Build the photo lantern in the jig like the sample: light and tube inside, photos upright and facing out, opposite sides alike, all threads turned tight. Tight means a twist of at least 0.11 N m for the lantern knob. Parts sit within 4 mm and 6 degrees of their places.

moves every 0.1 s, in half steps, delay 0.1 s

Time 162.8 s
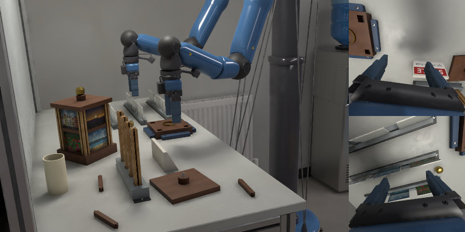C516 R451591669500600500522500402094e517549710 L494591563500600500521500402094e554557609

hold
B502501503
B508503511
B515505521
B521507529
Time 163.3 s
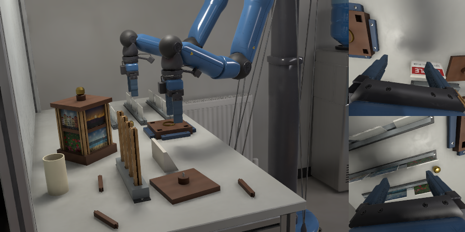C516 R450590665500600500524500403094e515549708 L496590561500600500523500403094e554557608

B526509535
B529510539
B529510539
B526509536
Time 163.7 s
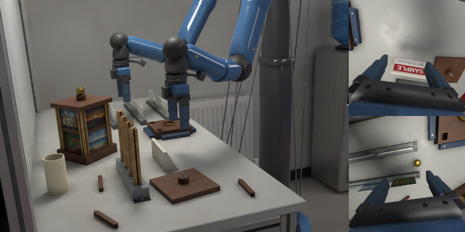C516 R441591639500600500536500407094e501549690 L500591541500600500535500406094e553557596

B521508530
R505496504 B515506523
B508503513
hold
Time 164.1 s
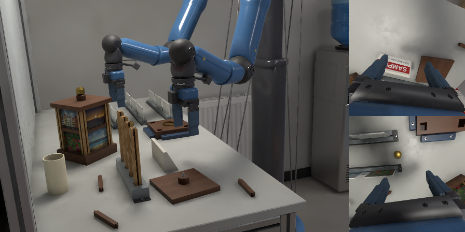C516 R439591624500600500542500409094e495549680 L504591531500600500542500409094e553557590

hold
hold
hold
hold
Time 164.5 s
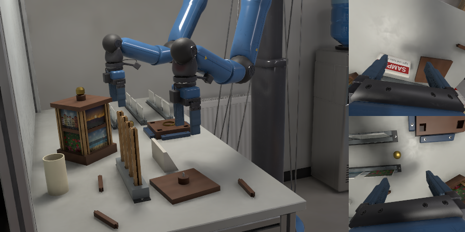C516 R440590625500600500542500409094e495549679 L505590531500600500542500409094e553557589

hold
R479504517499500504470
R458506540497502508500
R440510560495504509500
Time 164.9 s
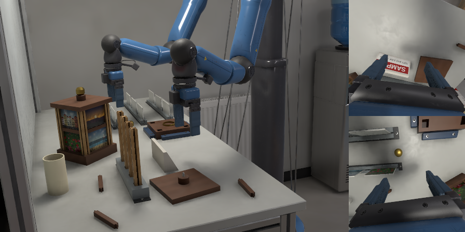C516 R436591627498600500542500409094e495549680 L505591531500600500542500409094e553557589

R426512571493504512500
R419512576494504513500
R419514576496504515500
R419514573495504516500
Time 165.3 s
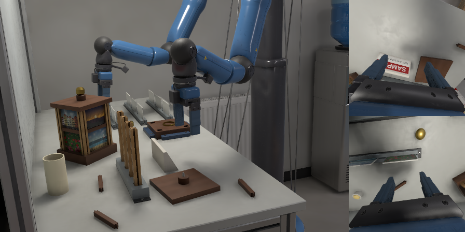C516 R420594642489599495539500408064e492551688 L505591531500600500542500409094e553557589

R419514573493504515500
R419512576494504513500
R418512578496504515500
R419512576496504515500
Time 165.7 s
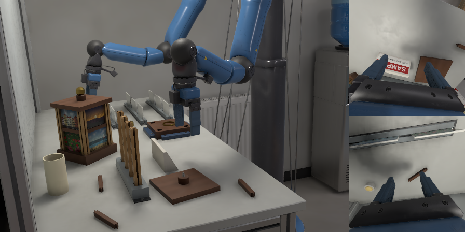C516 R402597659479597491537500407064e488551695 L505591531500600500542500409094e553557589

R419514576496504515500
R419514573495504516500
R419514573495504516500
R422516573494504513500
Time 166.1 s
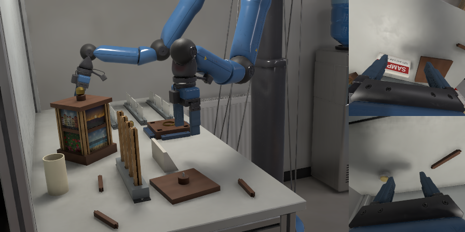C516 R384601676468594489534500406064e481549702 L505591531500600500542500409094e553557589

R428518568496504512500
R443520552497504510500
R463518534498502509500
R483510515
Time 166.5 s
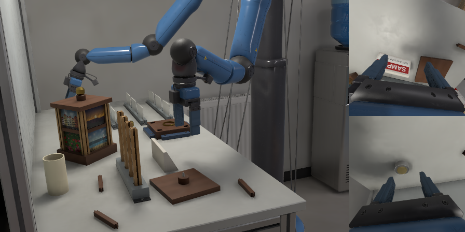C516 R370605689460591487531500405064e473543707 L505591531500600500542500409094e553557589

hold
hold
hold
R500500500
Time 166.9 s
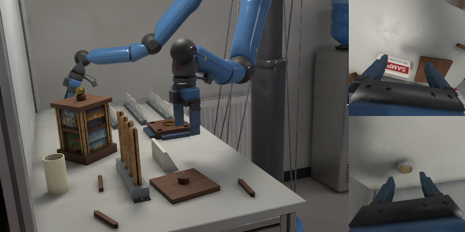C516 R368606690459590487531500405064e471542708 L505591531500600500542500409094e553557589

hold
R500510500
R503528502
R503538502
R500536503
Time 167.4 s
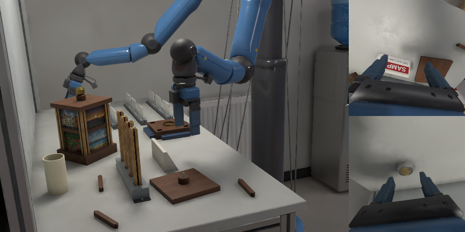C516 R369609691459590487531500405064e471541708 L505591531500600500542500409094e553557589

R499524502499500502500
R500512500
hold
hold
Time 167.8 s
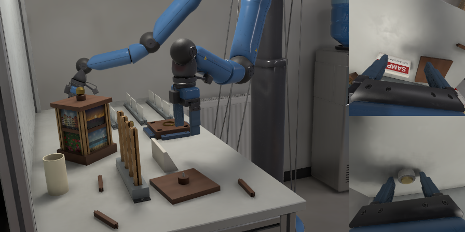C516 R368615691458590486531500405064e469540708 L505591531500600500542500409094e553557589

R503498500500500500474
hold
hold
hold
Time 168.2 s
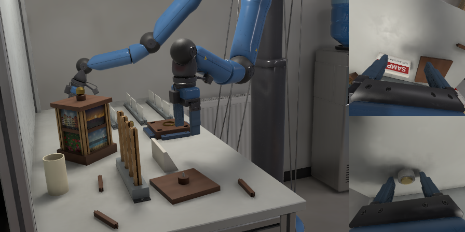C516 R369615691458590486531500405064e470540708 L505591531500600500542500409094e553557589

hold
hold
hold
R500498500500500500496
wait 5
R500498503
hold
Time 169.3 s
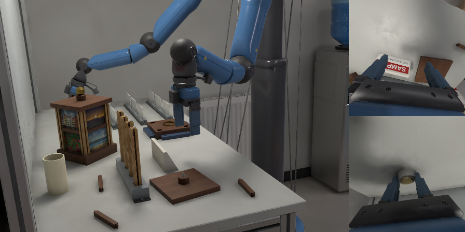C516 R369614691458590486531500405041e470540708 L505591531500600500542500409094e553557589

hold
hold
R501476498
R507454495500498500500
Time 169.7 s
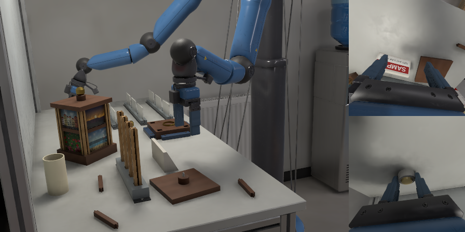C516 R369614691458590486531500405041e470540708 L505591531500600500542500409094e553557589

R524448486500494500500
R542450472500490500500
R563454456500484500500
R579458445500480500500
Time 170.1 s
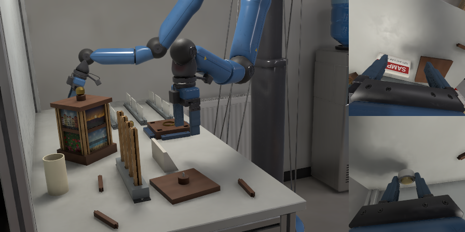C516 R375603687459590484537500407041e477546708 L505591531500600500542500409094e553557589

R587464442500478500500
R588470440498476499500
R591474440498476499500
R591476440498476499500
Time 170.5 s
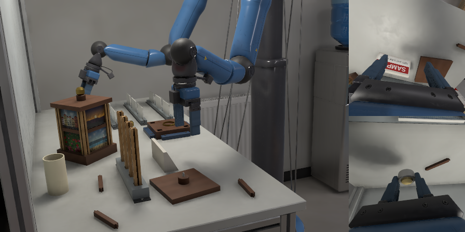C516 R394595674462590477552500415041e491555706 L505591531500600500542500409094e553557589

R593480438500476500500
R592484435500476500500
R594488437498476499500
R594492437498476499500
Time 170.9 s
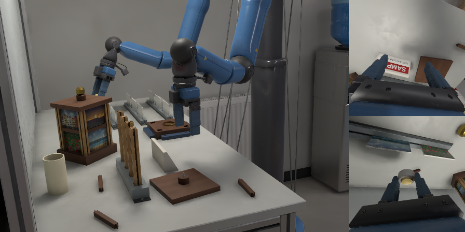C516 R414591660466590471566500425041e504560705 L505591531500600500542500409094e553557589

R594496437500476500500
R593500438500476500500
R593506438498476499500
R593510438500476497500
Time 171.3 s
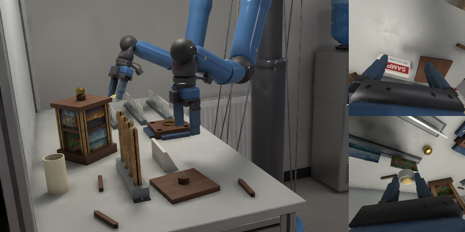C516 R438590645473590465580500440041e517564706 L505591531500600500542500409094e553557589

R594514439501476498500
R593518441500476500500
R591520440498476499500
R591520440498476499500
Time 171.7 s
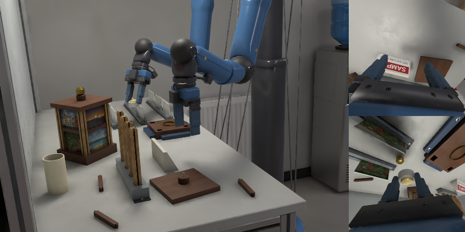C516 R456593633479590461588501453041e523564708 L505591531500600500542500409094e553557589

R591522440500478500500
R590526441501478498500
R588528444500478497500
R581526449498478499500
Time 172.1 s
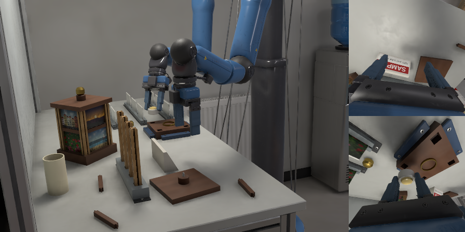C516 R478599619487590459596500471041e527565709 L505591531500600500542500409094e553557589

R562526460500484500500
R541522474500490500500
R520512488
R505504497
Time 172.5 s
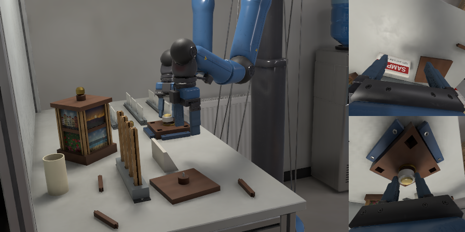C516 R488604612491590458598500479041e528565708 L505591531500600500542500409094e553557589

hold
R500498500500498500500
hold
R500498500500500500500
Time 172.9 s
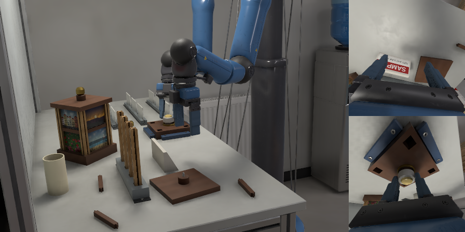C516 R488604612491590458598500480041e528565708 L505591531500600500542500409094e553557589

R500500500
R500502500
R502506501501500498500
R502508501
R499508502
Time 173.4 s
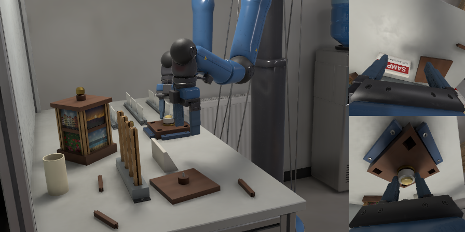C516 R488605612492590458598500480041e528565708 L505591531500600500542500409094e553557589

R499510502
R500510500500500500515
hold
hold
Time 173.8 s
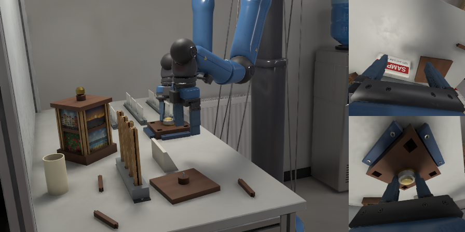C516 R488607612492590458598499480041e528565708 L505591531500600500542500409094e553557589

R502500501
hold
hold
hold
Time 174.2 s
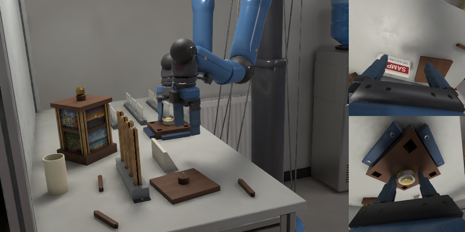C516 R488607612492590458598500480056e528565708 L505591531500600500542500409094e553557589

hold
R500476500 L478486498498502503460
R499452502 L455472495495502509460
R493440502502500501500 L434458493494504513460
R484440508504500501500 L419450492493506515460
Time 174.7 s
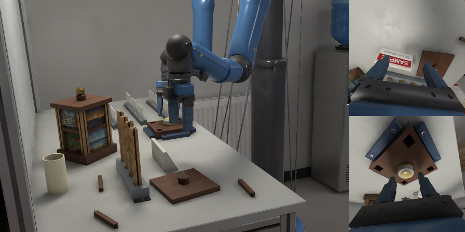C516 R488600613492590458598500480056e528565707 L498587530496600498541500409078e551556588

R464448520507498501500 L413446490492506517465
R443458534510496503500 L411444490492506517500
R424468544515496504500 L409444492492504517500
R412476550516494505500 L409446492492506519500
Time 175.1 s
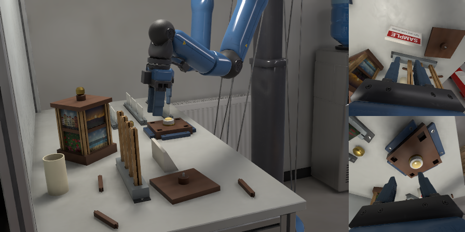C516 R479590618491593464598503482056e524564703 L479575528484598492537499407036e542551583

R406484553516494505500 L412456492495506519500
R406488553516494505500 L418466491495506516500
R406490553518494506500 L434482493497506513500
R406490553518494506500 L455498495498504509500
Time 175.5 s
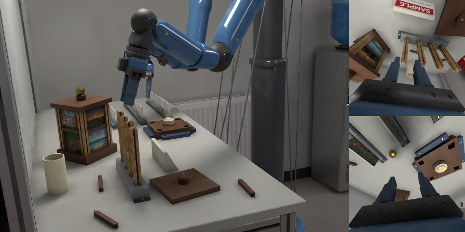C516 R458586630489596475599508487056e516562698 L460566526471595489532499405036e533544580

R409492553517494508500 L480504497498502506500
R415492550517494508500
R433492539512494507500
R453494527509496505500
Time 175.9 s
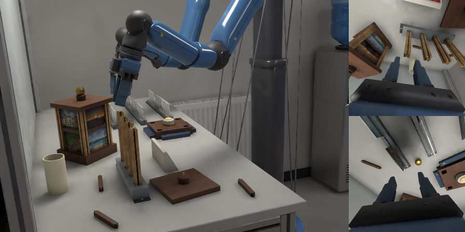C516 R438584641485598486599514493056e506559695 L456567526467594489531500405036e531543579

R476498514
hold
hold
hold
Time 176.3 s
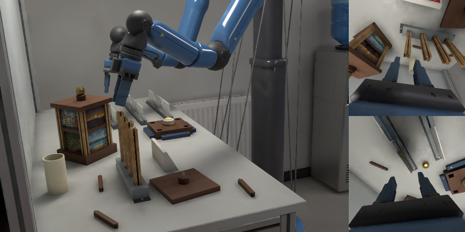C516 R434584643484598489599516495056e503558694 L456567526467594489531500405036e532543579

hold
hold
L500498503
hold
hold
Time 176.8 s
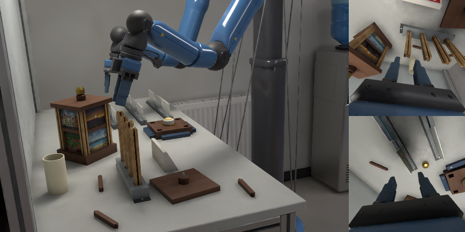C516 R434584643484598489599516495056e503558694 L456566526467594489531500405036e532543579

hold
L502522501
L500546503
L500552503
L500542500
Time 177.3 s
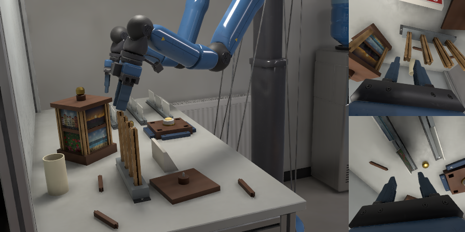C516 R434584643484598489599516495056e503558694 L456572526467594489531500405036e533544580

L500524500
hold
hold
L502498501501500498464
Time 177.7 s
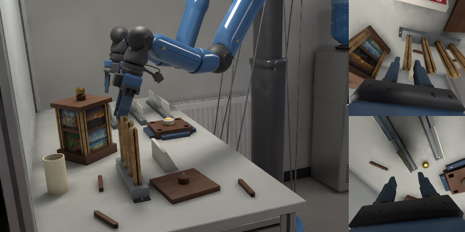C516 R434584643484598489599516495056e503558694 L456577526467594489531500405036e534545582

hold
hold
hold
hold
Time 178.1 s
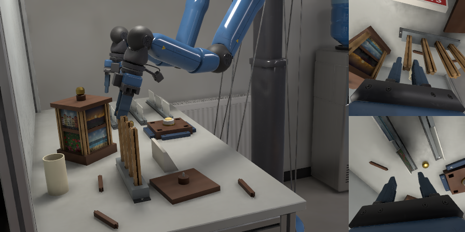C516 R434584643484598489599516495056e503558694 L456577526468594490531500405021e534545581

hold
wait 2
R500496500 L500494500
R500482500e502484501 L500482500e502484501
R502464501e502466501 L500466500e502466501
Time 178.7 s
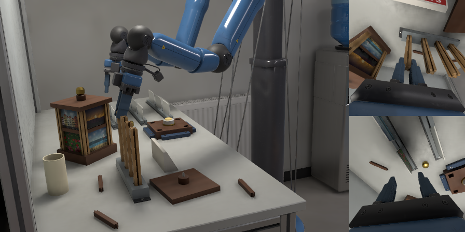C516 R434583643484598489599516495056e503558694 L456577526468594490531500405017e534545581

R502454501e500458500 L500452500e500458500
R502452501e498460499 L502448501e498460499
R500454500e498460499 L502454501e500462500
R500462500e502460501 L500462500e502462501
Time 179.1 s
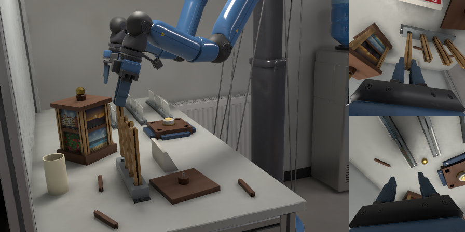C516 R434573643484598489599516495056e502549694 L456566526468594489531500405017e533537581

R500474500e505462504 L500474500e503464502
R500488500e505478504 L500488500e503480502
hold
hold
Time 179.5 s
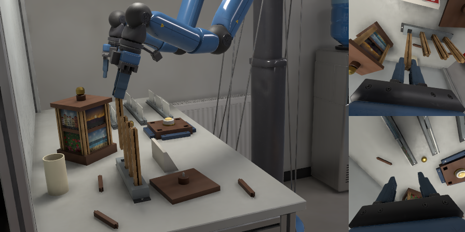C516 R434569643484598489599516495056e503542694 L456562526468594490531500405017e534529581

hold
hold
R519506515498514499500 L504498524
R539516531497528495500 L509500553499500502500
R558524543495542493500 L513500580
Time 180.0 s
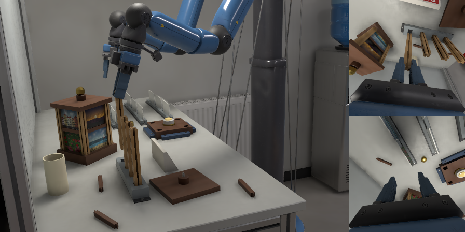C516 R435569644484598489598515491056e504543695 L456562528468594490531500405017e534531582

R570530553492554494500 L515498596
R576534558491558493500 L518500603502500501500
R575534557491558493500 L518502603502500501500
R571532552491556493500 L516502602
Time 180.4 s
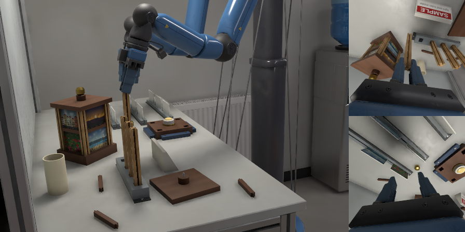C516 R450576655485598489588509454056e518548706 L459562548467594489531500405017e540539594

R567530548489552494500 L513502602500500500500
R553524537492542497500 L513504602
R537518527494530498500 L515504604
R519508515 L515502604502500501500
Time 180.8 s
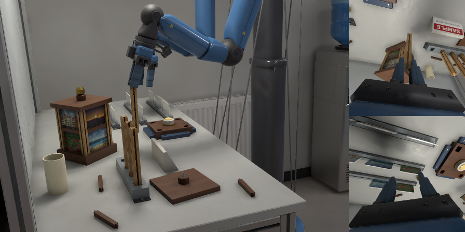C516 R464582665484598488565501424056e534550717 L463563571467594489531500405017e548544605

R505502504500504500500 L516502602
L516506602
L514508601
R500500500 L515510596
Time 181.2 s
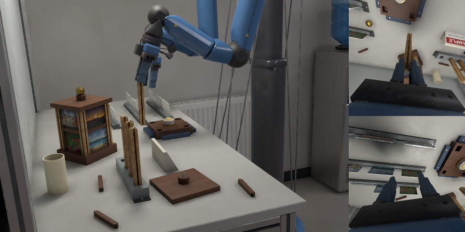C516 R466583667483598488559500419056e537550720 L466564594466593489532500405017e555547614

L518510591
L516512576
L513512561501500498500
L510516546
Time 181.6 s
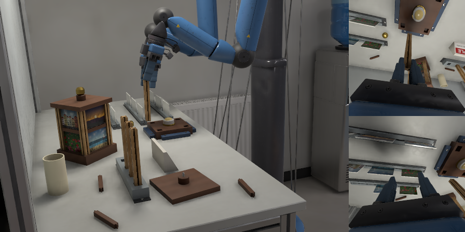C516 R466584667484598488559500420056e537550720 L470566613466593489532500405017e560548618

L506518531
L503512515
hold
L502500501
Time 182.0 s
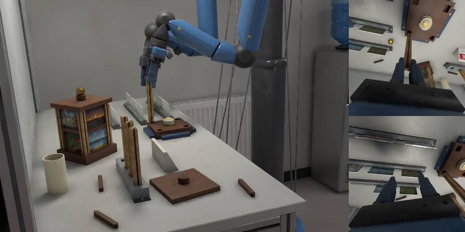C516 R466584667484598488559500420056e537550720 L471569621467594489532500405017e563549619

hold
hold
L502500501501502498500
L502504501
L500508500
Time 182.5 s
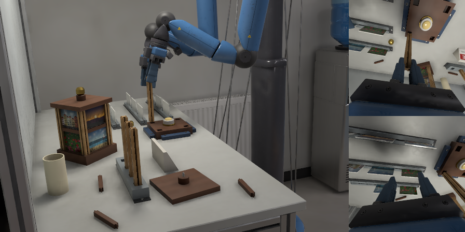C516 R466584667484598488559500420056e537550720 L472570621467594490531501405017e563549619

L500510500
L500510500
L500508500
L500510500
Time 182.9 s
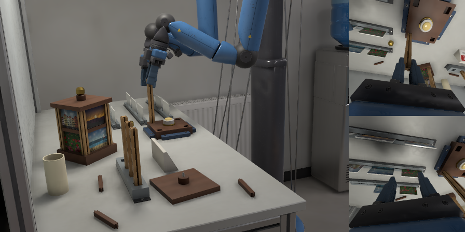C516 R466584667484598488559500420056e537550720 L472572621468594490531501405017e563549619

L500510500
L500510500
L498510499
L500510500
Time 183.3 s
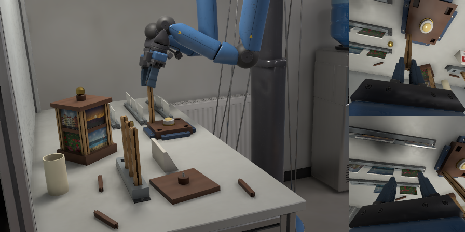C516 R466584667484598488559500420056e537550720 L472574621467594490531501405017e564549619

L500508500
L500510500
L500510500500502500515
hold
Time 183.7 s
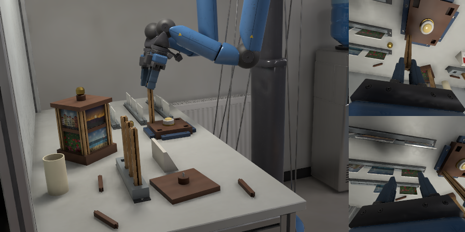C516 R466584667484598488559500420056e537550720 L472576621467594490531501405017e565549619

hold
hold
hold
L500500500
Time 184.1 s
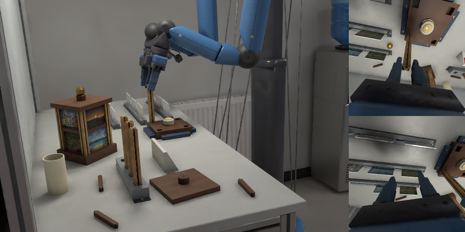C516 R466584667484598488559500420056e537550720 L472577621467594490530501405032e565549619

hold
hold
hold
L500476500
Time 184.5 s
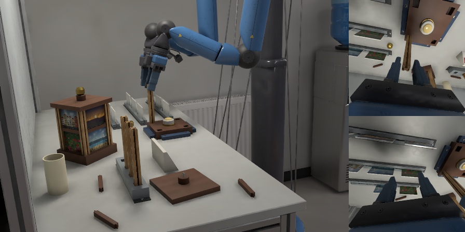C516 R466584667484598488559500420056e537550720 L472577621467594490530501405032e565549619

L500452500500500500504
L499442494
L498444483
L497454459
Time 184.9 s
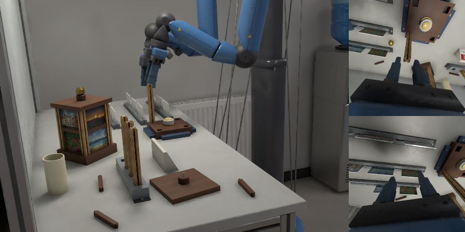C516 R466584667484598488559500420056e537550720 L472567620467594490530501405032e561548619

L494466434
L491478411498498499500
L490486397
L489492392
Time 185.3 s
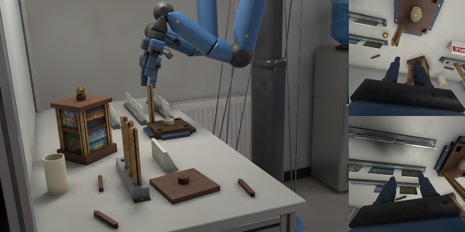C516 R466584667484598488559500420056e537550720 L470560604468594490531500405036e556547615

L489496392
L491500393
L491502393
L489502392
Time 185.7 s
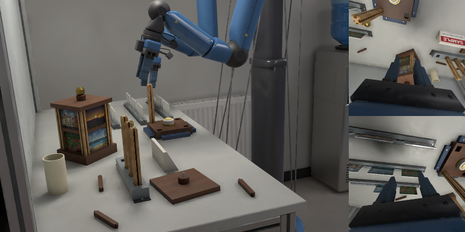C516 R466584667484598488559500420056e537550720 L468560580468594490531500405036e550545608

L489502392
L489504392
L489504392
L491506393
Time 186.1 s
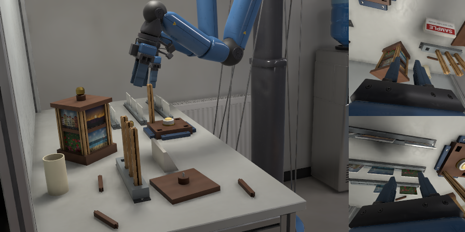C516 R466584667484598488559500420056e537550720 L465561559468594490531500405036e546542600

L491506393499498502500
L491506393
L489508394
L490510397
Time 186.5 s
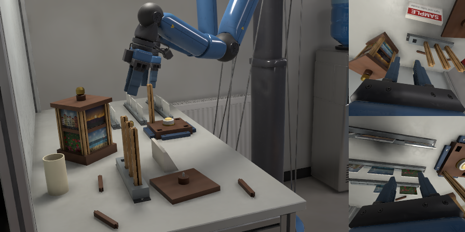C516 R466584667484598488559500420056e537550720 L463562535468594490531500405036e540536588

L489514404
L492516427
L495516452
L497510478
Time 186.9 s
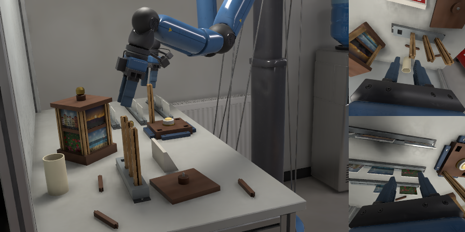C516 R466584667484598488559500420056e537550720 L461565515468594490531501405036e535528576

hold
hold
hold
hold
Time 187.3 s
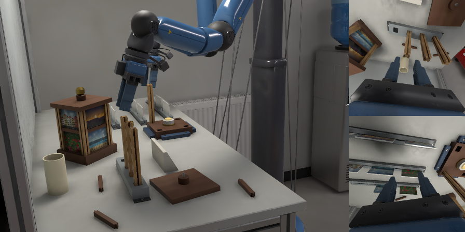C516 R466584667484598488559500420056e537550720 L461567512467594489531500405036e535526574

hold
L497502500
hold
hold
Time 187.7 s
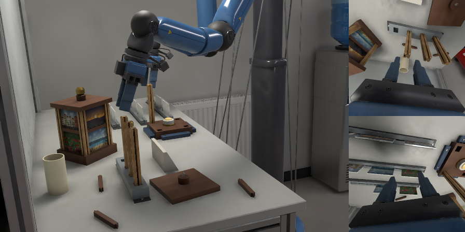C516 R466584667484598488559500420056e537550720 L461567512468594489531500405036e535526574

L502498501
hold
L502510501
L502532501
L500546503
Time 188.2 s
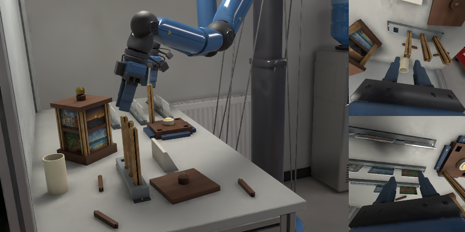C516 R466584667484598488559500420056e537550720 L461568512467594489531500405036e535526574

L500546503
L500530500
L500512500
hold
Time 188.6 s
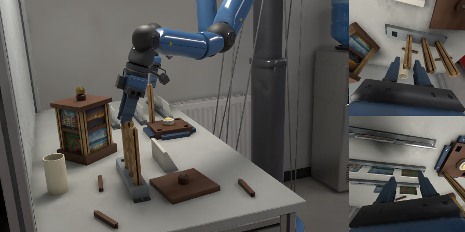C516 R466584667484598488559500420056e537550720 L461577512468594489531500405036e536527575

hold
L500498500500500500464
hold
hold
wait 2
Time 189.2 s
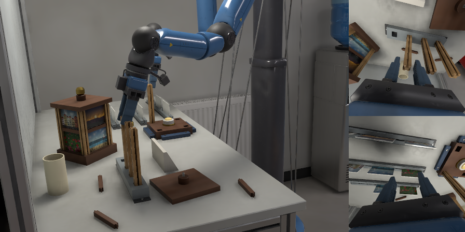C516 R466584667484598488559500420056e537550720 L461577512468594489531500405036e536527575

hold
hold
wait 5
L501498498
hold
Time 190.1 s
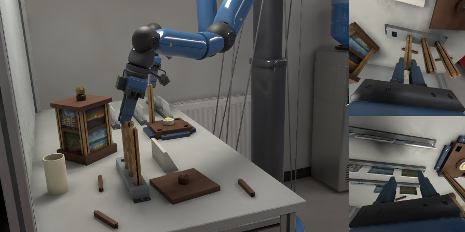C516 R466584667484598488559500420056e537550720 L461577512468594489531500405017e536527575

hold
hold
L502476501
L502452501
L500440503
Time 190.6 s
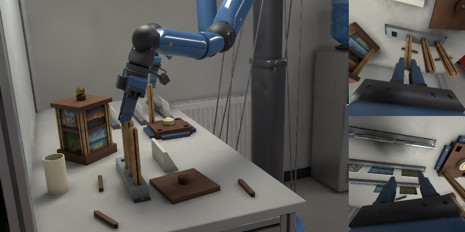C516 R466584667484598488559500420056e537550720 L461575512467594489531500405017e536527575

L502438507
L507446526
L514458547
L521470573500502503500
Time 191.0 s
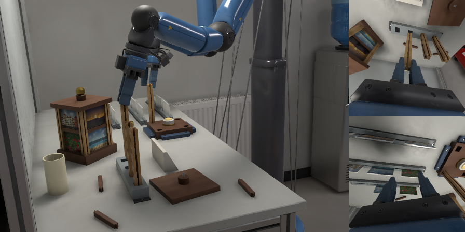C516 R466584667484598488559500420056e537550720 L462562514467594489532500405017e535527575

L526476592
L532482602
L532486605502500501500
L530490603
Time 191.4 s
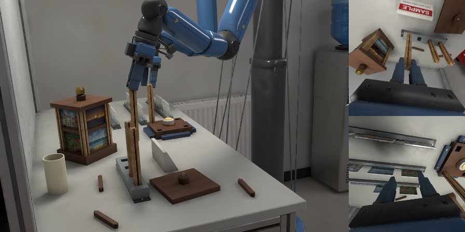C516 R466584667484598488559500420056e537550720 L467556533466593489531500405017e541536586

L530494603502502501500
L530496603
L532496605
L532498605500500503500
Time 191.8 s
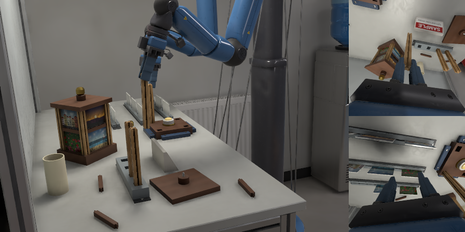C516 R466584667484598488559500420056e537550720 L475554558465593490530501405017e552545602

L532500605
L532502605
L532502605
L530504603
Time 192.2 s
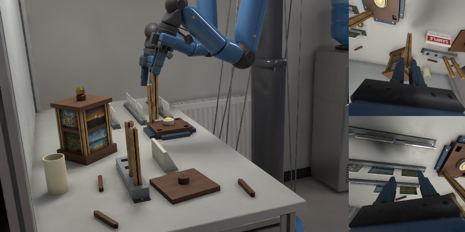C516 R466584667484598488559500420056e537550720 L481554578463592489530501405017e561548610

L530506603
L530510603501502498500
L530516603
L531524599501500498500
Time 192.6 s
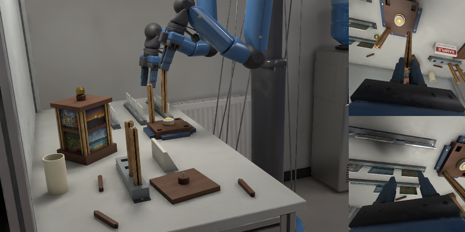C516 R466584667484598488559500420056e537550720 L488555601464593489530501405017e571550617

L529530592502500497500
L525538584501500496500
L520546572501500496500
L515544552500500497500
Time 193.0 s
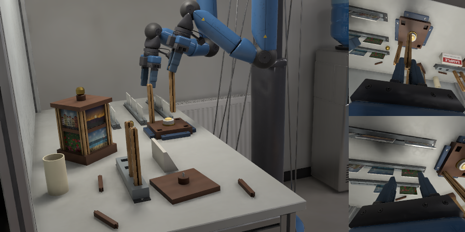C516 R466584667484598488559500420056e537550720 L494561621466593489530500405017e581550617

L511536532500500497500
L504520514
hold
hold
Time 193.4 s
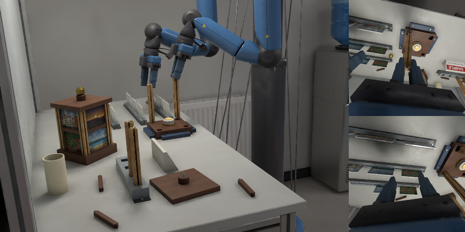C516 R466584667484598488559500420056e537550720 L496569629467594489531499405017e584550616

hold
L499500502
L499504502503498500500
L499506502
L500508500
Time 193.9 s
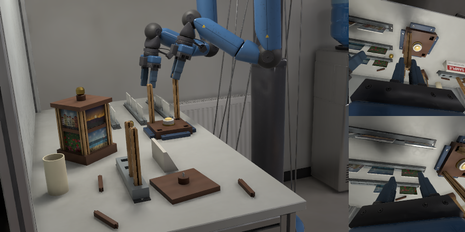C516 R466584667484598488559500420056e537550720 L496569629467594490531500405017e584550616

L500510500
L500510500
L500510500
L500510500
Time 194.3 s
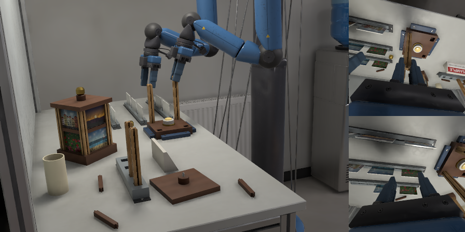C516 R466584667484598488559500420056e537550720 L496572629468594490531501405017e585550616

L500510500
L500510500
L500510500
L500510500
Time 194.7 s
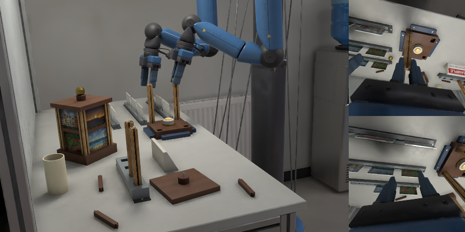C516 R466584667484598488559500420056e537550720 L496574629468594490531501405017e586549615

L500510500
L500508500
L500506500500500500515
hold
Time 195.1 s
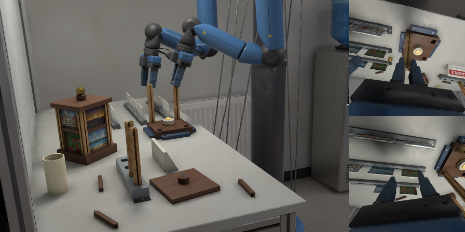C516 R466584667484598488559500420056e537550720 L496576629468594490531501405017e587549615

hold
hold
hold
hold
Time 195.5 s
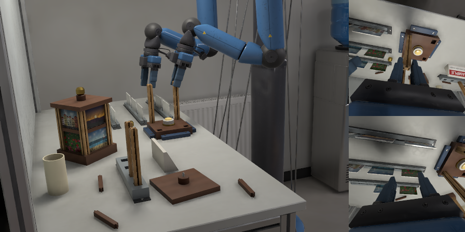C516 R466584667484598488559500420056e537550720 L496577629468594490531501405032e587549615

hold
hold
hold
hold
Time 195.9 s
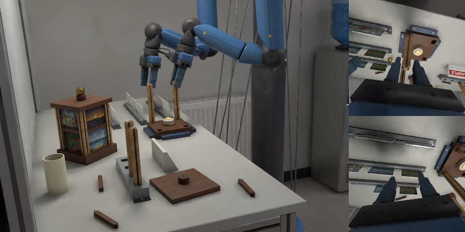C516 R466584667484598488559500420056e537550720 L496577629468594490531501405032e587549615

hold
hold
hold
hold
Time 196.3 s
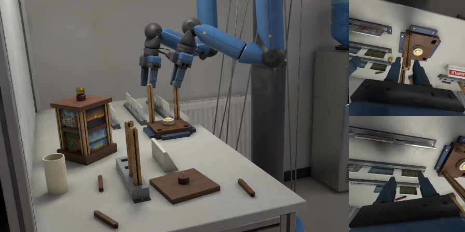C516 R466584667484598488559500420056e537550720 L496577629468594490531501405032e587549615

hold
hold
hold
hold
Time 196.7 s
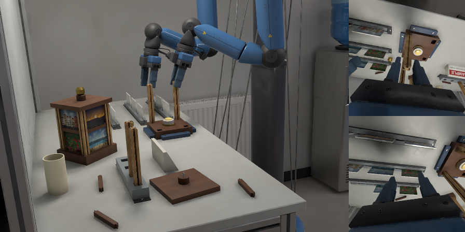C516 R466584667484598488559500420056e537550720 L496577629468594490531501405032e587549615

hold
hold
hold
L500476500
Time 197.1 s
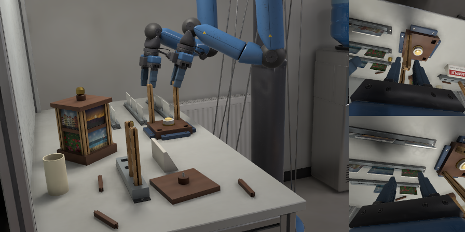C516 R466584667484598488559500420056e537550720 L496577629468594490531501405032e587549615

L500452500500500500504
L498442493
L495446481
L489458456
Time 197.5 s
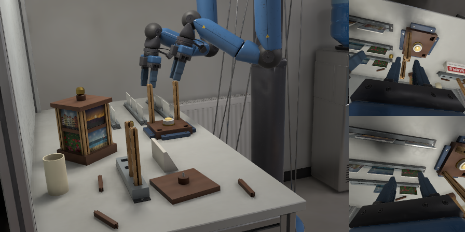C516 R466584667484598488559500420056e537550720 L496568629468594490531501405032e584550616

L484470431
L478480409
L477486397
L477492395
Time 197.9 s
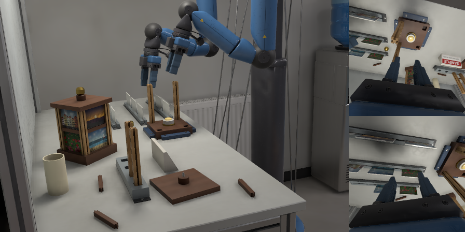C516 R466584667484598488559500420056e537550720 L493561615468594490531501405036e578550618

L475496393
L475496393
L475498393
L473500392
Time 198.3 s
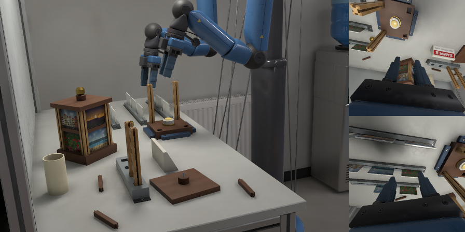C516 R466584667484598488559500420056e537550720 L487560591468594491531501405036e569549615

L473502392
L475504393
L475504393
L475504393
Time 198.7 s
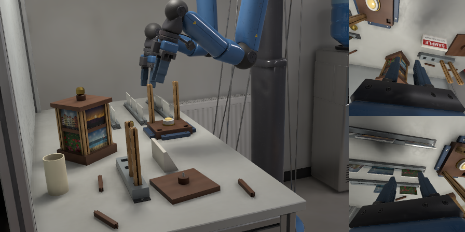C516 R466584667484598488559500420056e537550720 L481560564468594491531501405036e557546604

L474504395
L475504393
L475506393
L474506395
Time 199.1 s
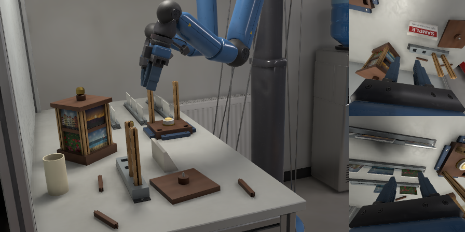C516 R466584667484598488559500420056e537550720 L476561544468594491531501405036e550542595

L474506395
L474508395
L474508395
L474510398
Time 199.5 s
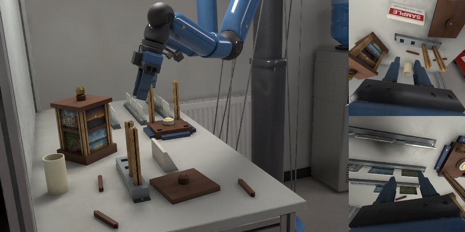C516 R466584667484598488559500420056e537550720 L471563520468594491531501405036e542534580

L475514406
L482516429
L488514454
L492510481
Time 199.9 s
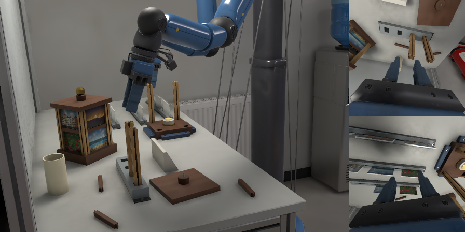C516 R466584667484598488559500420056e537550720 L466566500468594491531501405036e536521567

hold
hold
hold
hold
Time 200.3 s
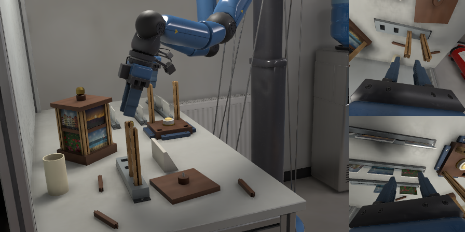C516 R466584667484598488559500420056e537550720 L465567498468594490531501405036e535519565

hold
L497500500
hold
hold
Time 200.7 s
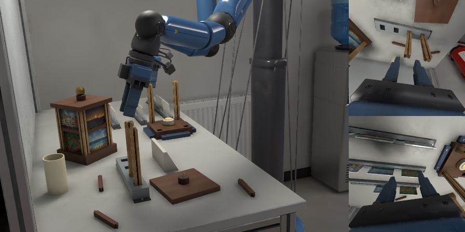C516 R466584667484598488559500420056e537550720 L465567498468594490531501405036e534519565

hold
L502522501499500502500
L503544502
L503548502
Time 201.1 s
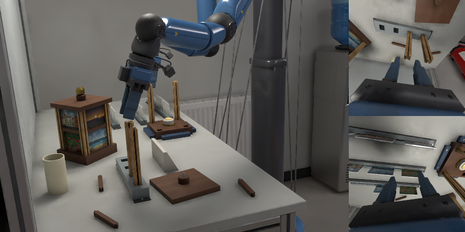C516 R466584667484598488559500420056e537550720 L465570498467594489531500405036e535520565

L500540500
L500524500
hold
hold
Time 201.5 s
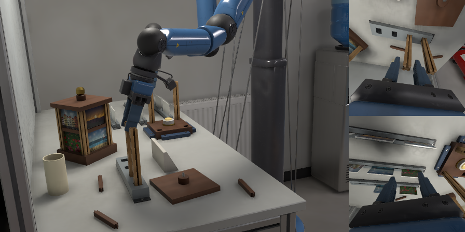C516 R466584667484598488559500420056e537550720 L465577498467594489531500405036e535520566

L502500501500500500464
hold
hold
hold
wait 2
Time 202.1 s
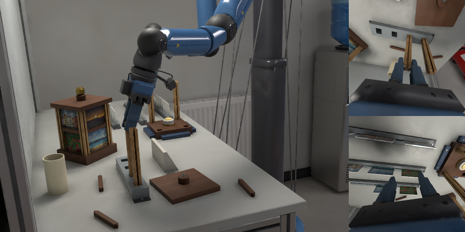C516 R466584667484598488559500420056e537550720 L465577498467594489531500405018e535521566

hold
hold
hold
L500498500
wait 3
L502474501
L502450501
L502438501
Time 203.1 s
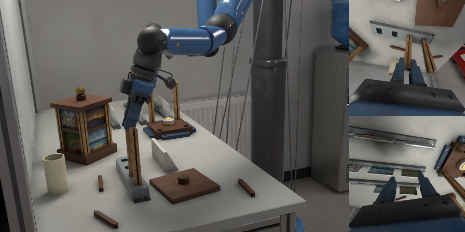C516 R466584667484598488559500420056e537550720 L465575498467594489531500405017e535521566

L501438506
L501446524
L503458548499502502500
L504472575500502503500
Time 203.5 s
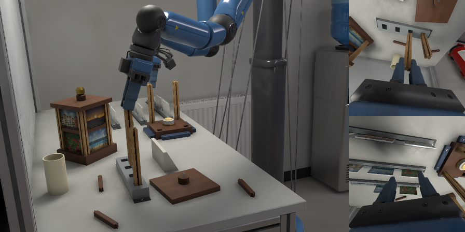C516 R466584667484598488559500420056e537550720 L466562500467594489531500405017e535521567

L505480593502500504500
L506486605
L508492609500502503500
L508500609500502503500
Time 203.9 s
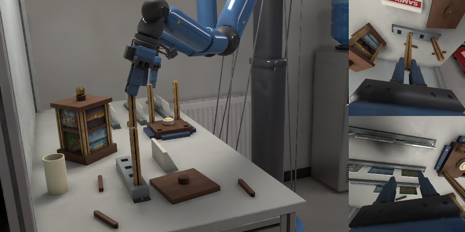C516 R466584667484598488559500420056e537550720 L467557519465593489531501405017e540532579

L509504607503502502500
L509506607
L512510607
L515512606500500500500
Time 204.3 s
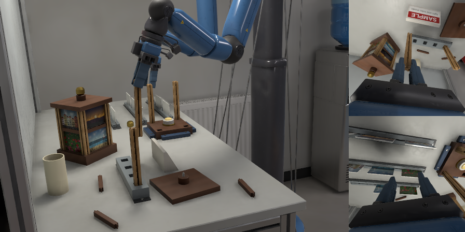C516 R466584667484598488559500420056e537550720 L469558546463592490530502405017e548542596

L518514606
L519518607500500497500
L522520604
L522520601501500496500
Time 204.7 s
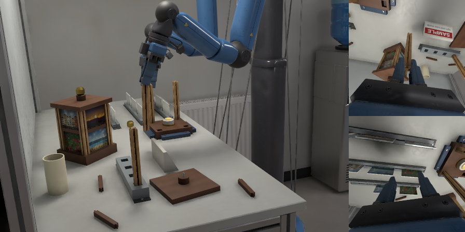C516 R466584667484598488559500420056e537550720 L473561567464592489530501405017e555546606

L521522599501500496500
L520522587
L517520572500500497500
L512520553
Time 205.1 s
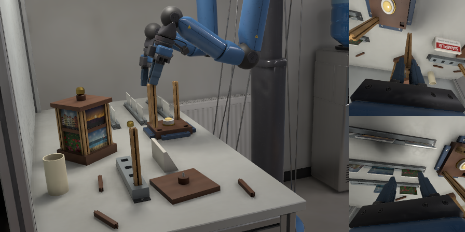C516 R466584667484598488559500420056e537550720 L478565588466593489530500405017e565549614

L508520535501500498500
L505512517
hold
L500500500
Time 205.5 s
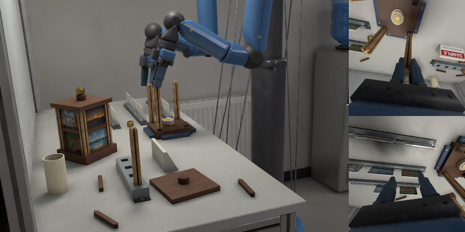C516 R466584667484598488559500420056e537550720 L480569596467594489531500405017e569549616

hold
L500500500
L499502502
L499506502503500500500
L500508500
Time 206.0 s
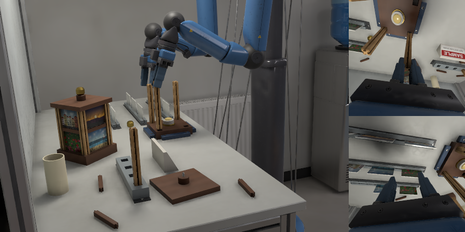C516 R466584667484598488559500420056e537550720 L479570597467594489531500405017e569549616

L501510498
L500510500
L500510500
L500510500
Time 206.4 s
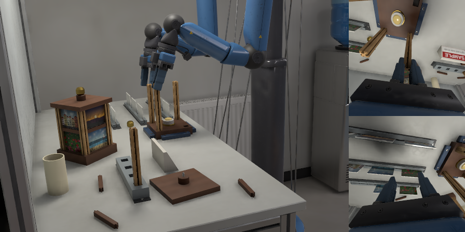C516 R466584667484598488559500420056e537550720 L479572596467594490531501405017e570550616

L500510500
L500510500
L500510500
L500510500
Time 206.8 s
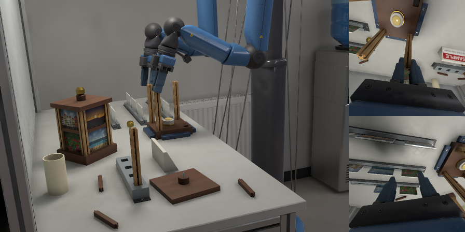C516 R466584667484598488559500420056e537550720 L479574596467594490531501405017e571550617

L500510500
L500510500
L500508500500500500515
L500504500
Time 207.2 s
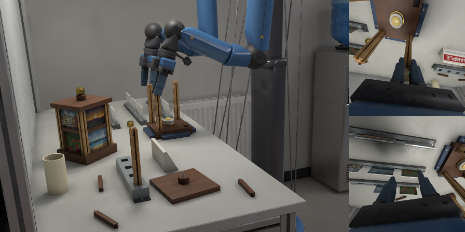C516 R466584667484598488559500420056e537550720 L479577596467594490531501405017e572550617

hold
L500502500
hold
hold
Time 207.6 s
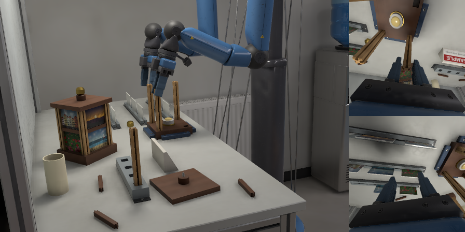C516 R466584667484598488559500420056e537550720 L479577596467594490531501405032e572550617

hold
hold
hold
hold
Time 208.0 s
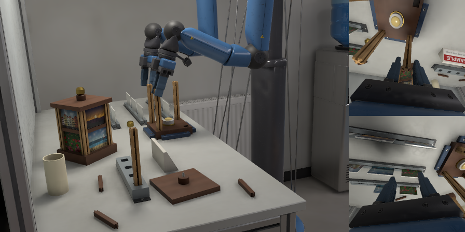C516 R466584667484598488559500420056e537550720 L479577596467594490531501405032e572550617

hold
hold
hold
hold
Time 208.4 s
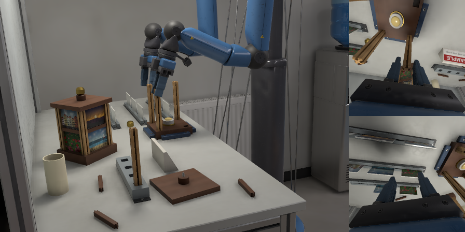C516 R466584667484598488559500420056e537550720 L479577596467594490531501405032e572550617

hold
hold
L500476500
L500454500500500500504
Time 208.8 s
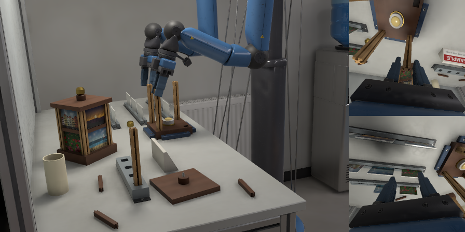C516 R466584667484598488559500420056e537550720 L480577596468594490531501405032e572550617

L501444496
L500444487
L496452466
L495466442
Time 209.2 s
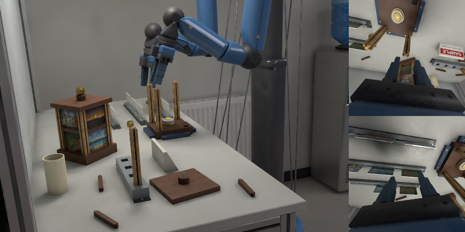C516 R466584667484598488559500420056e537550720 L479563593467594490531501405036e565549615

L495478417
L493486400
L492490394
L492494394497498500500
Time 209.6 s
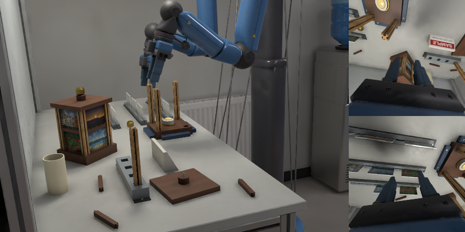C516 R466584667484598488559500420056e537550720 L478560575467594491530501405036e559548610

L491498396
L491500396
L492500394
L492502394
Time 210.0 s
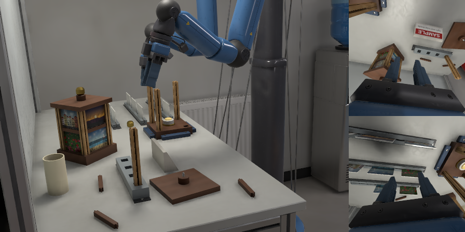C516 R466584667484598488559500420056e537550720 L476560552467594490531501405036e552544600

L492502394
L491504396
L491504396
L492504397
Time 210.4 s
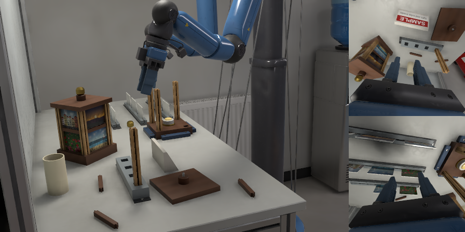C516 R466584667484598488559500420056e537550720 L474561528468594490531501405036e546539587

L492506397
L491508396
L491508396
L491510399
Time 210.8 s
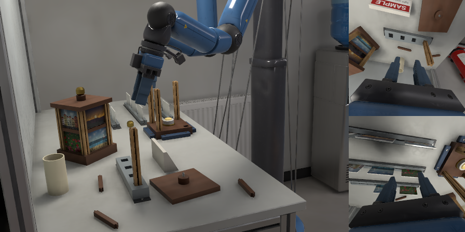C516 R466584667484598488559500420056e537550720 L472562505468594490531501405036e540529573

L491512409
L491512421
L494512447
L496512469
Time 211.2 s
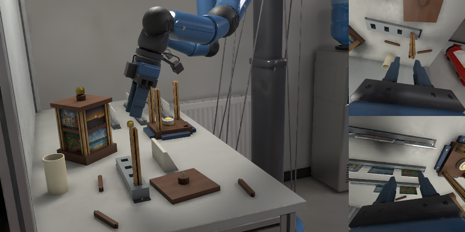C516 R466584667484598488559500420056e537550720 L470565486467594490531501405036e536514559

L497508488
hold
hold
hold
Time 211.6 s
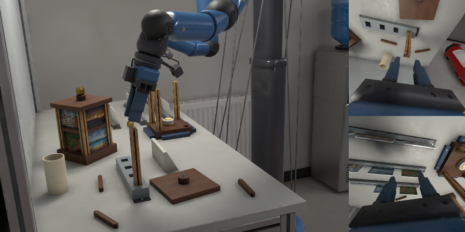C516 R466584667484598488559500420056e537550720 L470566483467594489531500405036e535509555

hold
hold
L499524502
L499546502
L499550502
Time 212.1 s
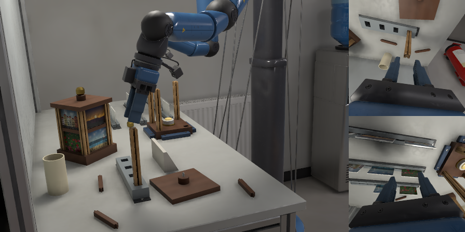C516 R466584667484598488559500420056e537550720 L470570484467594489531500405036e534509555

L500540500
L500524500
hold
hold
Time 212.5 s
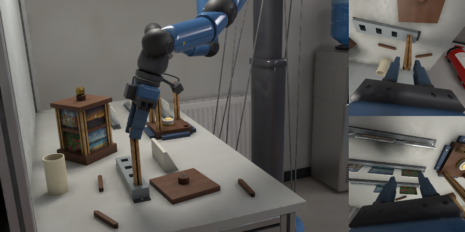C516 R466584667484598488559500420056e537550720 L470578483467594489531500405036e534507554

L502498501500500500464
hold
hold
hold
hold
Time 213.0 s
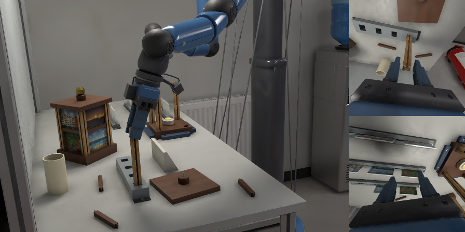C516 R466584667484598488559500420056e537550720 L470578484467594489531500405028e534507554

hold
hold
hold
L500476500
L500452500
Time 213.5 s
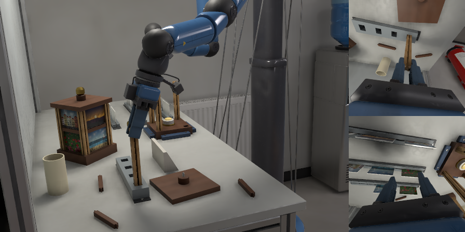C516 R466584667484598488559500420056e537550720 L470577484467594489531500405017e534507554

L502438501
L503436505
L510446513500500497500
L520460523498500493500
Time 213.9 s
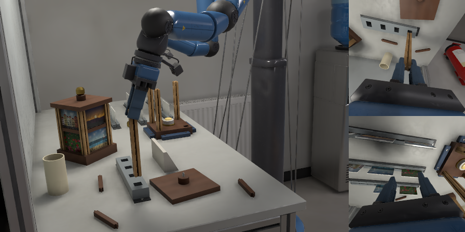C516 R466584667484598488559500420056e537550720 L470564484468594489531500405017e535510556

L538476543499498489500
L551490561498498486500
L561504574496498482500
L565514582496498482500
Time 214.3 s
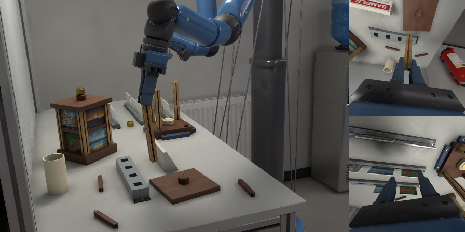C516 R466584667484598488559500420056e537550720 L479560495476596487532495406017e538520563

L564522587498498483500
L558526587500498484500
L544528589
L528528586
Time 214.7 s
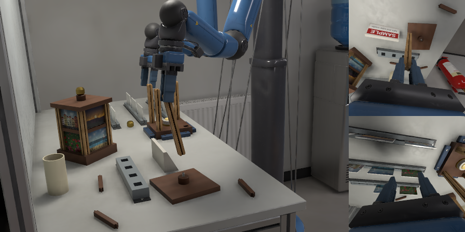C516 R466584667484598488559500420056e537550720 L493564513488598484533489406017e546534578

L514524572
L506516551500500503500
L500508526
L499504507502500501500
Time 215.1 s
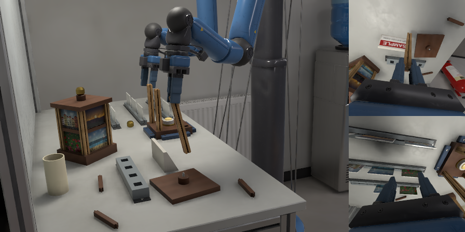C516 R466584667484598488559500420056e537550720 L496568527487598484533490406017e553542590

hold
hold
hold
hold
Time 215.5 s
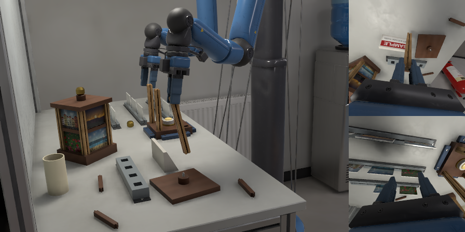C516 R466584667484598488559500420056e537550720 L496569528487598485533490406017e553542591

B498498500
B495491500
B491482500
B488473501
B484466501
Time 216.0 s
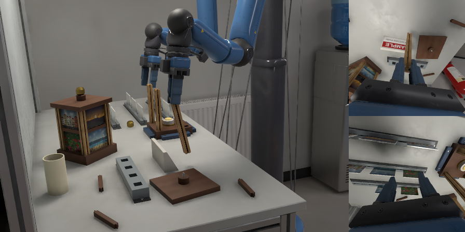C516 R467584670484598489559501420056e538550724 L496570531486598486533491406017e553542595

B481461501
L499494507 B480459501
B480458501
B480459501
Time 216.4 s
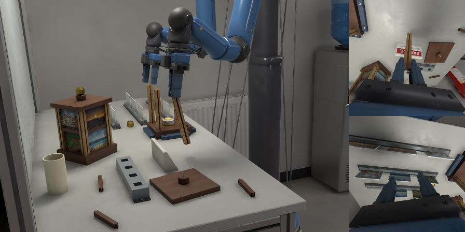C516 R467584690484598488560500420056e538550742 L496569550487598485533490406017e554542613

B482462501
B484467501
B487473500
B491481500
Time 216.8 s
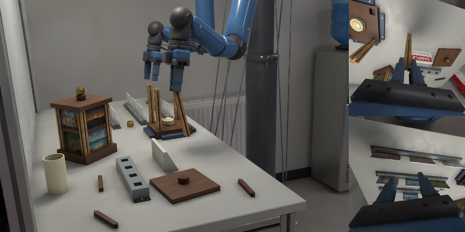C516 R467584708484598488560500420056e538550761 L497568569487598485534490406017e554542632

B496490500
hold
hold
hold
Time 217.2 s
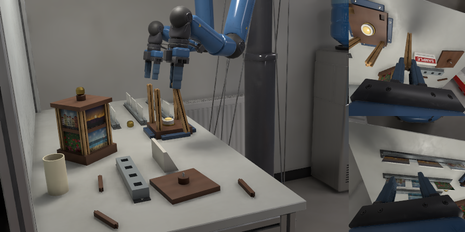C516 R467584715484598488560500420056e538550767 L497568576487598485534490406017e554542638

hold
hold
hold
L506494525500500503500 B500500500
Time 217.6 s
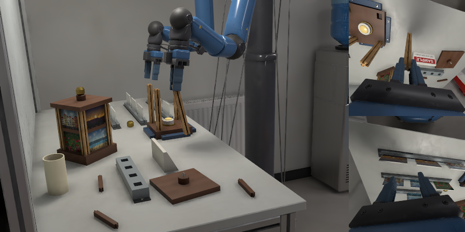C516 R467584713484598488560500420056e537550767 L497569574487598485534491406017e554542638

L511496544501502508500
L516496561503504512500
L519494576504504514500
L519492582503502515500
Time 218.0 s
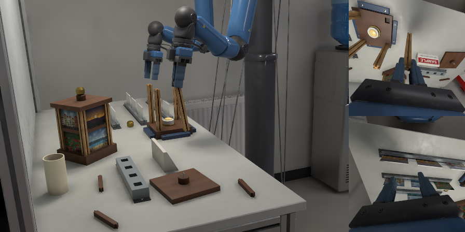C516 R467584714484598488560500420056e537550767 L499568583481597486533493406017e559545644

L518494581502502514500
L515498568503504510500
L511502550504504508500
L507510533502502507500
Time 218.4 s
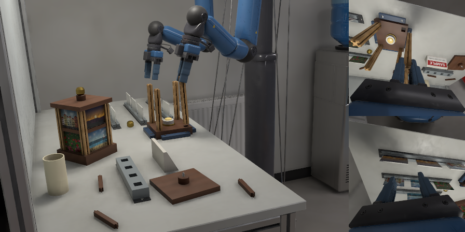C516 R467583714484598488560500420056e537550767 L503567600471595488531497405017e569549656

L505516522501500506500
L503510512
hold
hold
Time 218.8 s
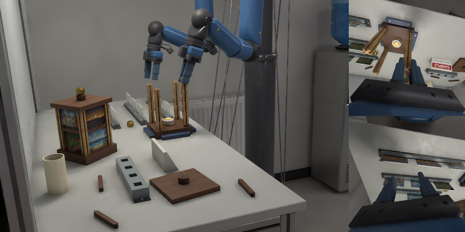C516 R467584713484598488560500420056e537550767 L504569605467594489531500405017e575550661

L500500500
hold
hold
hold
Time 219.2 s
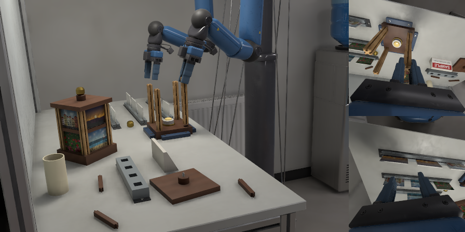C516 R467584714484598488560500420056e537550767 L504569605467594489531500405017e574550661

L501500498
hold
hold
hold
L500504497
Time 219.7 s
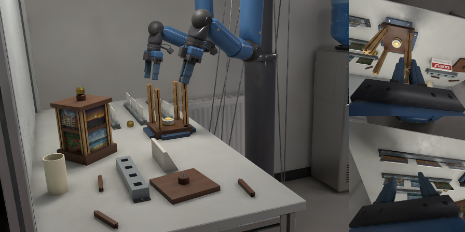C516 R467584714484598488560500420056e537550767 L504569605467594489531500405017e574550661

L498508496501500498500
hold
hold
hold
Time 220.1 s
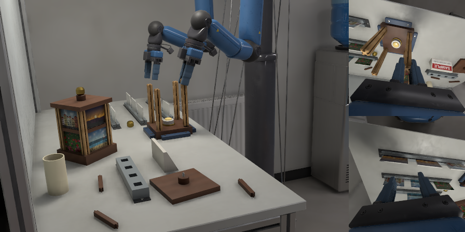C516 R467584714484598488560500420056e537550767 L504570605468594490531500405017e574550661

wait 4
L502502501
L502506501
L500510500
L500510500
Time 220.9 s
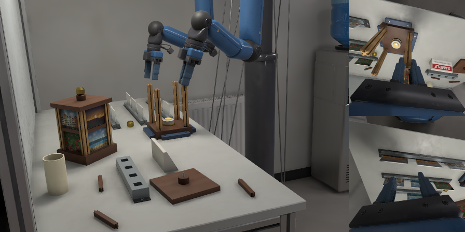C516 R467584714484598488560500420056e537550767 L504571605468594490531500405017e574550661

L500510500
L500510500
L500510500
L502510501
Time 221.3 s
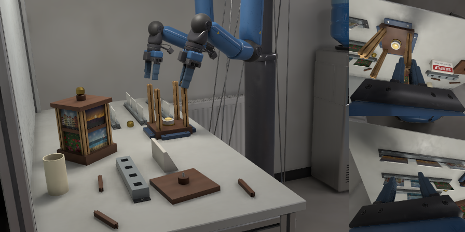C516 R467584714484598488560500420056e537550767 L504573605468594490531500405017e575550662

L502510501
L500510500
L500510500
L500510500
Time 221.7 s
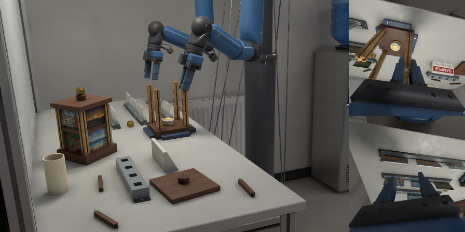C516 R467584714484598488560500420056e537550767 L504576605468594490531500405017e576550663

L500508500502500501515
hold
hold
hold
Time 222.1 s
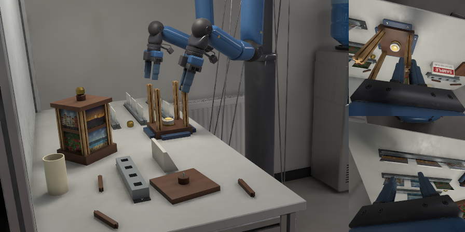C516 R467583714484598488560500420056e537550767 L504577605467594490531500405017e576550663

hold
hold
hold
hold
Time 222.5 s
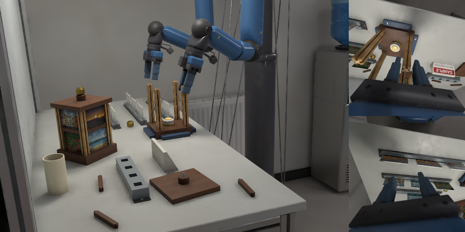C516 R467584714484598488560500420056e537550767 L504577605467594490531501405032e576550663

hold
hold
hold
hold
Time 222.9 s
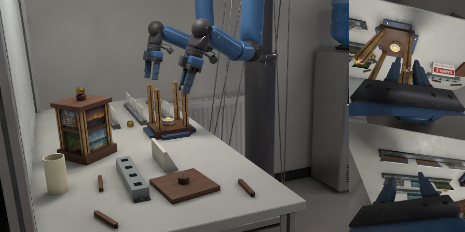C516 R467584714484598488560500420056e537550767 L504577605467594490531501405032e576550663

hold
hold
hold
hold
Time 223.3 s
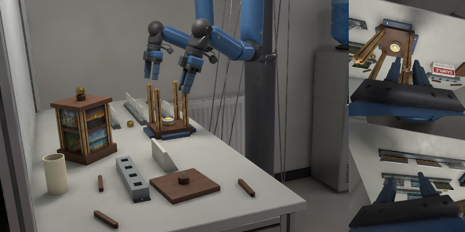C516 R467584714484598488560500420056e537550767 L504577605467594490531501405032e576550663

hold
R496504473501484498465 L500476500
R491508444504466495500 L502452501
R487512420507450495500 L501440498498498499500
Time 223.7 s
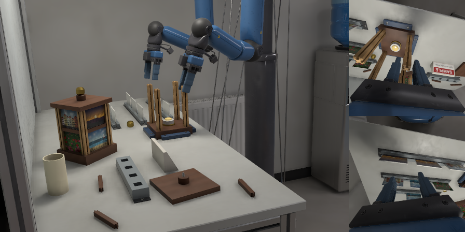C516 R466584712485598488564500423056e536550765 L504575605467594490531501405032e576550663

R485514404508438493500 L505436491497498500500
R482514397508434493500 L516440477493494502500
R482514394509432495500 L533450462489488501500
R482514397510432497500 L550462443482482504500
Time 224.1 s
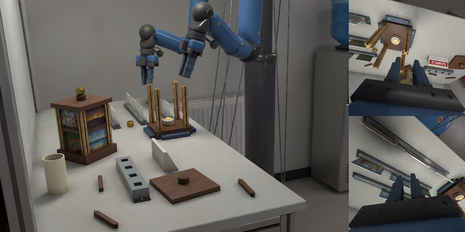C516 R463587692495599489590500457021e522549752 L506562602467593486533498406032e572549659

R483516399508434499500 L566470427478478505500
R483518402510436500500 L572478422476476504500
R481520408510440500500 L572484422475474503500
R485522432506456502500 L570490425475474503500
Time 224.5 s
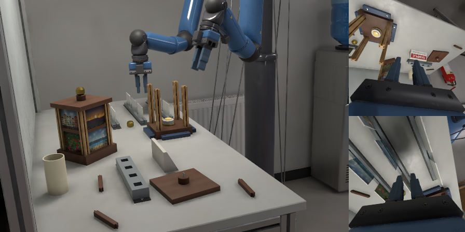C516 R459591669500600496600500507021e509542733 L519555588468589467548486413032e575550660

R490522458503472502500 L564490429476476501500
R495514483 L552490444480480499500
L537494463487486500500
L519496482492494501500
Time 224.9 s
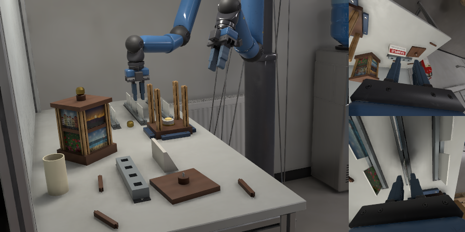C516 R457595658500600501595500531021e504536723 L533552572474581448562473426032e577550662

hold
R500500500
hold
R500500500500498500500
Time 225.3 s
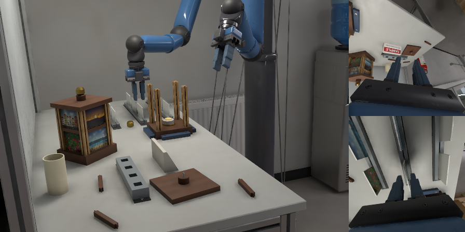C516 R457595658500600500595500530021e504536723 L535552570475579444564471429032e577550663

hold
R500510500
R500528497
R498538496
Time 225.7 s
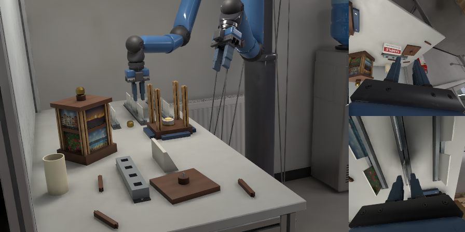C516 R457596658500600500595500531021e504536723 L535552570475579444564471429032e577550663

R498538499500498500500
R500528500
R500512500
hold
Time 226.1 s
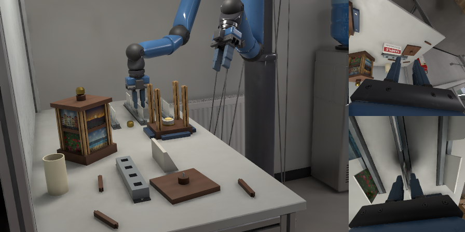C516 R457604658500600500595500532021e503535722 L535552570475579444564471429032e577550663

hold
R502500501500500500479
hold
R500500500
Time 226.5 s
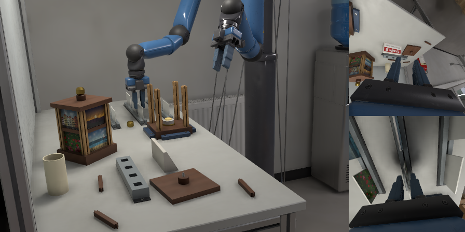C516 R457604658500600500595500532021e503535722 L535552570475579444564471429032e577550663

hold
hold
hold
hold
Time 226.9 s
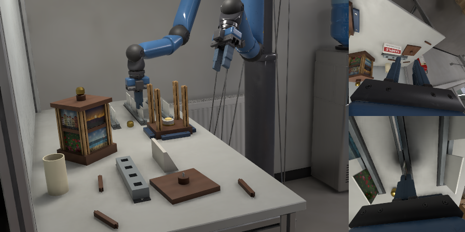C516 R457604658500600500595500532002e503535722 L535552570475579444564471429032e577550663

R500498500500500500500
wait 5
R498500499
hold
hold
R498476499
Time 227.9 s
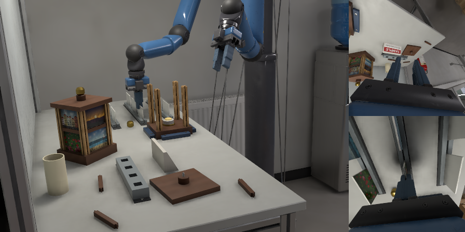C516 R457604658500600500595500532002e503535722 L535552570475579444564471429032e577550663

R498450499
R504432495499492502500
R512422489502482501500
R523416475503462502500
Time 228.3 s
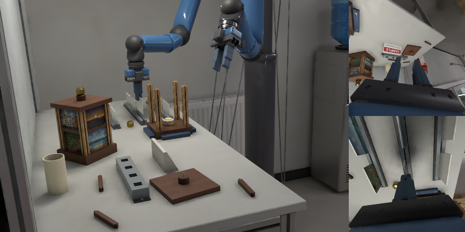C516 R457593657500600500593500536002e503536722 L535552570475579444564471429032e577550663

R531414461503442505500
R539416451502430507500
R542420447502424507500
R543426442502420507500
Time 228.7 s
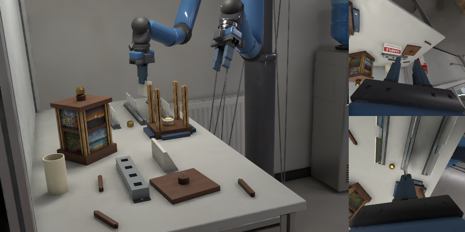C516 R464574648495600500568503573002e505533717 L535552570475579444564471429032e577550663

R543432442501420506500
R546438442499420504500
R548446443499424502500
R543462450501432498500
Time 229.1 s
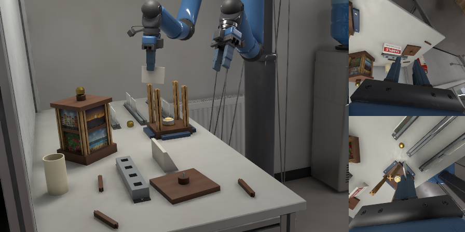C516 R474560635491600497513504599002e508528708 L535552570475579444564471429032e577550663

R535480456505442497500
R526498464505456497500
R518508474505468497500
R508508486502482497500
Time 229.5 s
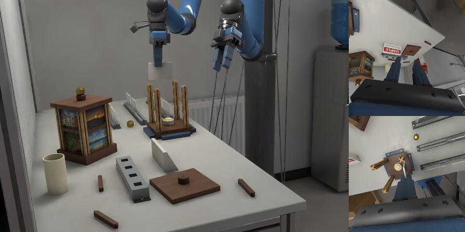C516 R481557626495600498474501596002e510521700 L535552570475579444564471429032e577550663

R502502497
hold
hold
hold
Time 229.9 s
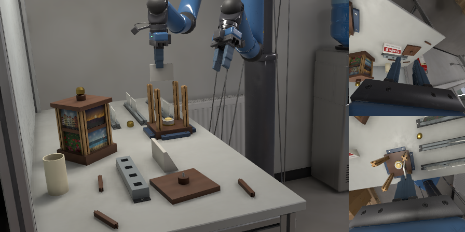C516 R482557625496600498469501595002e510520699 L535552570475579444564471429032e577550663

R500502500502500501500
R498506499502500504500
R498508499
R502510501
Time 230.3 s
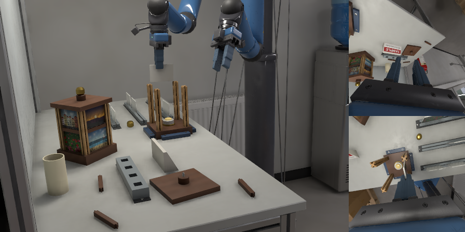C516 R482558625495600499469499595002e510520698 L535552570475579444564471429032e577550663

R503506502
R505502504
R502502501502500494500
R498504499503500490500
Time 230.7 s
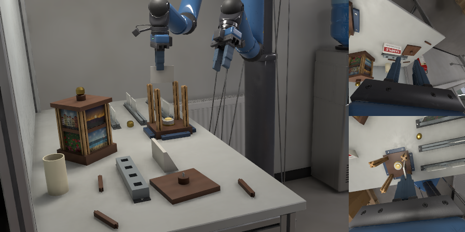C516 R483559625495600499469499595002e511521699 L535552570475579444564471429032e577550663

R496506499
R497508500500500497500
R500506500
hold
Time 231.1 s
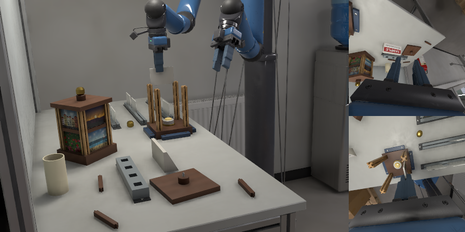C516 R482561625500600500469500595002e509519698 L535552570475579444564471429032e577550663

hold
hold
hold
R500520500
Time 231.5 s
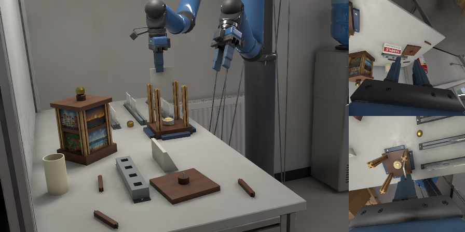C516 R482561625500600500469500595002e509519698 L535552570475579444564471429032e577550663

R500542500500498500500
R500558500
R501564498
R500568500
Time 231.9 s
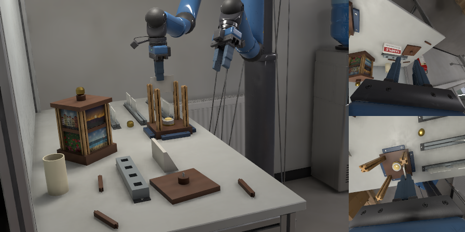C516 R482571625500600500468500595002e509520699 L535552570475579444564471429032e577550663

R500566500
R500566500
R502566501
R502564501
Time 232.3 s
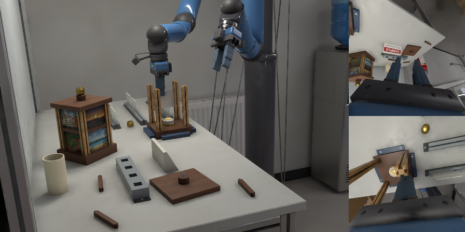C516 R482586624500600500468500595002e509520699 L535552570475579444564471429032e577550663

R500556500500500500500
R500540500
R500524500500500500515
R500510500
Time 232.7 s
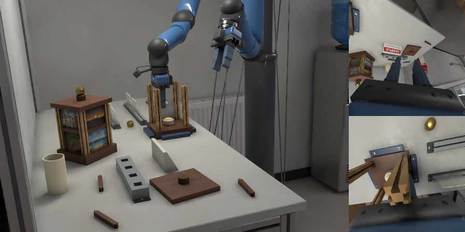C516 R482597625500600501468499595002e509518697 L535552570475579444564471429032e577550663

hold
hold
hold
hold
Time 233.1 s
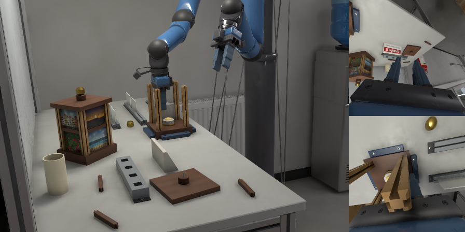C516 R482598625500600501468499595017e508517696 L535552570475579444564471429032e577550663

R500478500
R500452500
R500432500
R502420501
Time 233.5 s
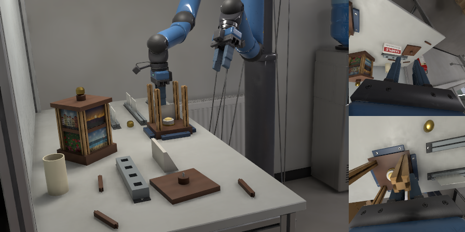C516 R482591624500600500468499595017e509519698 L535552570475579444564471429032e577550663

R502412501
R500416503500500500504
R498424503
R495434506501504498500
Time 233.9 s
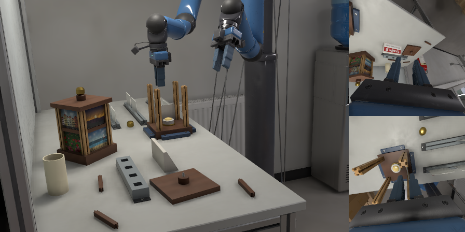C516 R482573625499600500468500595017e509521700 L535552570475579444564471429032e577550663

R488456521501516498500
R479480539500530500500
R467504561500544500500
R457518576500554500500
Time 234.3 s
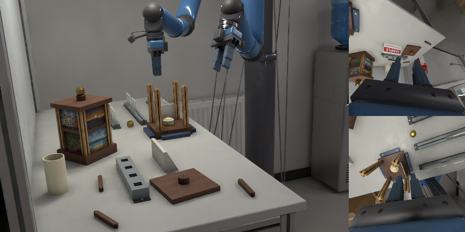C516 R479565631500600500484500599021e508523702 L535552570475579444564471429032e577550663

R453530585500560500500
R452538587501562498500
R453542585501560498500
R454542584500560500500
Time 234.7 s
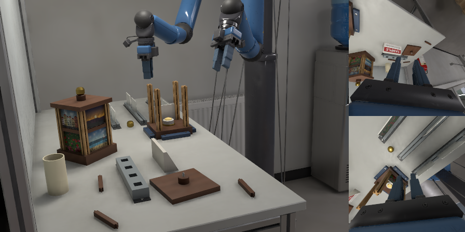C516 R468572649501600500530500596021e506532715 L535552570475579444564471429032e577550663

R454544584502560501500
R454546584502560501500
R454546584500560500500
R455546582500558500500
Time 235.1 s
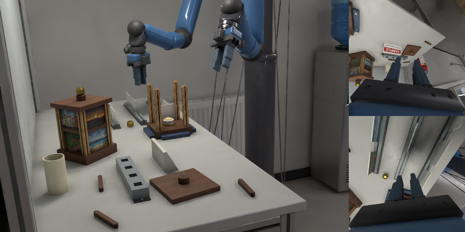C516 R458582668500600500569500572021e506539728 L535552570475579444564471429032e577550663

R456548578502556501500
R461548571502552501500
R471542553500538500500
R481532533500524500500
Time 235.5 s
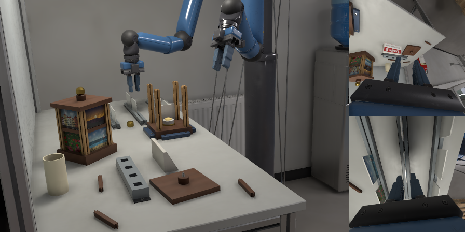C516 R448593685500600500593500536021e507543739 L535552570475579444564471429032e577550663

R492516517502512501500
hold
R501500498
hold
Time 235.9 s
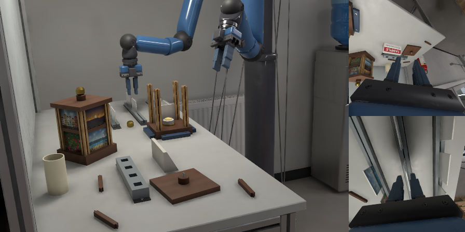C516 R447595688500600500595500531021e507543740 L535552570475579444564471429032e577550663

R500502500
R500518500
R500536500
R500540500
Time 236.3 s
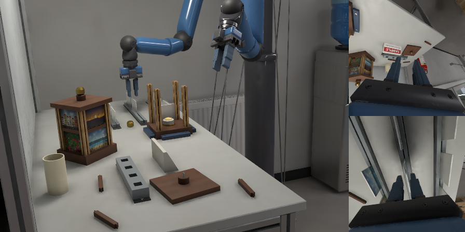C516 R447598687500600500595500531021e507543740 L535552570475579444564471429032e577550663

R500534500
R500518500
hold
hold
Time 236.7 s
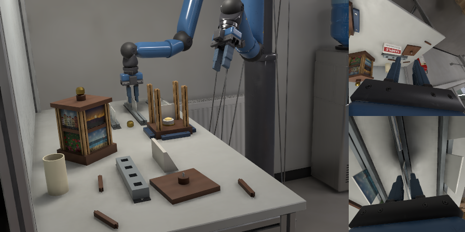C516 R447604687500600500595500531021e507544740 L535552570475579444564471429032e577550663

R500500500500500500479
hold
hold
hold
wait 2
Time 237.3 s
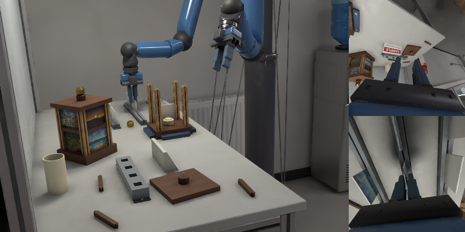C516 R447605687500600500595500531004e507543740 L535552570475579444564471429032e577550663

hold
hold
R500476500
R501450498
R506438492499500502500
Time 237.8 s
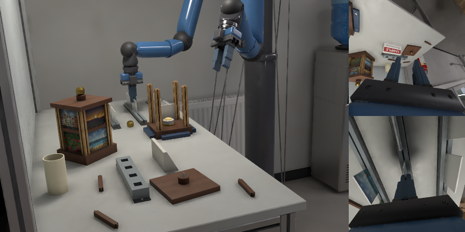C516 R447601687500600500595500531002e507543740 L535552570475579444564471429032e577550663

R512436484
R524438463497498500500
R536438442496498502500
R546442429496498502500
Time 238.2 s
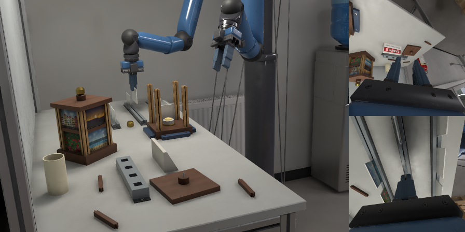C516 R450589683499600499595502532002e507543739 L535552570475579444564471429032e577550663

R549446422494498501500
R551450420494498501500
R552452421496498502500
R554454423495498503500
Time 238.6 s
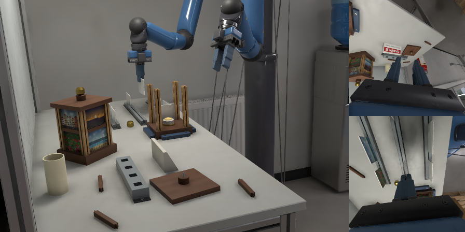C516 R460577666497600495594504533002e508541731 L535552570475579444564471429032e577550663

R555454421
R553456420496500502500
R553456420496498502500
R555458418
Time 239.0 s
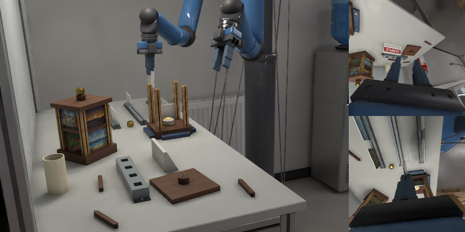C516 R472566649495600492594507534002e510536720 L535552570475579444564470429032e577550663

R556458420497500500500
R558458424498502499500
R562462429500502497500
R563478440502502494500
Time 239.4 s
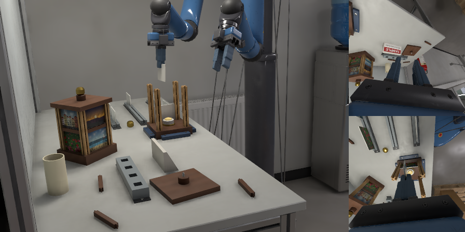C516 R485557631495599491594508534002e513528707 L535552570475579444564471429032e577550663

R560494453503502492500
R549510470503502492500
R537520486503502492500
R519514495
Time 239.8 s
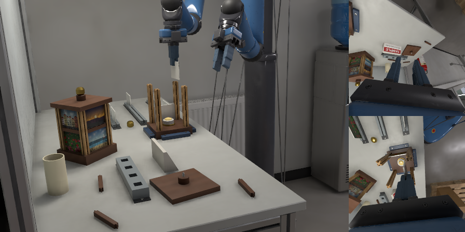C516 R498556620499600494595503532002e516521698 L535552570475579444564471429032e577550663

hold
hold
hold
hold
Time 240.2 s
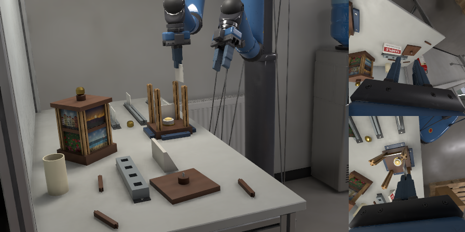C516 R500557620501600495595501532002e517521697 L535552570475579444564471429032e577550663

R500504500501500498500
R498508499
R498508499
R499508502
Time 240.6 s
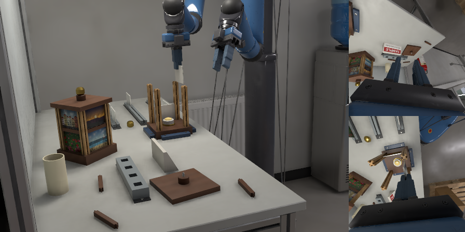C516 R500559619502600495595500532002e517521697 L535552570475579444564471429032e577550663

R499506504
R498502506
R500502503504500501500
R502502497510500503500
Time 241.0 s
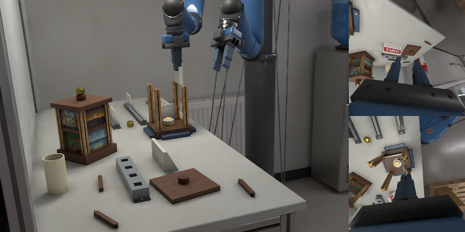C516 R500560620502600496595500532002e517521698 L535552570475579444564471429032e577550663

R501504496
R501508498
hold
hold
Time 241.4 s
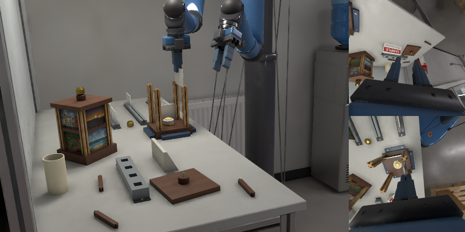C516 R500561619500600500595500532002e517519696 L535552570475579444564471429032e577550663

R500498500
hold
R500502500
R500520500
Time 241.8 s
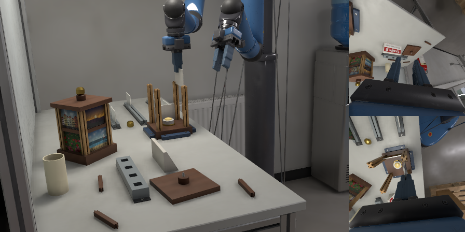C516 R500561620500600500595500532002e517519696 L535552570475579444564471429032e577550663

R500542500500502500500
R500556500
R501564498499500502500
R500566500
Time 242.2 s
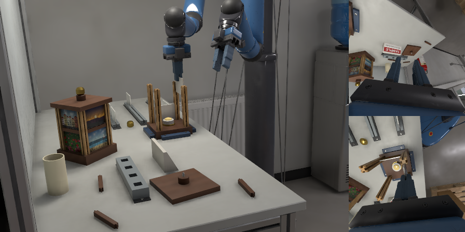C516 R500571619500600500595500531002e517520697 L535552570475579444564471429032e577550663

R500566500
R500568500
R500566500
R500562500
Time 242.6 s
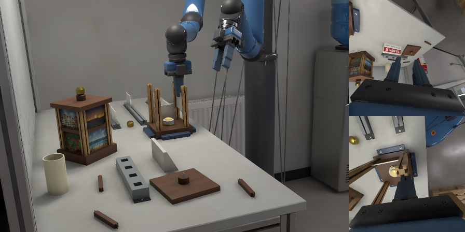C516 R500587619500600500595500531002e517521697 L535552570475579444564471429032e577550663

R500556500
R500540500
R500524500500500500515
R500510500
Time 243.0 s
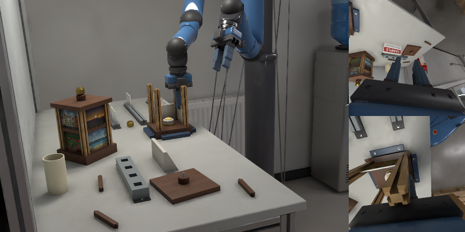C516 R500597619500600500595500531002e517518695 L535552570475579444564471429032e577550663

hold
hold
hold
hold
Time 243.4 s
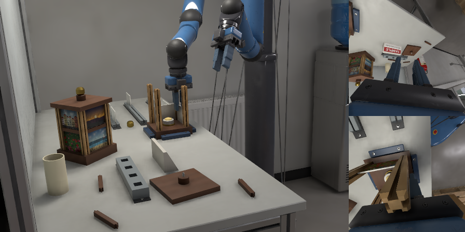C516 R500598619500600500595500531017e517517694 L535552570475579444564471429032e577550663

hold
hold
R500476500
R500452500
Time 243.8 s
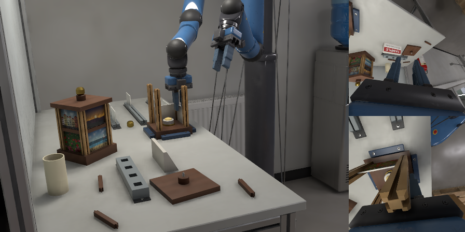C516 R500598619500600500595500531017e517517694 L535552570475579444564471429032e577550663

R502432501
R502420501
R500412500
R499414502500502500504
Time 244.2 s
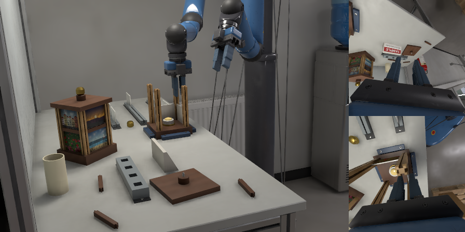C516 R500579619500600500595500531017e517521697 L535552570475579444564471429032e577550663

R498422503500504500500
R492432507501510498500
R475448516501526498500
R459468526500544500500
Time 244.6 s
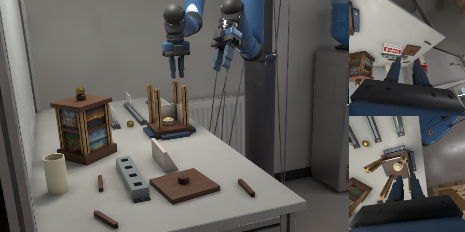C516 R499565620500600499597500525021e517521697 L535552570475579444564471429032e577550663

R445486538500562500500
R434494545500576500500
R429500548500580500500
R430504549500580500500
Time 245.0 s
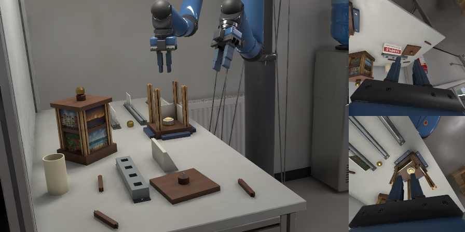C516 R486562629500600499597500475021e512523702 L535552570475579444564471429032e577550663

R430508549500580500500
R430510549500580500500
R431510548500580500500
R430510549500580500500
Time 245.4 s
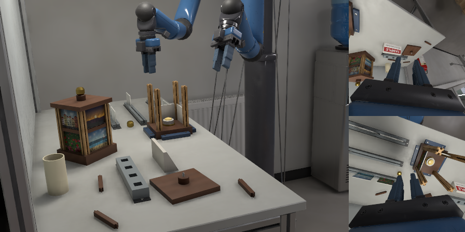C516 R470564640500600499565499424021e506527708 L535552570475579444564471429032e577550663

R430510549502580501500
R430512549503582500500
R430512549500582500500
R430510549500580500500
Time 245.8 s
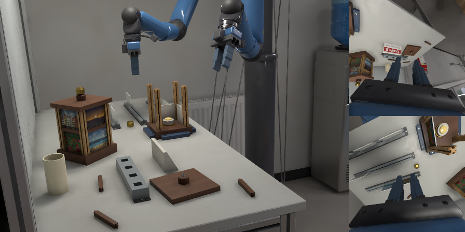C516 R454567651500600500508500400021e499528713 L535552570475579444564471429032e577550663

R432512551500580500500
R431512548500580500500
R431512548500580500500
R430512549500580500500
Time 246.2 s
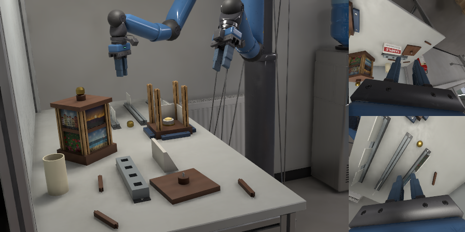C516 R439569661500600500449500414021e493528718 L535552570475579444564471429032e577550663

R433512549502578501500
R437510544502574501500
R451508535500558500500
R466506524499540502500
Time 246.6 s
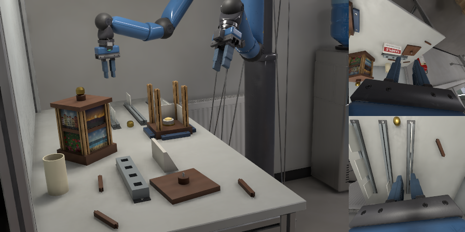C516 R425572672501600501410501456021e485526722 L535552570475579444564471429032e577550663

R483502512499520502500
R496500502500506500500
hold
hold
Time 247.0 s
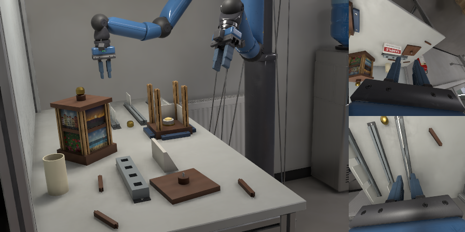C516 R421573674501600500405501469021e483525723 L535552570475579444564471429032e577550663

R502500501
hold
R499504502 L500504500
R500516500e500518500 L500518500e498518499
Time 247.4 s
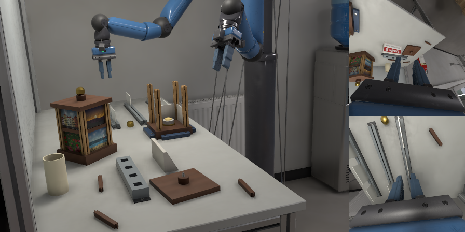C516 R421573674500600500405500468021e483525723 L535552570475579444564471429032e577550663

R500532500e500536500 L502534501e498536499
R502546501e502546501 L500546500e500544500
R500548500e502544501 L500548500e502542504
R500548500e501542498 L500548500e500542503
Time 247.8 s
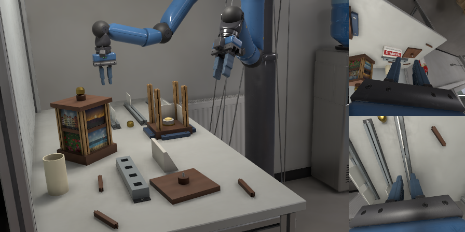C516 R421581674500600500405500468021e483531723 L535561570475579444564471429032e578556664

R500538500e501540498 L500538500e500542497
R500522500e498534499 L502522501e496534492
hold
hold
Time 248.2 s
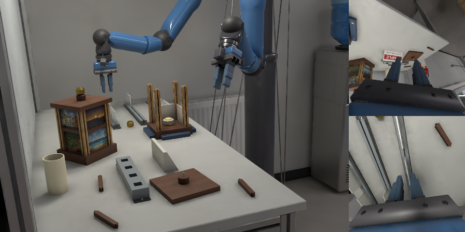C516 R421588674501600500405501468021e483540723 L535568570475579444564471429032e577565663

hold
hold
hold
R501516498
R501532498502502501500
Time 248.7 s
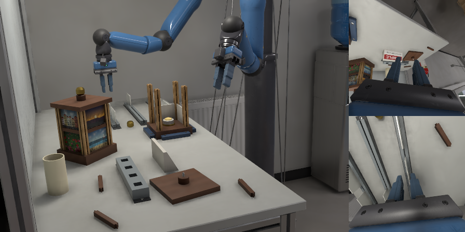C516 R421588674500600500405500468021e483540723 L535567570475579444564471429032e577565663

R503536500
R503530500
R500516500
R500504500
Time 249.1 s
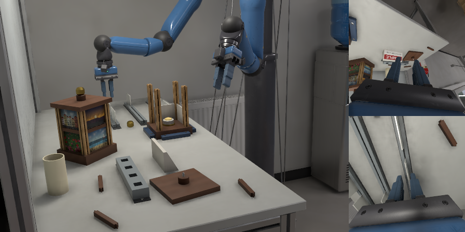C516 R422595674500600501405500469021e484541723 L535567570475579444564471429032e577565663

hold
hold
R499518502499500502500
R496536502
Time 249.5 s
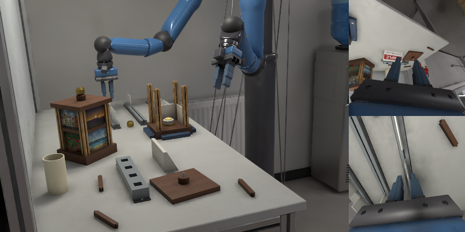C516 R422596673500600501405500469021e484541723 L535567570475579444564471429032e577565663

R499540502
R500532500
R500520500
hold
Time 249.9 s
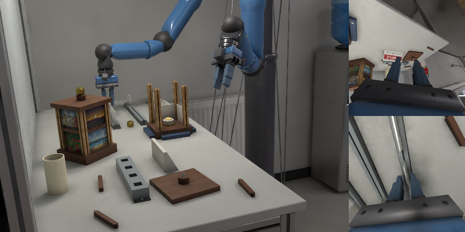C516 R421604674500600500405500469021e484541724 L535567570475579444564471429032e577565663

hold
R500498500498498499479
hold
R500500500500500500500
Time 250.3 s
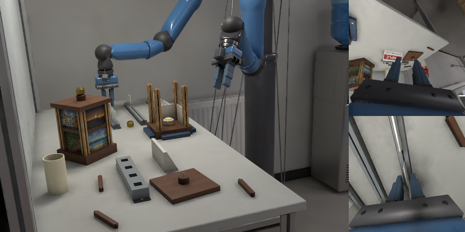C516 R421604674500600500405500468021e484541724 L535567570475579444564471429032e577565663

hold
hold
hold
hold
hold
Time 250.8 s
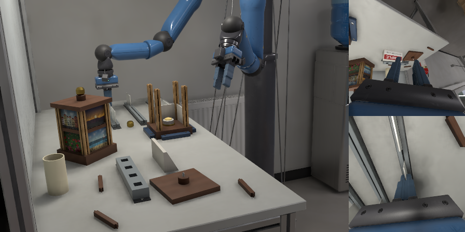C516 R421604674500600500405500469002e484541724 L535567570475579444564471429032e577565663

R500476500
R502452501500498500500
R507438498500490500500
R513432493503478500500
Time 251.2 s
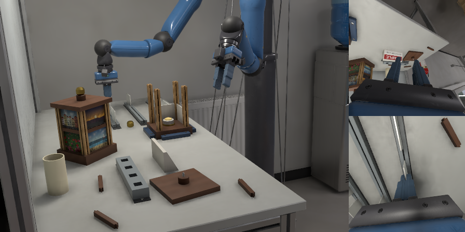C516 R421598674500600500406500467002e484541724 L535567570475579444564471429032e577565663

R524434483504456498500
R534440471504436498500 L500500500
R538448459504426498500
R538452449503424500500
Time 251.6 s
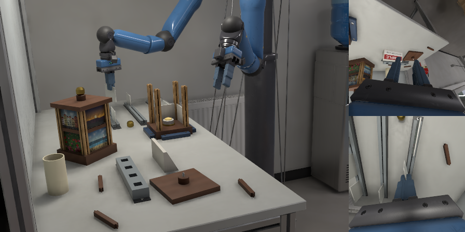C516 R427584669500600502425501434002e485541721 L535567570475579444564471429032e577565663

R539456441502424501500
R537460437500422500500
R540464437501422498500
R539464434500422500500
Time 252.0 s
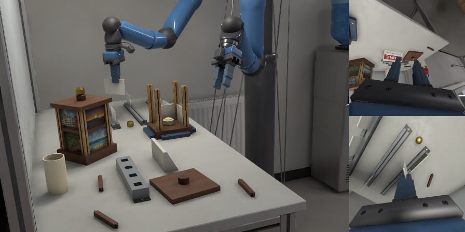C516 R436574656498600503475502403002e488537713 L535568570475579444564471429032e577565663

R541464436500422500500
R541464436500424500500
R543464437501424498500
R546464439501422498500
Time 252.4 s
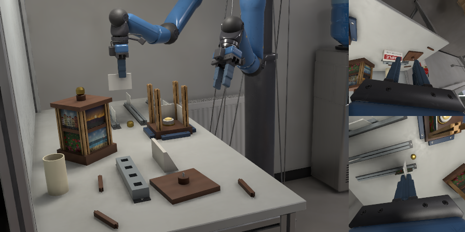C516 R445567641497600502533503406002e490531704 L535568570475579444564471429032e577565663

R547464440501422498500
R546464442501422498500
R548462443501424498500
R551466446502424497500
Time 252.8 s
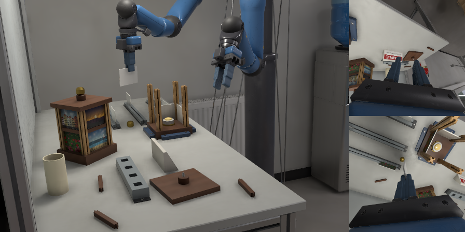C516 R455559628497600501580503441002e494523695 L535568570475579444564471429032e577565663

R552470447502422497500
R554478451502424497500
R555492457504426498500
R554506464504430498500
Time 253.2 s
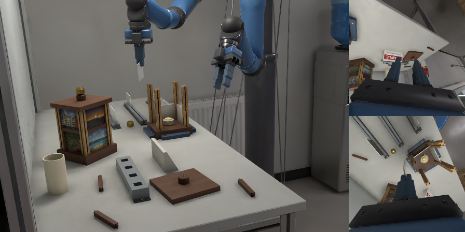C516 R467553617498600503600502495002e498513687 L535568570475579444564471429032e577565663

R544518474502446497500
R528522484502466497500
R513514493501484498500
hold
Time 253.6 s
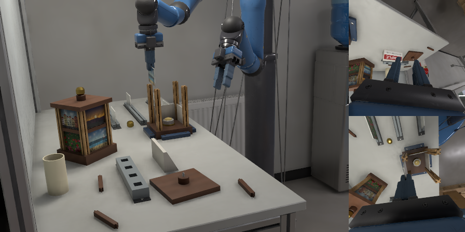C516 R475557611499600505595500530002e503509683 L535568570475579444564471429032e577565663

hold
R500500500500500500500
R502500501
hold
hold
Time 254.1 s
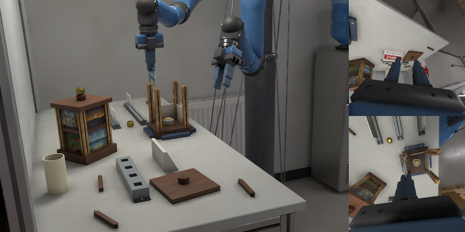C516 R475557611499600505595500531002e503509683 L535568570475579444564471429032e577565663

hold
R497502500
R497504500
R500508500
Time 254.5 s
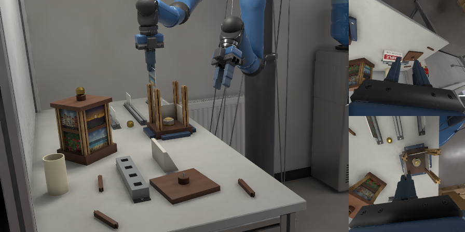C516 R475558611499600505595500531002e503509683 L535567570475579444564471429032e577565663

R502510501
R501506498
R501502496
R501502498496498499500
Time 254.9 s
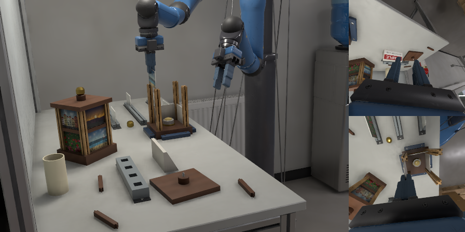C516 R475559611499600505595500531002e503509683 L535568570475579444564471429032e577565663

R500504503490498497500
R499508504
R499508504
hold
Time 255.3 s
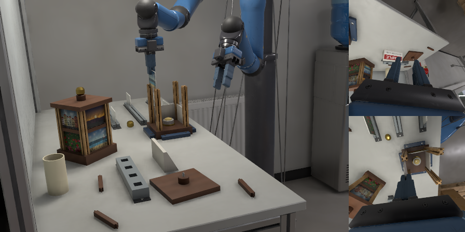C516 R475561611500600500595500532002e503513685 L535567570475579444564471429032e577565663

hold
hold
R500504500 L500502500
R500514500e500516500 L499514502e498514499
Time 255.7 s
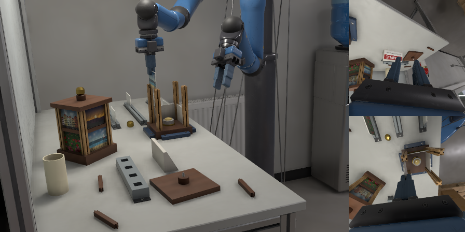C516 R475561611500600501595500532002e503513685 L535568570475579444564471429032e577565663

R500530500e500534500 L499530502e500532497
R500542500e500544500 L500544500e500542500
R498550499e500546503 L501550498e502542504
R500552500e500546503 L500552500e503542505
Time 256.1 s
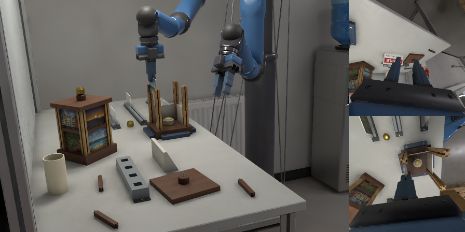C516 R475569611500600500595500532002e503519685 L535575570475579444564471429032e577571663

R500544500e502544501 L500544500e500542500
R500540500e500544500 L502542501e500542500
R500540500e500544500 L502542501e500542500
R502542501e502546501 L500542500e500542500
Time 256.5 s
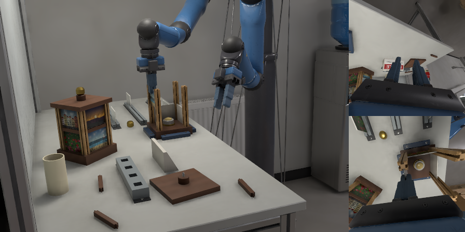C516 R475579611500600500595500532002e503529685 L535586570475579444564471429032e578581664

R500536500e500544500 L500536500e498542496
R500524500e500536500 L500522500e495536491
hold
hold
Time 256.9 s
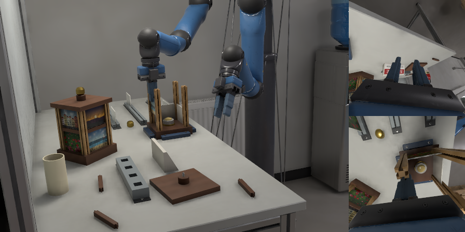C516 R475586611500600500595500532002e503538685 L535593570475579444564471429032e577590663

hold
L500502503
hold
R500506500
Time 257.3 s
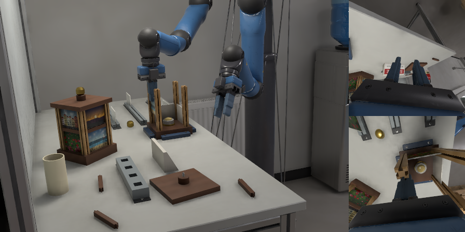C516 R475586611500600501595500532002e503538685 L535592570475579444564471429032e577590663

R500522500497502500500
R502536501
R500544503
R499544502
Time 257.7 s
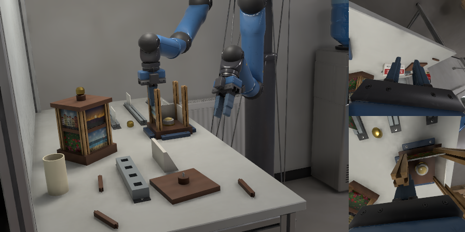C516 R475592611500600499595500531002e503540686 L535593570475579444564471429032e577590663

R500534500
R500520500500500500515
hold
R500502500
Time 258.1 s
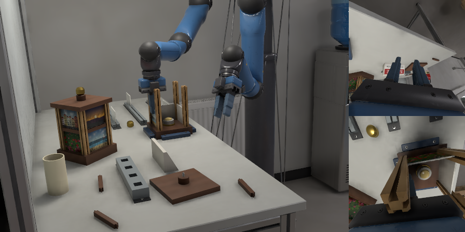C516 R475598612500600500595500531002e503541687 L535592570475579444564471429032e577590663

hold
hold
hold
hold
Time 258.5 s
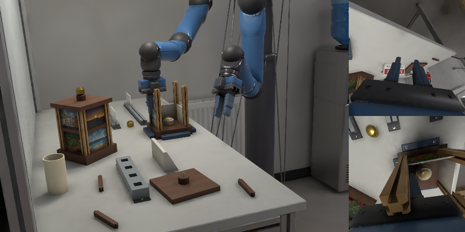C516 R475598612500600500595500531017e503541687 L535593570475579444564471429032e577590663

hold
hold
R500494500e500494500 L500492500e498494499
R500480500e500480500 L500480500e498480499
R500464500e500466500 L500466500e498466499
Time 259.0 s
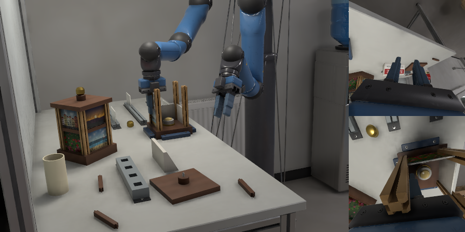C516 R475598612500600500595500531017e503540687 L535592570475579444564471429032e577590663

R502454501e500460500 L502452501e498460496
R502448501e500460500 L502446501e496458492
R502454501e500460500 L500454500e498460496
R500462500e500460500 L500464500e500460500
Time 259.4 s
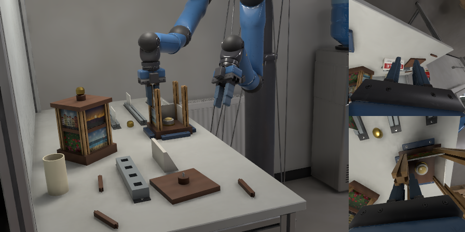C516 R475588611500600499595500531017e503532687 L535582570475579444564471429032e577582662

R500462500e500460500 L500464500e500460500
R500460500e500460500 L500462500e500460500
R500462500e500460500 L502460501e500460500
R500464503e500460500 L500462503e502460501
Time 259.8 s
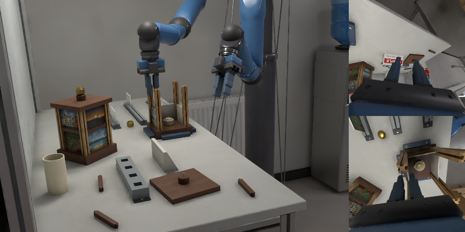C516 R475579611500600500595500531017e503523687 L535574570475579444564471429032e577573662

R500470503e500460500 L499470502e502460507
R500484500e500472500 L500484500e502472507
hold
hold
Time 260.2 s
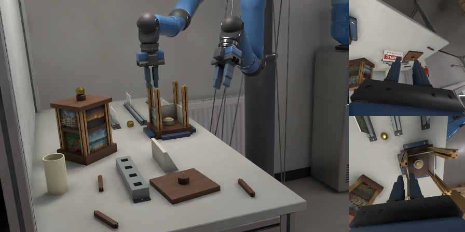C516 R475573612500600500595500531017e503515687 L535567570475579444564471429032e577565663

hold
hold
R500476503 L479496517503508500489
R498454506 L457492535504516498500
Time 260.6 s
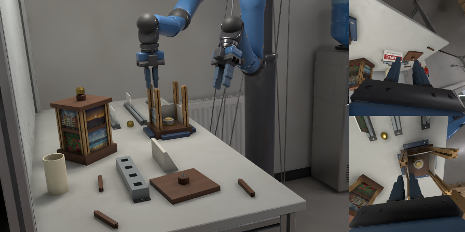C516 R475573611500600500595500531017e503516687 L535567570475579444564471429032e577565663

R489454517500498500500 L437486550504524498500
R476468530500494500500 L423484561505532497500
R460486550499488502500 L417486567505536497500
R448500566498486503500 L417486567508536496500
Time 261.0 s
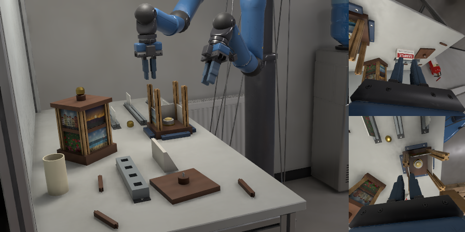C516 R473565615500600499594500533017e502518689 L522565580468582452550472418021e576565662

R441512578498484503500 L417486567507534495500
R438518581500482503500 L417488567507534495500
R438524581500482503500 L419492566507536495500
R439526580499484502500 L422494563507536495500
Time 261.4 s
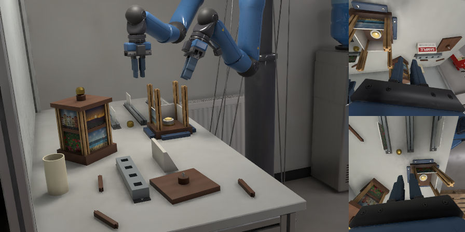C516 R460567631498600497589503545017e498531700 L504562595460585466526474407021e570564657

R441530581499484502500 L423494561505536494500
R441530581499484502500 L424496560505534494500
R441530581502484501500 L426502558505534494500
R441530581502484501500 L428504558503534492500
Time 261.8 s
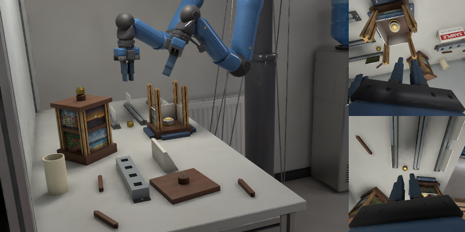C516 R447573649497600496583505555017e494540712 L486562609457588480499478403021e561563654

R444530580500484500500 L432508553505534491500
R444530583501482498500 L435512550503534490500
R444528583503482500500 L438516546503534490500
R444530583503484500500 L442522544502534488500
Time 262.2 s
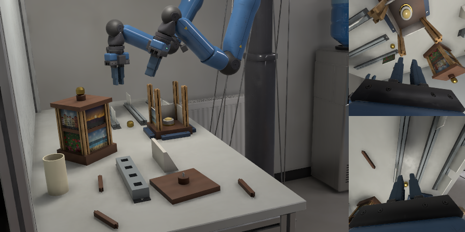C516 R434580667498600496575504566017e490544722 L471564621460592493472481406021e550560652

R444530583503484500500 L446526539500534487500
R445530582503484500500 L449528536499532489500
R445528582502484501500 L450530531499532489500
R446528585502484501500 L451534530498532486500
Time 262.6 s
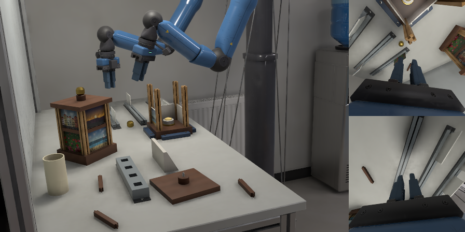C516 R421587685499600497566503575017e486546731 L458569630469595503447485416021e540556651

R446530585503484500500 L452534528496532486500
R445530582501484498500 L455536528496532486500
R444530583500484500500 L456538526496532486500
R446530585502484501500 L456538524494532488500
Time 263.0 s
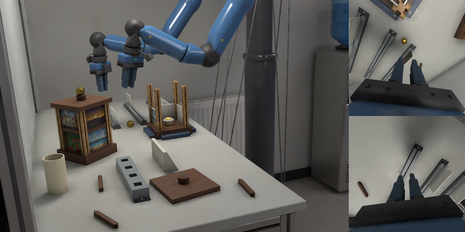C516 R409593704500600498556501583017e481546739 L448578636481598507427491433021e530550652

R448528579503484500500 L457540522492532488500
R452526574502484501500 L458542520492530488500
R461522559502488501500 L458542520492530488500
R473514540502492501500 L462540519490528490500
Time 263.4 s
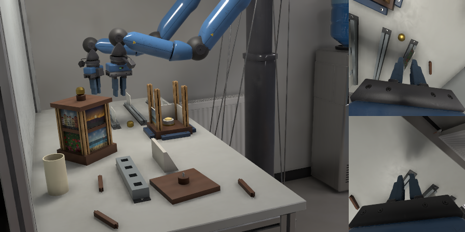C516 R398600722500600499545501589017e474542745 L438587641493600505412496453021e519542653

R487506520 L472534513493520492500
R498500506 L484528508495512496500
R503498500 L493514502
L499502502500502500500
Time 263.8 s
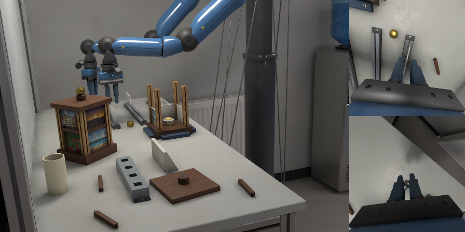C516 R394602727500600500542500591017e471540747 L431595644500600500405500468021e510534655

hold
hold
L503520500
R500500500 L503540500
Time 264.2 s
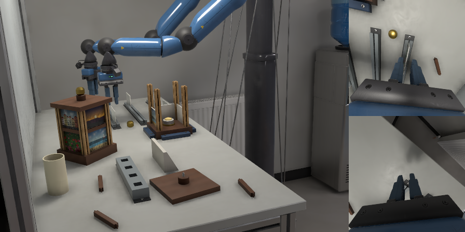C516 R394602727500600500542500591017e471540747 L431595644500600500405500469021e510534655

L502542501
L500534500
L500520500
hold
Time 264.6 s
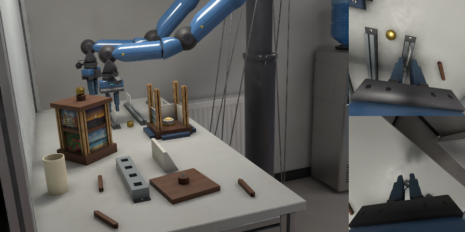C516 R394602727500600500542500591017e471540747 L431604644500600500405500469021e509533655

hold
L502498501499500502479
hold
hold
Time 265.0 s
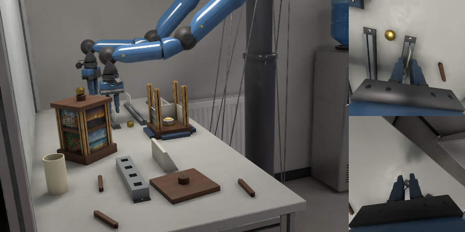C516 R394602727500600500542500591017e471540747 L431604644499600500405499469021e510534655

hold
hold
hold
hold
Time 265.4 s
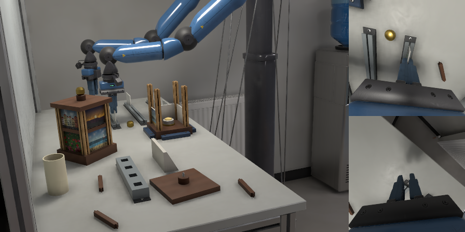C516 R394602727500600500542500591017e471540747 L431604644499600500405499469002e510534655

hold
L501482498
L501462498501500498500
L500450500
L502442501
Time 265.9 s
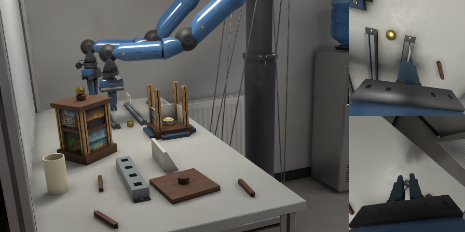C516 R394602727500600500542500591017e471540747 L431601644500600500405500469002e510534655

L502436501
L500434500
L500446500
L500462500
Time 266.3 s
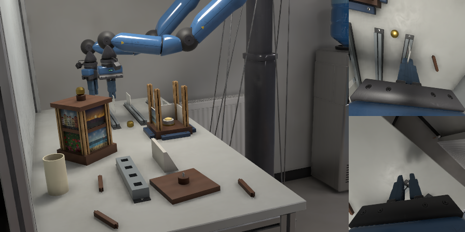C516 R394602727500600500542500591017e471540747 L431587644500600500405500469002e510534655

L500480500
hold
hold
hold
B500504500
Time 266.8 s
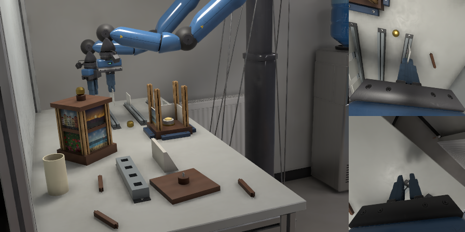C516 R394602727500600500542500591017e471540747 L431582644500600500405500469002e510533655

B501511500
B502519500
B502526500
B502533500
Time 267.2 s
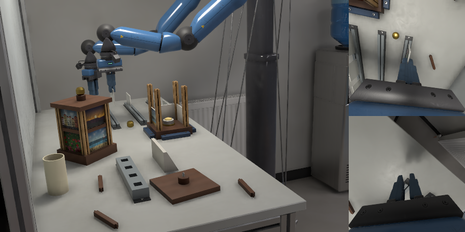C516 R395602724500600499542501591017e473540743 L432582641500600500405500469002e511533651

B503540500
B503545500
B503550500
B504555499
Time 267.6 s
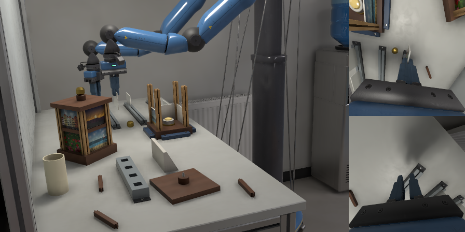C516 R402602707500600500542500591017e479540727 L439582624500600500405500469002e518533635

B505560499
B505564500
B504567500
B505568500
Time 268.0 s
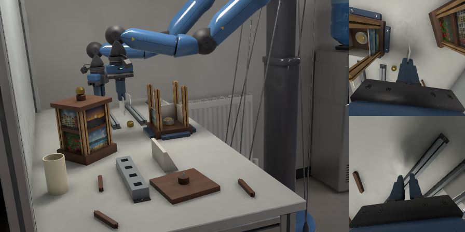C516 R411602683500600499542500591017e489540703 L448582600500600500405500469002e527533611

B505569500
B505570500
B505569499
B505568499
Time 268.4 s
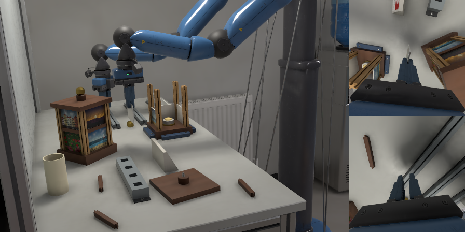C516 R424602651500600500542500591017e503540667 L461582568500600500405500469002e541533575

B504566500
B504563500
B504559500
B504556500
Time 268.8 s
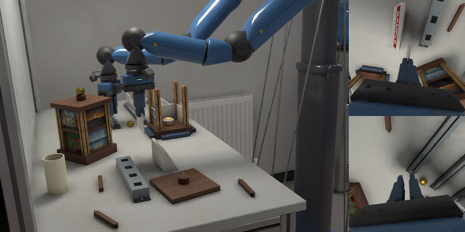C516 R433602627500600500542500591017e511540647 L470582544500600500405500469002e549533555

B504551500
B504544500
B503538500
B502532500
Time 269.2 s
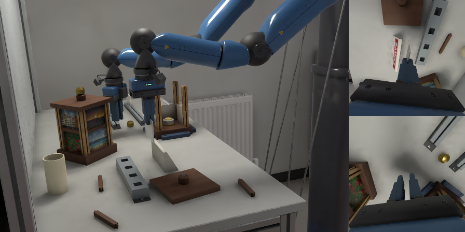C516 R442602603500600500542500591017e520540621 L479582520500600500405500469002e558533530

B501525500
B501518500
B501510500
hold
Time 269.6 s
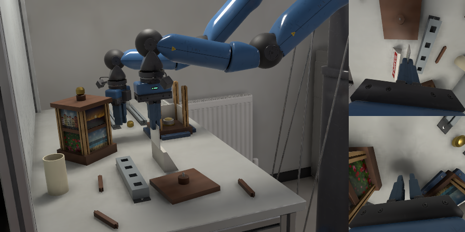C516 R446602594500600500542500591017e523540614 L483582511500600500405500469002e561533522

hold
hold
hold
hold
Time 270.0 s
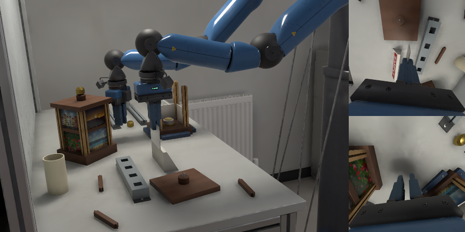C516 R445602595500600500542500591017e523540614 L483582512500600500405500469002e561533522

hold
R504492524500506500500 L501492518500510500500
R508486555500512500500 L499482543500520500500
R511482583498516499500 L496474566499528502500
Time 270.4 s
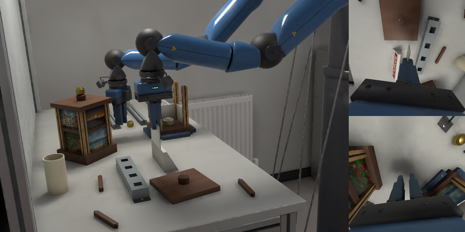C516 R446601596500600500544500590017e524541615 L483581512500600500404500472002e561533522

R513478600498520499500 L496470579499532502500
R515476606499522502500 L498468583499536502500
R522476604499524502500 L499468581500538500500
R528478604502524501500 L498468580500538500500
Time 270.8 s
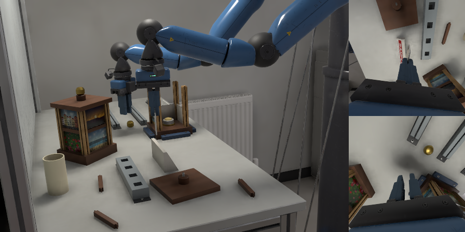C516 R449596619499600498558502581017e530547627 L482575531499600499400499499002e561533532

R530478600502522504500 L496468579500536500500
R536482600502522504500 L498468580502536501500
R541484599502522504500 L499470581502538501500
R544484599502522507500 L499470581499538502500
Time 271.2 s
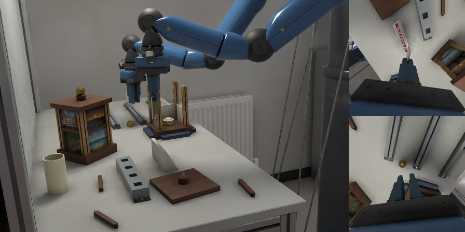C516 R455592639497600499570503571017e535551633 L482569546498600500403499524002e559531538

R544484599504522508500 L499468581499536502500
R547484599504522508500 L501470580500536500500
R549484595504522508500 L502470578502536501500
R549484595505522507500 L503470577503536500500
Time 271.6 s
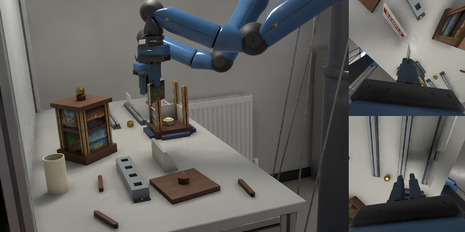C516 R465589661491600502581507558017e544555640 L481562564498600500414498551002e557526547

R548484597505522507500 L506472576501538498500
R548486594505522507500 L510472574501538498500
R544486589507520508500 L511474573501536498500
R536488570505514507500 L514480570501536498500
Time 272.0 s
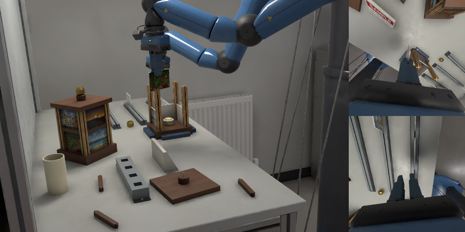C516 R476585682486599507589510544017e551557645 L483556581499600501432498573002e556521556

R525492548503510502500 L517486565502536497500
R511496524502506501500 L523498554502536494500
R502498507 L526512541502534494500
L524522527501526496500
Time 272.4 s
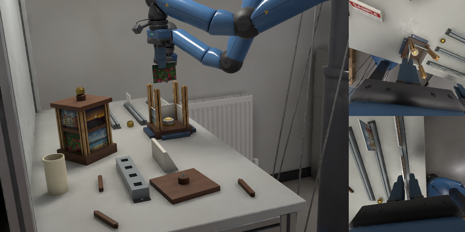C516 R482584694483598510592512536017e554558648 L487553595502600502455499589002e556516563

L517524514501516496500
L511516506500508497500
hold
hold
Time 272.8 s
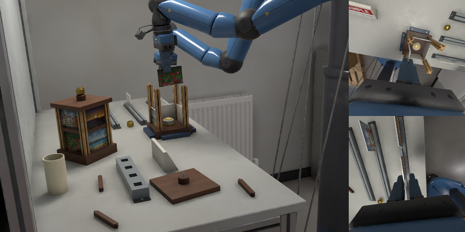C516 R482584694483598511592512536017e554558648 L490558599505600502468500595002e558518565

hold
hold
L499502502500502500500
L498504503
L500502503502502501500
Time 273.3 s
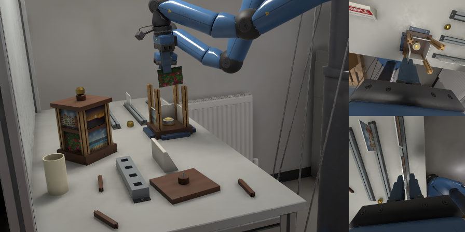C516 R482584694483598511592512536017e554558648 L490558600505600502469500595002e558518565

hold
L500500500
hold
hold
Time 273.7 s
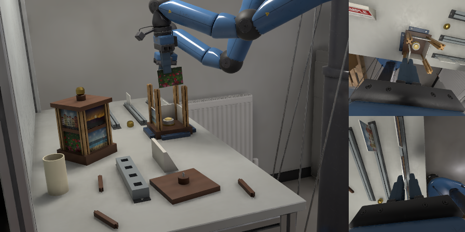C516 R482584694483598511592512536017e554558648 L490558600505600502469499595002e558518565

hold
hold
hold
L500500500
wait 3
L502504501497500500500
L502508501
L498506499
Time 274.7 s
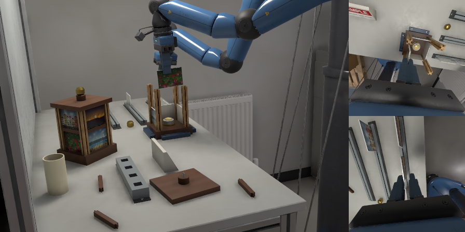C516 R482584694483598511592512536017e554558648 L490559600505600501469500595002e558518566

L497502498
L498502499499500504500
L503502500497500510500
L504506501
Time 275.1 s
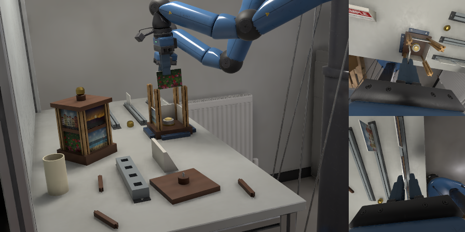C516 R482584694483598511592512536017e554558648 L490560600502600500469500595002e558518566

L504508501
hold
hold
hold
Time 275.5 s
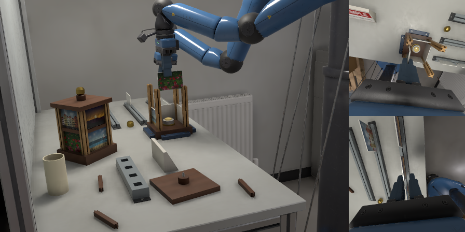C516 R482584694483598511592512536017e554558648 L490561600500600500469500595002e560521566

L500522500
L500546500
L500562500
L500568500502500501500
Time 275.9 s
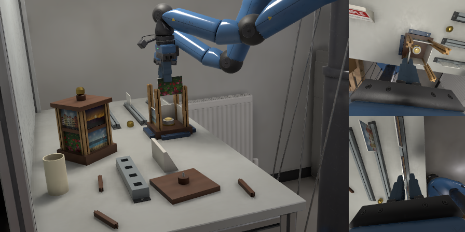C516 R482584694483598511592512536017e554558648 L490568600500600500469500595002e560522565

L500570500
L500570500
L500572500
L503570500
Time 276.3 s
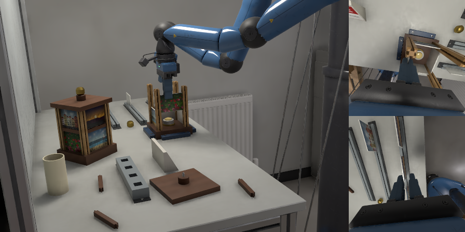C516 R482584694483598511592512536017e554558648 L490586600500600500469500595002e562524565

L501560498
L500550500
L500534500
L500518500500500500515
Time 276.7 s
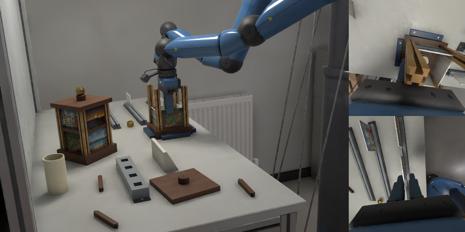C516 R482584694483598511592512536017e554558648 L490597600500600500469500595002e561523565

L500508500
hold
hold
hold
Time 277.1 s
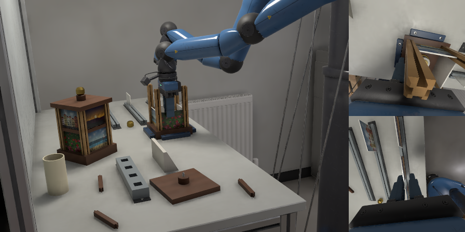C516 R482584694483598511592512536017e554558648 L490599600500600500469500595017e560521566

hold
hold
L500480500
L500460500
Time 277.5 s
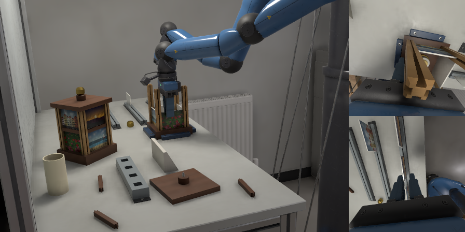C516 R482584694483598511592512536017e554558648 L490598600500600500469500595017e560521566

L500438500
L503422500
L500414500
L501416498500500500513
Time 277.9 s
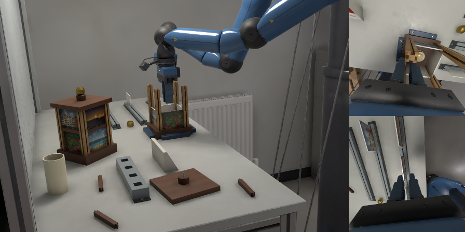C516 R482584694483598511592512536017e554558648 L490583600500600500469500595017e562525565

L501420498
L504432495500498500500
L506454482500492500500
L512480466502486501500
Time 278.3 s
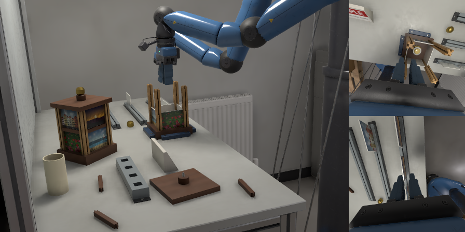C516 R482584694483598511592512536017e554558648 L490567599499600501468499595022e561524565

L520508442503480505500
R501498498 L525524423504472508500
L531534410504468508500
L533538406502466507500
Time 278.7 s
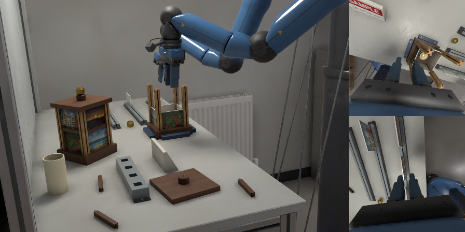C516 R482584694483598511592512536017e554558648 L495569586494600503452495587030e567535557

L535542408502466504500
L535540411500468503500
L537538409500468503500
L538536407502466501500
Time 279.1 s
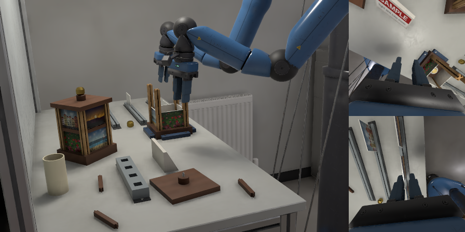C516 R482584694483598511592512536017e554558648 L503578565490599502431491572030e579548546

L541534407500466500500
L542534406498466499500
L542532406500466497500
L542532408500468497500
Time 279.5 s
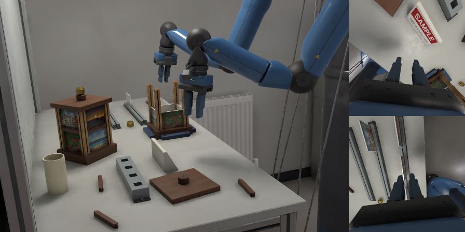C516 R482584694483598511592512536017e554558648 L512586544489599500415491552030e590556537

L542532408500468497500
L543530407501466496500
L543530407501466496500
L543530407501468496500
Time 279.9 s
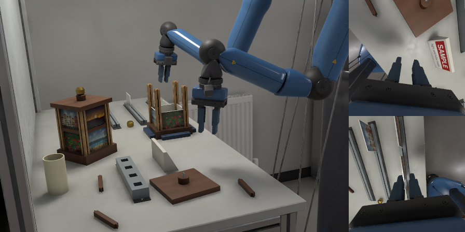C516 R482584694483598511592512536017e554558648 L521593524492600499404493528030e600560530

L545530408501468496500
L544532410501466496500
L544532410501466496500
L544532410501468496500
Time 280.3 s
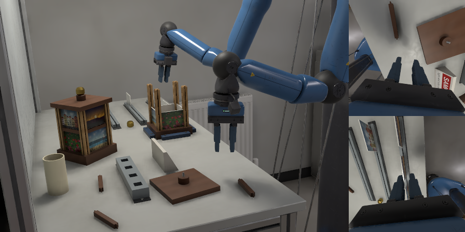C516 R482584694483598511592512536017e554558648 L531600503496600499400496503030e607562525

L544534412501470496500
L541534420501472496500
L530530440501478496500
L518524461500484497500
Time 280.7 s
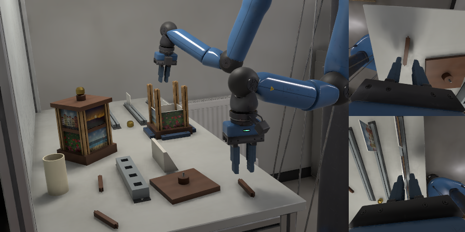C516 R482584694483598511592512536017e554558648 L540607485499600500402499481030e610562522

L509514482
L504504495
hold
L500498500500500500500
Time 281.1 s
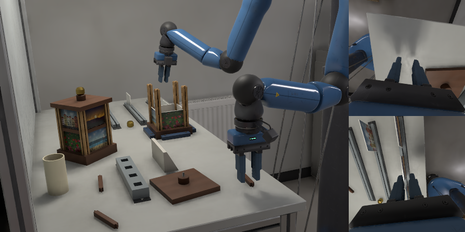C516 R482584694483598511592512536017e554558648 L542610481500600500403500476030e611562520

hold
hold
L502490520
L506482543500502500500
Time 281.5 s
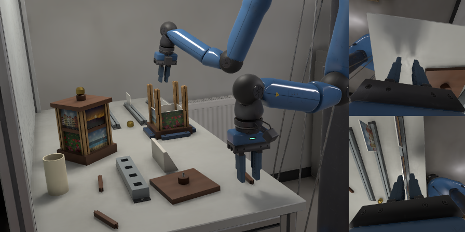C516 R482584693483598511592512536017e554558648 L542610481500600500403500476030e611562520

L510486561
L512496568500502500500
L509508556
L504516534
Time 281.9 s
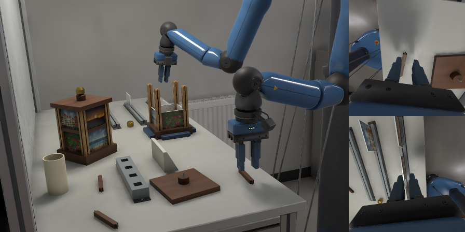C516 R482584694483598511592512536017e554558648 L544607495500600499403500477030e616564525

L502514514
hold
hold
hold
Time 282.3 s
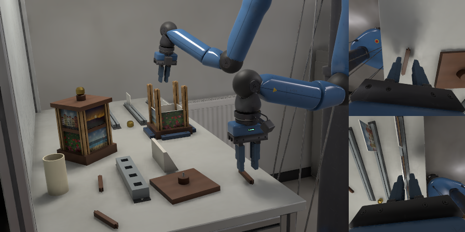C516 R482584693483598511592512536017e554558648 L544610498500600500403500477030e618564527

L501516506502502501500
L501532508502504501500
L502534507
L500530503
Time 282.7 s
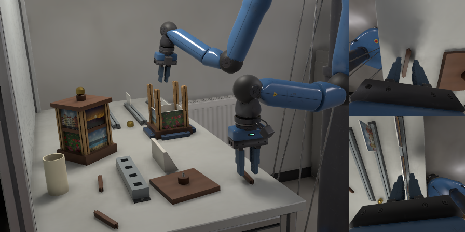C516 R482584694483598511592512536017e554558648 L544614499500600500402500479030e618564527

L500518500
hold
hold
L500498500500500500470
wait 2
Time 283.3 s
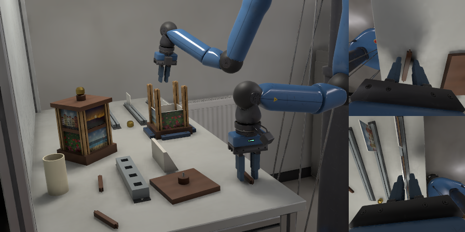C516 R482584694483598511592512536017e554558648 L544617499500600500402500479030e619564527

hold
hold
hold
hold
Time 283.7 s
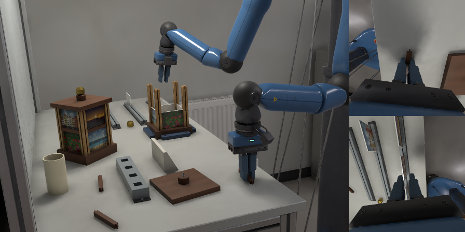C516 R482584694483598511592512536017e554558648 L544617499500600500402500479011e619564527

hold
L500476500
L498454506500498500500
L490446523503490500500
L479450539504480501500
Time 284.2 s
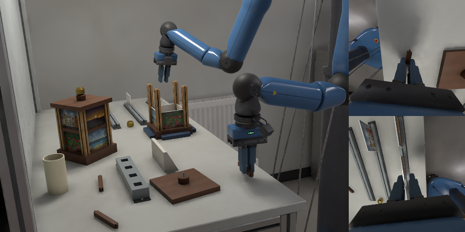C516 R482584694483598511592512536017e554558648 L544611500499600501403500477011e619564527

L468456556504472501500
L462460567506468502500
L461464571508466503500
L461468571508466503500
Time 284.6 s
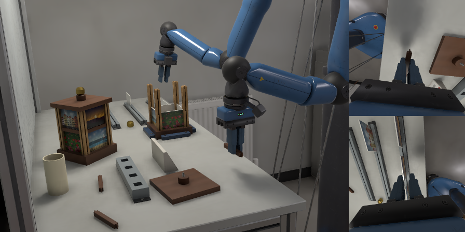C516 R482584694483598511592512536017e554558648 L537601513497600504410499457011e614564527

L461472571506466502500
L461472571506464502500
L461472571506464502500
L461472571503466502500
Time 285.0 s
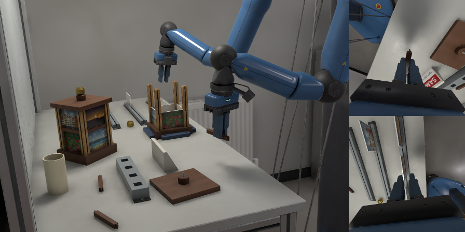C516 R482584694483598511592512536017e554558648 L528595529494600507425500434011e608562529

L462472574503466502500
L462472574504464501500
L462472574504464501500
L462472574503466502500
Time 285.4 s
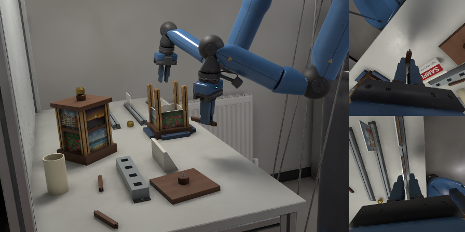C516 R482584694483598511592512536017e554558648 L519589545491599507445501416011e600560533

L462472574502466501500
L462470574503464500500
L462470574503464500500
L464470574503464500500
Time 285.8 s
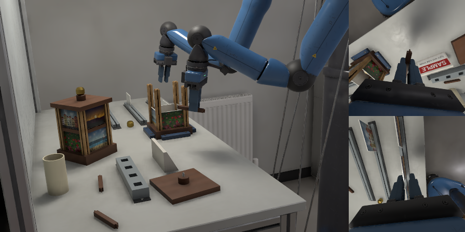C516 R482584694483598511592512536017e554558648 L511583562489599505469502405011e590555540

L467468574502466497500
L467466574501466496500
L469464575499466494500
L472466574501466493500
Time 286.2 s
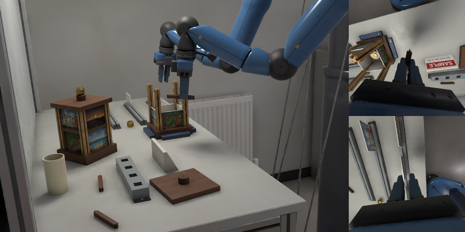C516 R482584694483598511592512536017e554558648 L503576578491600503496503400011e579548549

L476468573500466490500
L478472569500468490500
L481480562500474490500
L486490550500480490500
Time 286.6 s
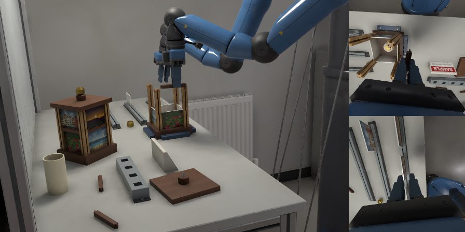C516 R482584694483598511592512536017e554558648 L498569594498600501521502402011e569536559

L491498537500486490500
L494502526501490493500
L497502513
hold
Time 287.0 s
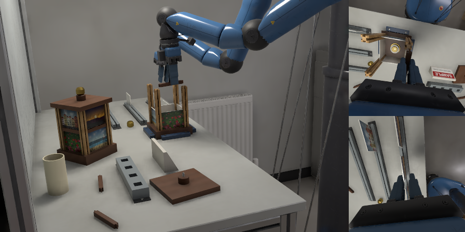C516 R482584694483598511592512536017e554558648 L496569602504600501530499405011e563526565

hold
hold
L500500500
L500502500501500498500
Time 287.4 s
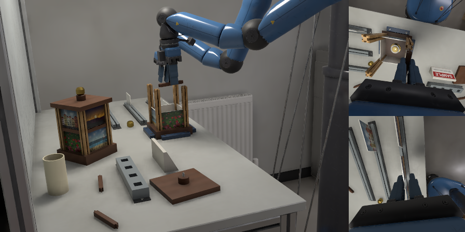C516 R482584694483598511592512536017e554558648 L496569602504600501530500405011e563526565

L502504501501498498500
L502508501
L500510500
L498508499
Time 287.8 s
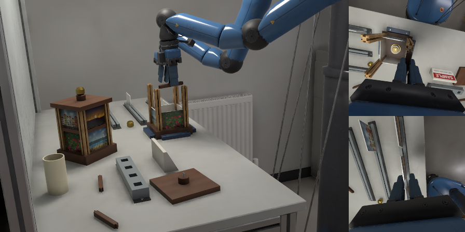C516 R482584694483598511592512536017e554558648 L496571602505600502531500405011e563526565

L497502498
L496502499500500503500
L497504500498500509500
L502506501498500509500
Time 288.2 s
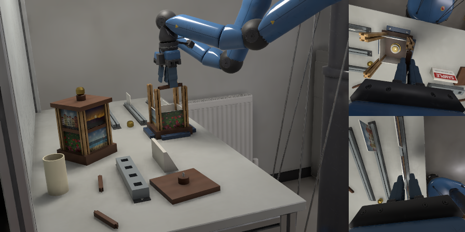C516 R482584694483598511592512536017e554558648 L495572602503600502531501405011e563526565

L503508500
L501506498499500502500
hold
hold
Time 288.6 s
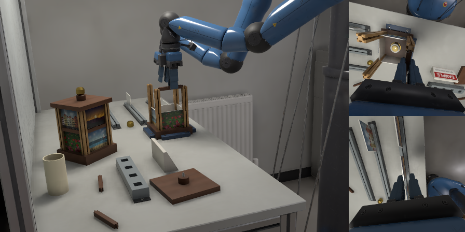C516 R482584694483598511592512536017e554558648 L495573602500600500531500405011e565528565

L500500500
hold
L503510500
L503528500
L501546498498502499500
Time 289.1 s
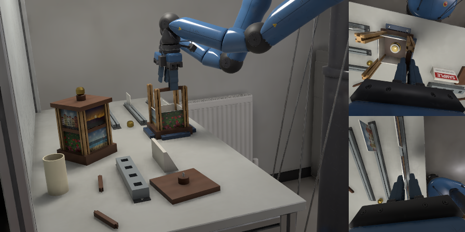C516 R482584694483598511592512536017e554558648 L495575602500600500531500405011e565529565

L500556500
L500560500
L500558500
L500548500
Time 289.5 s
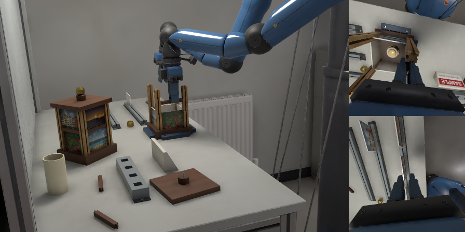C516 R482584694483598511592512536017e554558648 L495588602501600500530499405011e566529565

L500532500
L501516498502500501513
hold
L503502500
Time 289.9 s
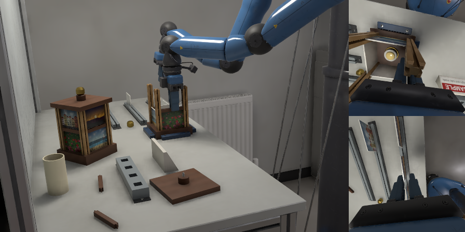C516 R482584694483598511592512536017e554558648 L495593602500600500530500405011e566529565

hold
L502502501498500499500
hold
L500498500
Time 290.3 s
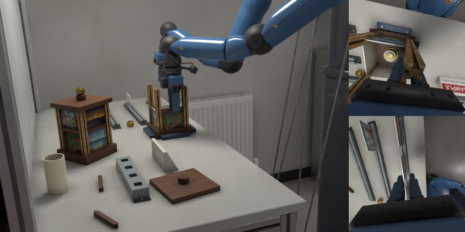C516 R482584694483598511592512536017e554558648 L495594602500600500530500405024e566530565

hold
hold
L500474500
L500448500
L500430500
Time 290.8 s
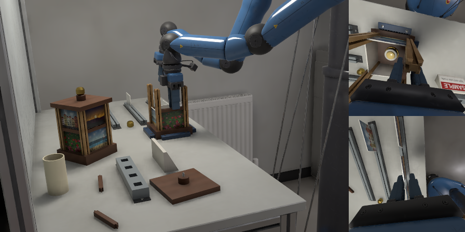C516 R482584694483598511592512536017e554558648 L495590602500600500530500405024e566530565

L501420498
L500416500
L501422498500500500506
L500440490500502500500
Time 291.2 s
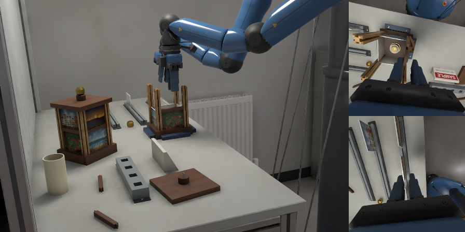C516 R482584694483598511592512536017e554558648 L495573602500600500530500405024e565529565

L499460476500506503500
L496484453500512503500
L497506433501518506500
L498520416501522506500
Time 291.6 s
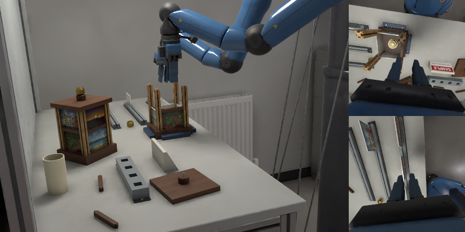C516 R482584694483598511592512536017e554558648 L495566594498600500524501403030e565530563

L501526406501526506500
L503528400499526504500
L504530401500526503500
L504528401500526503500
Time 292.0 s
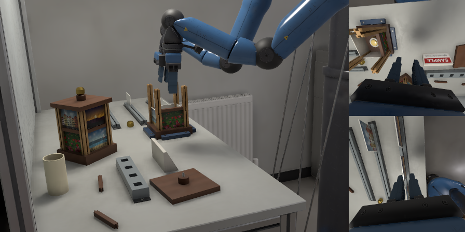C516 R482584693483598511592512536017e554558648 L495572573494600502505502400030e570539551

L507528401499526502500
L510526401497526500500
L511526399498524499500
L511526399498524499500
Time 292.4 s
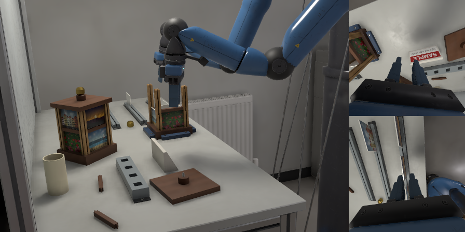C516 R482584694483598511592512536017e554558648 L496578551493600503484502401030e574546540

L512526402498524499500
L512528402498526499500
L511528399498526499500
L513528400498524499500
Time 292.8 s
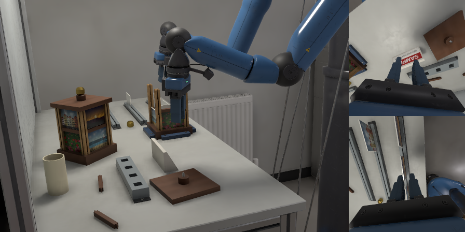C516 R482584694483598511592512536017e554558648 L499584529495600504466502406030e578549531

L512526402498524499500
L512526402496526499500
L513528400496526499500
L513528400497526498500
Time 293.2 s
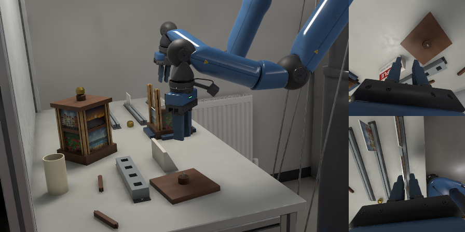C516 R482584694483598511592512536017e554558648 L502590507497600503448501414030e580549522

L510526401498526499500
L513528400498524499500
L514528402497524498500
L512526405496524499500
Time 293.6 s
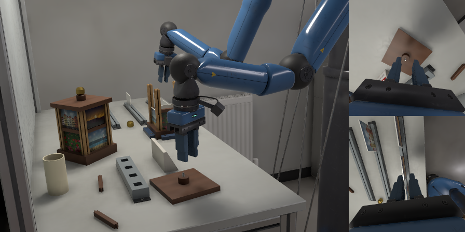C516 R482584694483598511592512536017e554558648 L505597482499600502431501427030e579547511

L510526411496524499500
L508520429497518498500
L506512451498512499500
L504506475
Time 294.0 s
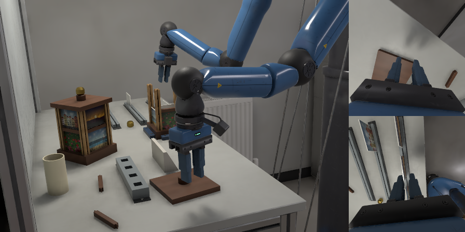C516 R482584693483598511592512536017e554558648 L506602467501600501422501437030e577543504

L502500494499502502500
hold
hold
B500500499
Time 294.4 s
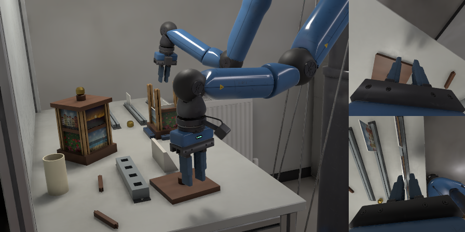C516 R482584694483598511592512536017e554558648 L507602465500600500421500439030e577543503

B502503489
B505509472
B508515455
B510518446
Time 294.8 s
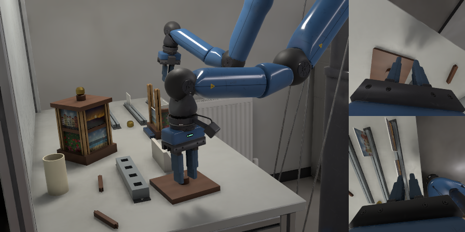C516 R488584699484598511594512531017e556558649 L500602470500600500418500443030e574543503

B511518446
B509516454
B506510469
B503504487
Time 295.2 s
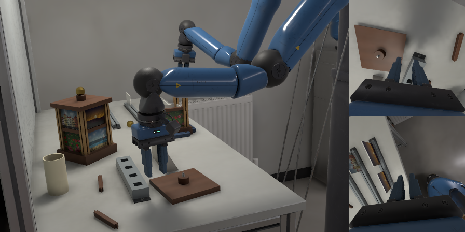C516 R505584709486598514598512516017e565558650 L482602481500600501410500456030e560543503

B504502493
B510506486
B519512474
B525517466
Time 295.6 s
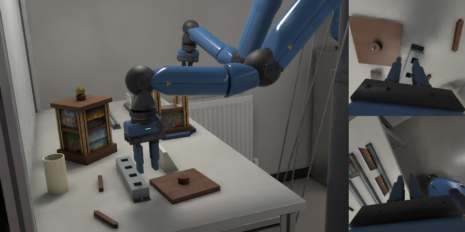C516 R509584712486598514598512512017e567558650 L476601485500600500408500460030e555543503

B529519462
R494498495501500498500 B530519461
B528518462
B524516466
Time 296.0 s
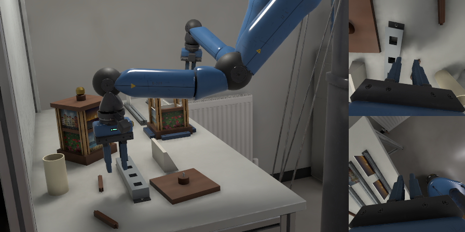C516 R513583713489598516599511501017e565558646 L454603491500600501404500471030e536543502

B518512474
R506500502 B512507483
hold
hold
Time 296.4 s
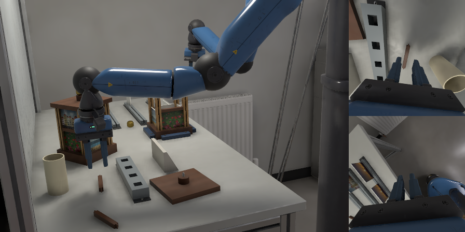C516 R517584715490598517599511494017e563558643 L443602498500600500402500478030e523542502

hold
hold
hold
hold
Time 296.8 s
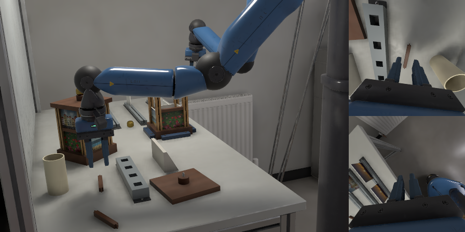C516 R518584715489598517599512494017e563558643 L444602498500600500402500478030e523543502

hold
hold
hold
hold
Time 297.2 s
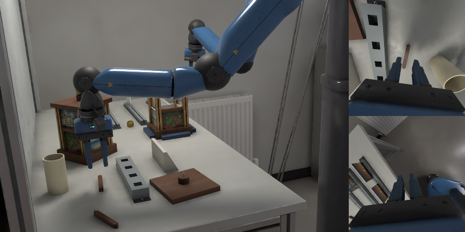C516 R517584715490598517599511494017e563558643 L443602498500600500403500478030e523543502

L502514501
L502532501500502500500
L502536501
L500530500
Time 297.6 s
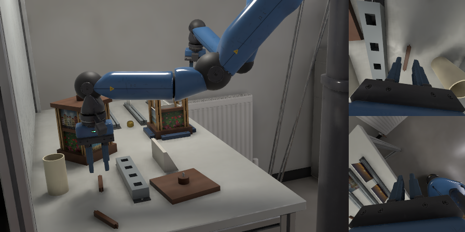C516 R518584715490598517599512494017e563558643 L444607498500600500402500479030e523543502

L500516500
hold
L502498501
hold
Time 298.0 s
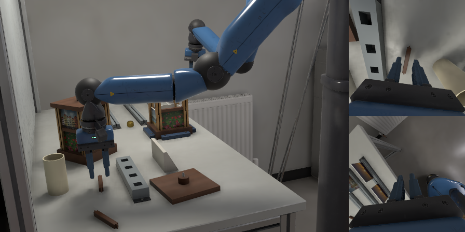C516 R517584715490598517599512494017e563558643 L443610498500600500402500479030e523542502

L500502500
L500518500499500502500
L500532500
L500534500
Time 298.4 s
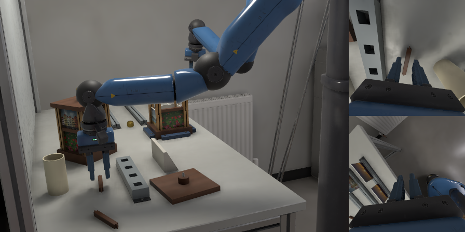C516 R517584715490598517599512494017e563558643 L444613498500600500402500479030e523542502

L498528499
L501516498
hold
hold
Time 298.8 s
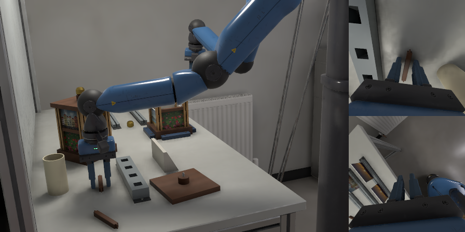C516 R517584715490598517599512494017e563558643 L443617498500600500402499479030e522541502

L500500500500500500470
hold
hold
hold
hold
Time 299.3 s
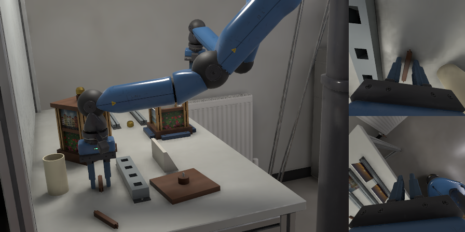C516 R518584715490598517599512494017e563558643 L443618498499600500402499479024e522541502

hold
hold
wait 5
L500476500
L502452504
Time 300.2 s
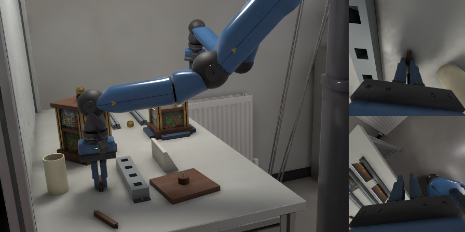C516 R517584715490598517599512494017e563558643 L443618498499600500402499479011e522541502

L507444523
L514442547
L518444568503500500500
L522448581
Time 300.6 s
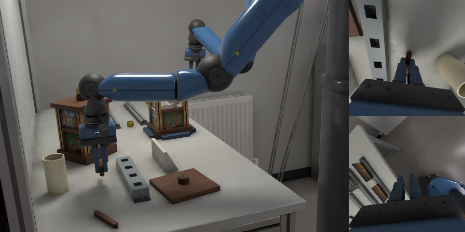C516 R517584715490598517599512494017e563558643 L445606503499600500402499479011e525545504

L524452588503498500500
L523454590
L522458591503498500500
L523460593
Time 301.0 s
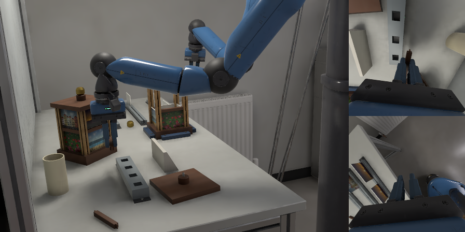C516 R518584715490598517599512494017e563558643 L450595522498600501403499478011e529547512

L523460593503500500500
L522460594503498502500
L522462594503498502500
L522464594504498501500
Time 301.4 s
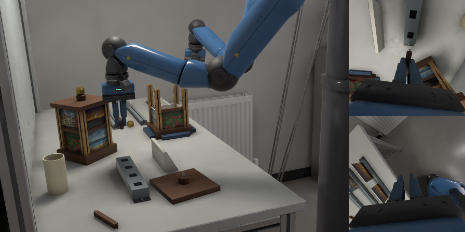C516 R517584715490598517599512494017e563558643 L455586543498600503403498476011e531547520

L521464596
L521464596503498500500
L521466596502496501500
L521466596503496502500
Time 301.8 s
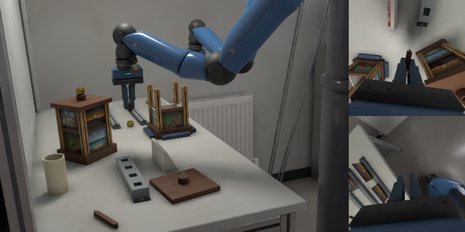C516 R518584715490598517599512494017e563558643 L460578564497600505403498475011e530544529

L522464594503496500500
L525464594
L529468592501498498500
L533472590501496498500
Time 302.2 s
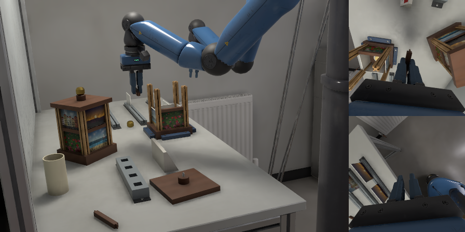C516 R518584715490598517599512494017e563558643 L465571585496600506404498472011e529539540

L541484581
L545496569498498499500
L540510547498496496500
L530516526
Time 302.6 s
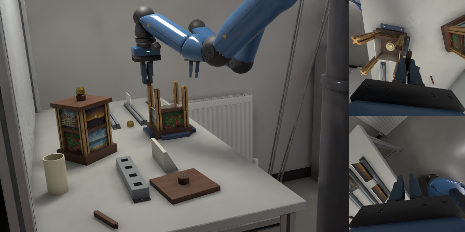C516 R517584715490598517599512494017e563558643 L473567603497600505405499470011e532534550

L517514511
hold
hold
hold
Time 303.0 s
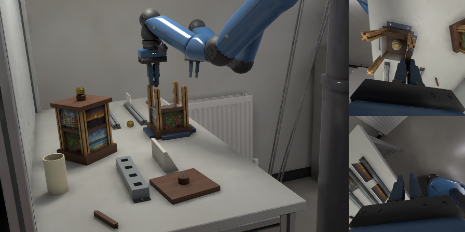C516 R518584715490598517599512494017e563558643 L478570607499600505405500469011e534535552

L497502500
L497504500499500502500
L497502500
hold
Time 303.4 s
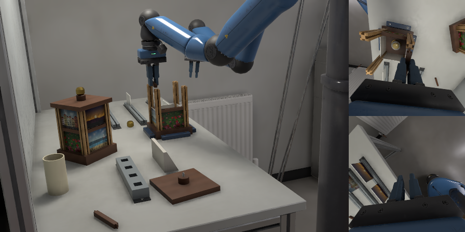C516 R518584715490598517599512494017e563558643 L477570607498600505405500469011e533535552

hold
hold
L501502498
L503506500498502499500
L503508500500502497500
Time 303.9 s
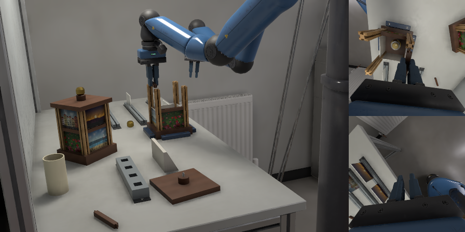C516 R517584715490598517599512494017e563558643 L477571607498600505405500469011e534535552

L502504497
L502502494498500499500
L501502496494500498500
L501504498491500498500
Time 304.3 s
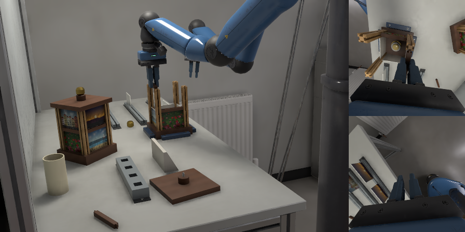C516 R517584715490598517599512494017e563558643 L477572606500600503405501470011e533534552

L500506500
L500508503
hold
hold
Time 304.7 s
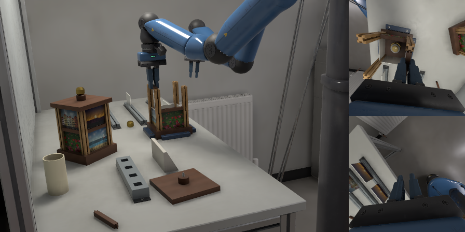C516 R518584715490598517599512494017e563558643 L477573607500600500405500470011e533534553

hold
L500518497
L498540499
L500554500500498500500
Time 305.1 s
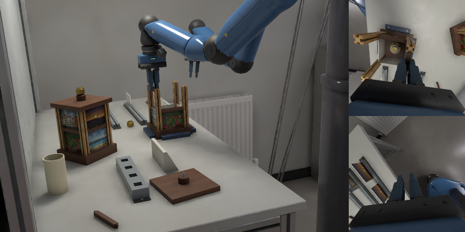C516 R518584715490598517599512494017e563558643 L477576606500600500405500470011e533534553

L500558500
L500558500
L500552500
L501540498
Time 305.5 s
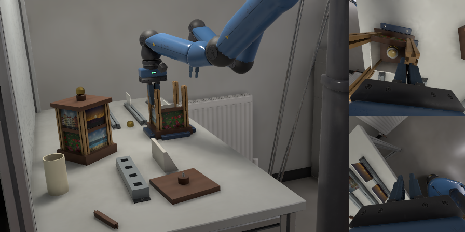C516 R517584715490598517599512494017e563558643 L477589607501600500405500469011e534536552

L501526498500500500513
L500512500
hold
hold
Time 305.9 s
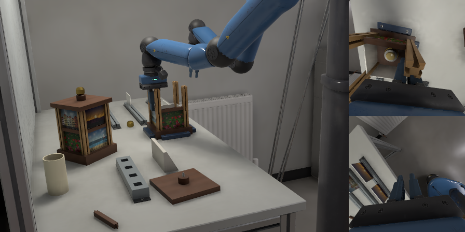C516 R518584715490598517599512494017e563558643 L477594606501600500405500469015e534536551

hold
hold
hold
hold
L500474500
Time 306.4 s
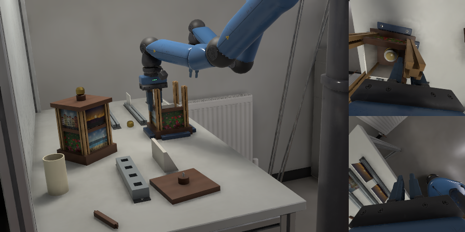C516 R517584715490598517599512494017e563558643 L477594606501600500405500469024e534536551

L500446500
L500428500
L501420498
L500416500
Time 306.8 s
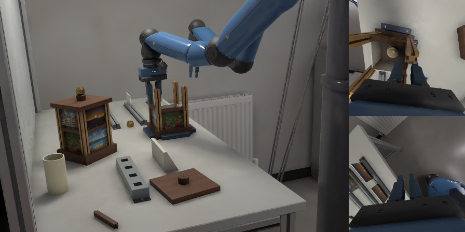C516 R517584715490598517599512494017e563558643 L477584606500600500405500469024e534535552

L498422499500500500506
L491440493500500503500
L479460481502498504500
L466482463507496508500
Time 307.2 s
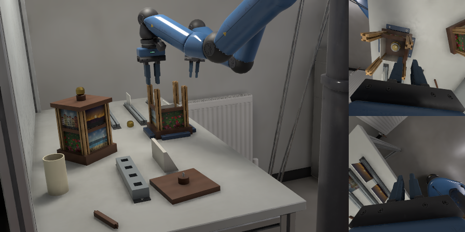C516 R518584715490598517599512494017e563558643 L476568606499600500405499469028e532533553

L455500444510494510500
L454514423508492509500
L460518409507490508500
L473522402505490504500
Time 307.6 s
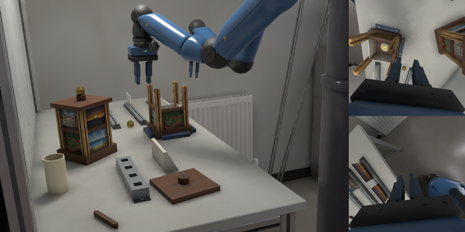C516 R517584715490598517599512494017e563558643 L467567594493600506407495464030e531537545

L482524401502492501500
L487526400499492502500
L491526399497492500500
L491526399498492499500
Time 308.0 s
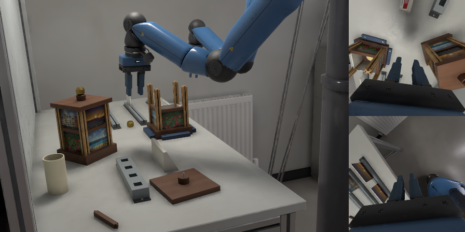C516 R517584715490598517599512494017e563558643 L462572572490599507409494458030e533545533

L491526399498492499500
L491528399498492499500
L491530399498492499500
L493530400498492499500
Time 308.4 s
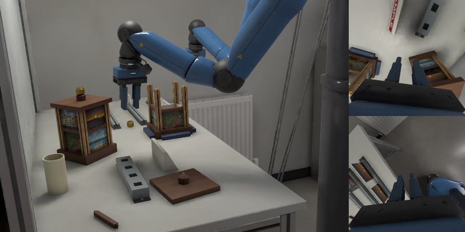C516 R518584715490598517599512494017e563558643 L460578550491599506412495453030e536550522

L496528399498492499500
L496528399498492499500
L494528401497492498500
L496528399497492498500
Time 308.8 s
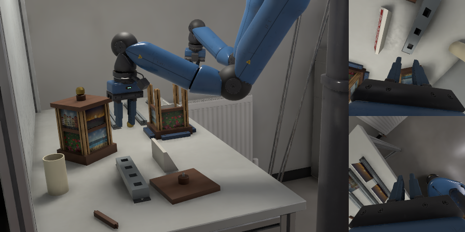C516 R518584715490598517599512494017e563558643 L459585527491600505415495447030e538553512

L497528398497494498500
L496530399497494498500
L496528399497492498500
L496528399498492496500
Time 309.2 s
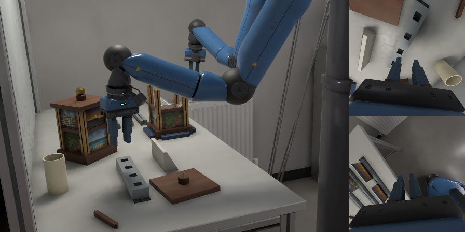C516 R518584715490598517599512494017e563558643 L458591505494600503418496443030e539554504

L496528399500492497500
L498530399498492499500
L498530399497492498500
L497530401497492498500
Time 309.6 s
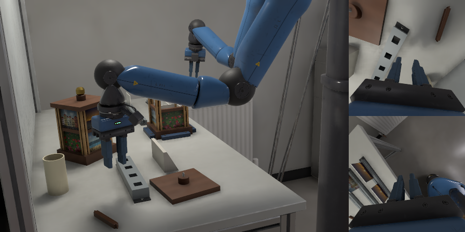C516 R517584715490598517599512494017e563558643 L457598482496600502422498438030e537552496

L497530401498492496500
L497530403498494496500
L497530411497494498500
L498526432498494499500
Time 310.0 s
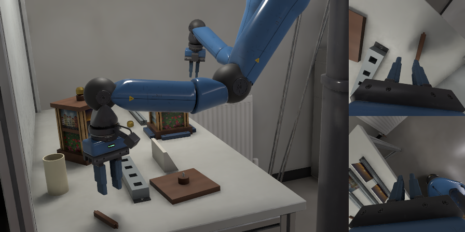C516 R518584715490598517599512494017e563558643 L456606458499600501425500433030e531546485

L499522456498496499500
L499512479
hold
hold
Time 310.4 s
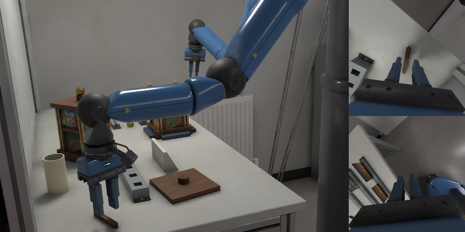C516 R517584715490598517599512494017e563558643 L456610449500600500427500432030e529543481

hold
hold
hold
L503518500
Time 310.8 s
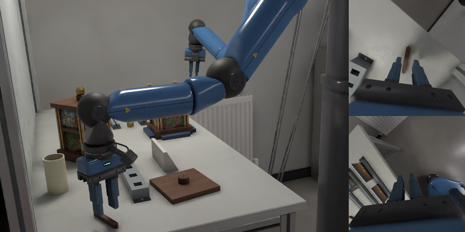C516 R518584715490598517599512494017e563558643 L456610450500600500427500432030e529543482

L504534501
L502536501
L500528500
L500516500
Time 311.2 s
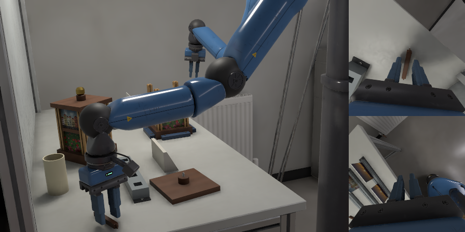C516 R518584715490598517599512494017e563558643 L457616450500600500427500432030e529543481

hold
hold
L500498500502500501470
hold
hold
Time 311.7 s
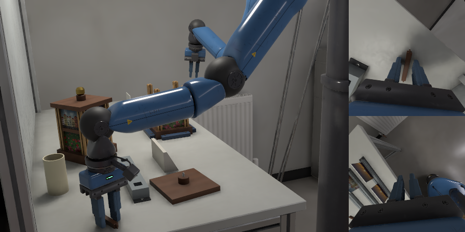C516 R518584715490598517599512494017e563558643 L456618450500600500427500432030e528543481

hold
hold
hold
hold
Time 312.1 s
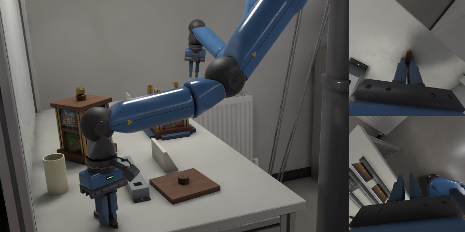C516 R517584715490598517599512494017e563558643 L456618450500600500427500432011e528543481

hold
L503476502
L503454510500498500500
L505446532503494500500
L510448559507490498500
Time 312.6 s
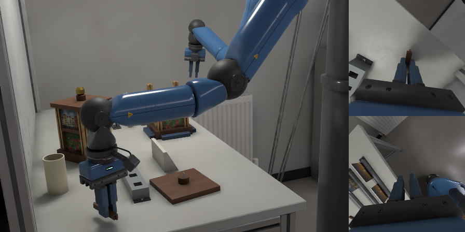C516 R517584715490598517599512494017e563558643 L457610453499600501428500430011e531545483

L512454581508484499500
L513458597511480499500
L513460605513480500500
L513462605513480500500
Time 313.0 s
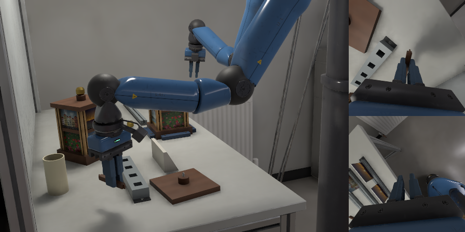C516 R518584715490598517599512494017e563558643 L459601470499600507437505422011e535550489

L513466605511480499500
L512466607512480502500
L514468608512480502500
L515468606510480500500
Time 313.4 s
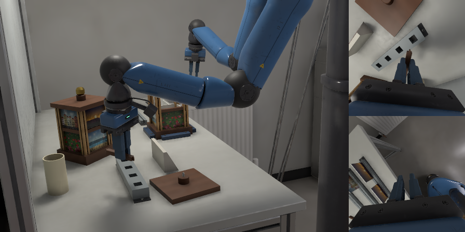C516 R517584715490598517599512494017e563558643 L462593493496599515450511414011e540554497

L515468606510480500500
L515468606512482502500
L515468606509482502500
L516468605509482502500
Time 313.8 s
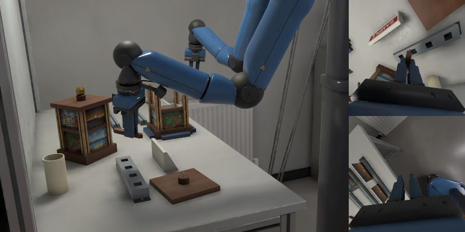C516 R517584715490598517599512494017e563558643 L466585520492597521464517408011e545557506

L515468604509482502500
L515470604507482501500
L516470605506482499500
L518468603507482501500
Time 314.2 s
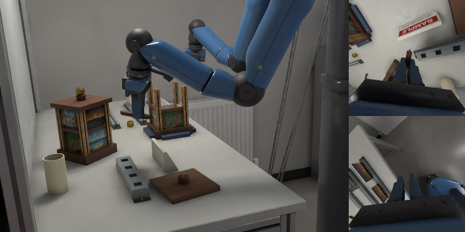C516 R518584715490598517599512494017e563558643 L469578543488596524477521405011e546557513

L519466602506482499500
L519466602506482499500
L518468603504484498500
L519470602502484497500
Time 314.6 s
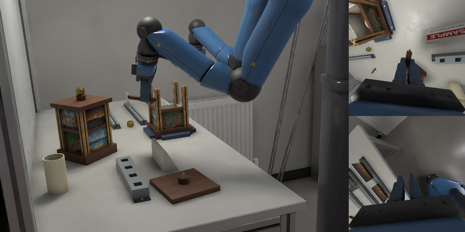C516 R518584715490598517599512494017e563558643 L473572563485596526489524404011e546556520

L520472603501482496500
L523476603501482496500
L523480603498482493500
L524482601496482492500
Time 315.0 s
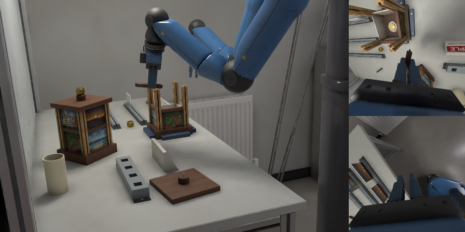C516 R517584715490598517599512494017e563558643 L478566586485596524503524403011e543552531

L526486602493482489500
L526494602490482487500
L524502598487482484500
L523508593485484483500
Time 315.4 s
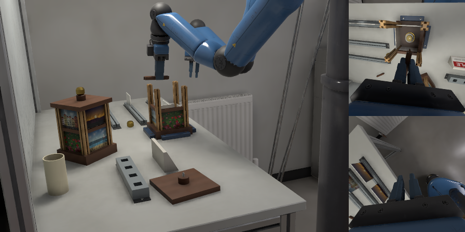C516 R518584715490598517599512494017e563558643 L483564609491599515519516403011e540543547

L520514577485486483500
L514518560487488484500
L509518540492492488500
L505514522496496492500
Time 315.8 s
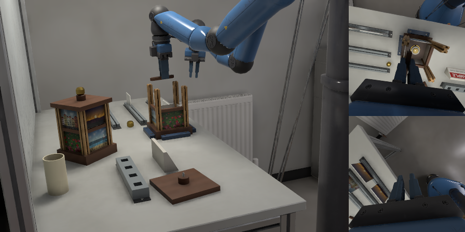C516 R518584715490598517599512494017e563558643 L487568625503600503530502405011e536528561

L504508508
L502502501500500500500
hold
L498500499
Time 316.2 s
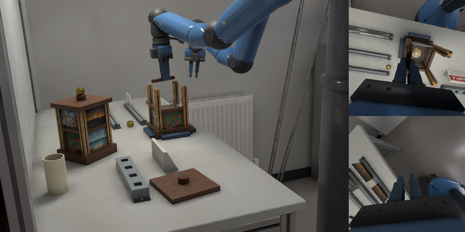C516 R517584715490598517599512494017e563558643 L488569627505600502531500405011e535524564

hold
hold
L498502499
L497504498
hold
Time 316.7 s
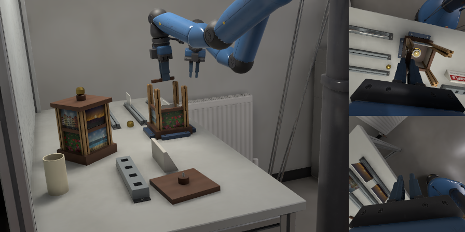C516 R517584715490598517599512494017e563558643 L488570627505600502531500405011e535524564

hold
hold
L499502502
L500506503499498502500
L500506500
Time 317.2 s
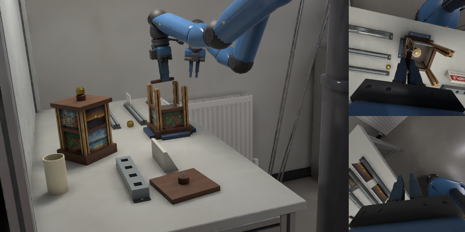C516 R518584715490598517599512494017e563558643 L487571627505600502531500405011e534524564

L497504498
L496502499500500503500
L498502499497500508500
L501506498497500508500
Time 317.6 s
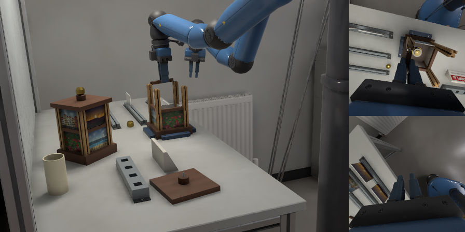C516 R517584715490598517599512494017e563558643 L487572627503600501532500405011e535524564

L503508500499500504500
L502508501
hold
hold
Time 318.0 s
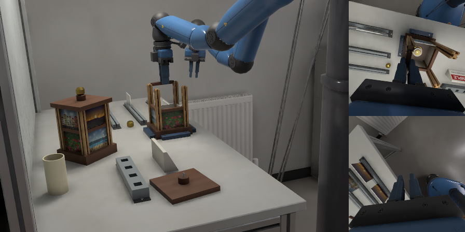C516 R518584715490598517599512494017e563558643 L487573626500600500532500405011e536525564

hold
L501518498
L504538498500502500500
L504554498
L500560500
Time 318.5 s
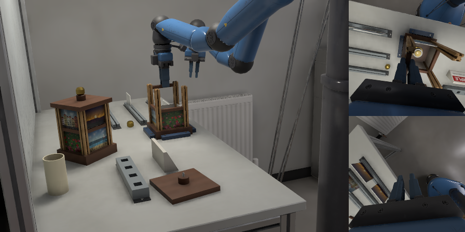C516 R518584715490598517599512494017e563558643 L487578626500600500531500405011e536526564

L500560500
L500552500
L500538500
L500524500502500501513
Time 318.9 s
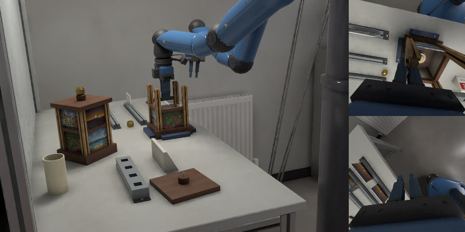C516 R517584715490598517599512494017e563558643 L487590626500600500531500405011e536526564

L500510500
L501502498500500500500
hold
L500500500
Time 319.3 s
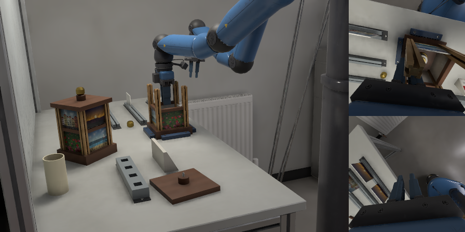C516 R518584715490598517599512494017e563558643 L487594626500600500531500405024e536526564

hold
hold
hold
L500474500
L500448500
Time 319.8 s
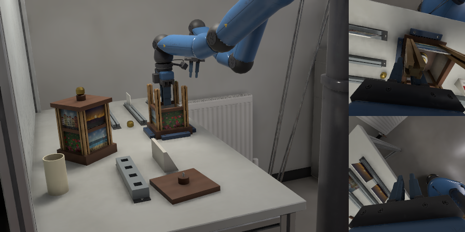C516 R518584715490598517599512494017e563558643 L487593626500600500531500405024e537526564

L500428500
L501420498
L501416498
L500420497
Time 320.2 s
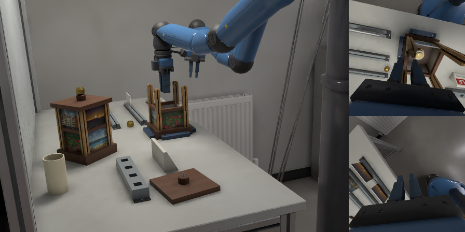C516 R518584715490598517599512494017e563558643 L487579626499600500531501405024e537527564

L493436489499502502500
L484454475502502504500
L472472452502504507500
L459486432504506511500
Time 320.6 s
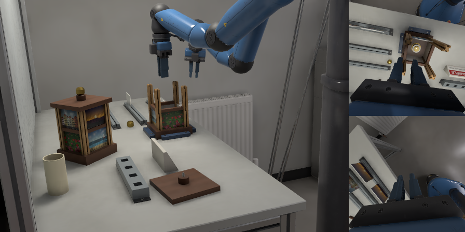C516 R518584715490598517599512494017e563558643 L485565624498600501530502405024e535526563

L455500416504508511500
L454506407504508511500
L455510406504508511500
L458512405503508510500
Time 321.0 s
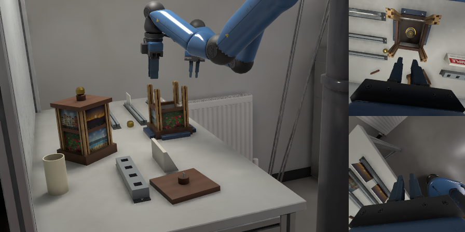C516 R517584715490598517599512494017e563558643 L476564606490599505524507403024e535536552

L463514405502506507500
L467514403501504506500
L469516401499504504500
L470516400498506503500
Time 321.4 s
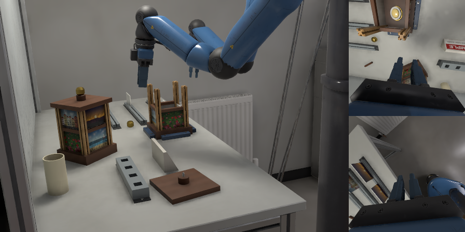C516 R518584715490598517599512494017e563558643 L467567585484598508519511402024e535544539

L472516401499506502500
L474516400
L474514400497502500500
L476514399497504500500
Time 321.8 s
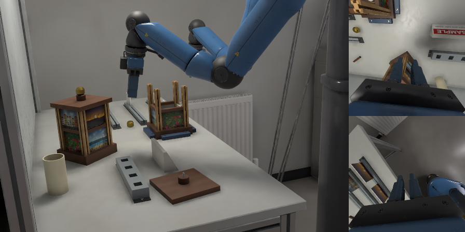C516 R517584715490598517599512494017e563558643 L461570563483598508515511402024e535548528

L476516399497504498500
L477516400
L478514399497502495500
L480514397497502495500
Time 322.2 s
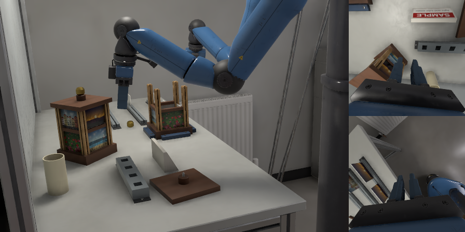C516 R518584715490598517599512494017e563558643 L455574540484599507513509401024e534550518

L481514398497502495500
L482514397495502493500
L485512396495500491500
L487512398495500491500
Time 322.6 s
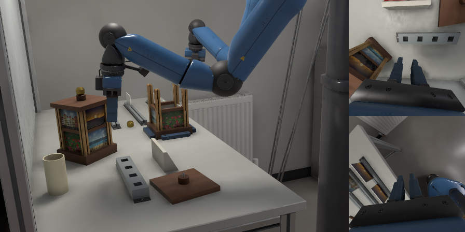C516 R518584715490598517599512494017e563558643 L451577515490599504511505401024e530548507

L487510400495502491500
L491508406495502491500
L493506425496500492500
L495504448497500495500
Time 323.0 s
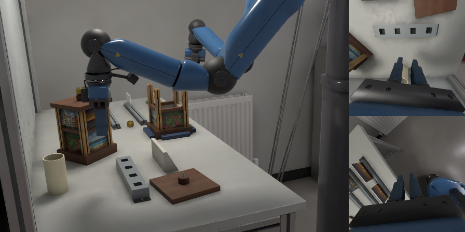C516 R517584715490598517599512494017e563558643 L448580496497600501510502401024e526545501

L497500475
L501500493498500499500
hold
hold
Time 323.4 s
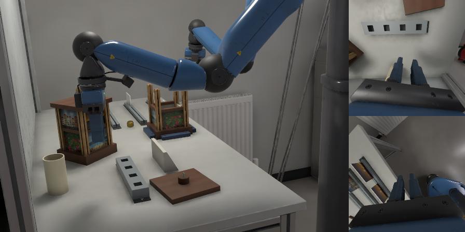C516 R517584715490598517599512494017e563558643 L448580488500600500510500401024e524543498

hold
B504495503
B510487509
B516478515
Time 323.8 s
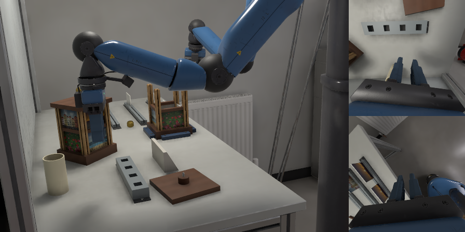C516 R517583715489598517599512494017e563558644 L448580488500600500511500401024e524543498

B522470520
B527463524
B531459527
L498500503 B532457529
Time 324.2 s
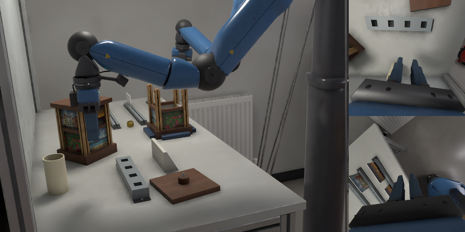C516 R495584723488598516599512501017e543558657 L442580492500600500518500402024e516543509

B533457530
B532459529
B529462526
B524467523
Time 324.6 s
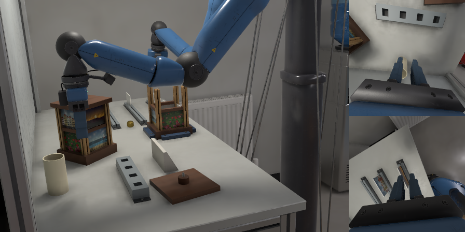C516 R469584731487598515599512509017e525558667 L434580497500600499525499403024e508543517

B519473518
B514481513
B507490507
hold
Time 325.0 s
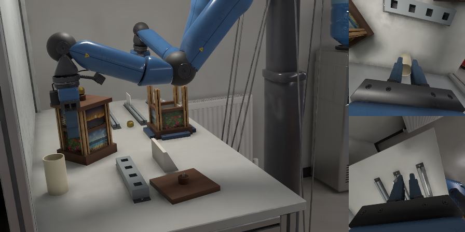C516 R448584736487598514598511515017e509558675 L428580500500600499531499405024e501543525

hold
hold
hold
hold
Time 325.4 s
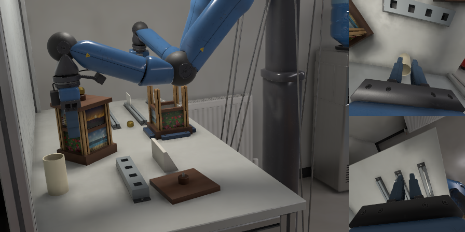C516 R450583735486598514598512515017e509558675 L429580499500600500531500405024e502543524

hold
R487506482498496499513 B500500500
R474508456498490499500
R463512435497484498500
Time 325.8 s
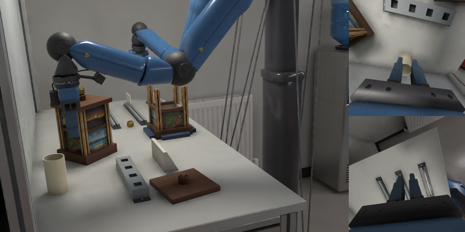C516 R448584734486598514598511516017e509558674 L429580500500600499531499405024e501543525

R454516423497482498500
R448522418498480496500
R443524417497480495500
R443524417495480496500
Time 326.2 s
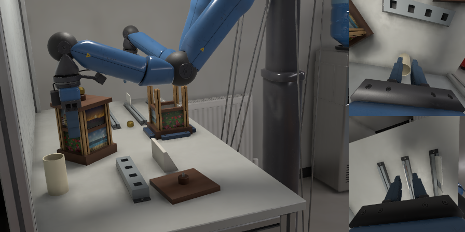C516 R438588717487599510595509529030e507559669 L429580499500600500531500405024e502543524

R446522416495478496500
R449520416497478495500
R448520415498480496500
R446520416497480498500
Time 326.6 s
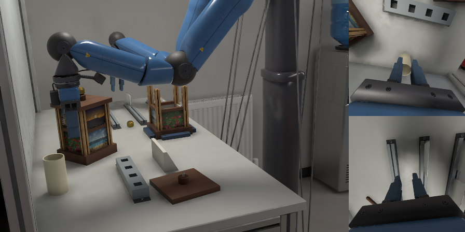C516 R426593699490599506590506544030e502558664 L429580499500600500531499405024e502543524

R446520416495478496500
R446520416497478495500
R448522418498480496500
R448522418498480496500
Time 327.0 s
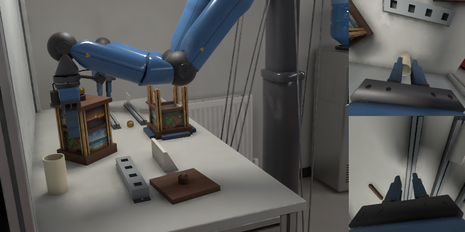C516 R414598680493600503582504558030e494555660 L429580499500600500531500405024e502543524

R446522416498480496500
R446522416498480496500
R448524421498480496500
R451524423498480496500
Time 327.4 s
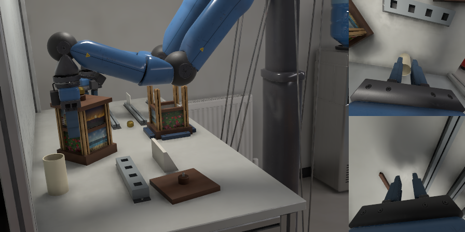C516 R402603662497600501572502570030e483549654 L429580499500600500531500405024e502543524

R455524428500482497500
R467522448500486497500
R481518469498492499500
R492510488
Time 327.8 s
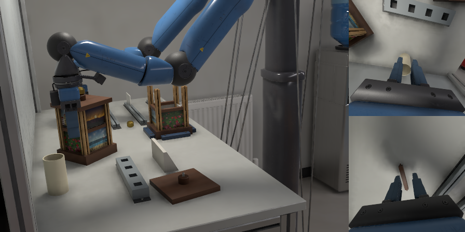C516 R392609647500600500562499579030e472540648 L429580499500600500531500405024e502543524

hold
hold
hold
R504516498500498500500
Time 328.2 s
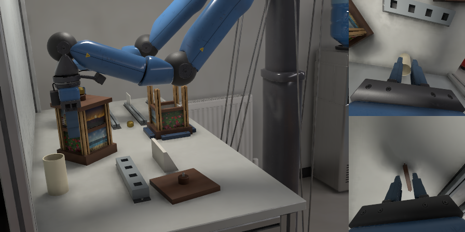C516 R391610645500600500561500579030e470539648 L429580499500600500531500405024e502543524

R505532497
R502534497
R501526498502500501500
R502514501
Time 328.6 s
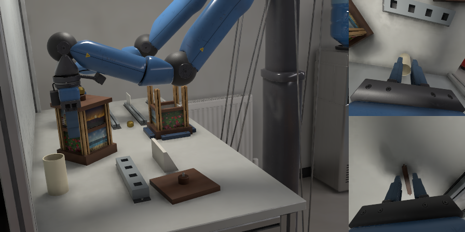C516 R392616645500600500560500580030e469538647 L429580499500600500531500405024e502543524

hold
hold
R500498500500500500470
hold
hold
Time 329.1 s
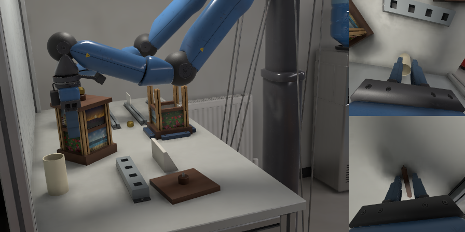C516 R392618645500600500560500580030e469538647 L429580499500600500531500405024e502543524

hold
hold
hold
hold
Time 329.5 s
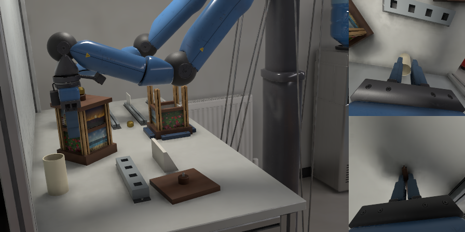C516 R392618645500600500560500580011e469538647 L429580499500600500531500405024e502543524

hold
R500480500 L481506492500500500540
R501460498 L458512485500500500540
R503450490500498500500 L444518481500500500540
R507446478500494500500 L442524480502500501540
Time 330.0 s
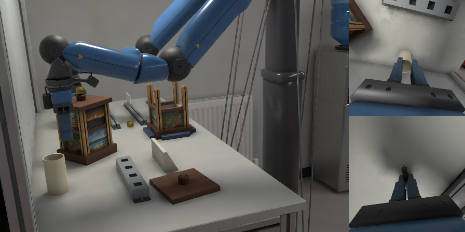C516 R392612644500600500560500580011e471539647 L423582497501600500531500405025e498540523

R513448464498488499500 L457526486502500501540
R516456454498486499500 L476524491499500502531
R516466457501488498500 L490514497
R512476469501490498500
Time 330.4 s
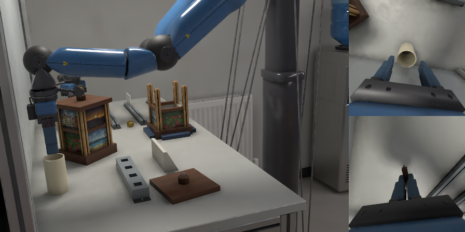C516 R395601636500600500553500585011e474542644 L415588494500600500531500405068e490531520

R505488484498494499500
R501496496
hold
hold
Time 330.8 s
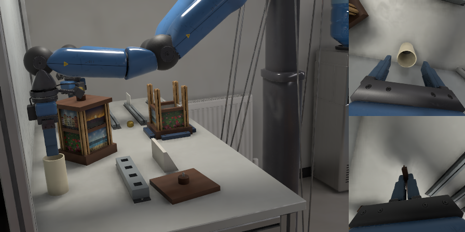C516 R396599633500600500550500587011e475543642 L415588494500600500531500405078e490531520

hold
hold
L503520500
L503540500
L500544500
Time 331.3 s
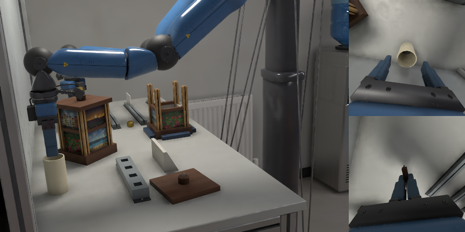C516 R396599633500600500550500587011e475543642 L415590494500600500531500405078e490531521

L498536499502500501500
L500520500
L500506500500500500500
hold
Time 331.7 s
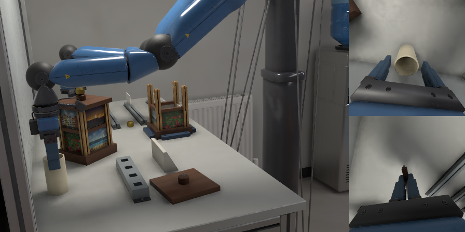C516 R396599633500600500550500587011e475543642 L415598494500600501531501405078e490530520

L502498501500500500475
hold
hold
hold
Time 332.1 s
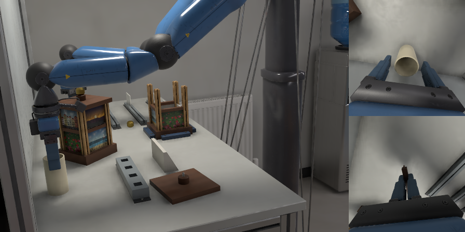C516 R396599633500600500550500587011e475543642 L415598494500600500531500405075e490530520

L500498500
hold
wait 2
R502494501 L500494500
R503482500e503484500 L500482500e500482500
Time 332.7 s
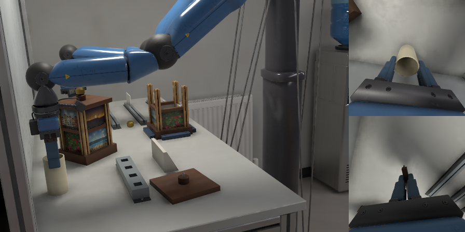C516 R396599633500600500550500587011e475543642 L415597494500600500531500405054e490530520

R501466498e501466498 L500464500e500464500
R500452500e500456500 L503452500e500458500
R502448501e500458500 L504448501e502460501
R502452501e500458500 L502452501e500460500
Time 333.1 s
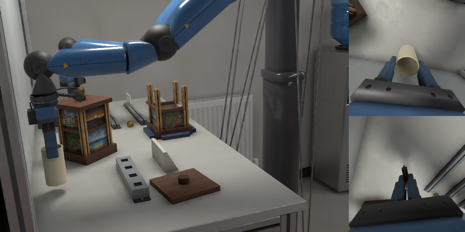C516 R396591633500600500550500587011e475537642 L415589494500600500531500405054e490524520

R500462500e500460500 L500462500e500458500
R500476500e500464500 L500476500e498460499
hold
hold
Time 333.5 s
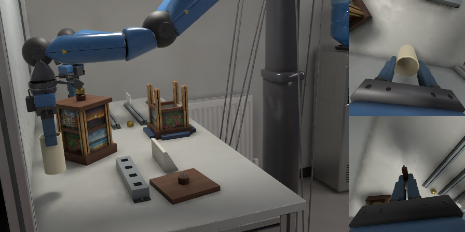C516 R396583633500600500550500587011e475528642 L415582494500600500531500405054e490515520

hold
hold
hold
L509496502499504502500
L519492508496508502500
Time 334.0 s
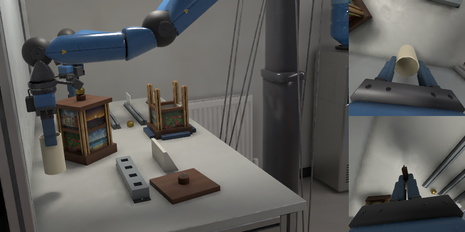C516 R396584633500600500550500587011e475528642 L415582494500600500531500405054e490515520

L531490512493514505500
L542488515492518507500
L552486518489522507500
L558482520488526508500
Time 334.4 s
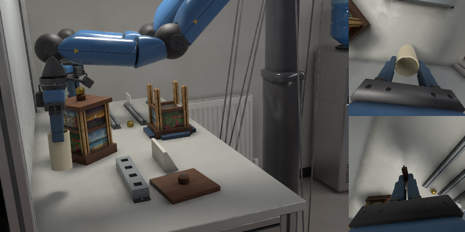C516 R396584633500600500550500587011e475527642 L421580496496600496522497402054e499525524

L563480524488528508500
L564480525488528511500
L566480527490530513500
L567478525490530513500
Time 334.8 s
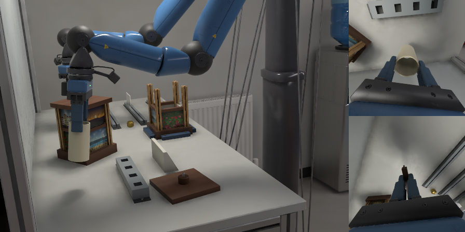C516 R396584633500600500550500587011e475527642 L436576502485598488499488401054e521541533

L566478527490528513500
L566478527492528514500
L563480527493528515500
L559480526493526515500
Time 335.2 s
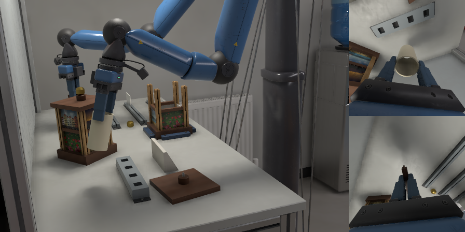C516 R396584633500600500550500587011e475527642 L449571507474596486481481404054e535547537

L548484520496520512500
R500500500 L533490513498514506500
L515496507
L503498502500502500500
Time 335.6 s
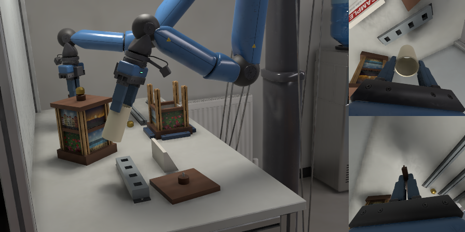C516 R396584633500600500550500587011e475527642 L460568512463592488468475409054e549549541

L499500502
hold
hold
hold
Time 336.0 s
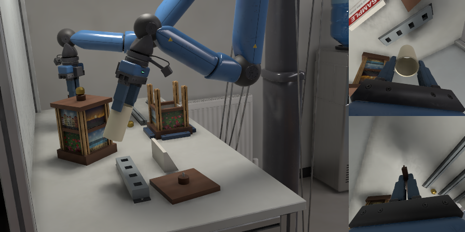C516 R396584633500600500550500587011e475527642 L460568512463592488467475409054e550549542

hold
hold
hold
B499499501
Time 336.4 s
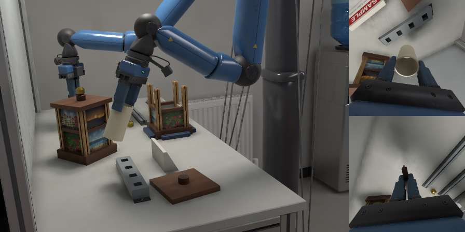C516 R396584633500600500550500587011e475527642 L460568512463592488467475409054e550549542

L503498500 B497497502
B494493504
L503498502 B491488507
B488484510
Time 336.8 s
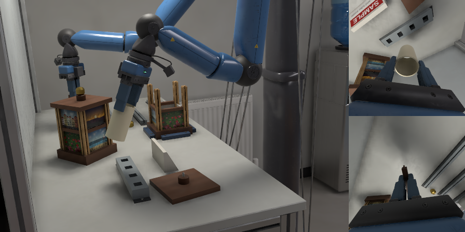C516 R397584633501600500549500587011e476527644 L462568513464592488468475408054e551549543

L502496507499500502500 B486480511
L502496504 B483477513
B481474516
B478471518
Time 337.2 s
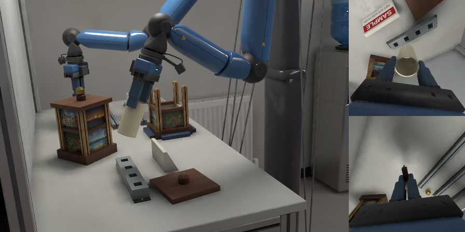C516 R400584638500600500546500589011e478527650 L470568520464592486472475407054e558549552

B476468519
B475466520
B473463522
B471461523
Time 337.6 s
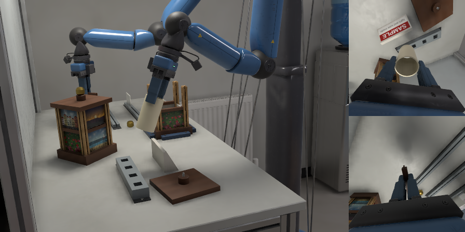C516 R406584644500600500540500591011e483527661 L483568531464592484477475406054e567549568

B470459524
B470458525
B469457526
B468456526
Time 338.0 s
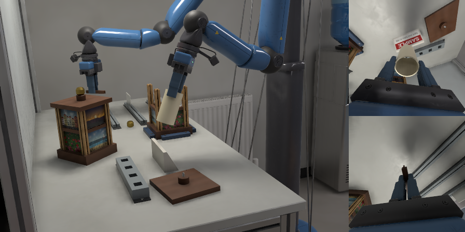C516 R411584653500600500533500594011e487527675 L497568546466592481485475404054e579549589

B468456526
B468456526
B469457526
B469458525
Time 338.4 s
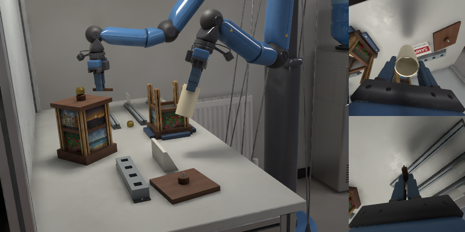C516 R417584663500600500526500597011e491527691 L511568563467592478492475404054e589549612

B470459525
B471460524
B472462523
B474465521
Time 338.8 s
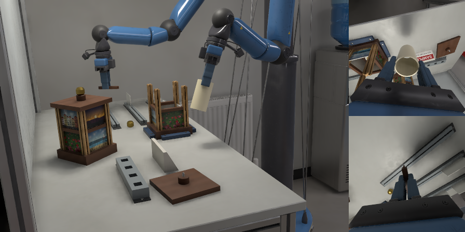C516 R422584672500600500518500598011e493527706 L523568580469592476500475403054e597549635

B476468519
B478470518
B480473516
B482476514
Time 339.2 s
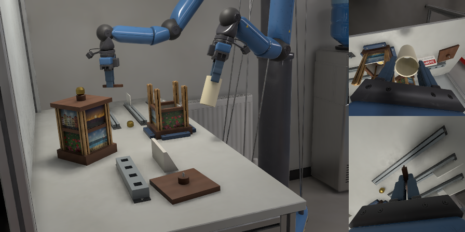C516 R425584681500600500512500599011e494527720 L532568595471592474506475403054e603549657

B485480512
B487484510
B490487508
B493491506
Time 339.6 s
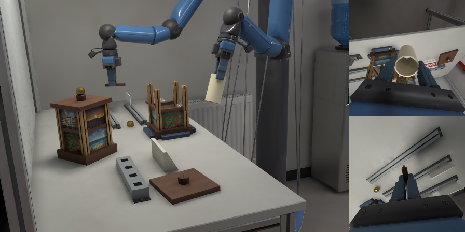C516 R426584685500600500509500600011e494527726 L536568602472592473509475404054e605549665

B496495503
hold
hold
hold
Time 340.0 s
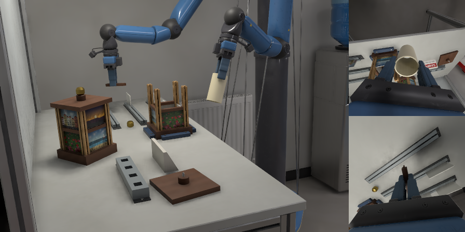C516 R427584686500600500508500600011e494527728 L537568604472592473510475404054e605549669

L500500500
hold
hold
R520492485500508500500
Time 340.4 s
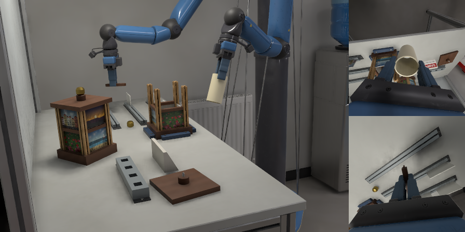C516 R427584685500600500508500600011e494527728 L537568604472592473510475404054e605549669

R539486464500518500500
R556480445500524500500
R571476434500530497500
R576474430500534497500
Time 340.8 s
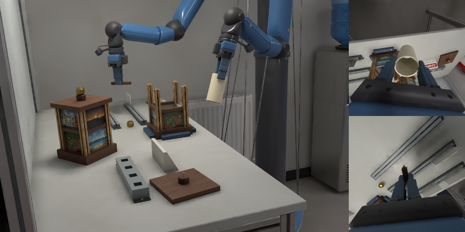C516 R436580676500600500523500597011e498529725 L537568604472592473510475404054e605549669

R576474430500534497500
R575474432500534497500
R575474432498534499500
R576476430498534499500
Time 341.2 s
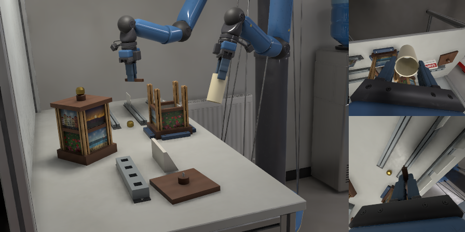C516 R453575661502600499547500588011e505530719 L537568604472592473510475404054e605549669

R577476429500534497500
R577474429498534499500
R577476429498534499500
R576478430497534498500
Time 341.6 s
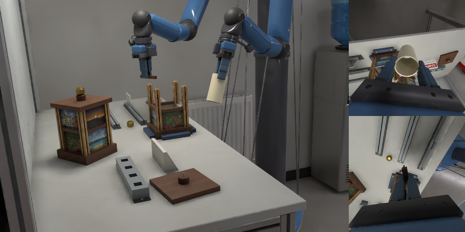C516 R470569645502600498568500573011e512529712 L537568604472592473510475404054e605549669

R578478431497536498500
R578480431498536499500
R576486433498534499500
R573498440498534499500
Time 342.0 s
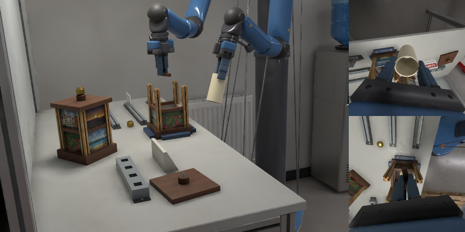C516 R487565630502600496585500552011e518525703 L537568604472592473510475404054e605549669

R566510453498532499500
R550520469498524499500
R531524484500516500500
R515516494500508500500
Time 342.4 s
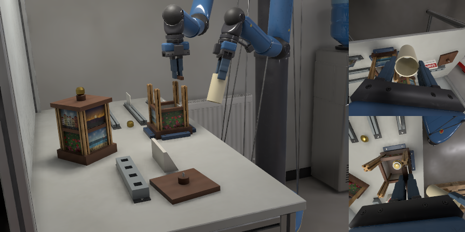C516 R500568620502600496594500533011e524522698 L537568604472592473510475404054e605549669

hold
hold
R499500502
hold
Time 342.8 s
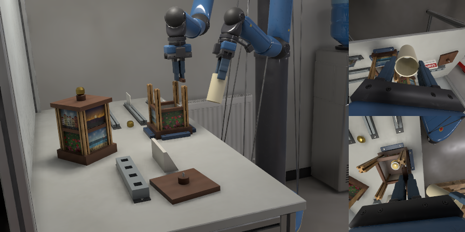C516 R501569620501600496595500531011e525522698 L537568604472592473510475404054e605549669

hold
R497502498
R495506493
hold
R498500499
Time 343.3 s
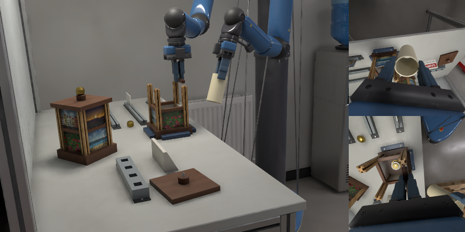C516 R500570619501600496595500531011e524522697 L537568604472592473510475404054e605549669

hold
hold
hold
R500504500
R500508503500498500500
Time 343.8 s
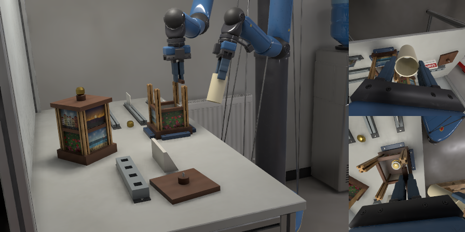C516 R500570619501600496595500531011e524522697 L537568604472592473510475404054e605549669

R499506504
R499502504
R499502504504500501500
R500502503509500502500
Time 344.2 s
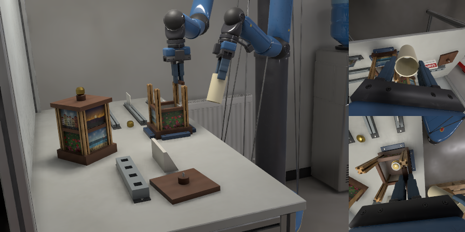C516 R500572620501600496595500532011e524522698 L537568604472592473510475404054e605549669

R500504500508500503500
R501508498
hold
hold
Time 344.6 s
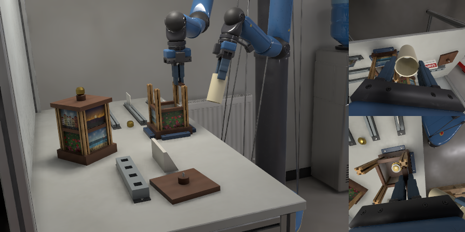C516 R500573619500600500595500532011e524520695 L537568604472592473510475404054e605549669

hold
R499520502
R499540502498502499500
R500554500
R500560500
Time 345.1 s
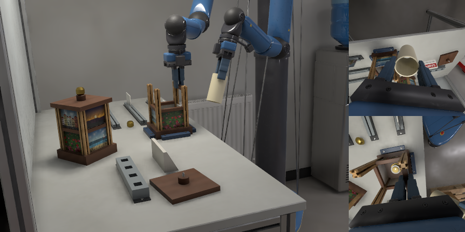C516 R500578620500600500595500532011e524521696 L537568604472592473510475404054e605549669

R500558500
R500552500
R502538501
R502524501500500500513
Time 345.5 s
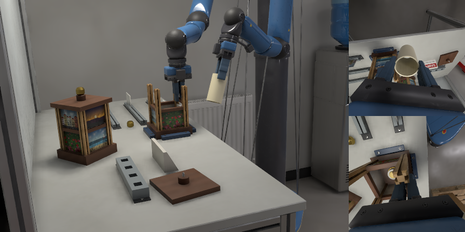C516 R500590620500600500595500531011e524520695 L537568604472592473510475404054e605549669

R500510500
hold
hold
hold
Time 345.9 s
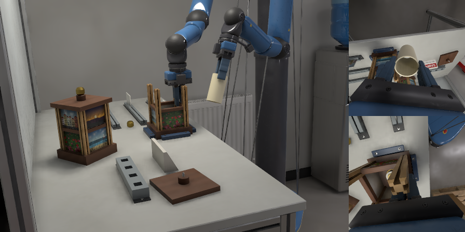C516 R500594620500600500595500531022e524519694 L537568604472592473510475404054e605549669

R500500500
hold
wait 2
R500474500
R500448500
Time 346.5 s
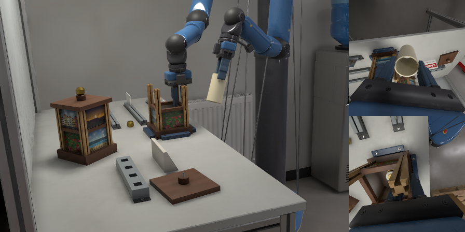C516 R500594620500600500595500531024e524519694 L537568604472592473510475404054e605549669

R500430500
R502420501
R502416501
R500420503
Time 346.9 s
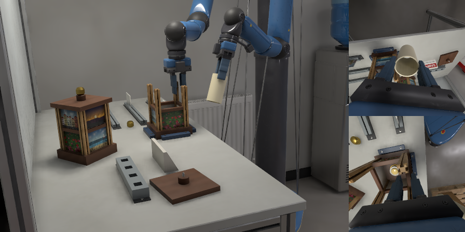C516 R500579620500600500595500531024e524521696 L537568604472592473510475404054e605549669

R493436509
R485456522499500502500
R472476542499502502500
R457492560498502503500 L496498505
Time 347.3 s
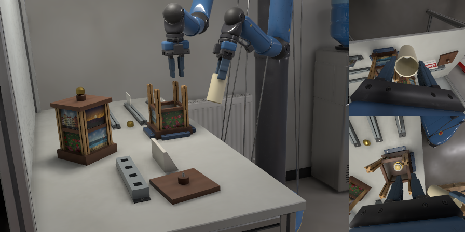C516 R498565622500600499595501531024e524521697 L537568604472592473510475404054e605549669

R446504575498502503500 L479498519504506498500
R441512584499502504500 L460496537509510495500
R440518585499504504500 L441496552513514490500
R441520584498504503500 L424496560516518487500
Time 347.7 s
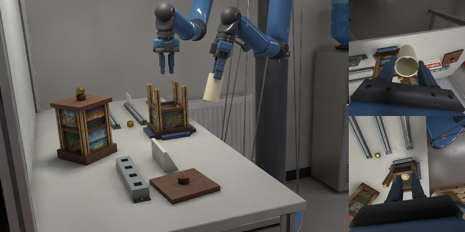C516 R487565637497600497595503530024e521530708 L533568608473593477505478403054e603549667

R441520584 L416494554514518486500
R443520585500502503500 L416492541511514486500
R444520586500504503500 L419490518509510489500
R444520586500504500500 L423490497506510489500
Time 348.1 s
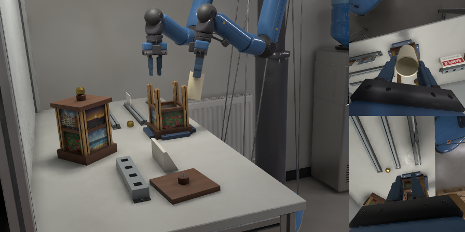C516 R474570656495600496596506527024e519537721 L515567619481598490492488401054e588546661

R446518585 L428490484503508490500
R446518585501502498500 L435492476503506490500
R446518587503504500500 L437496476506508487500
R446516587503504500500 L441500478508508483500
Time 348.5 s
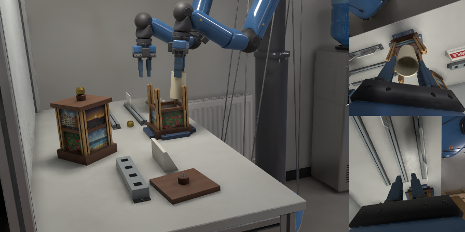C516 R462574675496600496597505525024e518541732 L499565617489599494485493401054e571538653

R446516587501504498500 L458506485507506488500
R446516587502504497500 L476510491505504491500
R448514589 L490508497
R448512589503502500500
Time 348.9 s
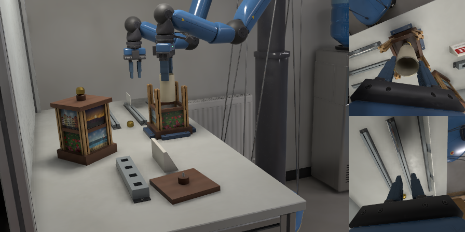C516 R450578695498600497597503522024e515542739 L489567613500600500480500402054e558528648

R450514588503504500500
R449514587503504500500
R448514584502502497500
R451514578502502497500
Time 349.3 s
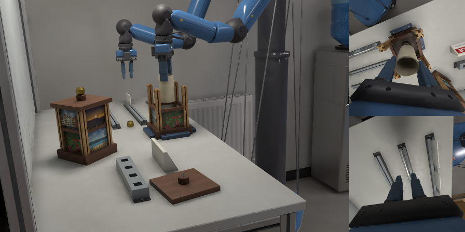C516 R438581714498600498598502520024e511542745 L489567613500600500479500402054e558528648

R460510563
R475506544
R488502521502502501500
hold
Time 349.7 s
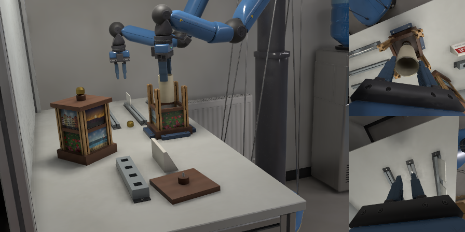C516 R429584728500600499598500519024e505540749 L488567613500600500480500402054e558528648

R500498500
hold
hold
hold
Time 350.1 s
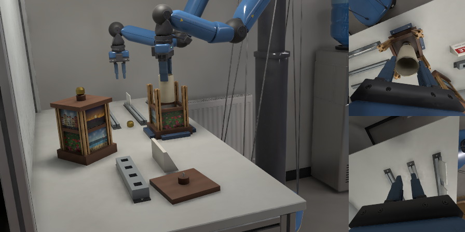C516 R429584729500600500598500519024e505540749 L489567613500600500480500402054e558528648

hold
L498500499
hold
hold
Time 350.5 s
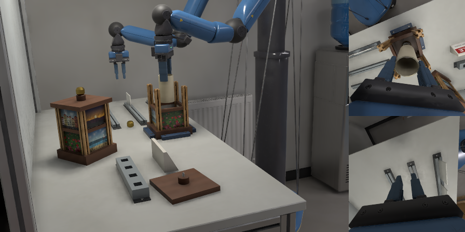C516 R429584729500600500598500519024e505540749 L488567613500600500480500402054e558528648

hold
L502516501
L502534504501500498500
L502546504
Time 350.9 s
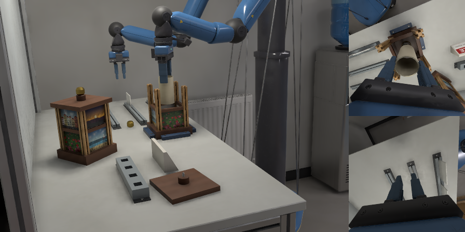C516 R429584729500600500598500519024e505540749 L488570613500600500480500402054e558528648

L502550501
L502554501
L502552501
L500542500
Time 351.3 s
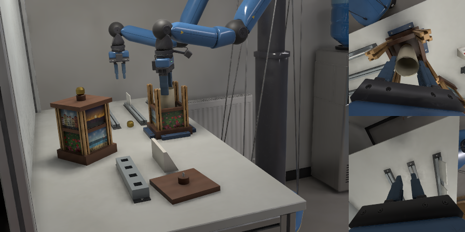C516 R429584729500600500598500519024e505540749 L489581613501600501480501402054e559529648

L500532500
L500516500
hold
hold
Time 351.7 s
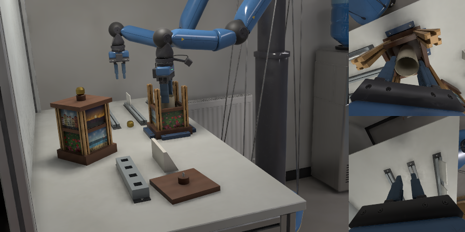C516 R429584729500600500598500519024e505540749 L488587613501600500479501402054e560529649

hold
hold
L503498500
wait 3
L502502501
L500504500
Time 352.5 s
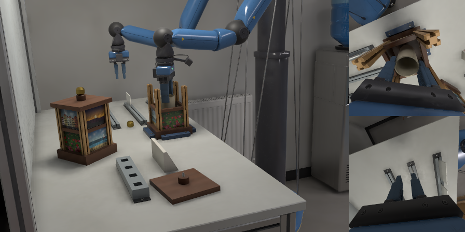C516 R429584729500600500598500519024e505540749 L489587613501600500480500402054e560530649

L499506502
L499506502
L500506500
L500506500
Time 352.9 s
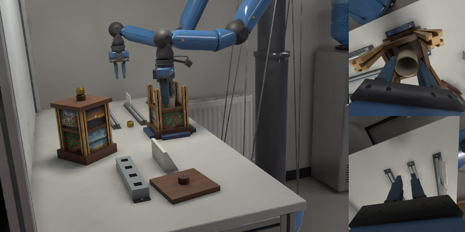C516 R429584729500600500598500519024e505540749 L489588613501600500479501402054e560530649

L500506500502500501500
L502506501
L503506500500500500512
hold
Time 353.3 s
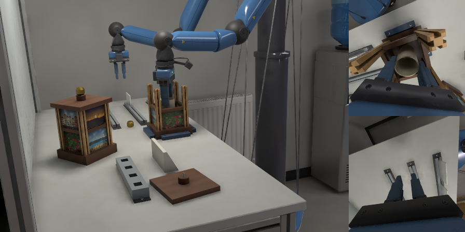C516 R429584729500600500598500519024e505540749 L489590613500600501479501402054e560530648

hold
hold
hold
hold
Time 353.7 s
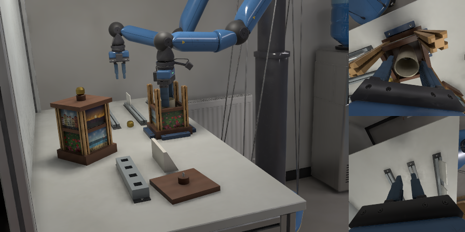C516 R429584729500600500598500519024e505540749 L489590613500600501479501402066e560530649

hold
hold
L500474500
L500446500
L500426500
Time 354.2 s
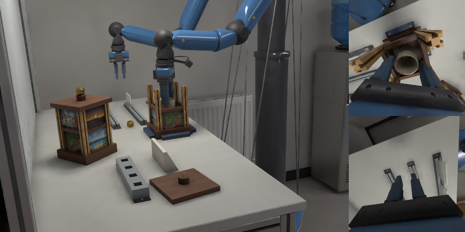C516 R429584729500600500598500519024e505540749 L489586613500600501479501402066e560530649

L500420500500500500460
L499420502500502500460
L498430506500502500460
L495452522499506502460
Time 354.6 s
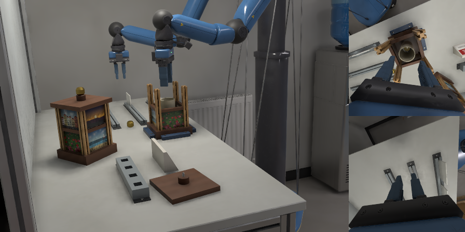C516 R429584729500600500598500519024e505540749 L488569614500600501479500402054e559529648

L490476541498514503500
L485496564499524504500
L484510584499530504500
L485518596499532502500
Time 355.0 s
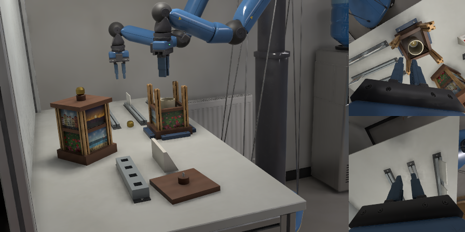C516 R429584729500600500598500519024e505540749 L485566627497600500463498407021e559531654

L487524600500534500500
L487530600500536500500
L487536597500536500500
L487538594501536498500
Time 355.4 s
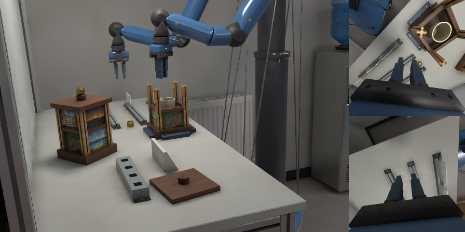C516 R429584729500600500598500519024e505540749 L482572649497600500440498420021e560534664

L485538593501536498500
L485538593501536498500
L485540593501536498500
L485542593500536500500
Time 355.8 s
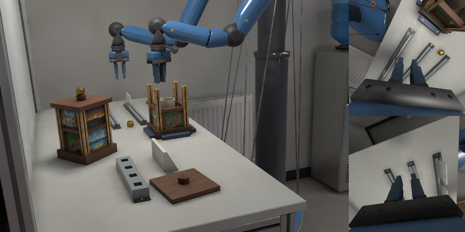C516 R429584729500600500598500519024e505540749 L480580667498600501422499437021e560534670

L485542593500534500500
L485542590498534499500
L487542581498532499500
L490538561500524500500
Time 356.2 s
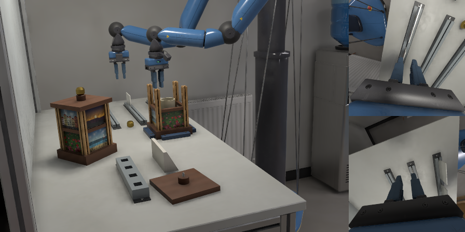C516 R429584729500600500598500519024e505540749 L476590687500600500408500460021e556532678

L495530539502514501500
L498516519502506501500
L499504504500502500500
hold
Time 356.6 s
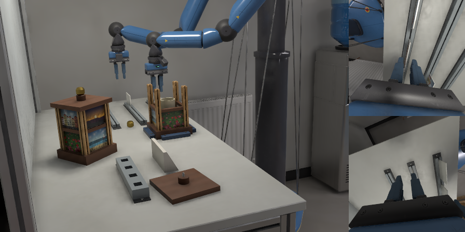C516 R429584729500600500598500519024e505540749 L475595695500600500405500469021e554529683

hold
L502522501
L500544503
L500550503
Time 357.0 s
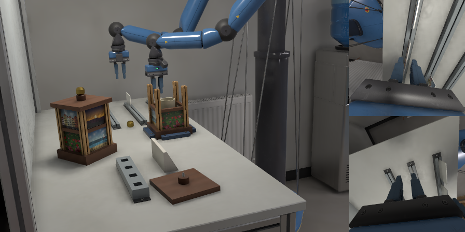C516 R429584729500600500598500519024e505540749 L475599695500600500405500470021e554529683

L500542500502500501500
L500524500
L500506500
hold
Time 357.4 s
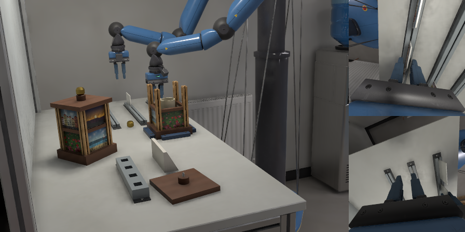C516 R429584729500600500598500519024e505540749 L475606695500600501405500470021e552527683

L503498500500500500479
L500498500
hold
hold
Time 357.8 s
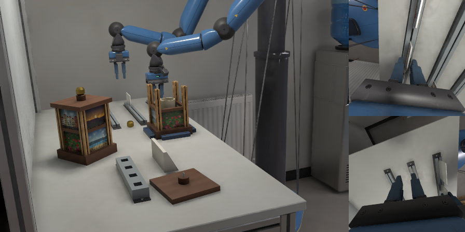C516 R429584729500600500598500519024e505540749 L475606695500600501405500470021e552527683

hold
hold
hold
hold
L500478500
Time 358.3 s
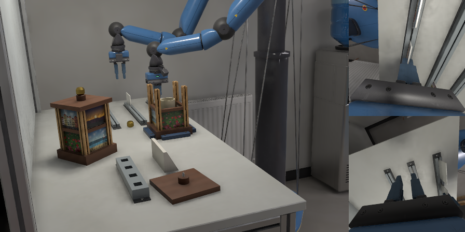C516 R429584729500600500598500519024e505540749 L475606695500600501405500470002e552527683

L500452500500498500500
L499434494500490500500
L499426489501478498500
L496422473504454498500
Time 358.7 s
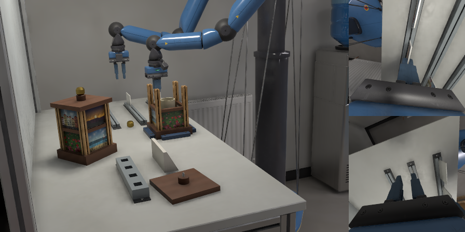C516 R429584729500600500598500519024e505540749 L475597694499600501406500466002e554529682

L492422458506434499500
L492430443504426501500
L495440432503424500500
L497448426503422500500
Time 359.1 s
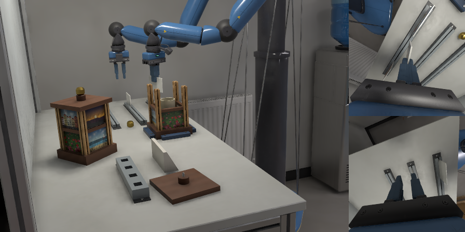C516 R429584729500600500598500519024e505540749 L473580686498600504430501429002e554529678

L497452423502422501500
L497454421502422501500
L498458419502424501500
L499460420499424502500
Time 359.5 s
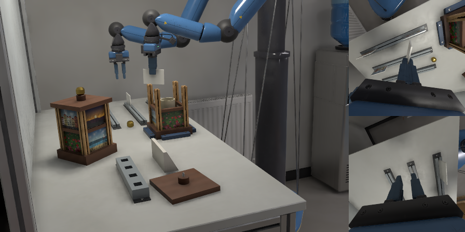C516 R429584729500600500598500519024e505540749 L473569669495600504482503402002e553529671

L501462419499422502500
L501464419502422501500
L502466417502422501500
L503468418499424502500
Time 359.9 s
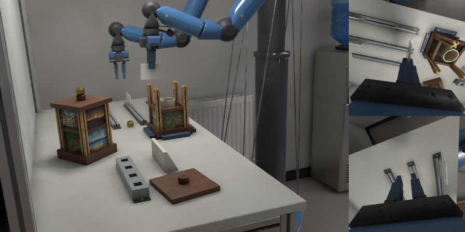C516 R429584729500600500598500519024e505540749 L473561651493600501540504408002e552527664

L503472418497424500500
L505476420498422499500
L507482421500422497500
L507488421501424498500
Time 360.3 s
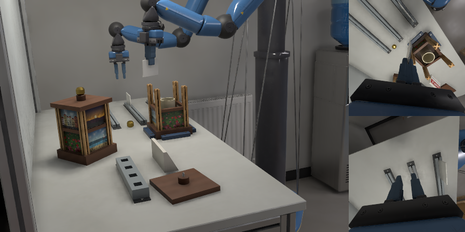C516 R429584729500600500598500519024e505540749 L473555633494600496584503447002e549523656

L510496423501424498500
L511508432500426497500
L508518442500432497500
L505524458501446498500
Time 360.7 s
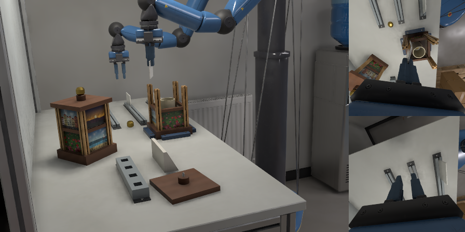C516 R429584729500600500598500519024e505540749 L475554616499600495600501502002e547518648

L504524472501464498500
L503514490500482500500
L501504498
hold
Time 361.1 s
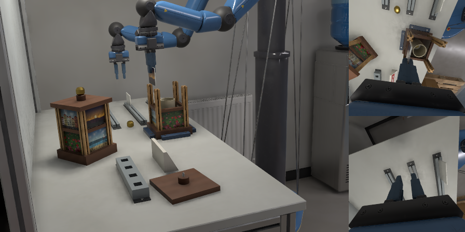C516 R429584729500600500598500519024e505540749 L476559609501600495595500532002e547516645

hold
L502504497
L504508495500502497500
L504506495
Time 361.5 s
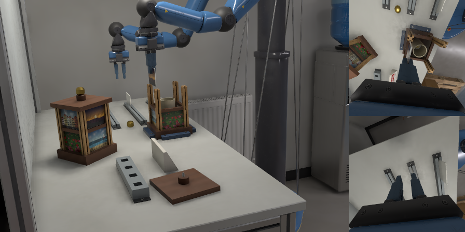C516 R429584729500600500598500519024e505540749 L476560609501600495595500531002e547516645

hold
hold
hold
L502500501499500502500
L500506503
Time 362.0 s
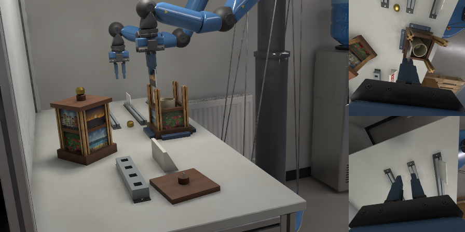C516 R429584729500600500598500519024e505540749 L476560609502600495595499531002e547516644

L499508504499500502500
L499504504
L500502503503500502500
L500504500509500502500
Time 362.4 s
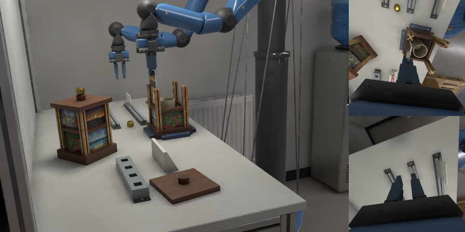C516 R429584729500600500598500519024e505540749 L476561609501600494595501531002e547517645

L501508498510500503500
L501514498
L498500499500500500500
L499500502503500500500
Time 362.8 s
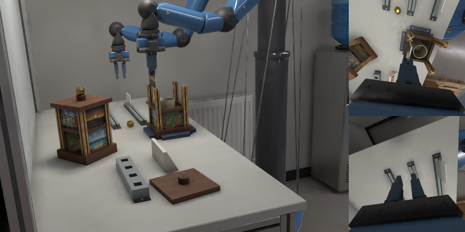C516 R429584729500600500598500519024e505540749 L476561609499600497595501531002e547516644

L498502499
hold
hold
hold
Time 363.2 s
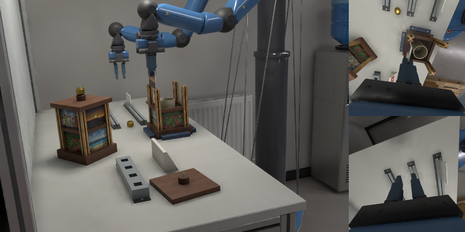C516 R429584729500600500598500519024e505540749 L476562609500600499595501531002e548516644

hold
L502492501
L500486500
L500490500497500498500
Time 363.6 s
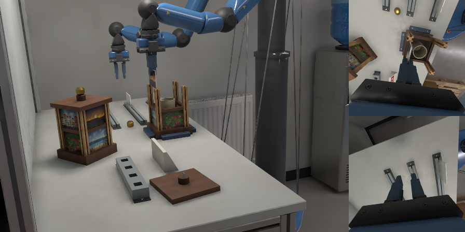C516 R429584729500600500598500519024e505540749 L476560609499600498595501531002e548516644

L503496500494500495500
hold
L502498501498500499500
hold
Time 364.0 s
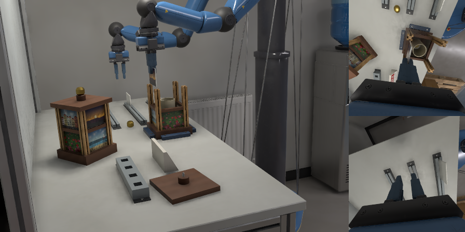C516 R429584729500600500598500519024e505540749 L477560609502600496595500531002e547516644

hold
hold
L501504498
L500508497497500500500
L500510497
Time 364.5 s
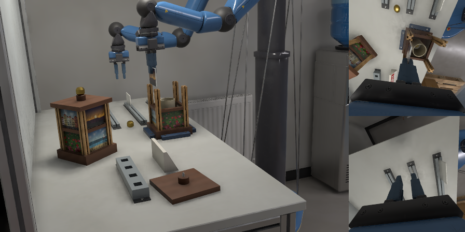C516 R429584729500600500598500519024e505540749 L477560609502600495595500531002e547516645

L499510502
L499506504
L501502506
L502504501507500501500
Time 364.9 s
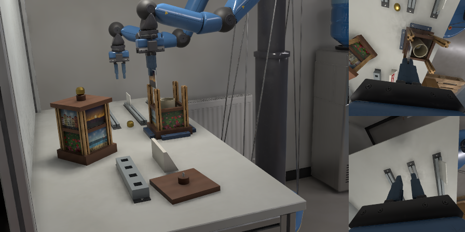C516 R429584729500600500598500519024e505540749 L476562609502600494595500531002e547516645

L501506498512500504500
L501512498
L501518498
L500500500503500500500
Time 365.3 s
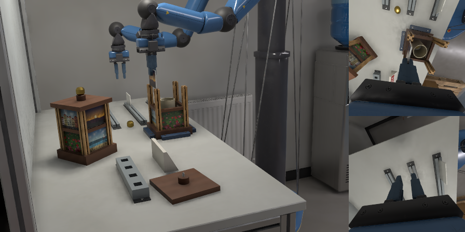C516 R429584729500600500598500519024e505540749 L476561609500600497595501531002e547516644

L500500503
hold
hold
hold
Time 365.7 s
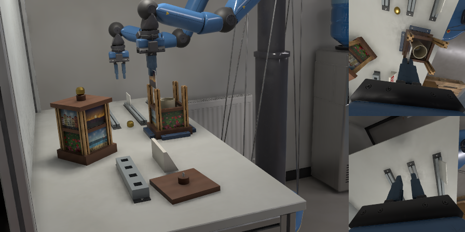C516 R429584729500600500598500519024e505540749 L476562609500600498595500531002e547516644

hold
L500490503501500498500
L500486500503502500500
L500490500507502501500
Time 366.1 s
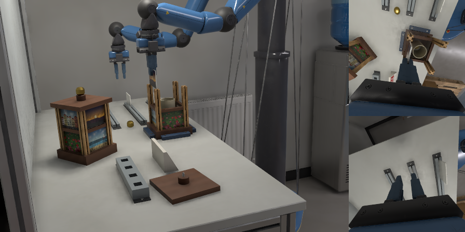C516 R429584729500600500598500519024e505540749 L476561609500600499595500531002e547516643

L502498501510500503500
L502498501508500503500
hold
hold
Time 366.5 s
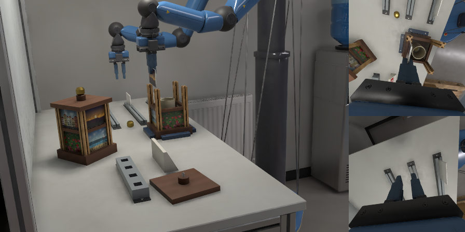C516 R429584729500600500598500519024e505540749 L476560609499600504595500530002e547515642

hold
L500500500
hold
L500502500
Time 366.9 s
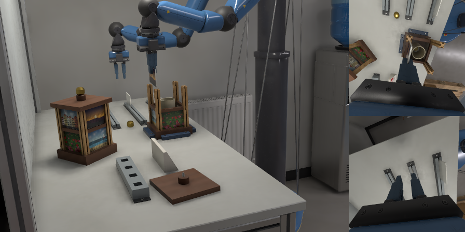C516 R429584729500600500598500519024e505540749 L477559609499600504595500530002e547515642

L500502500
hold
hold
hold
L500502500
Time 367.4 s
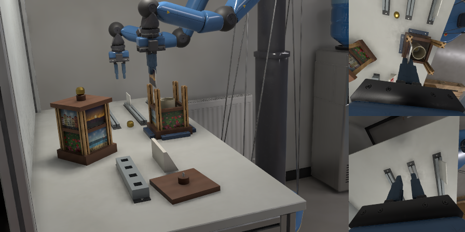C516 R429584729500600500598500519024e505540749 L476560609499600504595500530002e547515642

L500504497
L500508497
L501510498
L501506498
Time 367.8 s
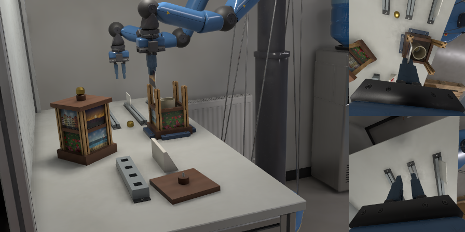C516 R429584729500600500598500519024e505540749 L476561609499600504595500530002e547515642

L502502497
L501504498494498498500
L499506502490498497500
L500510503492500497500
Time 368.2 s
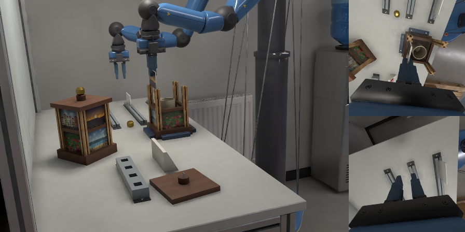C516 R429584729500600500598500519024e505540749 L476561608499600504595500531002e547515642

L502516501
L500500497498500499500
hold
hold
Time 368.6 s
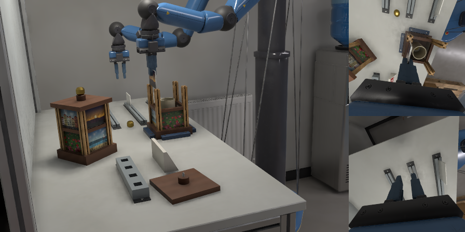C516 R429584729500600500598500519024e505540749 L476561609500600501595500531002e547515642

hold
hold
hold
L504492501498500499500
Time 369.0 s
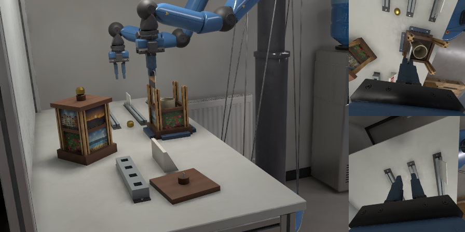C516 R429584729500600500598500519024e505540749 L476561608500600501595500531002e547515643

L503488500
L502492501504500501500
L502496504508500503500
hold
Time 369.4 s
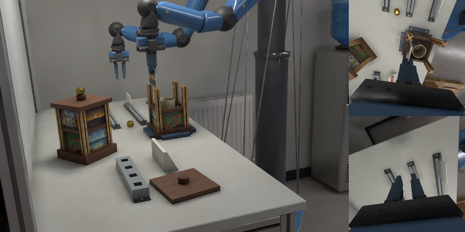C516 R429584729500600500598500519024e505540749 L477560609500600501595500531002e547515643

hold
hold
hold
hold
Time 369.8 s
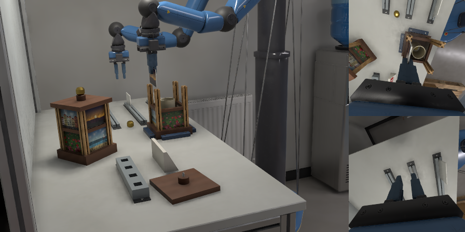C516 R429584729500600500598500519024e505540749 L477560609499600503595500531002e548516642

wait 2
L500502500502500501500
L497506500
L498504499503500500500
hold
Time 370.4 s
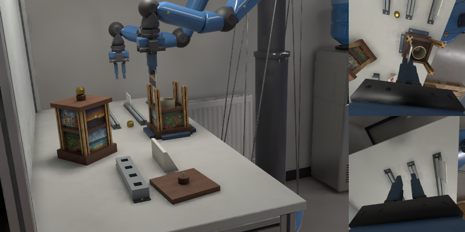C516 R429584729500600500598500519024e505540749 L476560609498600504595500531002e548516642

L500500500500500500500
hold
hold
L500502500
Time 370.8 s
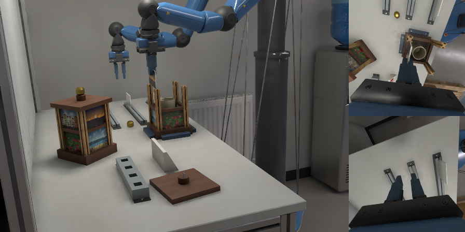C516 R429584729500600500598500519024e505540749 L476561609499600505595500531002e547515642

L501508498497500500500
L502506497
L502502497
L501504498496500499500
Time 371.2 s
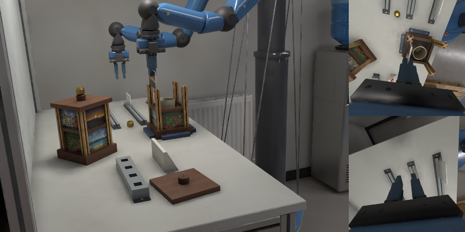C516 R429584729500600500598500519024e505540749 L476561609498600504595500531002e548516642

L499506502490500497500
L500512503
L502518501
L500500497498500499500
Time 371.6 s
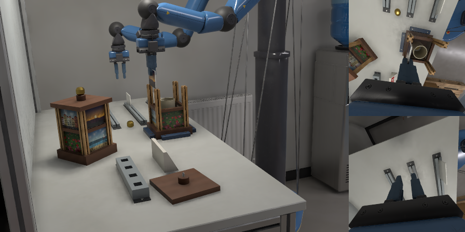C516 R429584729500600500598500519024e505540749 L476561609499600500595501530002e547516643

L501500496
hold
hold
hold
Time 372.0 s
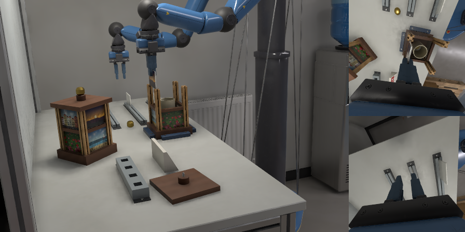C516 R429584729500600500598500519024e505540749 L476562608500600500595501530002e547516643

hold
L503492502498500499500
L503488500
L502490501504500501500
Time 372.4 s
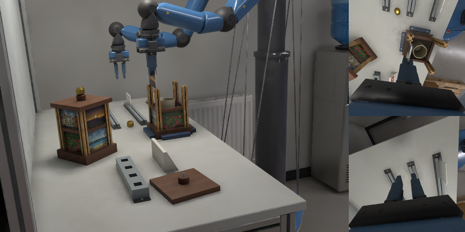C516 R429584729500600500598500519024e505540749 L476561609500600499595501530002e547516643

L503496502509500502500
L503500502507500501500
hold
hold
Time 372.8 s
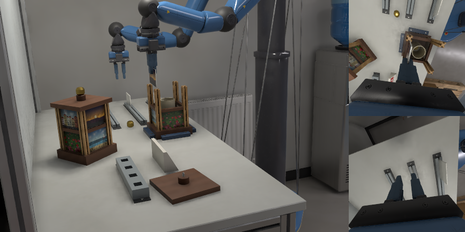C516 R429584729500600500598500519024e505540749 L477560609499600503595500530002e548516642

L497498500503500502500
L496498499
L497500498502500501500
hold
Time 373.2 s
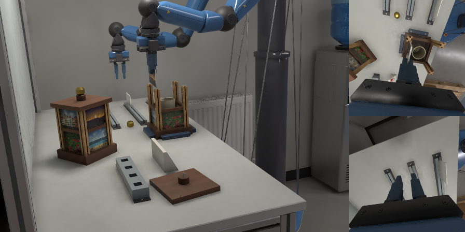C516 R429584729500600500598500519024e505540749 L476560609498600505595500530002e547515642

hold
hold
L502500501
L502506501
L503508500
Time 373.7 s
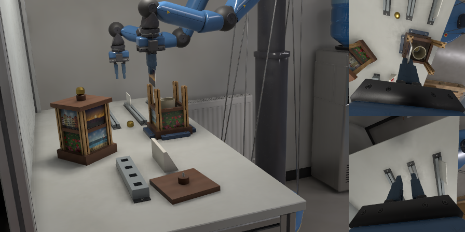C516 R429584729500600500598500519024e505540749 L476560609498600505595500530002e547515641

L502504497
L501502496498498499500
L500502500491498498500
L499504504490500497500
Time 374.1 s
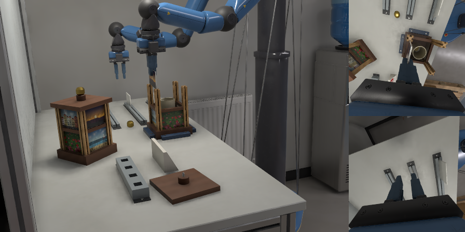C516 R429584729500600500598500519024e505540749 L477561608499600505595500531002e548515641

L501508506
L500508503498500499500
hold
hold
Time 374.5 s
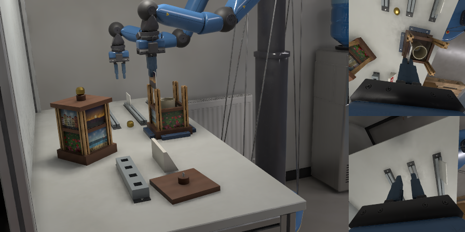C516 R429584729500600500598500519024e505540749 L476563609500600500595500531002e547516643

hold
hold
L500522500
L500548500499502502500
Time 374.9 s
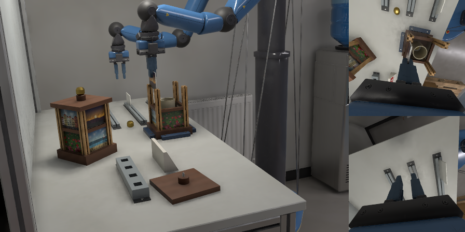C516 R429584729500600500598500519024e505540749 L476563609500600500595500531002e547516643

L500564500
L500566500
L500552500500500500500
L500534500500500500515
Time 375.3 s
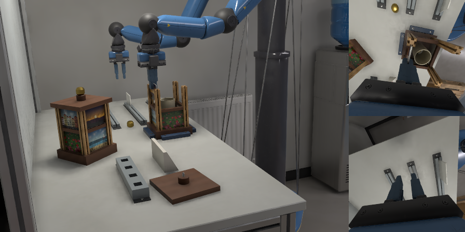C516 R429584729500600500598500519024e505540749 L476576609500600499595500530002e548517644

L500514500
hold
L502500501
hold
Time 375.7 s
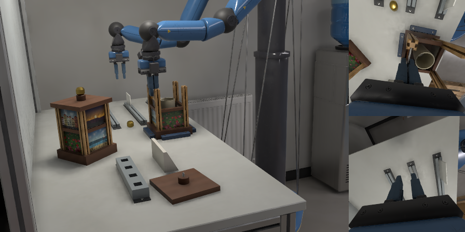C516 R429584729500600500598500519024e505540749 L476580609500600499595500530015e548517644

hold
hold
hold
R514510483500496500497 L500476500
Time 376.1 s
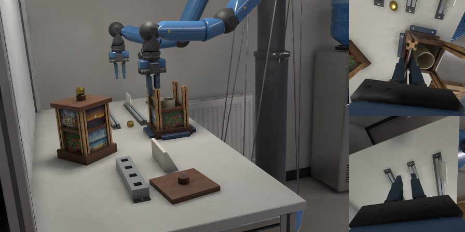C516 R429584729500600500598500519024e505540749 L476580609500600499595500530017e548517644

R526522464500490500500 L500454500
R535532449500486500500 L502442501
R538540443500484500500 L504442501
R529540457500488500500 L512448502499498502500
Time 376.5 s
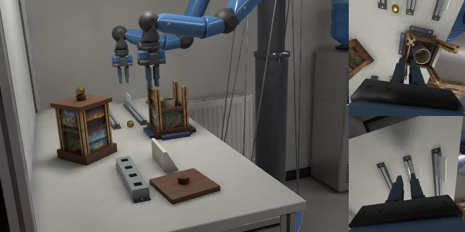C516 R435589720500600500596500527021e509541747 L476570609500600499595501530017e548518644

R517534475500492500500 L523460506499498504500
R509520489 L543478511498496506500
L559490516497494508500
L575502518495492509500
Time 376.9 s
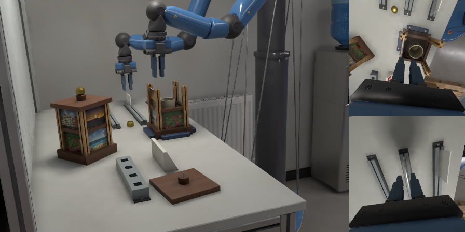C516 R438596715500600501595500531021e512542746 L483563610496600498594505532017e553523646

L588512518494492511500
L595520519495490509500
L595524519495490509500
L594528516495490506500
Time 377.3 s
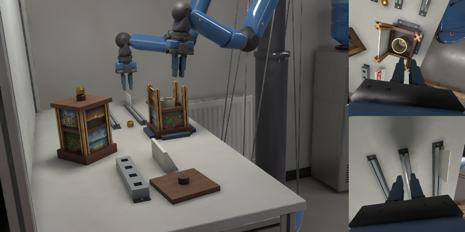C516 R438595715500600500595500531021e512542746 L502566615488599493591514538017e571538653

L594530513498490503500
L595532509499490502500
L595534506499490502500
L595536506497488500500
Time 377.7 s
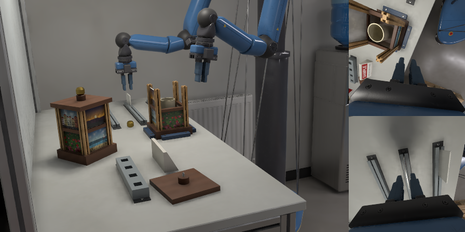C516 R438595716500600500595500531021e512542746 L523572617485598490588518545017e591547662

L593536505497488500500
L592536504499490502500
L584534503499490502500
L564526503498492499500
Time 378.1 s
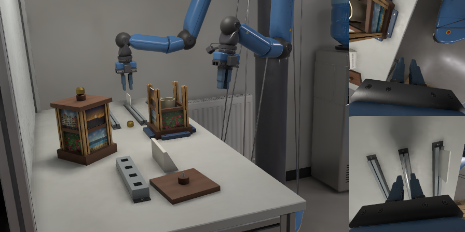C516 R438595715500600500595500531021e512542746 L544580618485598487583520552017e609550672

L544518502498496499500
L523508500
hold
hold
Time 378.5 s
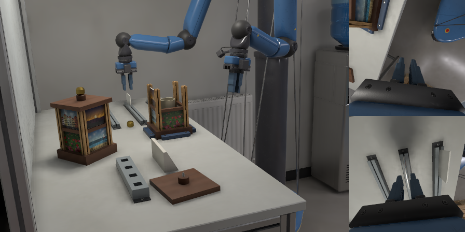C516 R438595716500600500595500531021e512542746 L552583618485598486582520554017e616549679

hold
hold
R500522497
R501544496
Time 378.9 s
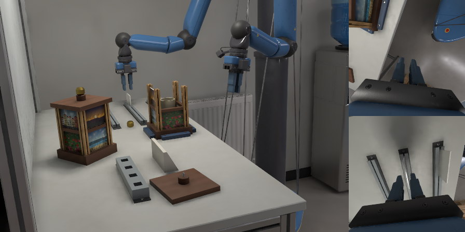C516 R438596715500600500595500531021e512542746 L552583618485598486582520554017e616549679

R501548496
R500542497
R500524500
hold
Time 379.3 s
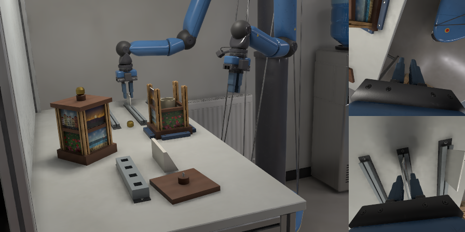C516 R438606715500600500595500531021e512542745 L552583618485598486582520554017e616549679

R502500501 L502500501
R500500500498500499479
hold
hold
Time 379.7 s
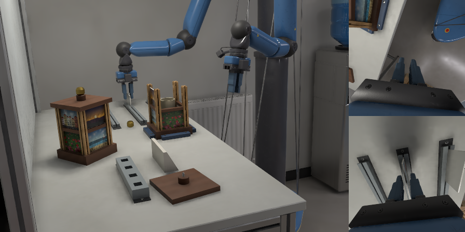C516 R438606715500600500595500531021e511542745 L552583619485598486582520554017e616549679

hold
hold
hold
hold
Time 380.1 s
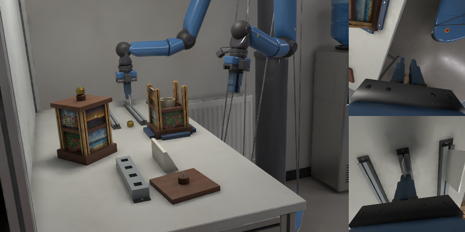C516 R438606715501600500595500531002e511542745 L552584619485598486582520554017e616549679

hold
R500476500
R501450498
R505438491502496501500
R511438480502490501500
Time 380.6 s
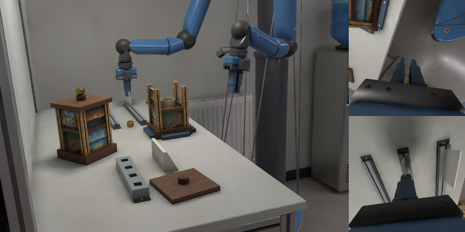C516 R438601715500600500595500531002e512542746 L552584619485598486582520554017e616549679

R521442461500480503500
R530448442500470503500
R536456432502466501500
R536460426502464501500
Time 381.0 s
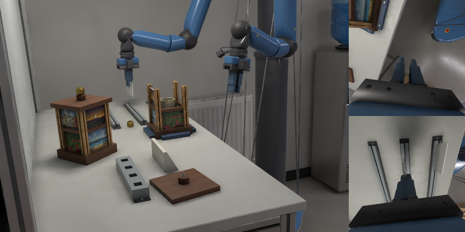C516 R443587704498600500588502548002e514542741 L552584619485598486582520554017e616549679

R536464426500464503500
R537466427500464503500
R539468429500464503500
R537470427500464503500
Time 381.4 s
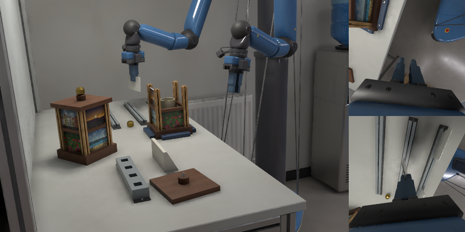C516 R450580690496600501573502568002e515541736 L552584618485598486582520554017e616549679

R536472429499464502500
R537472427499464502500
R537472427499464502500
R537474427500464503500
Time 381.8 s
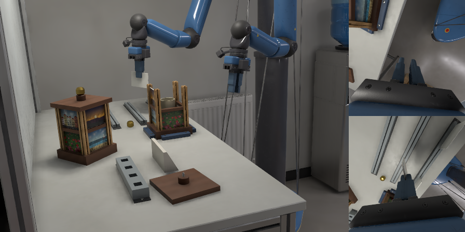C516 R459574674494600499552504585002e515539729 L552584619485598486582520554017e616549679

R537474427500464503500
R539474429499464502500
R539474429499464502500
R539472429500464500500
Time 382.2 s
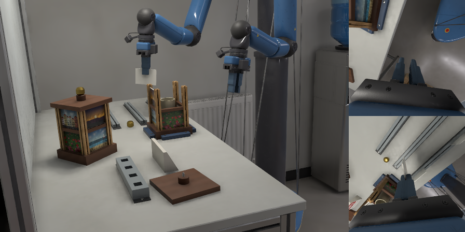C516 R467568658493600498526504596002e516536720 L552584619485598486582520554017e616549679

R540470430500464500500
R540470430502464501500
R539474431503464500500
R537478435503466500500
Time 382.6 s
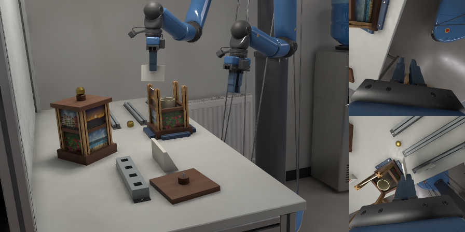C516 R477561640493600497495503600002e517528707 L552584619485598486582520554017e616549679

R530484442503472500500
R525490453501476498500
R517498465501480498500
R511504476500486500500
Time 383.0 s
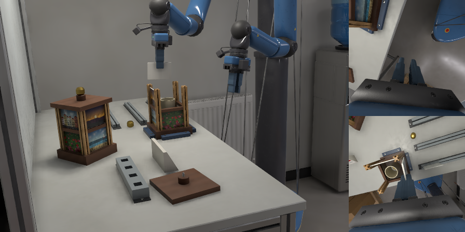C516 R483558629494600498476501597002e518523700 L552584618485598486582520554017e616549679

R507504485
R504502495500498500500
hold
hold
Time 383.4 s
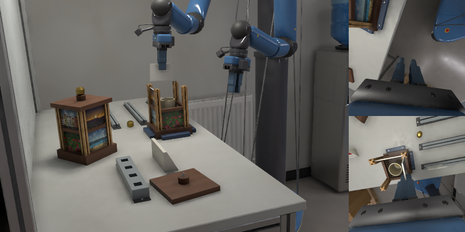C516 R485559625494600498469501595002e519521698 L552584619485598486582520554017e616549679

hold
R499502502
R499504502502498501500
R500508500
R500508500
R503506502
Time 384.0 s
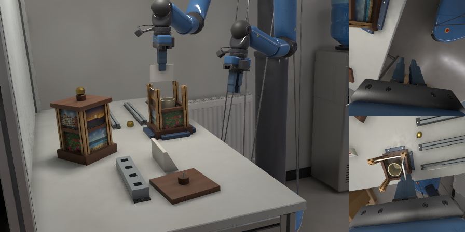C516 R485561625494600498468500595002e519521698 L552584619485598486582520554017e616549679

R506502502501500498500
R503502500502500494500
R496504499503500490500
R496506499502500491500
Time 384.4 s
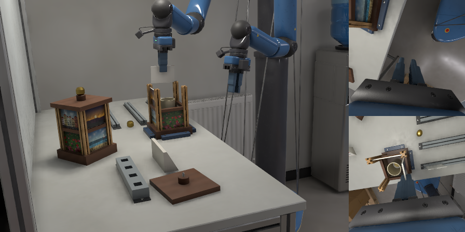C516 R485561626496600499468499595002e518520698 L552584619485598486582520554017e616549679

R498506499
R500504500
hold
hold
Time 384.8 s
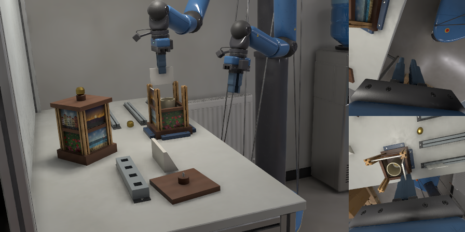C516 R484563625500600500468500595002e517519697 L552584618485598486582520554017e616549679

hold
R500524500501500498500
R500552500
R500566500
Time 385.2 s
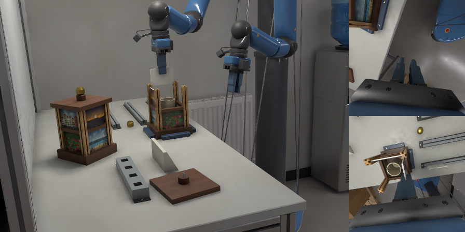C516 R485567626500600501468499595002e517519697 L552584619485598486582520554017e616549679

R500566500
R500552500
R500532500497500500515
R500514500
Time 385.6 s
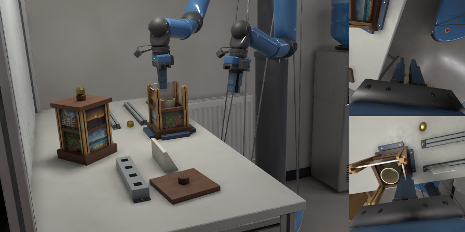C516 R485579625500600501468499595002e517520698 L552584618485598486582520554017e616549679

R500504500500500500500
hold
R500500500
hold
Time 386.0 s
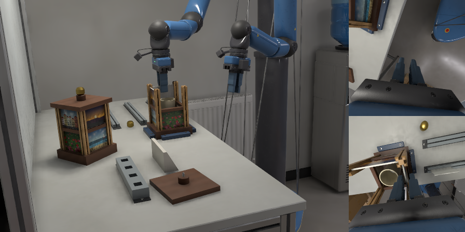C516 R485580625500600500468500595017e517520698 L552584619485598486582520554017e616549679

hold
hold
R502476501
R500452500500500500504
R500440500
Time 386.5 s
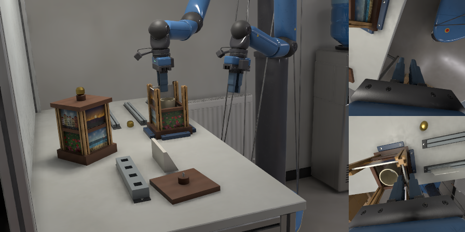C516 R485579625500600500468500595017e517520698 L552584619485598486582520554017e616549679

R499440504500502500500
R498452516500508500500
R495468529498514499500
R490488545497522500500
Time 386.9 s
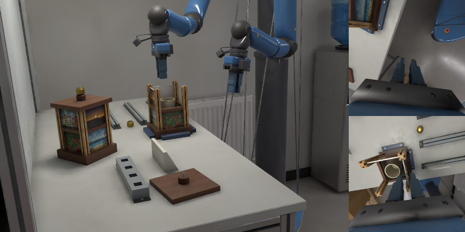C516 R484566627500600500471500596021e517521699 L552584618485598486582520554017e616549679

R486502560497528500500
R485514570497532500500
R483518573497534500500
R484522574497536500500
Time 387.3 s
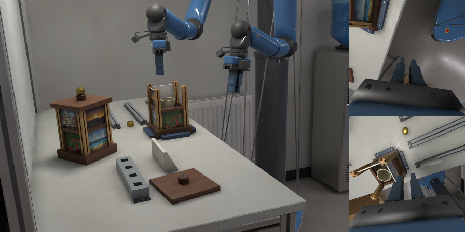C516 R482566639500600497490503599021e518529709 L552584619485598486582520554017e616549679

R486524573497536500500
R484524574499534502500
R484524574500534500500
R486524576500536500500
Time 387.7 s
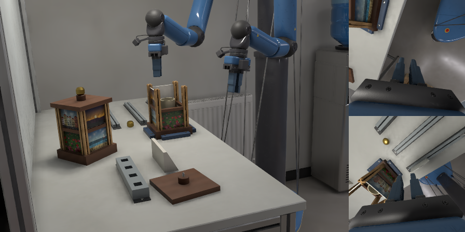C516 R478571655498600495518505598021e521538722 L552584619485598486582520554017e616549679

R486524576500536500500
R485526577502534501500
R485526577503534500500
R486524576501536498500
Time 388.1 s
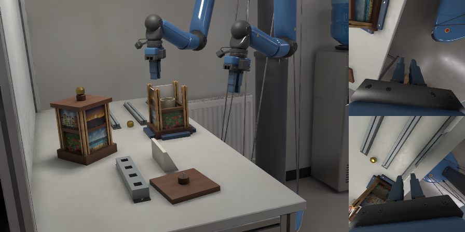C516 R474577675496600496546505588021e525545737 L552584619485598486582520554017e616549679

R486522576501536498500
R487524577503534500500
R487524577504534498500
R486524578502534497500
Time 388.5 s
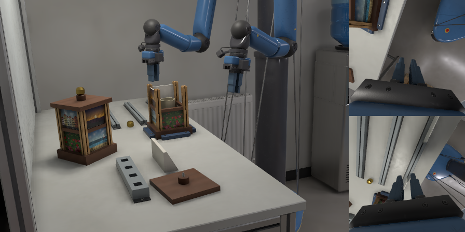C516 R471582689496600497566504575021e529547744 L552584619485598486582520554017e616549679

R486524578501534498500
R487526577501536498500
R489526578502536497500
R489526575502534497500
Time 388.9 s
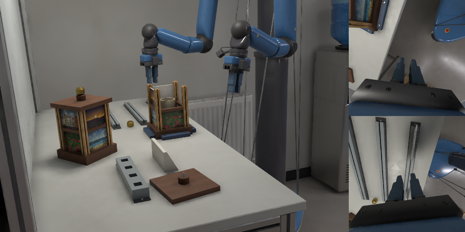C516 R468588709499600499586502551021e534549753 L552584619485598486582520554017e616549679

R489526568501530498500
R493526553501524498500
R494524536501516498500
R496514518502508501500
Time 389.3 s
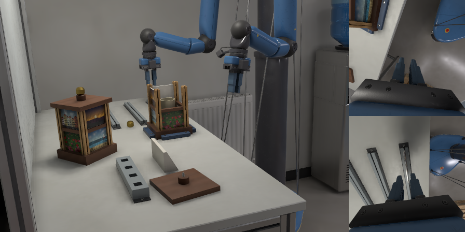C516 R466593721500600500594500534021e537549756 L552584619485598486582520554017e616549679

R499504504
R500498500500500500500
hold
R500504500
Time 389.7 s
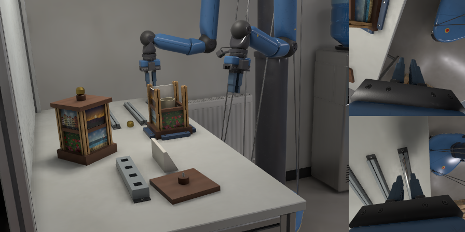C516 R466595724500600500595500530021e538549756 L552584619485598486582520554017e616549679

R497524500500498500500
R497542500
R497546500500498500500
R500542500
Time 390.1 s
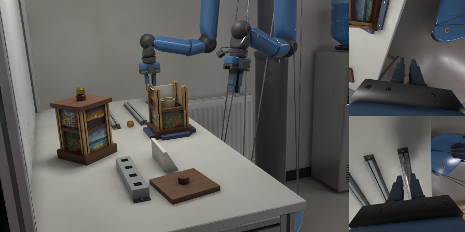C516 R465600724500600500595500531021e538549756 L552584619485598486582520554017e616549679

R500524500
hold
hold
R500500500500500500479
hold
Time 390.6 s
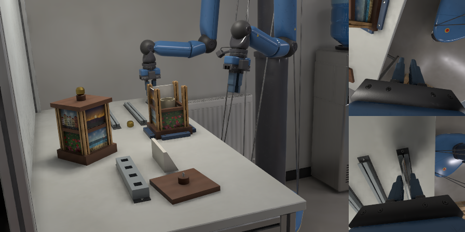C516 R465606724500600500595500532021e538549756 L552584619485598486582520554017e616549679

hold
hold
hold
hold
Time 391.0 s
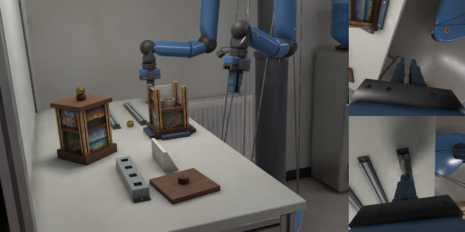C516 R465606724500600500595500532002e538549756 L552584619485598486582520554017e616549679

R500474500
R501450498
R503442490
R506440477499500502500
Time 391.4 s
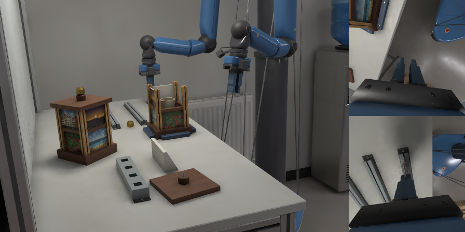C516 R465599723500600500595500532002e538549756 L552584619485598486582520554017e616549679

R510440452495500503500
R516442428493500502500
R518448412492500504500
R519452405492500504500
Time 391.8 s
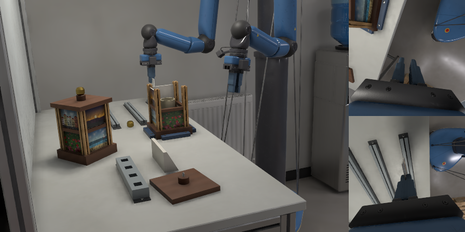C516 R468586711498600497595503532002e536549754 L552583619485598486582520554017e616549679

R522454405492500504500
R522456405491500505500
R522458402491500505500
R522460402492500504500
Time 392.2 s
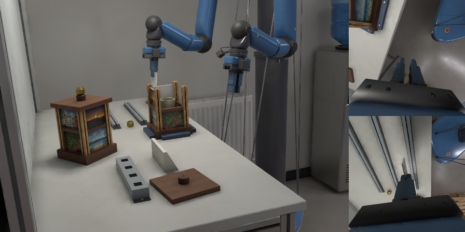C516 R473575687493599490595510531002e530547745 L552584619485598486582520554017e616549679

R523460403492502504500
R523460403493502502500
R524462402495502503500
R526464403
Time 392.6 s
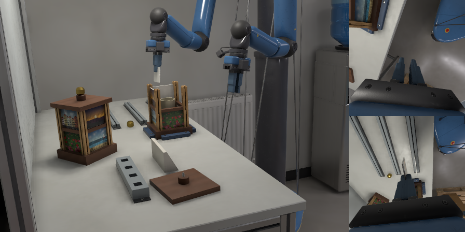C516 R478568668491599486595513529002e527545736 L552584619485598486582520554017e616549679

R527464404497500500500
R529462406
R533464406
R538466407501500498500
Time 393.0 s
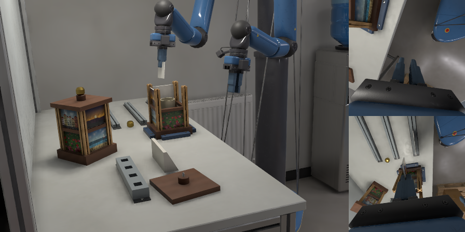C516 R484560647490598485595514529002e524538721 L552584619485598486582520554017e616549679

R542470408505498494500
R545476411506498492500
R548492420507498491500
R548508433509498489500
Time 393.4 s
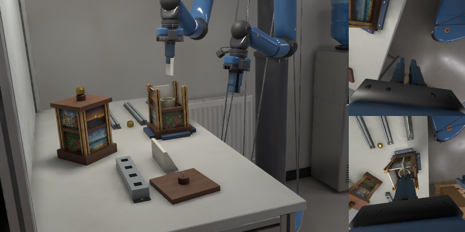C516 R494554627494599489595509530002e523528704 L552584618485598486582520554017e616549679

R537520453506498489500
R525526471505498491500
R513518487
hold
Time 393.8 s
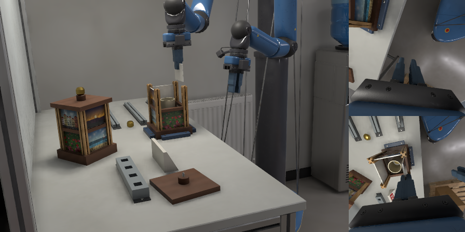C516 R501559617502600495595500532002e524519695 L552584618485598486582520554017e616549679

hold
hold
hold
R499504502
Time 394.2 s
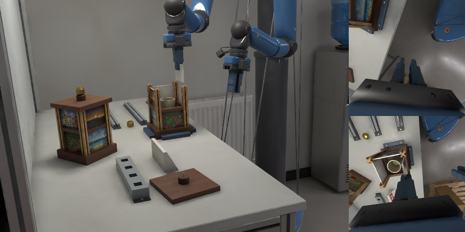C516 R501559617502600494595500532002e524519695 L552584619485598486582520554017e616549679

R496506502
R497504500
hold
hold
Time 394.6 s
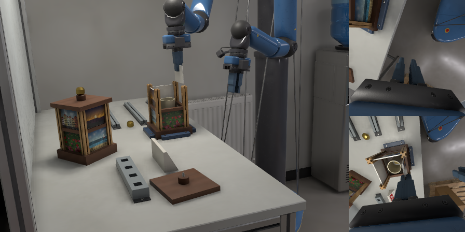C516 R501560617502600495595500532002e524519695 L552584619485598486582520554017e616549679

R500500500
R500504500498498499500
R502508501
R500504503
R499500504
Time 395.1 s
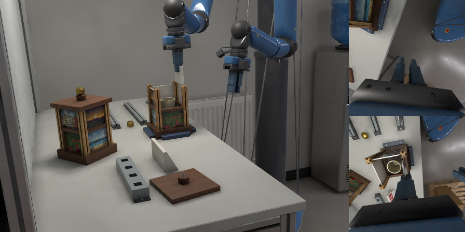C516 R501561617502600494594500533002e524520695 L552584618485598486582520554017e616549679

R499502502506500502500
R501506498512500504500
R502506497
R501508498
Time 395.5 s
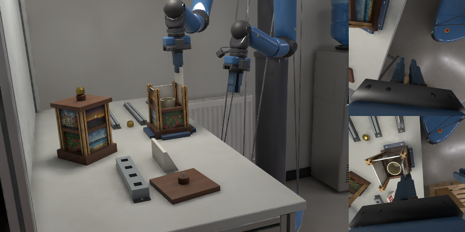C516 R501562618501600498594500533002e524518693 L552583619485598486582520554017e616549679

hold
R499502502
R499500502
hold
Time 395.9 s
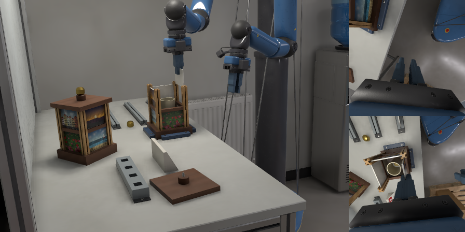C516 R501563617500600499594500533002e524518693 L552584618485598486582520554017e616549679

R500502500502500501500
R501522498
R501544498502502501500
R500560500
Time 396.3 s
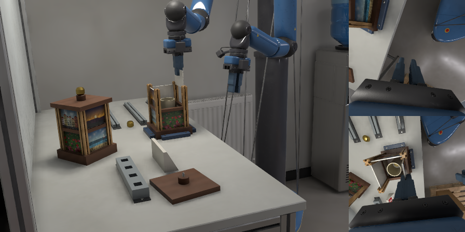C516 R501565617500600500594500533002e524517693 L552584619485598486582520554017e616549679

R500564500
R500554500500500500500
R502536501500500500515
R500516500
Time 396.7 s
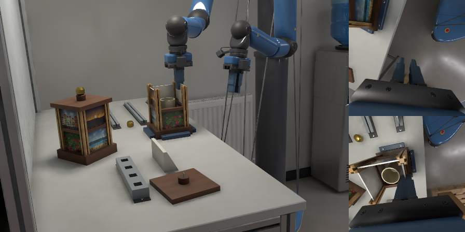C516 R501578617500600501595500532002e524518693 L552584619485598486582520554017e616549679

hold
hold
hold
hold
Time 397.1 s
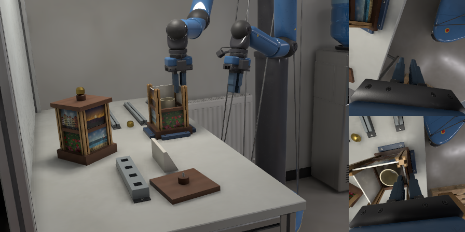C516 R501580617500600500595500532017e524518693 L552584619485598486582520554017e616549679

R502476501
R502450501
R500438503
R498440506500502500500
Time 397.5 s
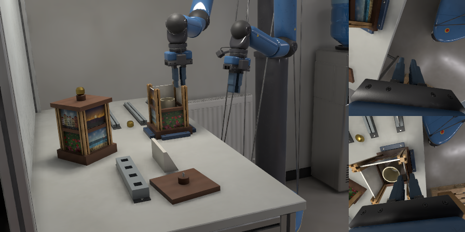C516 R501573617500600500595500532017e525518693 L552584618485598486582520554017e616549679

R494454521498506499500
R492470539497512500500
R485490567495520503500
R479504588492528504500
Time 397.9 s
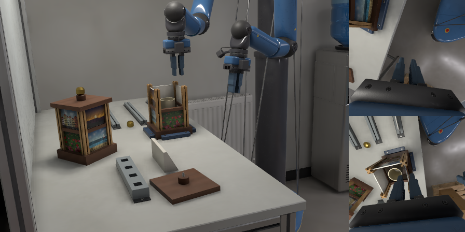C516 R499564623499600498597502525017e524522697 L552584618485598486582520554017e616549679

R474516600493532502500
R474524604493532502500
R472530603495534503500
R473530601498534503500 L496500502500500500504
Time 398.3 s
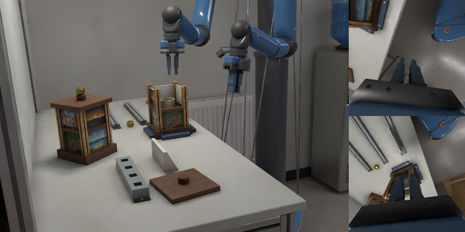C516 R494568645496600492600505501017e526536716 L552583619485598486582520554017e616549679

R473530601499534502500 L479502514501502498500
R473530601499534502500 L456506529502504497500
R473530601500534500500 L434508545504508495500
R472530603501532498500 L418510555505510494500
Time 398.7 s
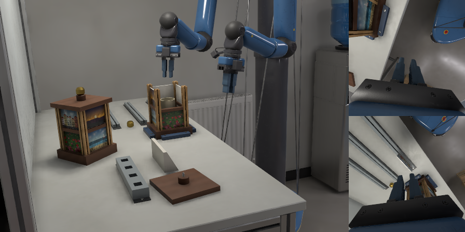C516 R488575668492599492597506475017e530545734 L545584623487598488583518552020e615550677

R474528604501532498500 L412510560505510494500
R475528603501534498500 L410510562507510495500
R475528603501534498500 L410510562505510497500
R476526604502532497500 L412510560505510497500
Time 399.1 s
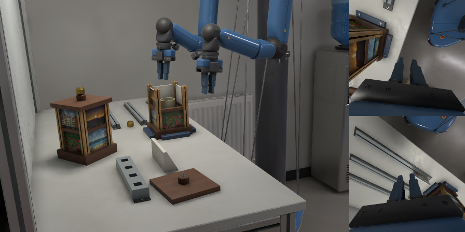C516 R482581691492600494587504452017e536549749 L526587636491599492588512546021e604549671

R476524604502534497500 L412510560507510495500
R476526604502534497500 L410510559505510494500
R475526605502532497500 L410512559505510494500
R474526604502532497500 L412512560505512494500
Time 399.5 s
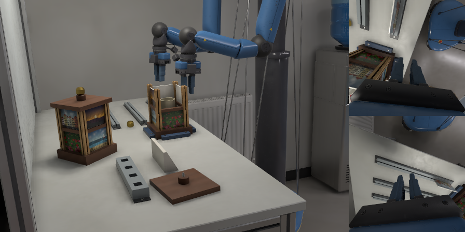C516 R476587717494600497570502429017e545550759 L504590651496600496592505539021e583545669

R475526603502534497500 L416514558504512495500
R476524604502534497500 L421516555504510495500
R476524604502532497500 L439518541504506498500
R475526603501532496500 L460518525503504500500
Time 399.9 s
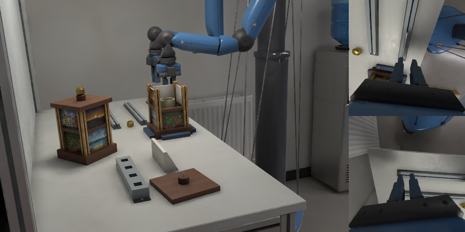C516 R471592737496600499552501415017e548550760 L488593662500600499595500532021e569540670

R477524599501532496500 L481512511
R478522592502530497500
R482516575501524498500
R486512553501516498500
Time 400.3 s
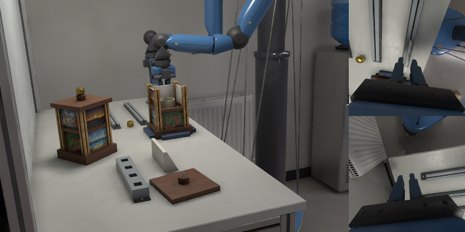C516 R466598758500600499531500405017e546550759 L484595664500600500595500531021e564537671

R492506527501508498500
R497500508
hold
R500500500
L503504500
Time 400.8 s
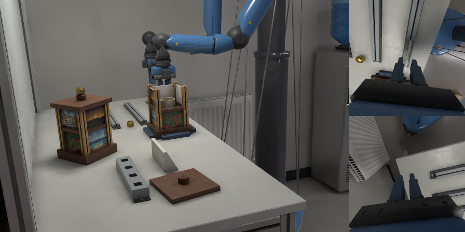C516 R465599763500600499526499403017e544550759 L484595664500600500595500531021e564537670

L503522502501502498500
L503542505
L500548503
L500542503
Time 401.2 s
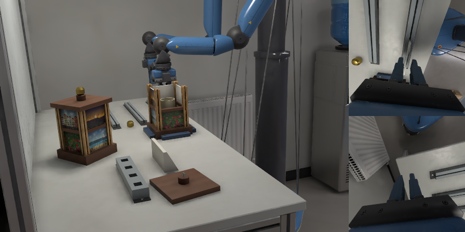C516 R465599763500600500526500403017e544550759 L485600665501600500595499530021e564537670

L500524500
hold
hold
L502498501500500500479
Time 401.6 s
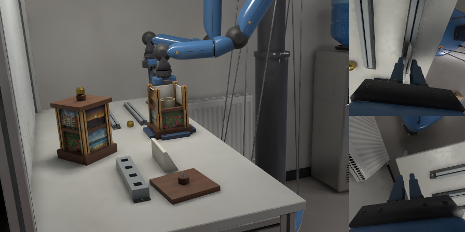C516 R465599763500600500526500403017e544550759 L485606665501600500595499530021e563536670

hold
hold
hold
hold
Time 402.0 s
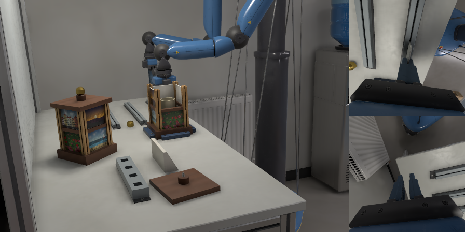C516 R465599763500600500526500403017e544550759 L485606665501600500595499530002e564536671

hold
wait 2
L500476500
L500448500500502500500
L498430506499508502500
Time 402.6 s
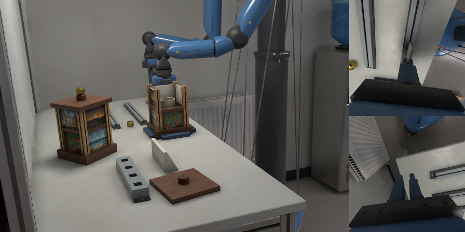C516 R465599763500600500526500403017e544550759 L485604665500600500595499531002e564537671

L496420515497516500500
L487412533494534501500
L477410548493554502500
L471414559491568505500
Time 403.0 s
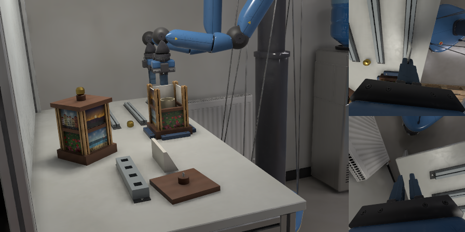C516 R465599763500600500526500403017e544550759 L483587669499600498599501516002e563536672

L468418566489574507500
L467422571491578508500
L466422572494580508500
L467426571495578509500
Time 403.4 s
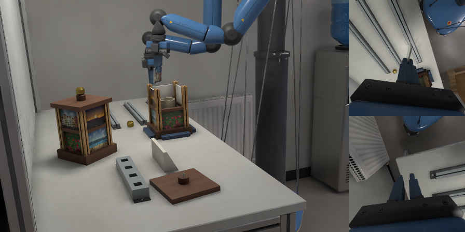C516 R465599763500600500526500403017e544550759 L477569683491599493592505461002e558533679

L469432568497574510500
L475446554498558509500
L482460539499542507500
L491480521502522504500
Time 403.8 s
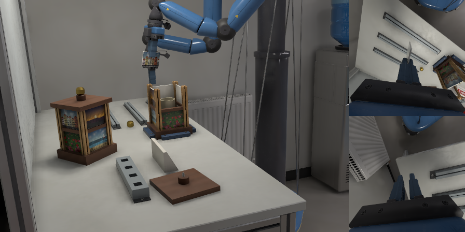C516 R465599763500600500526500403017e544550759 L470554697482598497559509420002e553528685

L498494506502506501500
hold
hold
hold
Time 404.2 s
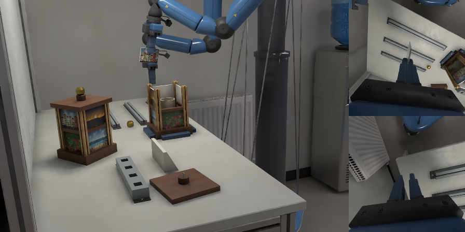C516 R465599763500600500526500403017e544550759 L469551700480598500550510414002e552527686

hold
B501504499
B504511497
B507519495
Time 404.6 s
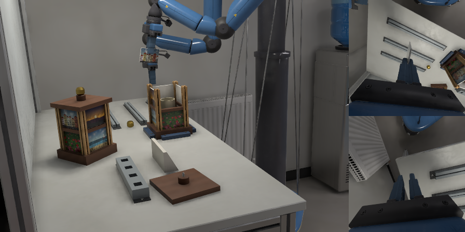C516 R465599763500600499526499403017e544550759 L469552700480598500550510414002e552527685

B510526493
B513534491
B515541489
B517546488
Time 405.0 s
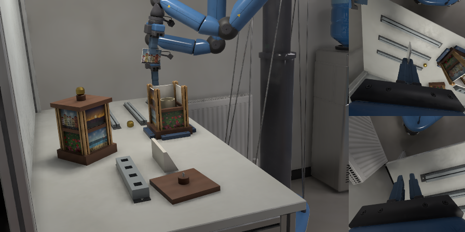C516 R470599753500600499523499403017e548550749 L472552690480598500548510413002e554527675

B519550487
B521555485
B522559484
B523562483
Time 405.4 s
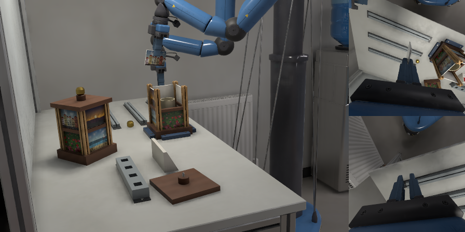C516 R480599732500600499519499402017e558550722 L479552668480598501544510411002e560527648

B524563483
B525564482
B525565482
B524564483
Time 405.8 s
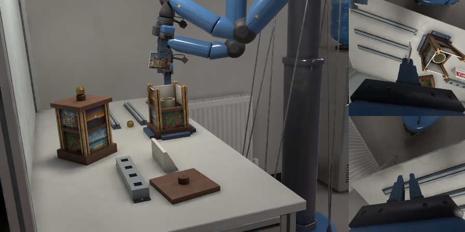C516 R488599711500600500514500401017e565550701 L484551648480598502540510409002e564527627

B523562483
B523559484
B522556485
B520552486
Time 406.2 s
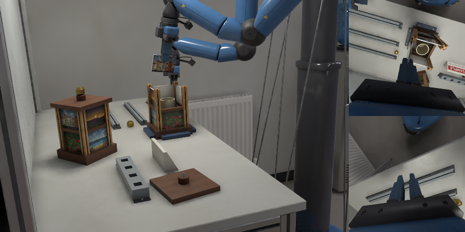C516 R495599688500600500509500400017e572550674 L488551625480598503535510407002e567527600

B517547487
B515540489
B513534491
B510528492
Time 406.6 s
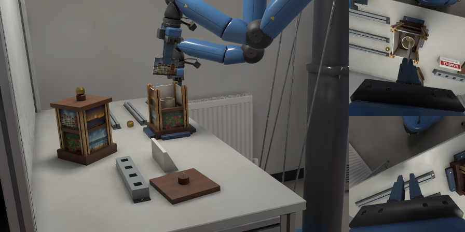C516 R500599671500600500505500400017e576550654 L490552608481598504532510406002e568527580

B507521494
B504513497
hold
hold
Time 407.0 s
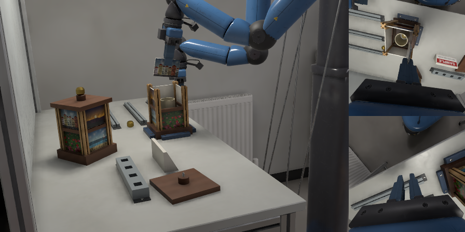C516 R501599665500600500504500400017e578550644 L491552602481598505530510405002e569527571

hold
hold
hold
hold
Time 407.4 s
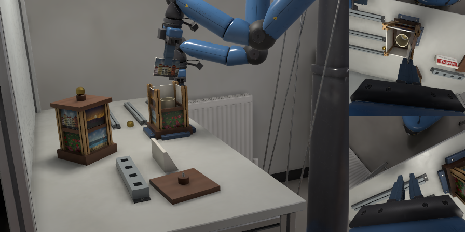C516 R501599666500600499504499400017e578550644 L491552604481598504530510405002e569527571

L503506492498500496500
L505514491496500489500
L505522491494500485500
L505526491492498484500
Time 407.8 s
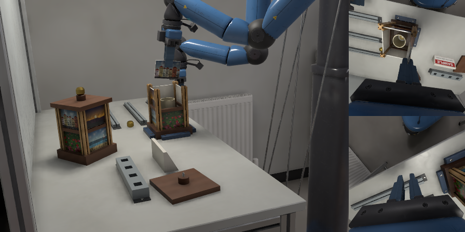C516 R501599665500600500504500400017e578550644 L491554601486599502531506405002e568526571

L506524492494498488500
L507520495498500493500
L505512497
hold
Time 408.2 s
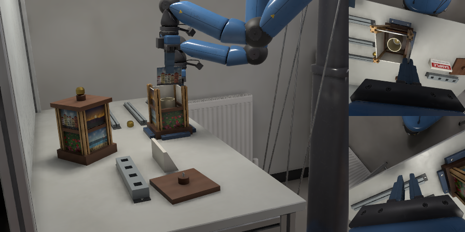C516 R501599666500600500504500400017e578550644 L493559600494600499531501405002e566525571

hold
L500500500498500499500
hold
L500498500500500500500
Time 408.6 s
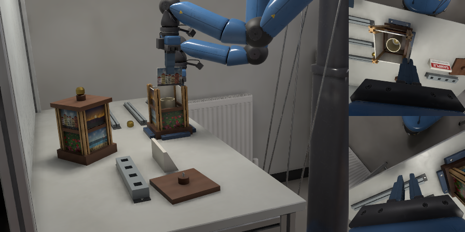C516 R501599665500600500504500400017e578550644 L493559600494600498531500405002e566525571

hold
hold
L502504504
L504506508
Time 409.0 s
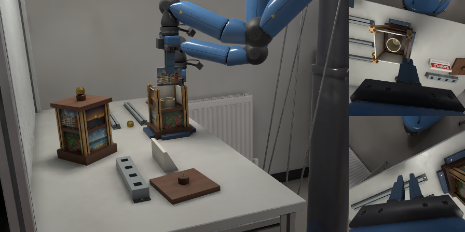C516 R501599665500600500504500400017e578550644 L493559600494600498532500405002e566525571

L502504507500502500500
hold
hold
hold
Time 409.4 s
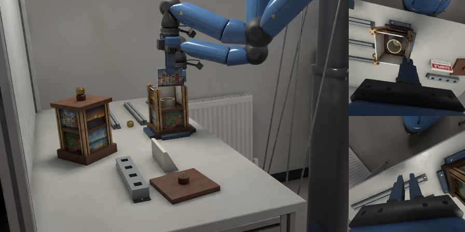C516 R501599666500600500504500400017e578550644 L493560601494600498531500405002e566525571

L501500498
L501504498
L501508498
L504506501
hold
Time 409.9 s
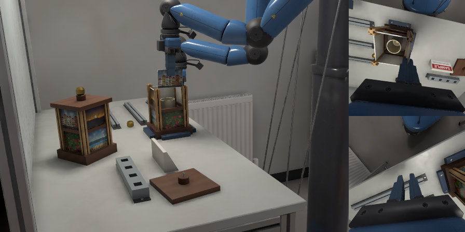C516 R501599665500600500504500400017e578550644 L493561601494600499531500405002e567525571

L502502501501500496500
L498504499502500488500
L497506498503500490500
L498508499
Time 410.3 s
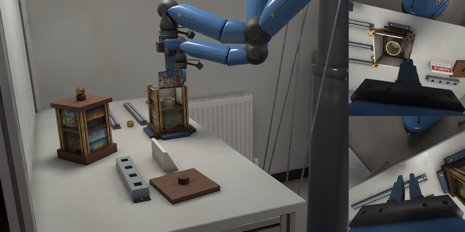C516 R501599666500600500504500400017e578550644 L493562601499600499531500405002e565524571

hold
hold
hold
L500500500
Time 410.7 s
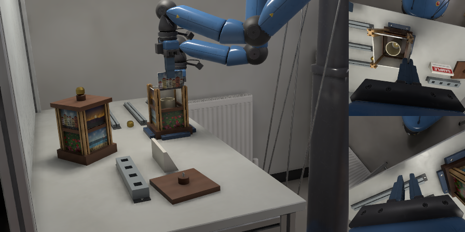C516 R501599665500600500504500400017e578550644 L493563601500600500531500405002e565523571

L500502500
L497522500
L497546500499500502500
L500562500
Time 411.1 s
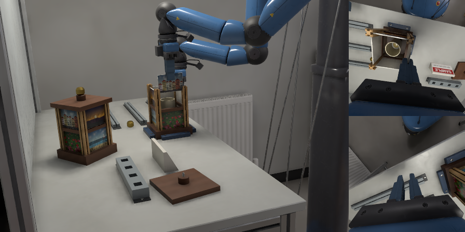C516 R501599665500600500504500400017e578550644 L493568601500600500531500405002e565524571

L502566501
L500554500
L500536500502500501515
L500518500
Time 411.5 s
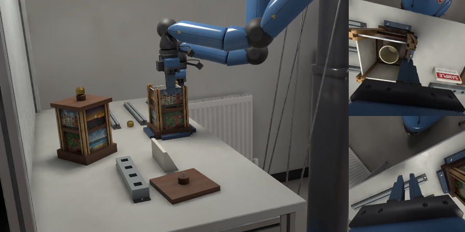C516 R501599665500600500504500400017e578550644 L493579601500600499531500405002e566525570

L500504500500500500500
hold
hold
hold
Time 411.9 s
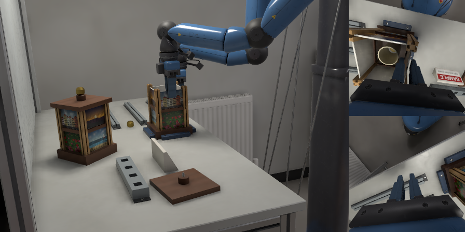C516 R501599665500600500504500400017e578550644 L493581601500600500531500405017e566525570

hold
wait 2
L501476498
L500450500500500500531
L500438500
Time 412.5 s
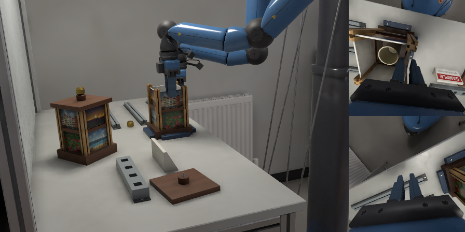C516 R501599665500600500504500400017e578550644 L493579601499600500531500405017e567525570

L501440496
L503454480
L504470460500498500500
L505492433500496500500
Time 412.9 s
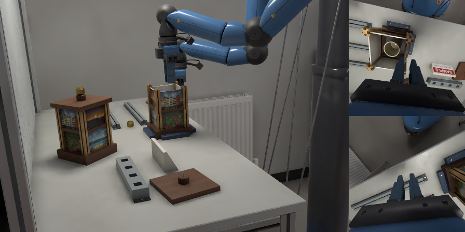C516 R501599666500600499504499400017e578550644 L493566598499600500531500405018e566526568

L507508411500496500500
L507522398500496497500
L507526395498496499500
L507530395500496500500
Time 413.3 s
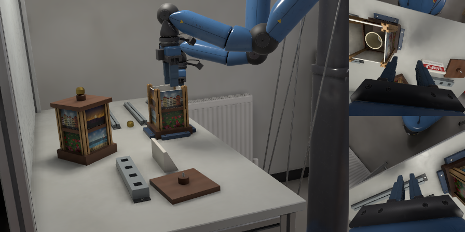C516 R501599665500600500504500400017e578550644 L494567581500600500534500406048e569530561

L508534397500496500500
L508536397500496500500
L507536398498494499500
L507536398
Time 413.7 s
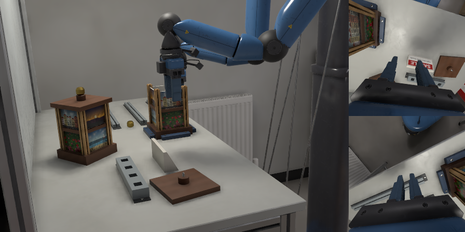C516 R501599666500600500504499400017e578550644 L496575558500600500536501407048e573534550

L508538399500496500500
L508538399499496502500
L507538398499496502500
L507538398500496500500
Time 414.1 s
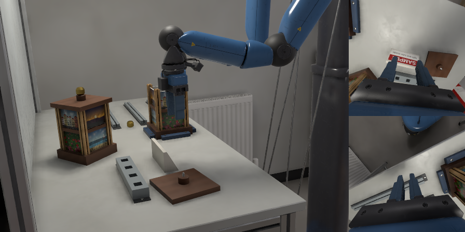C516 R501599665500600500504500400017e578550644 L497583535500600500540500408048e576536542

L508538399498494499500
L507540398
L506540400499496502500
L507542404500496500500
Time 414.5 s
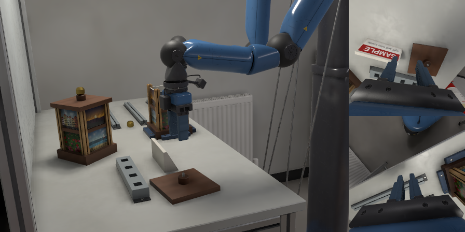C516 R501599665500600500504500400017e578550644 L499592513500600500543500410048e576535533

L507540411500496500500
L505534433
L504528457499498502500
L502516478
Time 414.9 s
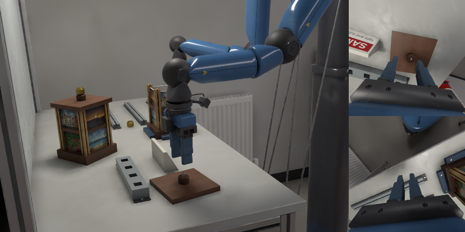C516 R501599665500600500504500400017e578550644 L500601494500600501545500411048e573531524

hold
hold
hold
hold
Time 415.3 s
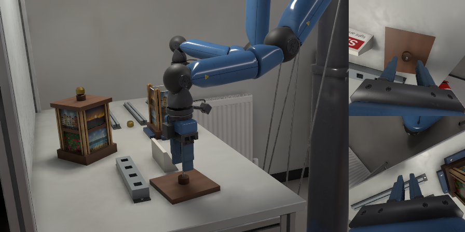C516 R501599666500600500504500400017e578550644 L500603491500600500546500411048e572530523

hold
L502524501
L500548503
L500550503
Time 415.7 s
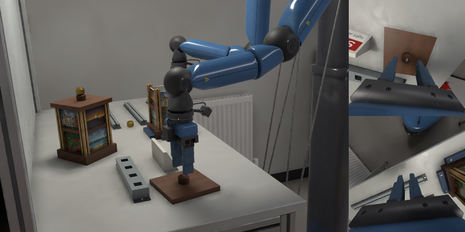C516 R501599665500600500504500400017e578550644 L501607491500600500546500411048e572530523

L500540500
L500522500
L500506500
hold
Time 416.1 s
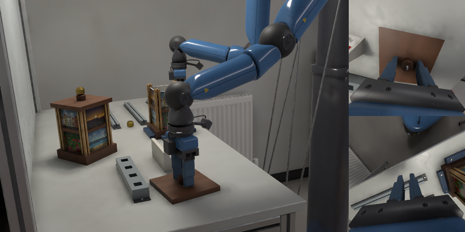C516 R501599665500600500504500400017e578550644 L500614491500600500546500411048e569527522

L502498501500500500460
L500498500500500500460
L500500500500500500460
L500500500500500500461
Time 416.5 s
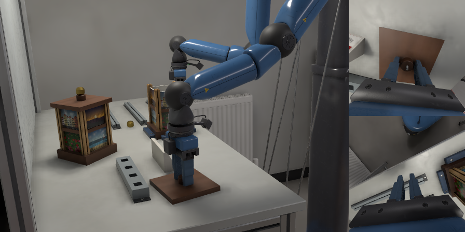C516 R501599665500600500504500400017e578550644 L500614491500600500546500411032e569527522

hold
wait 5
L500480500
L502458501
L503434512500502500500
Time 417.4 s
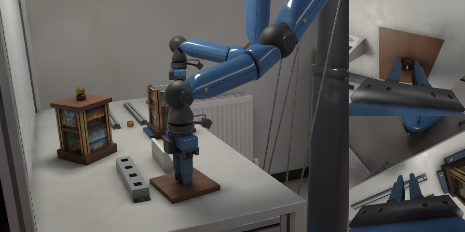C516 R501599665500600500504500400017e578550644 L500612491500600500546500411029e570528522

L506418528502504501500
L505414548502506501500
L502420565502506501500
L496430579502506501500
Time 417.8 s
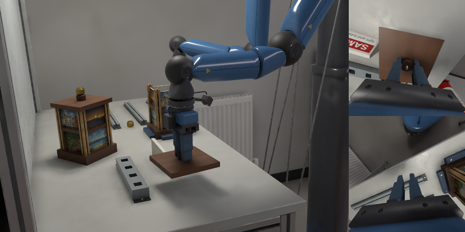C516 R501599665500600500504500400017e578550644 L501594499499600501543501410029e577535528

L491438585503504502500
L489448591504504501500
L487454594502504501500
L486458598502504501500
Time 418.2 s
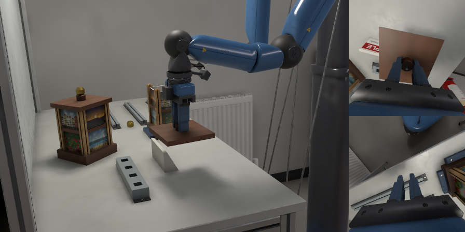C516 R501599665500600500504500400017e578550644 L500582515498600502540503408029e578536534

L486460598503504502500
L486462598
L486464598502502501500
L486466598502504501500
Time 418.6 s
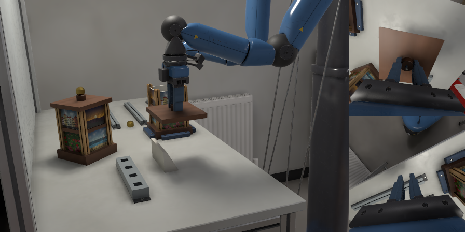C516 R501599665500600500504500400017e578550644 L496573540496600503538504407029e575536544

L486468598502504501500
L486470598502502501500
L487470600502502501500
L489472601502504501500
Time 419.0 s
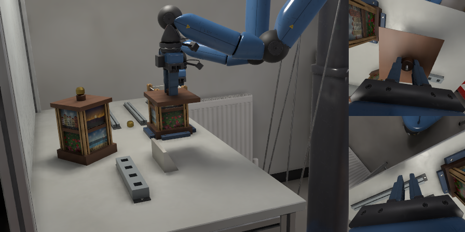C516 R501599665500600500504500400017e578550644 L493567559496600504536505407029e572533550

L487472600500504500500
L487474600498502499500
L489478601498502499500
L490486602497504498500
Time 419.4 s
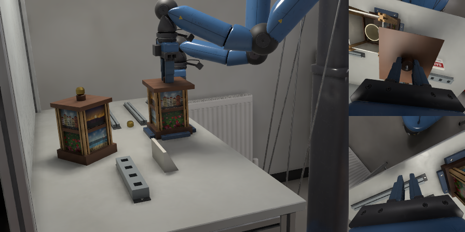C516 R501599665500600500504500400017e578550644 L491561581496600503534505406029e566528560

L492494601497504498500
L495508596498502496500
L497520587498502496500
L497528564
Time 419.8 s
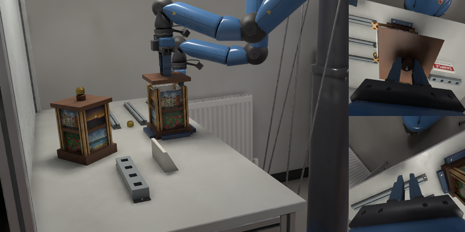C516 R501599666500600500504500400017e578550644 L489561603499600501532501405029e561520572

L499526537498500499500
L500516516
hold
hold
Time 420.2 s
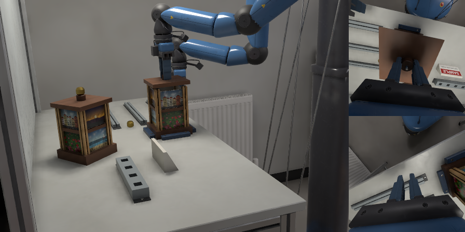C516 R501599666500600500504500400017e578550644 L489566613501600499531499405029e560515578

hold
hold
L500500500
L500502500502500501500
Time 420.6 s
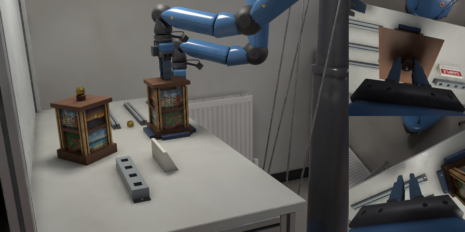C516 R501599665500600500504500400017e578550644 L489566613500600500531500405029e560515578

L500504500
L501506498
L503508500
L503508500
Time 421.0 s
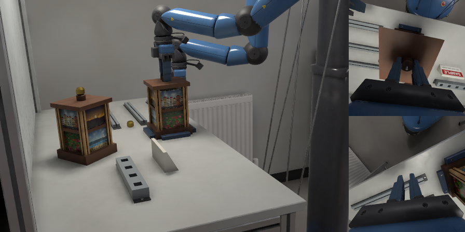C516 R501599665500600500504500400017e578550644 L489568613500600500531500405029e560516577

L500508500
L500508500500500500515
L500504500
hold
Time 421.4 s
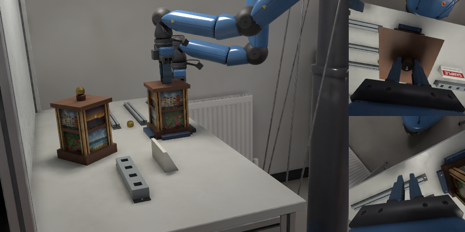C516 R501599666500600500504500400017e578550644 L489570613500600500531500405030e560516577

hold
hold
hold
R480500489500498500529 L500476500
R458502479500494500500 L501452498
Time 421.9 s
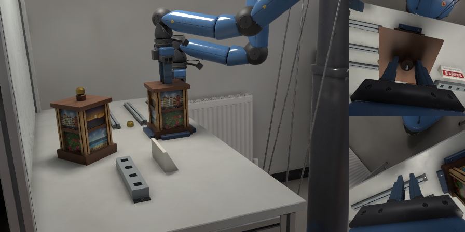C516 R501599665500600500504500400017e578550644 L489569613500600500531500405044e560516577

R436504467500490500500 L502444497
R424506460500488500500 L506450489502498501500
R417506457499488502500 L513466474505492504500
R414506454499488502500 L525486456508488506500
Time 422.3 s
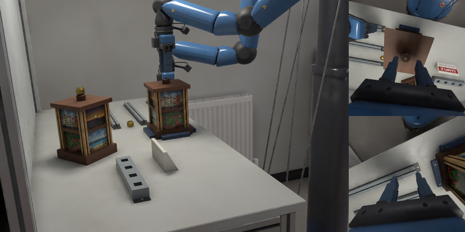C516 R486600658500600500511500401046e567549646 L490558612498600501533502405044e560516577

R414504454500488500500 L538504436508482509500
R416504454500486500500 L548516420508478512500
R418506453499486502500 L551524413507476511500
R418506453499488502500 L552528411507476508500
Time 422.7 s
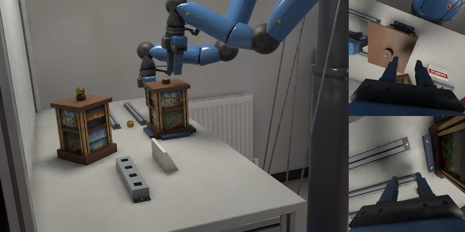C516 R467602648501600500521499402046e549545645 L498559597490599507545511412044e571530567

R422510453499488502500 L551528413504476508500
R430514457502488501500 L551528413501476506500
R451516469502492501500 L552526411499476504500
R472514480500496503500 L554524410499476502500
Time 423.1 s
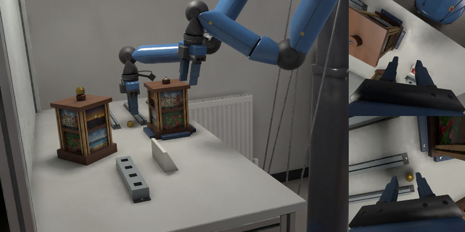C516 R451605638501600500530500405046e531537642 L509565577483598508560516422044e587541556

R489510491 L557524410499476502500
L555524411497476500500
L555522411497476500500
L554522410497476500500
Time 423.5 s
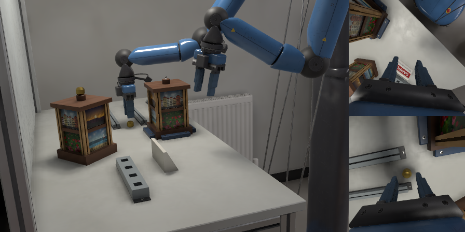C516 R448606636500600500531500405046e527534641 L522570557481598503573517434044e602547549

L554524410497476500500
L554524410496476499500
L555522411496476499500
L555522411497476500500
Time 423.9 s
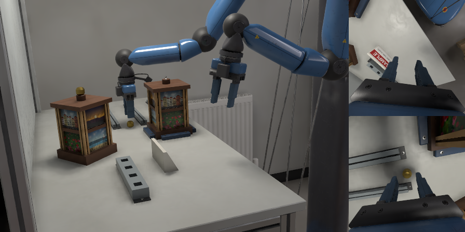C516 R448607636500600500531500405046e527534641 L534575537480598498584516448044e617549545

L557522410497476500500
L558522411496476499500
L556522414497478498500
L549520419498480499500
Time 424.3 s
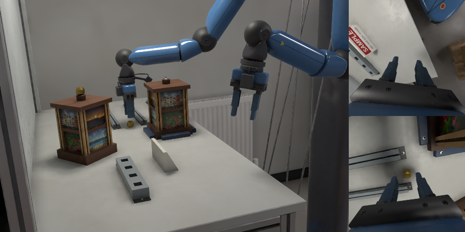C516 R449606636500600500531500405046e527534641 L546580517481598493592515464044e627550547

L538516436498482499500
L528512456498488499500
L514506476497494500500
hold
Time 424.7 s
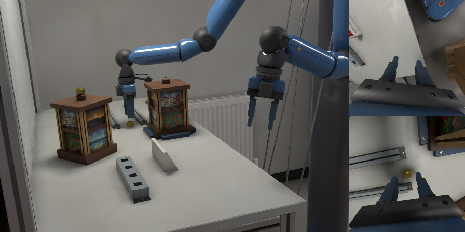C516 R448607636500600500531500405046e527534641 L554584505482598491596515475044e630549550

hold
hold
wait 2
L499500502
hold
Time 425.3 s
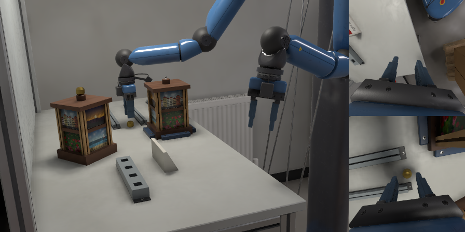C516 R448607636500600500531500405046e527534641 L554584505482598490596515475044e630549550

R500500503
hold
hold
R500522497
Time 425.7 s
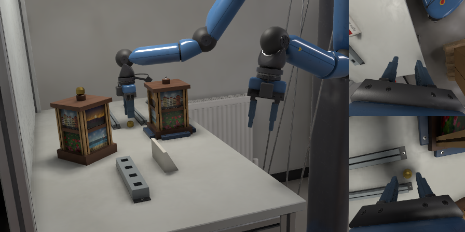C516 R448607636500600500531500405046e527534641 L554584505482598490596515475044e630549550

R499544494
R500548497
R500540500500498500500
R500522500
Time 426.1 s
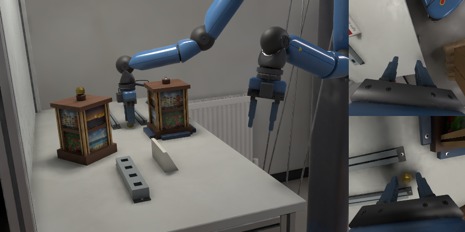C516 R448614636500600500531500405046e525532641 L554584505482598490596515475044e630549550

R500506500
hold
R502498501500500500460
R500498500500500500460
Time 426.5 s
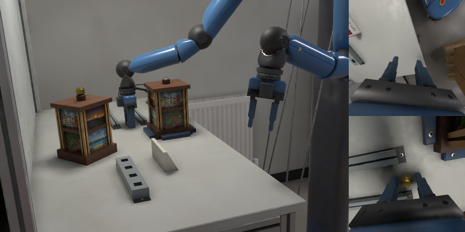C516 R448617636500600500532500405046e524531640 L554584505482598490596515475044e630549550

R500500500500500500460
hold
R500500500500500500460
R500498500500500500472
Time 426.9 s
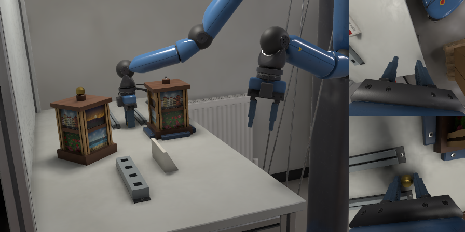C516 R448617636500600500532500405028e524531640 L554584505482598490596515475044e630549550

hold
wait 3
R500480500
R500458500
R502438501
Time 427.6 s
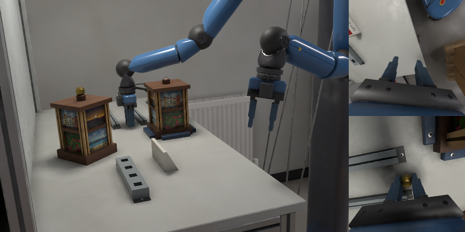C516 R448615636500600500532500405027e524532641 L554584505483598490596515475044e630549550

R502426501
R502434501
R501454498
R501476498
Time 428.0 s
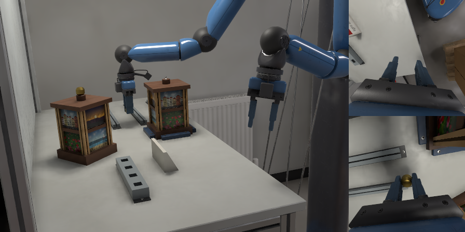C516 R448601636500600500532500405027e528534641 L554584505482598490596515475044e630549550

hold
R500500500
hold
B500499499
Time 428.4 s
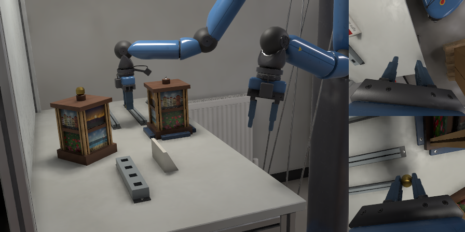C516 R448598636500600500532500405027e528535641 L554584505483598490596515475044e630549550

B499499493
B497499482
B495499469
B493499457
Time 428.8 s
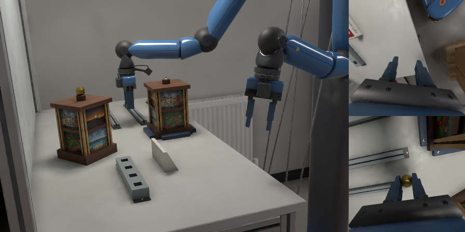C516 R449598640500600500529500404027e529535643 L552584507482598491595515473044e629549550

B491499447
B489499439
B488498432
B488498428
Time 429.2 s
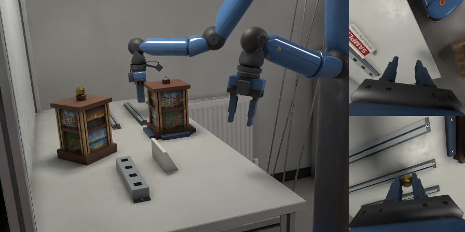C516 R461599669500600500514500401027e540535659 L541584521481598493590514458044e624549551

B488499425
B488499426
B489499428
B489499433
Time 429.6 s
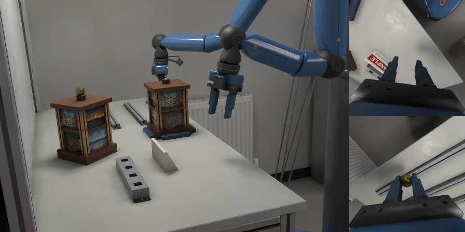C516 R488598710500600500488500401027e565535682 L528584546480598498576514437044e615549555

B490499440
B492499449
B494499459
B495499470
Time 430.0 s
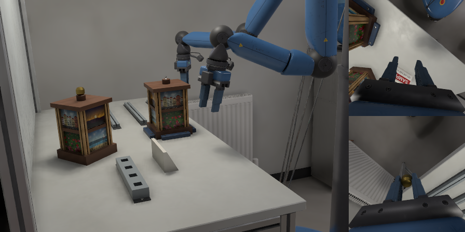C516 R510598731500600500473500404027e578535690 L523584563480598501565514425044e611549558

B497499483
hold
hold
R493490477 B500500500
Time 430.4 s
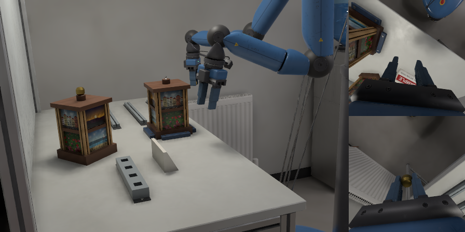C516 R519598738500600500467500406027e585535693 L522584570480598503560514422044e610549559

R487480452499498502500
R482472429
R479466414500498503500
R475464406500496503500
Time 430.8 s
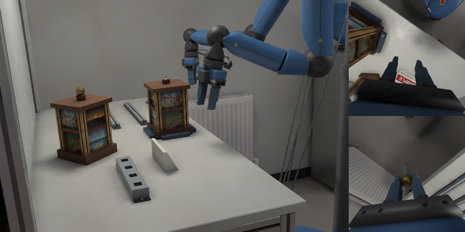C516 R516595729499600500468499405027e586537689 L522584570480598503560514422044e610549559

R473464405498496503500
R473464405
R474464408499498502500
R474464408498498503500
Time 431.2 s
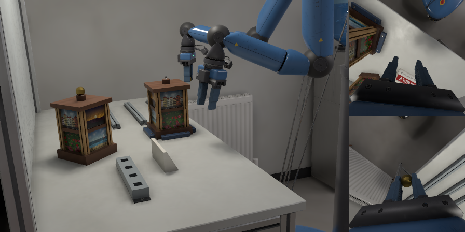C516 R510587708497600500470499405027e586539680 L522584570480598503560515422044e610549559

R475464406498496503500
R476464405
R473462405499498502500
R473464405498498503500
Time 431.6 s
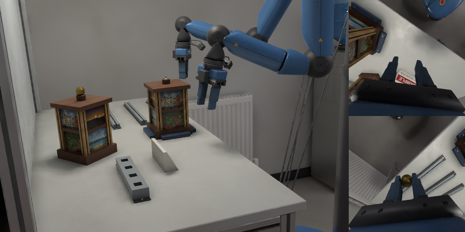C516 R505579687495600499472498404027e584539673 L522584570480598503560514422044e610549559

R473464405498496503500
R475466406
R475466406499498502500
R476466405499496502500
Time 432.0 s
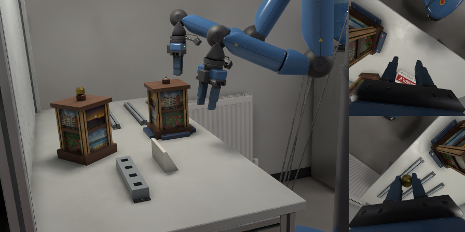C516 R499571666494600498474496403027e579536666 L522584570480598503560514422044e610549559

R476464405
R479466404497498500500
R479466404498496499500
R482468404
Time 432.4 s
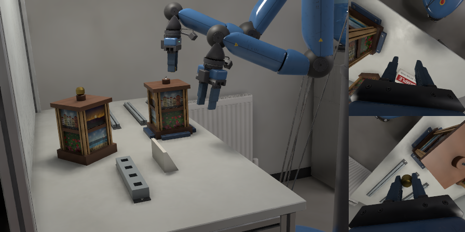C516 R494564645493600497476495403027e572532657 L522584570480598503560515422044e610549559

R485470404501498496500
R487484408502498494500
R488498412503496492500
R492510433502498494500
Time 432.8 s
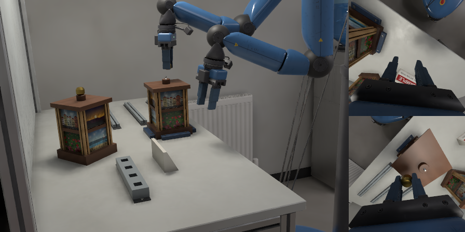C516 R490558624496600498478497403027e565523647 L522584570480598503560515422044e610549559

R495516458502500497500
R499512482501500498500
hold
hold
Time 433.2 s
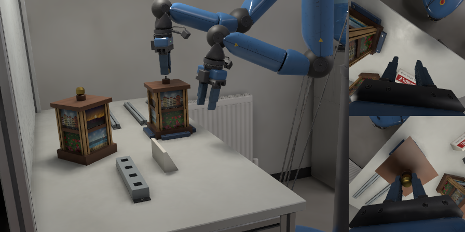C516 R489561613500600501479501402027e562518641 L522584570480598503560515422044e610549559

hold
R500500500
R498502499
R497504500
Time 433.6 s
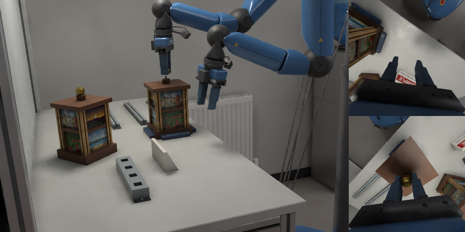C516 R489561613500600500479500402027e562518641 L522584570480598503560515422044e610549559

R497508500
R500510500
R502510501
R502508501
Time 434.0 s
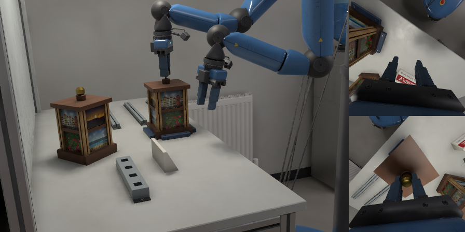C516 R488563613500600500479500402027e562518641 L522584570480598503560515422044e610549559

R500504500
R500502500500498500500
hold
hold
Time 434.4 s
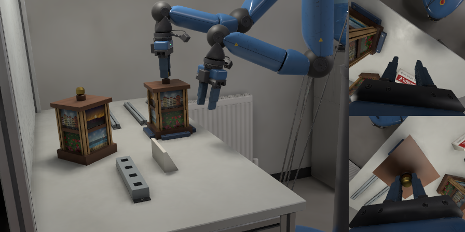C516 R488564613500600500479500402027e562518641 L522584570480598503560515422044e610549559

R500502500500544500500
R501502498498586499500
R501504498498600499500
R500504500500602500500
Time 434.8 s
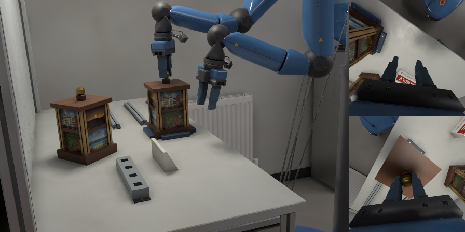C516 R488564613500600500450500413027e562518641 L522584570480598503560515422044e610549559

R500504500500602500500
R500504500500602500500
R500504500500602500500
R500504500500602500500
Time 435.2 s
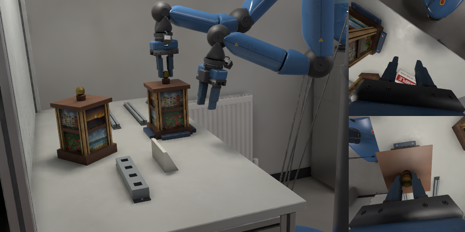C516 R488564613500600500402500481027e562518641 L522584570480598503560515422044e610549559

R502504501500602500500
R502504501500602500500
R500504500500602500500
R500504500500596500510
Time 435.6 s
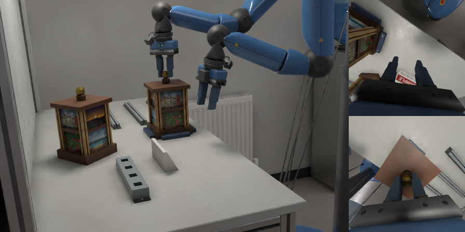C516 R488564613500600500411500546027e562519641 L522584570480598503560515422044e610549559

R501504498500560500500
R500504500500522500500
hold
hold
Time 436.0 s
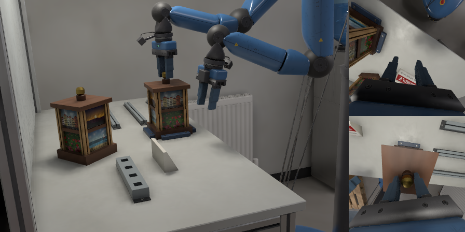C516 R488565613500600500441500581037e562519641 L522584570480598503560515422044e610549559

hold
hold
hold
R503498500500450500500
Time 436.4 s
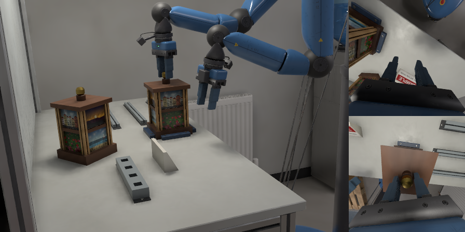C516 R488565613500600500441500581037e562519641 L522584570480598503560515422044e610549559

R503496500500402500500
R501498498500386500500
R500498500500384500500
R500498500500384500500
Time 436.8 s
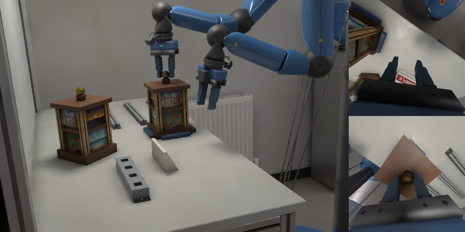C516 R489564613500600500401500513037e562519641 L522584570480598503560515422044e610549559

R500498500500384500500
R500500500500384500500
R500500500500384500500
R500500500500384500500
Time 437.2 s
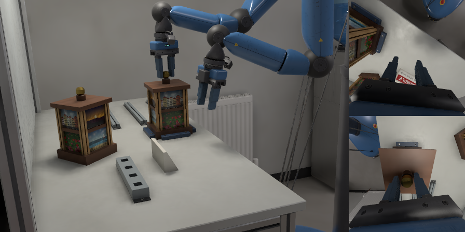C516 R488564613500600500420500440037e562519641 L522584570480598503560515422044e610549559

R502500501500384500500
R502500501500384500500
R500500500500384500500
R500498500500384500500
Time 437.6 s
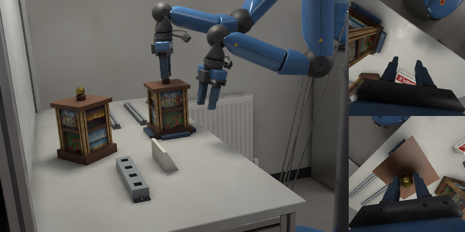C516 R489565613500600500495500400037e562519641 L522584570480598503560515422044e610549559

R501498498500384500500
R501500498500384500500
R500500500500384500500
R500500500500384500500
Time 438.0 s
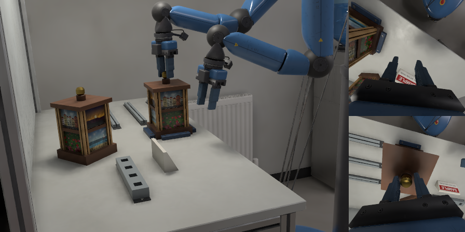C516 R489564613500600500574500433037e562519641 L522584570480598503560515422044e610549559

R500500500500386500500
R502498501500386500500
R502498501500384500500
R500500500500384500500
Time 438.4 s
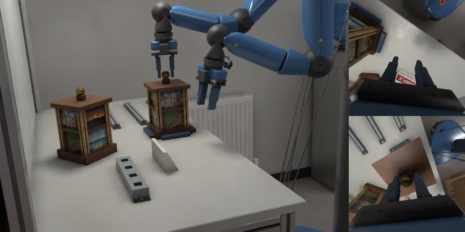C516 R489564613500600500597500525037e562519641 L522584570480598503560515422044e610549559

R500500500500384500500
R500500500499384502500
R500500500499384502500
R500500500500384500500
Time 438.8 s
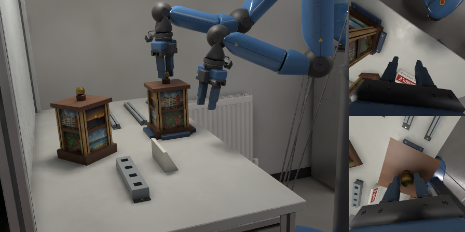C516 R488564613500600500552500586037e562519641 L522584570480598503560515422044e610549559

R500498500502392501463
R500498500500434500500
R503500500500476500500
hold
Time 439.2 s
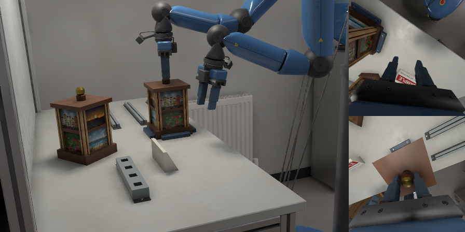C516 R488564613500600500492500600037e562519641 L522584570480598503560515422044e610549559

R500500500
hold
hold
hold
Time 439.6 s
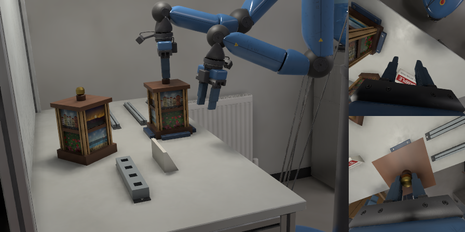C516 R488564613500600500491500600027e562519641 L522584570480598503560515422044e610549559

hold
hold
R501498498
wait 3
R500498500500550500500
R499498502500598500500
R499498502500614500500
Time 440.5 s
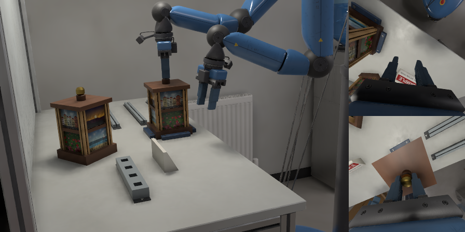C516 R489564613500600500506500600027e562519641 L522584570480598503560515422044e610549559

R500498500500616500500
R500498500500616500500
R500498500500616500500
R502500501500616500500
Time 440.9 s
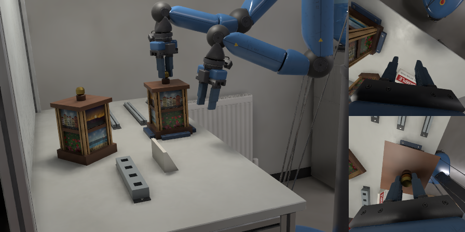C516 R488564613500600500587500550027e562518641 L522584570480598503560515422044e610549559

R502500501500616500500
R502500501500616500500
R500500500500616500500
R500500500500616500500
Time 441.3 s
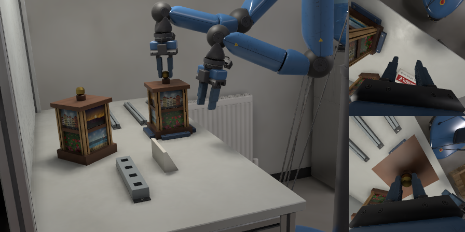C516 R488564613500600500597500475027e562519641 L522584570480598503560515422044e610549559

R500500500500616500500
R500500500500616500500
R500500500500616500500
R502500501500616500500
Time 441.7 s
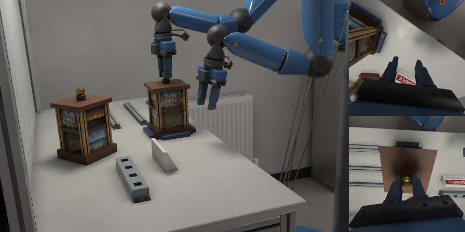C516 R488565613500600500543500410027e562518641 L522584570480598503560515422044e610549559

R502500501500616500500
R501500498500616500500
R501500498500616500500
R500500500500616500500
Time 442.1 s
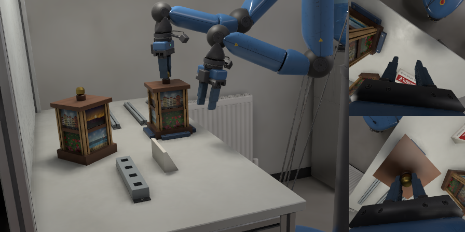C516 R488565613500600500457500410027e562519641 L522584570480598503560515422044e610549559

R500500500500616500500
R500500500500616500500
R500500500500616500500
R500500500500616500500
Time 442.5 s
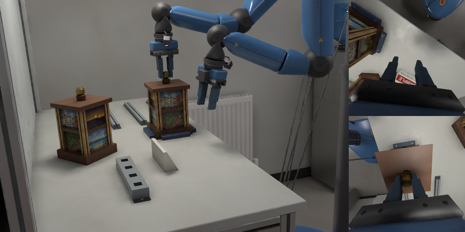C516 R488565613500600500403500476027e562519641 L522584570480598503560515422044e610549559

R500500500500616500500
R500500500500616500500
R500500500500608500510
R500500500500566500500
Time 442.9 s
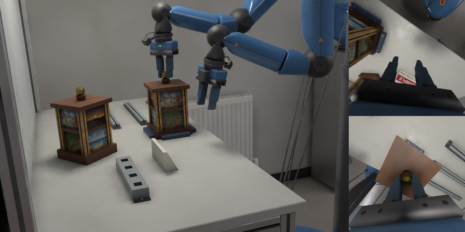C516 R488565613500600500420500560027e562519641 L522584570480598503560515422044e610549559

R500500500500522500500
R500500500500504500500
hold
hold
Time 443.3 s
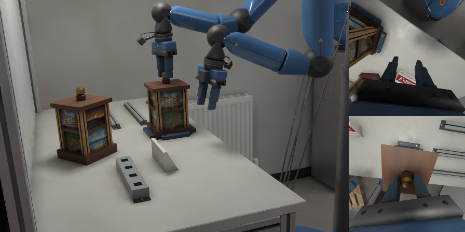C516 R488565613500600500441500581037e562519641 L522584570480598503560515422044e610549559

hold
hold
R503498500500450500500
R503498500500402500500
R503500500500386500500
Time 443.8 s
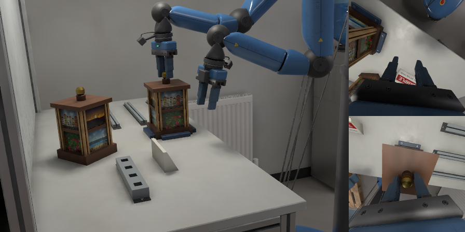C516 R488565613500600500430500571037e562519641 L522584570480598503560515422044e610549559

R500500500500384500500
R500498500500384500500
R500498500500384500500
R500500500500384500500
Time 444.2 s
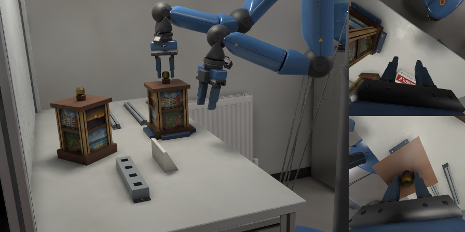C516 R488565613500600500400500491037e562519641 L522584570480598503560515422044e610549559

R500500500500384500500
R500498500500384500500
R502498501500384500500
R502500501500384500500
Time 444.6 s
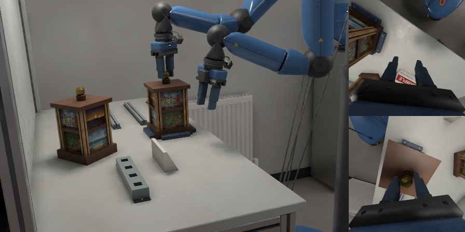C516 R488565613500600500444500417037e562519641 L522584570480598503560515422044e610549559

R500500500500386500500
R500500500500386500500
R500498500500384500500
R500500500500384500500
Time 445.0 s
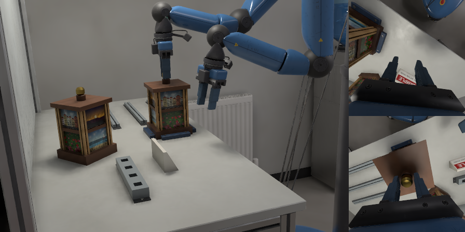C516 R488565613500600500527500404037e562519641 L522584570480598503560515422044e610549559

R500500500500384500500
R500500500500384500500
R500498500500384500500
R500498500500384500500
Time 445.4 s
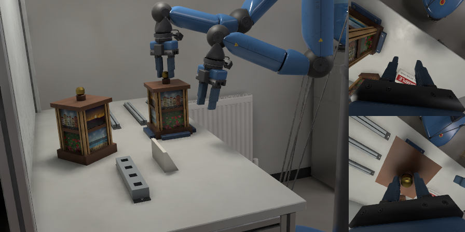C516 R488565613500600500592500460037e562519641 L522584570480598503560515422044e610549559

R502500501500384500500
R503500500500384500500
R501500498499384502500
R500500500499384502500
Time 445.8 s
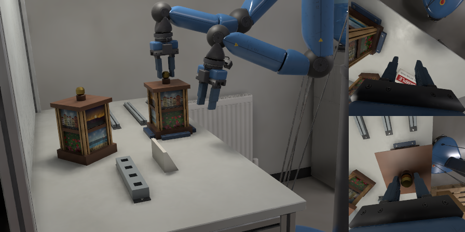C516 R489565613501600500589500546037e562519641 L522584570480598503560515422044e610549559

R500500500500384500500
R500498500502386501500
R500498500500392500463
R502500501500432500500
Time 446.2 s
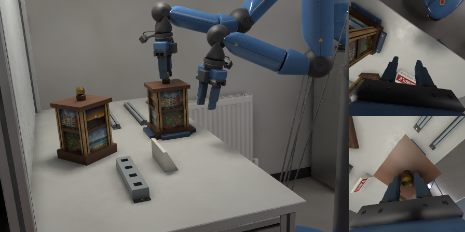C516 R488564613500600500521500598037e562519641 L522584570480598503560515422044e610549559

hold
hold
R500500500500500500500
hold
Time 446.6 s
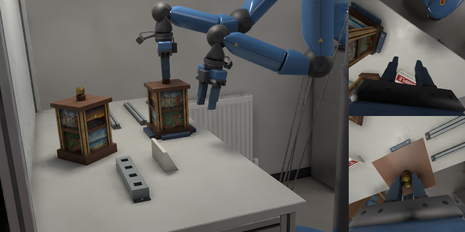C516 R489565613500600500491500600027e562519641 L522584570480598503560515422044e610549559

hold
hold
R498500499500550500500
R498500499500598500500
R500500500500614500500
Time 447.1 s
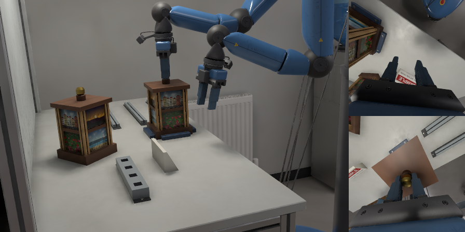C516 R488565613500600500517500599027e562519641 L522584570480598503560515422044e610549559

R500500500500616500500
R500500500500616500500
R500500500500616500500
R500500500500616500500
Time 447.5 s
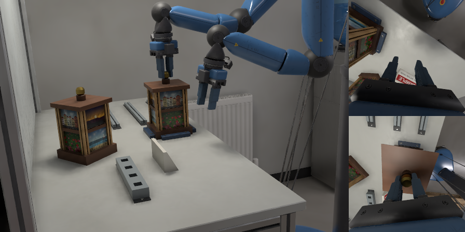C516 R488565613500600500587500550027e562518641 L522584570480598503560515422044e610549559

R500500500500616500500
R500500500500616500500
R502500501500616500500
R502500501500616500500
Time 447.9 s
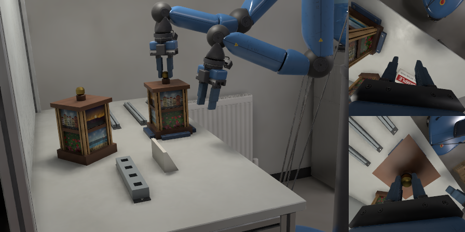C516 R488565613500600500593500464027e562518641 L522584570480598503560515422044e610549559

R500500500500614500500
R500500500500614500500
R500500500500616500500
R500500500500616500500
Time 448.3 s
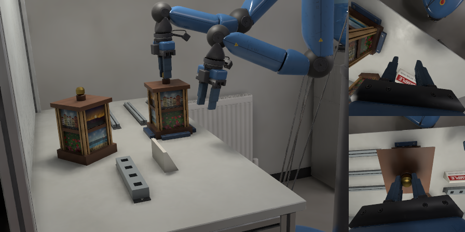C516 R488565613500600500533500405027e562519641 L522584570480598503560515422044e610549559

R500500500500616500500
R501500498500616500500
R501500498500616500500
R500500500500616500500
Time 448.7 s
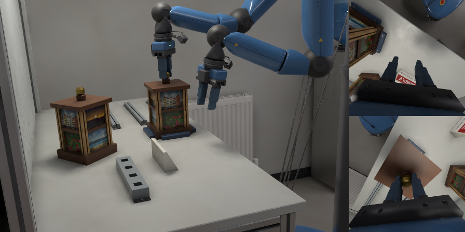C516 R488565613500600500448500415027e562518641 L522584570480598503560515422044e610549559

R500500500500616500500
R502500501500616500500
R502500501500616500500
R500500500500616500500
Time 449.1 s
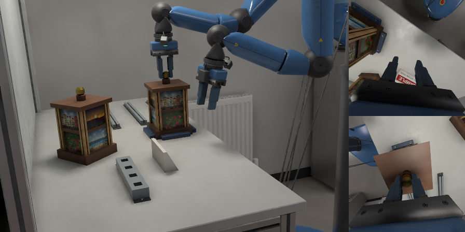C516 R488565613500600500401500487027e562518641 L522584570480598503560515422044e610549559

R500500500500616500500
R500500500500616500500
R500500500500608500510
R500500500500568500500
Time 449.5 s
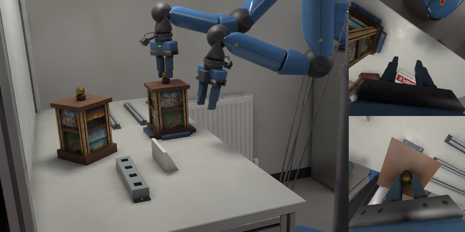C516 R488565613500600500426500567027e562518641 L522584570480598503560515422044e610549559

hold
hold
R500500500500500500500
hold
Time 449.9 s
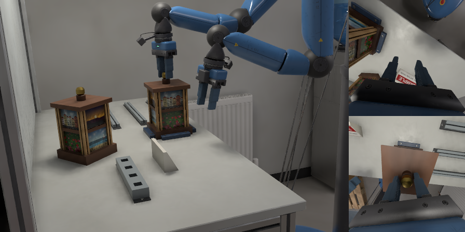C516 R488565613500600500441500581037e562518641 L522584570480598503560515422044e610549559

hold
R503500500500450500500
R503500500500402500500
R502500501500386500500
R500498500500384500500
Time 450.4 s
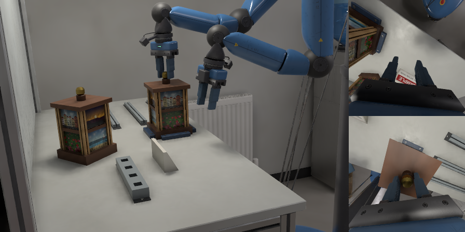C516 R488565613500600500411500545037e562519641 L522584570480598503560515422044e610549559

R500498500500384500500
R500498500500384500500
R500500500500384500500
R500500500500384500500
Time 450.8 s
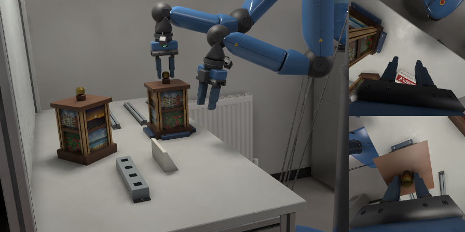C516 R488565613500600500405500470037e562519641 L522584570480598503560515422044e610549559

R501500498500384500500
R501500498500384500500
R502500501500384500500
R502498501500384500500
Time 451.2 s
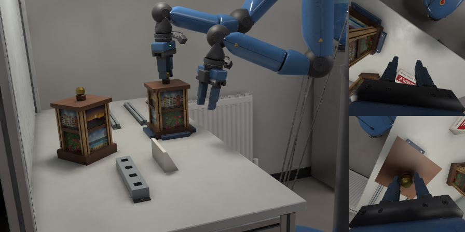C516 R488565613500600500463500407037e562519641 L522584570480598503560515422044e610549559

R500498500500384500500
R500500500500384500500
R500500500500384500500
R500500500500384500500
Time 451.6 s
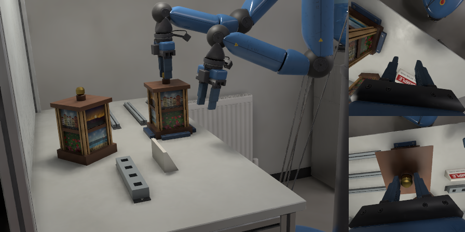C516 R488565613500600500548500412037e563519641 L522584570480598503560515422044e610549559

R500498500500384500500
R500498500500384500500
R500500500500384500500
R500500500500384500500
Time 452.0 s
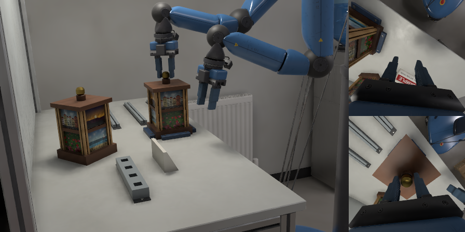C516 R488565613500600500598500482037e562519641 L522584570480598503560515422044e610549559

R502500501500384500500
R502500501500386500500
R500500500502386501500
R500498500500384500500
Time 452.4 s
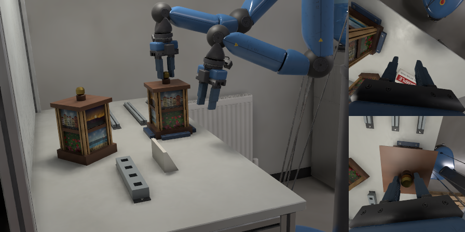C516 R488565613500600500569500572037e562519641 L522584570480598503560515422044e610549559

R501498498500384500500
R500500500500392500463
R500500500500432500500
hold
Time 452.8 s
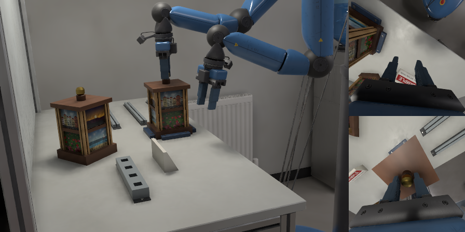C516 R488565613500600500501500600037e562519641 L522584570480598503560515422044e610549559

hold
hold
hold
hold
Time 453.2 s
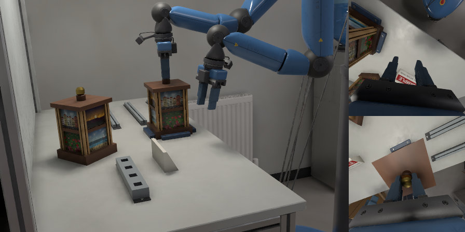C516 R488565613500600500491500600027e562518641 L522584570480598503560515422044e610549559

hold
R502500501499548502500
R502502501499598502500
R500502500500614500500
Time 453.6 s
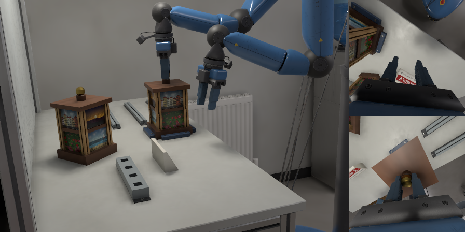C516 R488565613500600500517500599027e562519641 L522584570480598503560515422044e610549559

R500502500500614500500
R500502500499616502500
R500502500500616500500
R500502500500616500500
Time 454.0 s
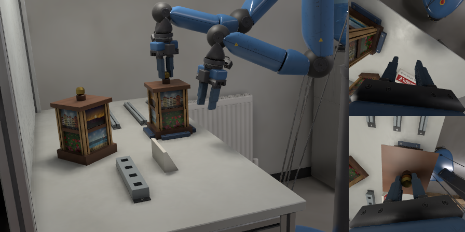C516 R488565613500600500587500550027e562519641 L522584570480598503560515422044e610549559

R500502500500610500500
R500502500500584500500
R500502500500554500500
R500502500500540500500
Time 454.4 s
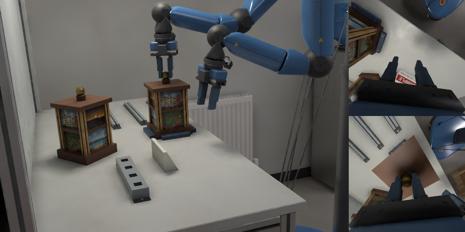C516 R488565613500600500598500481027e562518641 L522584570480598503560515422044e610549559

R500502500500538500500
R502502501500538500500
R502502501500544500500
R500502500500572500500
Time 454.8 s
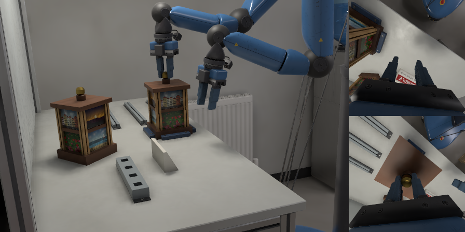C516 R488565613500600500588500453027e562519641 L522584570480598503560515422044e610549559

R500502500500594500500
R500502500500580500500
R500502500500554500500
R500502500500540500500
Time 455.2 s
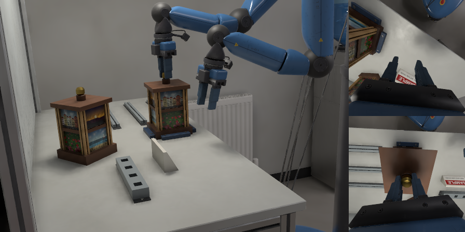C516 R488565613500600500548500412027e562518641 L522584570480598503560515422044e610549559

R500502500500538500500
R500502500500538500500
R500502500500544500500
R502502501500570500500
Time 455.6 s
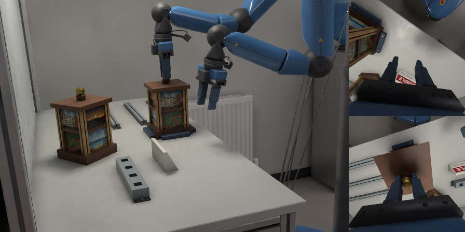C516 R488565613500600500520500402027e562518641 L522584570480598503560515422044e610549559

R502502501500594500500
R500502500500580500500
R500502500500554500500
R500502500500542500500
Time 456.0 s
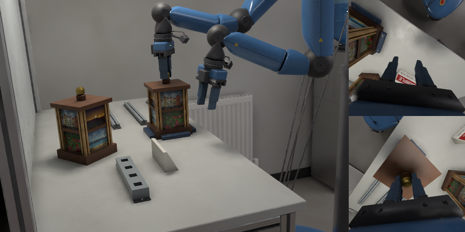C516 R488565613500600500463500407027e562519641 L522584570480598503560515422044e610549559

R500502500500538500500
R500502500500538500500
R500502500500544500500
R500502500500570500500
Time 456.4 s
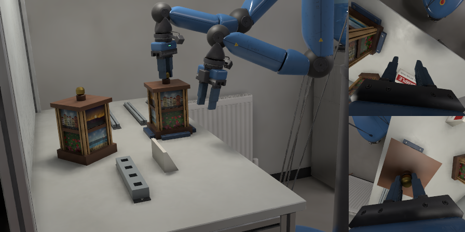C516 R488565613500600500437500423027e562519641 L522584570480598503560515422044e610549559

R502502501500600500500
R502502501500614500500
R500502500500610500500
R500502500500582500500
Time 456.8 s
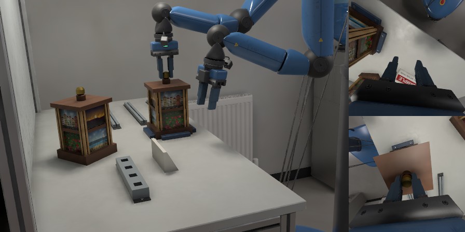C516 R488565613500600500401500486027e562519641 L522584570480598503560515422044e610549559

R500502500500554500500
R500502500500542500500
R500502500500538500500
R500502500500538500500
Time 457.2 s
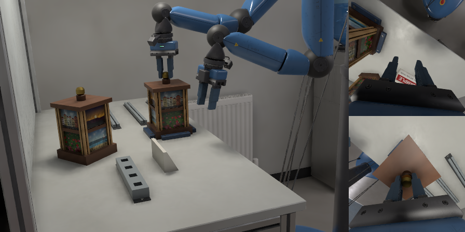C516 R488565613500600500404500528027e562519641 L522584570480598503560515422044e610549559

R500502500500544500500
R502502501500570500500
R502502501500590500510
R500502500500564500500
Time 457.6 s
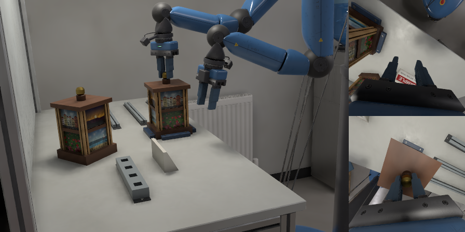C516 R488565613500600500426500567027e563519641 L522584570480598503560515422044e610549559

R500502500500524500500
hold
hold
hold
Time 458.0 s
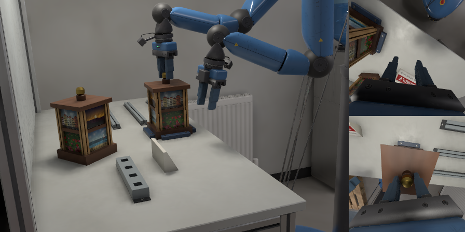C516 R488565613500600500441500581037e563519641 L522584570480598503560515422044e610549559

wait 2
R500496500500450500500
R500496500501402498500
R500498500501386498500
R500500500500384500500
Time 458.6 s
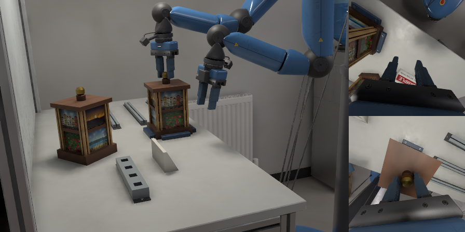C516 R488565613500600500416500554037e562519641 L522584570480598503560515422044e610549559

R500500500500384500500
R500500500500384500500
R500498500500384500500
R500500500500384500500
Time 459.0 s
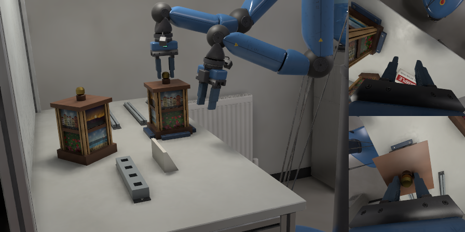C516 R488565613500600500405500469037e562519641 L522584570480598503560515422044e610549559

R500500500500384500500
R502500501501384498500
R502500501501386498500
R501500498500386500500
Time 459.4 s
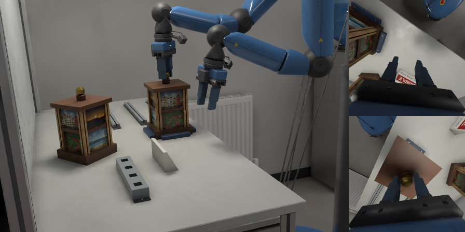C516 R488565613500600501464500407037e562519641 L522584570480598503560515422044e610549559

R500498500500384500500
R500498500500384500500
R500500500500384500500
R500500500500384500500
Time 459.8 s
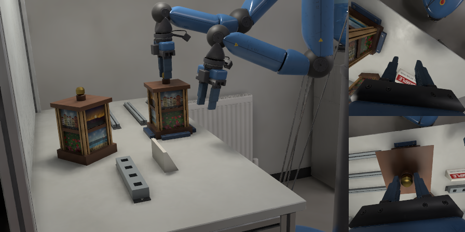C516 R488565613500600500548501412037e562519641 L522584570480598503560515422044e610549559

R500500500500384500500
R500498500500384500500
R500500500500384500500
R500500500500384500500
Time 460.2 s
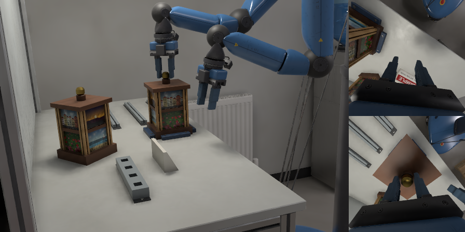C516 R488565613500600500598500482037e562519641 L522584570480598503560515422044e610549559

R502500501500384500500
R503498500500384500500
R501498498500384500500
R500500500500384500500
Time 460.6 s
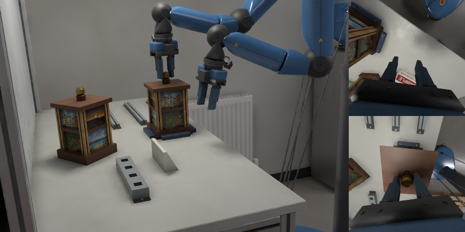C516 R488565613500600500576500565037e562519641 L522584570480598503560515422044e610549559

R500500500500384500500
R500500500500392500463
R500498500500434500500
R500500500500478500500
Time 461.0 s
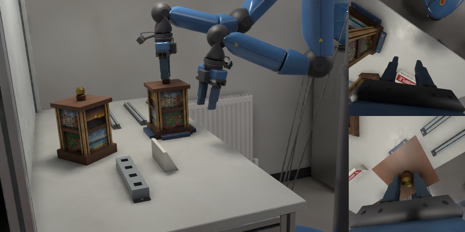C516 R488565613500600500501500600037e562518641 L522584570480598503560515422044e610549559

hold
hold
hold
hold
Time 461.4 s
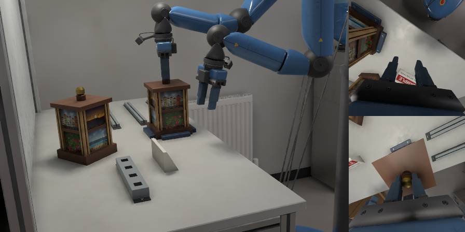C516 R488565613500600500491500600027e562518641 L522584570480598503560515422044e610549559

hold
R502500501499546502500
R502500501499592502500
R502500501500608500500
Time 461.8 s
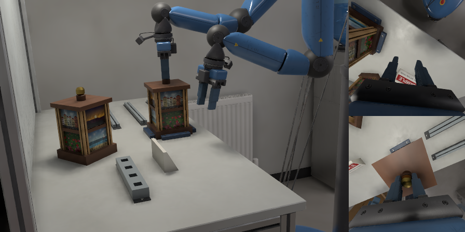C516 R488565613500600500505500600027e562519641 L522584570480598503560515422044e610549559

R501500498500610500500
R501500498500610500500
R500500500500610500500
R500500500500610500500
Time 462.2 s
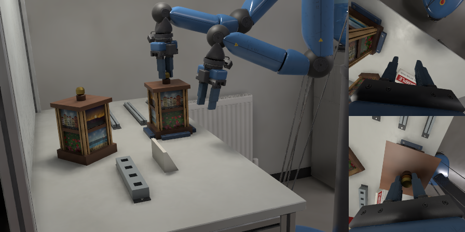C516 R488565613500600500577500563027e562519641 L522584570480598503560515422044e610549559

R500500500500604500500
R500500500500580500500
R500500500500552500500
R500500500500538500500
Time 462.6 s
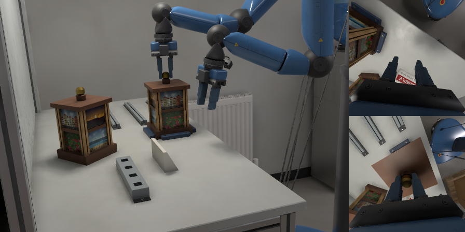C516 R488565613500600500600500495027e562519641 L522584570480598503560515422044e610549559

R500500500500536500500
R500500500500536500500
R502500501500542500500
R502500501500568500500
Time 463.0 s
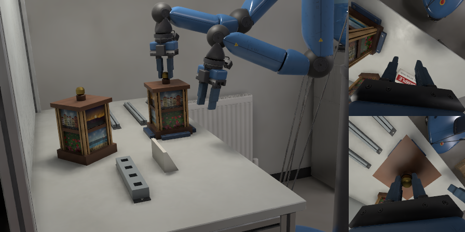C516 R488565613500600500594500466027e562519641 L522584570480598503560515422044e610549559

R500500500500594500500
R500500500500606500500
R500500500500610500500
R500500500500610500500
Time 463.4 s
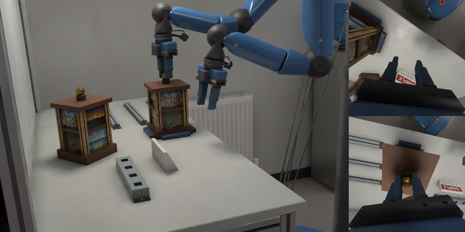C516 R488565613500600500555500416027e562519641 L522584570480598503560515422044e610549559

R501500498500610500500
R501500498500610500500
R500500500500610500500
R500500500500610500500
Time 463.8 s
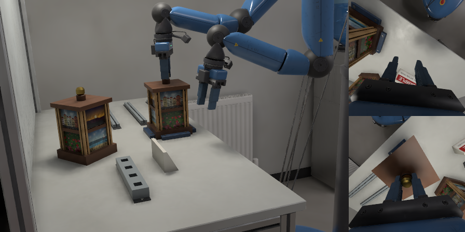C516 R488565613500600500475500403027e562519641 L522584570480598503560515422044e610549559

R500500500500610500500
R500500500500610500500
R502500501500610500500
R502500501500610500500
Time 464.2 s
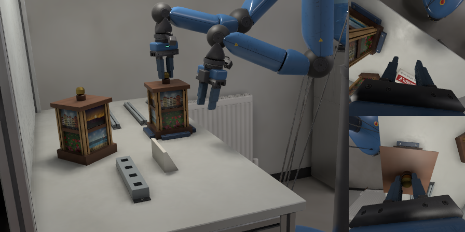C516 R488565613500600500411500454027e562519641 L522584570480598503560515422044e610549559

R500500500500610500500
R500500500500610500500
R500500500500604500500
R500500500500574500500
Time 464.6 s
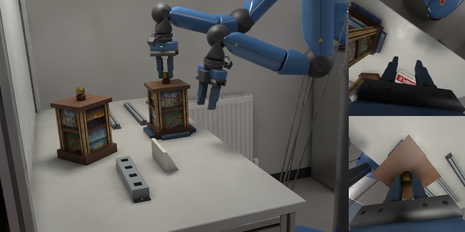C516 R488565613500600500406500535027e562519641 L522584570480598503560515422044e610549559

R500500500500542500500
R502500501500528500500
R502500501500526500500
R500500500500520500500
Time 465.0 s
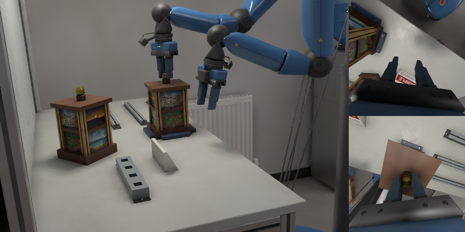C516 R488565613500600500428500570027e562519641 L522584570480598503560515422044e610549559

R500500500500512500500
R500500500500508500500
R500500500500510500500
R500500500500510500500
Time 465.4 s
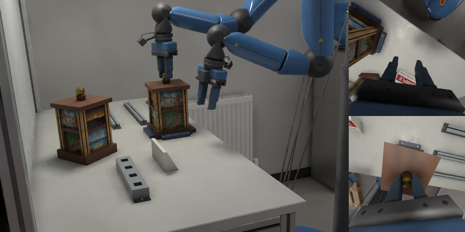C516 R488565613500600500436500577027e562519641 L522584570480598503560515422044e610549559

R500500500500508500500
R502500501500506500500
hold
R500500500500500500500
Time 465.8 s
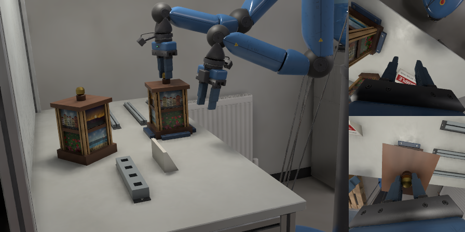C516 R488565613500600500440500580027e562519641 L522584570480598503560515422044e610549559

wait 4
R500500500500500500510
hold
hold
hold
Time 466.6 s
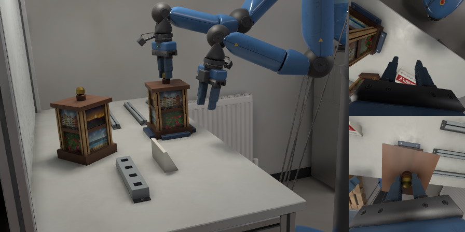C516 R488565613500600500440500580033e562519641 L522584570480598503560515422044e610549559

R500500500500492500500
R500500500500452500500
R500500500500410500500
R500500500500390500500
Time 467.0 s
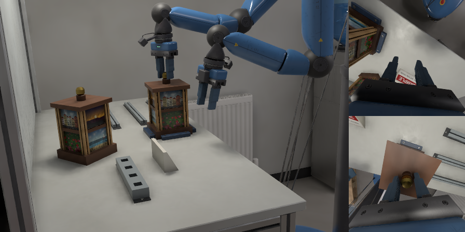C516 R488565613500600500422500563037e562519641 L522584570480598503560515422044e610549559

R500498500500386500500
R500498500500386500500
R500500500500394500463
R503500500500434500500
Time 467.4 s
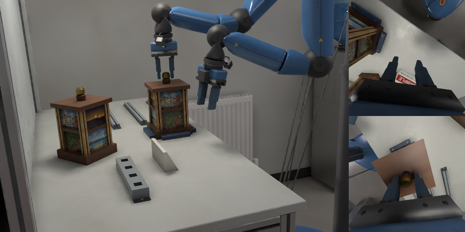C516 R488565613500600500402500482037e562518641 L522584570480598503560515422044e610549559

hold
R500500500
R500500500500500500500
hold
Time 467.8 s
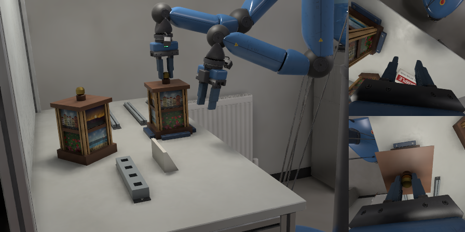C516 R488565613500600500407500464027e562519641 L522584570480598503560515422044e610549559

hold
hold
R500498500500514500500
R500498500500528500500
R500500500500534500500
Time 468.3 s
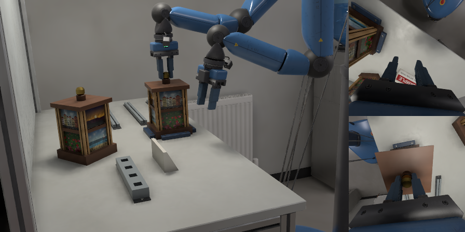C516 R488565613500600500404500472027e562519641 L522584570480598503560515422044e610549559

R499500502500536500500
R499500502500536500500
R500498500499534502500
R498498499499522502500
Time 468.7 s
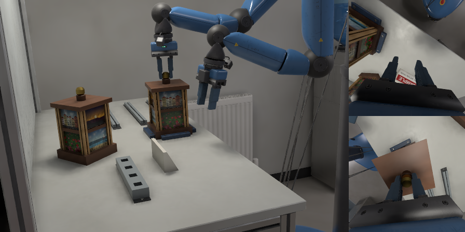C516 R488565613500600500400500497027e562519641 L522584570480598503560515422044e610549559

hold
R500498500500504500500
hold
R500500500500500500500
R500500500500494500500
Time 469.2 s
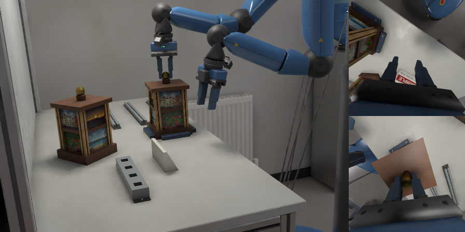C516 R488565613500600500400500500027e562519641 L522584570480598503560515422044e610549559

R500498500500486500500
R500498500500488500500
R500498500500496500515
hold
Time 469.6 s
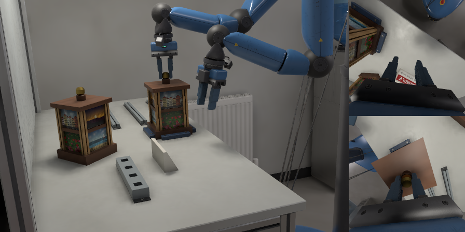C516 R488565613500600500400500493027e562519641 L522584570480598503560515422044e610549559

hold
hold
hold
R500500500
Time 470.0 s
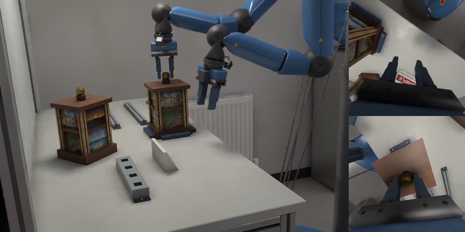C516 R488565613500600500400500493042e562519641 L522584570480598503560515422044e610549559

hold
hold
R500478500
R502454501
R500444503
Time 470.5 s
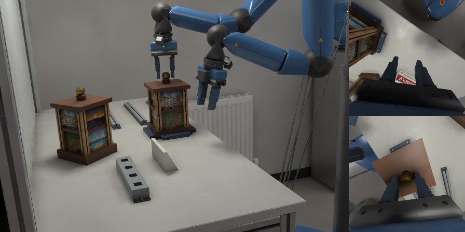C516 R488564613500600500400500493042e562518641 L522584570480598503560515422044e610549559

R497446508499502502500
R490458523498506506500
R486476543497510510500
R486490568496516512500
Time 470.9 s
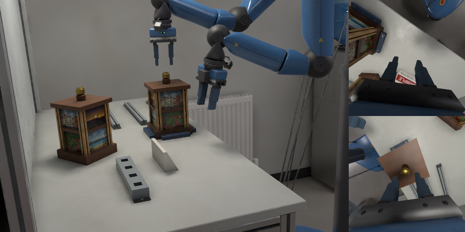C516 R487552615498600499400498495042e561517642 L522584570480598503560515422044e610549559

R490498589497520510500
R496502599498522509500
R499506601498522509500
R502506604498522509500
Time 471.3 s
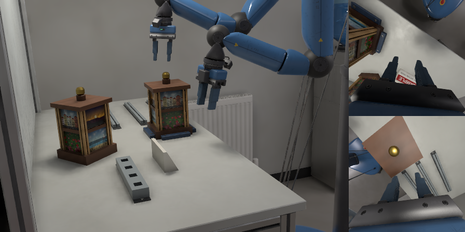C516 R485551633489599497401489509042e564523651 L522584570480598503560515422044e610549559

R503506602499522507500
R503506597501522506500
R502506591501520506500
R501504572501516506500
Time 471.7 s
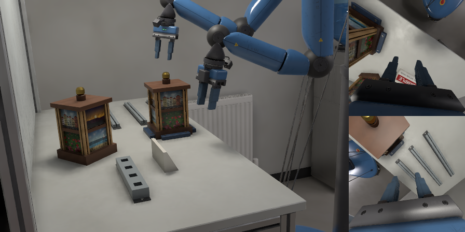C516 R485553656483599498405484526042e568528661 L522584570480598503560515422044e610549559

R501504550500510503500
R501502524502506501500
R501500506502502501500
hold
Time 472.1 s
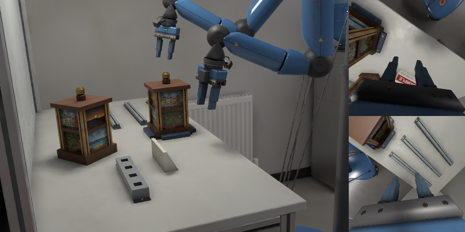C516 R485554668480598500408482534042e570530666 L522584570480598503560515422044e610549559

hold
hold
hold
hold
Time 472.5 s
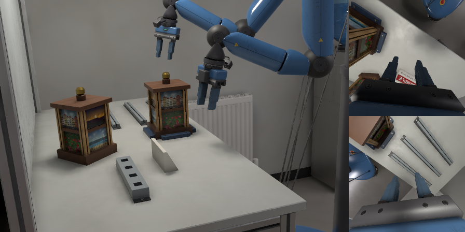C516 R485554668480598500408481534042e570530666 L522584570480598503560515422044e610549559

hold
hold
hold
hold
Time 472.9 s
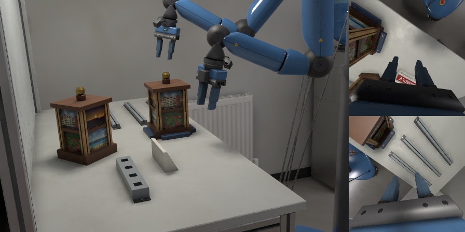C516 R485554668480598500408481534042e570530666 L522584570480598503560515422044e610549559

hold
hold
hold
hold
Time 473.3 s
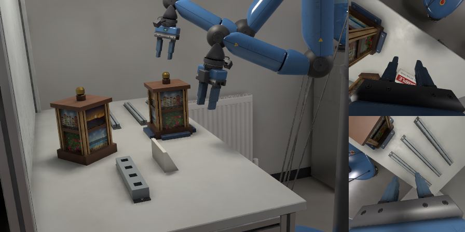C516 R485554668480598500408481534042e570530666 L522584570480598503560515422044e610549559

done
